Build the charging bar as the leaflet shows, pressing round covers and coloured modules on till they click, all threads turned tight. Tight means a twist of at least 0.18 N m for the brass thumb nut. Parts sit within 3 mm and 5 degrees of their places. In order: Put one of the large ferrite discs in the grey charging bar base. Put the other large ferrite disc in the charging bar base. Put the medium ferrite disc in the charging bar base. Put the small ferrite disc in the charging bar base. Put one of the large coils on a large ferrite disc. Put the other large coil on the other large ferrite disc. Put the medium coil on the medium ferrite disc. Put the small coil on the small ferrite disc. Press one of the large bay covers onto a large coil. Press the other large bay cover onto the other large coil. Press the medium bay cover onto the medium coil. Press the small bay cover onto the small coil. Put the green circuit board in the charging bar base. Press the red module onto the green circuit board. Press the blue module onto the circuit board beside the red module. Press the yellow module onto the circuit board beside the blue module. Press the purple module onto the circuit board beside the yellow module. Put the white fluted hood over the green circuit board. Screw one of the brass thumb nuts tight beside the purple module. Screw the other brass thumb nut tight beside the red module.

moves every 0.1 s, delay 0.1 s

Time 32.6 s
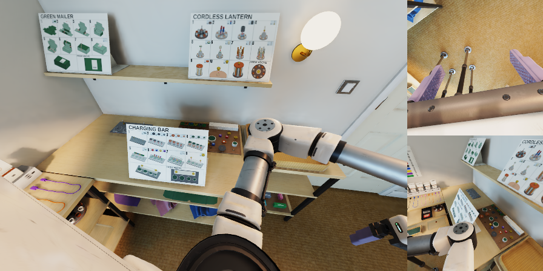C542 R607611262500600500591500459110e544570324 E523542

hold
R500497500
R499492500e497489500
R492493498e491481501
R482498497e485484504
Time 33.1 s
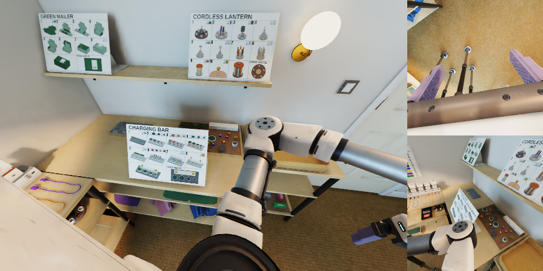C542 R606609262500600500591500459110e542566325 E523542

R481503497
R487507498
R494507498
hold
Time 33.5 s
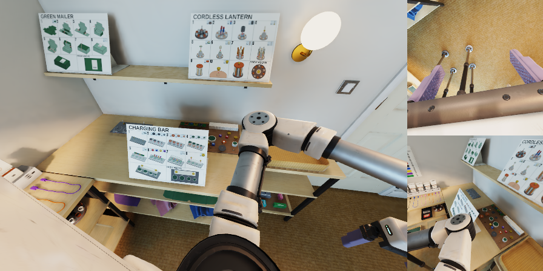C542 R600611261500600500591500459110e539565326 E523542

hold
hold
B501502501
B503506502
R499500501 B506512503
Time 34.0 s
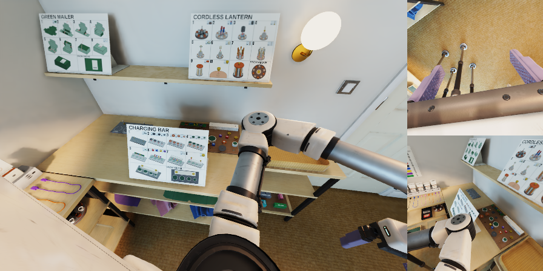C542 R600611261500600500591500459110e538565326 E523542

B509518505
B512523507
B514528509
B516532510
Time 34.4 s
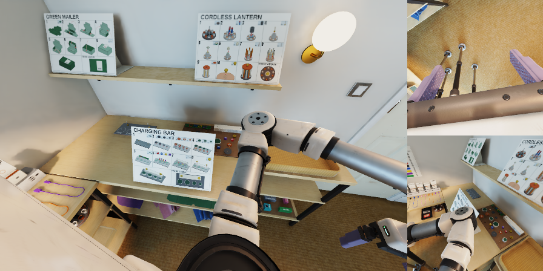C542 R600611261500600500591500459110e538565326 E523542

B517536511
B519538512
R500500500 B520540513
B521542513
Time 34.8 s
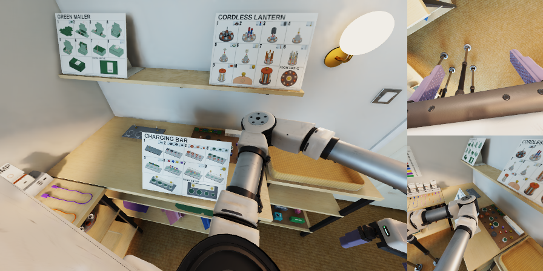C542 R600611261500600500591500459110e541565324 E523542

B521542513
B520541513
B519540512
B519538511
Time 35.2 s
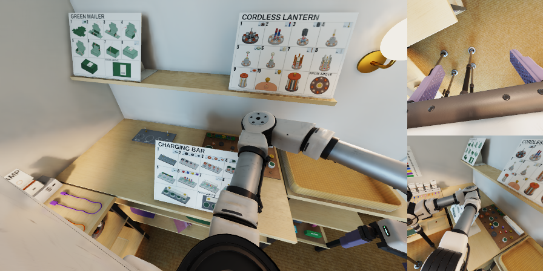C542 R600611261500600500591500459110e538565326 E523542

B517535511
B515531510
B513526508
B511521507
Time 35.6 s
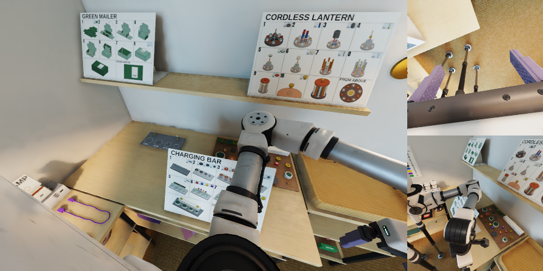C542 R600611261500600500591500459110e540565325 E523542

B508516505
B505510503
hold
hold
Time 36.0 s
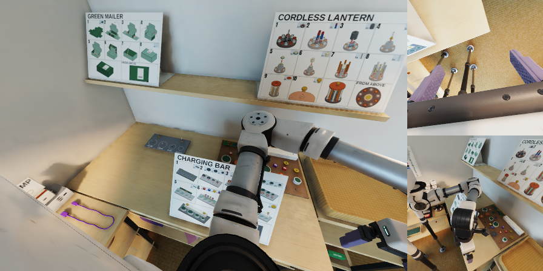C542 R600611260500600500591500459110e539565326 E523542

B501501500
B501502501
B502503501
B502504501
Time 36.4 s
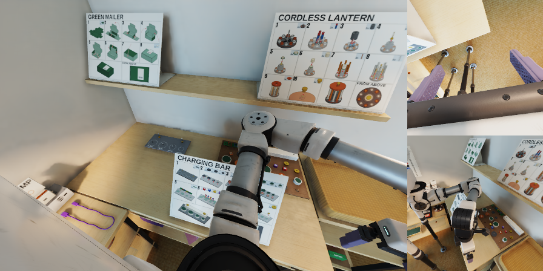C542 R600611261500600500591500459110e539565326 E523542

B502505501
B502506502
B503506502
B504506502
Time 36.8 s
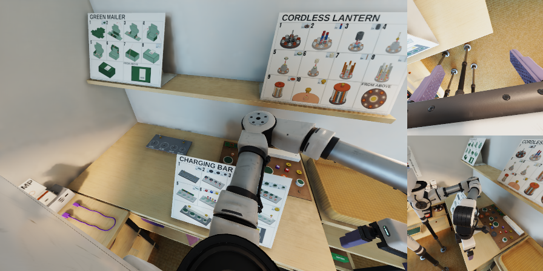C542 R600611261500600500591500459110e539565326 E523542

B504507502
B504508503
B504508503
B504508503
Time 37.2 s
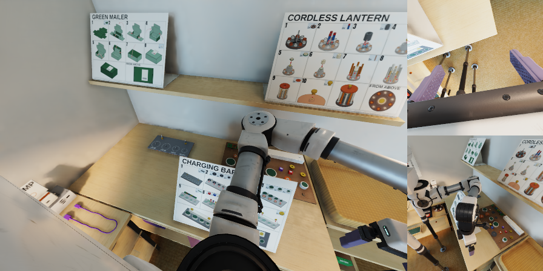C542 R600611261500600500591500459110e539565326 E523542

B504509502
B505510503
B505510503
B505509503
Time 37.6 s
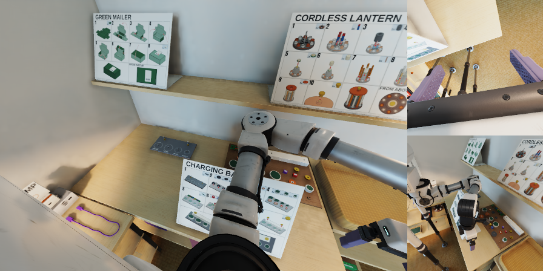C542 R600611261500600500591500459110e539565326 E523542

B505509503
B505510503
B505510503
B504509503
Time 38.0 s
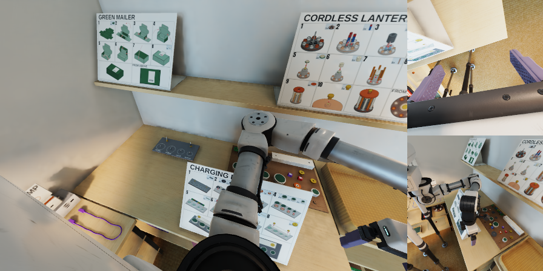C542 R600611261500600500591500459110e539565326 E523542

B504509503
B505509503
B505509502
B504508502
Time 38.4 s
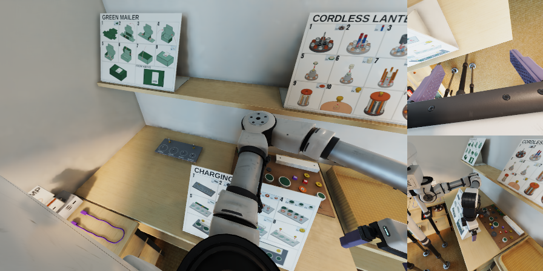C542 R600611261500600500591500459110e539565326 E523542

B503507502
B503507503
B503507502
B503506502
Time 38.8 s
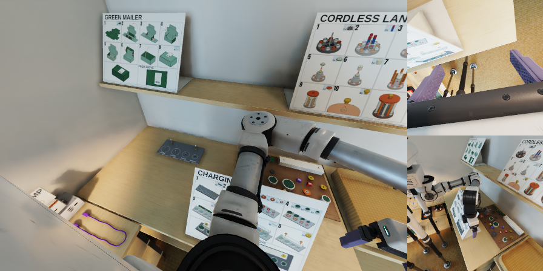C542 R600611261500600500591500459110e539565326 E523542

B503505502
B503504501
B502503501
B501503501
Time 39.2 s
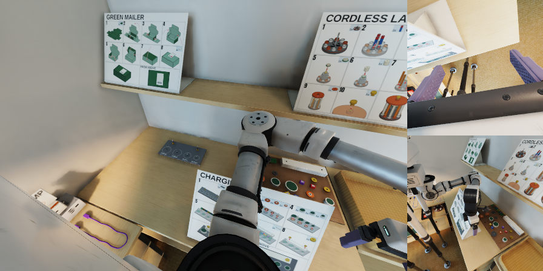C542 R600611261500600500591500459110e539565326 E523542

hold
B501501500
hold
hold
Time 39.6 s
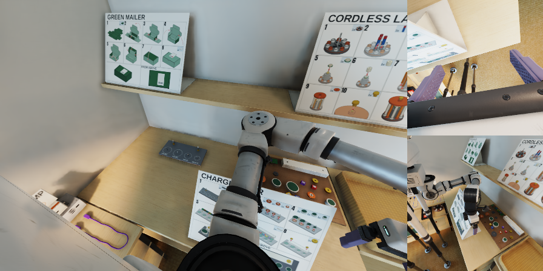C542 R600611261500600500591500459110e539565326 E523542

hold
hold
hold
hold
hold
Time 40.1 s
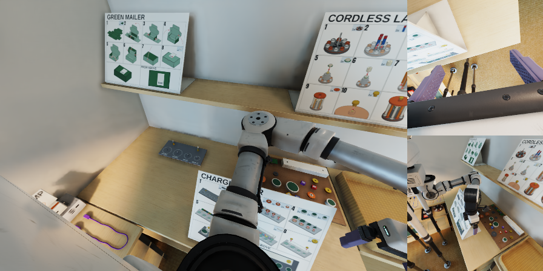C542 R600611261500600500591500459110e539565326 E523542

hold
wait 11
R506503500500500500460
R514507499500500500460
R522512499500500500460
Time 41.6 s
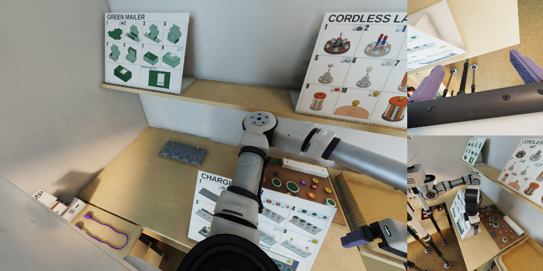C542 R602612261500600500591500460110e539566326 E523542

R529517500
R536522502
R542527505500500499466
R542532510
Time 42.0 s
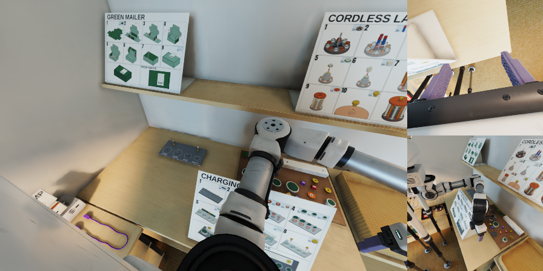C542 R615620261499600500591501459076e547569323 E523542

R539536515
R531538524
R521537533
R509535541
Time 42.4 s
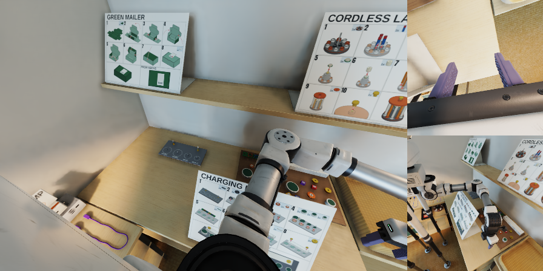C542 R631638271499600500591501459064e554578319 E523542

R499531546
R491526549
R486521549
R484516547
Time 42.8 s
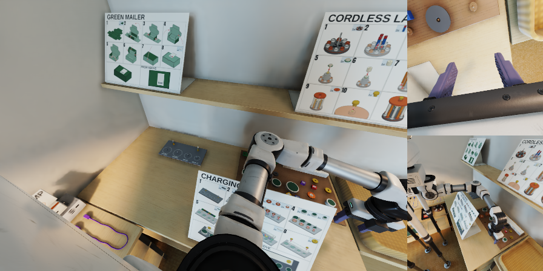C542 R629649288499600500591500459064e547583324 E523542

R485512545
R489509538
R493508530
R496507520
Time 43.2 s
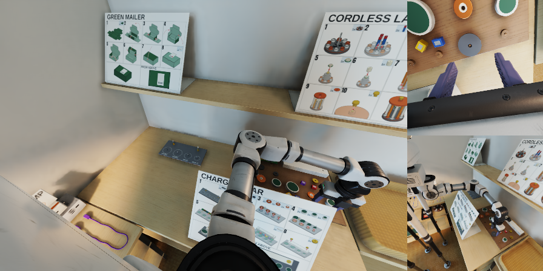C542 R623654308500600500591500459064e535586329 E523542

R498505512
R500503505
hold
hold
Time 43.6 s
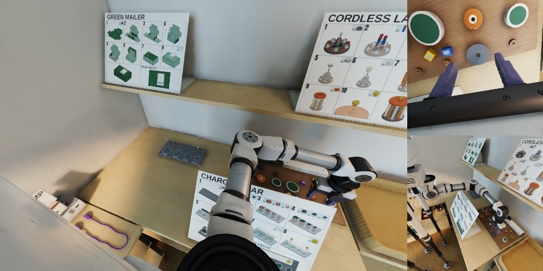C542 R623656311500600500591500459064e534586329 E523542

hold
hold
Re501491500
hold
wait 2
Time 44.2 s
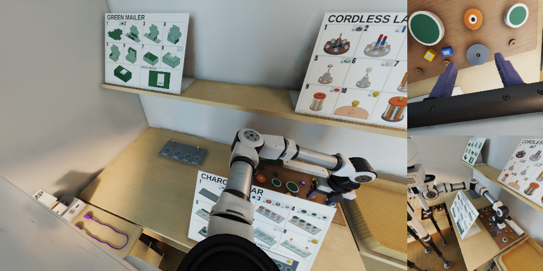C542 R623656311500600500591500459064e535584329 E523542

hold
R500505499
R500512497
R500519496
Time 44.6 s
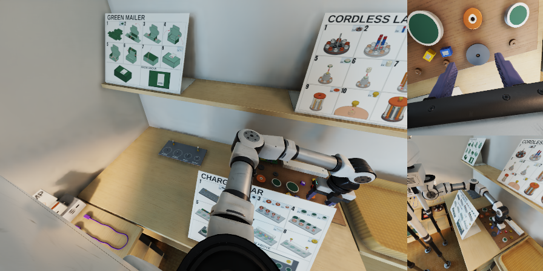C542 R623658310500600500591500459064e535586329 E523542

R500522495
R501519495
R500514497
R500510499
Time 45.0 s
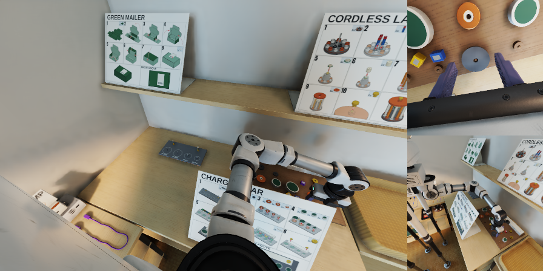C542 R623666308500600500591500459064e536590328 E523542

R500508500
R500505500
R500503500
R500502500
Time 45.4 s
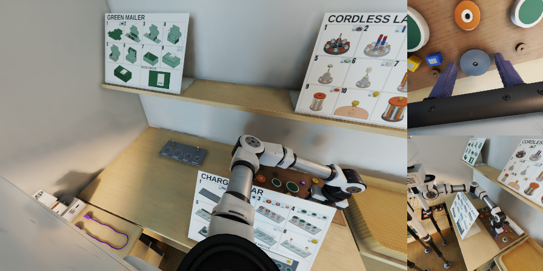C542 R623669308500600500591500459064e536591328 E523542

R500501500500500499460
R500500500500500499460
R500500500500500500460
hold
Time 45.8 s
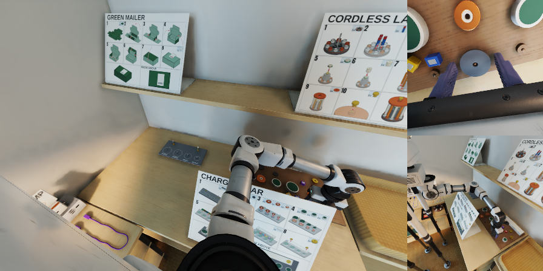C542 R623669308500600500591500459049e536591328 E523542

R500500500500500500460
R500500500500500500490
R500500500500500500490
R500500500500500500490
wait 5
R499493500
R497486501
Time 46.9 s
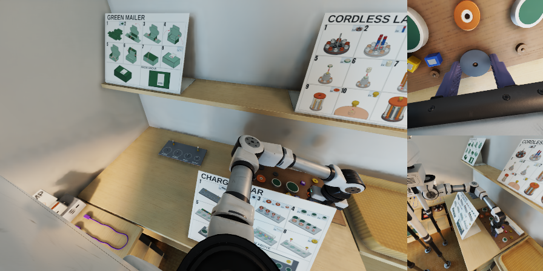C542 R623669308500600500591500459048e536590328 E523542

R488483506500498500500
R477484511500497501500
R465488517500496501500
R456494521500495500500
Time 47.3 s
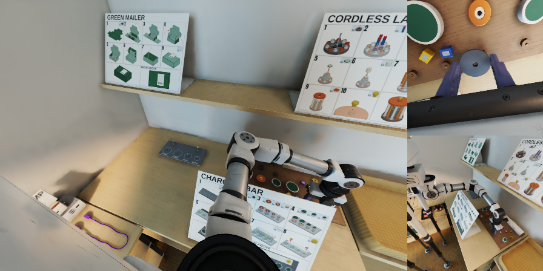C542 R616662312500600500592500462048e526586332 E523542

R451499523500494500500
R450500524500494500500
R450500524500494501500
R449500524500494501500
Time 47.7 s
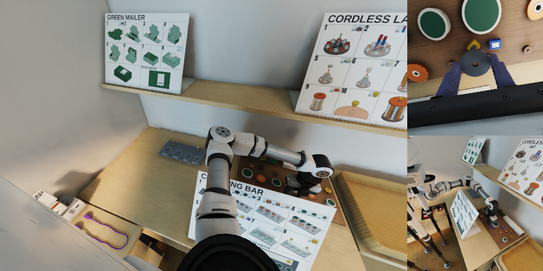C542 R595661322501600500595499470048e504584334 E523542

R449500524500494501500
R450500524500494500500
R450500524500494500500
R450500524500494501500e453499488
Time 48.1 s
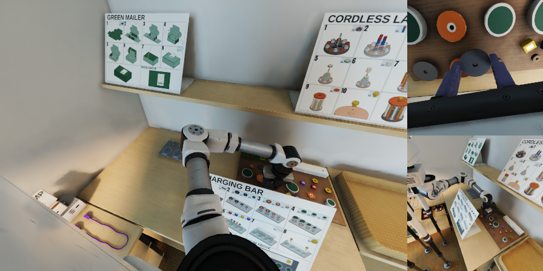C542 R573661333501600501598499479048e482581331 E523542

R450500524500494501500e456499485
R450500524500494500500
R450500524500494500500
R450500523500494500500
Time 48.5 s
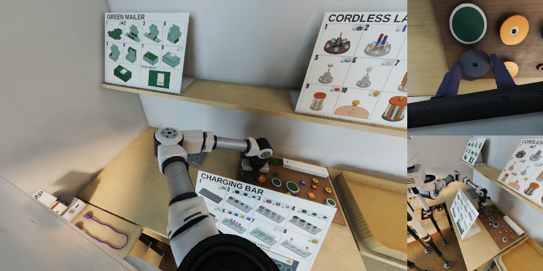C542 R552661343501600501599500488048e463580324 E523542

R450500524500494501500
R450500524500494501500
R450500524500494500500
R450500524500494500500
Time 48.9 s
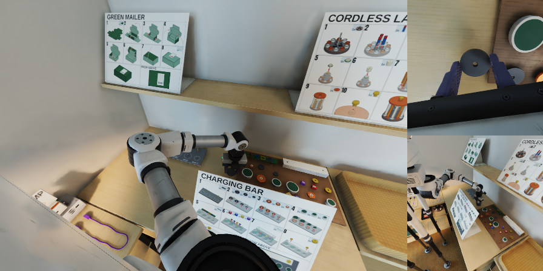C542 R533661352500600500600500496048e452578317 E523542

R450500524500494500500
R450499524500494500500
R450499524500494500500
R450500524500493501500e486503486
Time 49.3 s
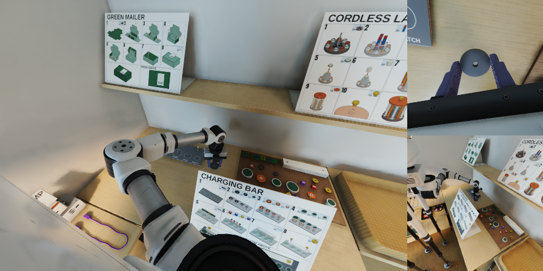C542 R511661363501600500600499505048e442577309 E523542

R450500524500494501500
R450500524501494500500
R450500524501494500500
R450499524500494500500
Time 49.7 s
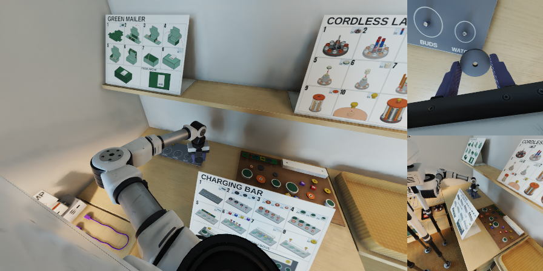C542 R487662375500600500599500515048e436580302 E523542

R450499524500494500500
R450499524501494501500
R450500524501494501500
R451500524500494500500
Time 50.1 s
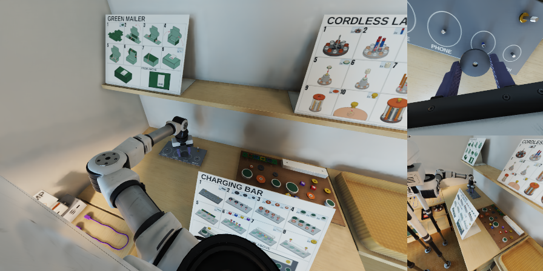C542 R465662386500600500597500524048e436582302 E523542

R453499523500494500500
R457499521501495501500
R464500518501496501500
R473500514500496500500
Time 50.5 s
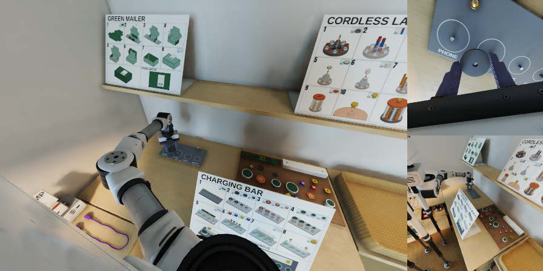C542 R445662395500600500595500532048e440585307 E523542

R481500510
R488500506501499501500
R495500503
hold
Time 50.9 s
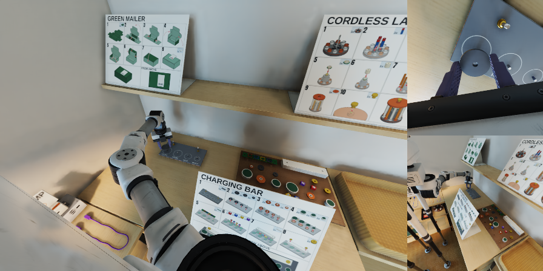C542 R438662399500600500594500535048e443586310 E523542

hold
R500500500
hold
R500502500
R501504501
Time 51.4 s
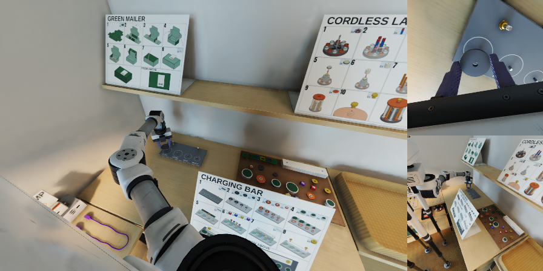C542 R438663399500600501594500535048e443586310 E523542

R502506501
R502506501
R501505501
R501505501
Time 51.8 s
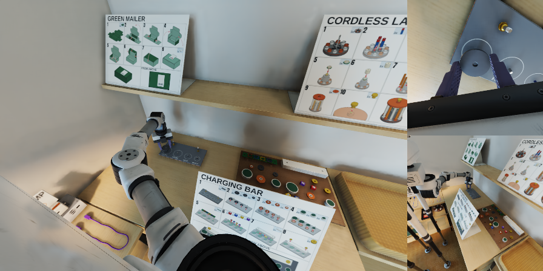C542 R438665399500600501594500535048e443587310 E523542

R501505501
R501505501
R501505501
R501506500
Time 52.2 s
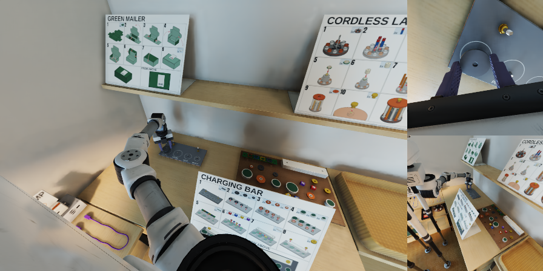C542 R439667400500600501594500535048e444589311 E523542

R501506500
R500506500
R500505500
R500506500
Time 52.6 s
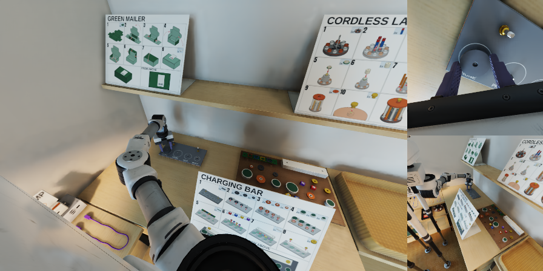C542 R439669400500600501594500535048e445590311 E523542

R500508499
R500506499
R500505499
R500506499
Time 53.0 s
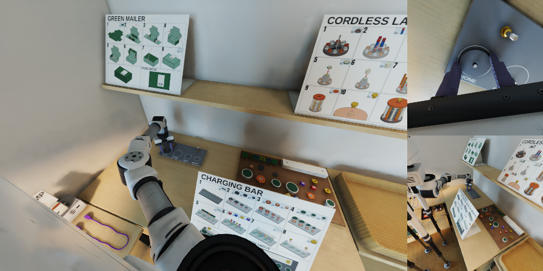C542 R439672400500600501594500535048e445591312 E523542

R500507499
R500500500
hold
hold
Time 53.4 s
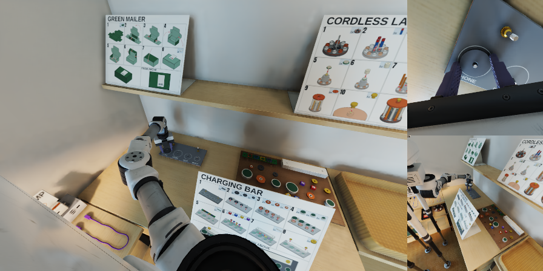C542 R439672400500600501594500535048e446591312 E523542

hold
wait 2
R500500499500500500510
R500500499500500500508
hold
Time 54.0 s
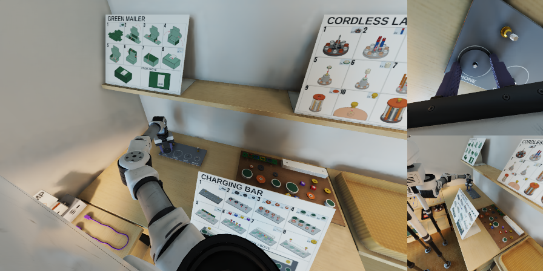C542 R439672400500600501594500535048e445591311 E523542

hold
hold
R499500500
R500498500
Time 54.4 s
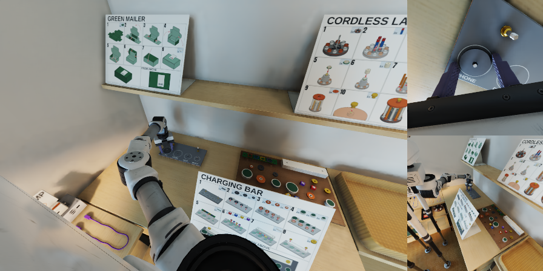C542 R439672400500600501594500535056e445591312 E523542

R501492500
R504485497499500499500
R513482492
R525484486
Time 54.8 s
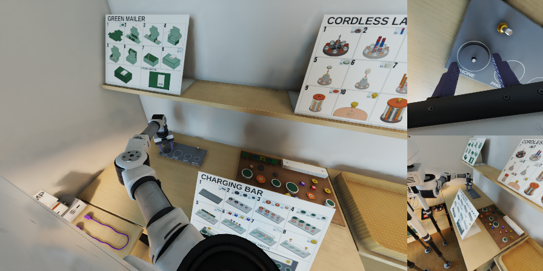C542 R442667398501600500594499535056e443588310 E523542

R535490479
R542495475500500500507
R546498473
R548500473
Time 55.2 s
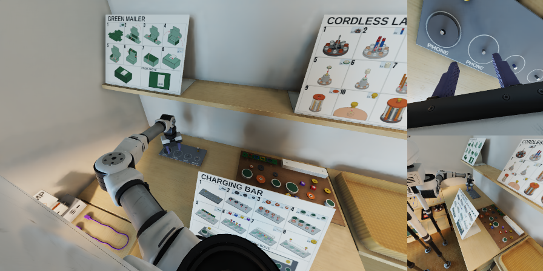C542 R459663388500600501594500535059e436583303 E523542

R548501473499500500500
R547500472
R548500472
R548501473
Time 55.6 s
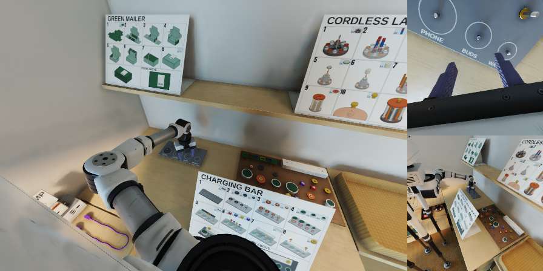C542 R479663376500600500594500535063e434579301 E523542

R548501473
R547500473
R547500473
R547500473e509502511
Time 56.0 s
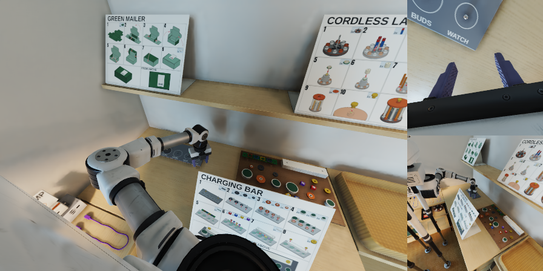C542 R499663364500600500594500535063e437578304 E523542

R548500473
R547500473
R547501472
R547500473
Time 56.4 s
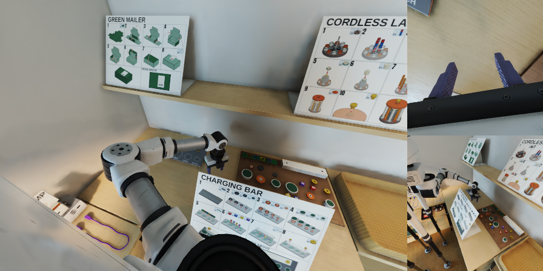C542 R517664354500600500594500535063e441579308 E523542

R547500473
R546500474
R543500475e525509519
R539500477e525508517
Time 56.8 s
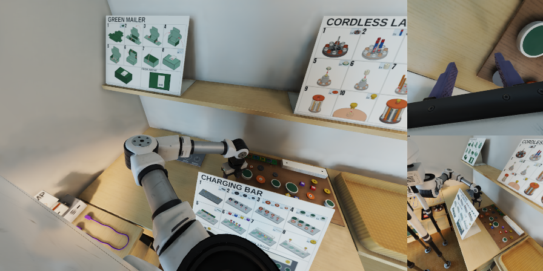C542 R539664341500600500594500535063e454581319 E523542

R532500482
R525499486
R517500490
R509500494
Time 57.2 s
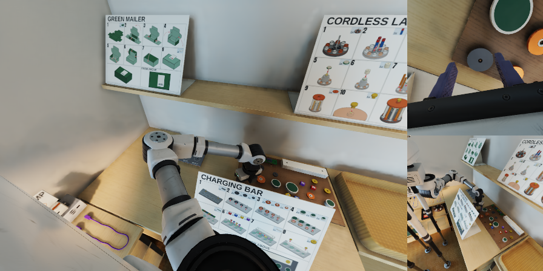C542 R550663334500600500594500535063e462582324 E523542

R504500498
R501500500
hold
hold
R500505500
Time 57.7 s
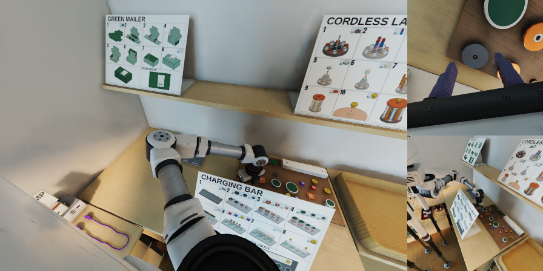C542 R552663333500600500594500535063e464582325 E523542

R500510500
R500513500
R500513500
R500510500
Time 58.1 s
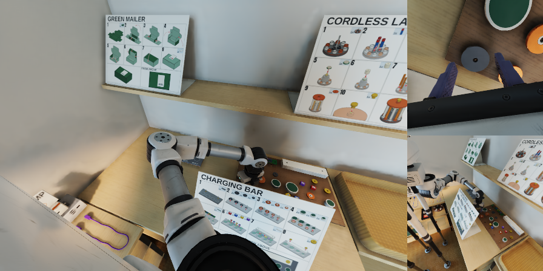C542 R552668333500600500594500535063e464584325 E523542

R500506500e501508500
Re500504500
hold
R500499501
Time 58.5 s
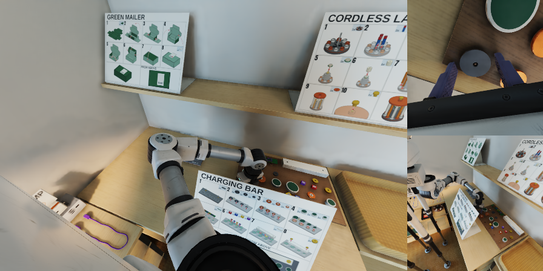C542 R552668333500600500594500535063e464584325 E523542

R500501500500500500460
R500501500500500500460
R500500500500500500460
hold
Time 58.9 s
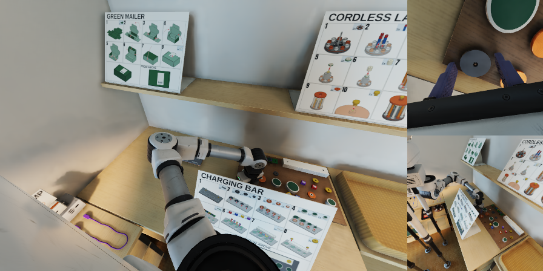C542 R552668333500600500594500535063e464584325 E523542

R500500500500500500460
R500500500500500500490
R500500500500500500490
R500500500500500500490
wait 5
R500494500
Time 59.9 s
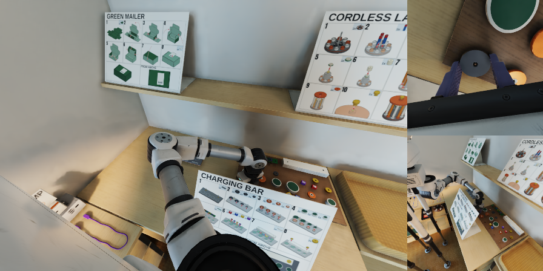C542 R552668333500600500594500535048e464584325 E523542

R498488501
R490488506
R480492512
R470496519
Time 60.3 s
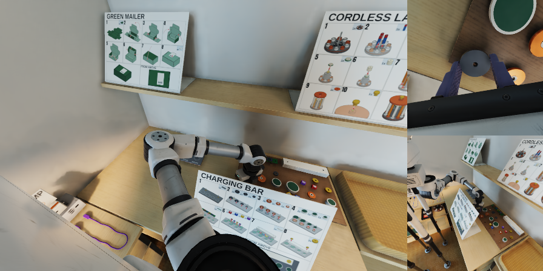C542 R547664336500600500594500535048e460581323 E523542

R462499524
R458500526
R457500527e473499480
R456500527
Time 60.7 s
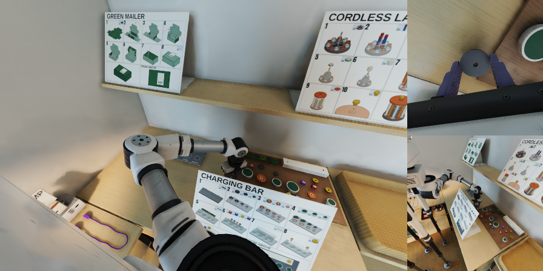C542 R530663347500600500594500535048e449579315 E523542

R456500527
R457499528
R457500527
R456500527
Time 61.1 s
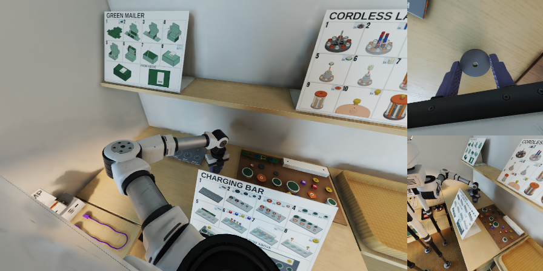C542 R511663359501600500594500535048e441578308 E523542

R456500527
R457500527
R457500528
R457499527
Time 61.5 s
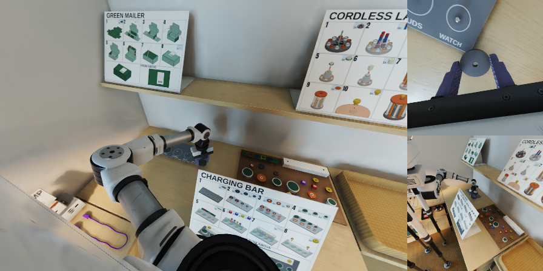C542 R495663370500600500594500535048e437578304 E523542

R456499527
R456500527
R458500527
R460500526
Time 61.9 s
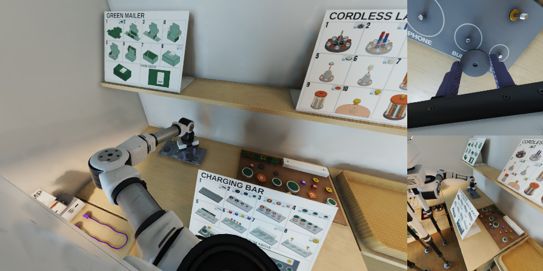C542 R474663383501600499594500535048e437580304 E523542

R463500524
R468500519
R475501515
R484502511
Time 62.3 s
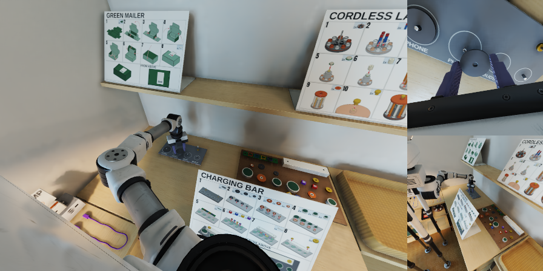C542 R461663391500600499594500535048e439582306 E523542

R490502507
R495502503
hold
hold
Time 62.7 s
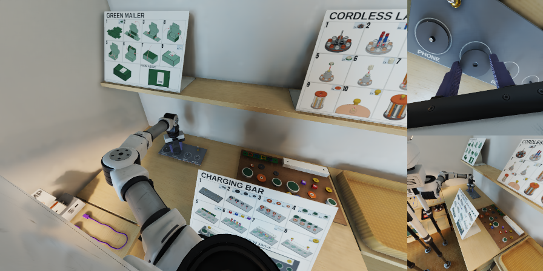C542 R457664394500600500594500535048e440583307 E523542

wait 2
R500501500
R501503501
R501505501
R500506500
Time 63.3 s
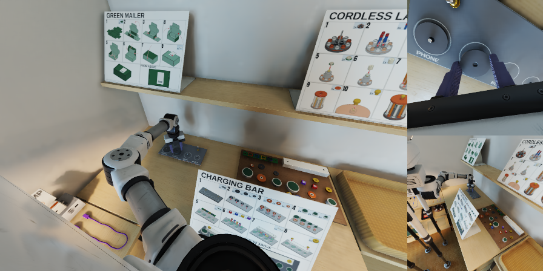C542 R457665394500600500594500535048e440584307 E523542

R500506500
R500506500
R500506500
R500505500
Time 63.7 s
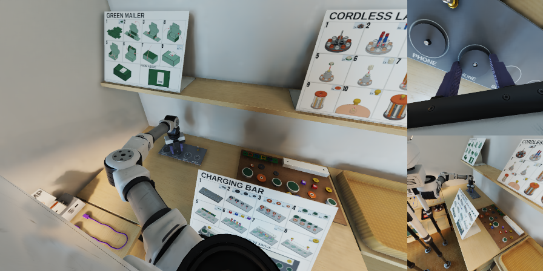C542 R457668394500600500594500535048e441585308 E523542

R500505500
R500505500
R500506500
R500507500
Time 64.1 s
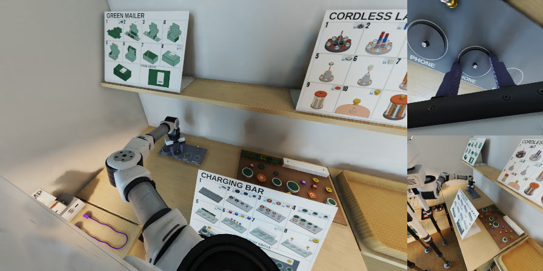C542 R457669394500600500594500535048e441586308 E523542

R500500500
hold
hold
hold
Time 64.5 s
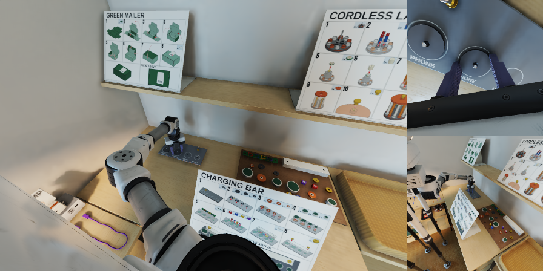C542 R457669394500600500594500535048e441586308 E523542

hold
hold
R500500500500500500510
R500500500500500500508
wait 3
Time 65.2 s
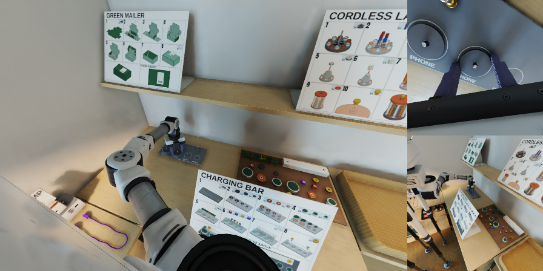C542 R457669394500600500594500535058e441586308 E523542

hold
R500498500
R500493500
R504487499
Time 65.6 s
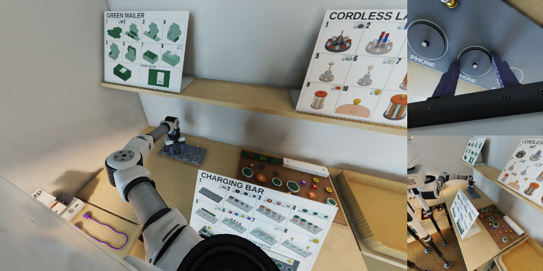C542 R457669394500600500594500535056e441586308 E523542

R515485497
R528486494
R540492491
R547496490500500500495
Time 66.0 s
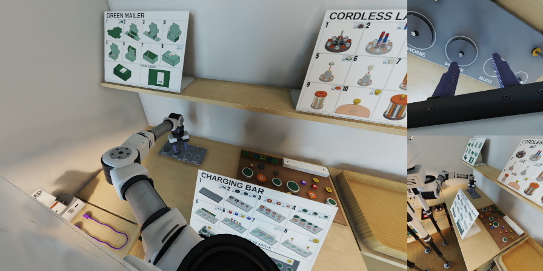C542 R468662391500600500594500535056e441581308 E523542

R551499489
R552500489
R552501489
R552500489
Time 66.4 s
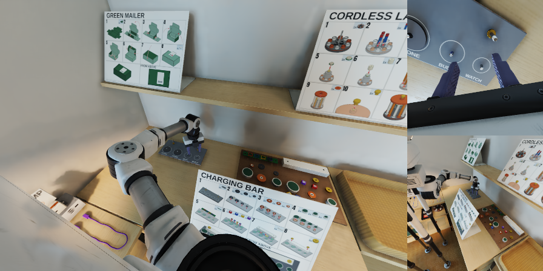C542 R491662387500600500594500535051e445579312 E523542

R552500489
R552500489
R552500489
R552500489
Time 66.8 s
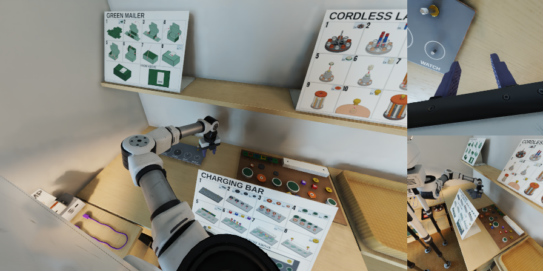C542 R513662381500600500594500535051e453579318 E523542

R552500488
R553500488
R553500489
R552500489
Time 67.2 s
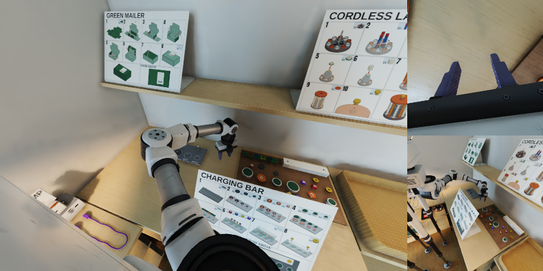C542 R533662377500600500594500535051e461579323 E523542

R552500489
R552500489
R552500489
R551500489
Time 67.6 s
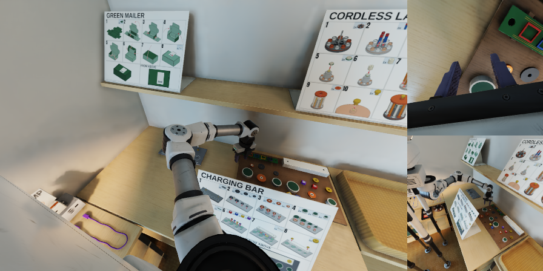C542 R558662371499600500594500535051e480580331 E523542

R548500489500500499500
R543500490
R536500492
R528499494
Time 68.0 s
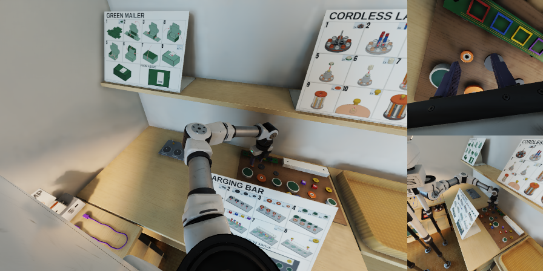C542 R577662367500600500594500535051e495581334 E523542

R519499496
R512500498
hold
R501500500
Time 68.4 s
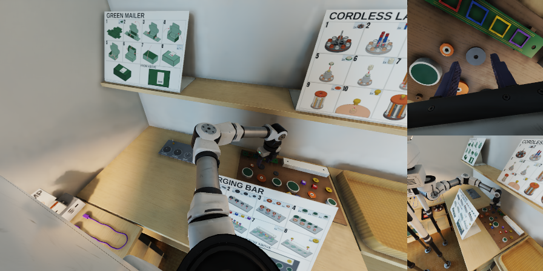C542 R583662366500600500594500535051e500581334 E523542

hold
hold
R500505500
R500511499
R500515499
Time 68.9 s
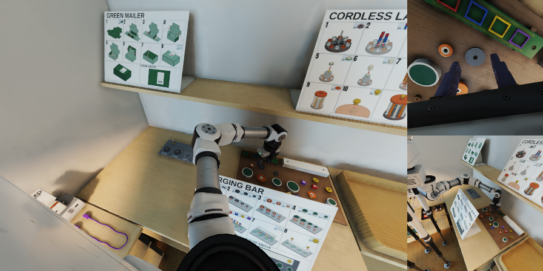C542 R583664365500600500594500535051e500583334 E523542

R500515500
R500511500
R500507500
hold
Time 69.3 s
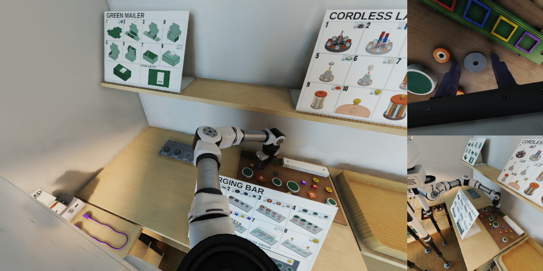C542 R583669365500600500594500535051e501585334 E523542

hold
R501500500500500500460
R500500500500500500460
R500500500500500500460
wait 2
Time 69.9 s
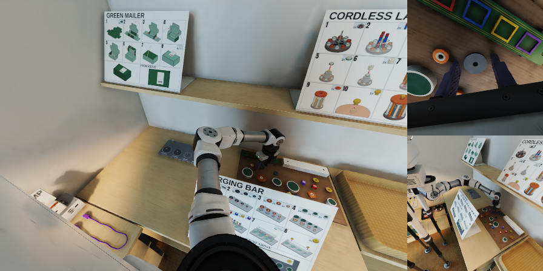C542 R583669365500600500594500535050e501585334 E523542

R500500500500500500464
Re500504500
hold
hold
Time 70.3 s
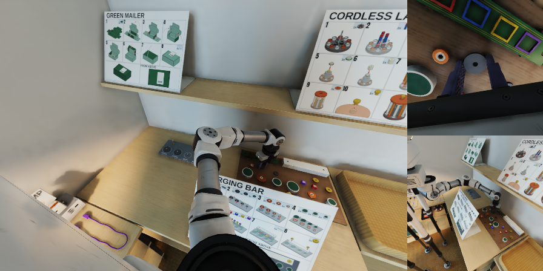C542 R583670365500600500594500535036e501587334 E523542

hold
R499493500
R497486500
R487482502
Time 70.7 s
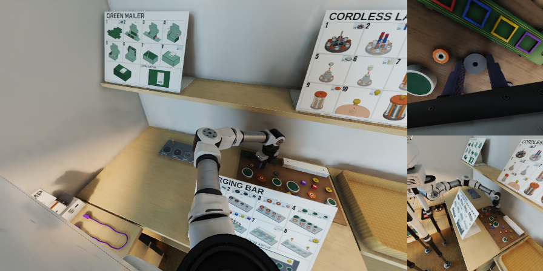C542 R583668365500600500594500535036e500585334 E523542

R474484505
R461489508
R451495510
R446498511500500501500
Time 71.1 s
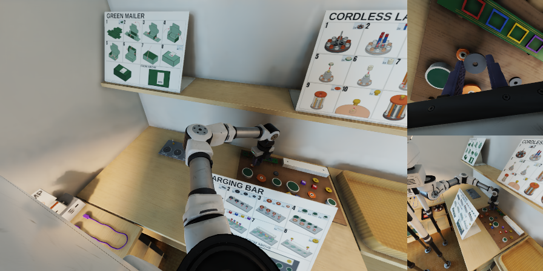C542 R570662368501600500594499535036e486581332 E523542

R445500511
R445500511
R444500511
R444500510
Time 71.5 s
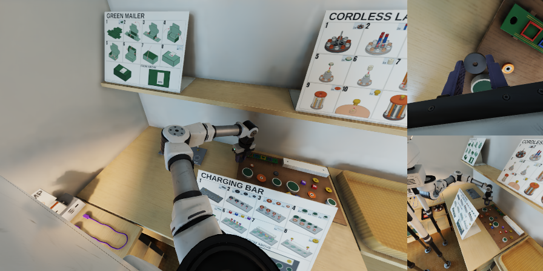C542 R546662373500600500594500535036e468579327 E523542

R445500511
R445500511
R445500511
R445500511
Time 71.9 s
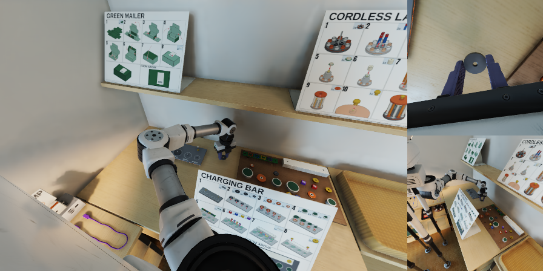C542 R522662378500600500594500535036e454578319 E523542

R445500511
R445500511
R445499511
R448500510
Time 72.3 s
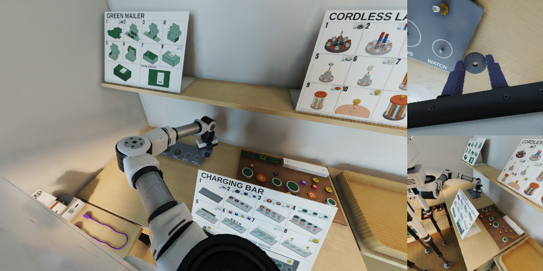C542 R498662383500600500594500535036e445578312 E523542

R452500509
R460502508
R469503506
R479504504
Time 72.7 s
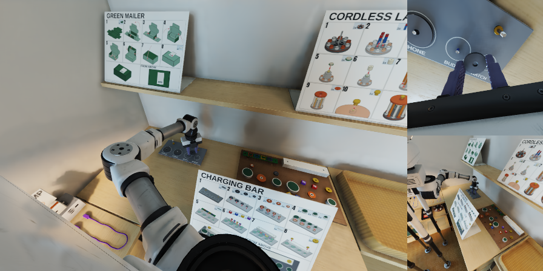C542 R479662387500600500594500535036e440580308 E523542

R488504503
R495503501
hold
hold
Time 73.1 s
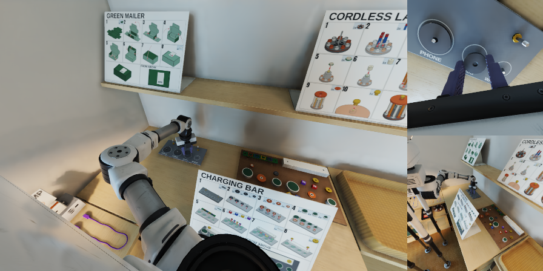C542 R474664388500600500594500535036e440580307 E523542

hold
R500501500
R500503500
R500505500
R500506500
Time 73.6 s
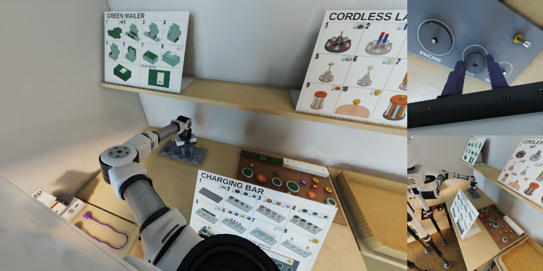C542 R474665388500600500594500535036e440581307 E523542

R500506500
R500506500
R500506500
R500506500
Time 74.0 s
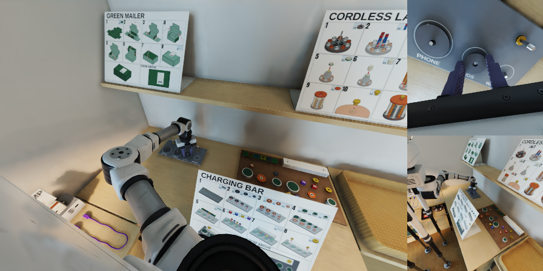C542 R474667388500600500594500535036e440582307 E523542

R500505500
R500505500
R500505500
R500506500
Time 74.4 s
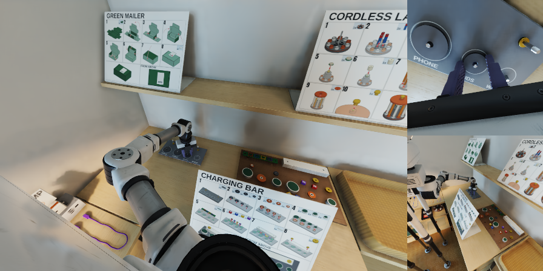C542 R474669388500600500594500535036e440583308 E523542

hold
R500500500
hold
hold
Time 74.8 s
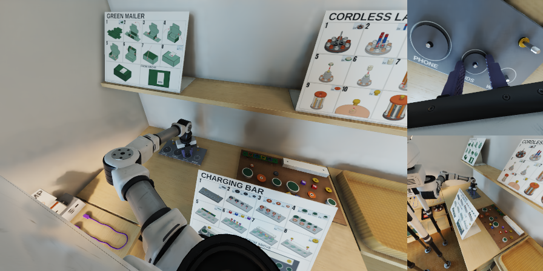C542 R474669388500600500594500535036e440583307 E523542

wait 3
R500501500500500500510
R500501500500500500508
hold
hold
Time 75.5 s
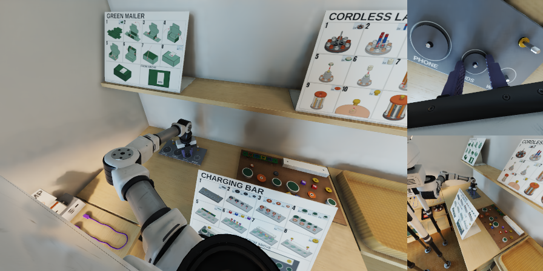C542 R474669388500600500594500535036e440583308 E523542

hold
R500500500
R500497500
R501491500
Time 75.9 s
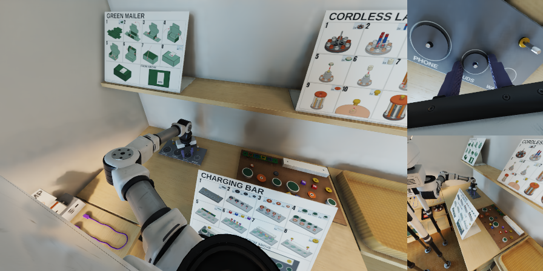C542 R474669388500600500594500535044e440583308 E523542

R505485499
R515483496
R527485493
R540490489
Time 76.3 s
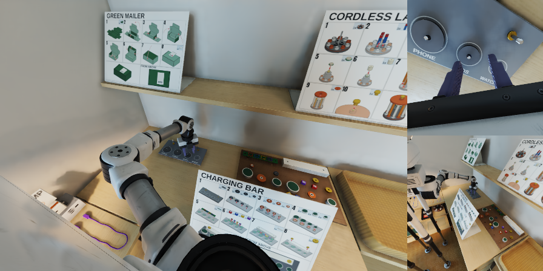C542 R481663386500600500594500535044e441579308 E523542

R548495487500500500497
R552499487
R553500487
R552501487
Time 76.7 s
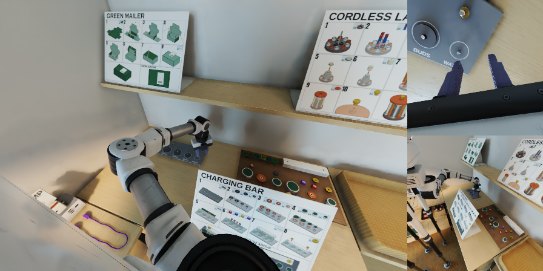C542 R499661381500600500594500535044e444577311 E523542

R552500487
R552500486
R553500486
R553500487
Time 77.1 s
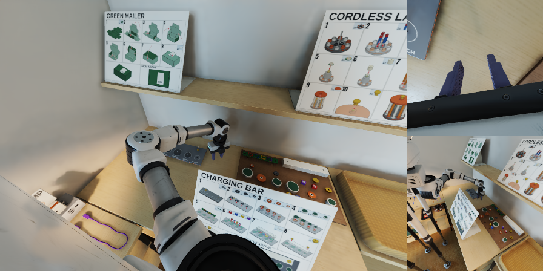C542 R525661374500600500594500535041e456577320 E523542

R553500487
R552500487
R552500486
R552500486
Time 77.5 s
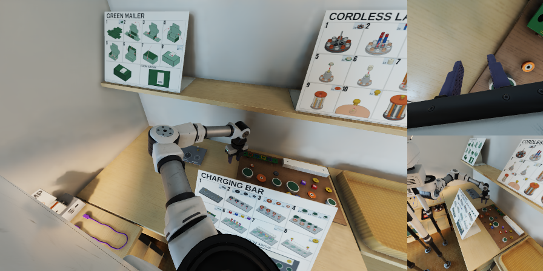C542 R548661368499600500594500535041e470577327 E523542

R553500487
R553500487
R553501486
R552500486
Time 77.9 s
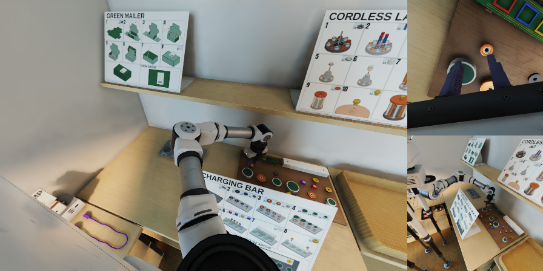C542 R570661362499600500594500535041e488579333 E523542

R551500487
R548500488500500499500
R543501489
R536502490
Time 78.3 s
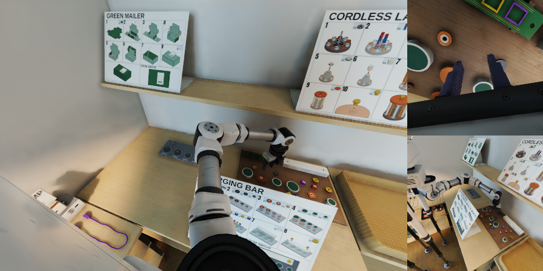C542 R591662357500600500594500535041e506581334 E523542

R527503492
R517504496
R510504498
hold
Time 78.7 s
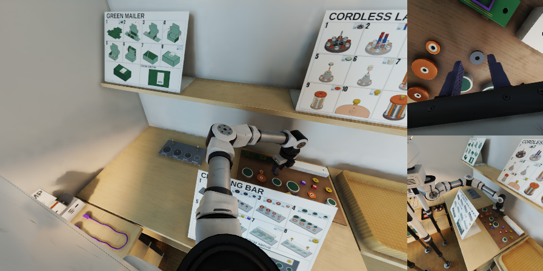C542 R600663354500600500594500535041e514582334 E523542

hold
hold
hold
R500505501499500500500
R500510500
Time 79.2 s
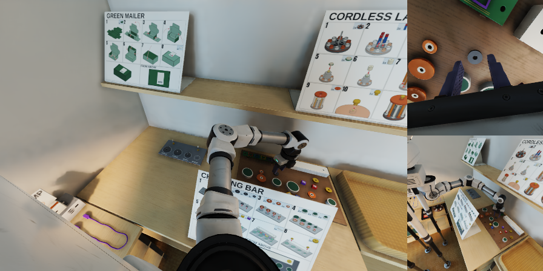C542 R600664354500600500594500535041e514583334 E523542

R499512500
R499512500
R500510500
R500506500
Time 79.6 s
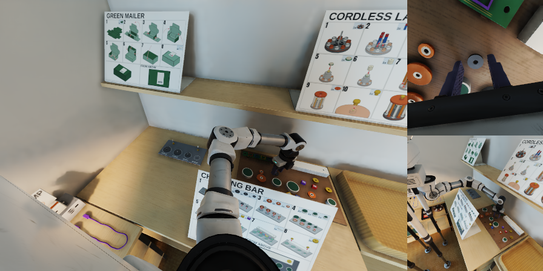C542 R600669354500600499594500535041e514585334 E523542

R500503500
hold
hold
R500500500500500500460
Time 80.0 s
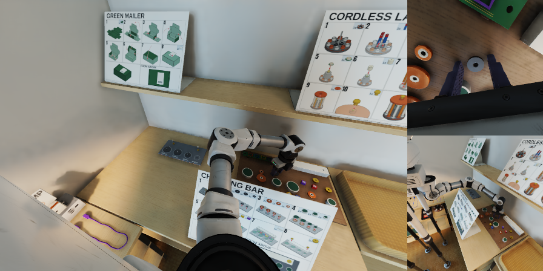C542 R600670354500600500594500535041e514586334 E523542

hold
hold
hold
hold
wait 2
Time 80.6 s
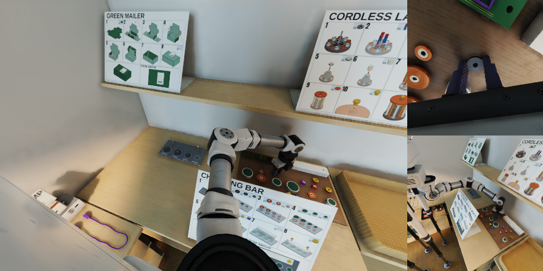C542 R600670354500600500594500535026e514586334 E523542

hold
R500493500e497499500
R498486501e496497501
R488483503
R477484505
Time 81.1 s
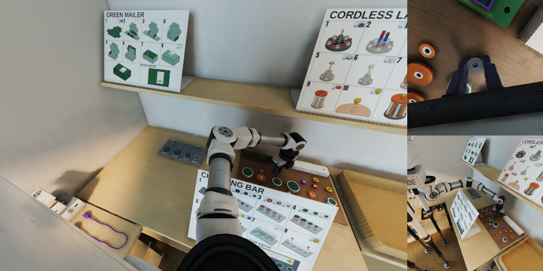C542 R599665354500600500594500535026e513584334 E523542

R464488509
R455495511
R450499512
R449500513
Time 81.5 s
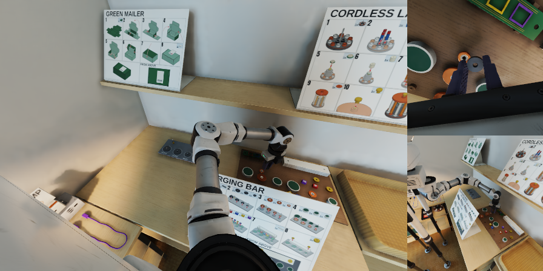C542 R580660359500600500594500535026e495579334 E523542

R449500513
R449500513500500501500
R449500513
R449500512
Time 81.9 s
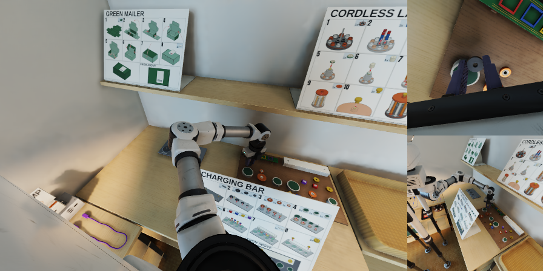C542 R557660365500600500594500535026e477577330 E523542

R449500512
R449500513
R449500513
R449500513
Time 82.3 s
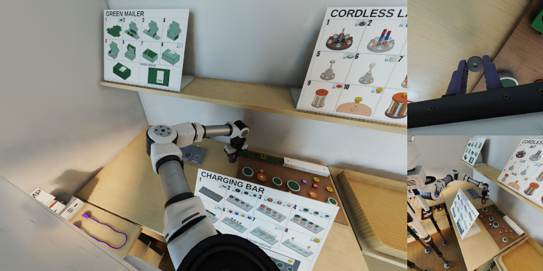C542 R535660371500600500594500535026e462576323 E523542

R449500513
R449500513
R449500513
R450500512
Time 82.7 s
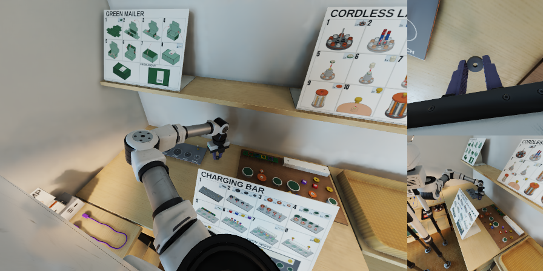C542 R513660377500600499594500535026e450576316 E523542

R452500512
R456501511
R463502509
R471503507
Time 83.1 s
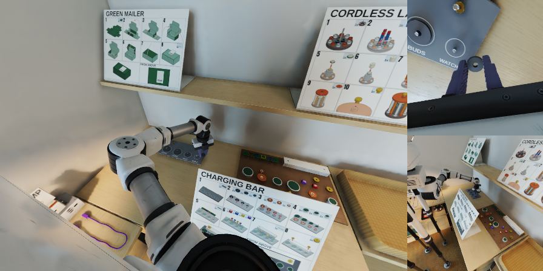C542 R494661381500600499594500535026e444576311 E523542

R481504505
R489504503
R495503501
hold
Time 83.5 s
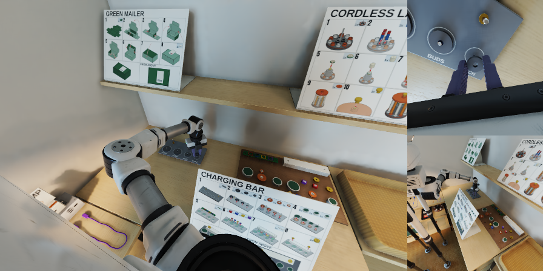C542 R489662383500600499594500535026e442577309 E523542

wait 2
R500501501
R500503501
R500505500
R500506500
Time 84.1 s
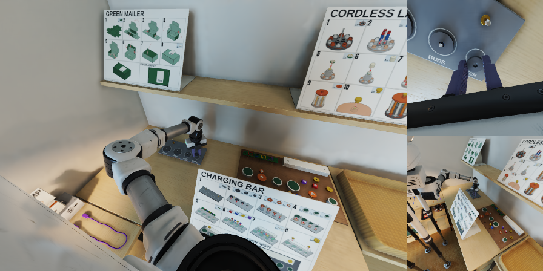C542 R489663383500600499594500535026e442578309 E523542

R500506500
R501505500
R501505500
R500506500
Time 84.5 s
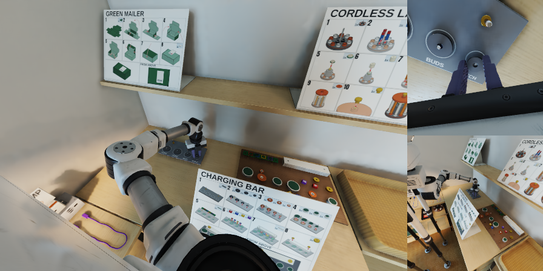C542 R489665383500600499594500535026e443579310 E523542

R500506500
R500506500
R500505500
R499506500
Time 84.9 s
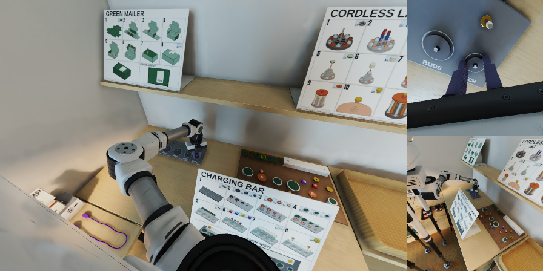C542 R489668383500600499594500535026e443580310 E523542

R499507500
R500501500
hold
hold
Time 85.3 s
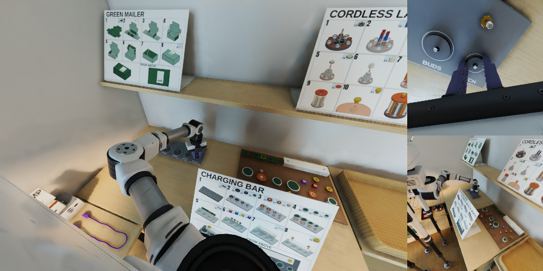C542 R489668383500600499594500535026e443580310 E523542

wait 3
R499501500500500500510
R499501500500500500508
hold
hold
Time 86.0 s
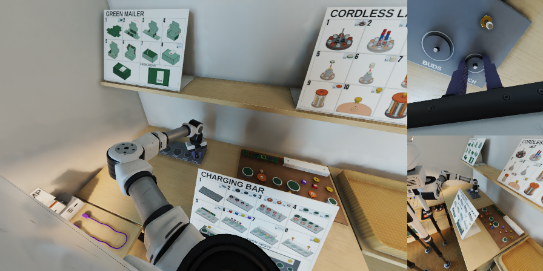C542 R489668383500600500594500535026e443580310 E523542

hold
hold
R500498500
R501492500
R505485498
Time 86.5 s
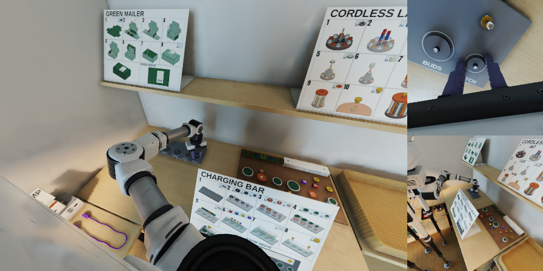C542 R489667383500600499594500535034e443579310 E523542

R515483493
R527485489
R538491484
R545496481500500500525
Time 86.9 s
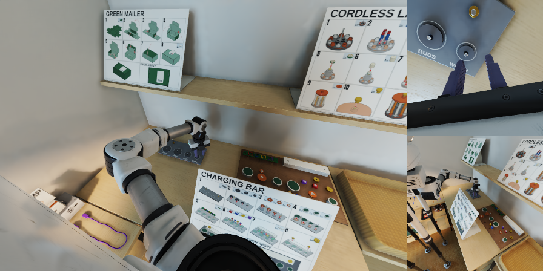C542 R495661380500600500594500535034e443576310 E523542

R549499480
R550500479
R550500479
R550500479
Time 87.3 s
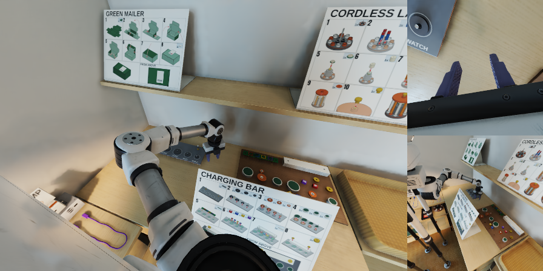C542 R518660370500600500594500535059e451574317 E523542

R550500479
R550500479
R550500479
R550500479
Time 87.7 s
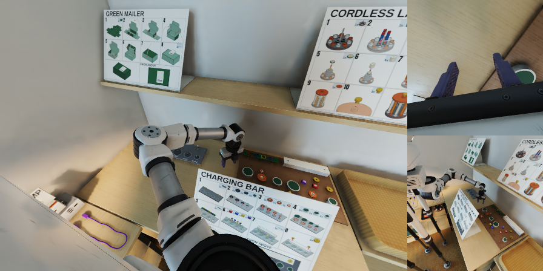C542 R539660361500600500594500535059e463574324 E523542

R550500479
R548500480
R546500481
R541500483
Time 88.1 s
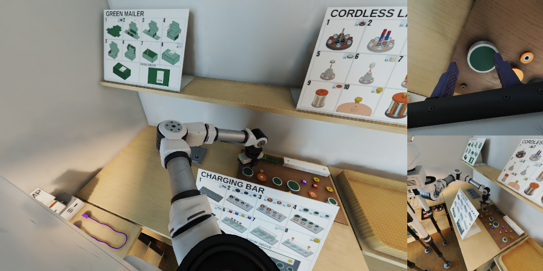C542 R561660352500600500594500535059e478575330 E523542

R534500486e525506507
R525500489
R517500492
R510499496
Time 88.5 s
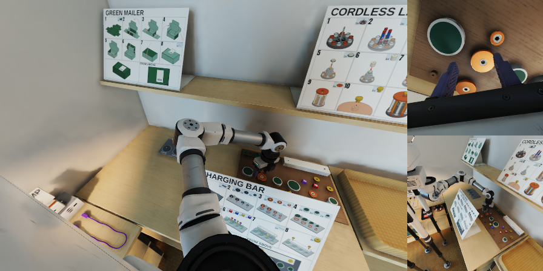C542 R574659346499600500594500535059e488576333 E523542

R505500498
R501500500
hold
hold
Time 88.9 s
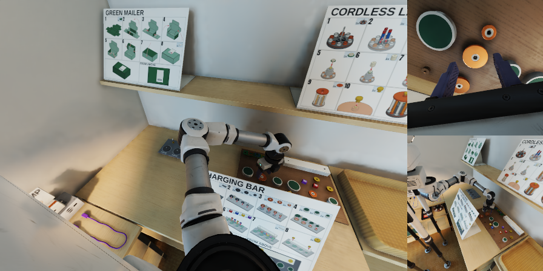C542 R576659345500600500594500535059e489576333 E523542

R500504500
R500509500500500499500
R500512500
R500511501
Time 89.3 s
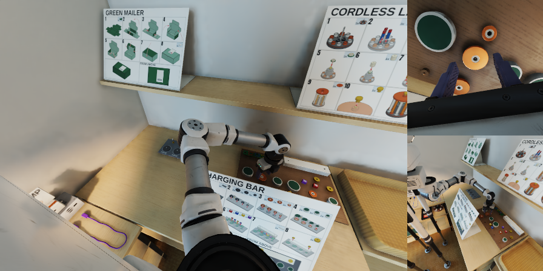C542 R576661345501600500594499535059e489578333 E523542

R500508501
R500506500
hold
hold
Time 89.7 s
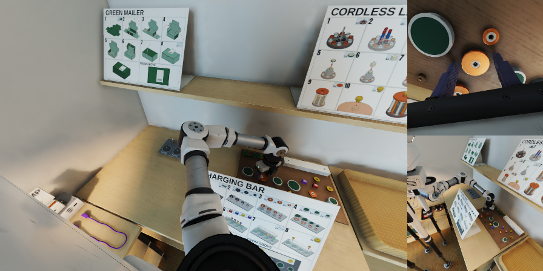C542 R576665346501600500594500535059e489579333 E523542

R500500500500500500460
R500500500500500500460
R500500500500500500460
hold
R500500500500500500460
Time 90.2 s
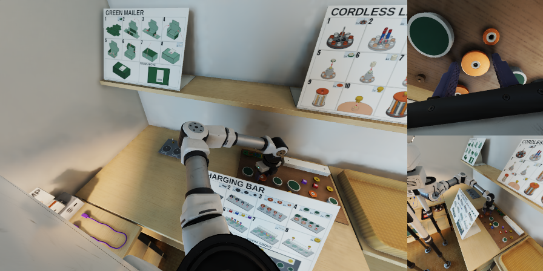C542 R576665346501600500594499535045e489579333 E523542

R500500500500500500490
R500500500500500500490
R500500500500500500490
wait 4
R499493500
R496487501
R485487506
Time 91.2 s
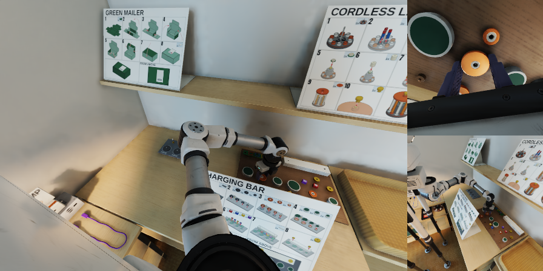C542 R575663346501600500594499535044e488577333 E523542

R472491511
R461495515
R453498518499500501500
R449500520
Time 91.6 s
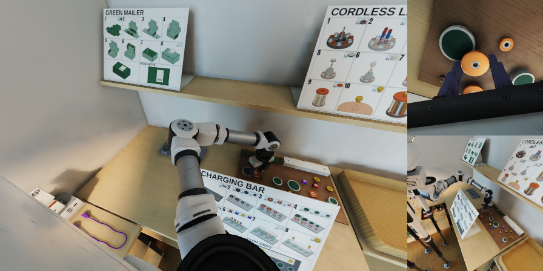C542 R562660351501600500594499535044e475575329 E523542

R448500520
R448500520
R448500520
R448500520
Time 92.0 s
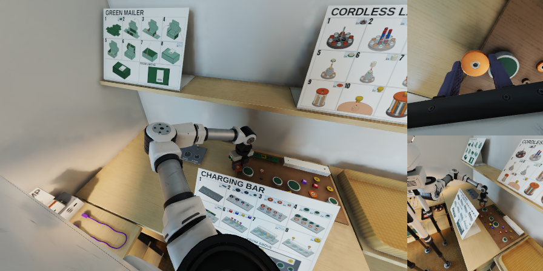C542 R540660360500600499594500535044e459573322 E523542

R449500520
R449500520
R448500521
R448500520
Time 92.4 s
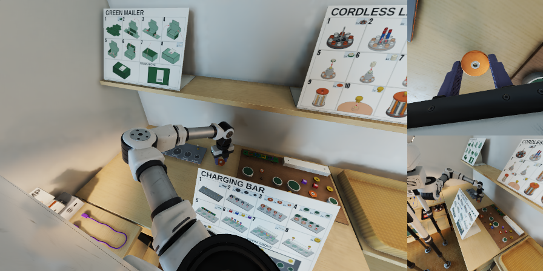C542 R520660368500600499594500535044e451573316 E523542

R448500520
R448500520501500500500
R448500520
R448499520
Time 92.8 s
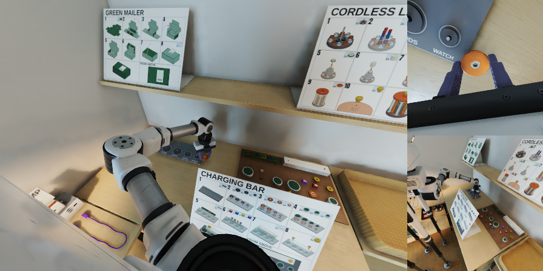C542 R495660378501600500594500535044e441574308 E523542

R449499520
R449500520
R448500520
R448500520
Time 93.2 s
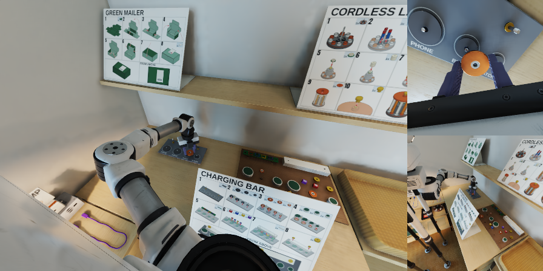C542 R473660387501600499594500535044e439577306 E523542

R449500520
R452500519
R455500518
R463501516
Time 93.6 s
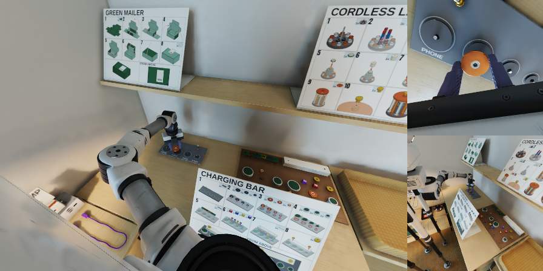C542 R451660395501600499594500535044e441581308 E523542

R472503512
R481504508
R489504505
R495503502
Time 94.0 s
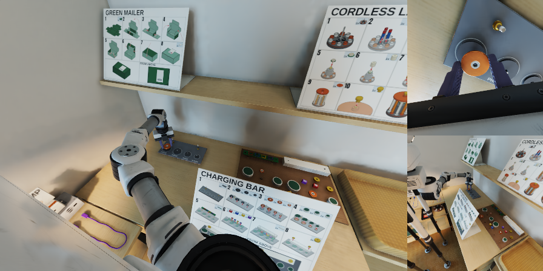C542 R440661399501600499594500535044e444584311 E523542

hold
hold
hold
R500501501
R500503502
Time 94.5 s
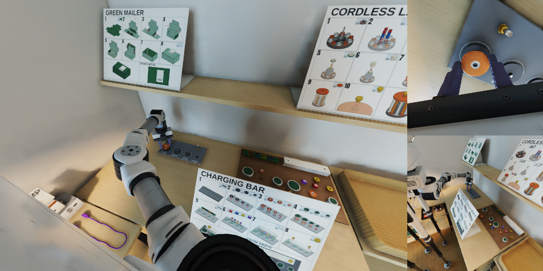C542 R439662400500600499594500535044e445584312 E523542

R500505501
R500505501
R500505500
R500506500
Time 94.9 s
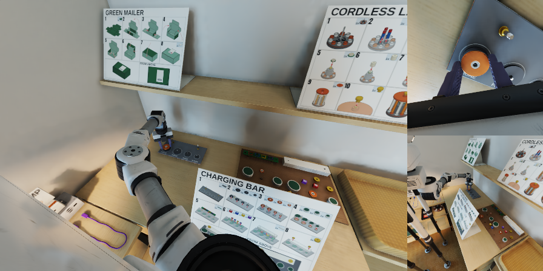C542 R439664401500600499594500535044e446586312 E523542

R500507500
R500506500
R500506500
R500508500
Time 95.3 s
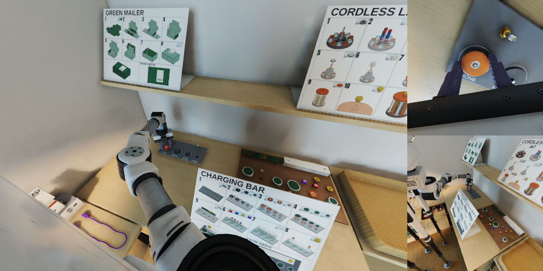C542 R439666401500600500594500535044e446587313 E523542

R500500500
R500500500
hold
hold
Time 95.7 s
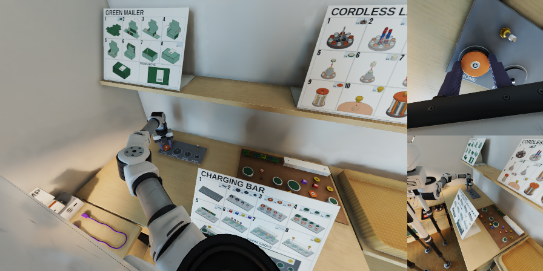C542 R439666400500600499594500535044e446587312 E523542

hold
hold
R500500500500500500510
R500500500500500500508
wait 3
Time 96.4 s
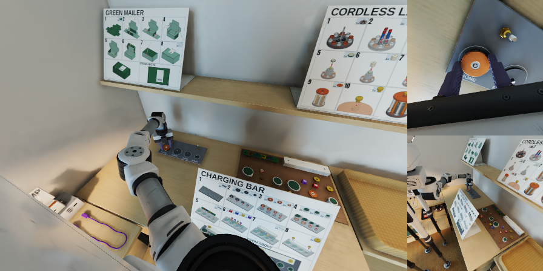C542 R439666401500600499594500535052e446587313 E523542

hold
R500497500
R501490500
R507486496
R517486490
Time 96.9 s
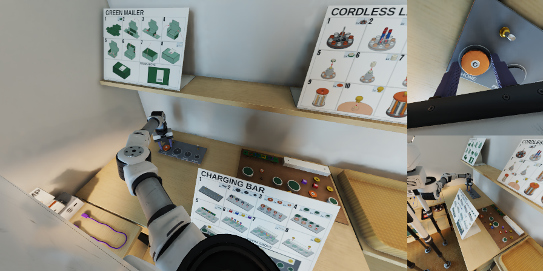C542 R439663400500600499594500535052e445584311 E523542

R528490484
R537494479
R543498476500500500507
R545500475
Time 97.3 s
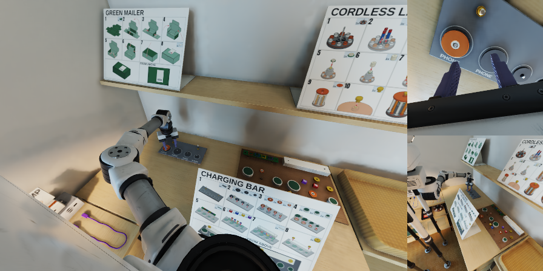C542 R453659393500600500594500535052e438578305 E523542

R546500475
R546500475
R547501475
R546501474
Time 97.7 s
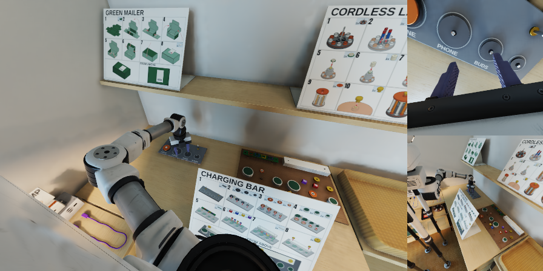C542 R472659382500600500594500535059e436574302 E523542

R546500475
R546500475
R546501475
R546501475
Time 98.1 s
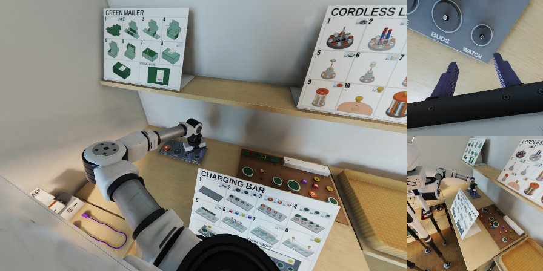C542 R492659371500600500594500535059e438572304 E523542

R546500475
R546500475
R546500475
R546500475
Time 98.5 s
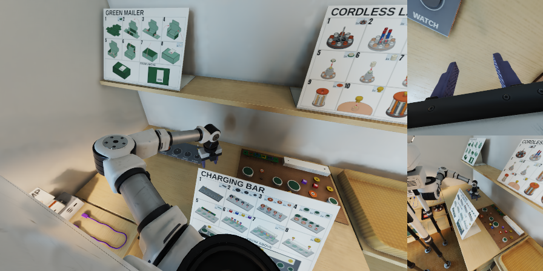C542 R512659359500600500594500535059e443570310 E523542

R546500475
R546500474
R546500474
R546500475
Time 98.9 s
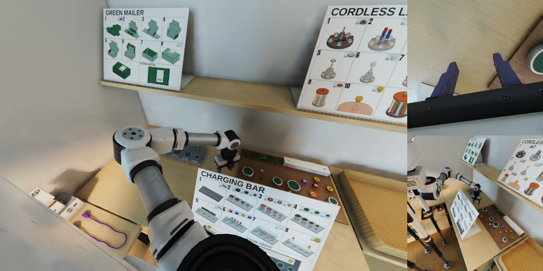C542 R532659348500600500594500535059e453570318 E523542

R546500475
R546500475e534509520
R545500476e533507518
R542500477e535505516
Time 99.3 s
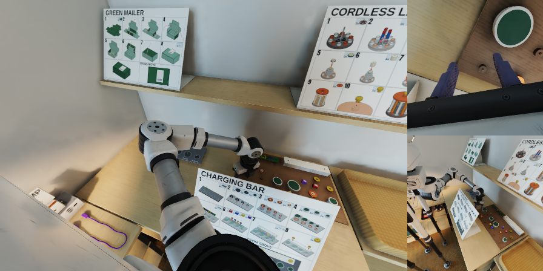C542 R552659337500600500594500535059e468573326 E523542

R537500480
R530500484
R522500488
R514500492
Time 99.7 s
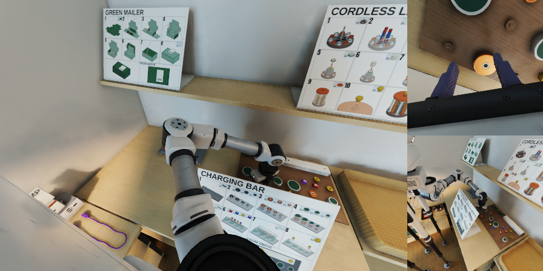C542 R566659329500600500594500535059e480573331 E523542

R508500496
R503500498
hold
hold
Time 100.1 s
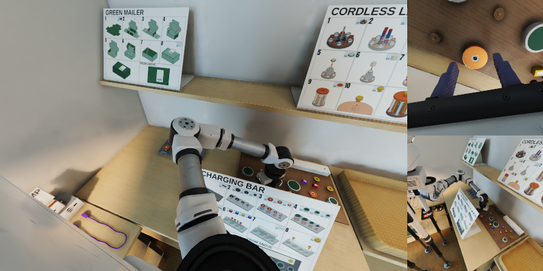C542 R569659327500600500594500535059e482574331 E523542

hold
R500504500499500500500
R500508500
R500511500
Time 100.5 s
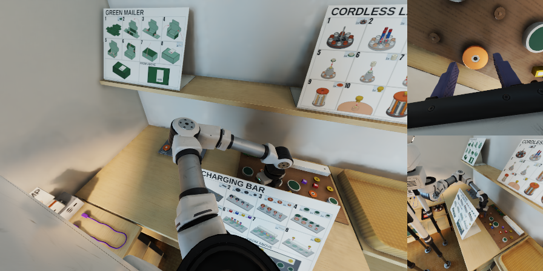C542 R569660327500600499594500535059e482574331 E523542

R500511500
R500508500
R500505500
hold
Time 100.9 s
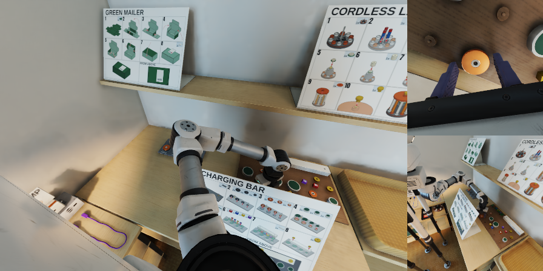C542 R569664327500600499594500535059e483577332 E523542

R500501500
R500500500500500500460
R500500500500500500460
R500500500500500500460
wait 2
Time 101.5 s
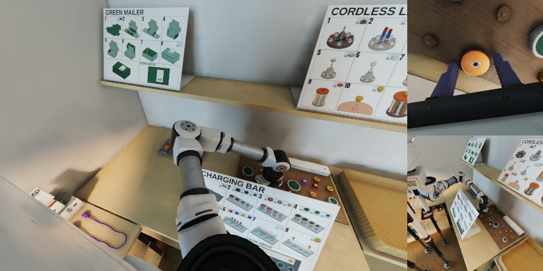C542 R569664327500600499594500535055e483577332 E523542

R500500500500500500460
R500500500500500500490
R500500500500500500490
R500500500500500500490
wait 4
R500493500
R498487501
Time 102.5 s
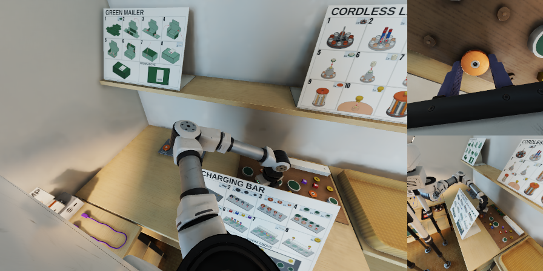C542 R569664327500600499594500535044e483576332 E523542

R489488507
R478493513
R467497519
R459499524
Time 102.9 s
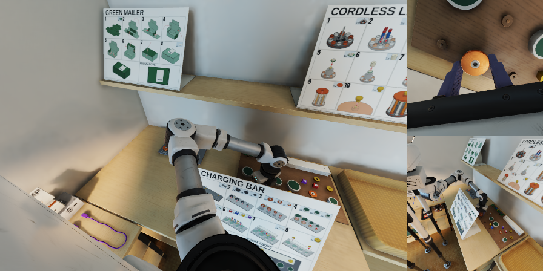C542 R563660331500600499594500535044e474573329 E523542

R454500526
R453501527
R453501527
R453500527
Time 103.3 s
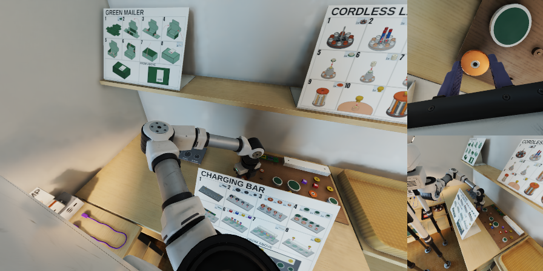C542 R543660343500600499594500535044e458571321 E523542

R453500527501500500500
R453500528
R453500528
R453500527
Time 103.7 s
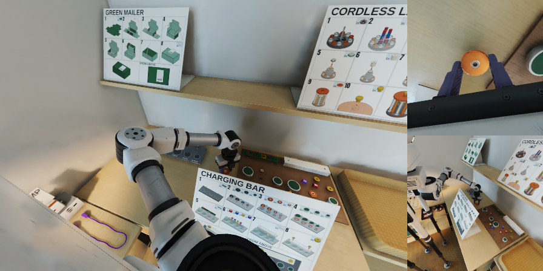C542 R523660355501600500594499535044e446570312 E523542

R453500527
R454500527
R454500527
R453500527
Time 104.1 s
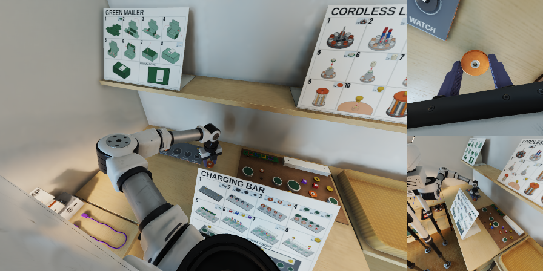C542 R503660367501600500594500535044e440571307 E523542

R453499527
R453499528
R454500528
R454500527
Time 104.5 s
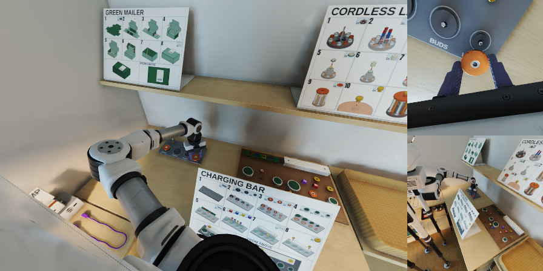C542 R483660379501600499594500535044e438574304 E523542

R456500525
R460500524
R467501520
R474502516
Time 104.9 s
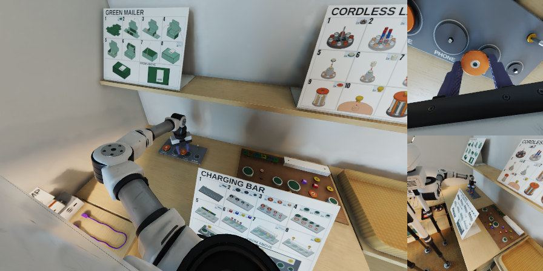C542 R464661390501600499594500535044e439578306 E523542

R482502511
R489503506
R495502503
hold
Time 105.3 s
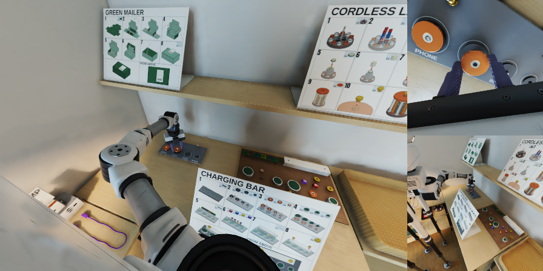C542 R457662394500600499594500535044e440580308 E523542

hold
hold
R500501500
R500502501
R501504501
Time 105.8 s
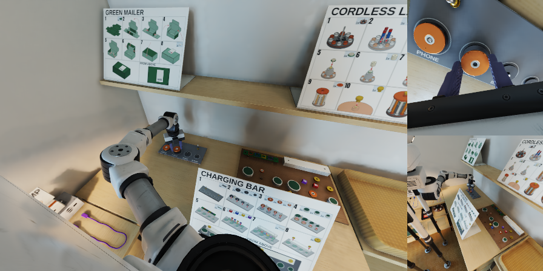C542 R457662394500600500594500535044e441580308 E523542

R501505501
R500506500
R499506500
R500507500
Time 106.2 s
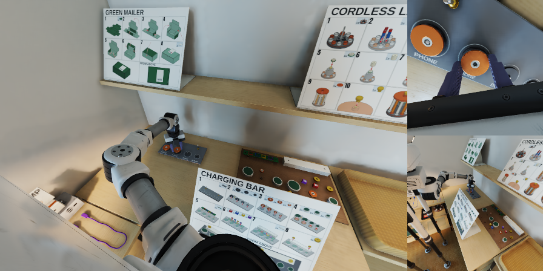C542 R457664394500600500594500535044e441581308 E523542

R500506500
R500506500
R500508500
R500500500
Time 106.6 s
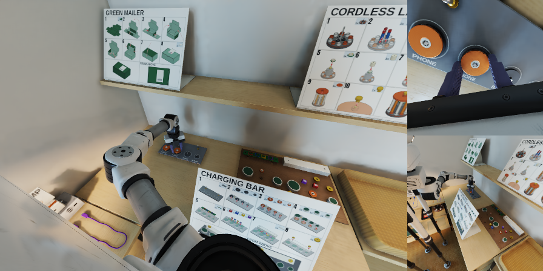C542 R457665394500600500594500535044e441582309 E523542

R500500500
hold
hold
hold
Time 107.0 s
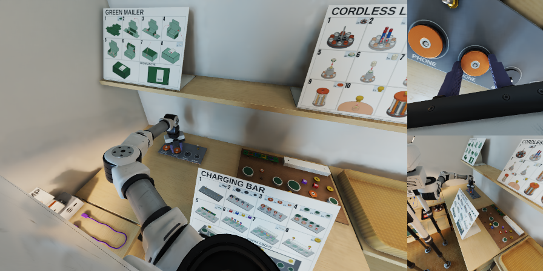C542 R457665394500600500594500535044e441582308 E523542

hold
R500500500500500500510
R500500500500500500508
hold
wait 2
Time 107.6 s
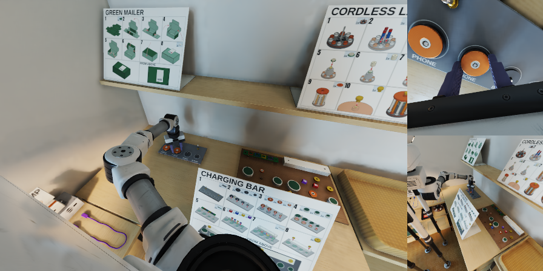C542 R457665394500600500594500535052e441582308 E523542

hold
R501497500
R501491500
R506486497
R517486493
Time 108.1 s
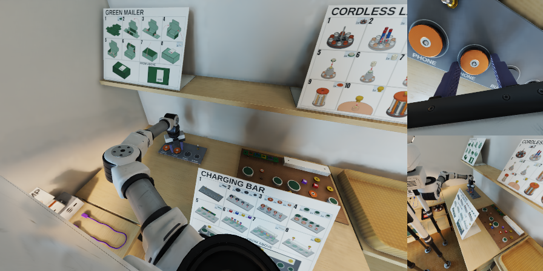C542 R458663394500600500594500535052e440580308 E523542

R530489489
R541494484
R546497482500500500495
R549499481
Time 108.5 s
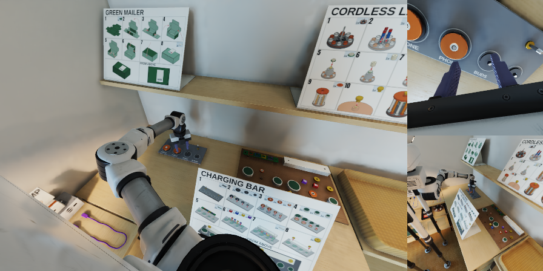C542 R472659388500600500594500535052e440575307 E523542

R550501480
R550501480
R550500480
R550500480
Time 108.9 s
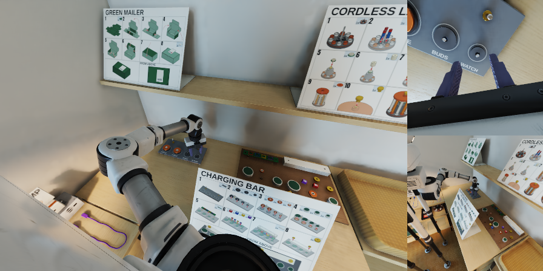C542 R491659381500600500594500535047e442573308 E523542

R550500480
R549500481
R550500481
R550500480
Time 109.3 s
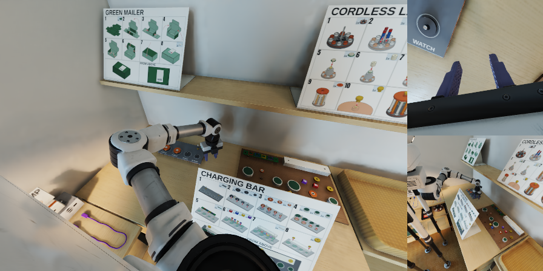C542 R515659371500600500594500535047e450571315 E523542

R550500480
R550500481
R550500481
R550500480
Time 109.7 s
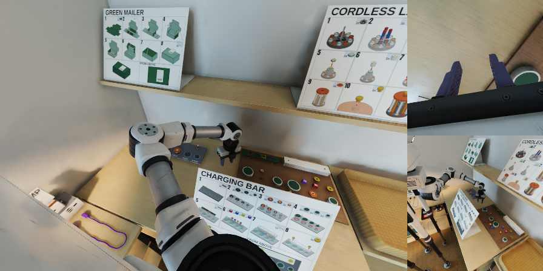C542 R534659363500600500594500535047e458571321 E523542

R550500480
R549500480
R549500481
R550499481
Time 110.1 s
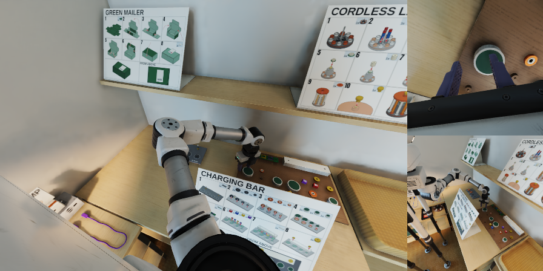C542 R558659353500600500594500535047e477572329 E523542

R550499480
R550500480
R550500480
R550500480
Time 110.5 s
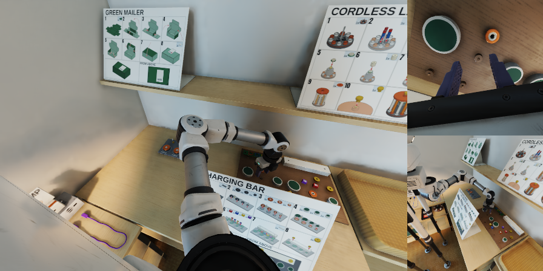C542 R577658346500600500594500535047e491573333 E523542

R550499481500500499500
R550499481
R550500480
R550500480
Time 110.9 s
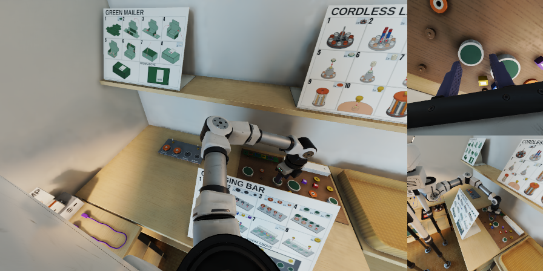C542 R601658336500600500594500535047e516575333 E523542

R549500481
R546500482
R540500484
R533502487
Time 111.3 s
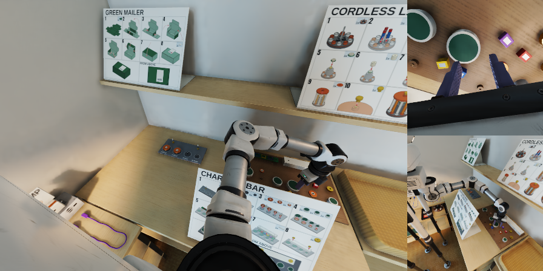C542 R621659328500600500594500535047e535578329 E523542

R524503490
R515504494
R509504497
hold
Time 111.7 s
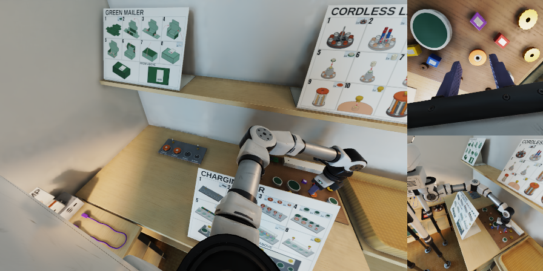C542 R631660324500600500594500535047e542580326 E523542

hold
hold
R500504499499500500500
R500509499
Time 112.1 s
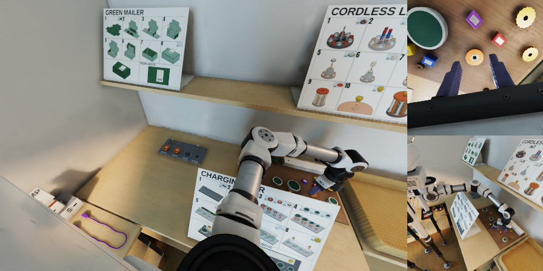C542 R631661323500600500594500535047e543580326 E523542

R500513499
R500513500
R500510500
R500506500
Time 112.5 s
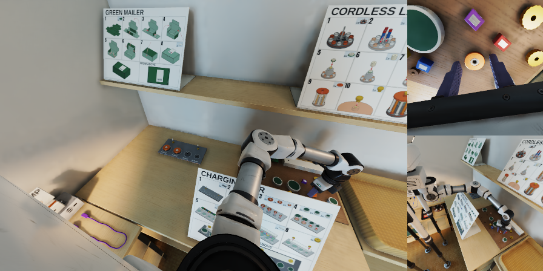C542 R631666323500600500594500535047e543583326 E523542

R500503500
hold
R500500500500500500460
R500500500500500500460
R500500500500500500460
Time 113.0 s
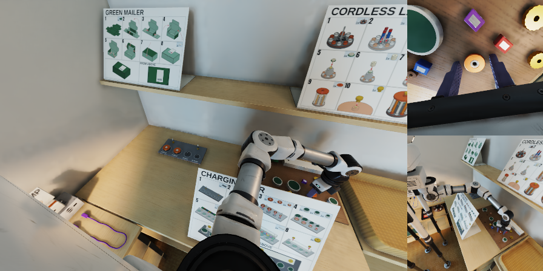C542 R631667323500600500594500535047e543584326 E523542

hold
R500500500500500500463
hold
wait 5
R499493500
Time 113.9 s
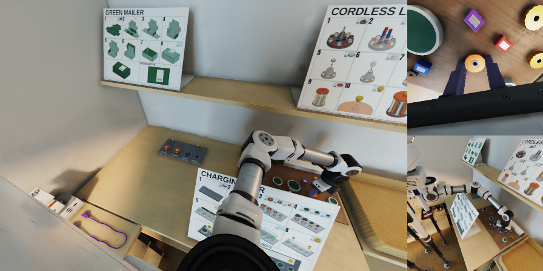C542 R631667323500600500594500535032e543584326 E523542

R497486501
R488483505
R476484509
R463489515500500500500
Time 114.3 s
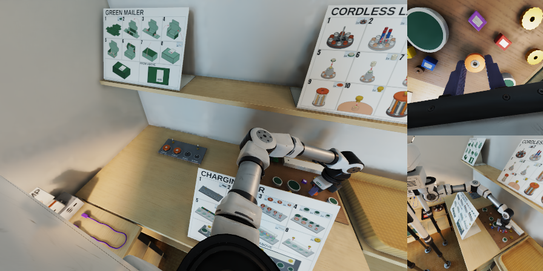C542 R629662324500600500594500535032e541581327 E523542

R454495519e456487514
R450499520
R449500520
R448502521
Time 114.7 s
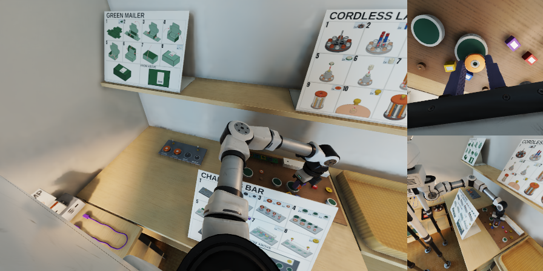C542 R608662333501600500594499535032e517578333 E523542

R448500522
R448500521
R448500520
R448500520500500501500
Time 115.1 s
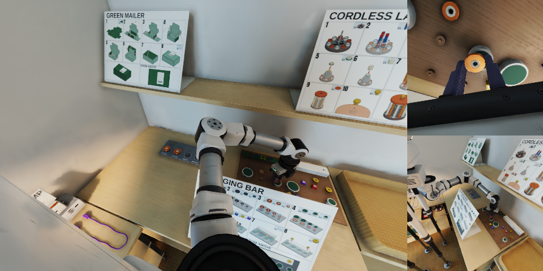C542 R586662342501600500594499535032e496575334 E523542

R448500521
R449500521
R449500521
R449500521
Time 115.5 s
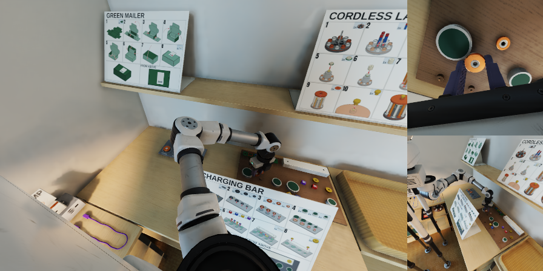C542 R566662350500600500594500535032e482573331 E523542

R448501521
R448501521
R448500521
R448500520
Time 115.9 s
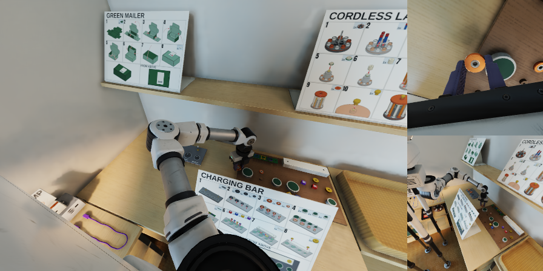C542 R541662360501600499594500535032e462572323 E523542

R448500521
R449500521
R449500521
R449500521
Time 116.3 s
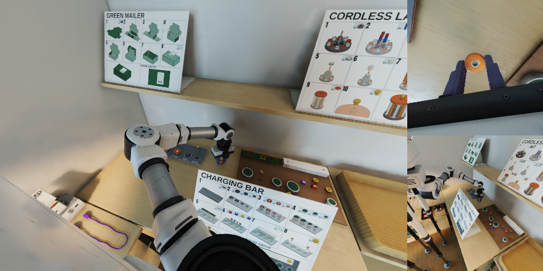C542 R519662370500600499594500535032e450572316 E523542

R448500521
R448500521
R449500520
R452500519
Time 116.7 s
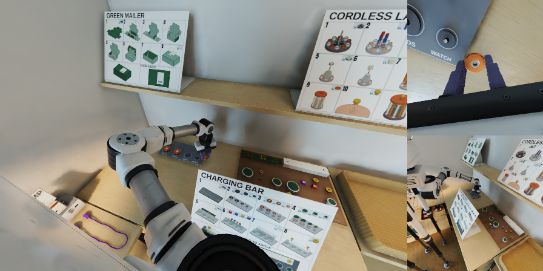C542 R496662379501600499594500535032e444573310 E523542

R456500518
R463501515
R471503512
R480504508
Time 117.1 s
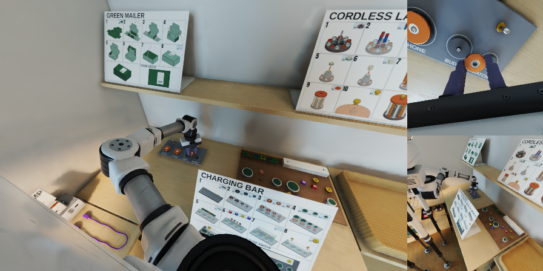C542 R479662386501600499594500535032e441576308 E523542

R488505505
R495503502
R499501500501500500500
hold
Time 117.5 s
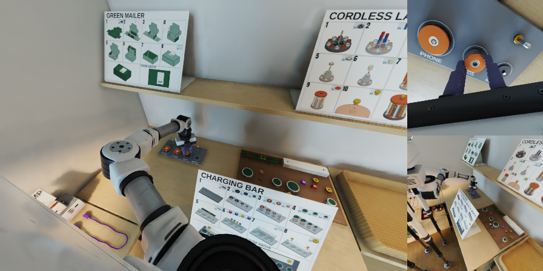C542 R474664388500600499594500535032e441577308 E523542

hold
hold
R500502500
R501504500
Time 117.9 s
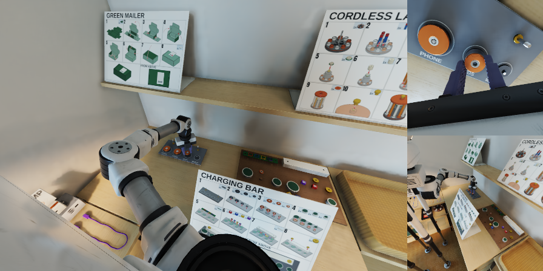C542 R474664388500600500594500535032e441577308 E523542

R501505500
R500505500
R500505500
R500506500
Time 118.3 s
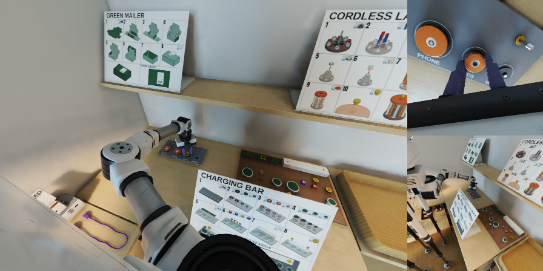C542 R474666388500600500594500535032e441578308 E523542

R500507500
R500506500
R500500500
hold
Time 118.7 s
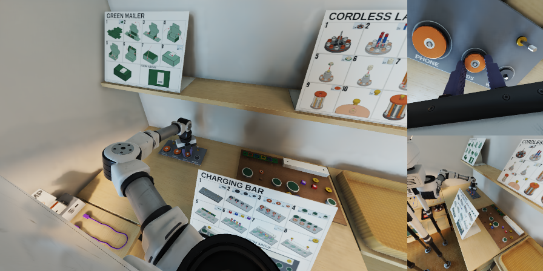C542 R474668388500600500594500535032e441579309 E523542

hold
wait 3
R500500500500500500510
R500500500500500500508
hold
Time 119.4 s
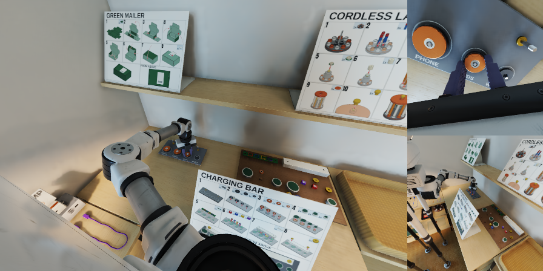C542 R474668388500600500594500535035e441579308 E523542

hold
R500499500
R501493500
R504488499
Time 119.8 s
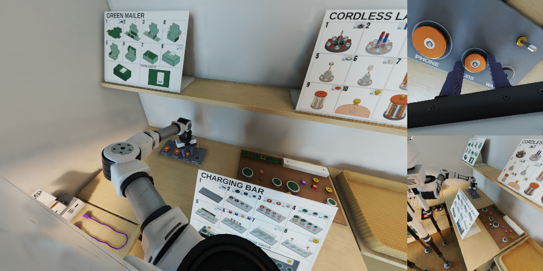C542 R474667388500600500594500535040e441578308 E523542

R514487495
R527489492
R540494489
R548498487500500500497
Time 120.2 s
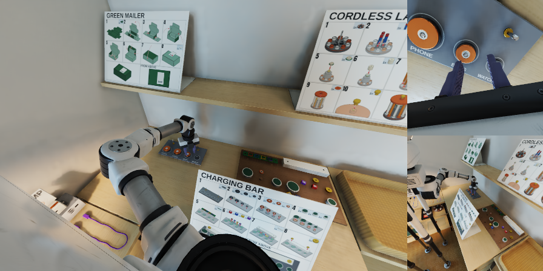C542 R483662385500600500594500535040e442574309 E523542

R552499485
R553500485
R554500485
R554500484499500500500
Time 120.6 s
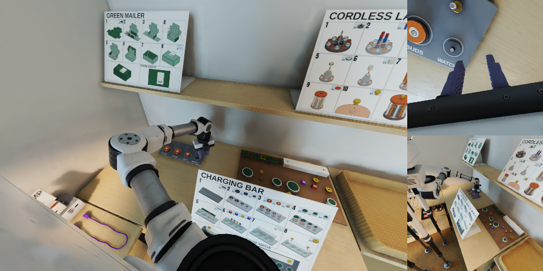C542 R505662379500600500594500535037e449572315 E523542

R553500484
R553500485
R553500485
R553500485
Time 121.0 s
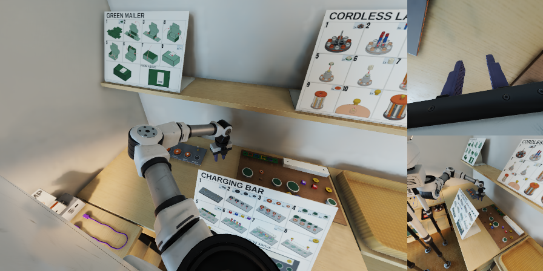C542 R528662372500600500594500535037e460572322 E523542

R554500485
R554500485
R553501484
R552501484
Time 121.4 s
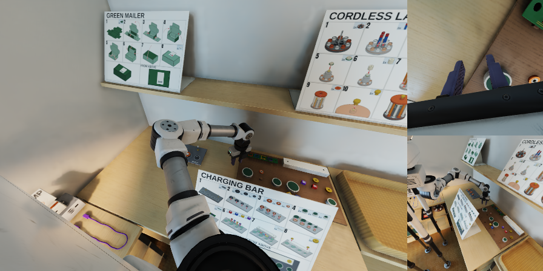C542 R551662365500600500594501535037e475573329 E523542

R550500485
R547500487
R539501490
R530503492
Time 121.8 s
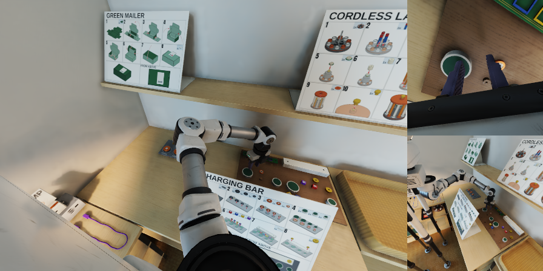C542 R572662359500600500594501535037e491575333 E523542

R520504494
R512504496
R505503498
hold
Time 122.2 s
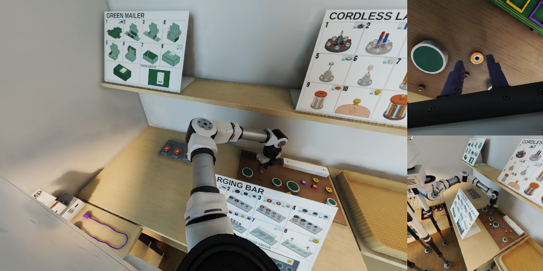C542 R580664356500600500594500535037e496576334 E523542

hold
hold
R500504501
R500508501
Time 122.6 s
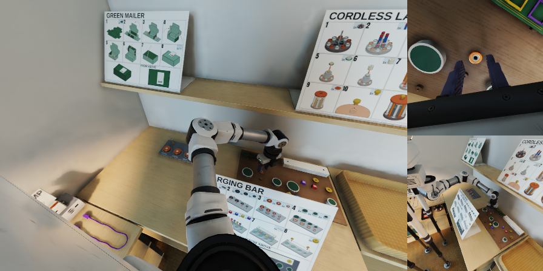C542 R580664356500600500594500535037e496577334 E523542

R500511500
R500510500
R501508500
R501505500
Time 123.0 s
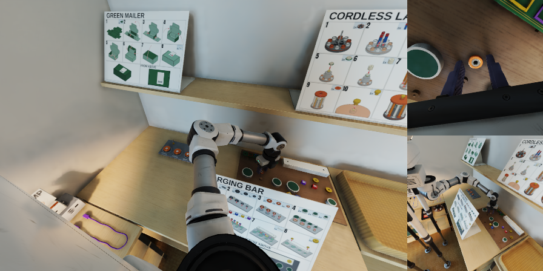C542 R580669356500600500594500535037e497579334 E523542

hold
hold
R500500500500500500463
hold
hold
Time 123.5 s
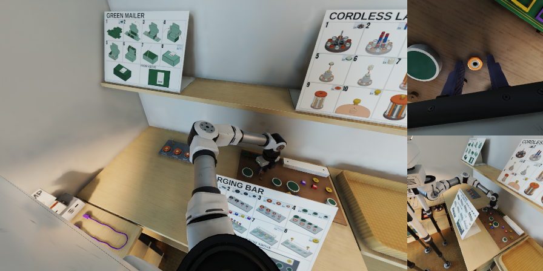C542 R580669356500600500594500535037e497579334 E523542

hold
hold
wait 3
R499493500
R497486501
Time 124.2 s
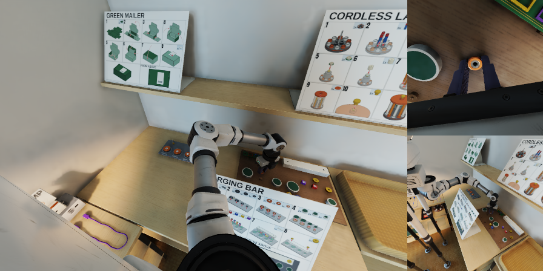C542 R580669356500600500594500535023e497579334 E523542

R487484504
R475485507
R463490510
R454495512
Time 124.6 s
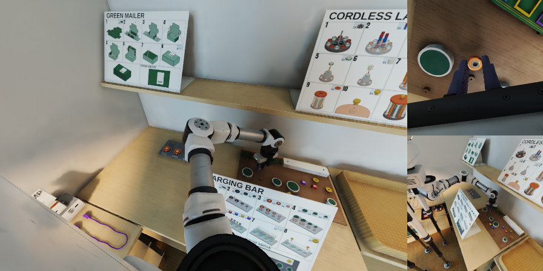C542 R572662359500600500594500535023e488574333 E523542

R449498514500500500500
R448500515
R448501515
R448501515
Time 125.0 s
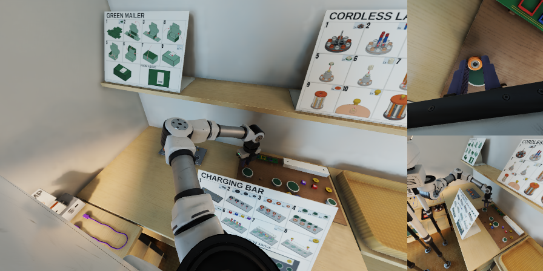C542 R551662365500600500594500535023e471573327 E523542

R447500515
R447500515
R448500515
R448500515
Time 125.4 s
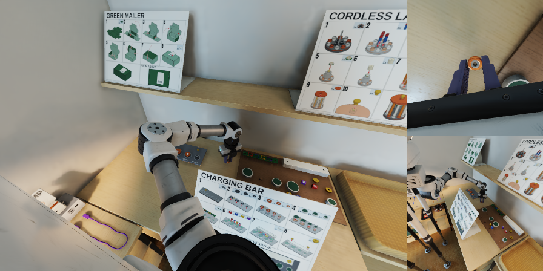C542 R528662372500600500594500535023e457572320 E523542

R448500515
R448500515
R451500514
R455501513
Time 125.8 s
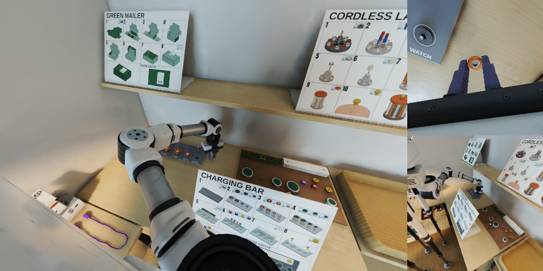C542 R506662378500600500594500535023e447572313 E523542

R463502510
R471503508
R480504506
R489505504
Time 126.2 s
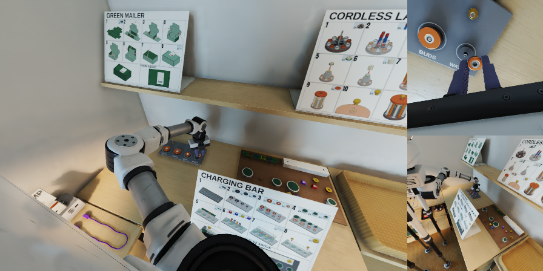C542 R491663383500600500594500535023e444574310 E523542

R495503501
hold
hold
hold
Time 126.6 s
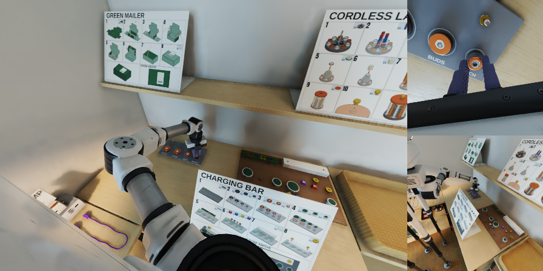C542 R489664383500600500594500535023e443574310 E523542

hold
R500502500
R500504500
R501505500
R501505500
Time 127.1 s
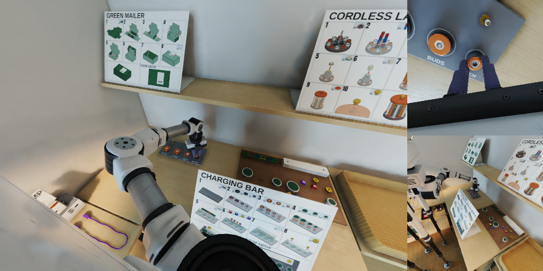C542 R489665383500600500594500535023e444575310 E523542

R500506500
R500506500
R500500500
hold
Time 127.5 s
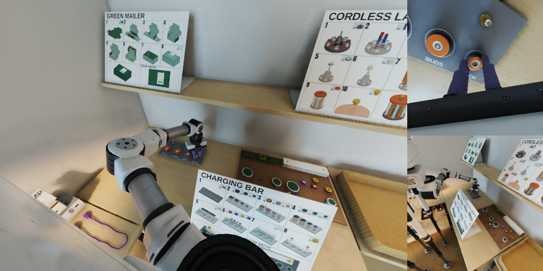C542 R489667383500600500594500535023e444576310 E523542

hold
hold
hold
hold
R500497500
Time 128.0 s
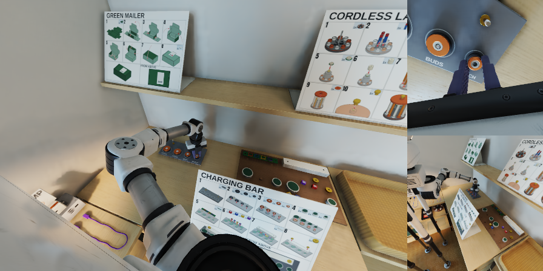C542 R489666383500600500594500535023e444576310 E523542

R500495500
hold
hold
hold
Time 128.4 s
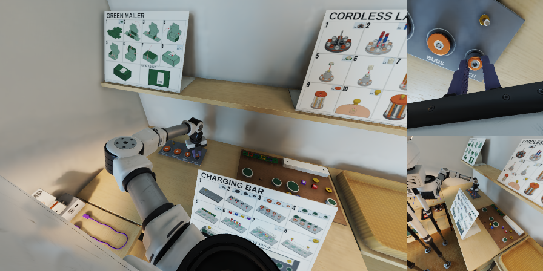C542 R489665383500600500594500535023e443575310 E523542

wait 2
R499501499
R499504499
R500505500
R500506501
R500506500
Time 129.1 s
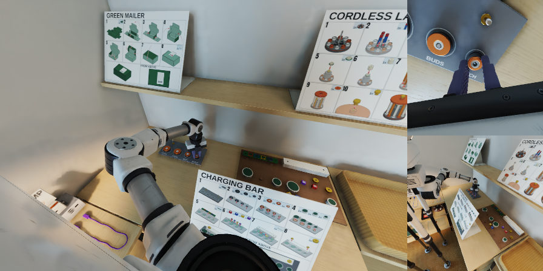C542 R489666383500600500594500535023e444576310 E523542

R500506500
R500506500
R500507500
hold
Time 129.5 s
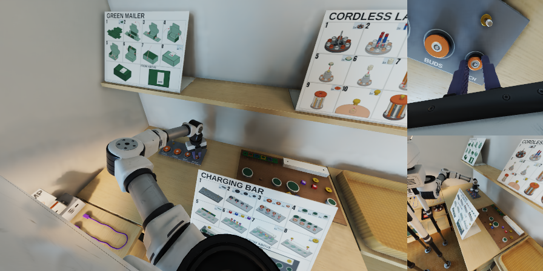C542 R489668383500600500594500535023e444577311 E523542

R500501500
hold
hold
hold
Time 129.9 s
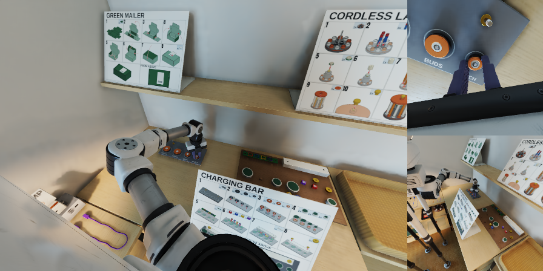C542 R489667383500600500594500535023e444576310 E523542

hold
hold
R500501500500500500510
R500501500500500500507
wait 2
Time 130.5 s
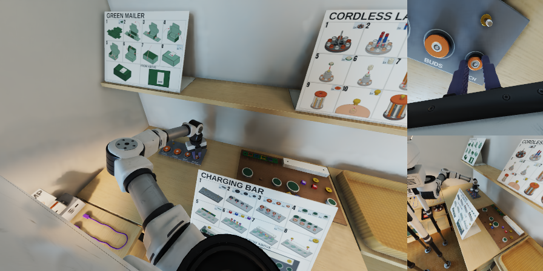C542 R489668383500600500594500535033e444577310 E523542

R500496500
R501490500
R506486498
R516486494
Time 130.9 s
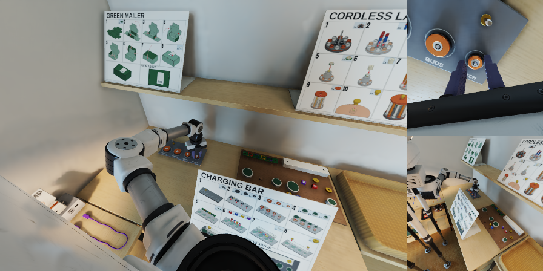C542 R489666383500600500594500535030e443576310 E523542

R527489489
R537493485
R543497483500500500540
R545499482500500500540
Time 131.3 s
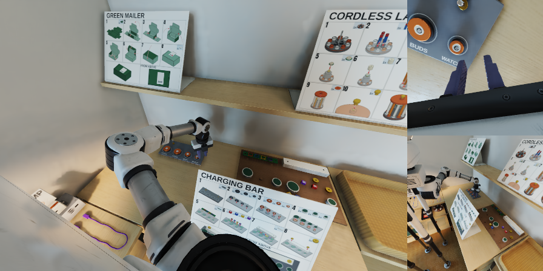C542 R502661377500600500594500535030e447571313 E523542

R546500481500500499540
R546500481500500499540
R546500482500500500537
R546500482
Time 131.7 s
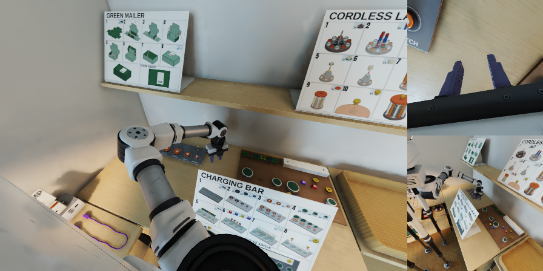C542 R519661370501600500594499535048e452570317 E523542

R546500482
R546500482
R545500482
R542500483
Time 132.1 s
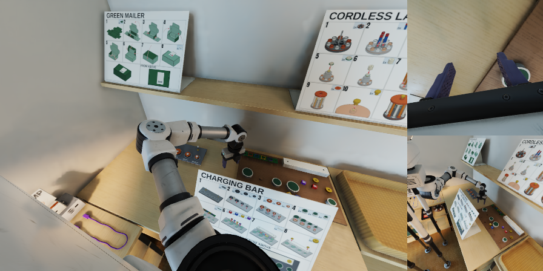C542 R542661361500600500594500535071e466570325 E523542

R536500485
R530500488
R522500491
R514500495
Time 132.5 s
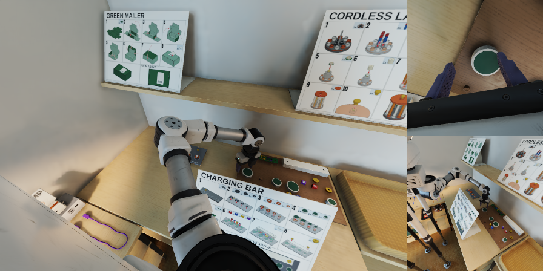C542 R556661355500600500594500535071e475571329 E523542

R508500497
hold
hold
hold
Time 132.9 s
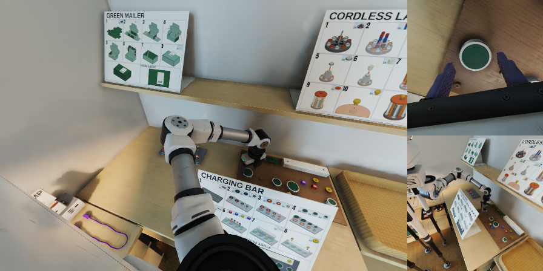C542 R559661354500600500594500535071e477571329 E523542

R500505501
R501512501499500500500
R501516501
R501515501
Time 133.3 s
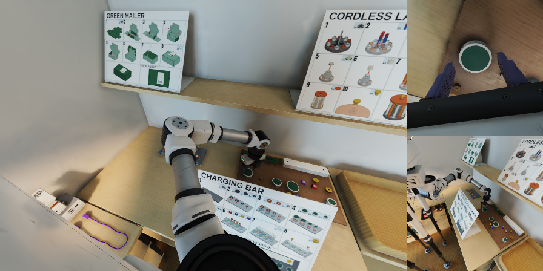C542 R559664354500600500594500535071e478574330 E523542

R500511500
R500507500
R500504500
hold
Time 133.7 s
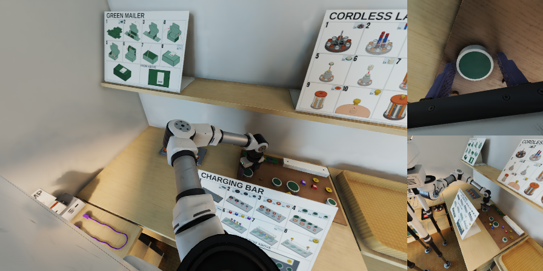C542 R560668354500600500594500535071e478576330 E523542

hold
R500499500500500500460
R500500500500500500460
R500500500500500500460
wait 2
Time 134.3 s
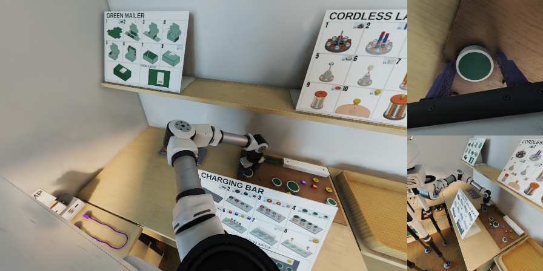C542 R559668354500600500594500535063e478576330 E523542

R500500500500500500460
R500500500500500500490
R500500500500500500490
R500500500500500500490
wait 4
R500493500
R497487501
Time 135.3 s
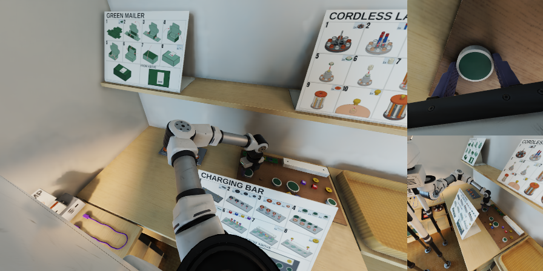C542 R559668354500600500594500535057e478575330 E523542

R487484504
R476485508
R465490514
R456495517
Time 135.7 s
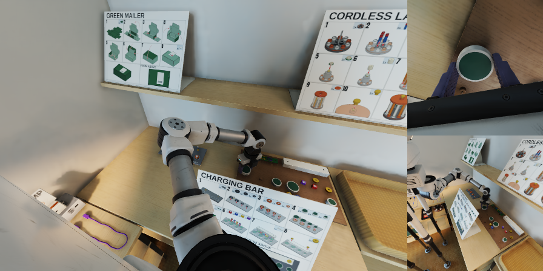C542 R552662357500600500594500535057e470571327 E523542

R451498518
R450500519
R450500519
R450500519
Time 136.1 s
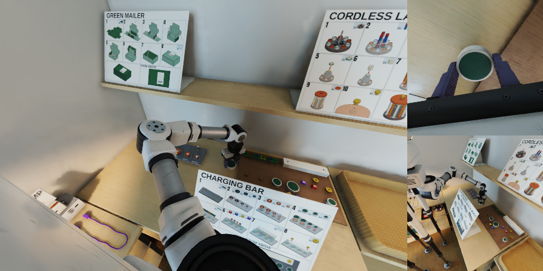C542 R531661365500600499594500535057e457570320 E523542

R449500519
R449500519501500500500
R450500519
R450500519
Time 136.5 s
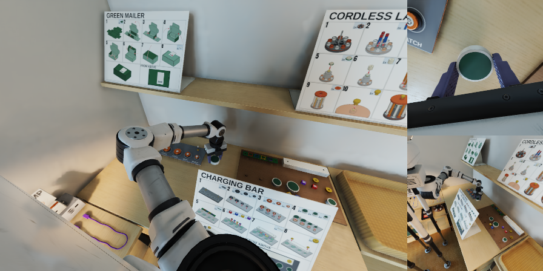C542 R510661373501600500594499535057e447571313 E523542

R450500519
R450500519
R450500519
R450500519
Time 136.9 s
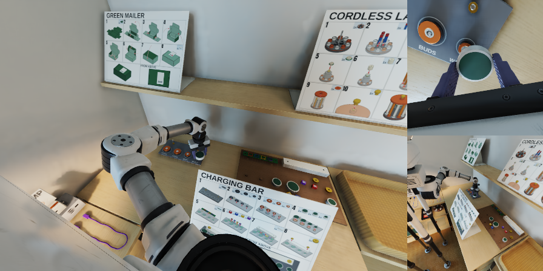C542 R488661382501600500594499535057e442573308 E523542

R450500519
R450500519
R450500519
R450500519
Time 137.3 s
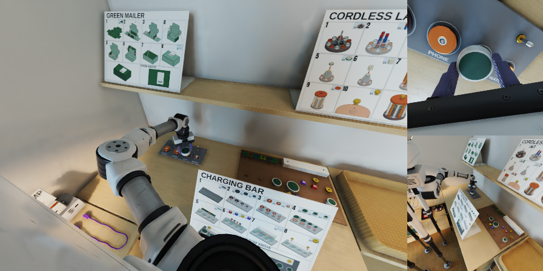C542 R469661389501600500594499535057e440576307 E523542

R453500518
R457500517
R464502514
R472503511
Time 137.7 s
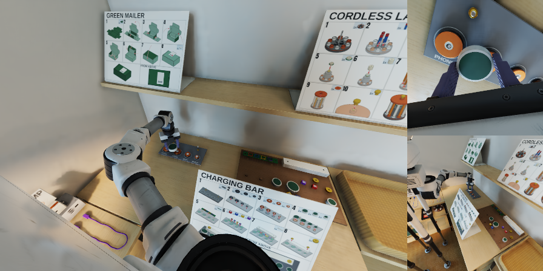C542 R446662398501600500594499535057e443581310 E523542

R481505507
R489505505
hold
hold
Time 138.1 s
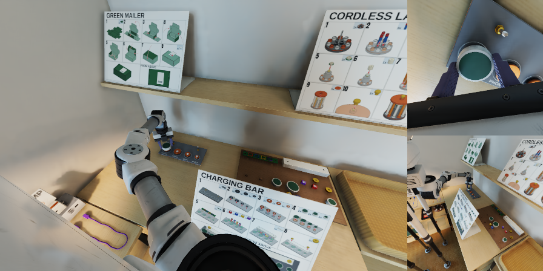C542 R439663401501600500594500535057e446584313 E523542

R500500500
hold
hold
R501502499
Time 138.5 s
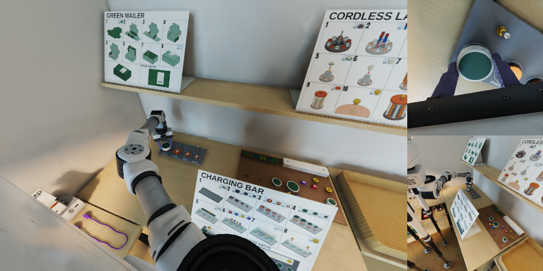C542 R439663401500600500594500535057e446584313 E523542

R501504498
R500505499
R499505500
R500506500
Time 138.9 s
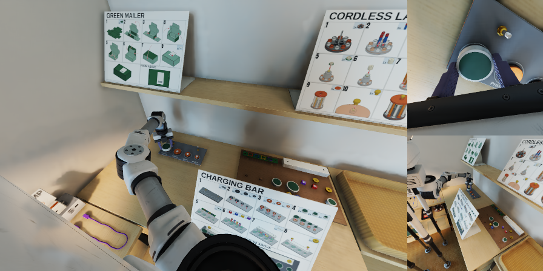C542 R439665401500600500594500535057e446585312 E523542

R500506500
R500505500
R500505500
R500506500
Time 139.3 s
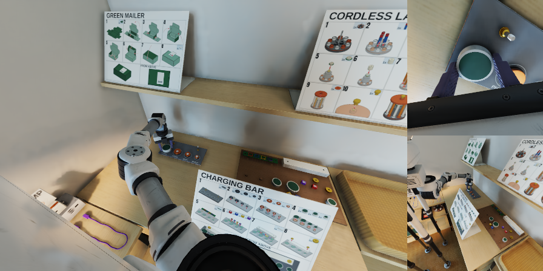C542 R439668400500600500594500535057e446587313 E523542

R500507500
R500508500
R500510500
R500513500
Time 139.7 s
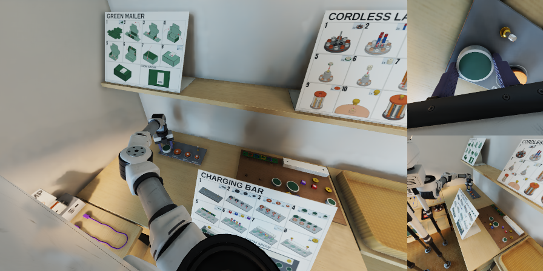C542 R439668401500600500594500535057e446587314 E523542

R500502501
R500501501
hold
hold
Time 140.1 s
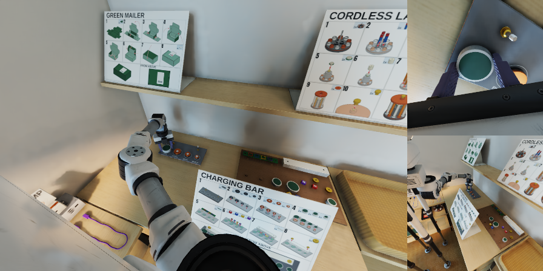C542 R439668400500600499594500535057e446587313 E523542

hold
hold
R500500500500500500500
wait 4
R500500500500500500510
R500500500500500500507
hold
hold
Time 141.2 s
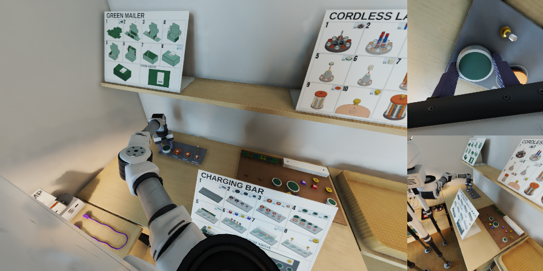C542 R439668400500600499594500535057e446587313 E523542

hold
hold
R500497500
R500491501501501500500
R505486499
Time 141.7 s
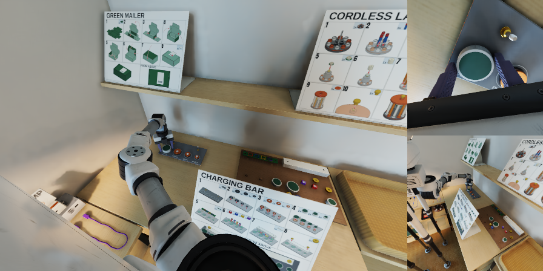C542 R439667400500600500594500535064e446586312 E523542

R514484494
R526487489
R538493486
R545497483500501500507
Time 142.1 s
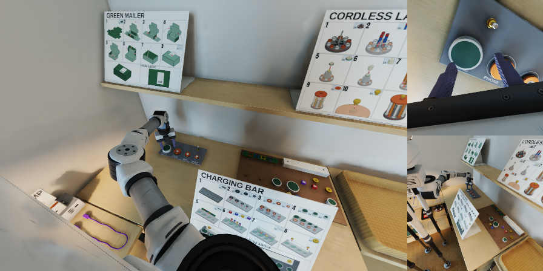C542 R447662397500600501594500535064e441580308 E523542

R549499481
R550500480
R550500481
R549501481499501499500
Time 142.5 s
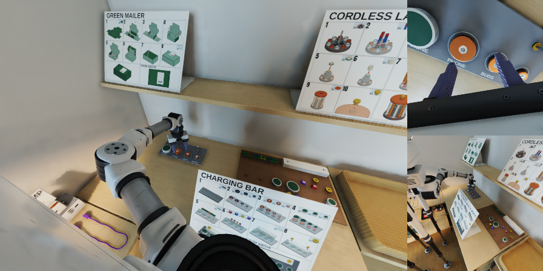C542 R468661389500600501594500534071e439575306 E523542

R549501481
R550500481
R550500481500501500500
R550500481
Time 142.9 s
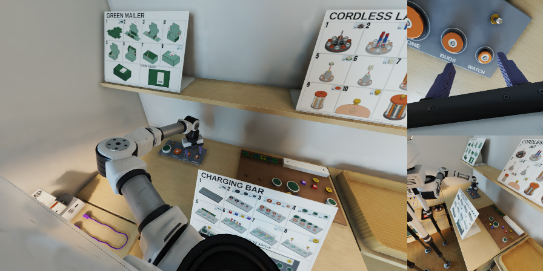C542 R490661380500600501594500533071e442572309 E523542

R550500481
R550500481499501499500
R549500482
R549500482500501500500
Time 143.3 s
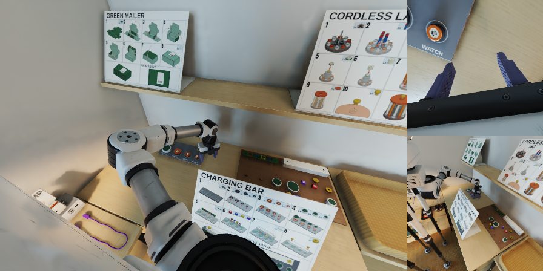C542 R511661372500600500595500531071e449571315 E523542

R550500481
R550500480
R550500481500501499500
R550500481
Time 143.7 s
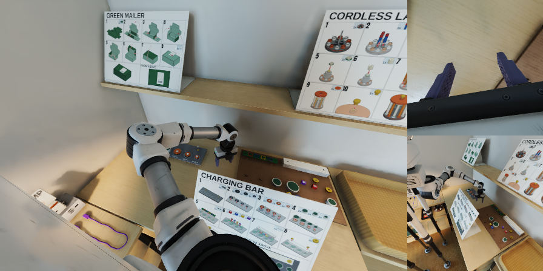C542 R533661363500600501595500531071e460570322 E523542

R550501481
R549501481499501500500
R549500481
R549499481500501500500
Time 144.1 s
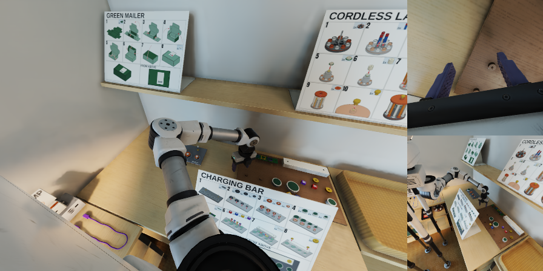C542 R554661355500600500596500529071e475571329 E523542

R550500481
R550500481
R550500481500501499500
R550500481
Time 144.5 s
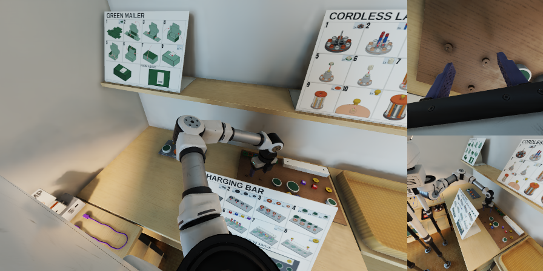C542 R573661348500600501596500529071e488573332 E523542

R550499481
R548499481500501500500
R545500482
R540500485
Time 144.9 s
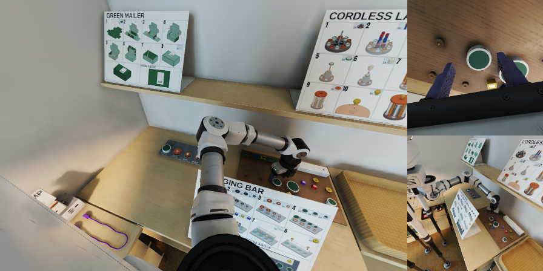C542 R597661338500600500596500527071e512575334 E523542

R533500487
R525500490
R517500494
R509499497
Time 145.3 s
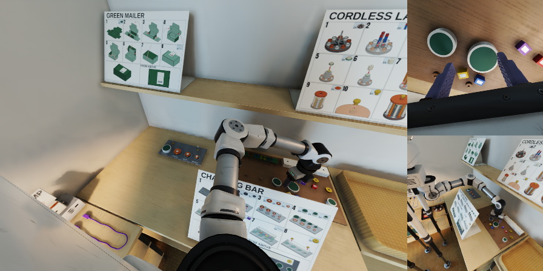C542 R610661333500600500596500527071e523577332 E523542

hold
R501500500
R501500500500501500500
hold
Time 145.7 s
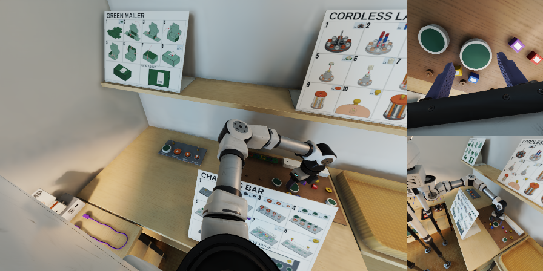C542 R611661332500600501596500527071e524577332 E523542

hold
R500506501
R500512502
R501515502
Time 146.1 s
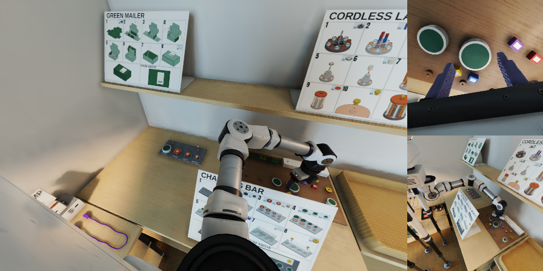C542 R611663333500600501596500526071e524578332 E523542

R501515501
R500512500
R500507500500500499500
hold
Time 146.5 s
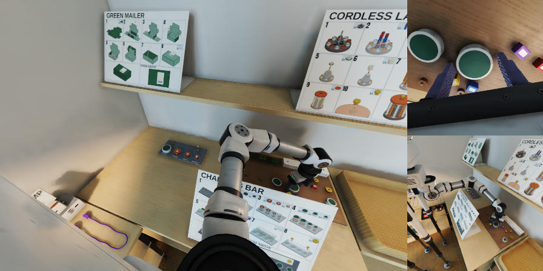C542 R612668333500600500596500526071e525581332 E523542

hold
R500500500500500500460
R500500500500500500460
R500500500500500500460
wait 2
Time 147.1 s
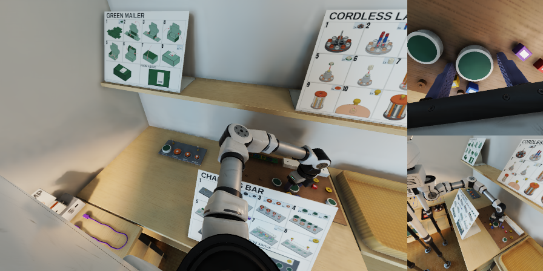C542 R612669333501600500596499526071e525581332 E523542

R500500500500500500460
R500500500500500500490
R500500500500500500490
R500500500500500500490
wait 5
R499494501
R497487501
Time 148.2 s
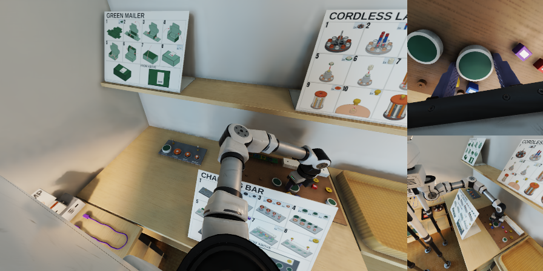C542 R612669333501600500596499526057e525581332 E523542

R488483504499500501500
R477484508
R464489514
R455495517500500500500
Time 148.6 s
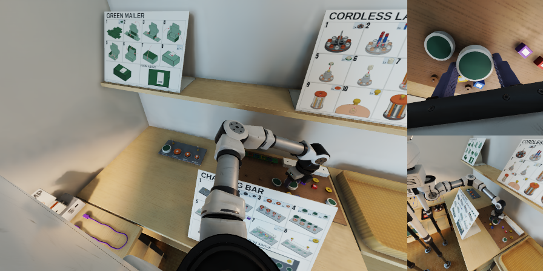C542 R605662336500600500597500526057e515576334 E523542

R450498519
R449500519
R449500520
R449500520
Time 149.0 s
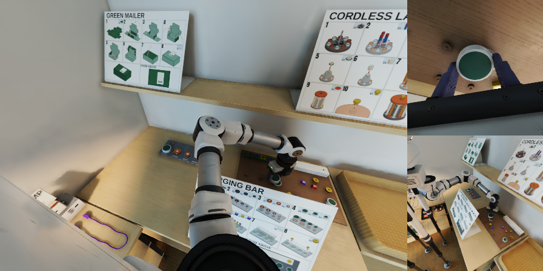C542 R583661344500600500596500526057e494573333 E523542

R449500520
R450501519
R450501519
R449500520
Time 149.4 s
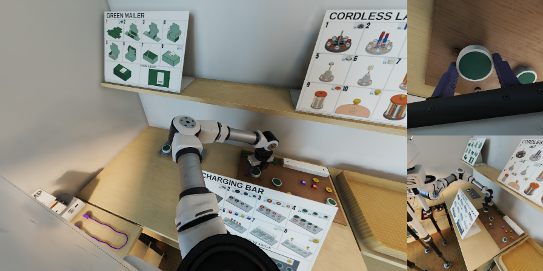C542 R561661353500600500596500526057e476572329 E523542

R448500520
R449500519
R449500519
R450500519
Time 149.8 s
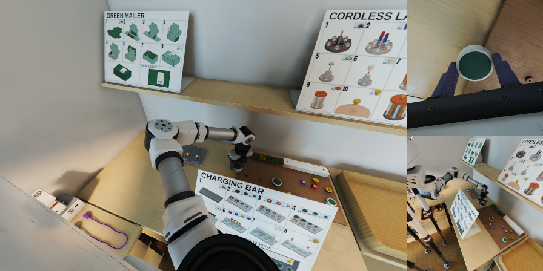C542 R542661360500600500596500526057e464571324 E523542

R450500519
R449500520
R449500520
R450500519
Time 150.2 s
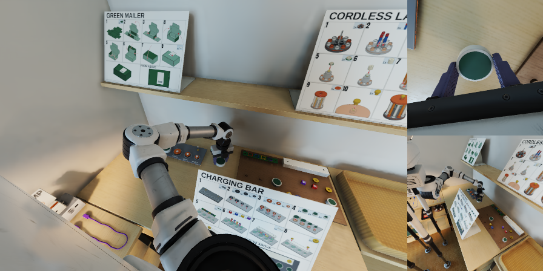C542 R517661370500600499596500526057e450571315 E523542

R450500519
R449500520501499501500
R449500520
R449500519
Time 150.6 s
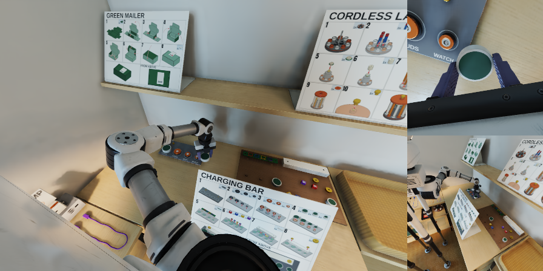C542 R495661379500600500596500527057e443572310 E523542

R449500519500500500500
R450499519
R453500519
R457500517
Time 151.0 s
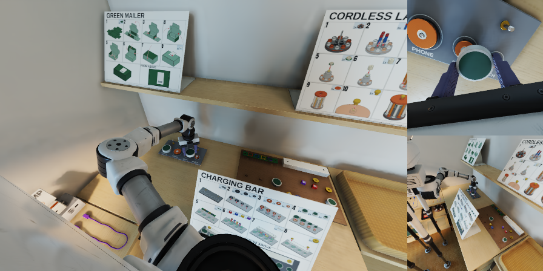C542 R476661386500600499596500527057e440574307 E523542

R464502514
R471503511
R481504508
R489504505
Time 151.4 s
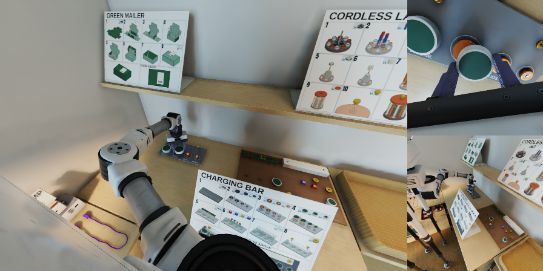C542 R459662393500600499596500527057e441578308 E523542

R495503502
hold
hold
hold
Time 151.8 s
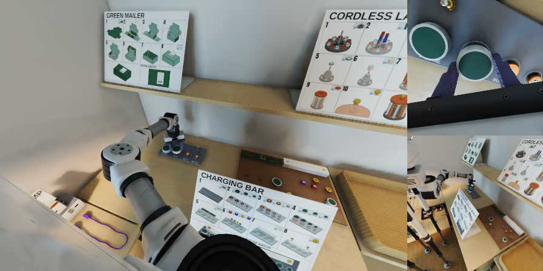C542 R457663394500600500596500527057e441579308 E523542

R500501500
R500503500
R500505500
R500506500
R500506500
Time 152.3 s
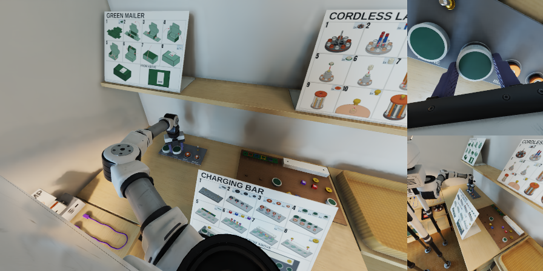C542 R457665394500600500596500527057e441580308 E523542

R500505500
R500505500
R500506500
R500506500
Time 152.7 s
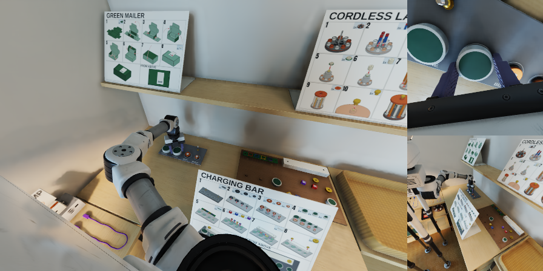C542 R457667394500600500596500527057e441581309 E523542

R500506500
R500507499
R500509499
R500511499
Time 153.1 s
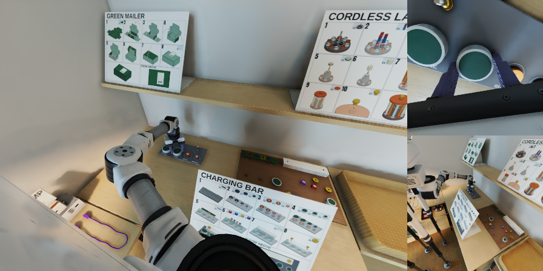C542 R457668394500600500596500527057e441582309 E523542

R500514499
R500501500
hold
hold
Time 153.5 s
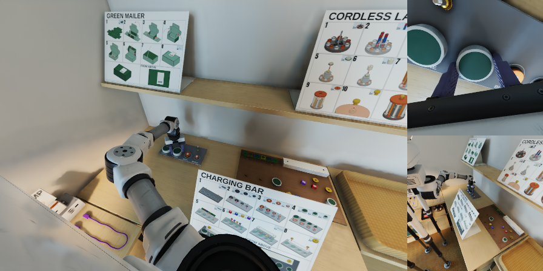C542 R457668393500600500596500527057e441582308 E523542

hold
hold
hold
R499500500500500500510
R499500499500500500507
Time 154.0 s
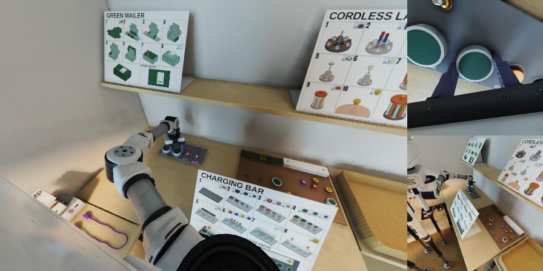C542 R457668394500600500596500527057e441582309 E523542

hold
hold
R500497500
R501491500
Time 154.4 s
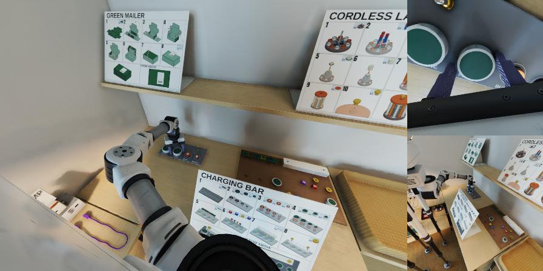C542 R457668394500600500596500527064e441582308 E523542

R505486499
R515484494
R527487490
R539493485
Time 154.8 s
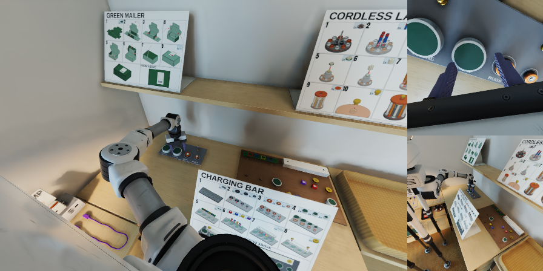C542 R463662391500600500596500527064e440577307 E523542

R548497482500500500495
R552499480
R552500480
R552501480
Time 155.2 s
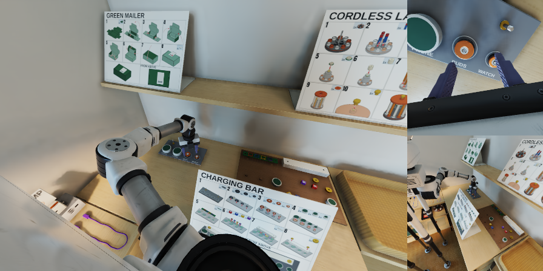C542 R482661384500600500596500527059e441574307 E523542

R553501479
R553500479
R552500480
R552500480
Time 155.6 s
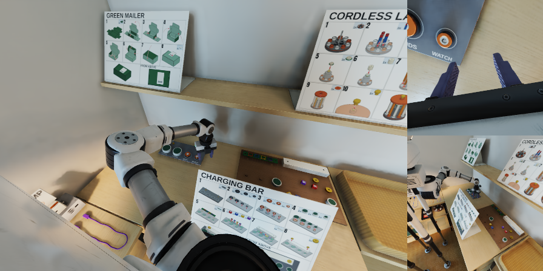C542 R507661374500600500596500527059e447571313 E523542

R552500480
R552500480
R553500480
R553500480
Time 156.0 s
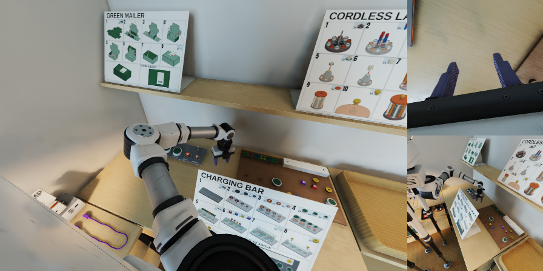C542 R530661365500600500596500527059e457570320 E523542

R552501479
R552501479
R552500480
R552500480
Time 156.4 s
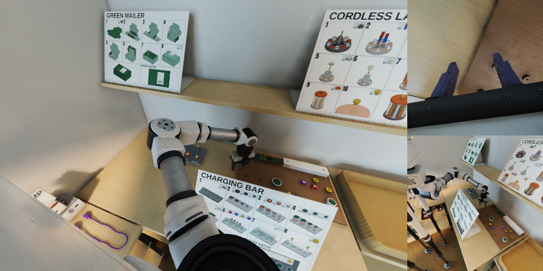C542 R553661355500600500596500527059e472571328 E523542

R552500480
R552500480
R551500480
R549500481
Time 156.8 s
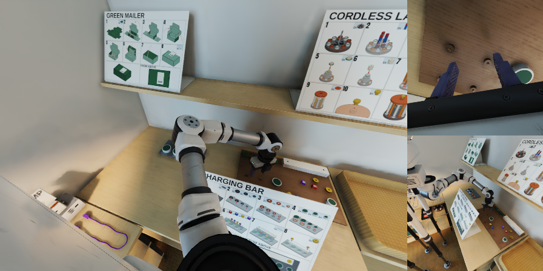C542 R575661347500600500596500527059e490573333 E523542

R544499483
R536499486
R527500490
R518500493
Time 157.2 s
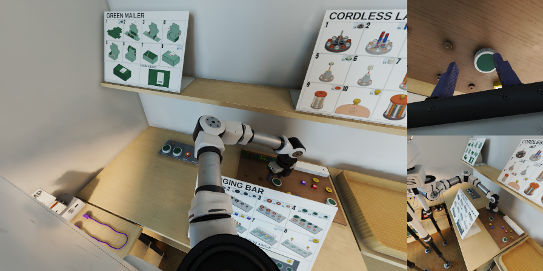C542 R590661341500600500596500527059e502574334 E523542

R510500496
R504500498
hold
hold
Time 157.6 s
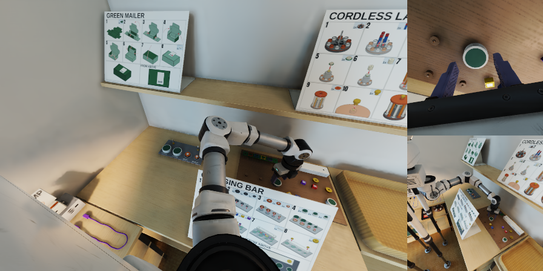C542 R594661339500600500596500527059e507575334 E523542

R500505501
R501511501499500499500
R501514501
R500514500
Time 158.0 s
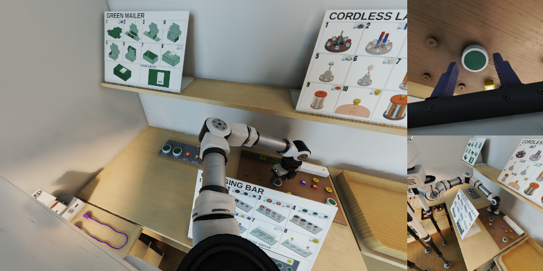C542 R594665339501600499596500527059e507577334 E523542

R500511500
R500507500
hold
R500501500
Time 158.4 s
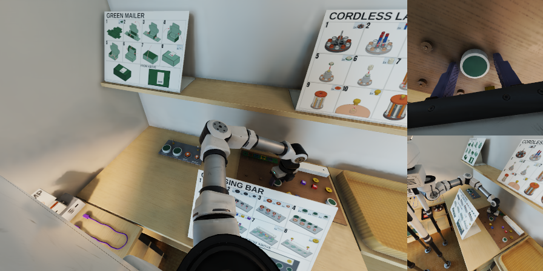C542 R594668339501600499596500527059e508579334 E523542

R500500500500500500460
R500500500500500500460
R500500500500500500460
R500500500500500500460
R500500500500500500490
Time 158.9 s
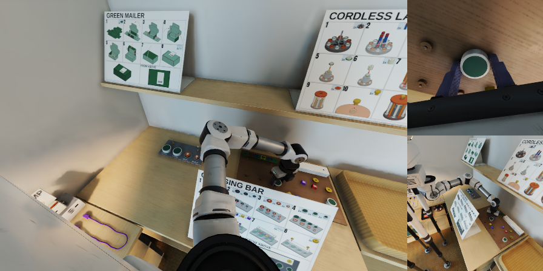C542 R594669339501600499596500527046e508579334 E523542

R500500500500500500490
R500500500500500500490
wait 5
R499493500
R497487501500500501500
R488483505
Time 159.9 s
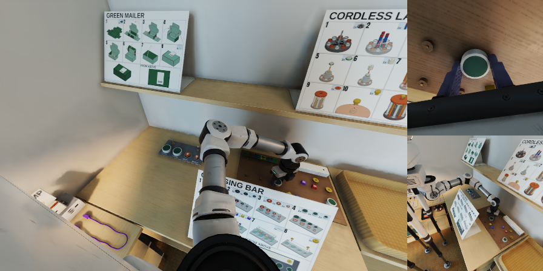C542 R593666339500600500596500527045e507577334 E523542

R478484509
R465489514
R456495518
R451498519
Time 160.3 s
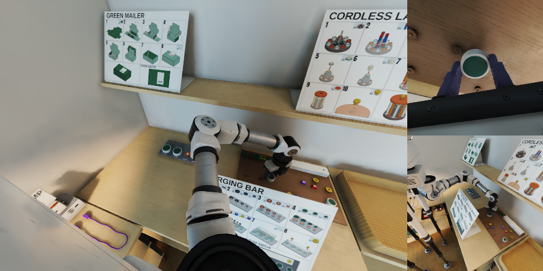C542 R579661345500600500596500527045e494573333 E523542

R450500519
R450500520
R450500520
R450500520
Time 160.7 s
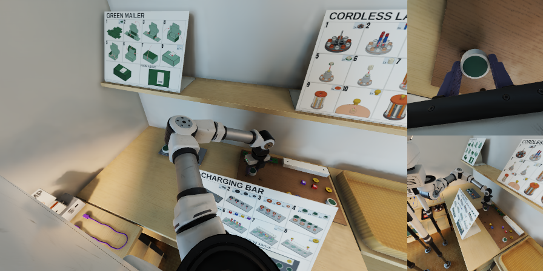C542 R558661354500600499596500527045e476571329 E523542

R450500520
R450500520
R450500520
R450500519
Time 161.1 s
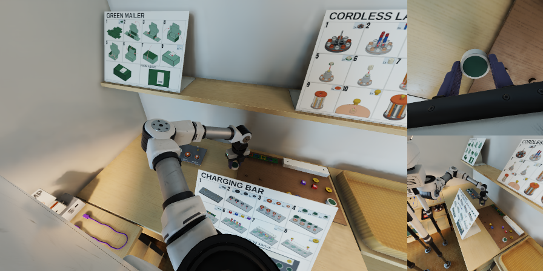C542 R536661363500600499596500527045e461570322 E523542

R450500520501500500500
R450500520
R450500520
R451500520
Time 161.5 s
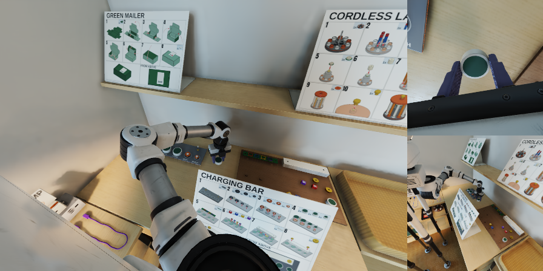C542 R514661372500600500596500527045e450570315 E523542

R451500520
R450500520
R450500520
R453500518
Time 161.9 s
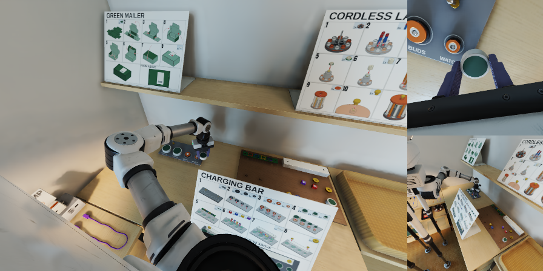C542 R493661381501600500596499527045e444572310 E523542

R457500517
R464501514
R472503511
R481504508
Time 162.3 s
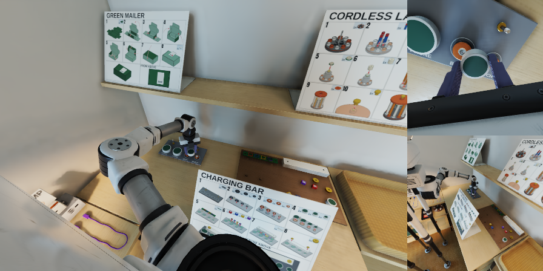C542 R477662387501600500596500527045e441575308 E523542

R489504505
R496503502
hold
R500500500
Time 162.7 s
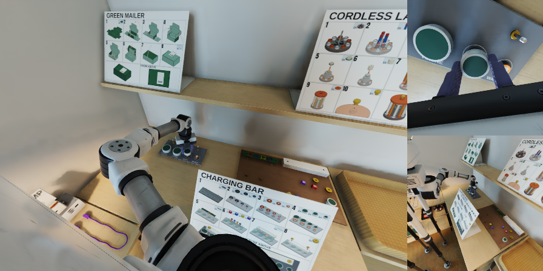C542 R474663388500600500596500527045e441576308 E523542

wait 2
R500502500
R500505500
R500506500
R500506500
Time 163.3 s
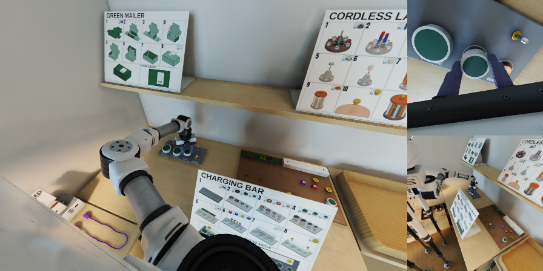C542 R474664388500600500596500527045e441577308 E523542

R500506500
R500506500
R500506500
R500505500
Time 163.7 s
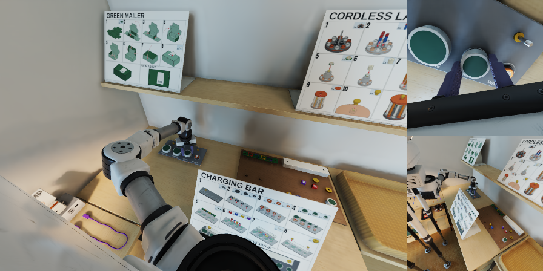C542 R474667388500600500596500527045e441578309 E523542

R500505500
R500506500
R500506500
R500509500
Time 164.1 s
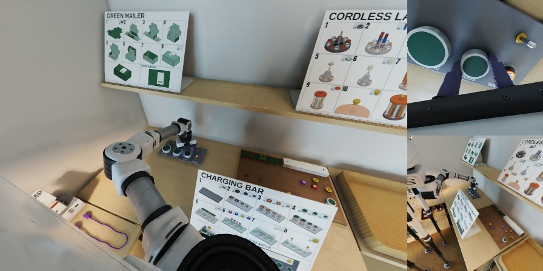C542 R474668388500600500596500527045e442579309 E523542

R500511500
R500501501
R500500501
hold
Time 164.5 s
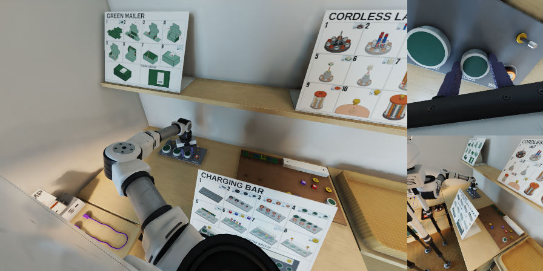C542 R474668388500600499596500527045e442579309 E523542

hold
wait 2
R500500501500500500510
R500500500500500500507
hold
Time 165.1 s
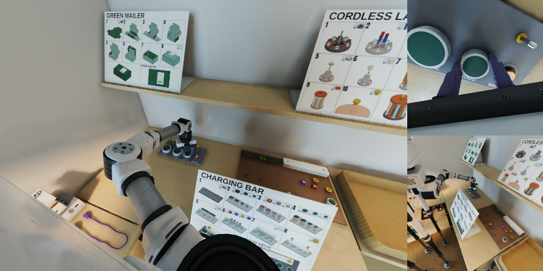C542 R474668388500600499596500527045e442579309 E523542

hold
hold
R500496500
R500489500501500501500
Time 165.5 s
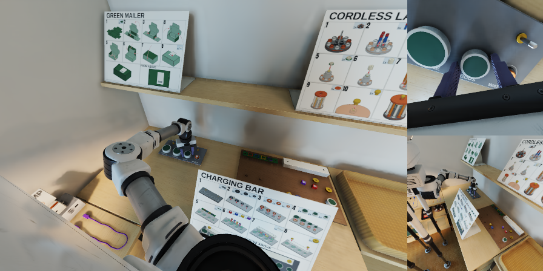C542 R474668388500600500596500527052e442579309 E523542

R507485497
R517485492
R529490487
R540495483500500500497
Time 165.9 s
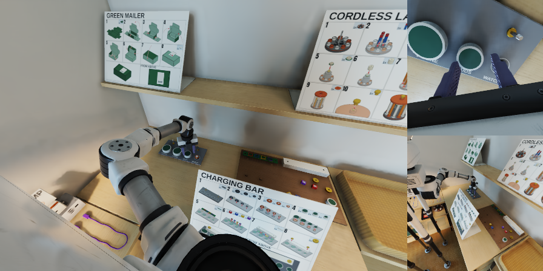C542 R479662386499600501596500527052e441574308 E523542

R548499481
R550500479
R550500479
R549500479
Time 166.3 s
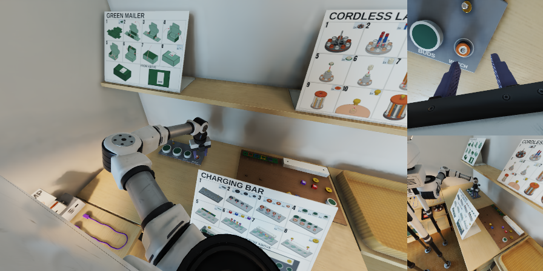C542 R499661377499600501596501527049e446571312 E523542

R550501479
R550501479
R550501479
R550500479
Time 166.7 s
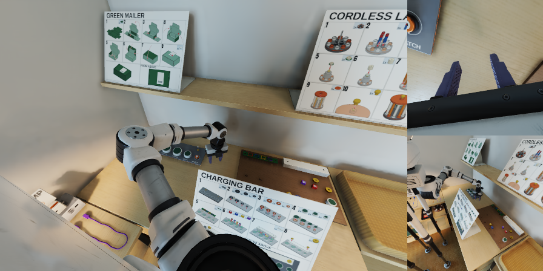C542 R518662369499600501596501527049e451570316 E523542

R550500479
R549500479
R549501479499500499500
R550500479
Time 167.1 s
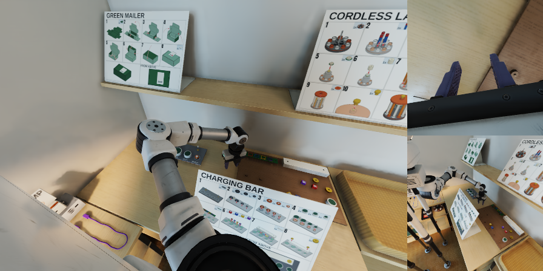C542 R542662358499600501596501527049e466570325 E523542

R550500479
R550500479
R550500479
R550500479
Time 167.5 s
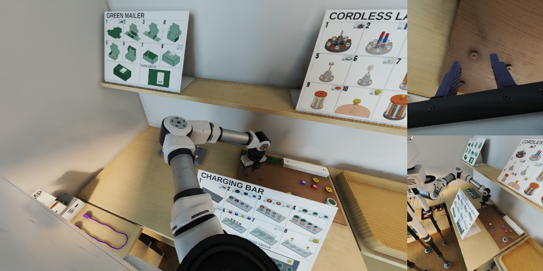C542 R561662350500600500596500527049e478571330 E523542

R549500479
R549500479
R550500479
R550500479
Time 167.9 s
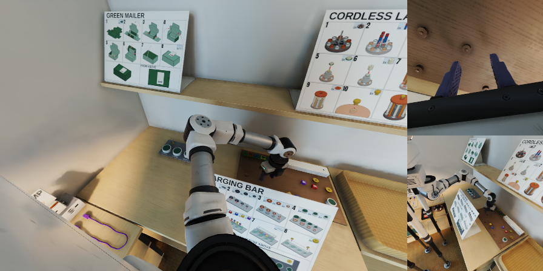C542 R583662341499600500596500527049e497573334 E523542

R550500479
R550500479
R550500479
R549500479
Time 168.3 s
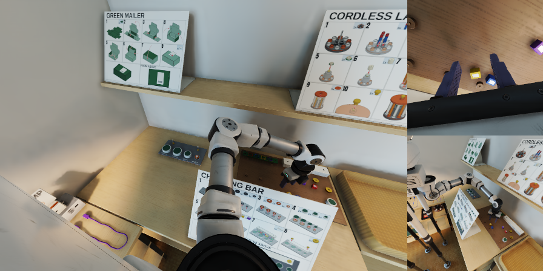C542 R607662330499600500596501527049e523577332 E523542

R549500479
R550500479
R548500480
R545500481
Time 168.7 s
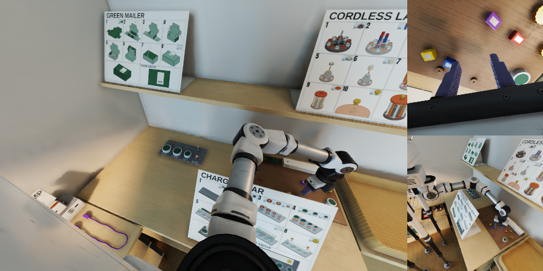C542 R628662321499600500596501527049e543580326 E523542

R539499484
R532500486
R523500490
R515500494
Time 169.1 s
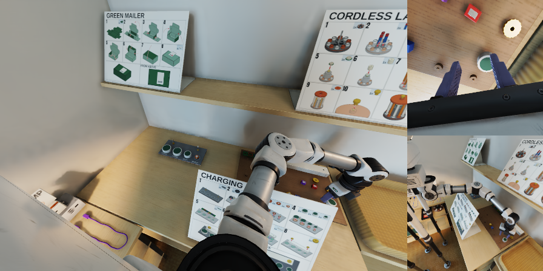C542 R644662314499600501596501527049e557582318 E523542

R508500497
hold
hold
hold
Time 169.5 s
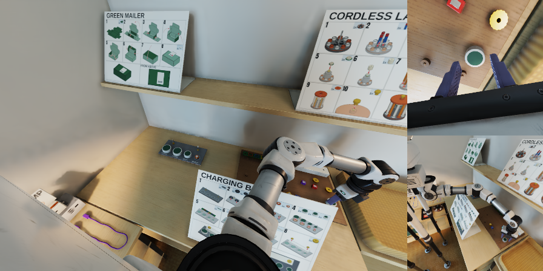C542 R647662313499600501596500527049e559582316 E523542

R500504501499500499500
R501510502
R500513502
R500513500
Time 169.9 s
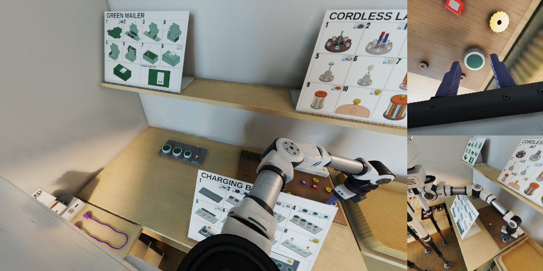C542 R647666313500600500596500527049e559585316 E523542

R500510500
R500506500
R500503500
hold
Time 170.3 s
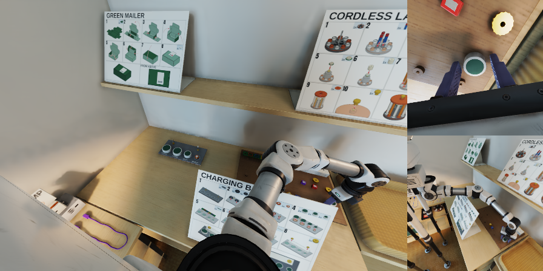C542 R647669313500600500596500527049e559586316 E523542

hold
R500500500500500500460
R500500500500500500460
R500500500500500500460
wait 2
R500500500500500500465
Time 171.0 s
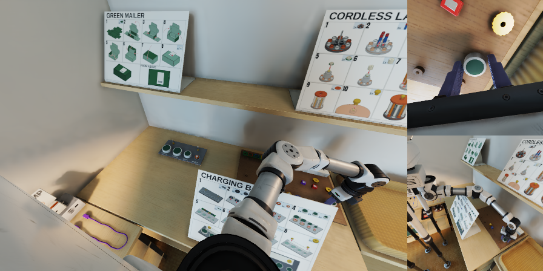C542 R647669313500600500596500527036e559586316 E523542

hold
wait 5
R500493500
R498487501
R489483505
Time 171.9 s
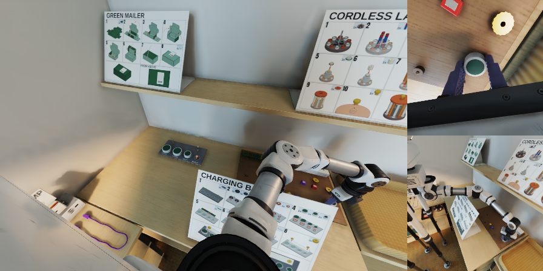C542 R647668313500600500596500527035e559586316 E523542

R478483509
R466488515
R457494519
R453499520
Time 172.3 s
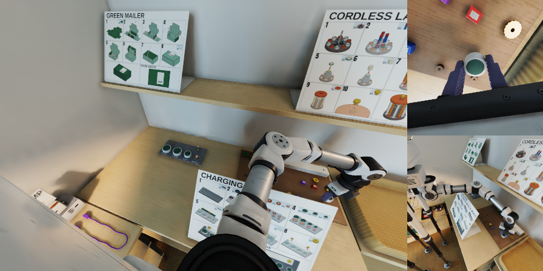C542 R636661318501600500596499527035e545580325 E523542

R452500521
R451500521
R451501521
R451501521
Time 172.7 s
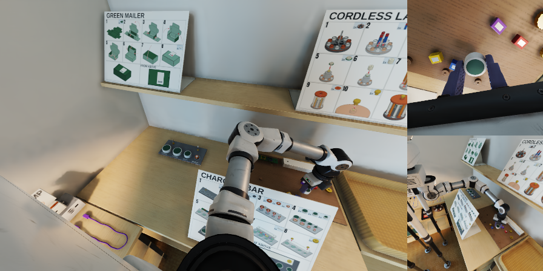C542 R615661328501600500596499527035e524577332 E523542

R451500521
R451500521
R451501521
R451501521
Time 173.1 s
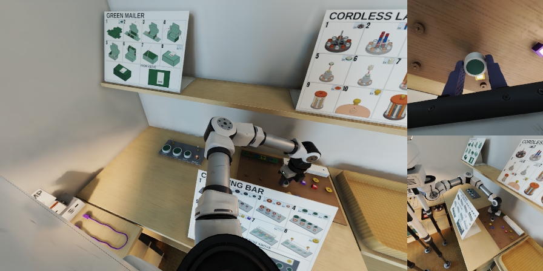C542 R596661336501600500596499527035e509575334 E523542

R451500521
R452500521
R452501521
R451501521
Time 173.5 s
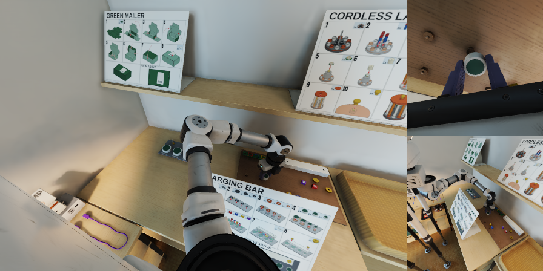C542 R573661346501600499596499527035e485572332 E523542

R451500521
R451500521
R451500521
R452500521
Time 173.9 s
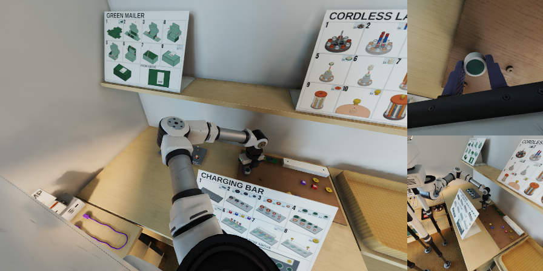C542 R552661355501600499596499527035e469571326 E523542

R452500521
R451501521
R451501521
R452500521501500501500
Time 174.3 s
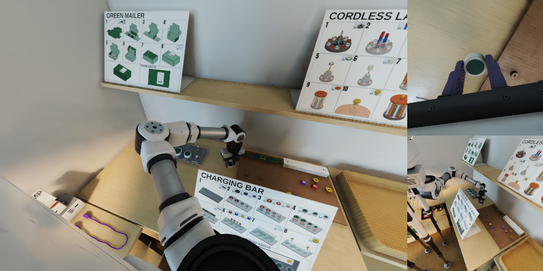C542 R533661364501600499596499527035e459570321 E523542

R452500521
R451500521
R452500520
R454500519
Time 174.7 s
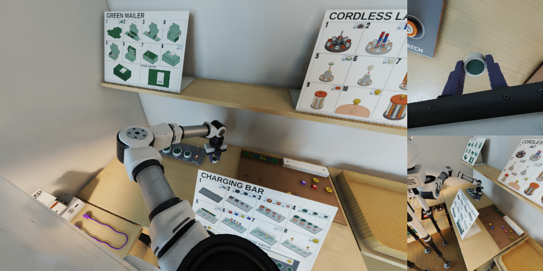C542 R510661374500600500596500527035e448571313 E523542

R458501518
R465502516
R472503512
R482504508
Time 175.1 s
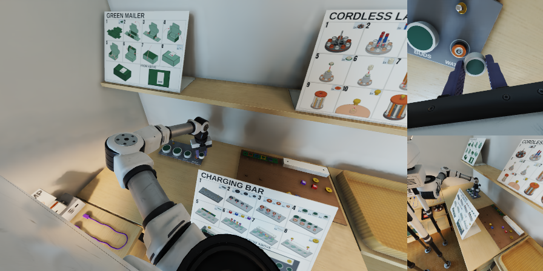C542 R493662382500600500596500527035e444573310 E523542

R490504505
R495503502
hold
hold
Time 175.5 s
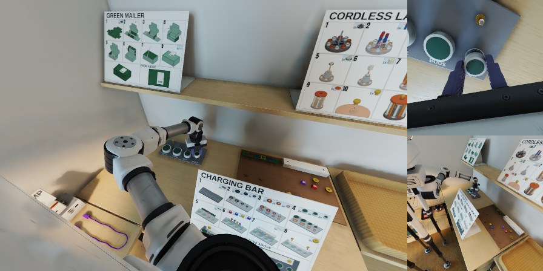C542 R489663383500600500596500527035e444574310 E523542

hold
R500501500
R500503499
R500505499
R500505500
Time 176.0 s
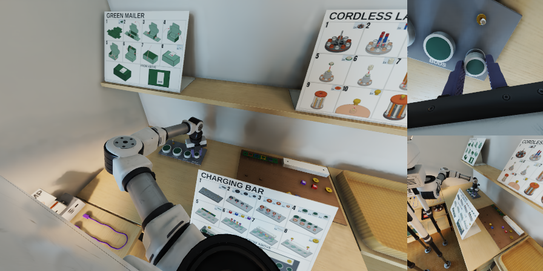C542 R489665383500600500596500527035e443575310 E523542

R500505500
R500506500
R500506500
R501506500
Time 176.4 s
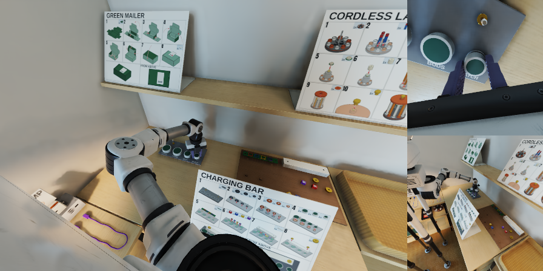C542 R488667383500600500596500527035e444576311 E523542

R501506500
R500506500
R500507500
R500510500
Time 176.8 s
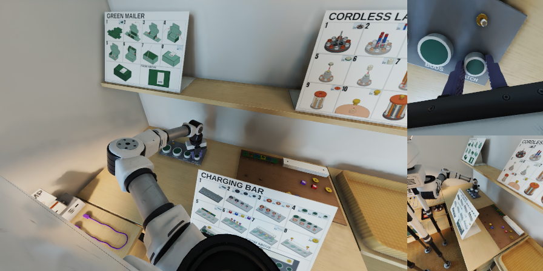C542 R489668383500600500596500527035e444577311 E523542

R500512500
R500501501
R500500500
hold
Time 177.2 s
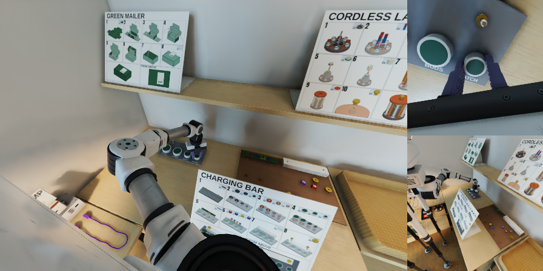C542 R489668383500600500596500527035e444577311 E523542

hold
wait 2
R500500500500500500510
R500500500500500500507
hold
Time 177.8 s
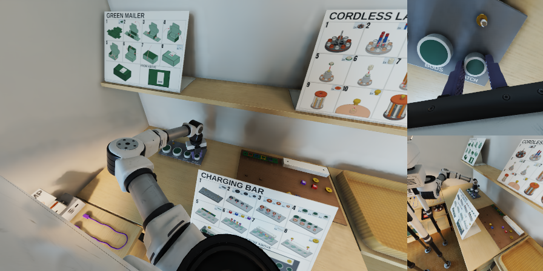C542 R489668383500600500596500527035e444577311 E523542

hold
R500499500
R500493500
R501487500
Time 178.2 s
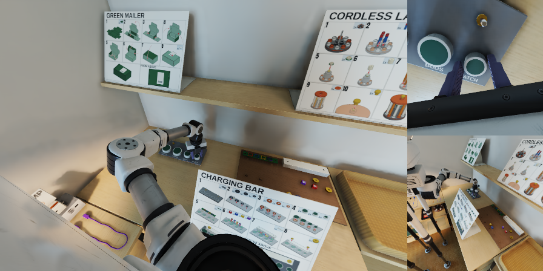C542 R489667383500600500596500527042e444576311 E523542

R509486498500497500500
R520488496500494500500
R536493493500490500500
R548498492500487500507
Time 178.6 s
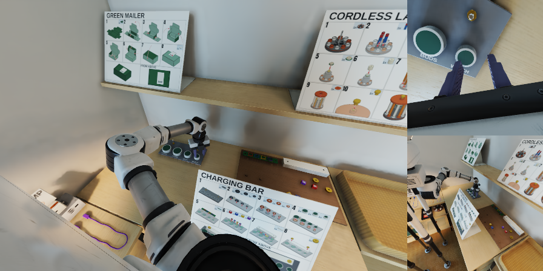C542 R497662381500600500594500535042e446573312 E523542

R554500492499485500500
R555500493499484500500
R556500495500484499500
R556500496500484499500
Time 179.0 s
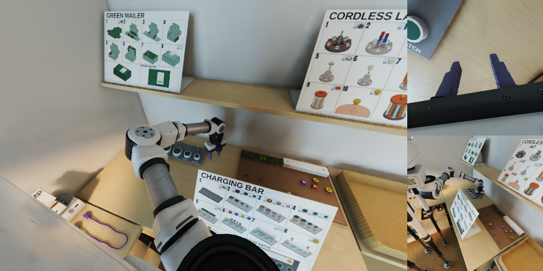C542 R521662378500600500583500556049e458572321 E523542

R556500498500484500500
R557500499500484500500
R557500500500484500500
R556500501500484499500
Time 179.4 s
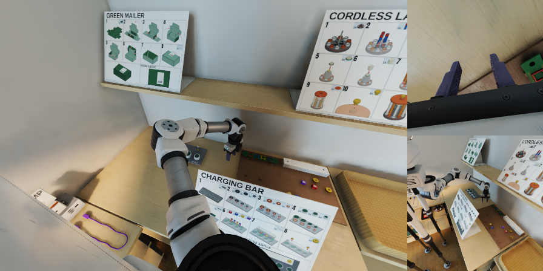C542 R542662377500600500569500572049e470573327 E523542

R556499503500485499500
R555499505500485500500
R553499506500485500500
R548500507500486499500
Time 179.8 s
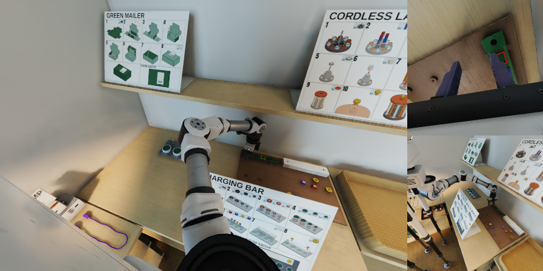C542 R569662379500600499548501588049e495576334 E523542

R540500506501489499500
R531501505501491500500
R522501504500494500500
R514501503500496500500
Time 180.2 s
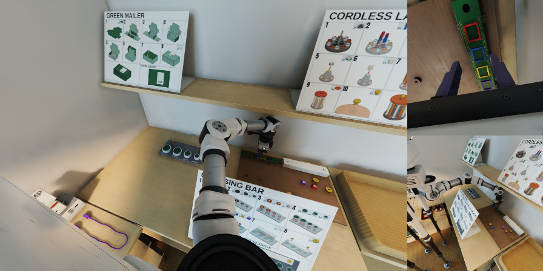C542 R583662381500600499535501594049e510579334 E523542

hold
R501500501
hold
hold
R500505500
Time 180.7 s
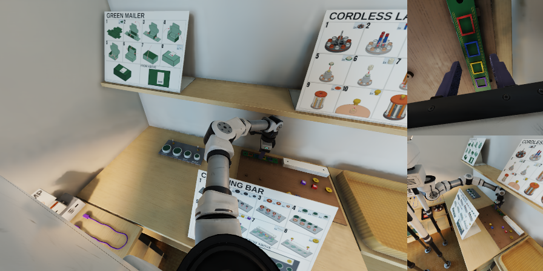C542 R585662382500600499533501594049e511579334 E523542

R501509500501500499500
R501511500
R500511500
R500509500
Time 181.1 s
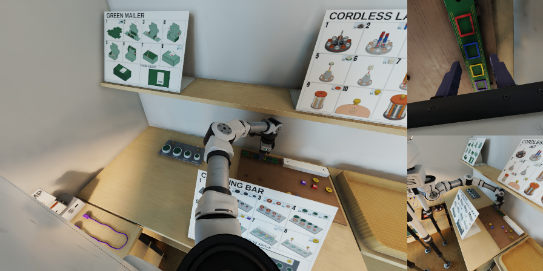C542 R585666382501600500533499594049e511582334 E523542

R500506500
hold
hold
R500500500500501500460
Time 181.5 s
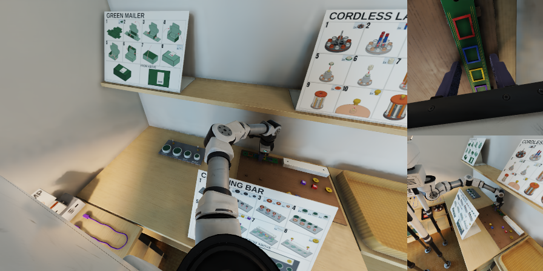C542 R585668382501600500533499594049e512582334 E523542

R500500500500501500460
R500500500500500500460
R500500500500500500460
R500500500500500500490
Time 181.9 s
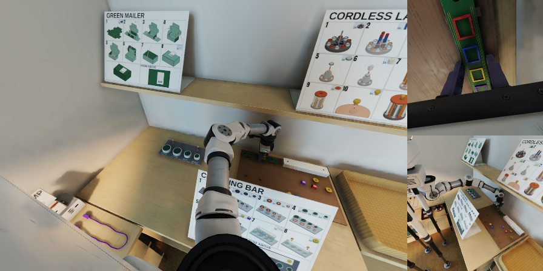C542 R585668381501600500534499594036e512582334 E523542

R500500500500500500490
R500500500500500500490
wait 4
Re499504500
Re496513500
R500500500e496516500
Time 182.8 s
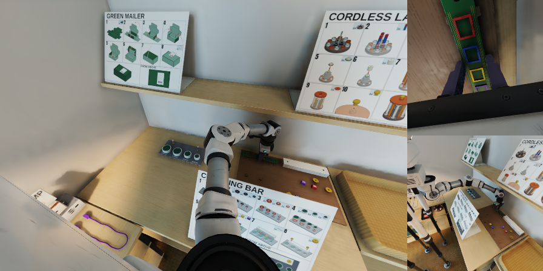C542 R585668382501600500534499594035e511585334 E523542

Re495519499
hold
hold
R499493500500500501500
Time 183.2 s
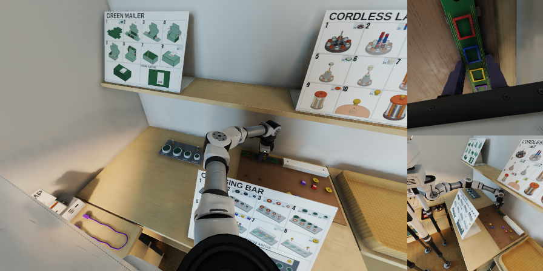C542 R585668381501600500534499594035e510590334 E523542

R498485500
R492478501
R482476503
R467479507
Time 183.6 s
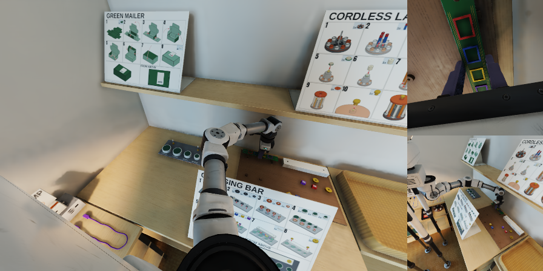C542 R583661382500600501534499594035e508587334 E523542

R455487509
R448494511
R446498511
R445500511
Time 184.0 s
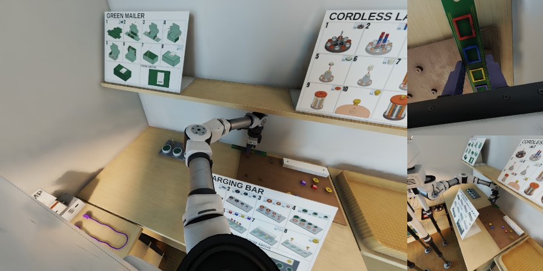C542 R560656387500600500534499594035e488582333 E523542

R445500511
R446500511
R446500511
R445500511500499501500
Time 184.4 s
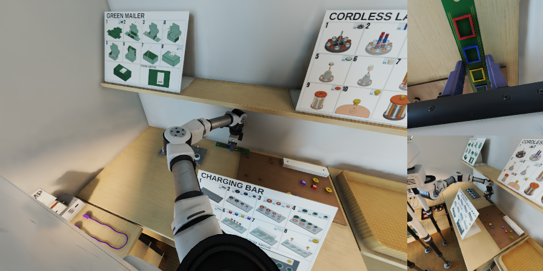C542 R540656391501600500534500594035e476582330 E523542

R445500511
R446499511
R446499511
R446500511
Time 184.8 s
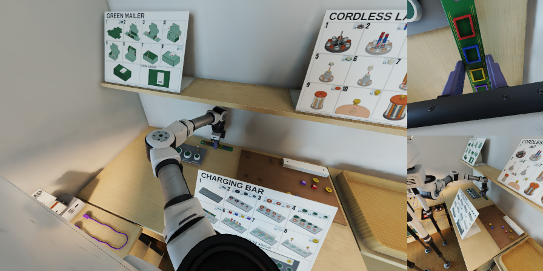C542 R513656397500600500533500594035e461581323 E523542

R445500511
R446500511
R447500511
R449500510
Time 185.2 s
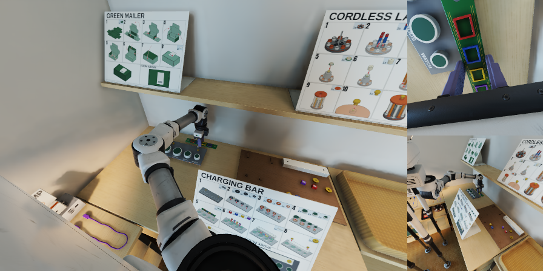C542 R492656401500600500533500594035e456582320 E523542

R453500509
R461501508
R469503506
R479504504
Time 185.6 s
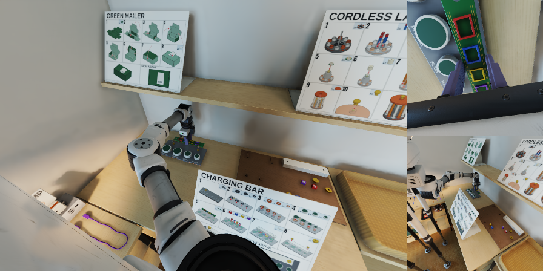C542 R472657405500600500533500594035e452583318 E523542

R488504502
R495503501
hold
hold
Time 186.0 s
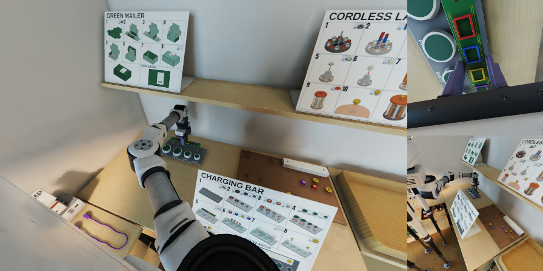C542 R469658406500600500533500594035e452584318 E523542

hold
R500501501
R499503501
R499505501
R500505501
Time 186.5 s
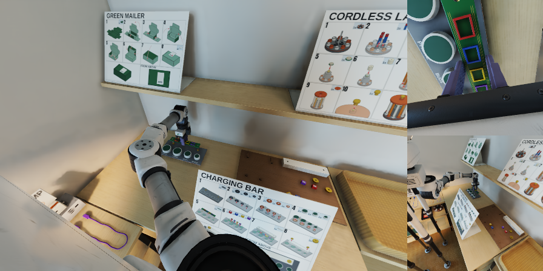C542 R469660406500600500533500594035e453585318 E523542

R501505500
R500506500
R500506500
R500506500
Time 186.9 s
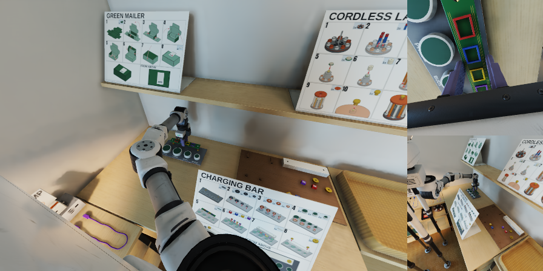C542 R469662406500600500533500594035e453586318 E523542

R500506500
R500506500
R500505500
R500505500
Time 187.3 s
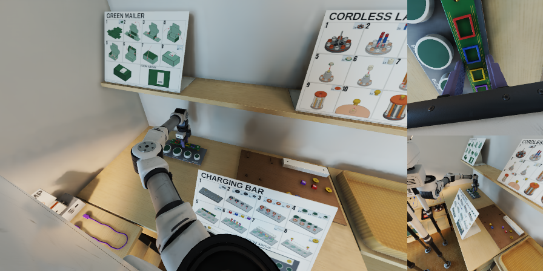C542 R469665406500600500533500594035e454588318 E523542

R500505500
R500506500
R500506500
R500506500
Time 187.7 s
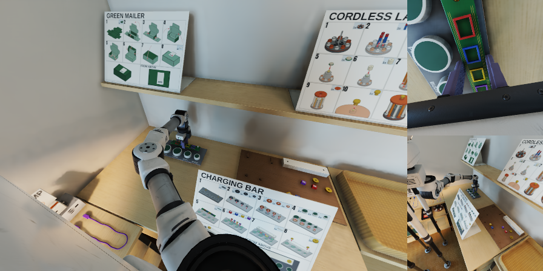C542 R469667406500600500533500594035e454589319 E523542

R500505500
R500505500
R500505500
R500507500
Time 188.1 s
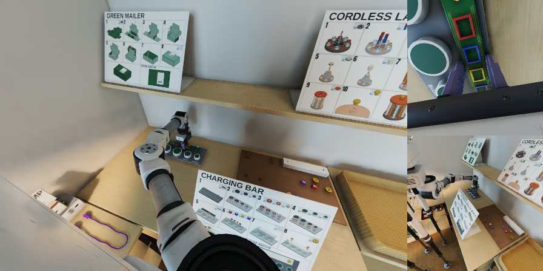C542 R469669406500600500533500594035e455590319 E523542

R500507500
R500500500
hold
hold
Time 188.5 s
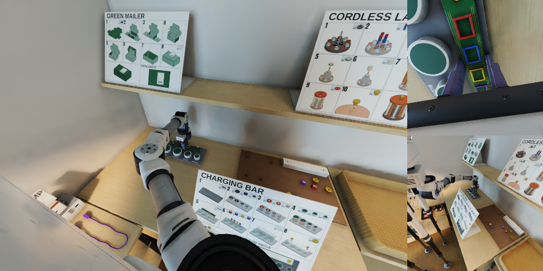C542 R469669406500600500534500594035e455590319 E523542

hold
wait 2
R500501500500500500510
R500501500500500500507
hold
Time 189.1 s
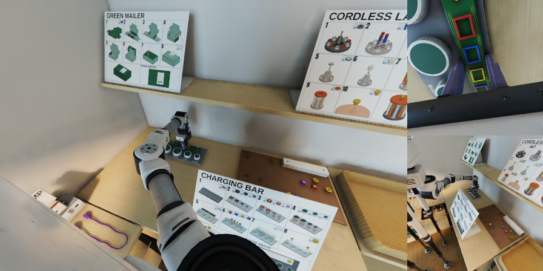C542 R469669406500600500533500594035e455590319 E523542

hold
R500497500
R500491500
R504486498
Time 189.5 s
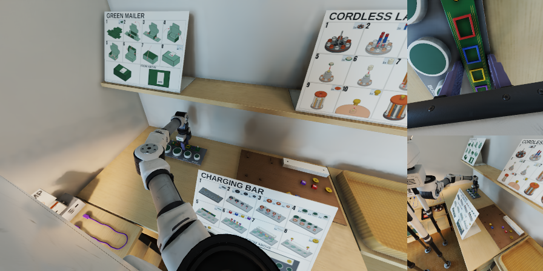C542 R469668406500600500534500594042e454589319 E523542

R515485493500501501500
R528487489
R538492484500501500500
R544497481500502499487
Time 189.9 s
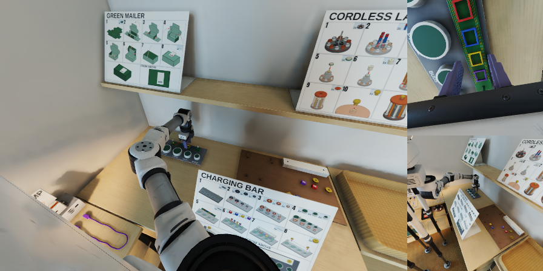C542 R477662403499600500534500594042e451585317 E523542

R547499480
R549500480500502500500
R550501479
R550501479499502500500
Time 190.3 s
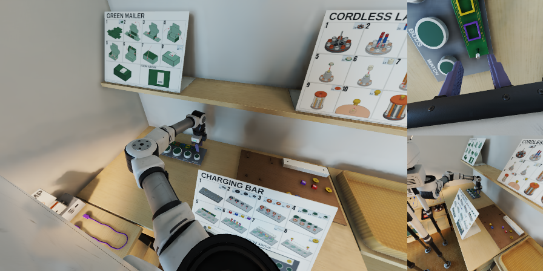C542 R495662395499600501537500593041e452583317 E523542

R548500479
R549500479500502500500
R549501479
R549501479499501499500
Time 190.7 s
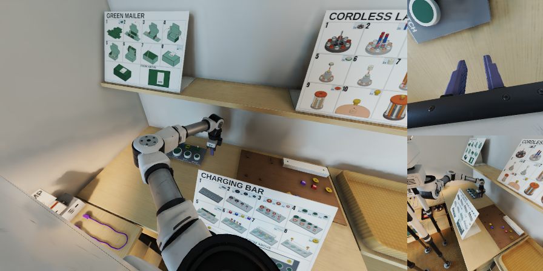C542 R519662384499600501539500592029e458582322 E523542

R548500480499502499500
R549500480
R549500479500502500500
R549500479
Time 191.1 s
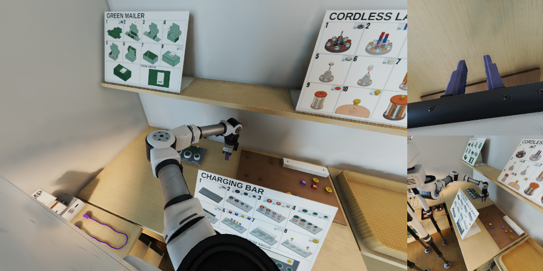C542 R538662376500600500541500591029e465582325 E523542

R549500479500502500500
R549500479
R548501479500501500500
R548501480500502499500
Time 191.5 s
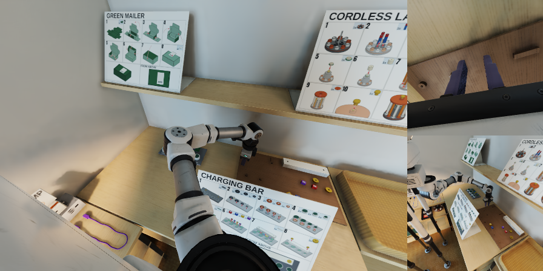C542 R559662367499600500543500590029e478582330 E523542

R549500480500502499500
R549499479e538509506
R549500479500502500500
R549501479
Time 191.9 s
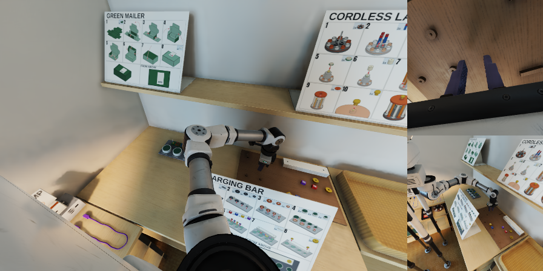C542 R582663356500600500545500589029e499585334 E523542

R549500479500502500500
R549500479
R549500479500502499500
R549500479
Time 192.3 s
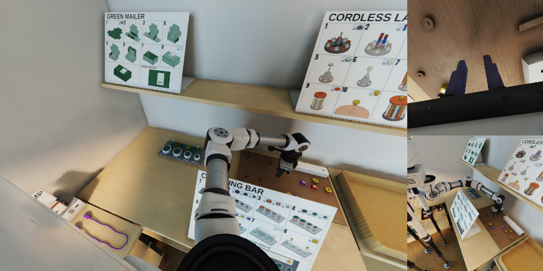C542 R603663347499600500548500588029e518586333 E523542

R549499479500502499500
R548500480
R545500481500501500500
R540500483500501500500
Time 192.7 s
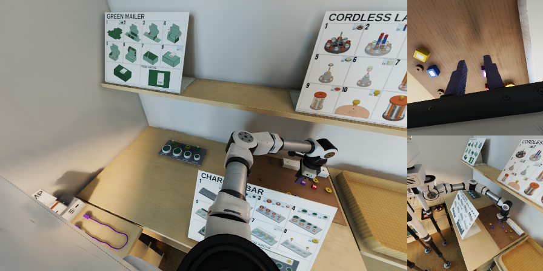C542 R624663338500600500550501587029e538588328 E523542

R533500486
R525500489501501499500
R517500493
R510500496
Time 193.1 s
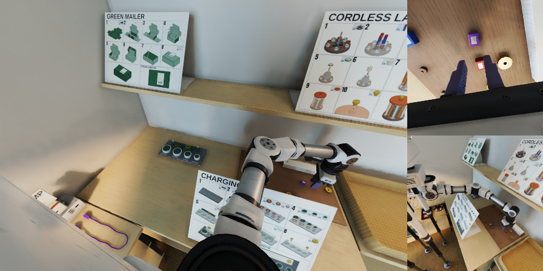C542 R637663332500600500551500586029e549588322 E523542

R505500498
hold
hold
R500504502499499500500
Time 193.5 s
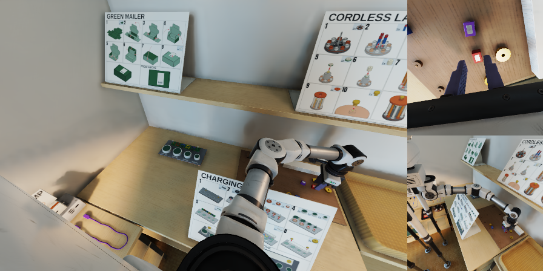C542 R639663332500600500551500586029e550588322 E523542

R501508504499498500500
R502511503
R501511502
R500509500
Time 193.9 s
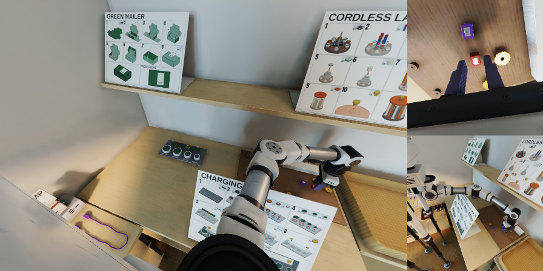C542 R639666333500600499550501587029e551590321 E523542

R500506500
hold
hold
R499500500500500500471
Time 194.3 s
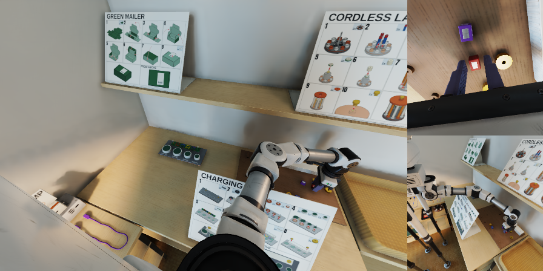C542 R640669333500600500550500587029e551592321 E523542

hold
hold
hold
hold
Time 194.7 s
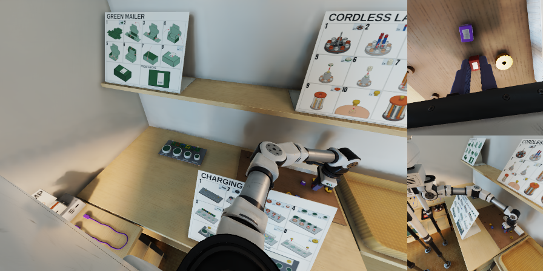C542 R639669333500600500550500587015e551592321 E523542

hold
hold
hold
R500493500
R500485500501500500500
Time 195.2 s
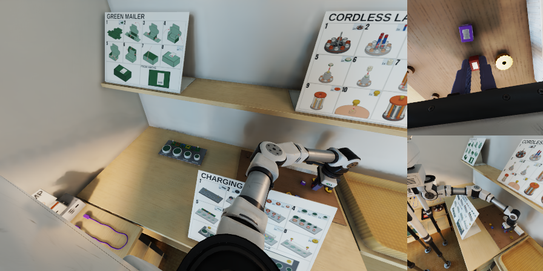C542 R639668333500600500550500587015e551591321 E523542

R500476501
R496471502
R480474508
R463482514500499500500
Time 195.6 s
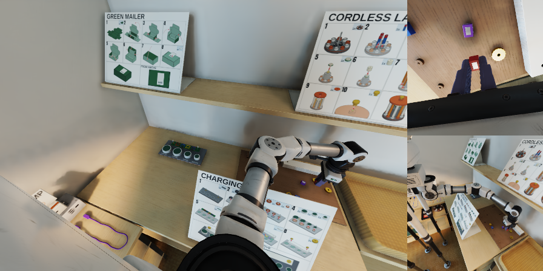C542 R638658334500600501550499587015e549587322 E523542

R453491519499498500500
R451497521
R450500521500499501500
R449501520500498501500
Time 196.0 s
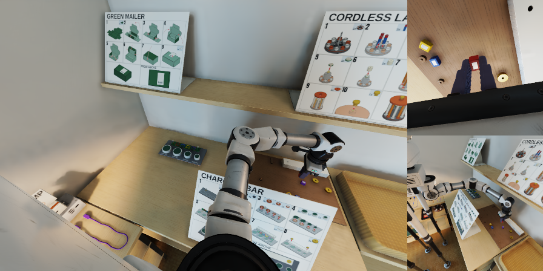C542 R615654343500600501548499588015e526582332 E523542

R449501520
R450500521e454500505
R450500521500499501500e455502503
R450500521500498501500e456500500
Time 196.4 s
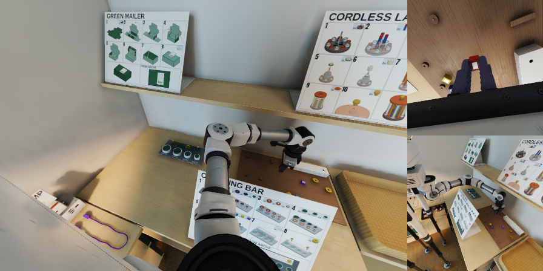C542 R594654352500600500546500589015e505581334 E523542

R450500520500498500500e456497499
R450500520
R450500521500499500500
R450500521500498501500
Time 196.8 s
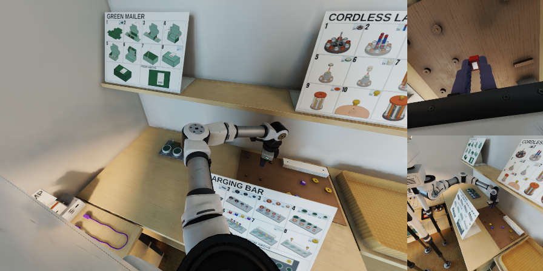C542 R572654361501600501544499590015e487581333 E523542

R450500520
R450500520500499500500
R450500521500498500500
R450500521
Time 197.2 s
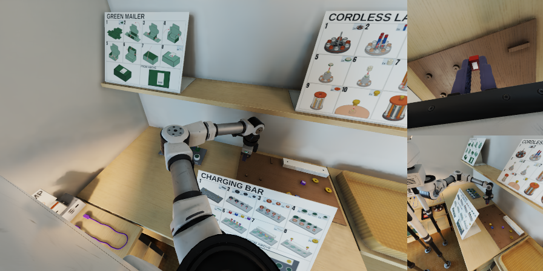C542 R550654371500600501542499591015e471580328 E523542

R450500521
R450500520500498501500
R450500520
R450500521500498500500
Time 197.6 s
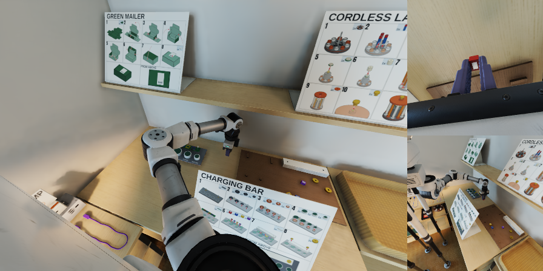C542 R531654378500600500540500592015e462579324 E523542

R450500521
R450500520500499500500
R450499520500499500500
R450499521500498500500
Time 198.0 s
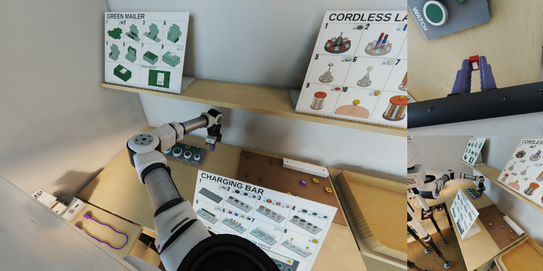C542 R507654389500600500538500592015e452579318 E523542

R450500521
R450500521501499501500
R451500520501499501500
R450500520500498500500
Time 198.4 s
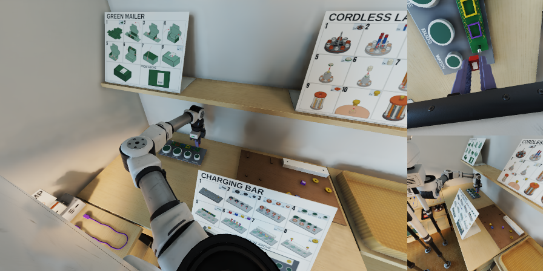C542 R488654397500600500537500593015e450580316 E523542

R450500521500498500500
R451500521
R454501519501499501500
R459505517
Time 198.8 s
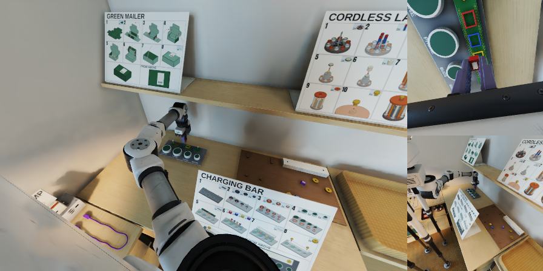C542 R464654407500600500534500594015e452583318 E523542

R470512513500499501500
R483517508
R493516504
R498512501501500500500
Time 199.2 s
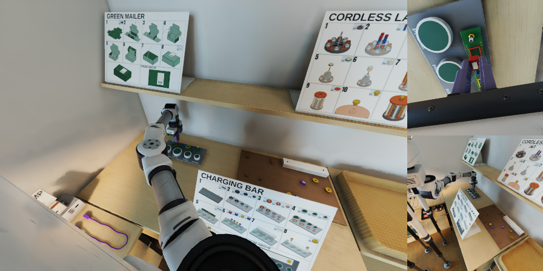C542 R455660410500600499533501594015e457587321 E523542

R500506501
R501502500
hold
hold
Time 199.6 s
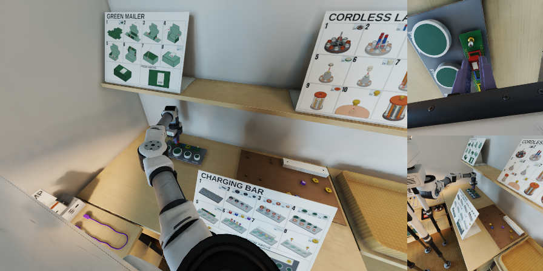C542 R455662411500600500534500594015e458588321 E523542

R500501500
R500503500
R501505500
R501505500
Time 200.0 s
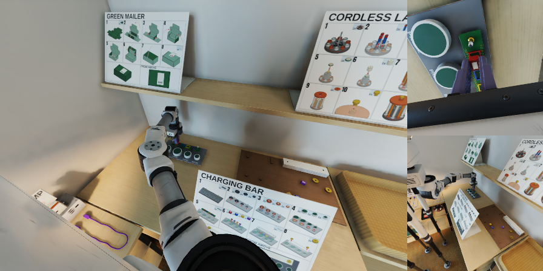C542 R455663411500600500534500594015e458589321 E523542

R501505500
R501506500
R500506500
R500505500
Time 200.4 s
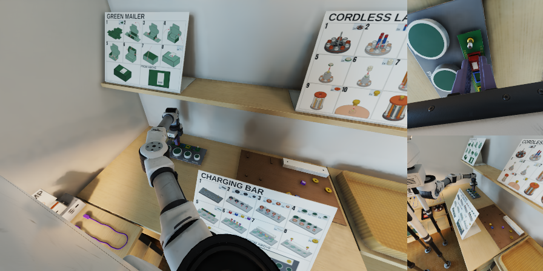C542 R456665411500600500534500594015e458590321 E523542

R500506500
R500507500
R500509500
R500512500
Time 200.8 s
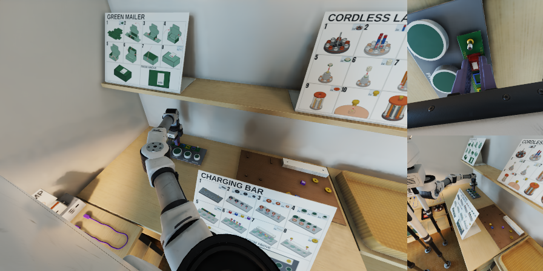C542 R456666411500600501534499594015e459591322 E523542

R500502501
R500501500
hold
hold
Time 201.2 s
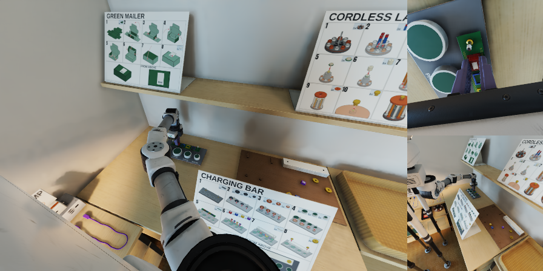C542 R456666411500600500534500594015e459591321 E523542

hold
hold
R500501500500500500510
R500501500500499500507
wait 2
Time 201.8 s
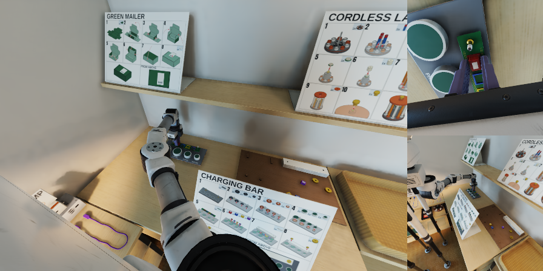C542 R456667411500600500533500594025e459591321 E523542

hold
R500495500
R500488500
R502481498
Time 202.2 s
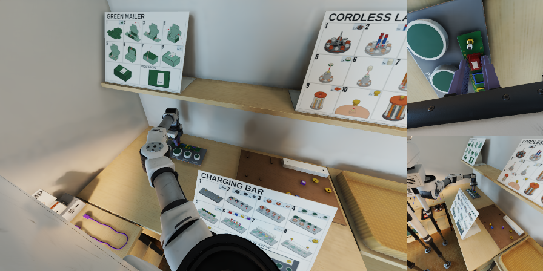C542 R456664411500600500533500595022e458589321 E523542

R506476496500499500500
R517479490499495500500
R533487482499491500507
R543495475500489500500
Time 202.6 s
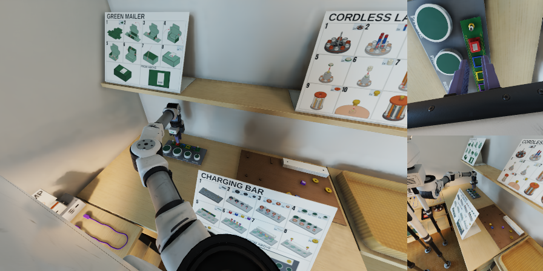C542 R463656406500600500526500597022e452584317 E523542

R546499473500488500500
R547501473499487500500
R547501473499487499500
R547501473500487499500
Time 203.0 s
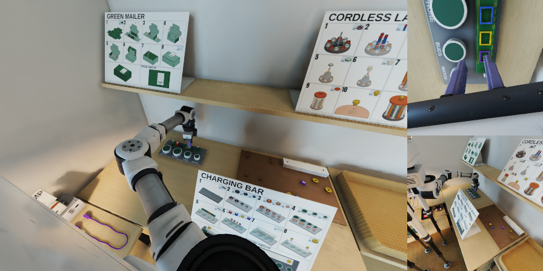C542 R481656396499600500510500599029e447581314 E523542

R548501473500488499500
R548501473499488500500
R547501474499487500500
R547500474499487499500
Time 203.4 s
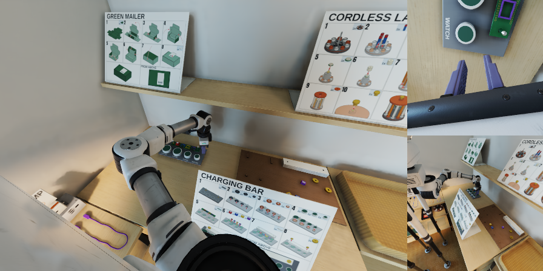C542 R504656383499600500489500599029e447578314 E523542

R547500473500488499500
R547500473500488500500
R547501473499487500500e516502512
R547501474499487499500
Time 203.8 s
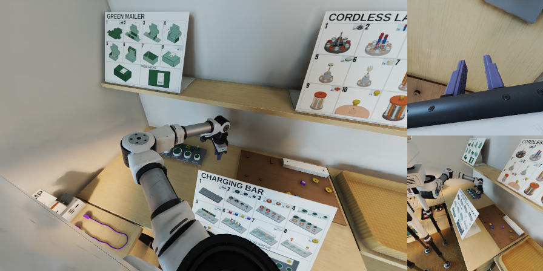C542 R524656371499600500470500595029e453577318 E523542

R547500474500487499500
R547500473500488500500
R547500473500488500500
R547501474500487500500
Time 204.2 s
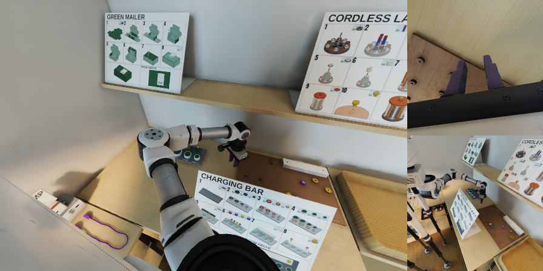C542 R544656359499600500453500588029e463577324 E523542

R547500474500487499500
R547500473500488499500
R547500473500488500500
R547501474500487500500
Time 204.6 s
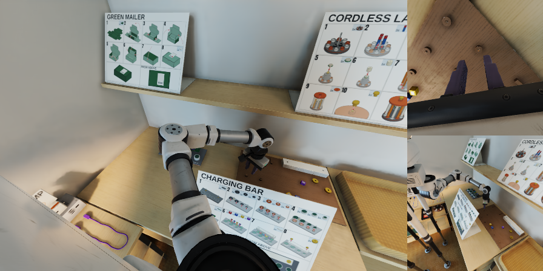C542 R565656347499600500437499578029e478578330 E523542

R547501474499487499500e538506510
R547500474499488499500e540509509
R547499473500488500500
R547499473500487500500
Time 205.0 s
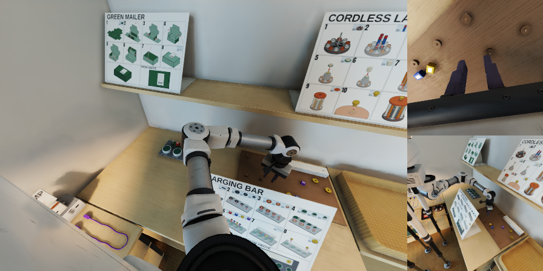C542 R582657337500600500425500566029e491581333 E523542

R547501474500487500500
R545501475500488499500
R542502476500489499500
R535506480500491500500
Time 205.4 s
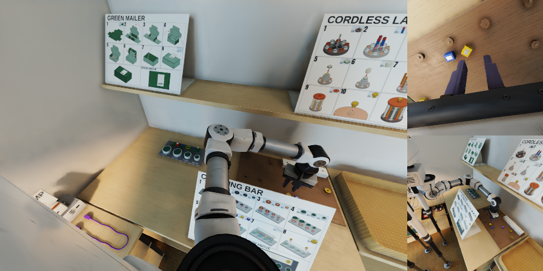C542 R604658324500600500413500549029e515583334 E523542

R526511485500493500500
R515513492
R506511497
R501508500
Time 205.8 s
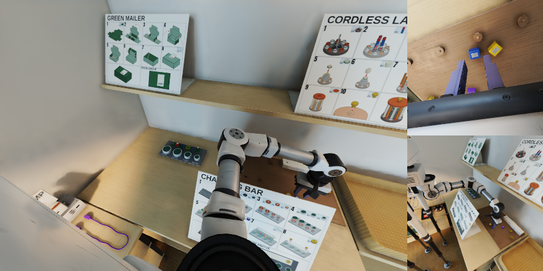C542 R612663320499600500410500544029e523586332 E523542

hold
hold
hold
R499504500501499500500
R499509500
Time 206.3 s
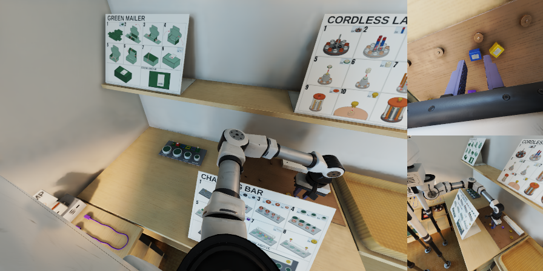C542 R612664320500600500410500544029e523586332 E523542

R499513500500499499500
R500513501
R500509501500500500500
R500505500
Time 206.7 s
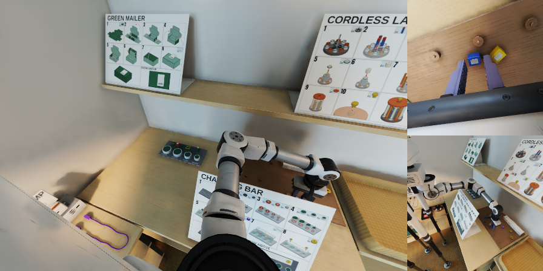C542 R611669320500600500409500542029e523589332 E523542

R500503500
hold
hold
R500500500500500500471
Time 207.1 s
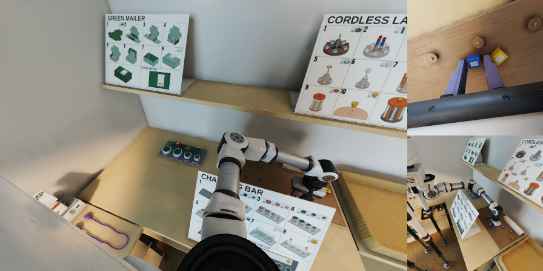C542 R611670320500600500410500543029e524590332 E523542

hold
hold
hold
hold
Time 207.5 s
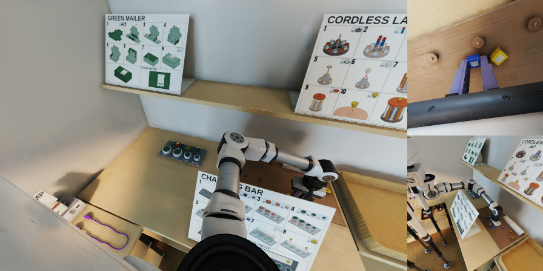C542 R611670320500600500410500543019e524590332 E523542

hold
R500493500
R499485500
R496477502
R491473505
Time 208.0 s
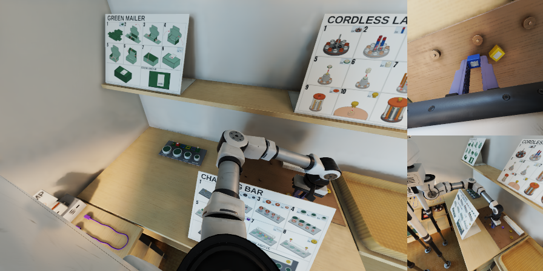C542 R611665321500600500410500543019e522586332 E523542

R477478514500499500500
R462487521
R454494526
R453498528500499500500
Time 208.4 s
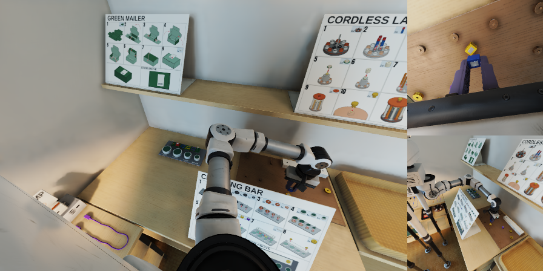C542 R597658329501600501409500542019e507582334 E523542

R453500528
R453501528500499501500
R453501528
R452500528500499500500
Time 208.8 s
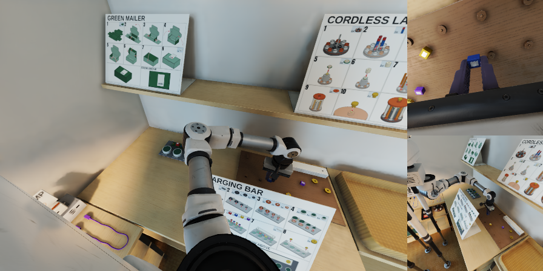C542 R576658341500600501409500541019e487580333 E523542

R452500527500499500500
R453500527
R453500528500499501500e465500487
R453500528
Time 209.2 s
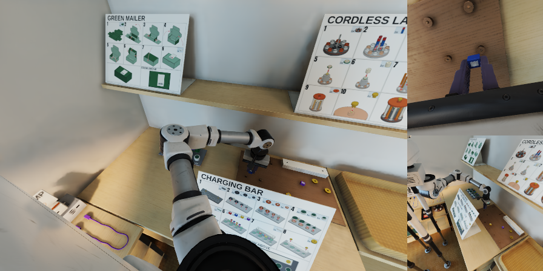C542 R558658352501600500408500540019e474579329 E523542

R453500528500499500500
R453500528500498500500
R452500528
R453500528
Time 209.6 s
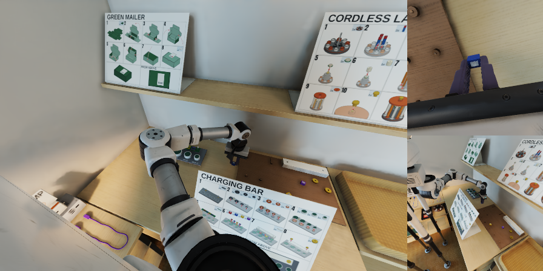C542 R538657364500600500407500538019e461578323 E523542

R453500527500499500500
R453500527
R453500528
R453500528500499501500
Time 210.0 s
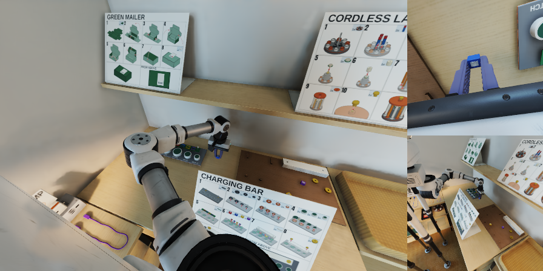C542 R515657378501600500407501537019e451578316 E523542

R453500528
R453499528501499500500
R453499528501499500500
R453499528
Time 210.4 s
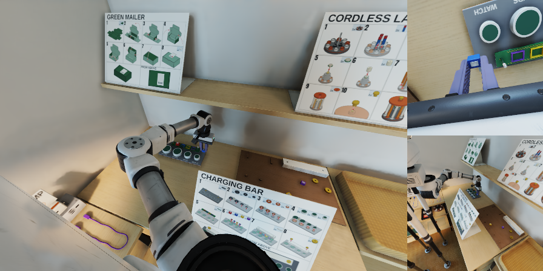C542 R495657390500600500406500535019e448579314 E523542

R453500528501499500500
R453500527
R456501526500499501500
R461503524500499501500
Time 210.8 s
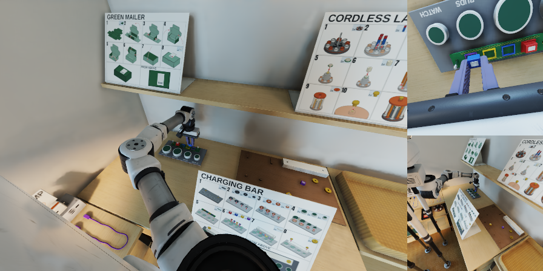C542 R474657402501600500406501534019e450582316 E523542

R469508519
R478512513
R489514507
R497511503
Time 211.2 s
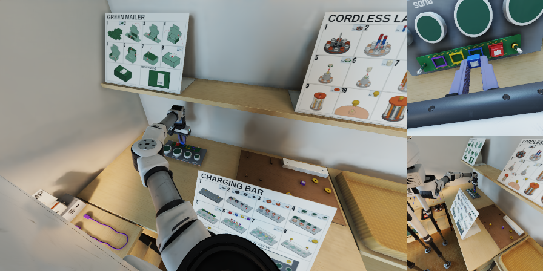C542 R464662408500600500406500534019e455586319 E523542

R501506500
R501502500
hold
hold
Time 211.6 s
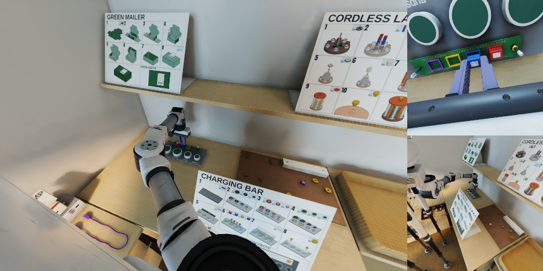C542 R464663408500600500406500534019e455587320 E523542

hold
R500502500500499500500
R500505500
R501506500
R501506500
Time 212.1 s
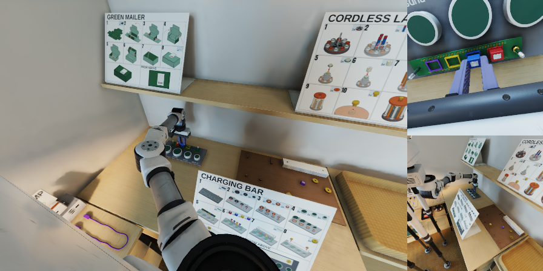C542 R465665408500600500406500533019e456588320 E523542

R500505500
R500506500
R500506500
R500506500
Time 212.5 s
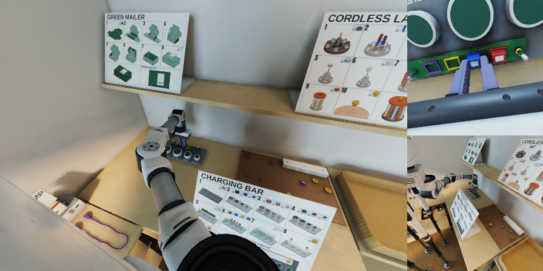C542 R465667408500600500406500533019e456589320 E523542

R500508500
R500510500
R500513500
R500502501
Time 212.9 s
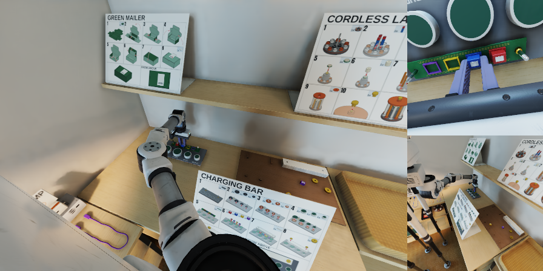C542 R465667409500600500406500533019e457590321 E523542

R500501500
hold
hold
hold
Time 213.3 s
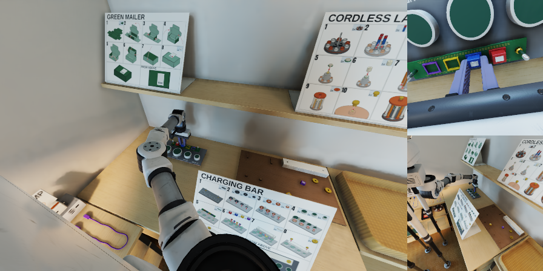C542 R465667409500600500406500533019e456589320 E523542

hold
R500501499500500500510
R500501499500500500507
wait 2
R500499500
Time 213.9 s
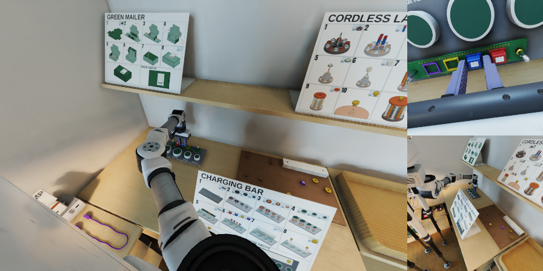C542 R465667408500600500406500533026e456589320 E523542

R500495500
R500490500
R500483500
R500478500
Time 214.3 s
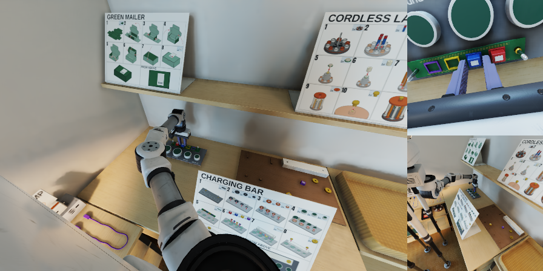C542 R465665408500600500406500533026e455587319 E523542

R500479500
R500485500
R499492500
hold
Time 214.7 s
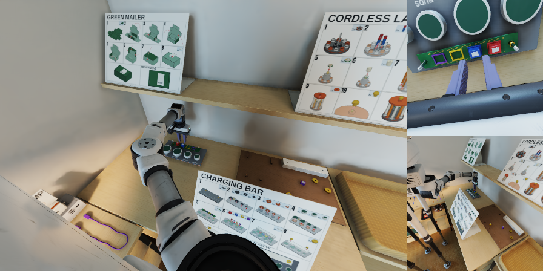C542 R465657408500600500406500533026e454583319 E523542

hold
hold
B500498500
B500491501
B499481501
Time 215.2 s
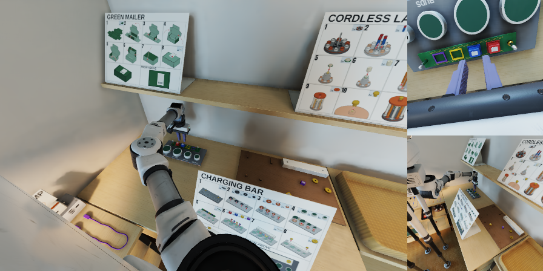C542 R465657408500600500406500533026e455583319 E523542

B499473502
B499469502
B500470502
B500475502
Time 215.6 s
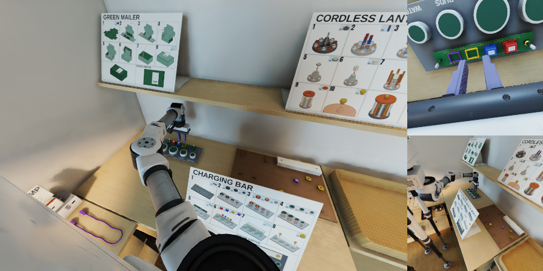C542 R465657408500600500406500533026e455583319 E523542

B500484501
hold
hold
hold
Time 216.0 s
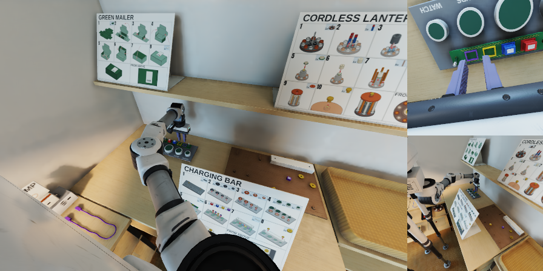C542 R464656408500600500406500533026e454583319 E523542

hold
hold
R501500500
hold
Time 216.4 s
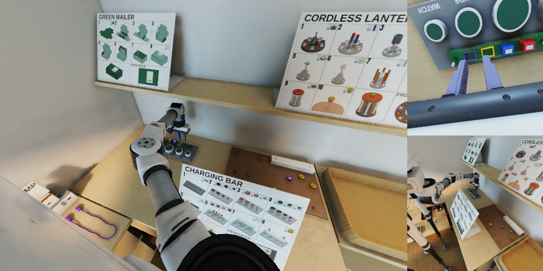C542 R464657408500600500406500533026e454583319 E523542

hold
R506500496500499500507
R513500492500498500500
R520500487500498500500
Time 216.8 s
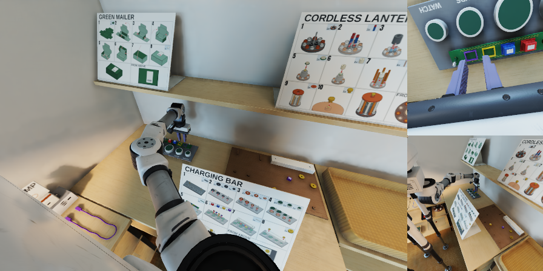C542 R466657407500600500405500532028e453583318 E523542

R527500483500497500500
R535500478500495500500
R542500474499494500500
R545500472499494500500
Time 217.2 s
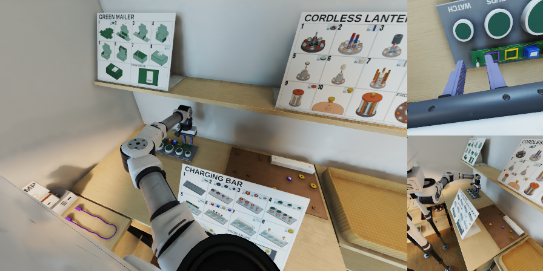C542 R479657399500600501403500526033e448580315 E523542

R546500472500494500500
R546500471500494499500
R546500471499494499500
R546500471499494500500
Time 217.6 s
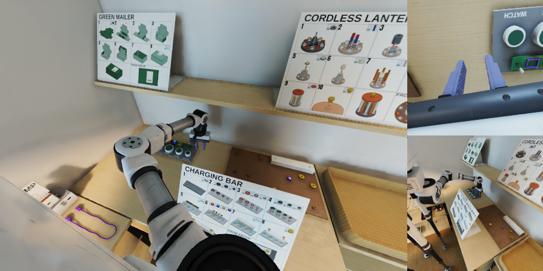C542 R499657386500600501402500517033e448577314 E523542

R546501471499494500500
R546501471500494499500
R546500471500494499500
R546500471499494500500e515502511
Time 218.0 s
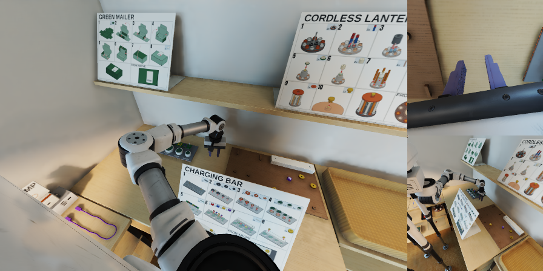C542 R519657373500600501400500508033e452575317 E523542

R547500472499494500500
R547501472500494500500
R546500471500494500500
R546500471499494500500
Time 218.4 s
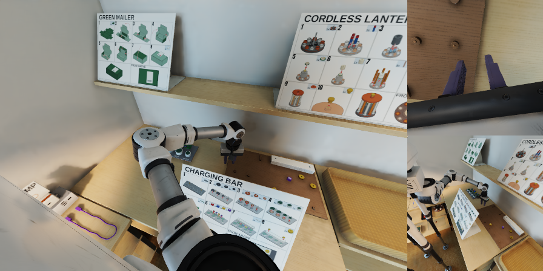C542 R539657361500600500400500499033e461575323 E523542

R546500471499494499500
R546500471500494499500
R546500471500494500500
R546500471500494500500
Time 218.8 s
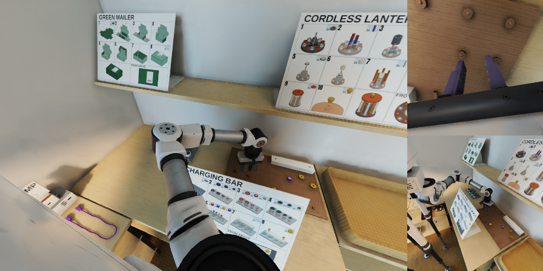C542 R556657350500600500400500491033e471576328 E523542

R546500472500494500500
R543501474500494500500
R540503476500495499500
R532507480500496499500
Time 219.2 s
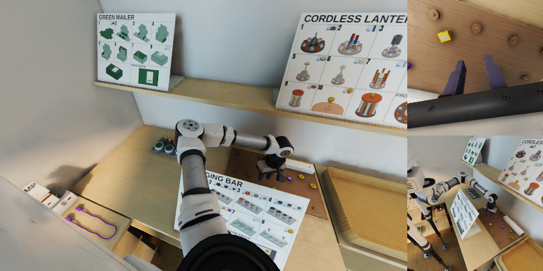C542 R578657336499600500402499481033e492577333 E523542

R524510485500497500500
R514511491
R507510496500499499500
R502506499
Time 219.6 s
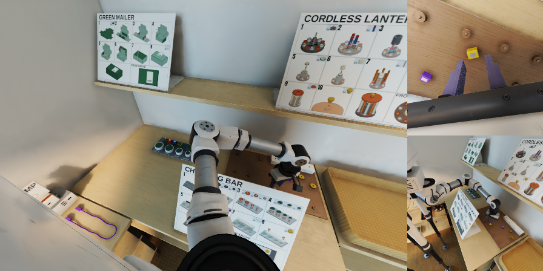C542 R587662330499600500403499477033e499580334 E523542

R500502500500500500500
hold
hold
R500505500
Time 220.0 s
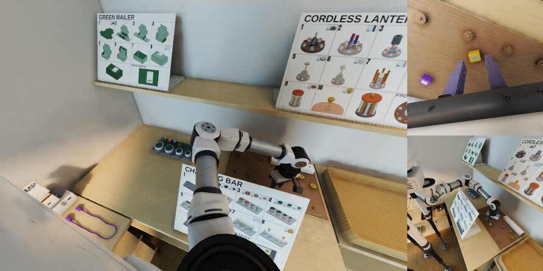C542 R587663330500600500403500477033e499580334 E523542

R500510500e501509501
R500513499
R500513499500501500500
R500510500
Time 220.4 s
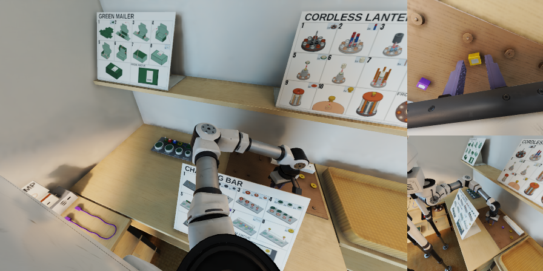C542 R587666330500600500403500477033e500583334 E523542

R500507500
hold
hold
R500500500500500500467
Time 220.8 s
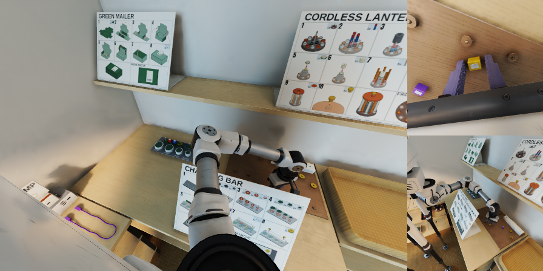C542 R587668330500600500403500478033e500584334 E523542

hold
hold
hold
hold
hold
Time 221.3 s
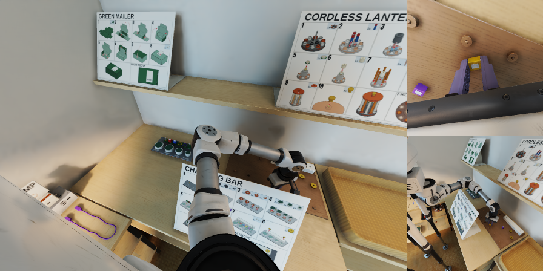C542 R587668330500600500403500478019e500584334 E523542

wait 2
R500493500
R500485500
R500476500
R496471502
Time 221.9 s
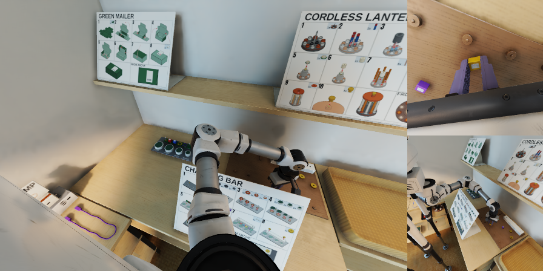C542 R587664330500600500403500478019e499580334 E523542

R482475511499502500500
R467482521499505500500
R458491527500506500500
R455497528500505500500
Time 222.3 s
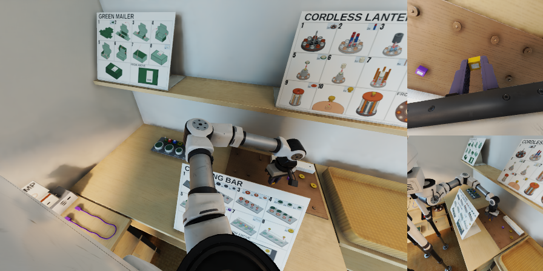C542 R578654336500600500402500482019e486575332 E523542

R454500528500505500500
R454500528500506501500
R454501529500506501500
R454501529500506500500
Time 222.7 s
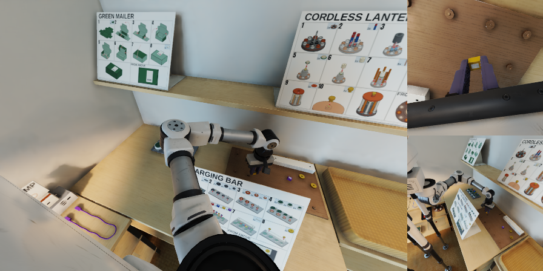C542 R558654348500600499400500491019e470574327 E523542

R454500529500506500500
R455499528501506500500
R455500529501505500500
R454500529500505500500
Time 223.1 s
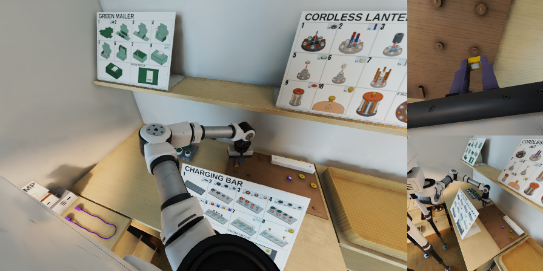C542 R538654361500600500400500500019e458573321 E523542

R454500528500506501500
R454500528500506501500
R455500529500506500500
R455500529500506500500
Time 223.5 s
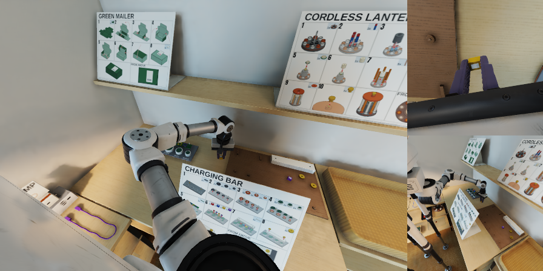C542 R518654374500600499400500508019e450574316 E523542

R455500528501506500500
R454500528501505500500
R454500529501505500500
R454500529500506501500
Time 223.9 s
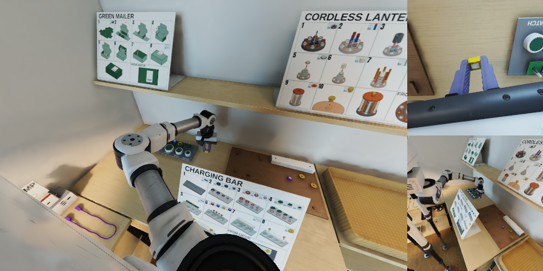C542 R499654386501600500401501517019e447576314 E523542

R455499528500506501500
R455499528501506500500
R454500529501506500500
R455501529501506500500
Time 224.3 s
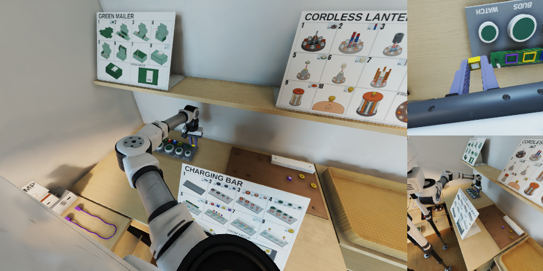C542 R479654399501600499403501525019e449579315 E523542

R459502527501505501500
R463505524501505501500
R473511518
R484517511500502501500
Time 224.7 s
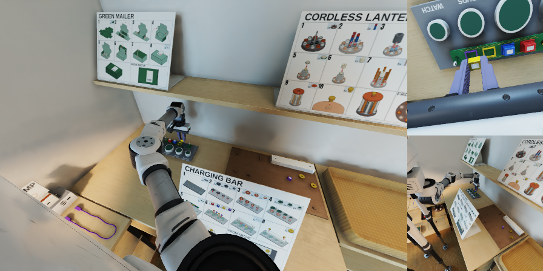C542 R461656410500600500406501533019e457584321 E523542

R494517505
R499512502
R501506500
hold
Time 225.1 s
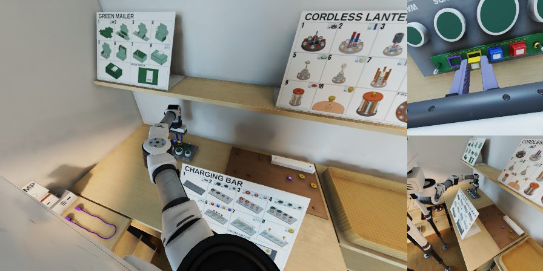C542 R459662412500600499406500534019e460587323 E523542

hold
hold
R500501501
R500504501
R500506500
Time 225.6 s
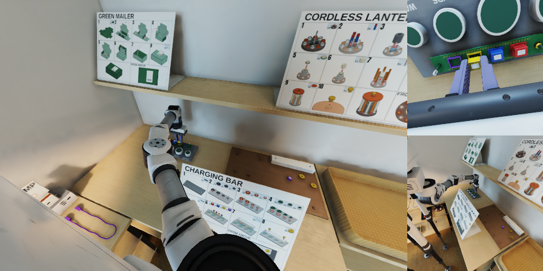C542 R459663412500600499406500534019e461588323 E523542

R500506500
R500505500
R501506500
R500506500
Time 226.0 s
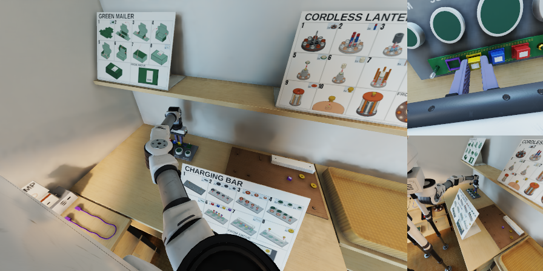C542 R459665412500600500406500534019e461589323 E523542

R500506500
R499507500
R500509500
R500511500
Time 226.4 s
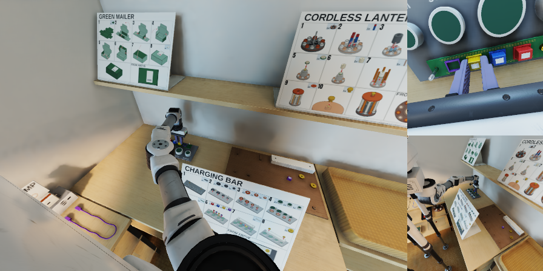C542 R459666412500600500406500534019e462590324 E523542

R500502501
R500501501
hold
hold
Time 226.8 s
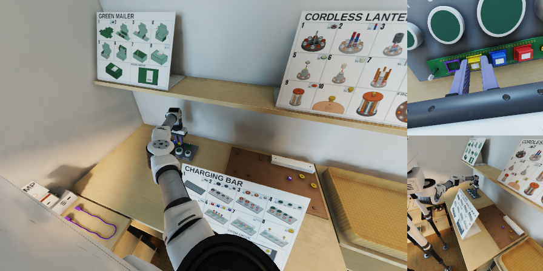C542 R459666412500600499406500534019e462590323 E523542

hold
hold
R500501500500500500510
R500501499500500500507
hold
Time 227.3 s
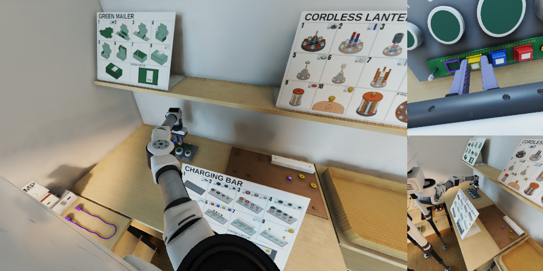C542 R459666412500600499406500534026e462590323 E523542

hold
hold
R499495500
R499488500
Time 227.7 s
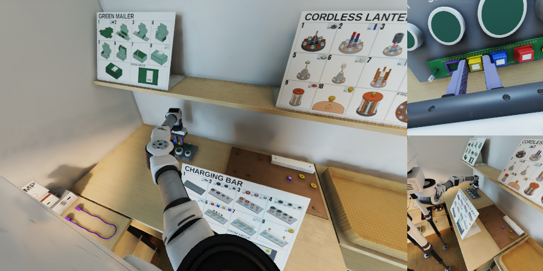C542 R459666412500600499406500534026e462590323 E523542

R502481499
R507476497500499499500
R519478493501496499500
R534487486500492500503
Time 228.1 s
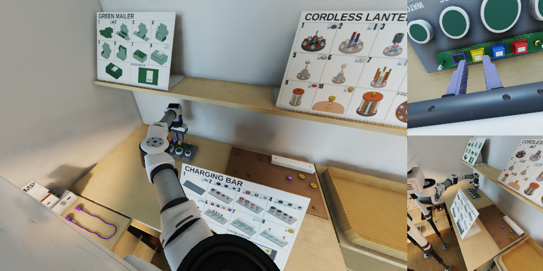C542 R461658411500600500405500532026e459586322 E523542

R545495481499489500500
R550499479499488500500
R550500478500488500500
R550500478500489499500
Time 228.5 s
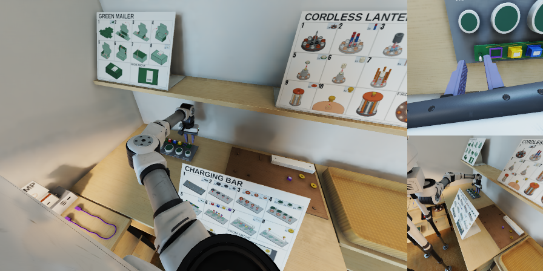C542 R483656401499600500401499515029e452579318 E523542

R549500479500489499500
R550501479499488500500
R550501479499488500500
R550500479500489499500
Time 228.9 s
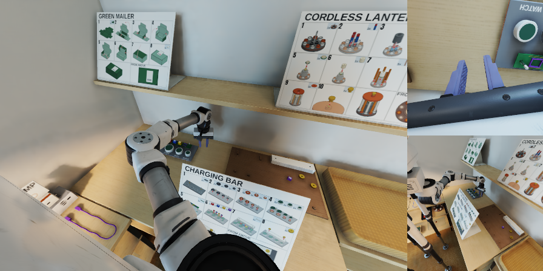C542 R502656393499600500400499500029e453577318 E523542

R550500479500489499500
R550500479499488500500
R551500479499488500500
R550500479500488499500
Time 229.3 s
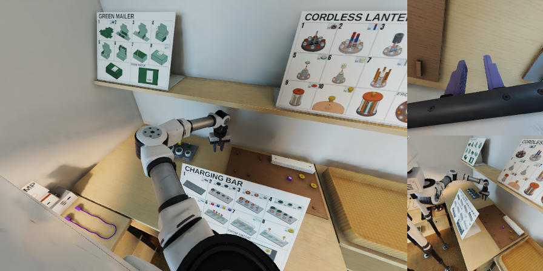C542 R523655384499600500402499482029e459575322 E523542

R550500479500488499500
R550500479500489500500
R550500479499489500500e527504512
R549500479499488500500e530504512
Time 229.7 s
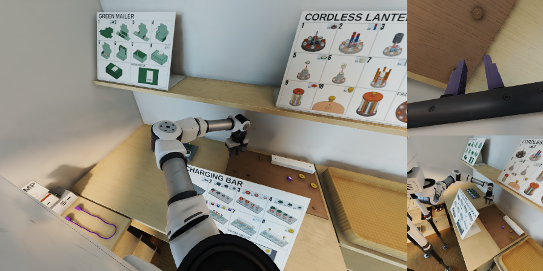C542 R548656373500600500407500463029e472575328 E523542

R550500479500488500500
R550500479500489500500
R550500479500489499500
R550500479500488499500
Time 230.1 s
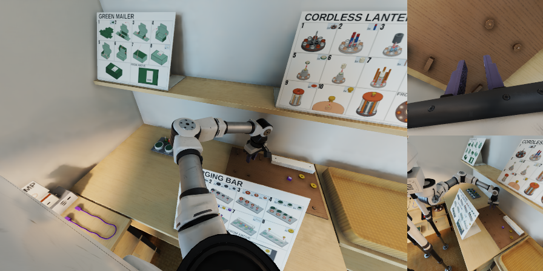C542 R567656365499600500414499450029e483575332 E523542

R550500479500488500500
R550500479500488500500
R550500479500489499500
R550500479500489499500
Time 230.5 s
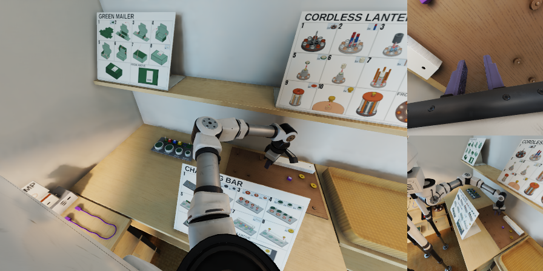C542 R588656356500600500424500435029e500575334 E523542

R548501480500489500500
R545502481500489500500
R536506484500491500500
R526511488500494499500
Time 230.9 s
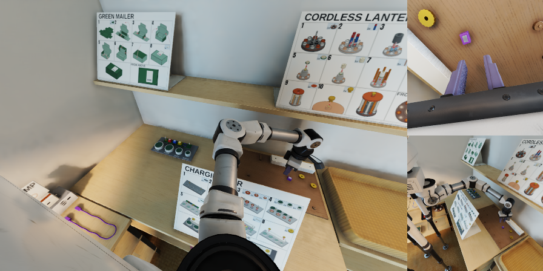C542 R610657346499600500437500422029e522577333 E523542

R516513494500497499500
R507512498
R501508500
hold
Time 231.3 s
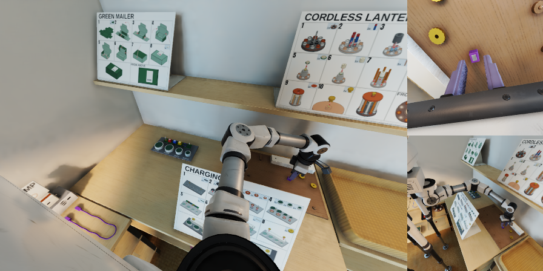C542 R614662345500600500439500421029e526580332 E523542

hold
hold
R500505501500499500500
R501510501
R501514501
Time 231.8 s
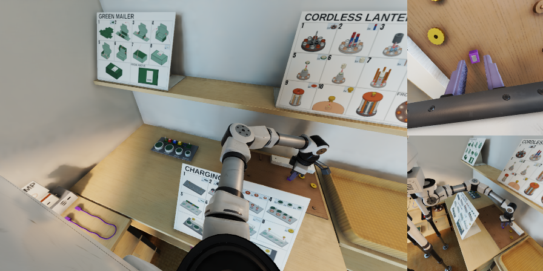C542 R614663345500600500440500420029e527582332 E523542

R500514501
R500510500
R500506500
R500503500
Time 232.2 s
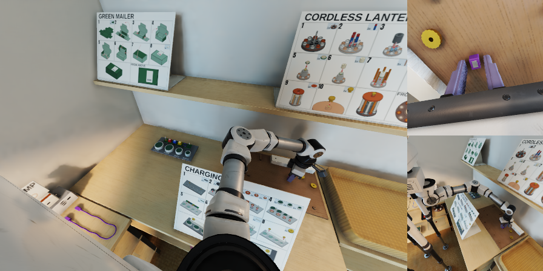C542 R614668345500600500440500420029e528584331 E523542

hold
R500500500500500500471
hold
hold
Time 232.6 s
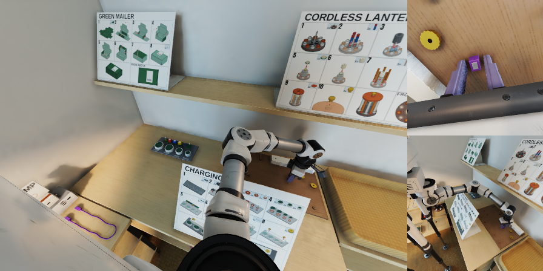C542 R614669345500600500440500420029e528584331 E523542

hold
hold
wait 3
R500493500
R500485500
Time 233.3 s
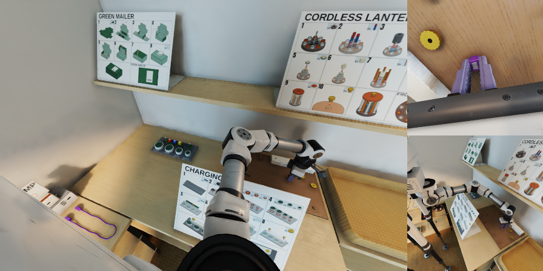C542 R614669345500600500440500420015e527584331 E523542

R499475500
R495470501
R478474506500499501500
R460482512500497501500
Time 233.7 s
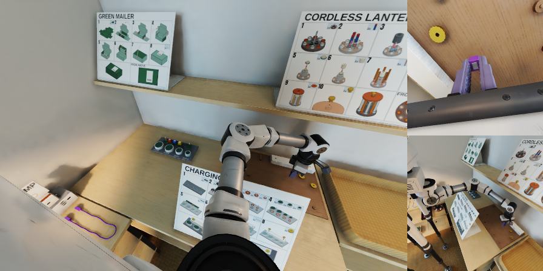C542 R612658346500600500440500420015e522577332 E523542

R449491515500497500500e452493506
R446497516500497500500
R446501517500497500500
R447501518500497500500
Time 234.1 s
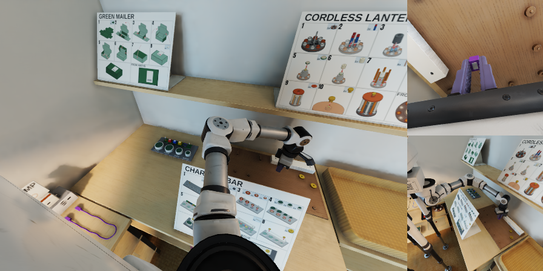C542 R590654352500600501444501417015e501574334 E523542

R447500518499497501500
R447500519499497501500
R447500519500497500500
R447500519500497500500
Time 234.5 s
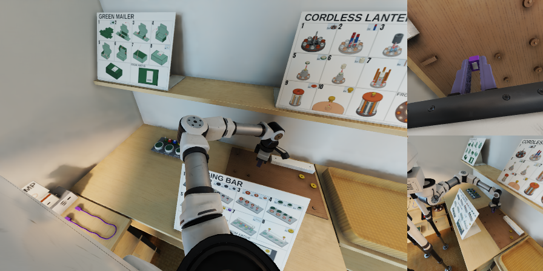C542 R570654360500600500447500415015e487573332 E523542

R447500520500497500500
R448500521500497501500
R448500522500497501500
R448500522500497500500
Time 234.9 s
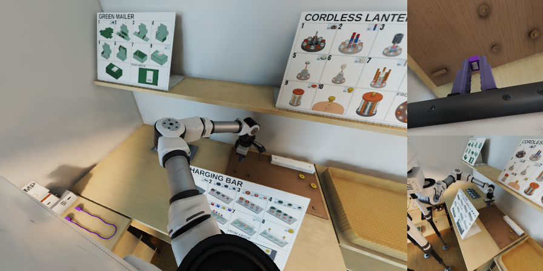C542 R548654368500600500451500413015e470571327 E523542

R448500522500497500500
R449500522500497500500
R449500523500497501500
R449500524501497501500e482506489
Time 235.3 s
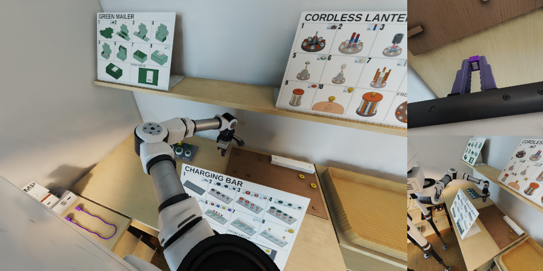C542 R525654378500600500455500411015e458571321 E523542

R449499524501497500500
R449499525500497500500
R450499525500497500500
R450500525500497500500
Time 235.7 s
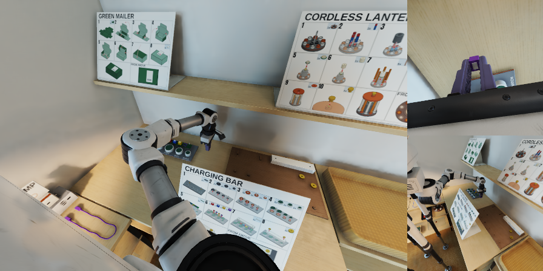C542 R503654389500600500459500409015e452574317 E523542

R450500526501497500500
R451500527501497501500
R454502526500497501500
R460505523500497500500
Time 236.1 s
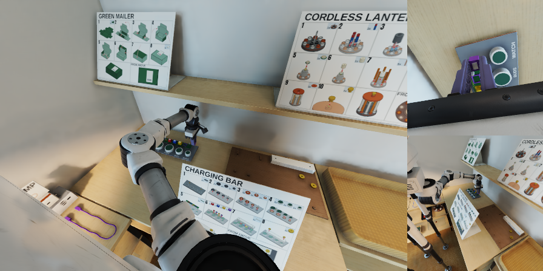C542 R481654400500600500463500407015e451577317 E523542

R471512517
R483517510501499501500
R493516505
R498512502
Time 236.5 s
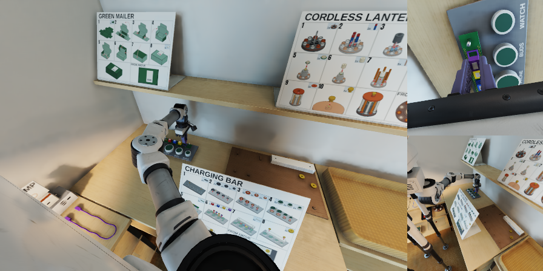C542 R468660408500600500466500406015e456583320 E523542

R501507501
hold
hold
hold
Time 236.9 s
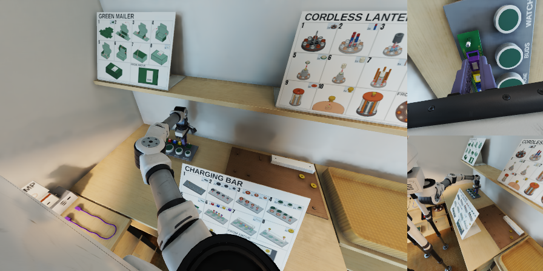C542 R468662408499600500466500406015e456584320 E523542

R500501500
R500503501
R501505501
R501506501
R500506501
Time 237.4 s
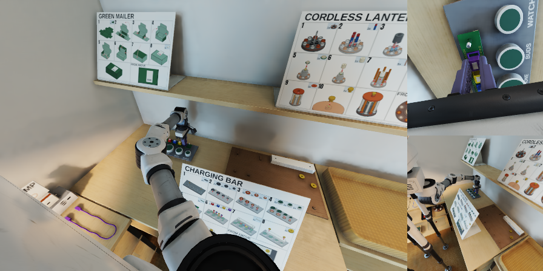C542 R468664409500600500466500406015e457585321 E523542

R500505501
R500505500
R500506500
R500506500
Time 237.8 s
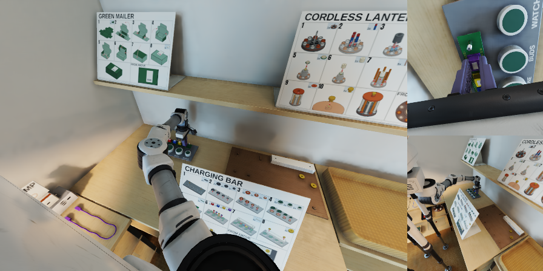C542 R468666409500600500466500406015e457586321 E523542

R500507500
R500510500
R500512500
R500501501
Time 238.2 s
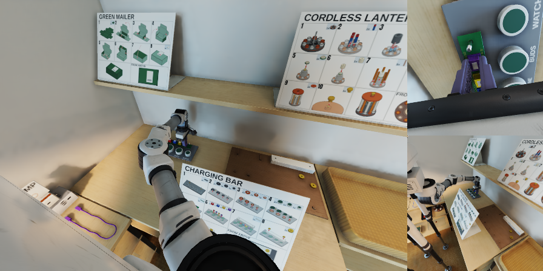C542 R468666409500600501466500406015e458587322 E523542

hold
R500501500
hold
hold
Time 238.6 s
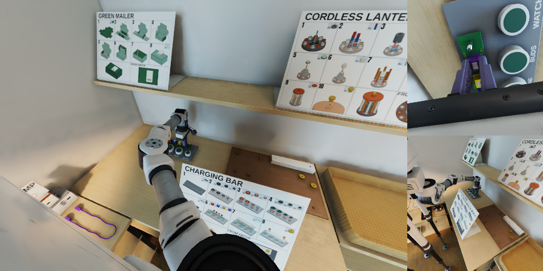C542 R468666409500600500466500406015e457587321 E523542

hold
R500501500500500500510
R500501500500500500507
hold
hold
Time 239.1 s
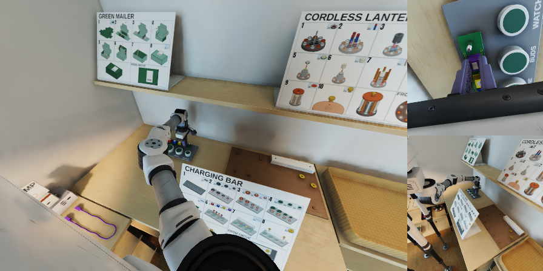C542 R468666409500600500466500406025e457587321 E523542

R500499500
R500493500
R501487499
R507481496
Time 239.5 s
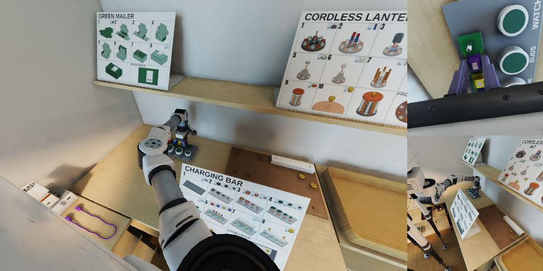C542 R468665409500600500466500406022e457585321 E523542

R516479491
R528483483
R538490477500500500537
R543496472
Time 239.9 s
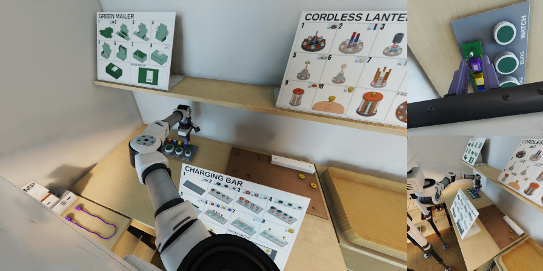C542 R477657403500600501466501406022e452578317 E523542

R544500470
R544501469499500500500
R543501468
R543501467
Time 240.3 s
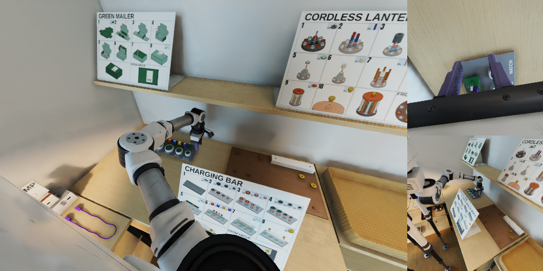C542 R496657390499600501466500406057e450574315 E523542

R542500467
R542500468
R543501468
R544501469
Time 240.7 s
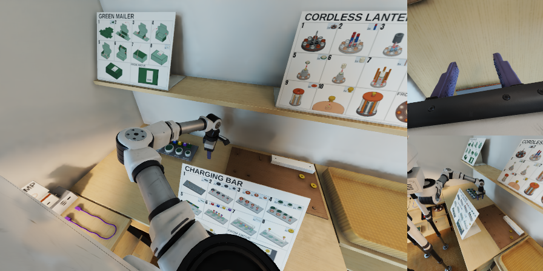C542 R512657378499600501466501406059e451571316 E523542

R544501470e514501510
R545500471
R546500472
R547500475
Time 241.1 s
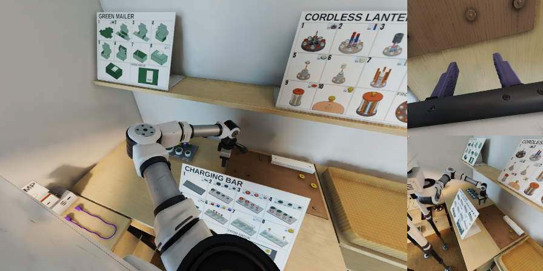C542 R534657363500600501466500406059e459570321 E523542

R549500478
R550500481
R551500485
R553500490
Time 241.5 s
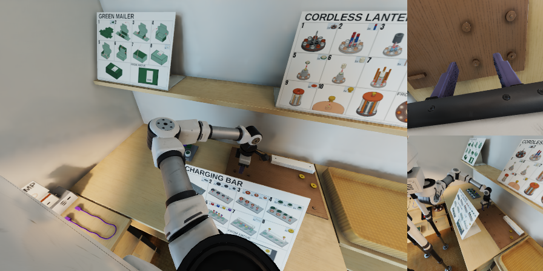C542 R555657353499600501466500406059e474571328 E523542

R554500495
R553500500
R552500505
R552500510500500499500
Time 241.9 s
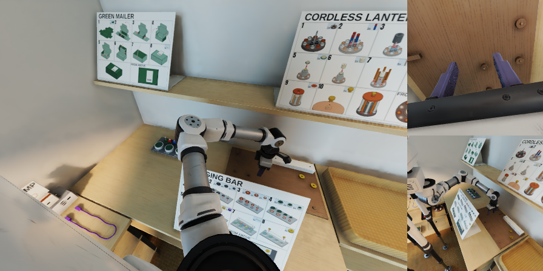C542 R575657352499600500466500406059e490573333 E523542

R552499514
R550499519
R548500523
R544500525
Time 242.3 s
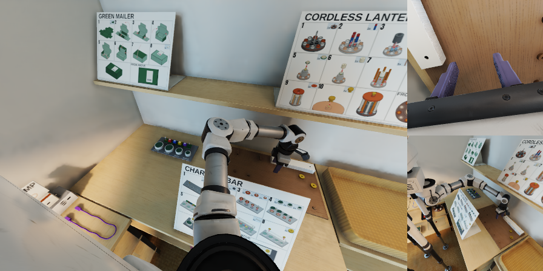C542 R600657358499600500466500406059e518578333 E523542

R539501525
R533502523500500499500
R526503520
R516503515
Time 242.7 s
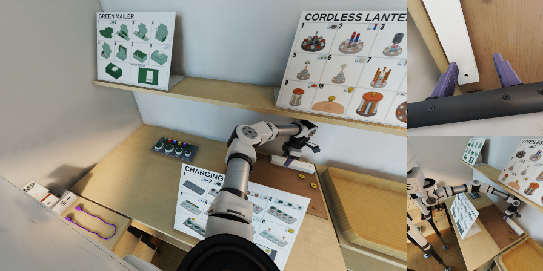C542 R616658368500600499466499406059e538583328 E523542

R509503510
R504502505
R501501502
hold
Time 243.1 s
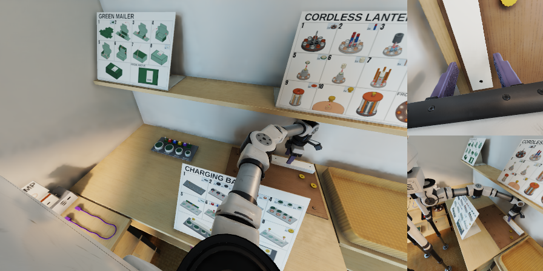C542 R620659371500600499466499406059e543585326 E523542

hold
R504502499
R509504497
R514506495
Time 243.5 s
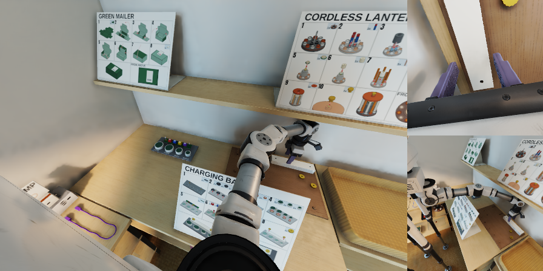C542 R621659371500600500466500406059e545585325 E523542

R515506495
R514505495
R510505496
R505508498
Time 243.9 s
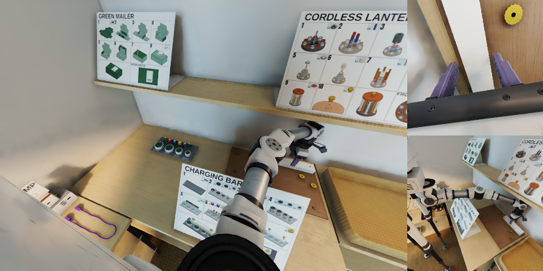C542 R627662369500600500466500406059e551587321 E523542

R501510500
R500509501
R500507500
hold
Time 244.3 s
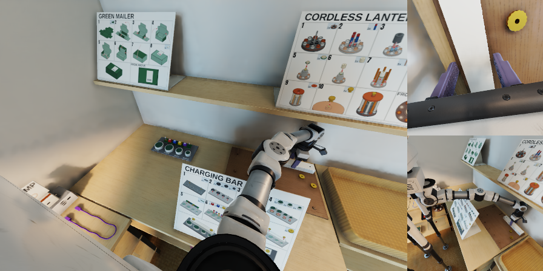C542 R627665368500600500466500406059e553590320 E523542

hold
R500500500501500500460
R500500500501500500460
R500500500500500500460
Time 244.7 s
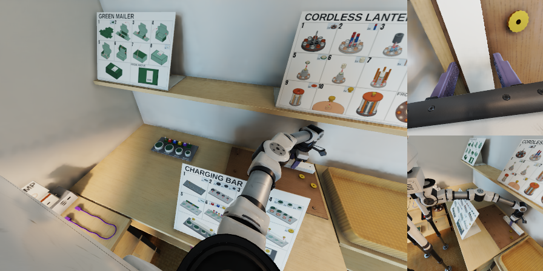C542 R627666368500600500466500406059e552590320 E523542

hold
R501500500500500500460
R501500500500500500490
R500500500500500500490
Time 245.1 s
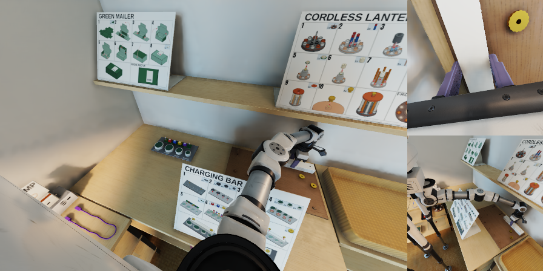C542 R627666368500600501466501406046e553590320 E523542

R500500500500500500490
hold
hold
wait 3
Re498504500
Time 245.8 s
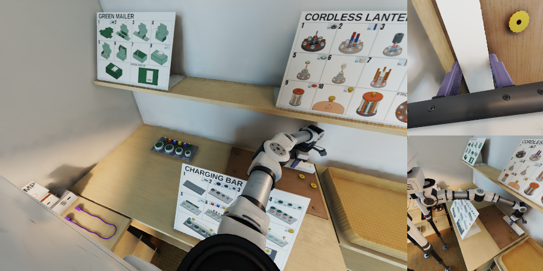C542 R627666368500600501466500406046e553590320 E523542

hold
hold
hold
R499493499
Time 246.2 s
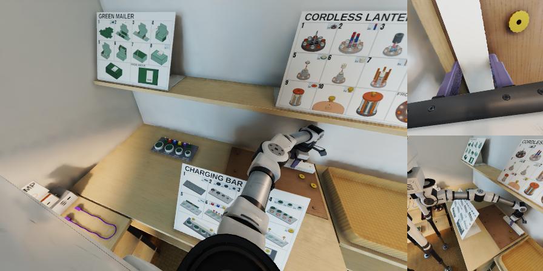C542 R627666368500600501466500406046e552591320 E523542

R498485498499500500500
R494478493
R487475486
R476476476
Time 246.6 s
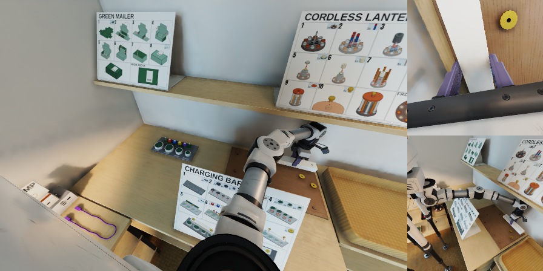C542 R626659366500600500466500406046e548587323 E523542

R467480468e444484522
R461488463
R458494462
R456498464
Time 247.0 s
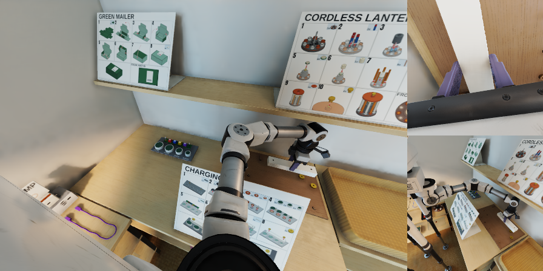C542 R609652351501600501466501406046e520579333 E523542

R455500466
R453501468
R451501470500500501500
R449501475
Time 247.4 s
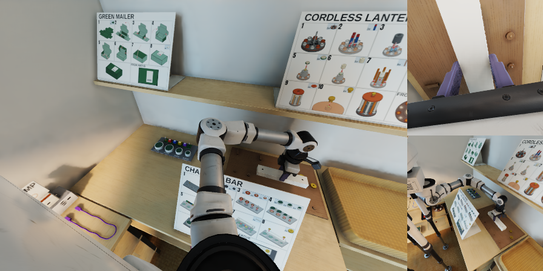C542 R589652337501600501466501406046e499575334 E523542

R447501479
R446501484
R445500490
R444500498
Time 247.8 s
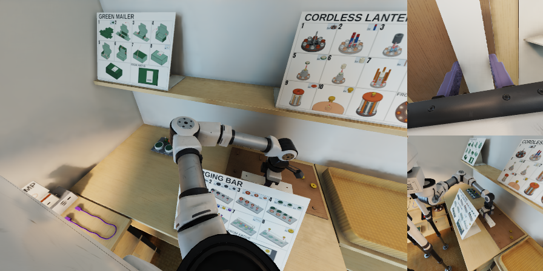C542 R566652330501600501466501406046e477572329 E523542

R443501504e447498477
R445501511
R447500517
R449500522
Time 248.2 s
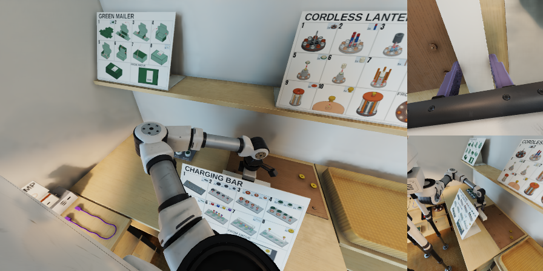C542 R542652335501600500466500406046e455571319 E523542

R451500527
R453500531
R455500534
R457500536
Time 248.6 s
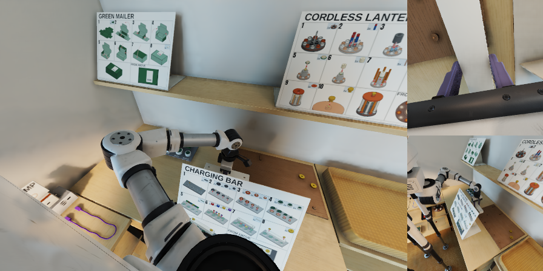C542 R522652348501600500466500406046e443570309 E523542

R458499537
R460499538
R461499540
R462499541
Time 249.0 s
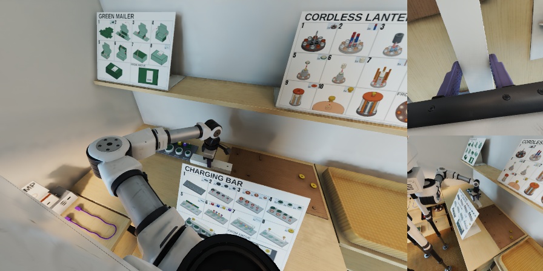C542 R504652365501600500466500406046e439571305 E523542

R462499541
R462500541
R463500541
R463500541
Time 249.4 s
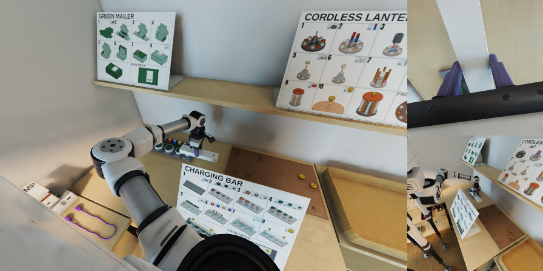C542 R488652383501600499466500406046e441574307 E523542

R462499541
R461499540
R461499539
R462500536
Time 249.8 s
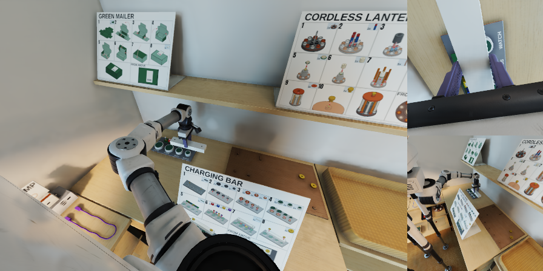C542 R473652398501600499466499406046e445576312 E523542

R464501533
R470502526
R476502520
R484504513
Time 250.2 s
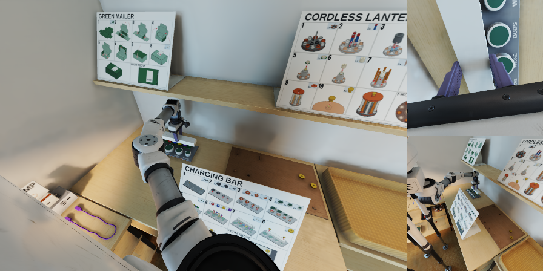C542 R457653411501600499466499406046e458582322 E523542

R491504508
R496503504
hold
hold
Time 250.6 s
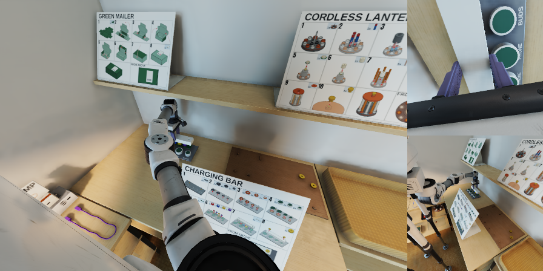C542 R455654413500600500466500406046e462584324 E523542

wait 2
R500502500
R501504501
R501505501
R501505500
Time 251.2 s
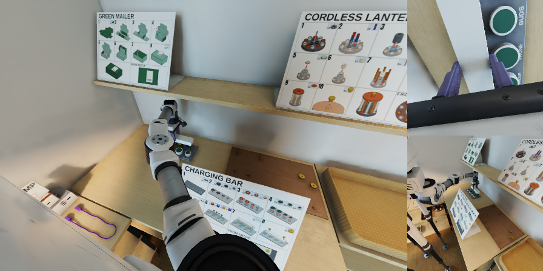C542 R455655414500600500466500406046e463585324 E523542

R500506500
R500506500
R500506500
R500505500
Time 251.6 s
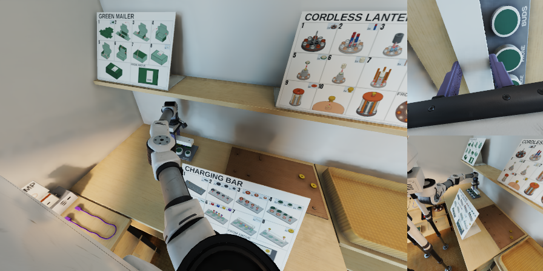C542 R455658413500600500466499406046e464586324 E523542

R500505500
R500505500
R499506500
R500506500
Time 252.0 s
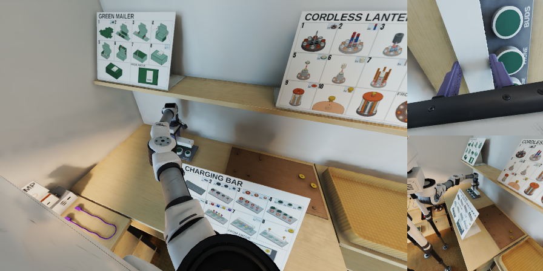C542 R455660413500600500466500406046e464587325 E523542

R500505500
R500505500
R500505500
R500506500
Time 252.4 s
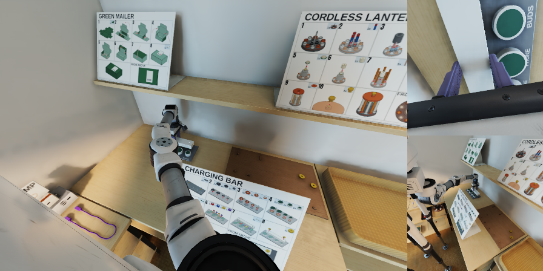C542 R455663414500600500466500406046e465589325 E523542

R500506500
R500506500
R501505500
R501506500
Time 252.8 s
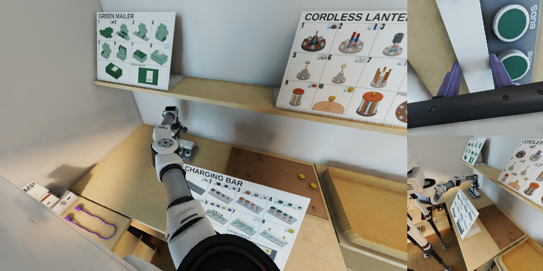C542 R455665414500600500466500406046e466590325 E523542

R501506500
R500500500
hold
hold
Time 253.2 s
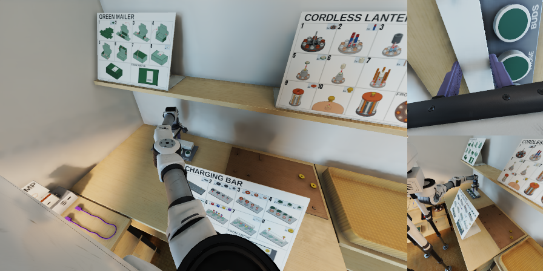C542 R455665414500600500466500406046e467591326 E523542

hold
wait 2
R501500500500500500510
R501500500500500500507
hold
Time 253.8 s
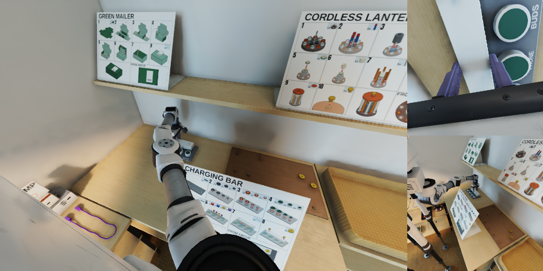C542 R455665414500600500466500406046e466591325 E523542

hold
hold
R500494500
R501487500
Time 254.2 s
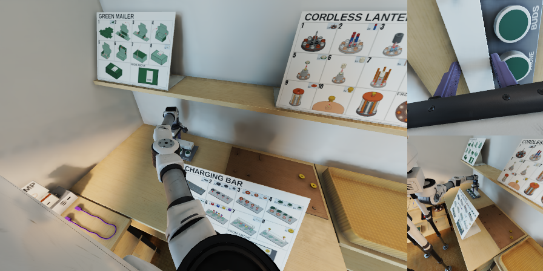C542 R455665413500600500466500406053e466590325 E523542

R508486497
R519489493500499499500
R532494488
R543498484500499500488
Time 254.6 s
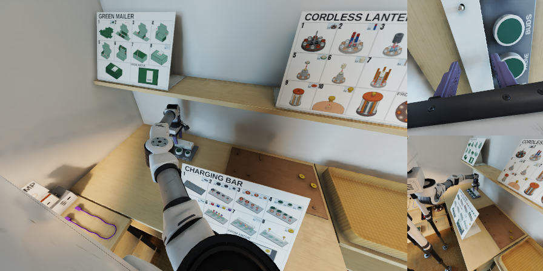C542 R461660412500600500467500406053e458585321 E523542

R550500481500499500500
R551500481500498500500
R552500482
R552500482499499499500
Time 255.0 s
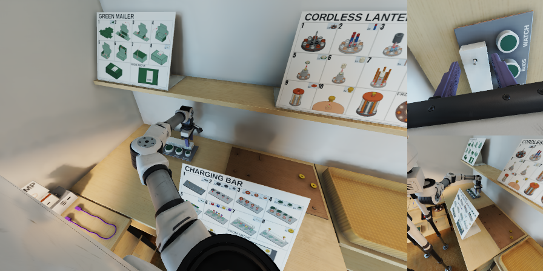C542 R482660404500600501469501405049e454581319 E523542

R552500482499499499500
R551500481499498499500
R552500481
R552500482500499500500
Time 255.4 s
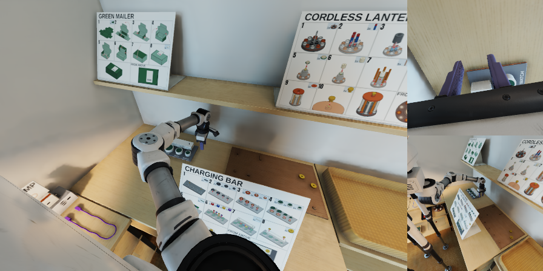C542 R504660395500600500471500404041e457579321 E523542

R551500482500498500500
R551500482
R552500482
R552500482500499500500
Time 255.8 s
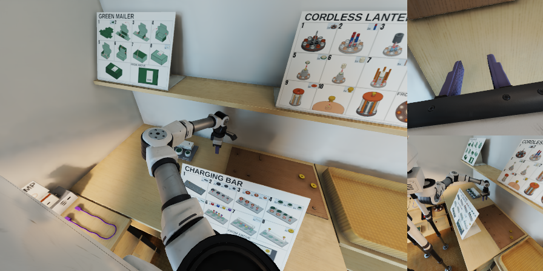C542 R526660387500600500473500404041e465578325 E523542

R552500481500498500500
R551500481
R551500482499499499500e530504511
R552500482499498499500e531506510
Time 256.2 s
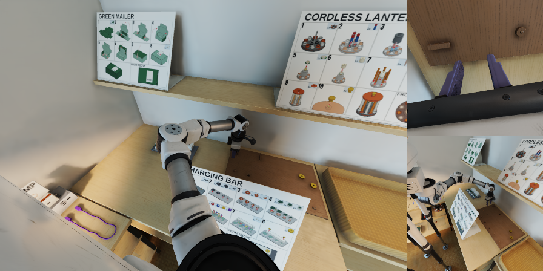C542 R549659379500600500474500403041e477578330 E523542

R552500482500498500500
R551499482
R551500481500499500500
R552500482500498499500
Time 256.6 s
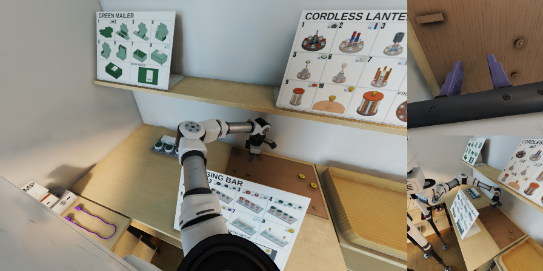C542 R571659371500600500477500403041e493579334 E523542

R552500482
R552499482500499500500
R552499481500499500500
R551499481500498500500
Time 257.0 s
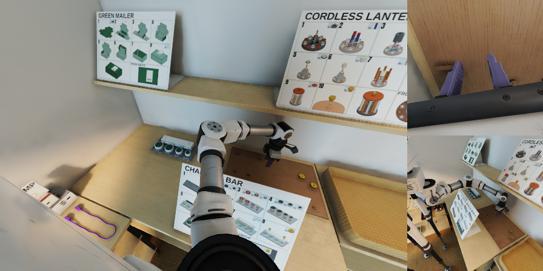C542 R594659363500600500479500402041e512580334 E523542

R551500482
R551500482500499499500
R549500482500499499500
R545501484
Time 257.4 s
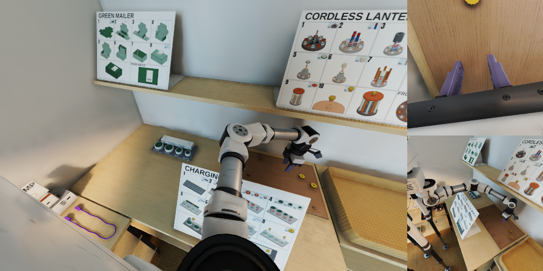C542 R613659356500600500481500402041e527581331 E523542

R538503487500499500500
R530505490
R519506493500499499500
R511507496
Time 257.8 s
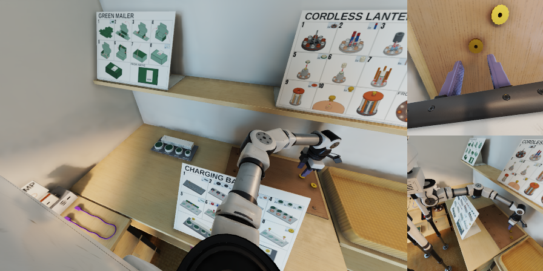C542 R631660349500600499482499402041e545584325 E523542

hold
R502502499
R500500500
hold
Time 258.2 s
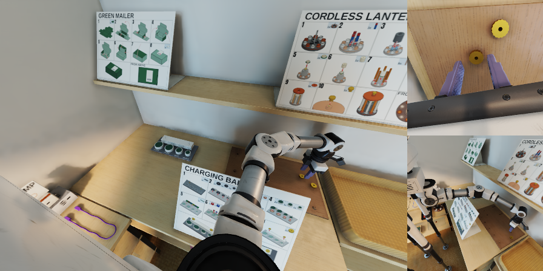C542 R632662348501600500483500401041e546585324 E523542

hold
R499505500501500500500
R499510499501500501500
R499514499
R500514499
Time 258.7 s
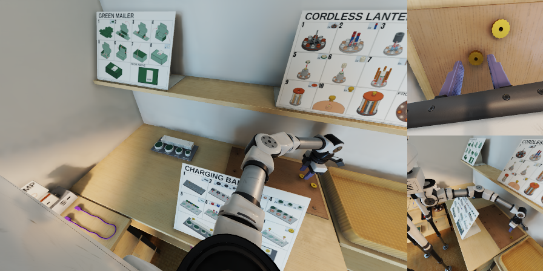C542 R632665348500600500483500402041e547587324 E523542

R500511500
R500507500
hold
R500501500
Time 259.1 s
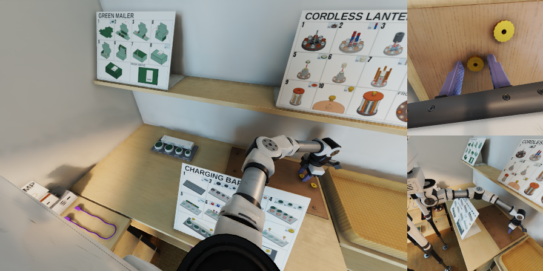C542 R632669348500600500483500401041e547589323 E523542

R500500500500500500460
hold
hold
hold
hold
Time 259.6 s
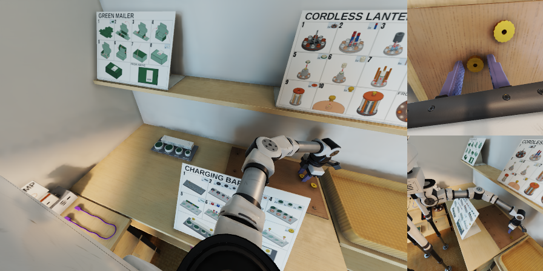C542 R632669348500600500483500401032e547589323 E523542

hold
hold
hold
Re499505500
Re498510500
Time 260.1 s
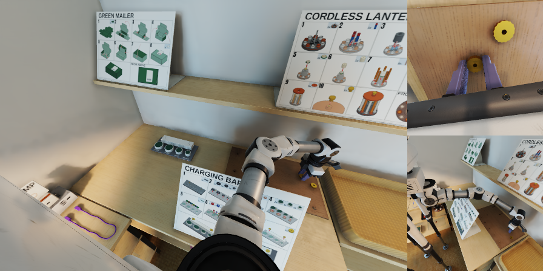C542 R632669348500600500483500402026e547590323 E523542

Re498512500
hold
Re499505500
hold
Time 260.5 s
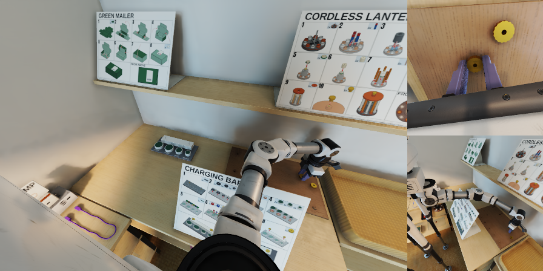C542 R632669348500600500483500402026e546593323 E523542

hold
R500499501
R500493500
R499486500500500499500
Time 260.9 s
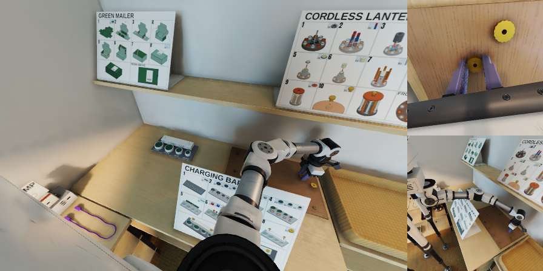C542 R632668348500600500483500402026e546593323 E523542

R495478504500499499500
R490473509499498500500
R480474516499496500500
R469478524500494500500
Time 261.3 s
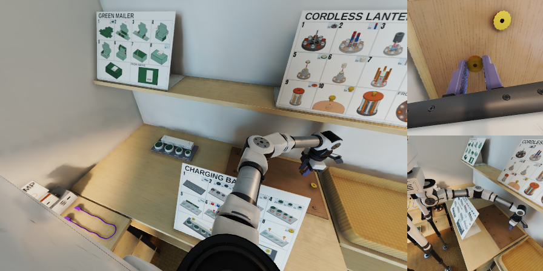C542 R629659351501600500485500401026e543589325 E523542

R461488529500492500500
R458496530500491500500
R455500528500491501500
R454500527500491501500
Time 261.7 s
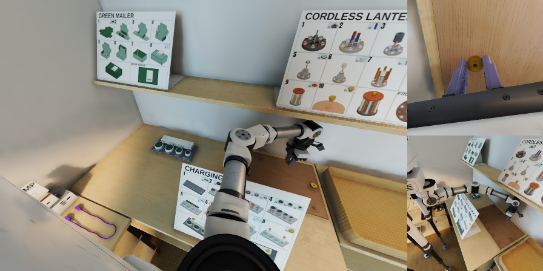C542 R612655363501600501497501400026e529585331 E523542

R453500525499491500500
R452501524499491500500
R452501522500491500500
R451500520500490500500
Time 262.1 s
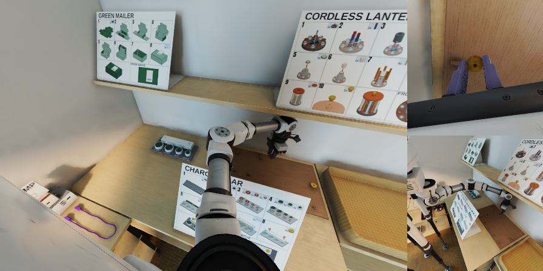C542 R592655374501600500511500401026e512585334 E523542

R450499519500490501500e463503499
R450500518500491501500e463502497
R450501517500491500500
R450500515500491500500
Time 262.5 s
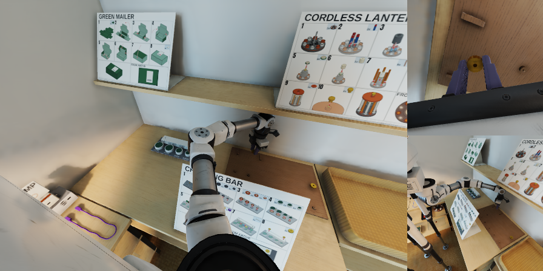C542 R568655383500600500527500404026e492585333 E523542

R449499514500491500500
R449500513500491500500
R448501513499491501500
R448500512499491501500
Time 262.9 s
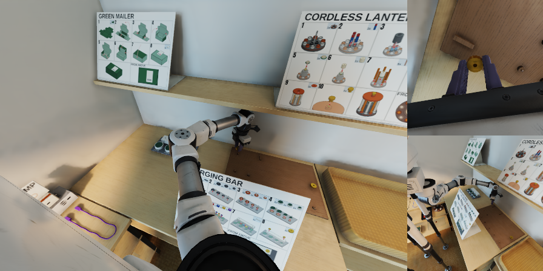C542 R545655389500600500540500408026e477585330 E523542

R448500512500491500500
R448500512500491500500
R448500511500491500500
R448500511500491500500
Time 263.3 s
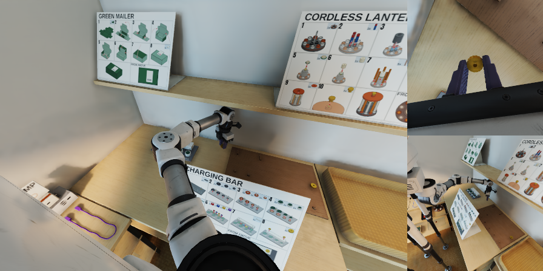C542 R523655394500600500552500414026e465584325 E523542

R448500511500491500500
R449499511500491501500
R449499511500490501500
R449500511500491500500
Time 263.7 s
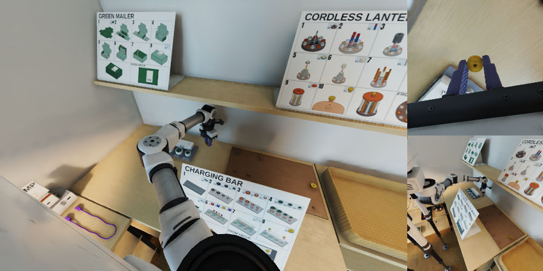C542 R503655399500600500562500421026e458584322 E523542

R451501511501491500500
R455501511501492500500
R463502509500493500500
R471503508500495500500
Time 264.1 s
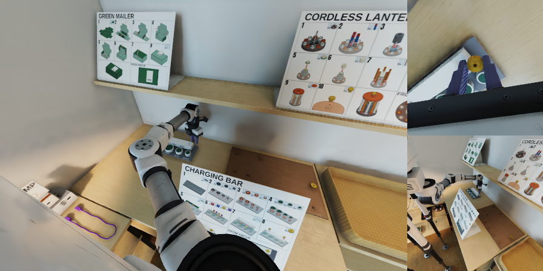C542 R483656404501600500571500430026e453585318 E523542

R481504505500497501500
R489504503500498501500
hold
R499501501
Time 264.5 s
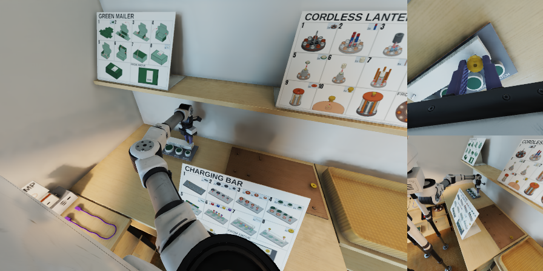C542 R476657406500600500575500433026e453586318 E523542

hold
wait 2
R500502500
R500504500
R500506501
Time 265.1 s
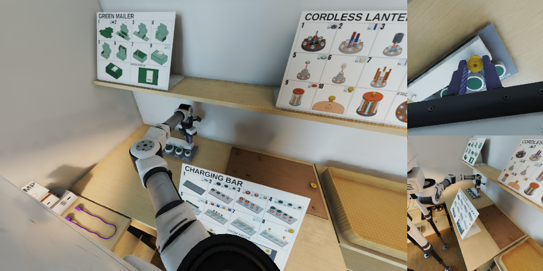C542 R475658406500600500574500433026e454586319 E523542

R500506501
R500505500
R500505500
R499506500
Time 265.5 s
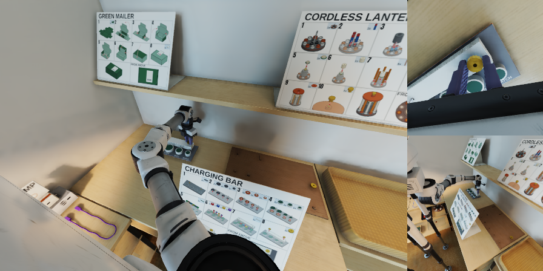C542 R476660406500600500574500433026e454587319 E523542

R499506500
R499500500
hold
hold
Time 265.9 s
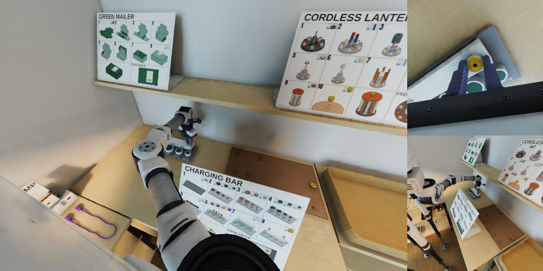C542 R476661406500600500574500433026e454587319 E523542

hold
hold
hold
R499500499500522500500
R499501499500543500500
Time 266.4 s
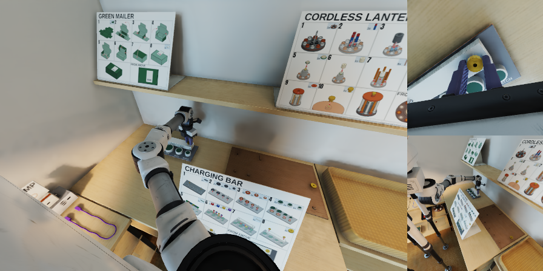C542 R476661406500600500572500431026e454588319 E523542

R498501499500552501500
R499501499501553501500
R499501499501553501500
R499501499500553501500
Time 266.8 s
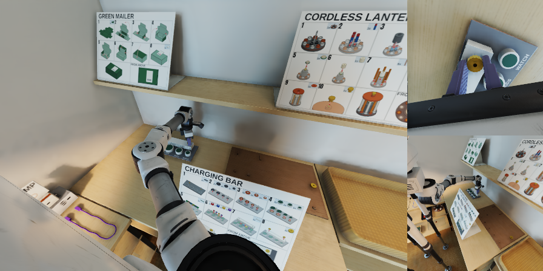C542 R476661406500600500504500400026e454588319 E523542

R498501499500553501500
R498501499500553501500
R498501499500553501500
R499501499500553501500
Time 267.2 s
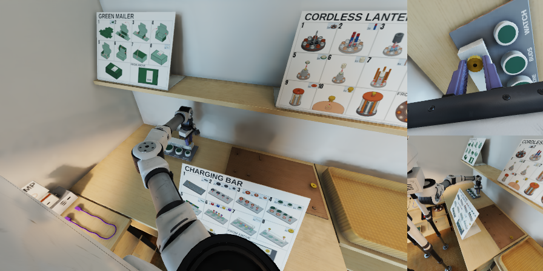C542 R476661406500600500432500427026e454588319 E523542

R499501499500553501500
R498501499500553501500
R498501499500553501500
R498501499500553501500
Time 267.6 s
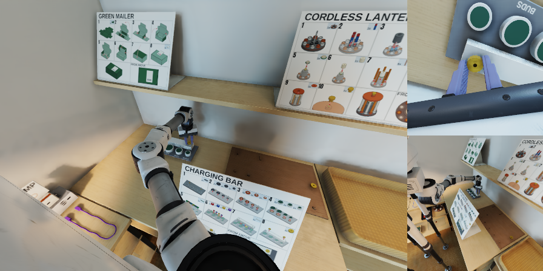C542 R476661406500600500400500496026e454588319 E523542

R498501499500553501500
R498501499500553501500
R498501499500552501500
R498501499501552501500
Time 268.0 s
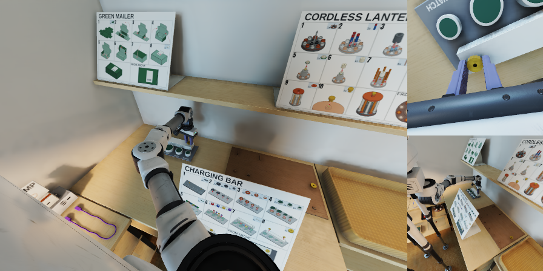C542 R476661406501600500427500568025e454588319 E523542

R498501499501553501500
R498501499500553501500
R498501499500553501500
R498501499501553501500
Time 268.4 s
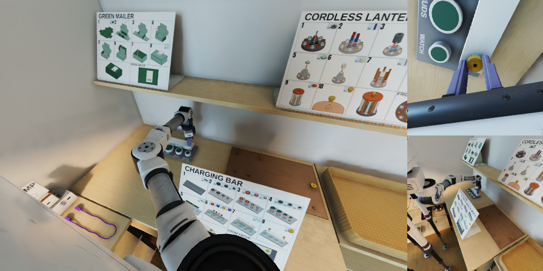C542 R476661406501600500496500600025e454588319 E523542

R498501499501553501500
R498501499501553501500
R498501499500553501500
R498501499500553501510
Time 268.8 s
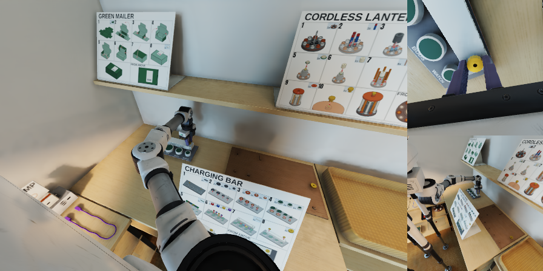C542 R476661406501600500560499580025e454588319 E523542

R498501499501553501509
R498501499501549501500
R499501500500528501500
R501500500500502501500
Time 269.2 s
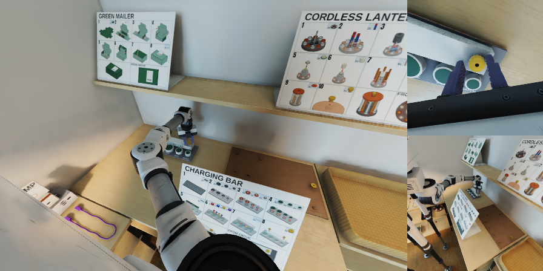C542 R475661406501600500599499510035e454588319 E523542

R501499500500475500500
R500499500500455499500
R500500500499446499500
R500500500499445500500
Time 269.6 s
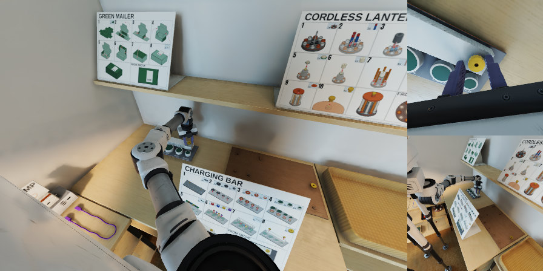C542 R475661406500600500585499552034e454588319 E523542

R501500500500445500500
R500500500500445499500
R499500500500444499500e499503499
R500500500499444499500
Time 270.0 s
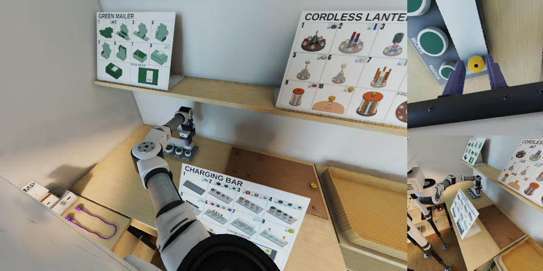C542 R475661406500600500520500598034e454588319 E523542

R501500500499445500500
R501500500500445500500
R500500500500445500500
R499500500500445499500
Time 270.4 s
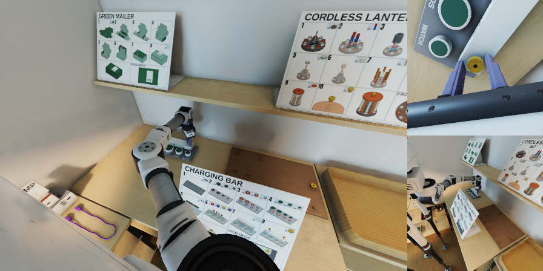C542 R475661406500600500441500581034e454588319 E523542

R500500500500445499500
R500500500500444500500
R500500500499444500500
R500500500500445499500
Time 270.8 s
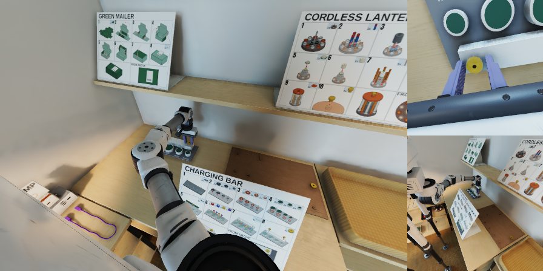C542 R475661406500600500401500510034e454588319 E523542

R500500500500445499500
R500500500500445500500
R500500500499445500500
R500500500500445499500e499503500
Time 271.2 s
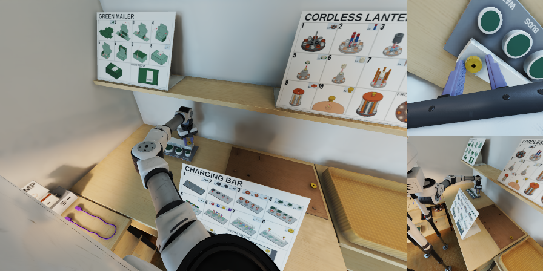C542 R475661406500600500425500434034e454587319 E523542

R500500500500444499500
R500500500499444499500
R500499500499445500500
R500500500500445500500
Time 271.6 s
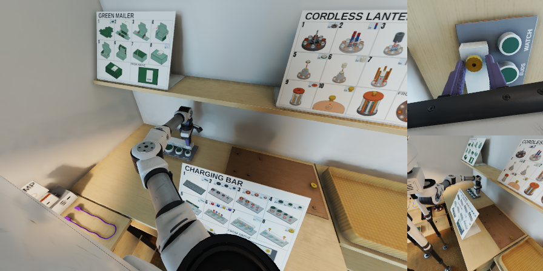C542 R475661406501600500488500401034e454587319 E523542

R500500500500445500500
R500500500499448499466
R500500500500465499500
R500500500500483500500
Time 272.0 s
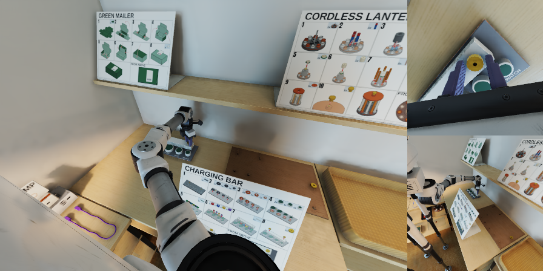C542 R475661406500600500569500427034e454587319 E523542

hold
hold
R500500501500500500500
hold
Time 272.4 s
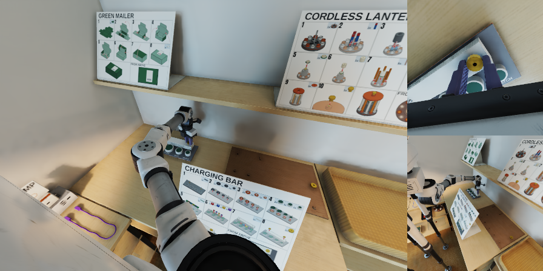C542 R476661406500600500575500433026e454587319 E523542

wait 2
R499500501500522500500
R499500501501544500500
R500500500501552500500
R500500500501553501500
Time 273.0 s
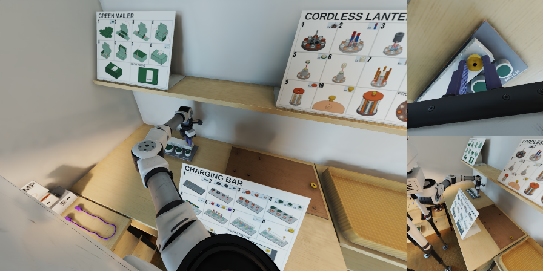C542 R475661406501600500542500409026e454587319 E523542

R500500500501553501500
R500501500501552501500
R500501499501552500500
R500501499500553500500
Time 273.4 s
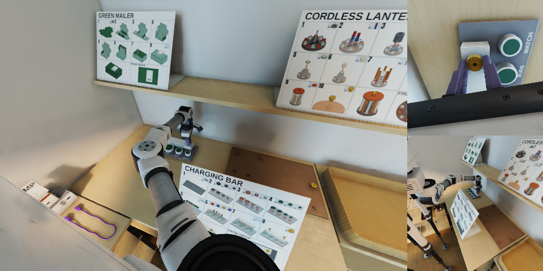C542 R475661406500600500475500403026e454587319 E523542

R500501499500553501500
R500501498500550501500
R500501498500538500500
R499501498499525500500
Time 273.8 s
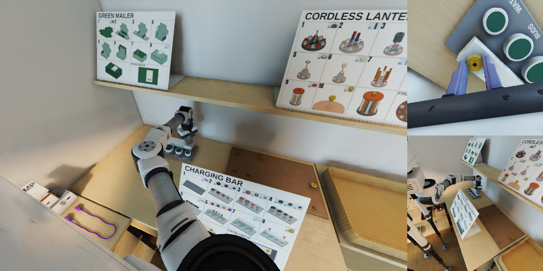C542 R476661406500600501411500455026e454587319 E523542

R499501498499518500500
R499501498500517500500
R499501498500517501500
R499501498499520501500
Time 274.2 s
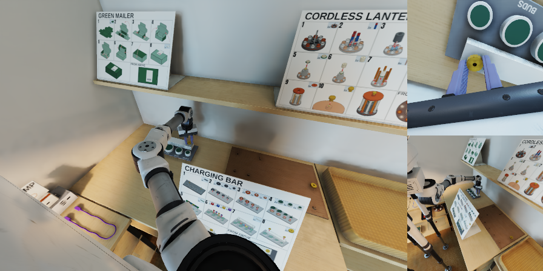C542 R476661407500600501402501482026e454587319 E523542

R499501498499532501500
R499501498500545501500
R498501498500551501500
R498501498500552501500
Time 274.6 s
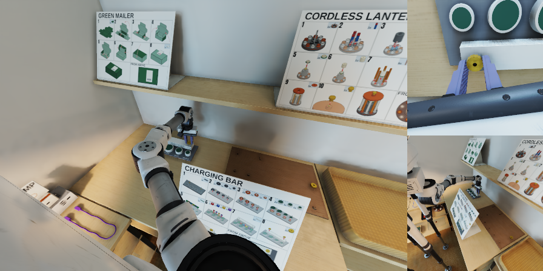C542 R476661406500600501406500535026e454587319 E523542

R498501498500552501500
R498501498500552501500
R497501498500552501500
R497501499500552501500
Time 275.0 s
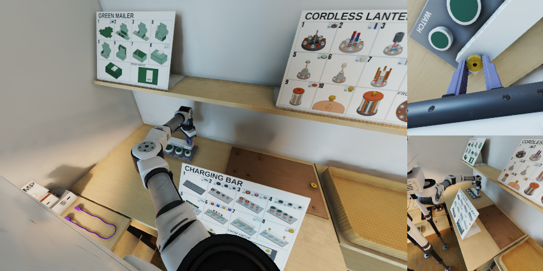C542 R476661406501600501458500591026e454587319 E523542

R497501499500552502500
R497501499501553502500
R497501499501553501500
R497501500500552501500
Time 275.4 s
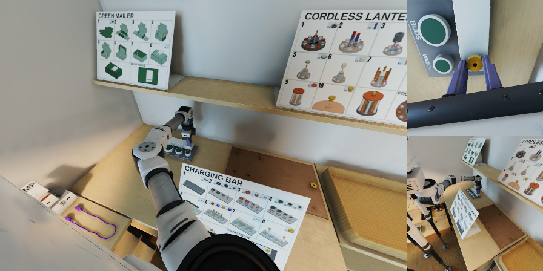C542 R476661406501600500535500594026e454587319 E523542

R497501500501552501500
R497501500501552501510
R497501500501552501509
R498501500501548501500
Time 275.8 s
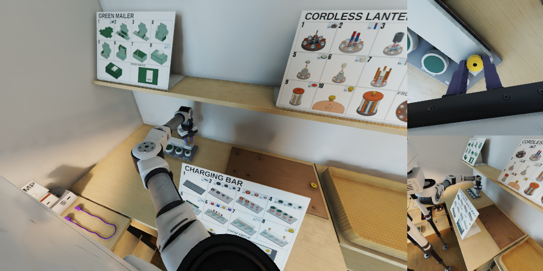C542 R476661406501600500586499550026e454588319 E523542

R500501500500528501500
R500500500500503501500
R500500500500475500500
R500500500500454499500
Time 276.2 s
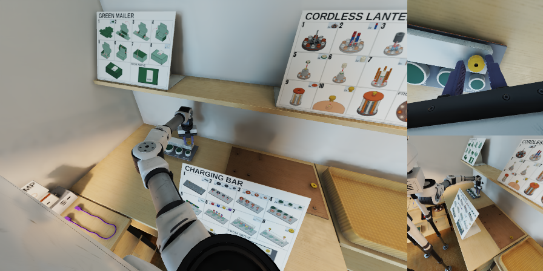C542 R475661406500600500599500516035e454588319 E523542

R500500500500446499500
R500500500500445500500
R500500500499445500500
R500499500499445499500e501504500
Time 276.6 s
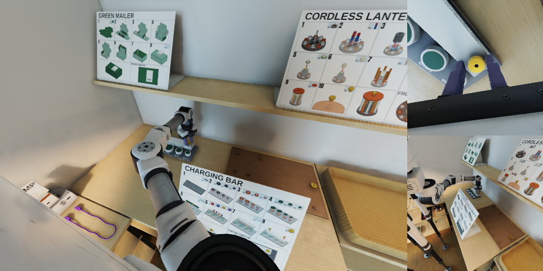C542 R475661406500600500558500582035e454587319 E523542

R500500500500444499500
R500501500500444500500
R500500500500445500500
R500499500500445499500
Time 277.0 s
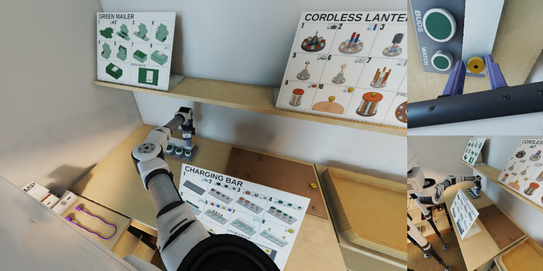C542 R475662406500600500478500598035e454589319 E523542

R500500500500445499500
R500500500500445499500
R500500500499445500500
R500500500499444500500
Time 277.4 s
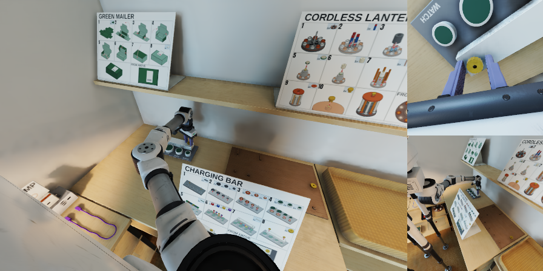C542 R475662406500600500413500550035e454588319 E523542

R501500500500444499500
R500500500500445499500
R499500500500445500500
R500501500499445500500
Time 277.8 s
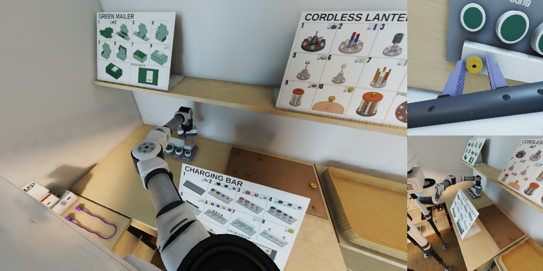C542 R475661406501600500402501480035e454588319 E523542

R500500500499445499500
R500500500500445500500
R500500500500444500500
R500500500500444499500
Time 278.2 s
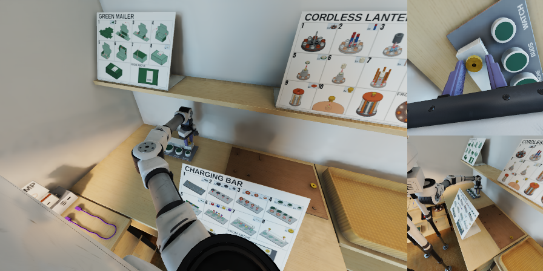C542 R475662406500600500458500409035e454588319 E523542

R500500500500445499500
R500500500499445500500
R500500500499445500500
R500500500500448499466
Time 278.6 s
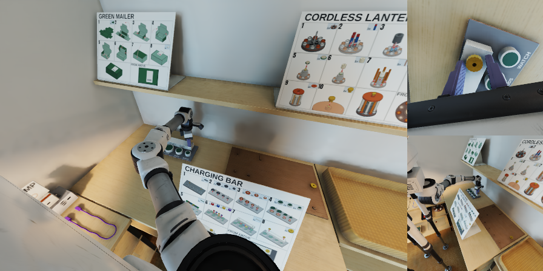C542 R475662406500600500539500408035e454587319 E523542

R500500500500465499500e499503499
R500499500500483500500
hold
R500500501500499500500
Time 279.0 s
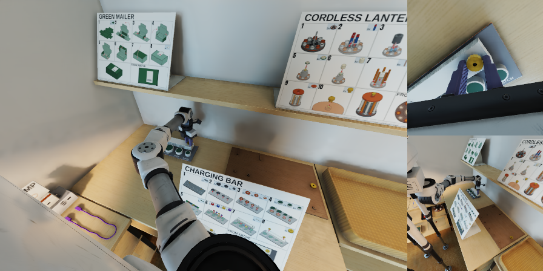C542 R476662406500600500574500433026e454588319 E523542

hold
hold
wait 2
R500500501500522500500
R500500501500544501500
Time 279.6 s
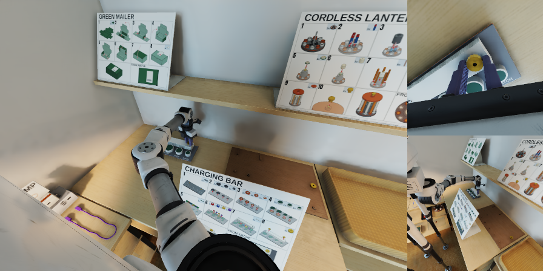C542 R475662406500600500572500431026e454588319 E523542

R500500501501552501500
R500500500501553500500
R500500500501553500500
R500500500501553501500
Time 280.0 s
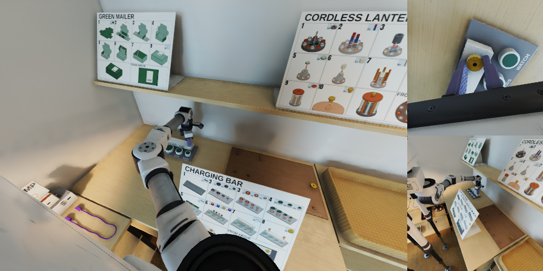C542 R475662406501600500504500400026e454588319 E523542

R500500499501552501500
R500500499501552500500
R500500499500553500500
R500500498500553500500
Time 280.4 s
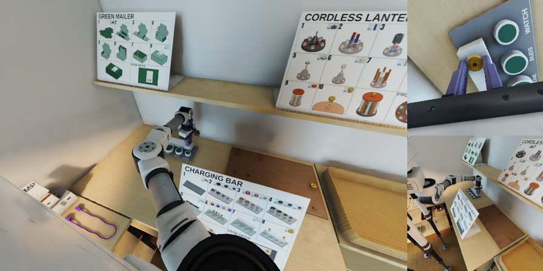C542 R475662406500600500440500420026e454588319 E523542

R500500498500552500500
R499500498500550501500
R499500498500538501500
R499500497500525500500
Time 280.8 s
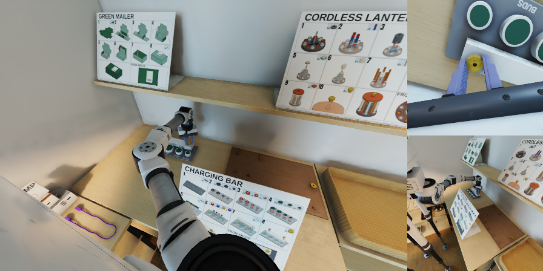C542 R476662407500600501400500493026e455588319 E523542

R499500497499518500500
R498500497499517501500
R498500497499517501500
R498500498499520501500
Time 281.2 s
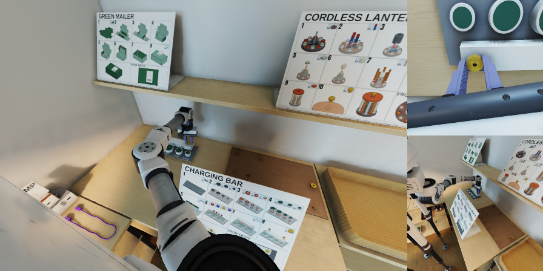C542 R476662406500600501402500521026e454588319 E523542

R498500498500532501500
R498500498500544501500
R498500498500550501500
R497501498500552501500
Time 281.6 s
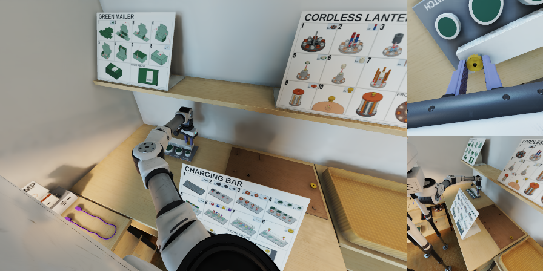C542 R476662406501600501427500568026e454588319 E523542

R497501498500553502500
R497501498501552502500
R497501499501552502500
R497501499500552501500
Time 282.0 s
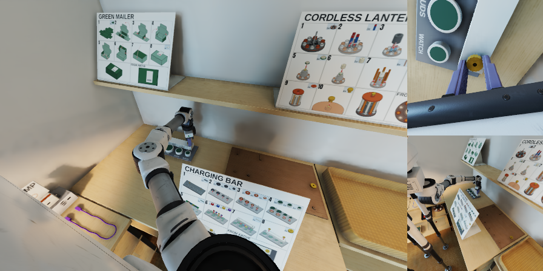C542 R476662406501600500487500599026e454588319 E523542

R497500499500552501500
R497501500501552501500
R497501500501553501500
R497501500501553501510
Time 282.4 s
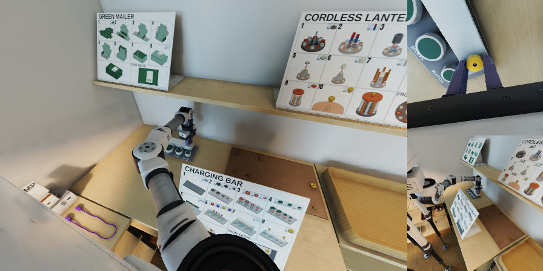C542 R476662406501600500568500573026e454588319 E523542

R497501501501552501509
R497501501501548501500
R498500501501527501500
R500500500500502500500
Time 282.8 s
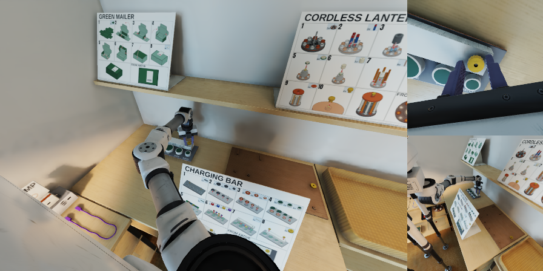C542 R475662406500600500599500510035e455588319 E523542

R500499499500475500500
R500500500500455500500
R499500500500446500500
R500500500500445499500
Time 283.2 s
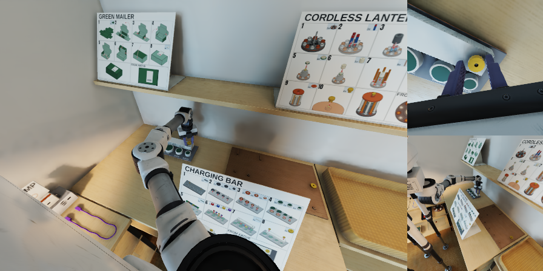C542 R475662406500600500586500552035e454588319 E523542

R500500500500445499500e499503500
R500500500499445499500
R501500500499444499500
R501499500500444500500
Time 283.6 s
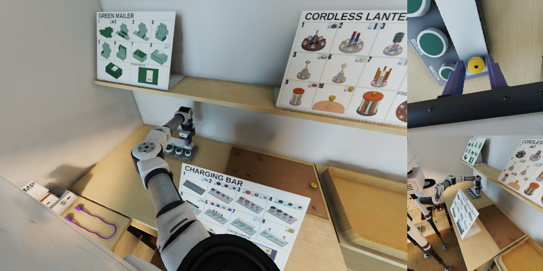C542 R475661406501600500520500598035e454588319 E523542

R500500500500445500500
R499500500500445500500
R500500500500445499500
R500500500500445499500
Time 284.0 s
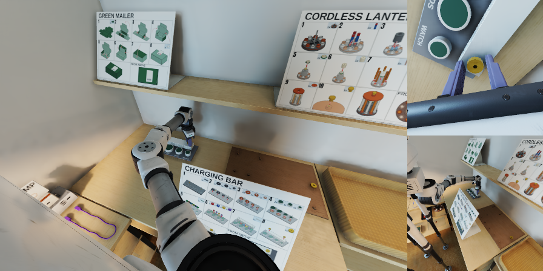C542 R475661406500600500449500586035e454588319 E523542

R500500500499444499500
R500500500499444499500
R500500500500445500500e500503501
R500500500500445500500
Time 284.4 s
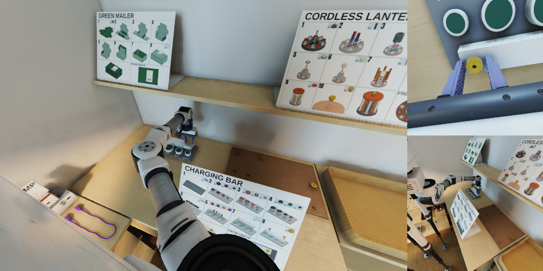C542 R475661406500600500401500510035e454588319 E523542

R500500500500445500500
R500500500499445499500
R501500500499445499500
R500500500500445500500
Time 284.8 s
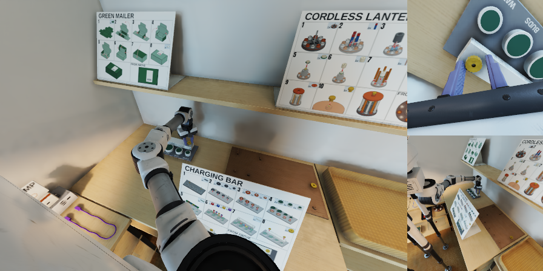C542 R475661406501600500425500434035e454588319 E523542

R500500500500445500500
R499500500500444500500
R500500500499444499500
R500500500499445499500
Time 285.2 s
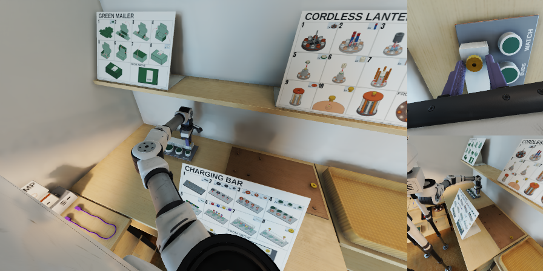C542 R475661406500600500498500400035e454587319 E523542

R500500500500445500500
R500500500500448500465
R500500500500465499500
R500500500500483500500
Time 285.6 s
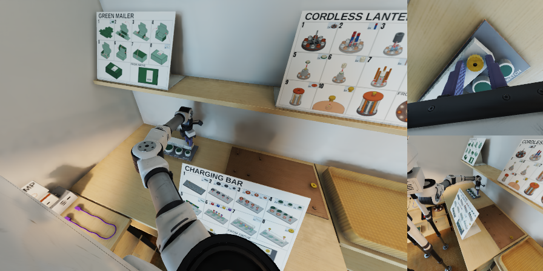C542 R475661406500600500569500427035e454587319 E523542

R500500500500494500500
hold
hold
hold
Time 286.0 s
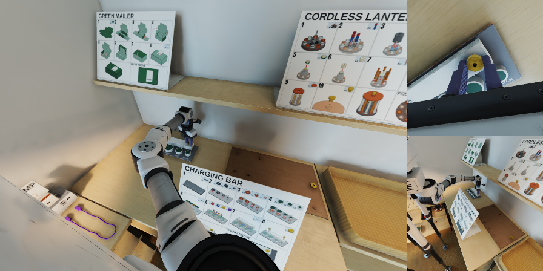C542 R475661406500600500575500434026e454587319 E523542

hold
R500500501500522500500
R500500501500544500500
R500500501500553501500
R500500500501553501500
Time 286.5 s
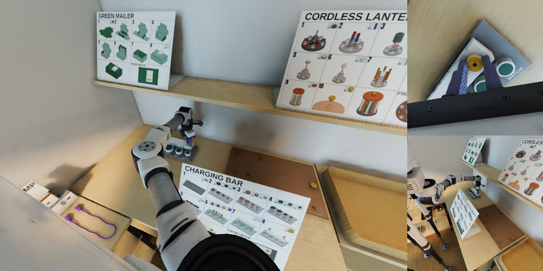C542 R475661406500600500532500405026e455587319 E523542

R500500500501552500500
R500500500501552500500
R500500499501553501500
R500500499501553501500
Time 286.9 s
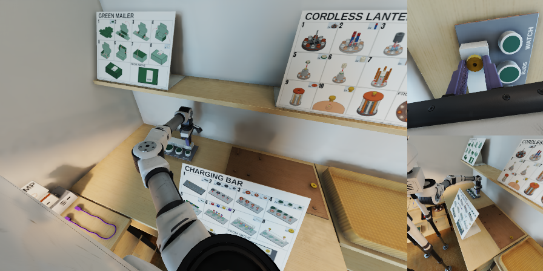C542 R475661406500600500456500410026e454587319 E523542

R500500499500552500500
R500500498500552500500
R500500498500553500500
R499500498500553501500
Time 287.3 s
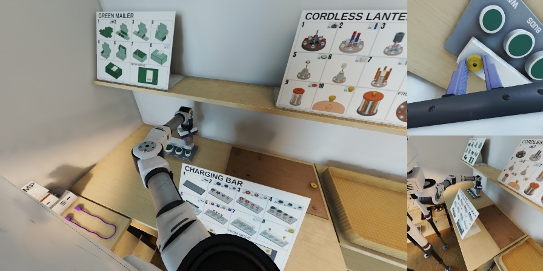C542 R476661406500600501405500468026e454587319 E523542

R499500498500552501500
R499500498500552501500
R498500498499552501500
R498500498499552501500
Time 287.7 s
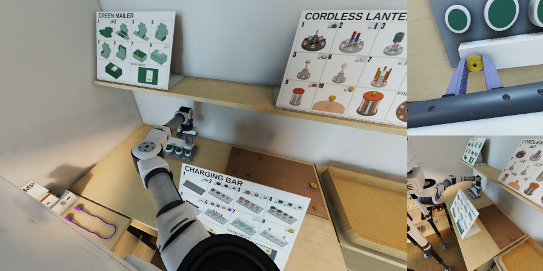C542 R476661406501600501410500544026e454588319 E523542

R498500498500552501500
R498500498500552501500
R497500498501553502500
R497500499501553502500
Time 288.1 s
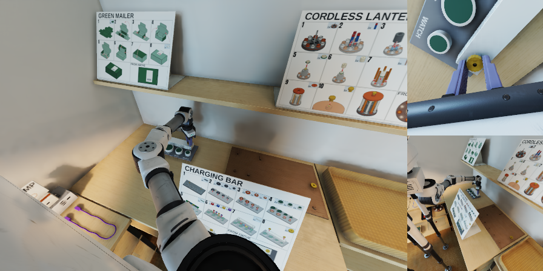C542 R476662406501600500468500595026e454588319 E523542

R497500499500552501500
R497500499500552501500
R497500499501552501500
R497500500501552501500
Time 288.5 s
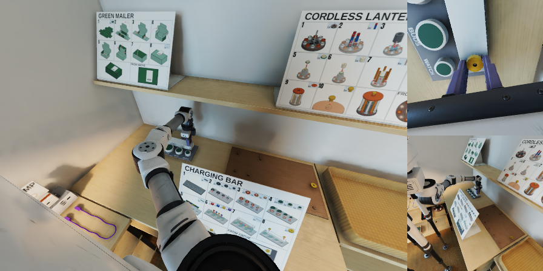C542 R476662406501600500544500590026e454588319 E523542

R497500500501552501500
R497500500501552501510
R497500500501552501509
R497500501501548501500
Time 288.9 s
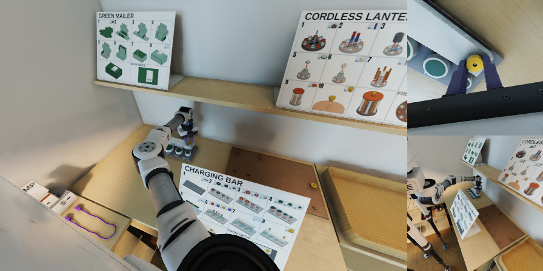C542 R476662406501600499595500532026e454588319 E523542

R498500501501528501500
R500500500501502500500
R500500500500475500500
R500500500500455500500
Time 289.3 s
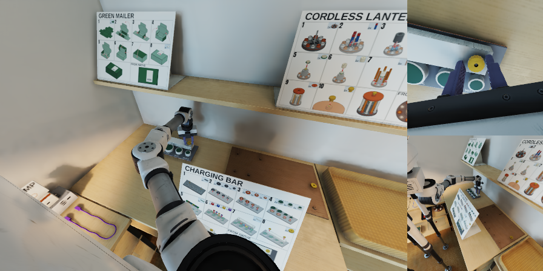C542 R475662406500600500597500524035e454588319 E523542

R500500500500446500500
R499500500499445499500
R500500500499445499500
R501500500500444500500e500503500
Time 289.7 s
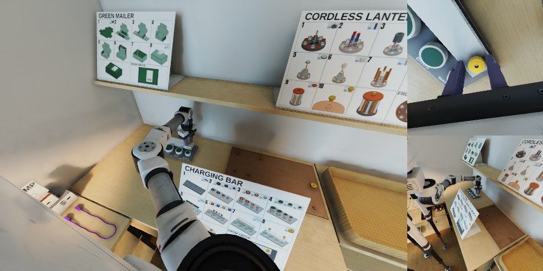C542 R475662406500600500549500587035e455588319 E523542

R500500500500444500500
R500500500500445499500
R500500500500445499500
R500500500500445499500
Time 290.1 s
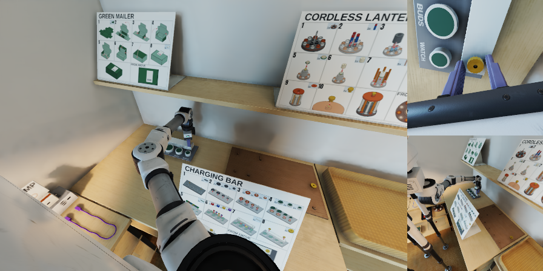C542 R475662406500600500468500595035e454588319 E523542

R500500500499445499500
R500500500499444500500
R500500500500444500500
R500500500500445500500
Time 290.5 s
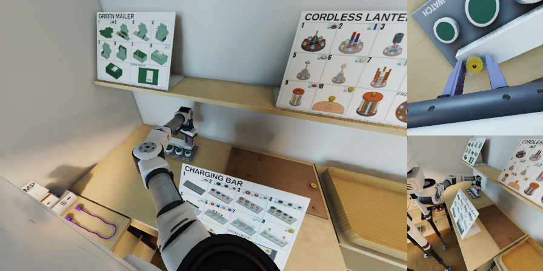C542 R475662406500600500408500540035e454588319 E523542

R500500499500445499500
R500500500500445499500
R499500500499445500500
R500500500499445500500
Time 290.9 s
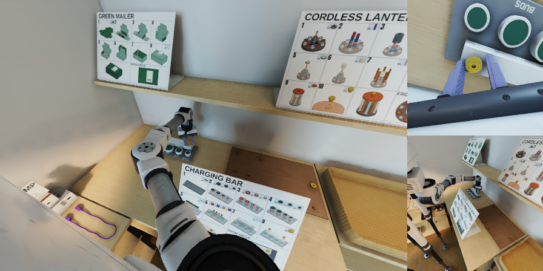C542 R475662406500600500408500460035e454588319 E523542

R501500500500445499500
R500500500500444499500
R500500500500444500500e500503500
R500500500499445500500
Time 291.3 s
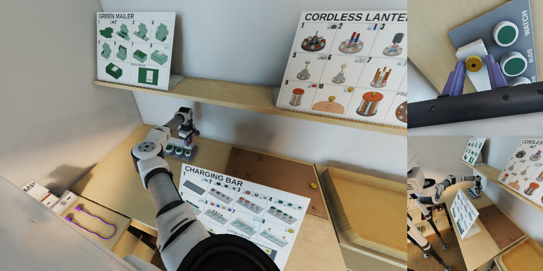C542 R475662406500600500468500405035e454588319 E523542

R500500500499445499500
R500500500500445499500
R500500500500445500500
R500500500499448500465
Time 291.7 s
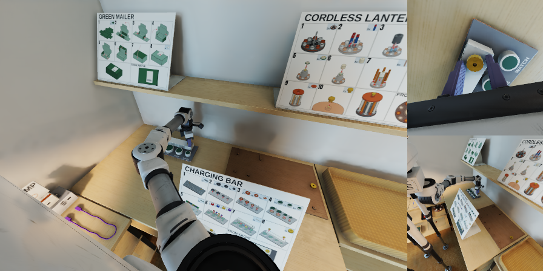C542 R475662406500600500548500412035e454589319 E523542

R501500500499465500500
R500500500500483500500
hold
hold
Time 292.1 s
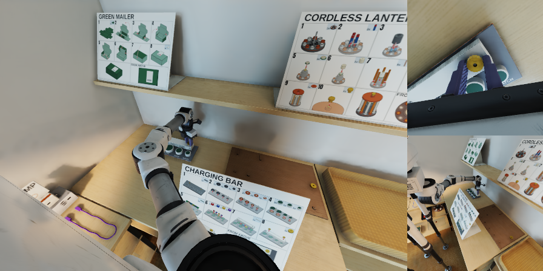C542 R476662406500600500574500433026e454588319 E523542

R499500500500500500500
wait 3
R499500500500523500500
R499500500500546500500
R499500500500555500500
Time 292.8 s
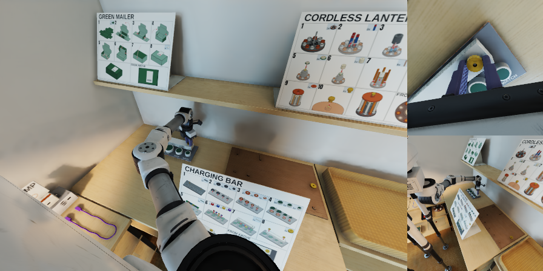C542 R476662406500600500549500413026e454588319 E523542

R499500500501555501500
R499500500501555501500
R499500500501556501500
R499500499501556501500
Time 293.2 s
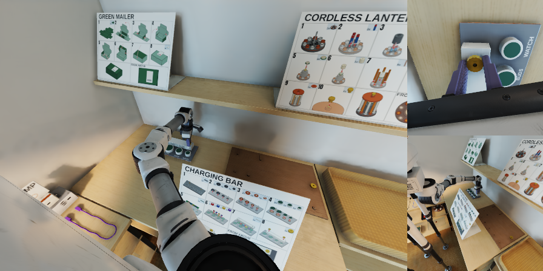C542 R476662406500600500479500402026e455588319 E523542

R499500499501556501500
R499500499500555500500
R499500499500553500500
R499500499500540500500
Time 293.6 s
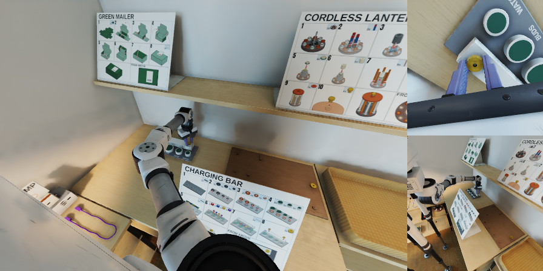C542 R476662406500600500410500457026e455588319 E523542

R499500499500527500500
R499500498500520500500
R499499498500518501500
R498499498500518501500
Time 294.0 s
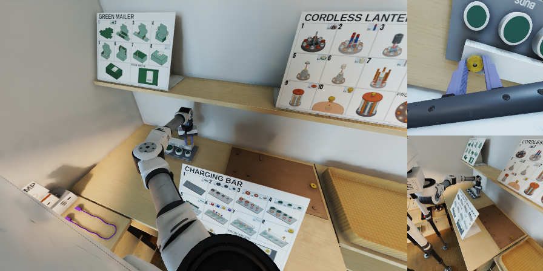C542 R476662406500600500400500490026e454588319 E523542

R498499498500521500500
R498500498500534501500
R498499498500546501500
R498499498499542501500
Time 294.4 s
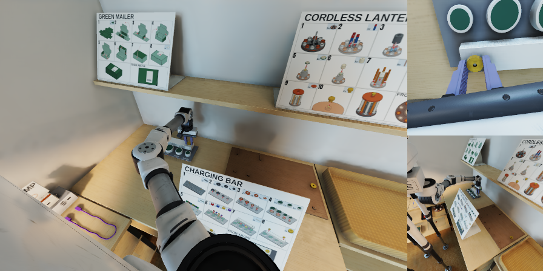C542 R476662406501600501408500538026e454588318 E523542

R498499499499533501500
R498499499500528501500
R498499499500527501500
R498499499500526501500
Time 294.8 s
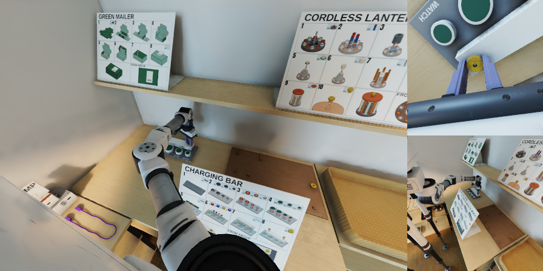C542 R476662406501600500434501575026e455589319 E523542

R498499499500526501500
R498499499500527501500
R498499499501527501500
R497499499501527501500
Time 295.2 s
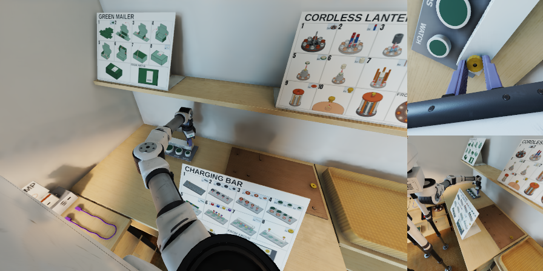C542 R476662406501600500468500595026e454589319 E523542

R497499499500527501500
R498499499500526501500
R498499499500526501500
R498499499501527501500
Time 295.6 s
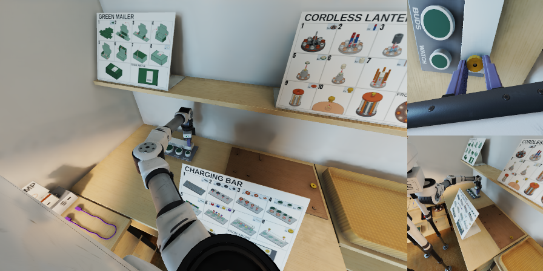C542 R476662406501600500507500600026e455589319 E523542

R497499499501526501500
R497499500500519501500
R498499500500513501500
R498499500500510501500
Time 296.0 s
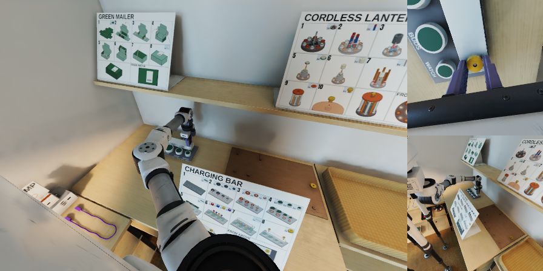C542 R476662406501600500536500593026e455589319 E523542

R498499500500509501500
R497499500500509501500
R497499500501509501500
R500500500500500500500
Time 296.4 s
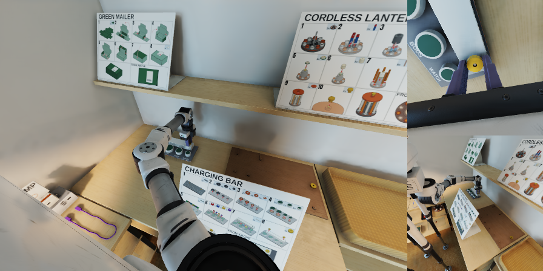C542 R476662406501600500547500588026e455589319 E523542

hold
hold
hold
hold
R500500500500505500500
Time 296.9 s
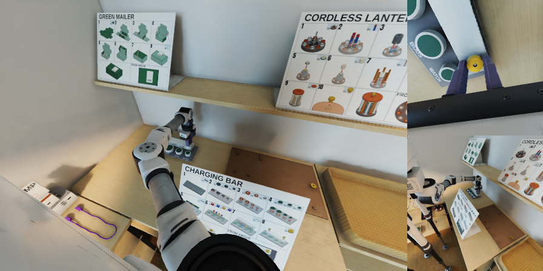C542 R476662406501600500546500589026e455589319 E523542

R500500500500511500500
R500500500500514500500
R500500500500514500500
R500500500500514500500
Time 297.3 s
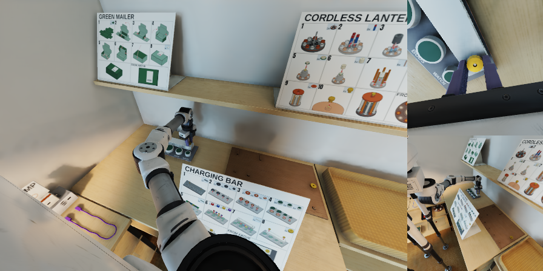C542 R476662406501600499560500580026e455589319 E523542

R500500500501514500500
R500500500501509500500
hold
R500500500500501500500
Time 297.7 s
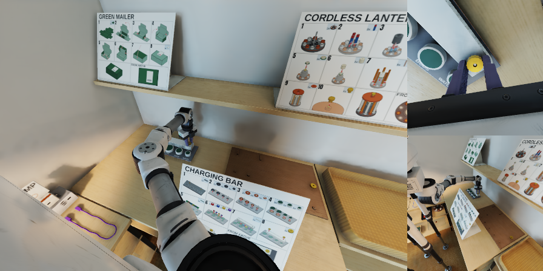C542 R476662406501600500570499571026e454589319 E523542

hold
R500500500500501500500
R500500500500506500500
R500500500500511500500
R500500500500508500500
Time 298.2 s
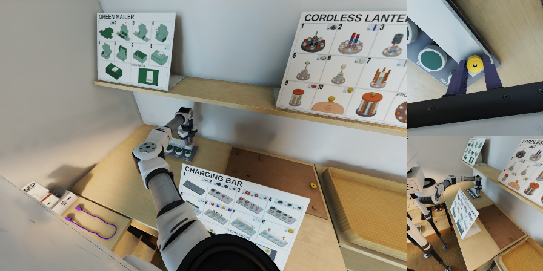C542 R476662406501600500576500565026e455589319 E523542

hold
hold
R500500500500506500500
R500500500500511500500
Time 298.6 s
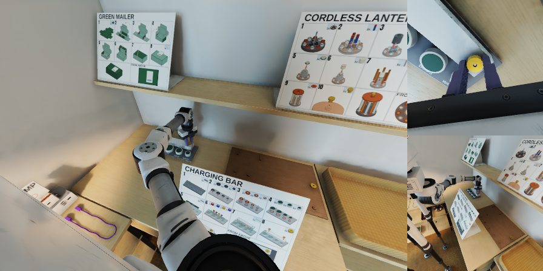C542 R476662406501600499578500563026e455589319 E523542

R500500500501509500500
hold
hold
R500500500500507500500
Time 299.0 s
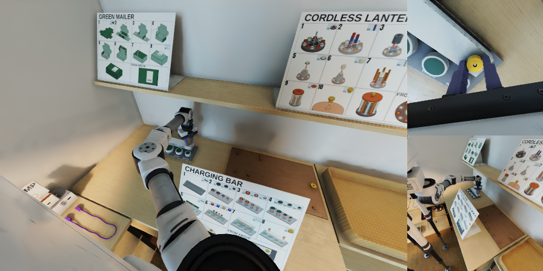C542 R476662406501600500583500555025e454589319 E523542

R500500500500511500500
R500500500500509500500
hold
hold
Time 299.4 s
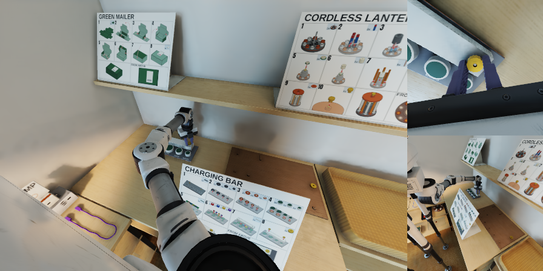C542 R476662406501600500589500546025e455589319 E523542

R500500500500501500510
R500500500500501500508
hold
hold
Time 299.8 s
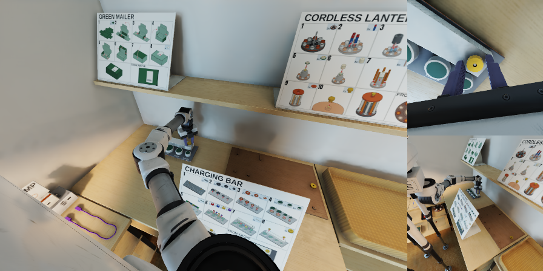C542 R476662406501600500589500546033e455589319 E523542

R500499500
R500493500
R502487500
R512487498500498500500
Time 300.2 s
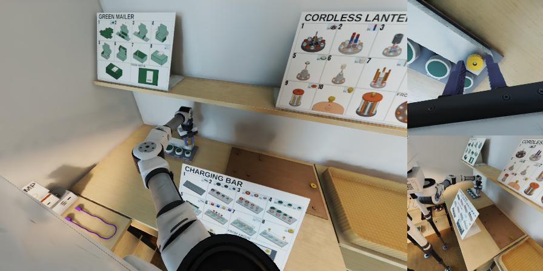C542 R476660406501600500589500546033e454587319 E523542

R524491495500496500500
R538496492500493500500
R548499489500492500507
R553501488500491500500
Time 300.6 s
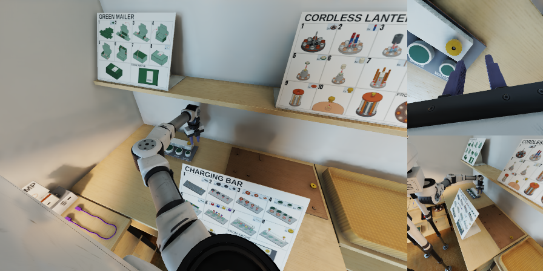C542 R488657403500600500585500552033e455585319 E523542

R554500487500491500500
R555500486500491500500
R555500485499491500500
R554500484499491499500
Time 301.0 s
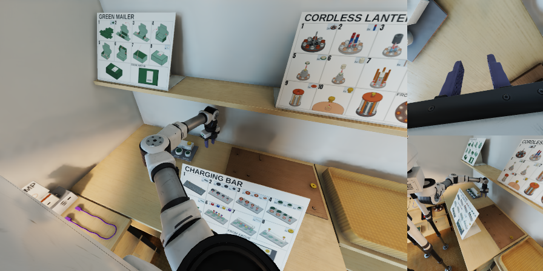C542 R515657396500600500576500565040e462584324 E523542

R553500483500491499500
R553500483500490500500
R553500482500490500500
R553500481500491500500e524504509
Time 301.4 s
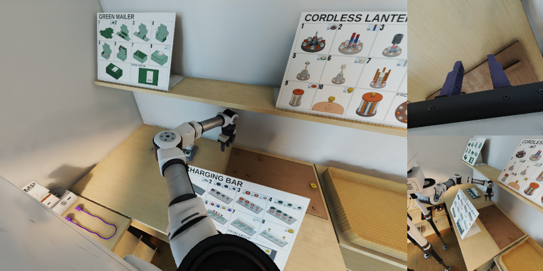C542 R538657389500600500566500575040e471584328 E523542

R552499480500491499500
R552500480500491499500
R552500479499491500500
R552500477499491500500
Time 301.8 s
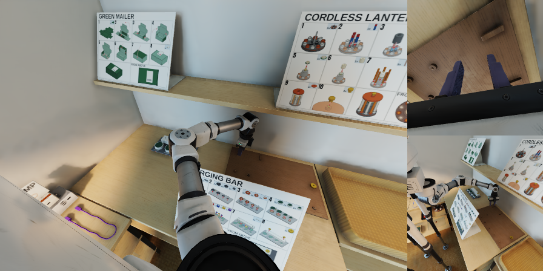C542 R560657380500600500555500584040e484585332 E523542

R551500477500491500500
R551500477500491500500
R550500476500490499500
R550500474500490499500
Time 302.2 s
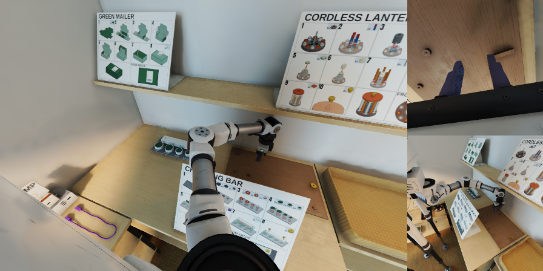C542 R580657371500600500544500590040e496585334 E523542

R549500474500491500500
R549500473500491500500
R549500473500491499500
R549499472500491499500
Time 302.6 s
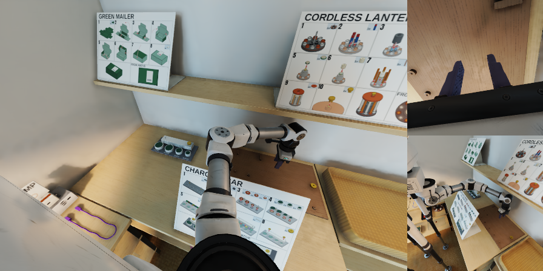C542 R604657357500600500529500596040e517585333 E523542

R548499471500491500500
R548500470500491500500
R547500470500491500500
R544501471500491499500
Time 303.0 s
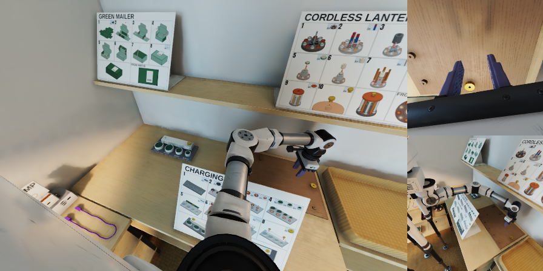C542 R624657344500600500516500599040e536586329 E523542

R539504474500492499500
R531509479500494500500
R523512484500496500500
R513512490500497499500
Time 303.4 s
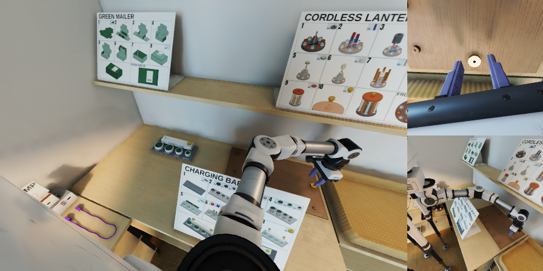C542 R638660335500600500506500600040e549588322 E523542

R506510496
R502506499
hold
R500500500
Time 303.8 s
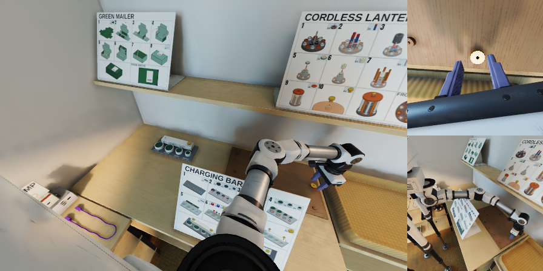C542 R640663333500600500505500600040e550590322 E523542

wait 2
R500500500500497501500
R500500500500494501500
R500501500500491500500
R500501501500488500500
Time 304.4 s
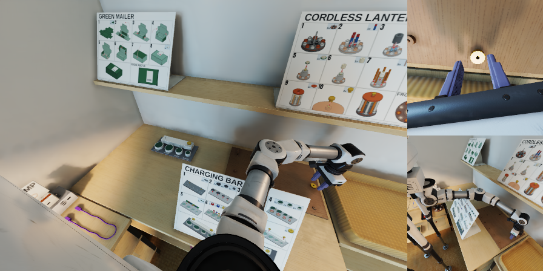C542 R640663333500600500499500600040e551590321 E523542

R500501501500485500500
R500501500500483500500e499503500
R500501500500482500500
R500500500500481500500
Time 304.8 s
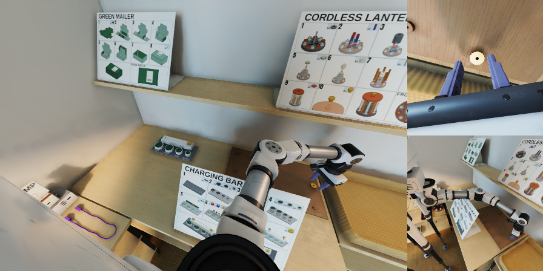C542 R640664334500600500479500598040e551590321 E523542

R500500500500481500500
R500501500500482500500
R500501500500482500500
R500501500500481500500
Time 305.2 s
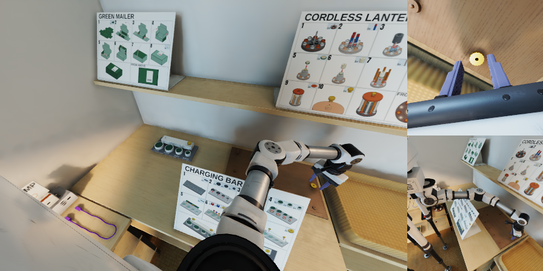C542 R640664334500600500450500586040e551590321 E523542

R500501501500481500500
R500501501500482500500
R500501500500482500500
R500501500500481500500
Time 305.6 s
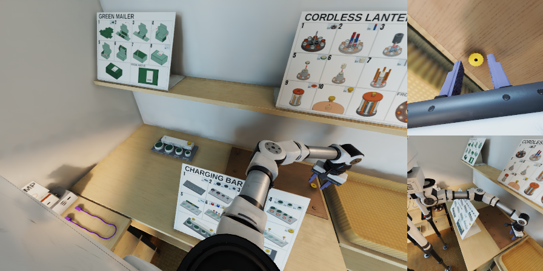C542 R640664334500600500427500569040e551591321 E523542

R500501500500481500500
R500501500500482500500
R500501500500482500500
R500501501499481500500
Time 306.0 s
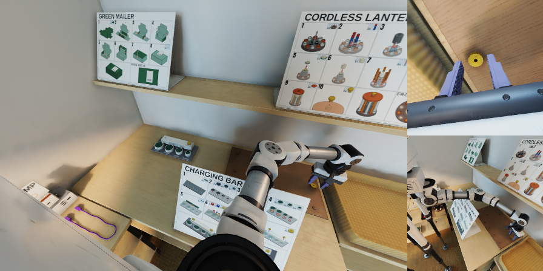C542 R640665334500600500411500546040e551591321 E523542

R500501501499481500500
R500501500500482500500
R500500500500482500500
R500500501500482500500
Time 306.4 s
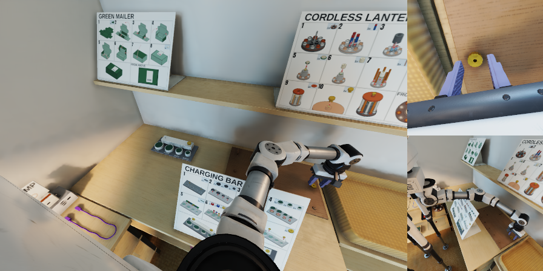C542 R640665334500600500402500519040e551591321 E523542

R500501501500481500500
R500501500500481500500
R500501500500482500500e500503500
R500501500500482500500
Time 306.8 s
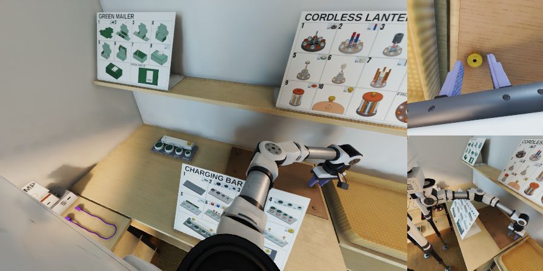C542 R640665334500600500400500494040e551591321 E523542

R500501501500481500500
R500500501500481500500
R500501500500482500500
R500501500500482500500
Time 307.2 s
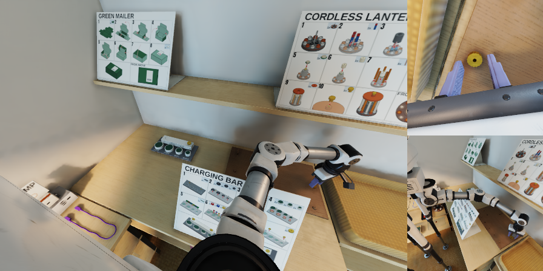C542 R640665335500600500407500463040e551592321 E523542

R500501500500482500500
R500501500500481500500
R500501500500482500500
R500501501500483500500
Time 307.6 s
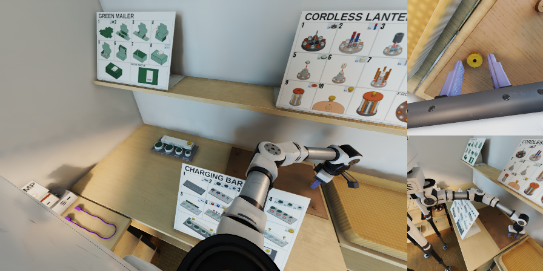C542 R640666334500600500419500442040e551592321 E523542

R500500501500485500500
R500500500499487500500
R500500500499491500500
R500501500500494500500
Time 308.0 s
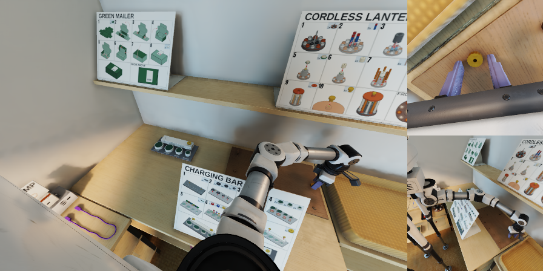C542 R640666335500600500434500425040e551592321 E523542

R500505500
R500509500500499500500
R500508500
R500505500
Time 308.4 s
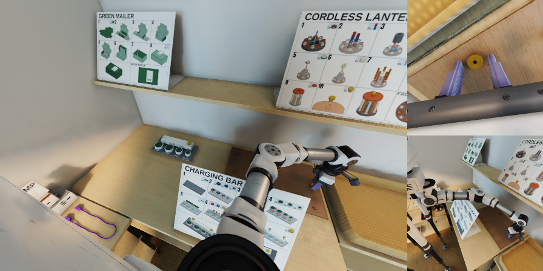C542 R640668335500600500439500421040e551593320 E523542

hold
R500501500
R500501500500500500460
hold
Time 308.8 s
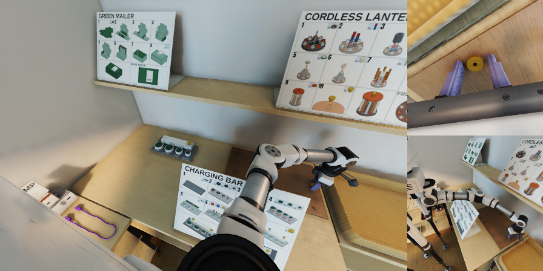C542 R640669335500600500439500421040e551594320 E523542

hold
hold
hold
hold
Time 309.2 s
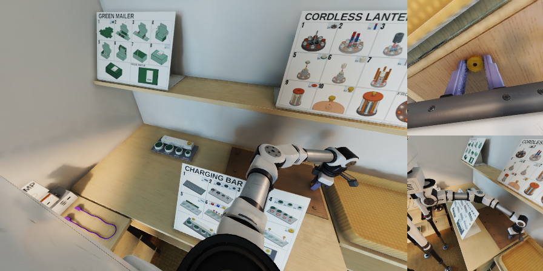C542 R640669335500600500439500421026e551594320 E523542

hold
hold
R500492500
R499485499
R494477498
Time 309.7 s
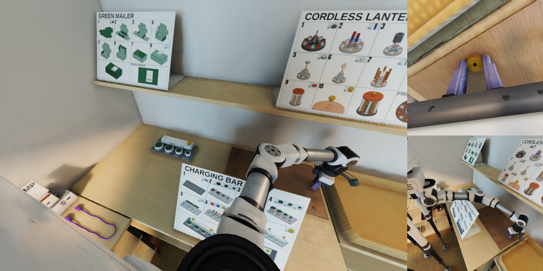C542 R639666335500600500439500421026e551592321 E523542

R486473498
R471473497e467489518
R458479495e455491521
R450488496e450496519
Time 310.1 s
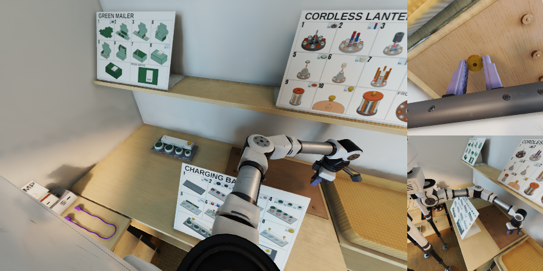C542 R628655333501600500439501421026e537587328 E523542

R446496499500500501500e446497516
R445501503
R444502507
R446499512
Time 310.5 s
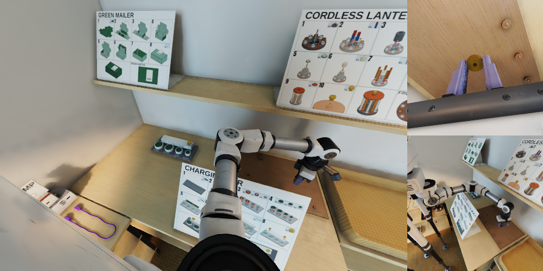C542 R608654334501600501439501421026e520586333 E523542

R447501516
R449501521
R451501525
R453500529
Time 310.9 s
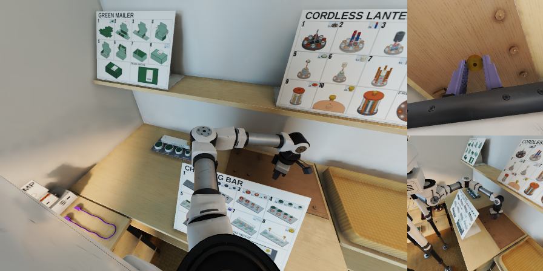C542 R586654342500600500439501421026e498584334 E523542

R456500533
R460500536
R464500537
R470499534
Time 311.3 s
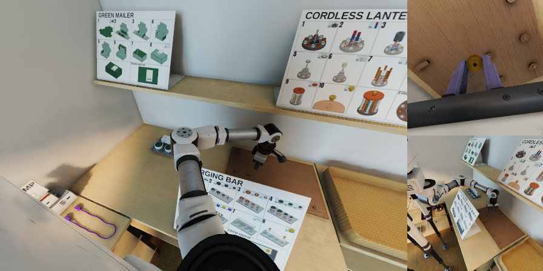C542 R567654356500600500439500421026e482584331 E523542

R476499529
R484499521
R489500515
R495500508
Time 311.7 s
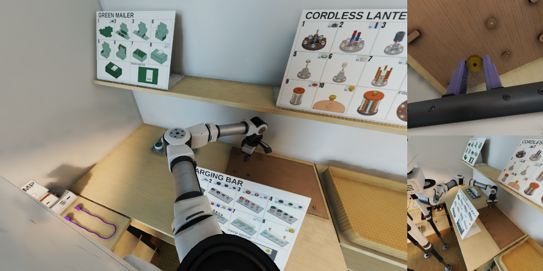C542 R558654369500600500439500421026e476583330 E523542

hold
R500500500
hold
B500500501
B500502509
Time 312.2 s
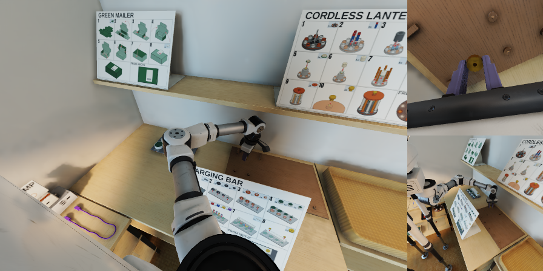C542 R557654369500600500439500421026e476583330 E523542

B501506524
B502511541
B502515554
B502517562
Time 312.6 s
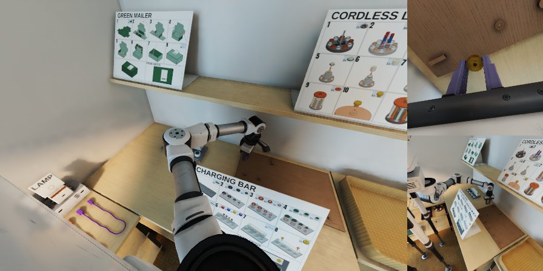C542 R557654369500600500439500421026e476583330 E523542

B502517564
B502516562
B502514555
B501511543
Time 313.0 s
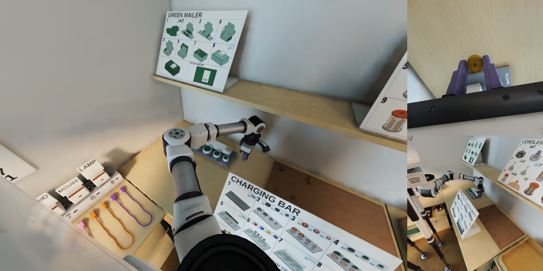C542 R557654369500600500439500421026e476583329 E523542

B501507527
hold
hold
hold
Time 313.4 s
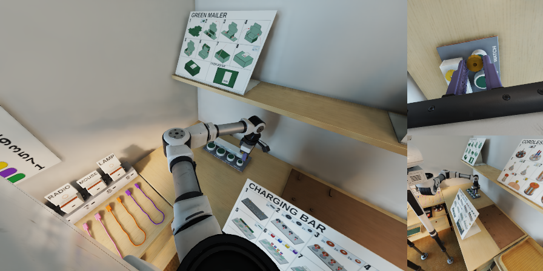C542 R557654369500600500439500421026e476583330 E523542

hold
hold
hold
hold
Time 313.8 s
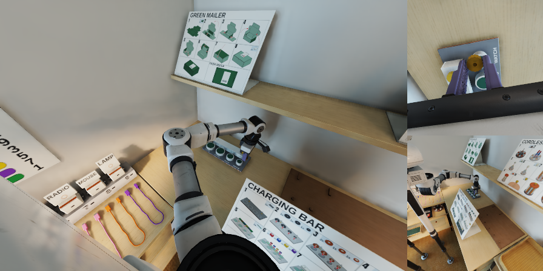C542 R557654369500600500439500421026e476583330 E523542

E497501
E480504
E450510
E415517
E389523
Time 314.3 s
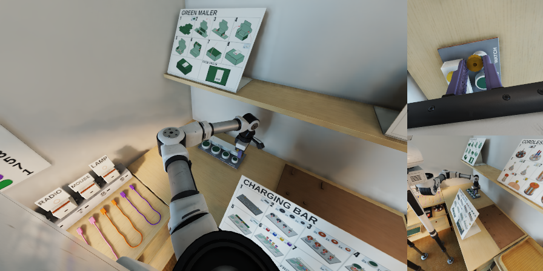C543 R546653373500600500445500417026e468583328 E519543

E378526
E384524
E407519
E442512
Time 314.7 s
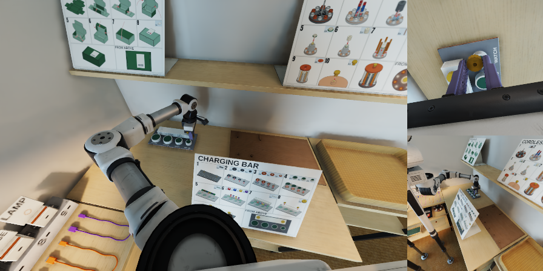C549 R464651379500600500496500400026e421580299 E488549

hold
hold
hold
hold
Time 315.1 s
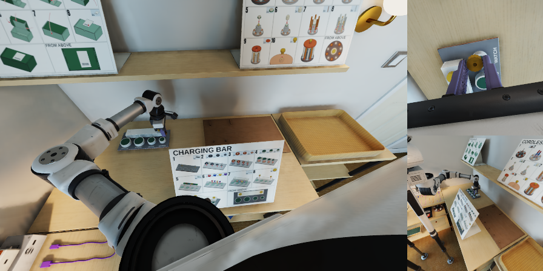C551 R443650373500600500511500401026e411580288 E479551

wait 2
R499495500500499500500
R497491500500498500500
R491493501500494500500
R485498502500490500500
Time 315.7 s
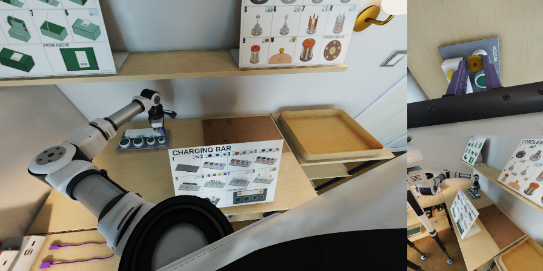C551 R441648373500600500513500401026e411578287 E479551

R479500504500486500500
R475500504500483500500
R472499504500481500500
R472499504500481500500
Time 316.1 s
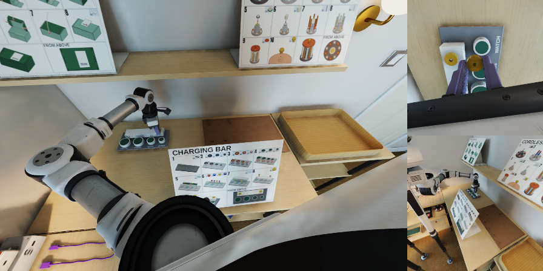C551 R432648374500600500535500406026e411579286 E479551

R473500504500481500500
R473500504500481500500
R472500505500481500500
R472500505500482500500
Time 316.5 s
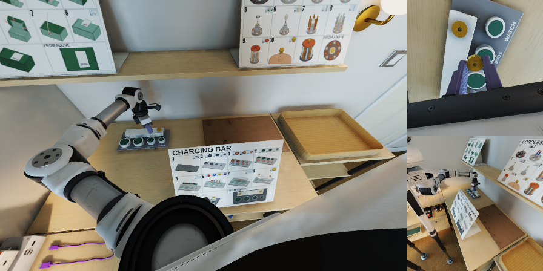C551 R420648376500600500561500420026e411579287 E479551

R473500504501482501500
R473500504501481501500
R472499504500481500500
R472500505500481500500
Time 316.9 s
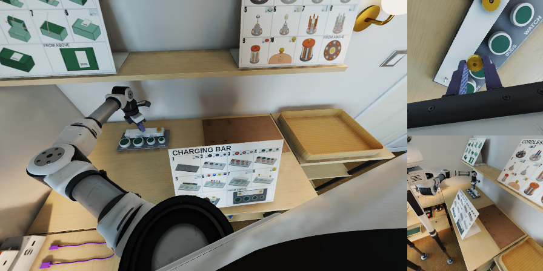C551 R408648378500600500580500441026e412579288 E479551

R473500505500481500500
R473500504500482500500
R474501504500483500500
R476503504500484500500
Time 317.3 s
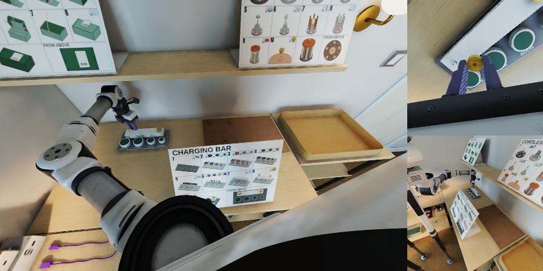C551 R396648380500600500594500465026e414580292 E479551

R480504503500486501500
R484504503500489501500
R489505502501493500500
R494505501501496500500
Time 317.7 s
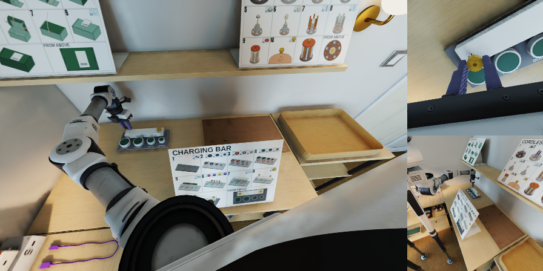C551 R388650382500600500599500484026e416582296 E479551

R497503500
R499501500500499500500
hold
hold
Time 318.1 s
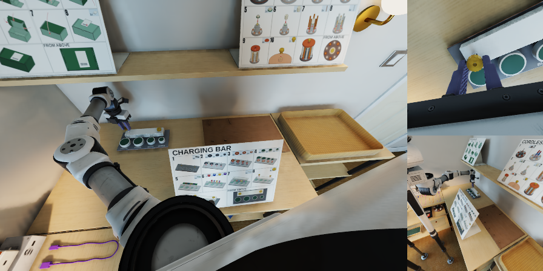C551 R387651382500600500599500487026e416582296 E479551

hold
R500502500
R500505500
R500506500
R499505500
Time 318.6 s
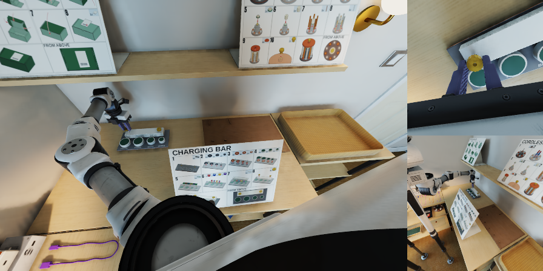C551 R387653382500600500599500486026e417583296 E479551

R499505500
R500506500
R500506500
R500505500
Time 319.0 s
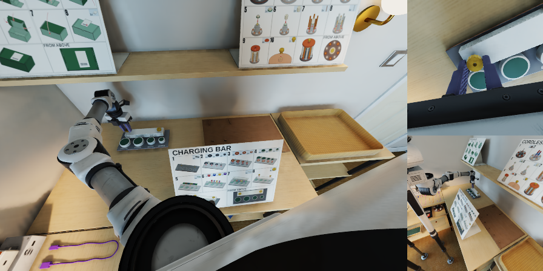C551 R387655382500600500599500486026e417584297 E479551

R500505500
R500506500
R500506500
R500500500
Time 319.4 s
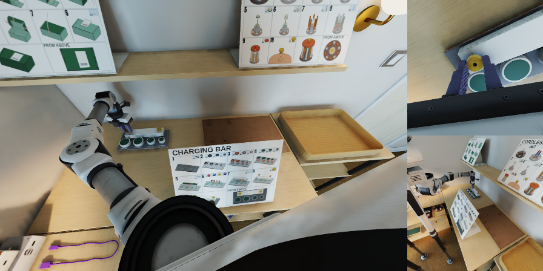C551 R387657382500600501599500486026e417585297 E479551

hold
hold
hold
hold
hold
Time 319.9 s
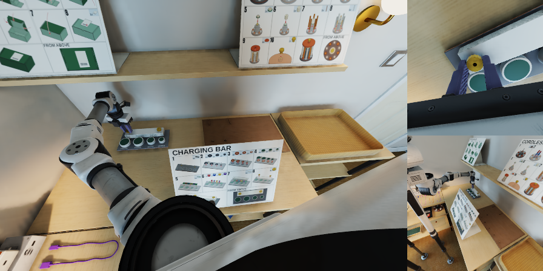C551 R387657382500600500599500486026e417585297 E479551

R500500500500522501500
R500501500500544501500
R500501500500552501500
R500501500500552501500
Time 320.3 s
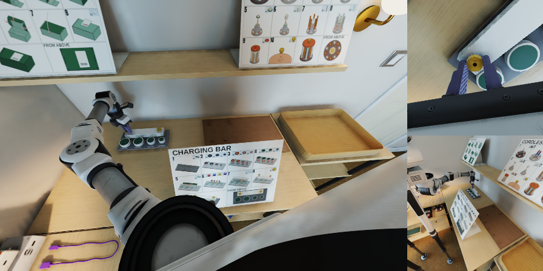C551 R387657382500600500580500439026e417585297 E479551

R501501500500552501500
R501501500500552501500
R501501500500553501500
R501501499500553501500
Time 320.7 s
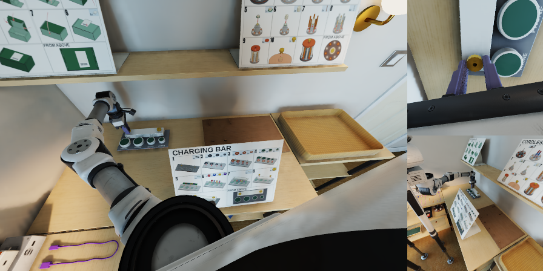C551 R386657382500600500514500401026e418585297 E479551

R501501499500552501500
R501501499500552500500
R501501499500553500500
R501501498500553500500
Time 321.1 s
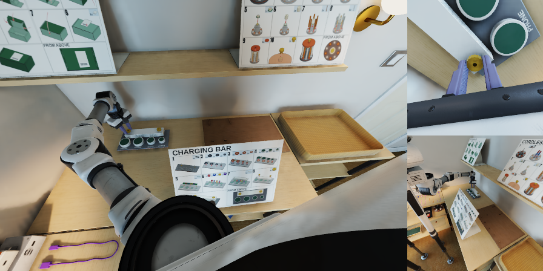C551 R386657382500600501440500420026e417585297 E479551

R501501498499553500500
R501501498499552501500
R501501498499552501500
R500501498499553501500
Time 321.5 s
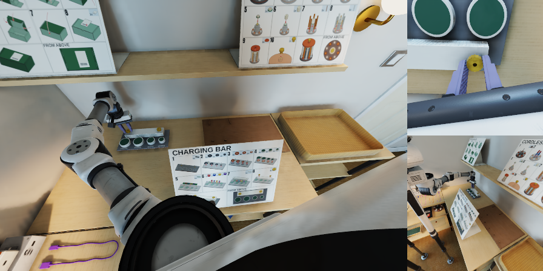C551 R387657382500600501401500486026e417585297 E479551

R500501498499553501500
R500501498499552501500
R500501498500552501500
R500501498500552501500
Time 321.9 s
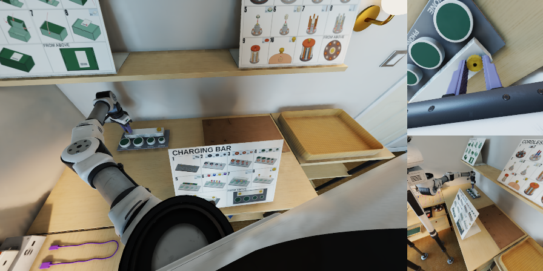C551 R387657382500600501415500552026e418585297 E479551

R499501498499552501500
R499501498499553501500
R499501498500553501500
R499502498500552501500
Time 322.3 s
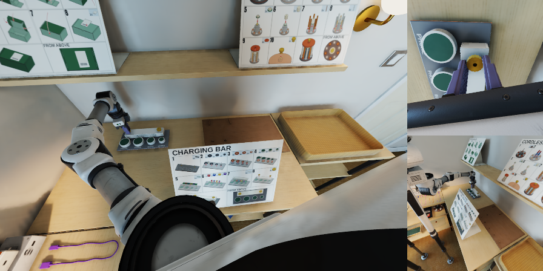C551 R387657382500600500487500599026e417585297 E479551

R499502499500552501500
R499502499500552501510
R499502499500552501509
R499502499500549501500
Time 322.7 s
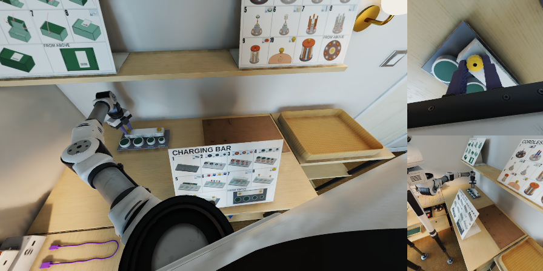C551 R387657382500600500560499580026e417585297 E479551

R499501499500528501500
R499501499500502501500
R500499500500475500500
R500499500500455499500
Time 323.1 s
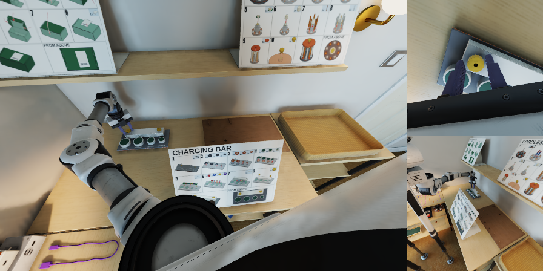C551 R387657382500600500567500574035e417585297 E479551

R500500500500446499500
R499500500500445499500
R500500500500445499500
R500500500500444499500
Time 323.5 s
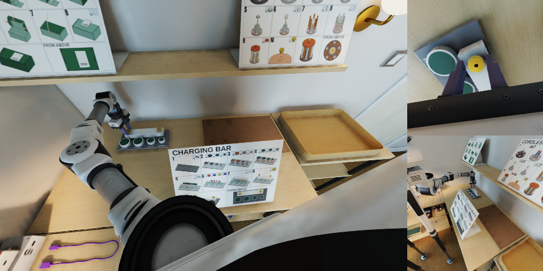C551 R387657382500600501492499600035e417585297 E479551

R500500500500444499500
R500500500500445499500
R500500500499445499500
R500500500499445499500
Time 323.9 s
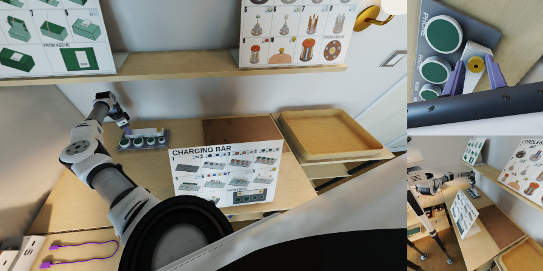C551 R387657382500600500421500561035e417585297 E479551

R500500501500445500500
R501500501500445500500
R500500500500444499500
R500500500500444499500
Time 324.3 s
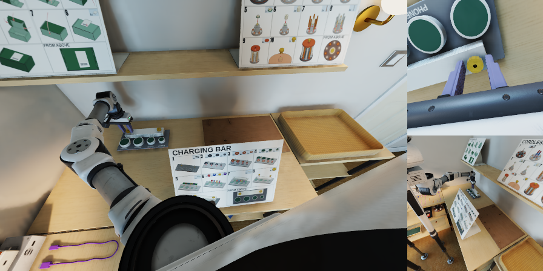C551 R387657382500600500402500482035e417585297 E479551

R500500500500445500500
R500500500500445500500
R500500500500445499500e500503499
R500500500500445499500
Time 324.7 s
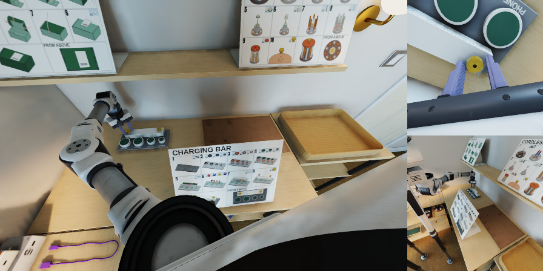C551 R387657382500600500446500416035e417585297 E479551

R500501500500445499500
R500500500500444499500
R500499500500444499500
R500500500500445500500
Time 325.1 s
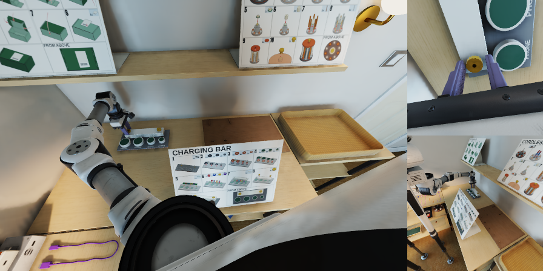C551 R387657382500600501526500404035e417585297 E479551

R500500500499445500500
R500500500500445499500
R500500500500445499500
R500500499500448499466
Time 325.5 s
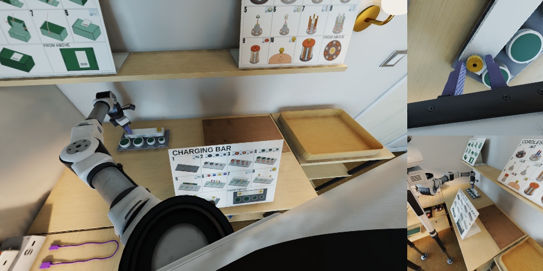C551 R387657382500600500589500454035e417585297 E479551

R500500500500465499500
R500500500500483500500
R500500500500494500500
hold
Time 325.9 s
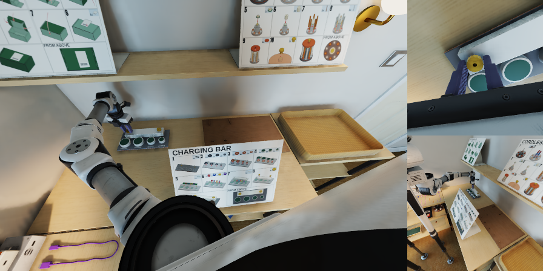C551 R387657382500600500599500486026e417585297 E479551

hold
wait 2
R500500500500522500500
R500500500500544501500
R500500500500552501500
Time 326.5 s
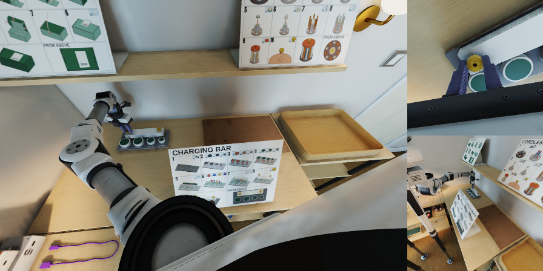C551 R387657382500600500594500465026e417585297 E479551

R500500500500552501500
R500500500500552501500
R501500500500552501500
R501500499500553501500
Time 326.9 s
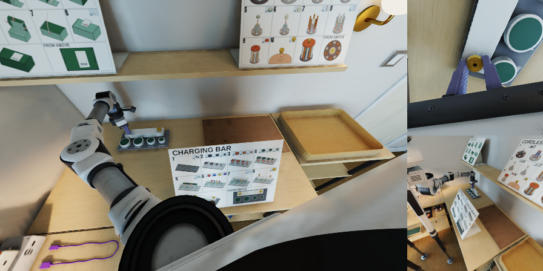C551 R387657382500600500542500409026e418585297 E479551

R501500499500553501500
R501500499500552501500
R501500499500552500500
R501500499500553500500
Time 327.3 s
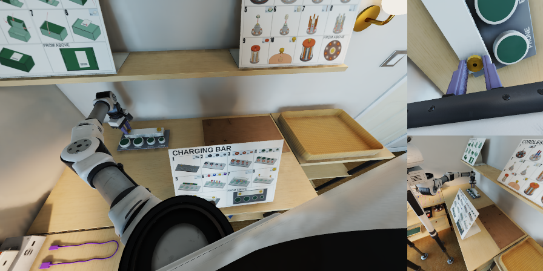C551 R387657382499600500466500406026e418585297 E479551

R501500498500553500500
R501500498500552500500
R501500498500552501500
R500500498500553501500
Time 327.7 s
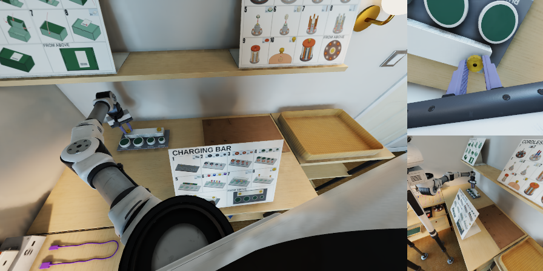C551 R387657382500600501409500458025e417585297 E479551

R500500498499553500500
R500500498499552501500
R500500498499552501500
R500500498499552501500
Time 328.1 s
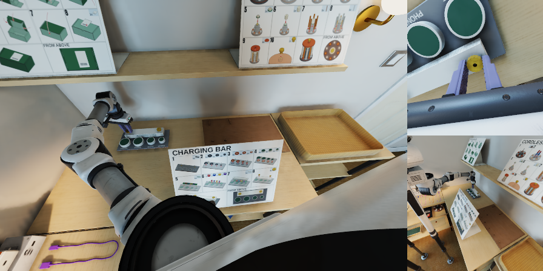C551 R387657382500600501406500535025e417585297 E479551

R500500498500552501500
R499500498500553501500
R499500498500553501500
R499500499500552502500
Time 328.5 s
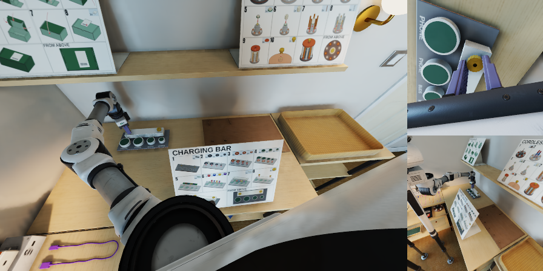C551 R387657382501600501458500591025e417585297 E479551

R499500499500552502500
R499500499500552501500
R499500499500552501510
R499500499500553501509
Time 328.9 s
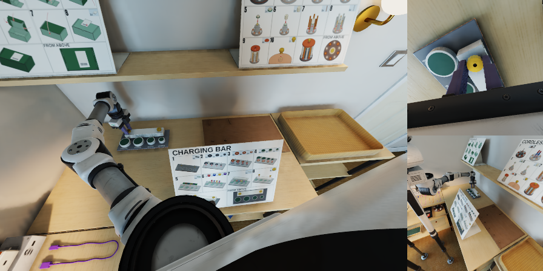C551 R387657382501600500534500594025e417585297 E479551

R499500499500549501500
R499500499500528501500
R500500500500502501500
R500500500500475500500
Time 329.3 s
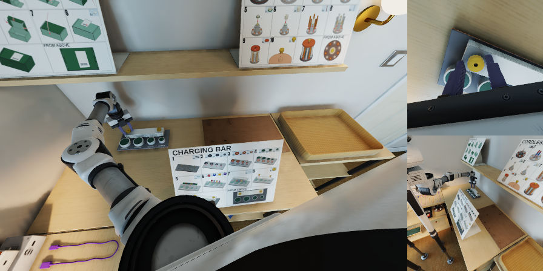C551 R387657382500600500578500563034e417586297 E479551

R500500500500455499500
R500500500500446499500
R500500501500444500500
R500500501500444500500
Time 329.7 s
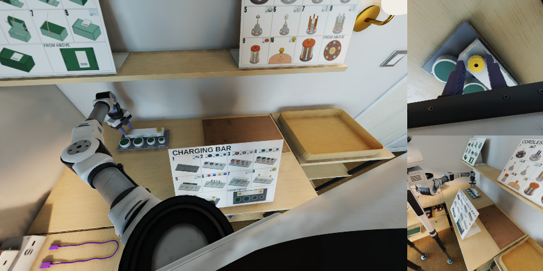C551 R387657382500600500522500597034e417585297 E479551

R500500500500445499500
R500500500500445499500
R500500500500445499500
R501500500500445499500
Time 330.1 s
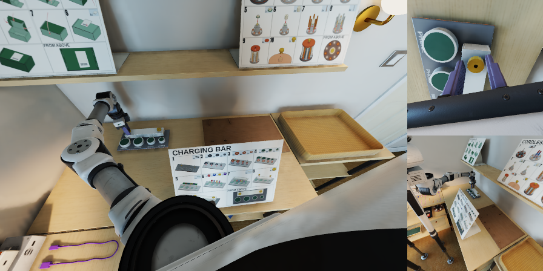C551 R387657382500600500452500588034e418585297 E479551

R500500500500445500500
R500500500500445500500
R500500500500444499500
R500500500500444499500e500504500
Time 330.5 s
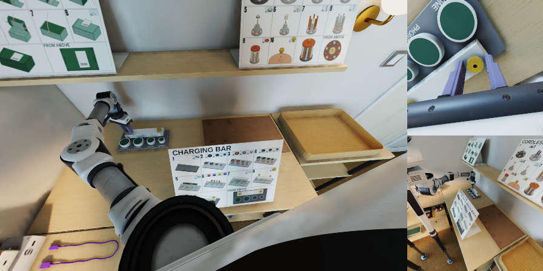C551 R387657382500600500401500514034e417585297 E479551

R500500500500445499500
R500500500500445499500
R500499500500445500500
R500500500500445500500
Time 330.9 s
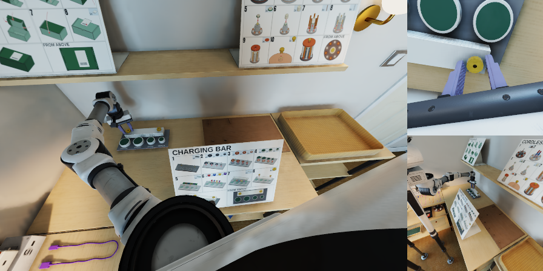C551 R387657382500600500423500436034e417585297 E479551

R500500500500444499500
R499500500500444499500
R500500500500445499500
R500500500500445499500
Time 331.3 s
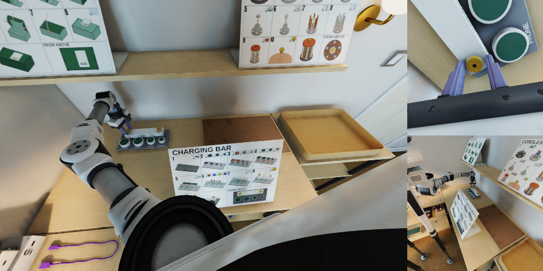C551 R387657382500600500496500400034e417585297 E479551

R500500500500445499500
R500500500499445499500
R500500499499445499500
R500500500500444500500
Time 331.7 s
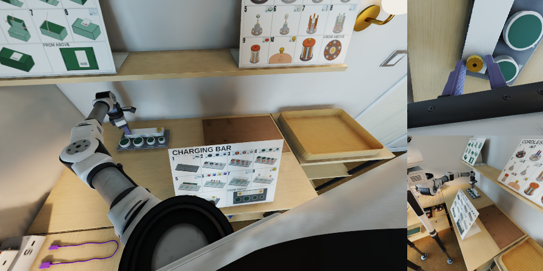C551 R387657382500600500570500429034e417585297 E479551

R500500500500448500466
R500500500500465499500
R500500500500483499500
hold
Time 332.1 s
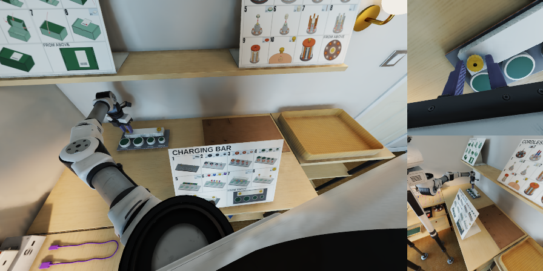C551 R387657382500600500599500484031e417585297 E479551

hold
hold
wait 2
R500500500500521501500
R500501500500543501500
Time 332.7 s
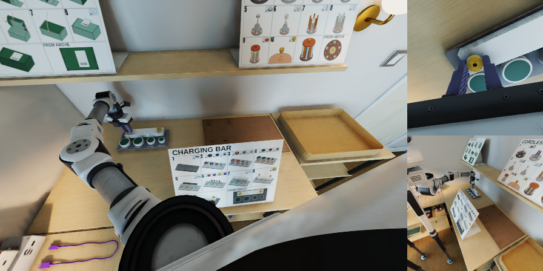C551 R387657382500600500598500483026e417585297 E479551

R500501500500552501500
R500501500500552501500
R500501500500552501500
R501501500500553501500
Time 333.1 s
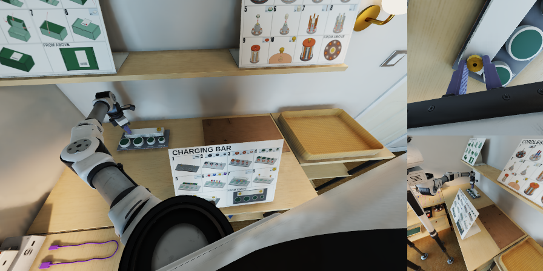C551 R387657382500600500559500419026e418585298 E479551

R501501500500553501500
R501501499501553501500
R501501499501552501500
R501501499500552500500
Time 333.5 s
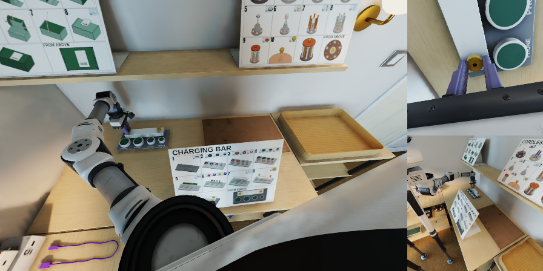C551 R387657382500600501484501401026e417585297 E479551

R501501499499553500500
R501501498500553500500
R501501498500552501500
R500501498500552501500
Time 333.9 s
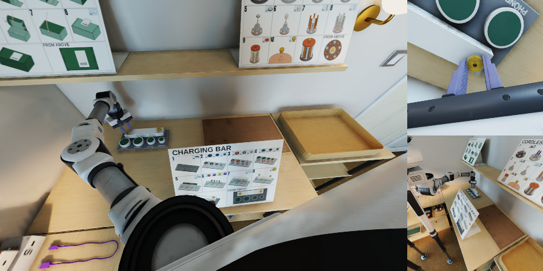C551 R387657382500600501419500441026e417585297 E479551

R500501498499552500500
R500501498499552500500
R500501498499553501500
R500501498500553501500
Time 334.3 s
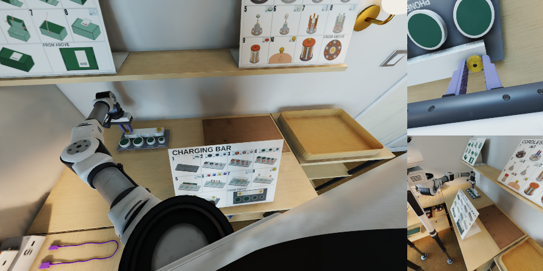C551 R387657382500600501401500515025e417585297 E479551

R500501498500552501500
R500501498499552501500
R500501499499552501500
R500501499500552501500
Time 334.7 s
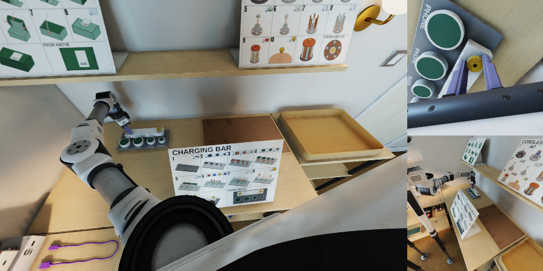C551 R387657382500600501434500575025e417585297 E479551

R499501499500553501500
R499501499500553501500
R500501499500552501500
R500501499500552501510
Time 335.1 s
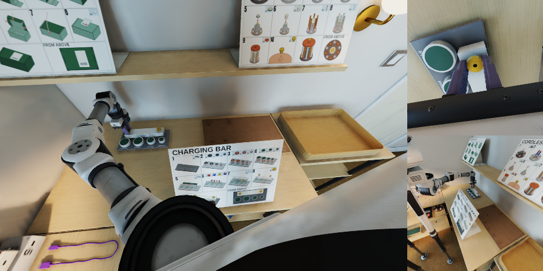C551 R387657382501600500516500599025e418585298 E479551

R500501499500552501509
R499501499500548501500
R500500500500528501500
R500499500500503500500
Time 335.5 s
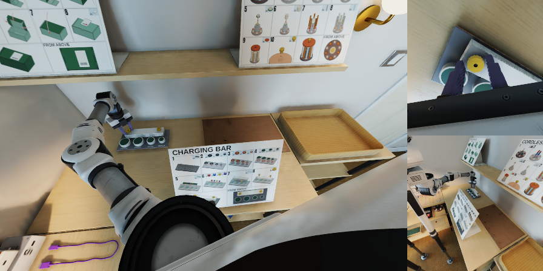C551 R387657382500600500576500565035e418586297 E479551

R500499500500475500500
R500500500500454500500
R500500500500446499500
R500500500500445499500
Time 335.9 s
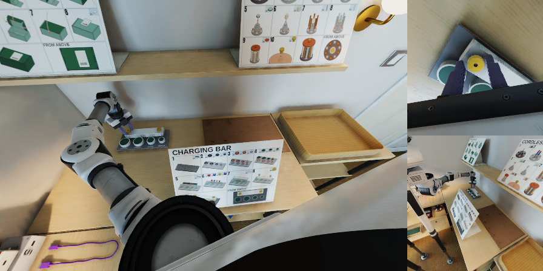C551 R387657382500600500542500591034e417585297 E479551

R500500500500445499500
R500500501500445500500
R500500500500444500500
R501500500500445499500
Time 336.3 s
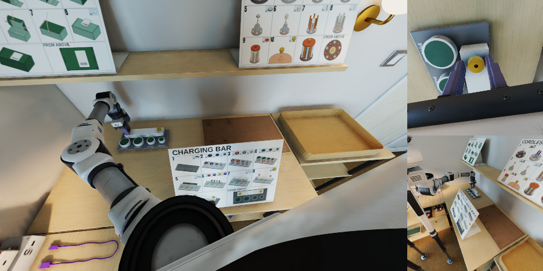C551 R387657382500600500471500596034e418585297 E479551

R500500500500445499500
R500500500500445499500
R500500500500445500500
R500500500500444500500
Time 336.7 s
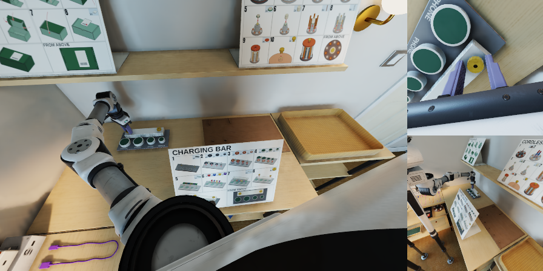C551 R387657382500600500410500543034e418585297 E479551

R500500500500444499500
R500500500500445499500
R500500500500445500500e500503499
R500500500500445500500
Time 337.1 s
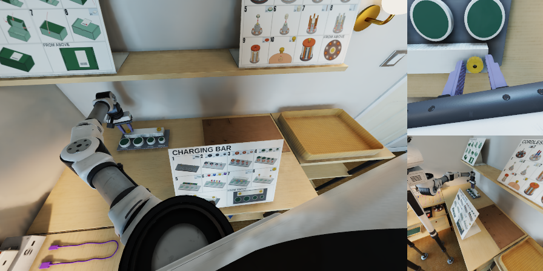C551 R387657382500600500412500453034e417585297 E479551

R500501500500445499500
R500500500500445499500
R500500500500444499500
R500500500500444500500
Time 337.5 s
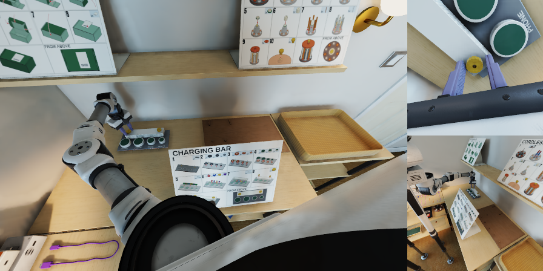C551 R387658382500600500475500403034e417586297 E479551

R500500500500445500500
R500500500500445499500
R499500500500445499500
R500500500500445499500
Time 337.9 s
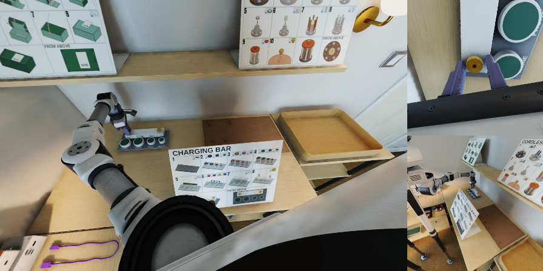C551 R387658382500600500554500416034e417586297 E479551

R500499500500445499500
R500499500500448499466
R500500500500464500500
R500500500500483500500
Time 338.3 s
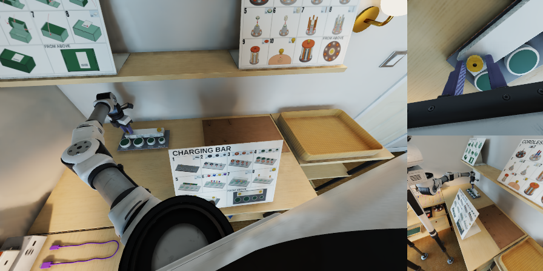C551 R387658382500600501598500478034e417586297 E479551

hold
R500500500500499500500
hold
hold
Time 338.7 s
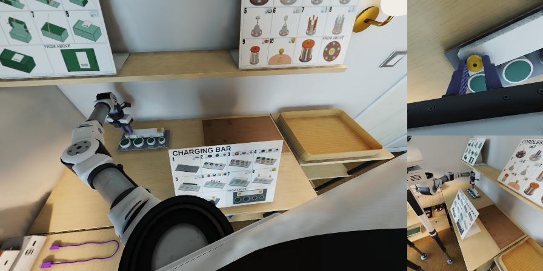C551 R387658382500600501599500486026e417586297 E479551

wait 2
R500500500500522500500
R500500500500544500500
R500500500500552501500
R500500500500552501500
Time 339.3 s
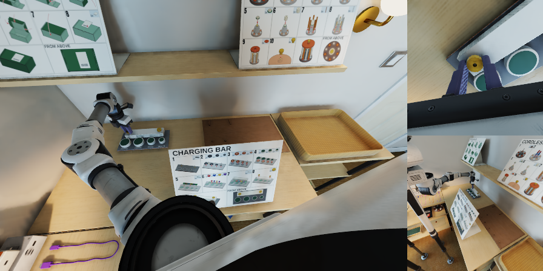C551 R387658382500600501585500447026e417586297 E479551

R500500500500552501500
R501500500500552501500
R501500499500552501500
R501500499500553501500
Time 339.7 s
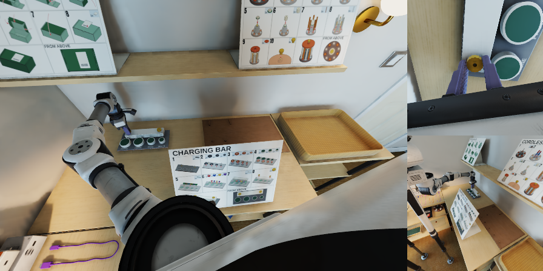C551 R387658382500600500524500403026e418586297 E479551

R501500499500553501500
R501501499500552500500
R501501499500552500500
R501501498500553500500
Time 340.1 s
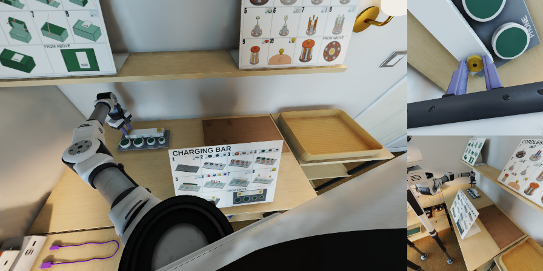C551 R387658382500600500448500414026e418586297 E479551

R501501498500553500500
R501501498499552501500
R500501498499552501500
R500501498499553501500
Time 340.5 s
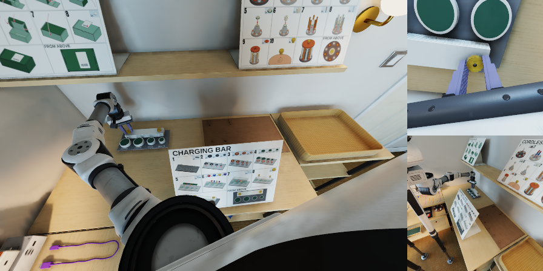C551 R387658382500600501403500476026e418586297 E479551

R500501498499553501500
R500501498500552501500
R500501498500552501500
R500501498500552501500
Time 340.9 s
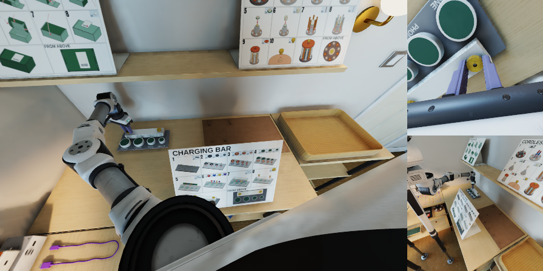C551 R387658382500600501415500552025e417586297 E479551

R499501498499552501500
R499501498500553502500
R499501498500553502500
R499501499500552501500
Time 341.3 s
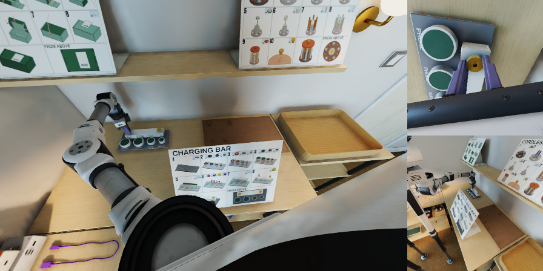C551 R387658382500600501477499597025e417586297 E479551

R499501499500552501500
R499501499500552501510
R499501499500552501509
R499501499500548501500
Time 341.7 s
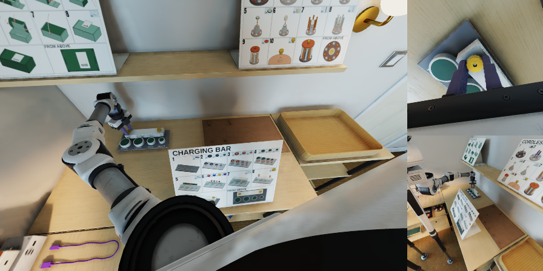C551 R387658382500600501543499590025e417586297 E479551

R499501499500528501500
R499500499500503501500
R500499501500475500500
R500499501500455499500
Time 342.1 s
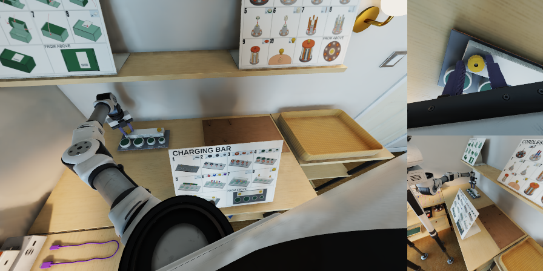C551 R387659382500600501573500569034e417586297 E479551

R500500500500446499500
R500500500500444499500
R500500500500444499500
R500500500499445499500
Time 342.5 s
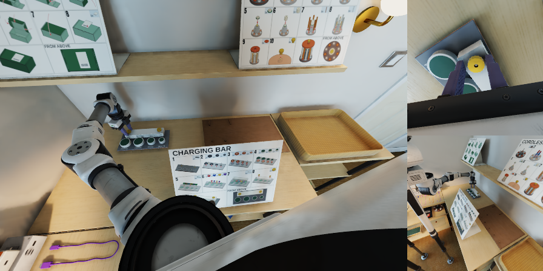C551 R387658382500600501501499600034e417586297 E479551

R500500500499445499500
R501500500500445500500
R500500500500445500500
R500500500500445499500
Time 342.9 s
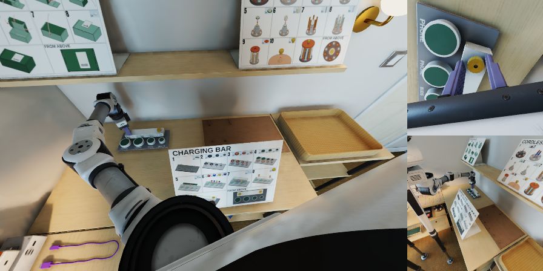C551 R387659382500600500427500569034e417586297 E479551

R500500500500445499500e500504498
R500500500500445499500
R500500500500444500500
R500500500500444500500
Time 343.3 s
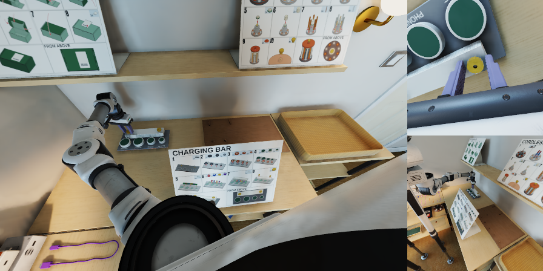C551 R387658382500600500400500493034e417586297 E479551

R500500500500445499500
R500500500500445499500
R500500500500445499500
R500500500500445499500
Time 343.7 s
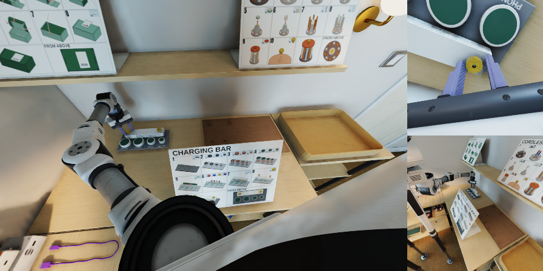C551 R387658382500600500438500422034e417586297 E479551

R500500500500444499500
R500500500500444500500
R500500500499445500500
R500500500500445499500
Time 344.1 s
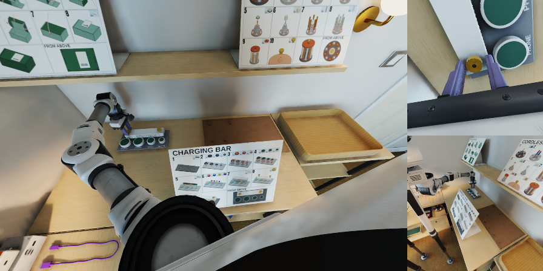C551 R387658382500600500516500401034e417586297 E479551

R500500500500445499500
R500500500500445499500
R500500500500445499500
R500500500500448499466
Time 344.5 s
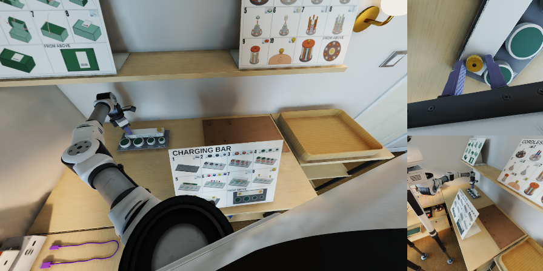C551 R387658382500600501583500445034e417586297 E479551

R500500500500464500500
R500500500499483500500
hold
R500500500500499500500
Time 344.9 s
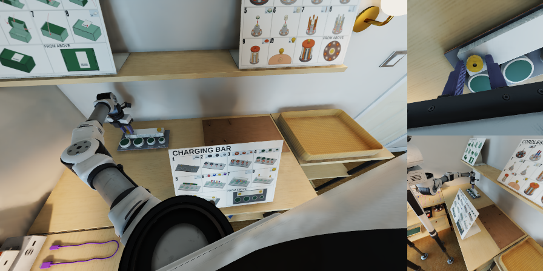C551 R387658382500600500599500486027e418586297 E479551

hold
hold
hold
hold
R500500500500523500500
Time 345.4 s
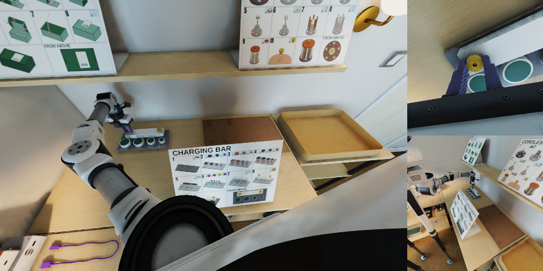C551 R387658382500600500599500487026e417586297 E479551

R500500500500546500500
R500500500500554501500
R501500500500555501500
R501500500501556501500
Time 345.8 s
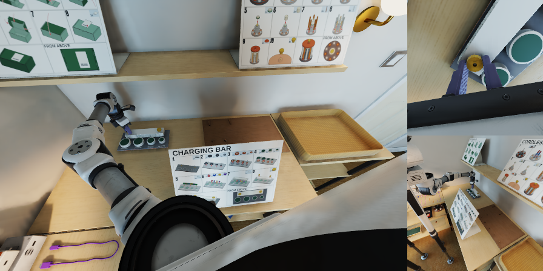C551 R387658382500600500564500423026e418586297 E479551

R501500500500556501500
R501500500500555501500
R501500499500555501500
R501500499500555500500
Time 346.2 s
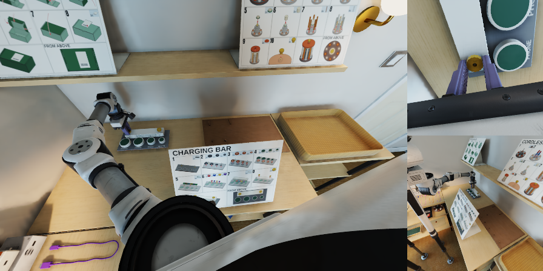C551 R386658382499600500486500401026e418586297 E479551

R501500499500555500500
R502500499500556500500
R501500498500556500500
R501500498500555501500
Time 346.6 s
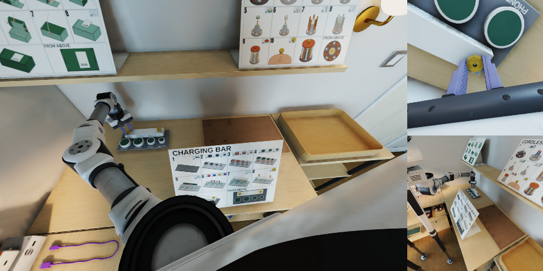C551 R387658382500600501418500443026e418586297 E479551

R501500498500553501500
R500499498499543500500
R500499498499533500500
R500499498499528501500
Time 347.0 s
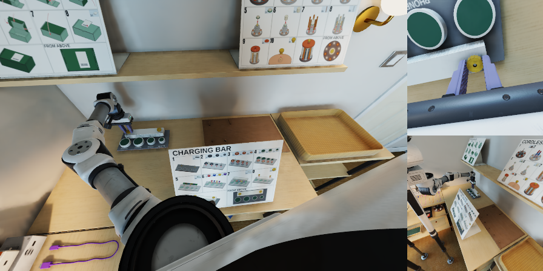C551 R387658382500600501400500505025e418586297 E479551

R500499498499527501500
R500499498500526500500
R500499498500526500500
R500499498499526501500
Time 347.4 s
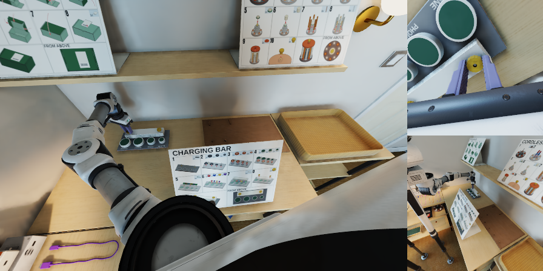C551 R387658382500600501410500544025e417586297 E479551

R499499498499526501500
R499499498500527501500
R499499498500527501500
R499499498500526501500
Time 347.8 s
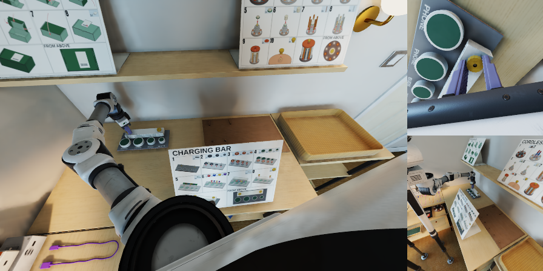C551 R387658382500600501435500576025e418586297 E479551

R499499498500526501500
R499499499500526501500
R499499499499525501500
R500500500500500500500
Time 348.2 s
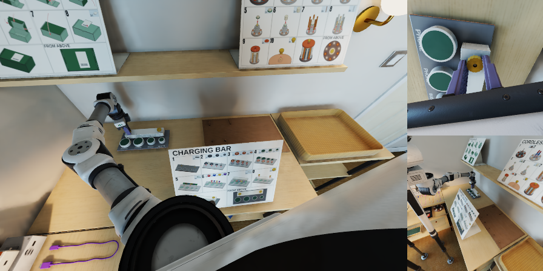C551 R387658382501600501463500593025e417586297 E479551

hold
hold
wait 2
R500500500500501500500
R500500500500505500500
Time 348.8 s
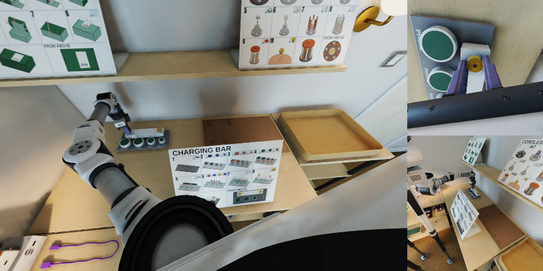C551 R387658382501600500459500591025e418586297 E479551

R500500500500511500500
R500500500500514500500
R500500500500514500500
R500500500501515501500
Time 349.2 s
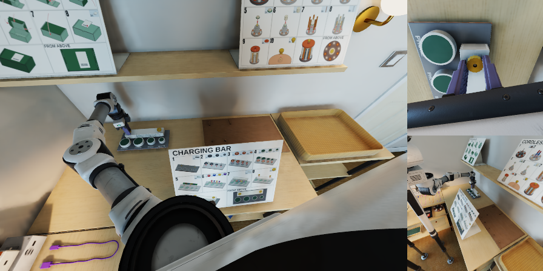C551 R387658382501600500474500596025e418586298 E479551

R500500500501514501500
R500500500500509500500
hold
hold
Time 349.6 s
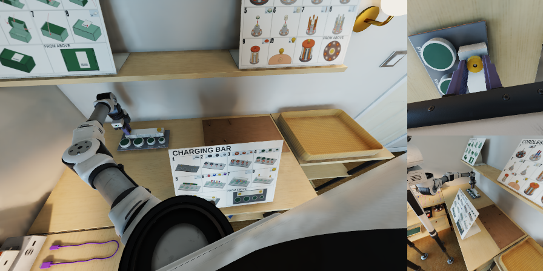C551 R387658382501600501488500599025e418586297 E479551

R500500500500501500510
R500500500500501500508
hold
hold
R500499500
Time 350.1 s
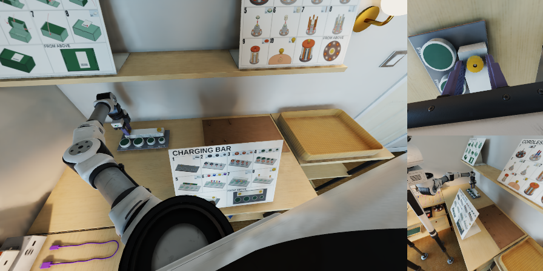C551 R387659382501600501489500599035e418586297 E479551

R500493500
R501485499500500501500
R504478494
R509475486
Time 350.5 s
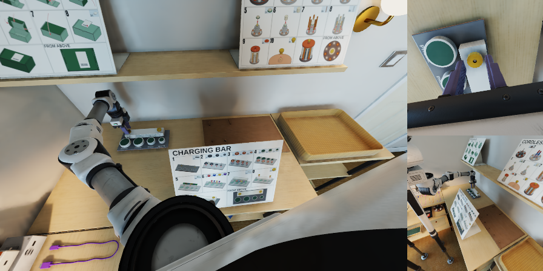C551 R388653381500600501489499599033e416583295 E479551

R518478475
R527486464499500500540
R532493458499500500540
R534499456499500499540
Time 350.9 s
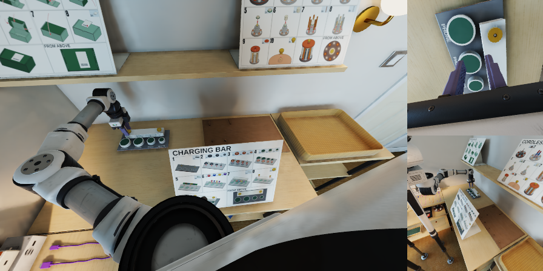C551 R396646370499600501489499599033e409578282 E479551

R534501455499500499540
R534501455499500499540
R535501455500500499533
R534502456
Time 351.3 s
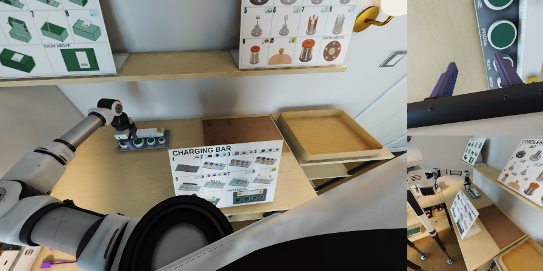C551 R413646348499600501490499599074e402575258 E479551

R532501458499500499500e497501465
R530501462e499500471
R525501468e500499476
R520501474
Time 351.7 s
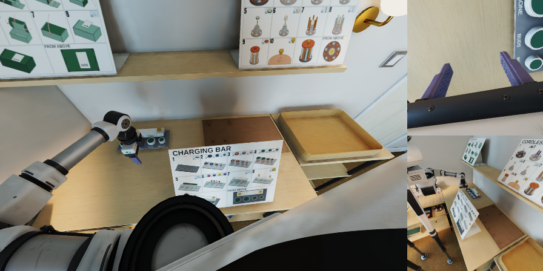C551 R424646333499600501490499599081e401574247 E479551

R513500483
R508501489
R504500495
hold
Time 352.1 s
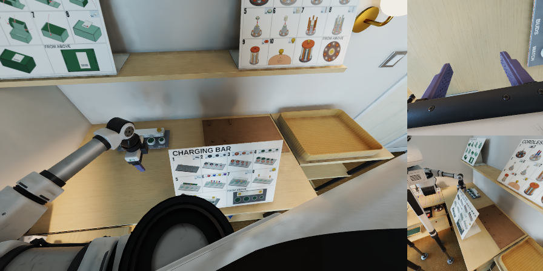C551 R429646326500600501490499599081e401575240 E479551

hold
hold
hold
hold
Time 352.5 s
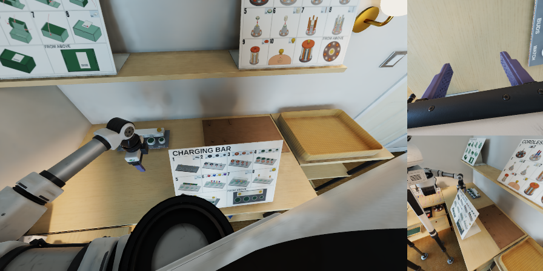C551 R429646326500600500489500599081e401575240 E479551

hold
hold
hold
hold
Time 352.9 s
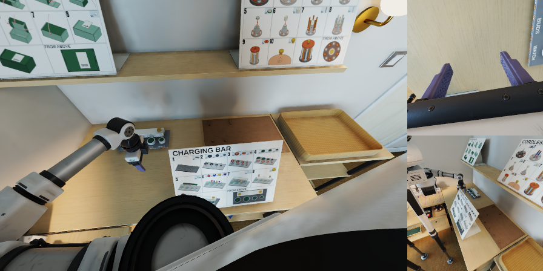C551 R429646326500600500490500599081e401575240 E479551

done
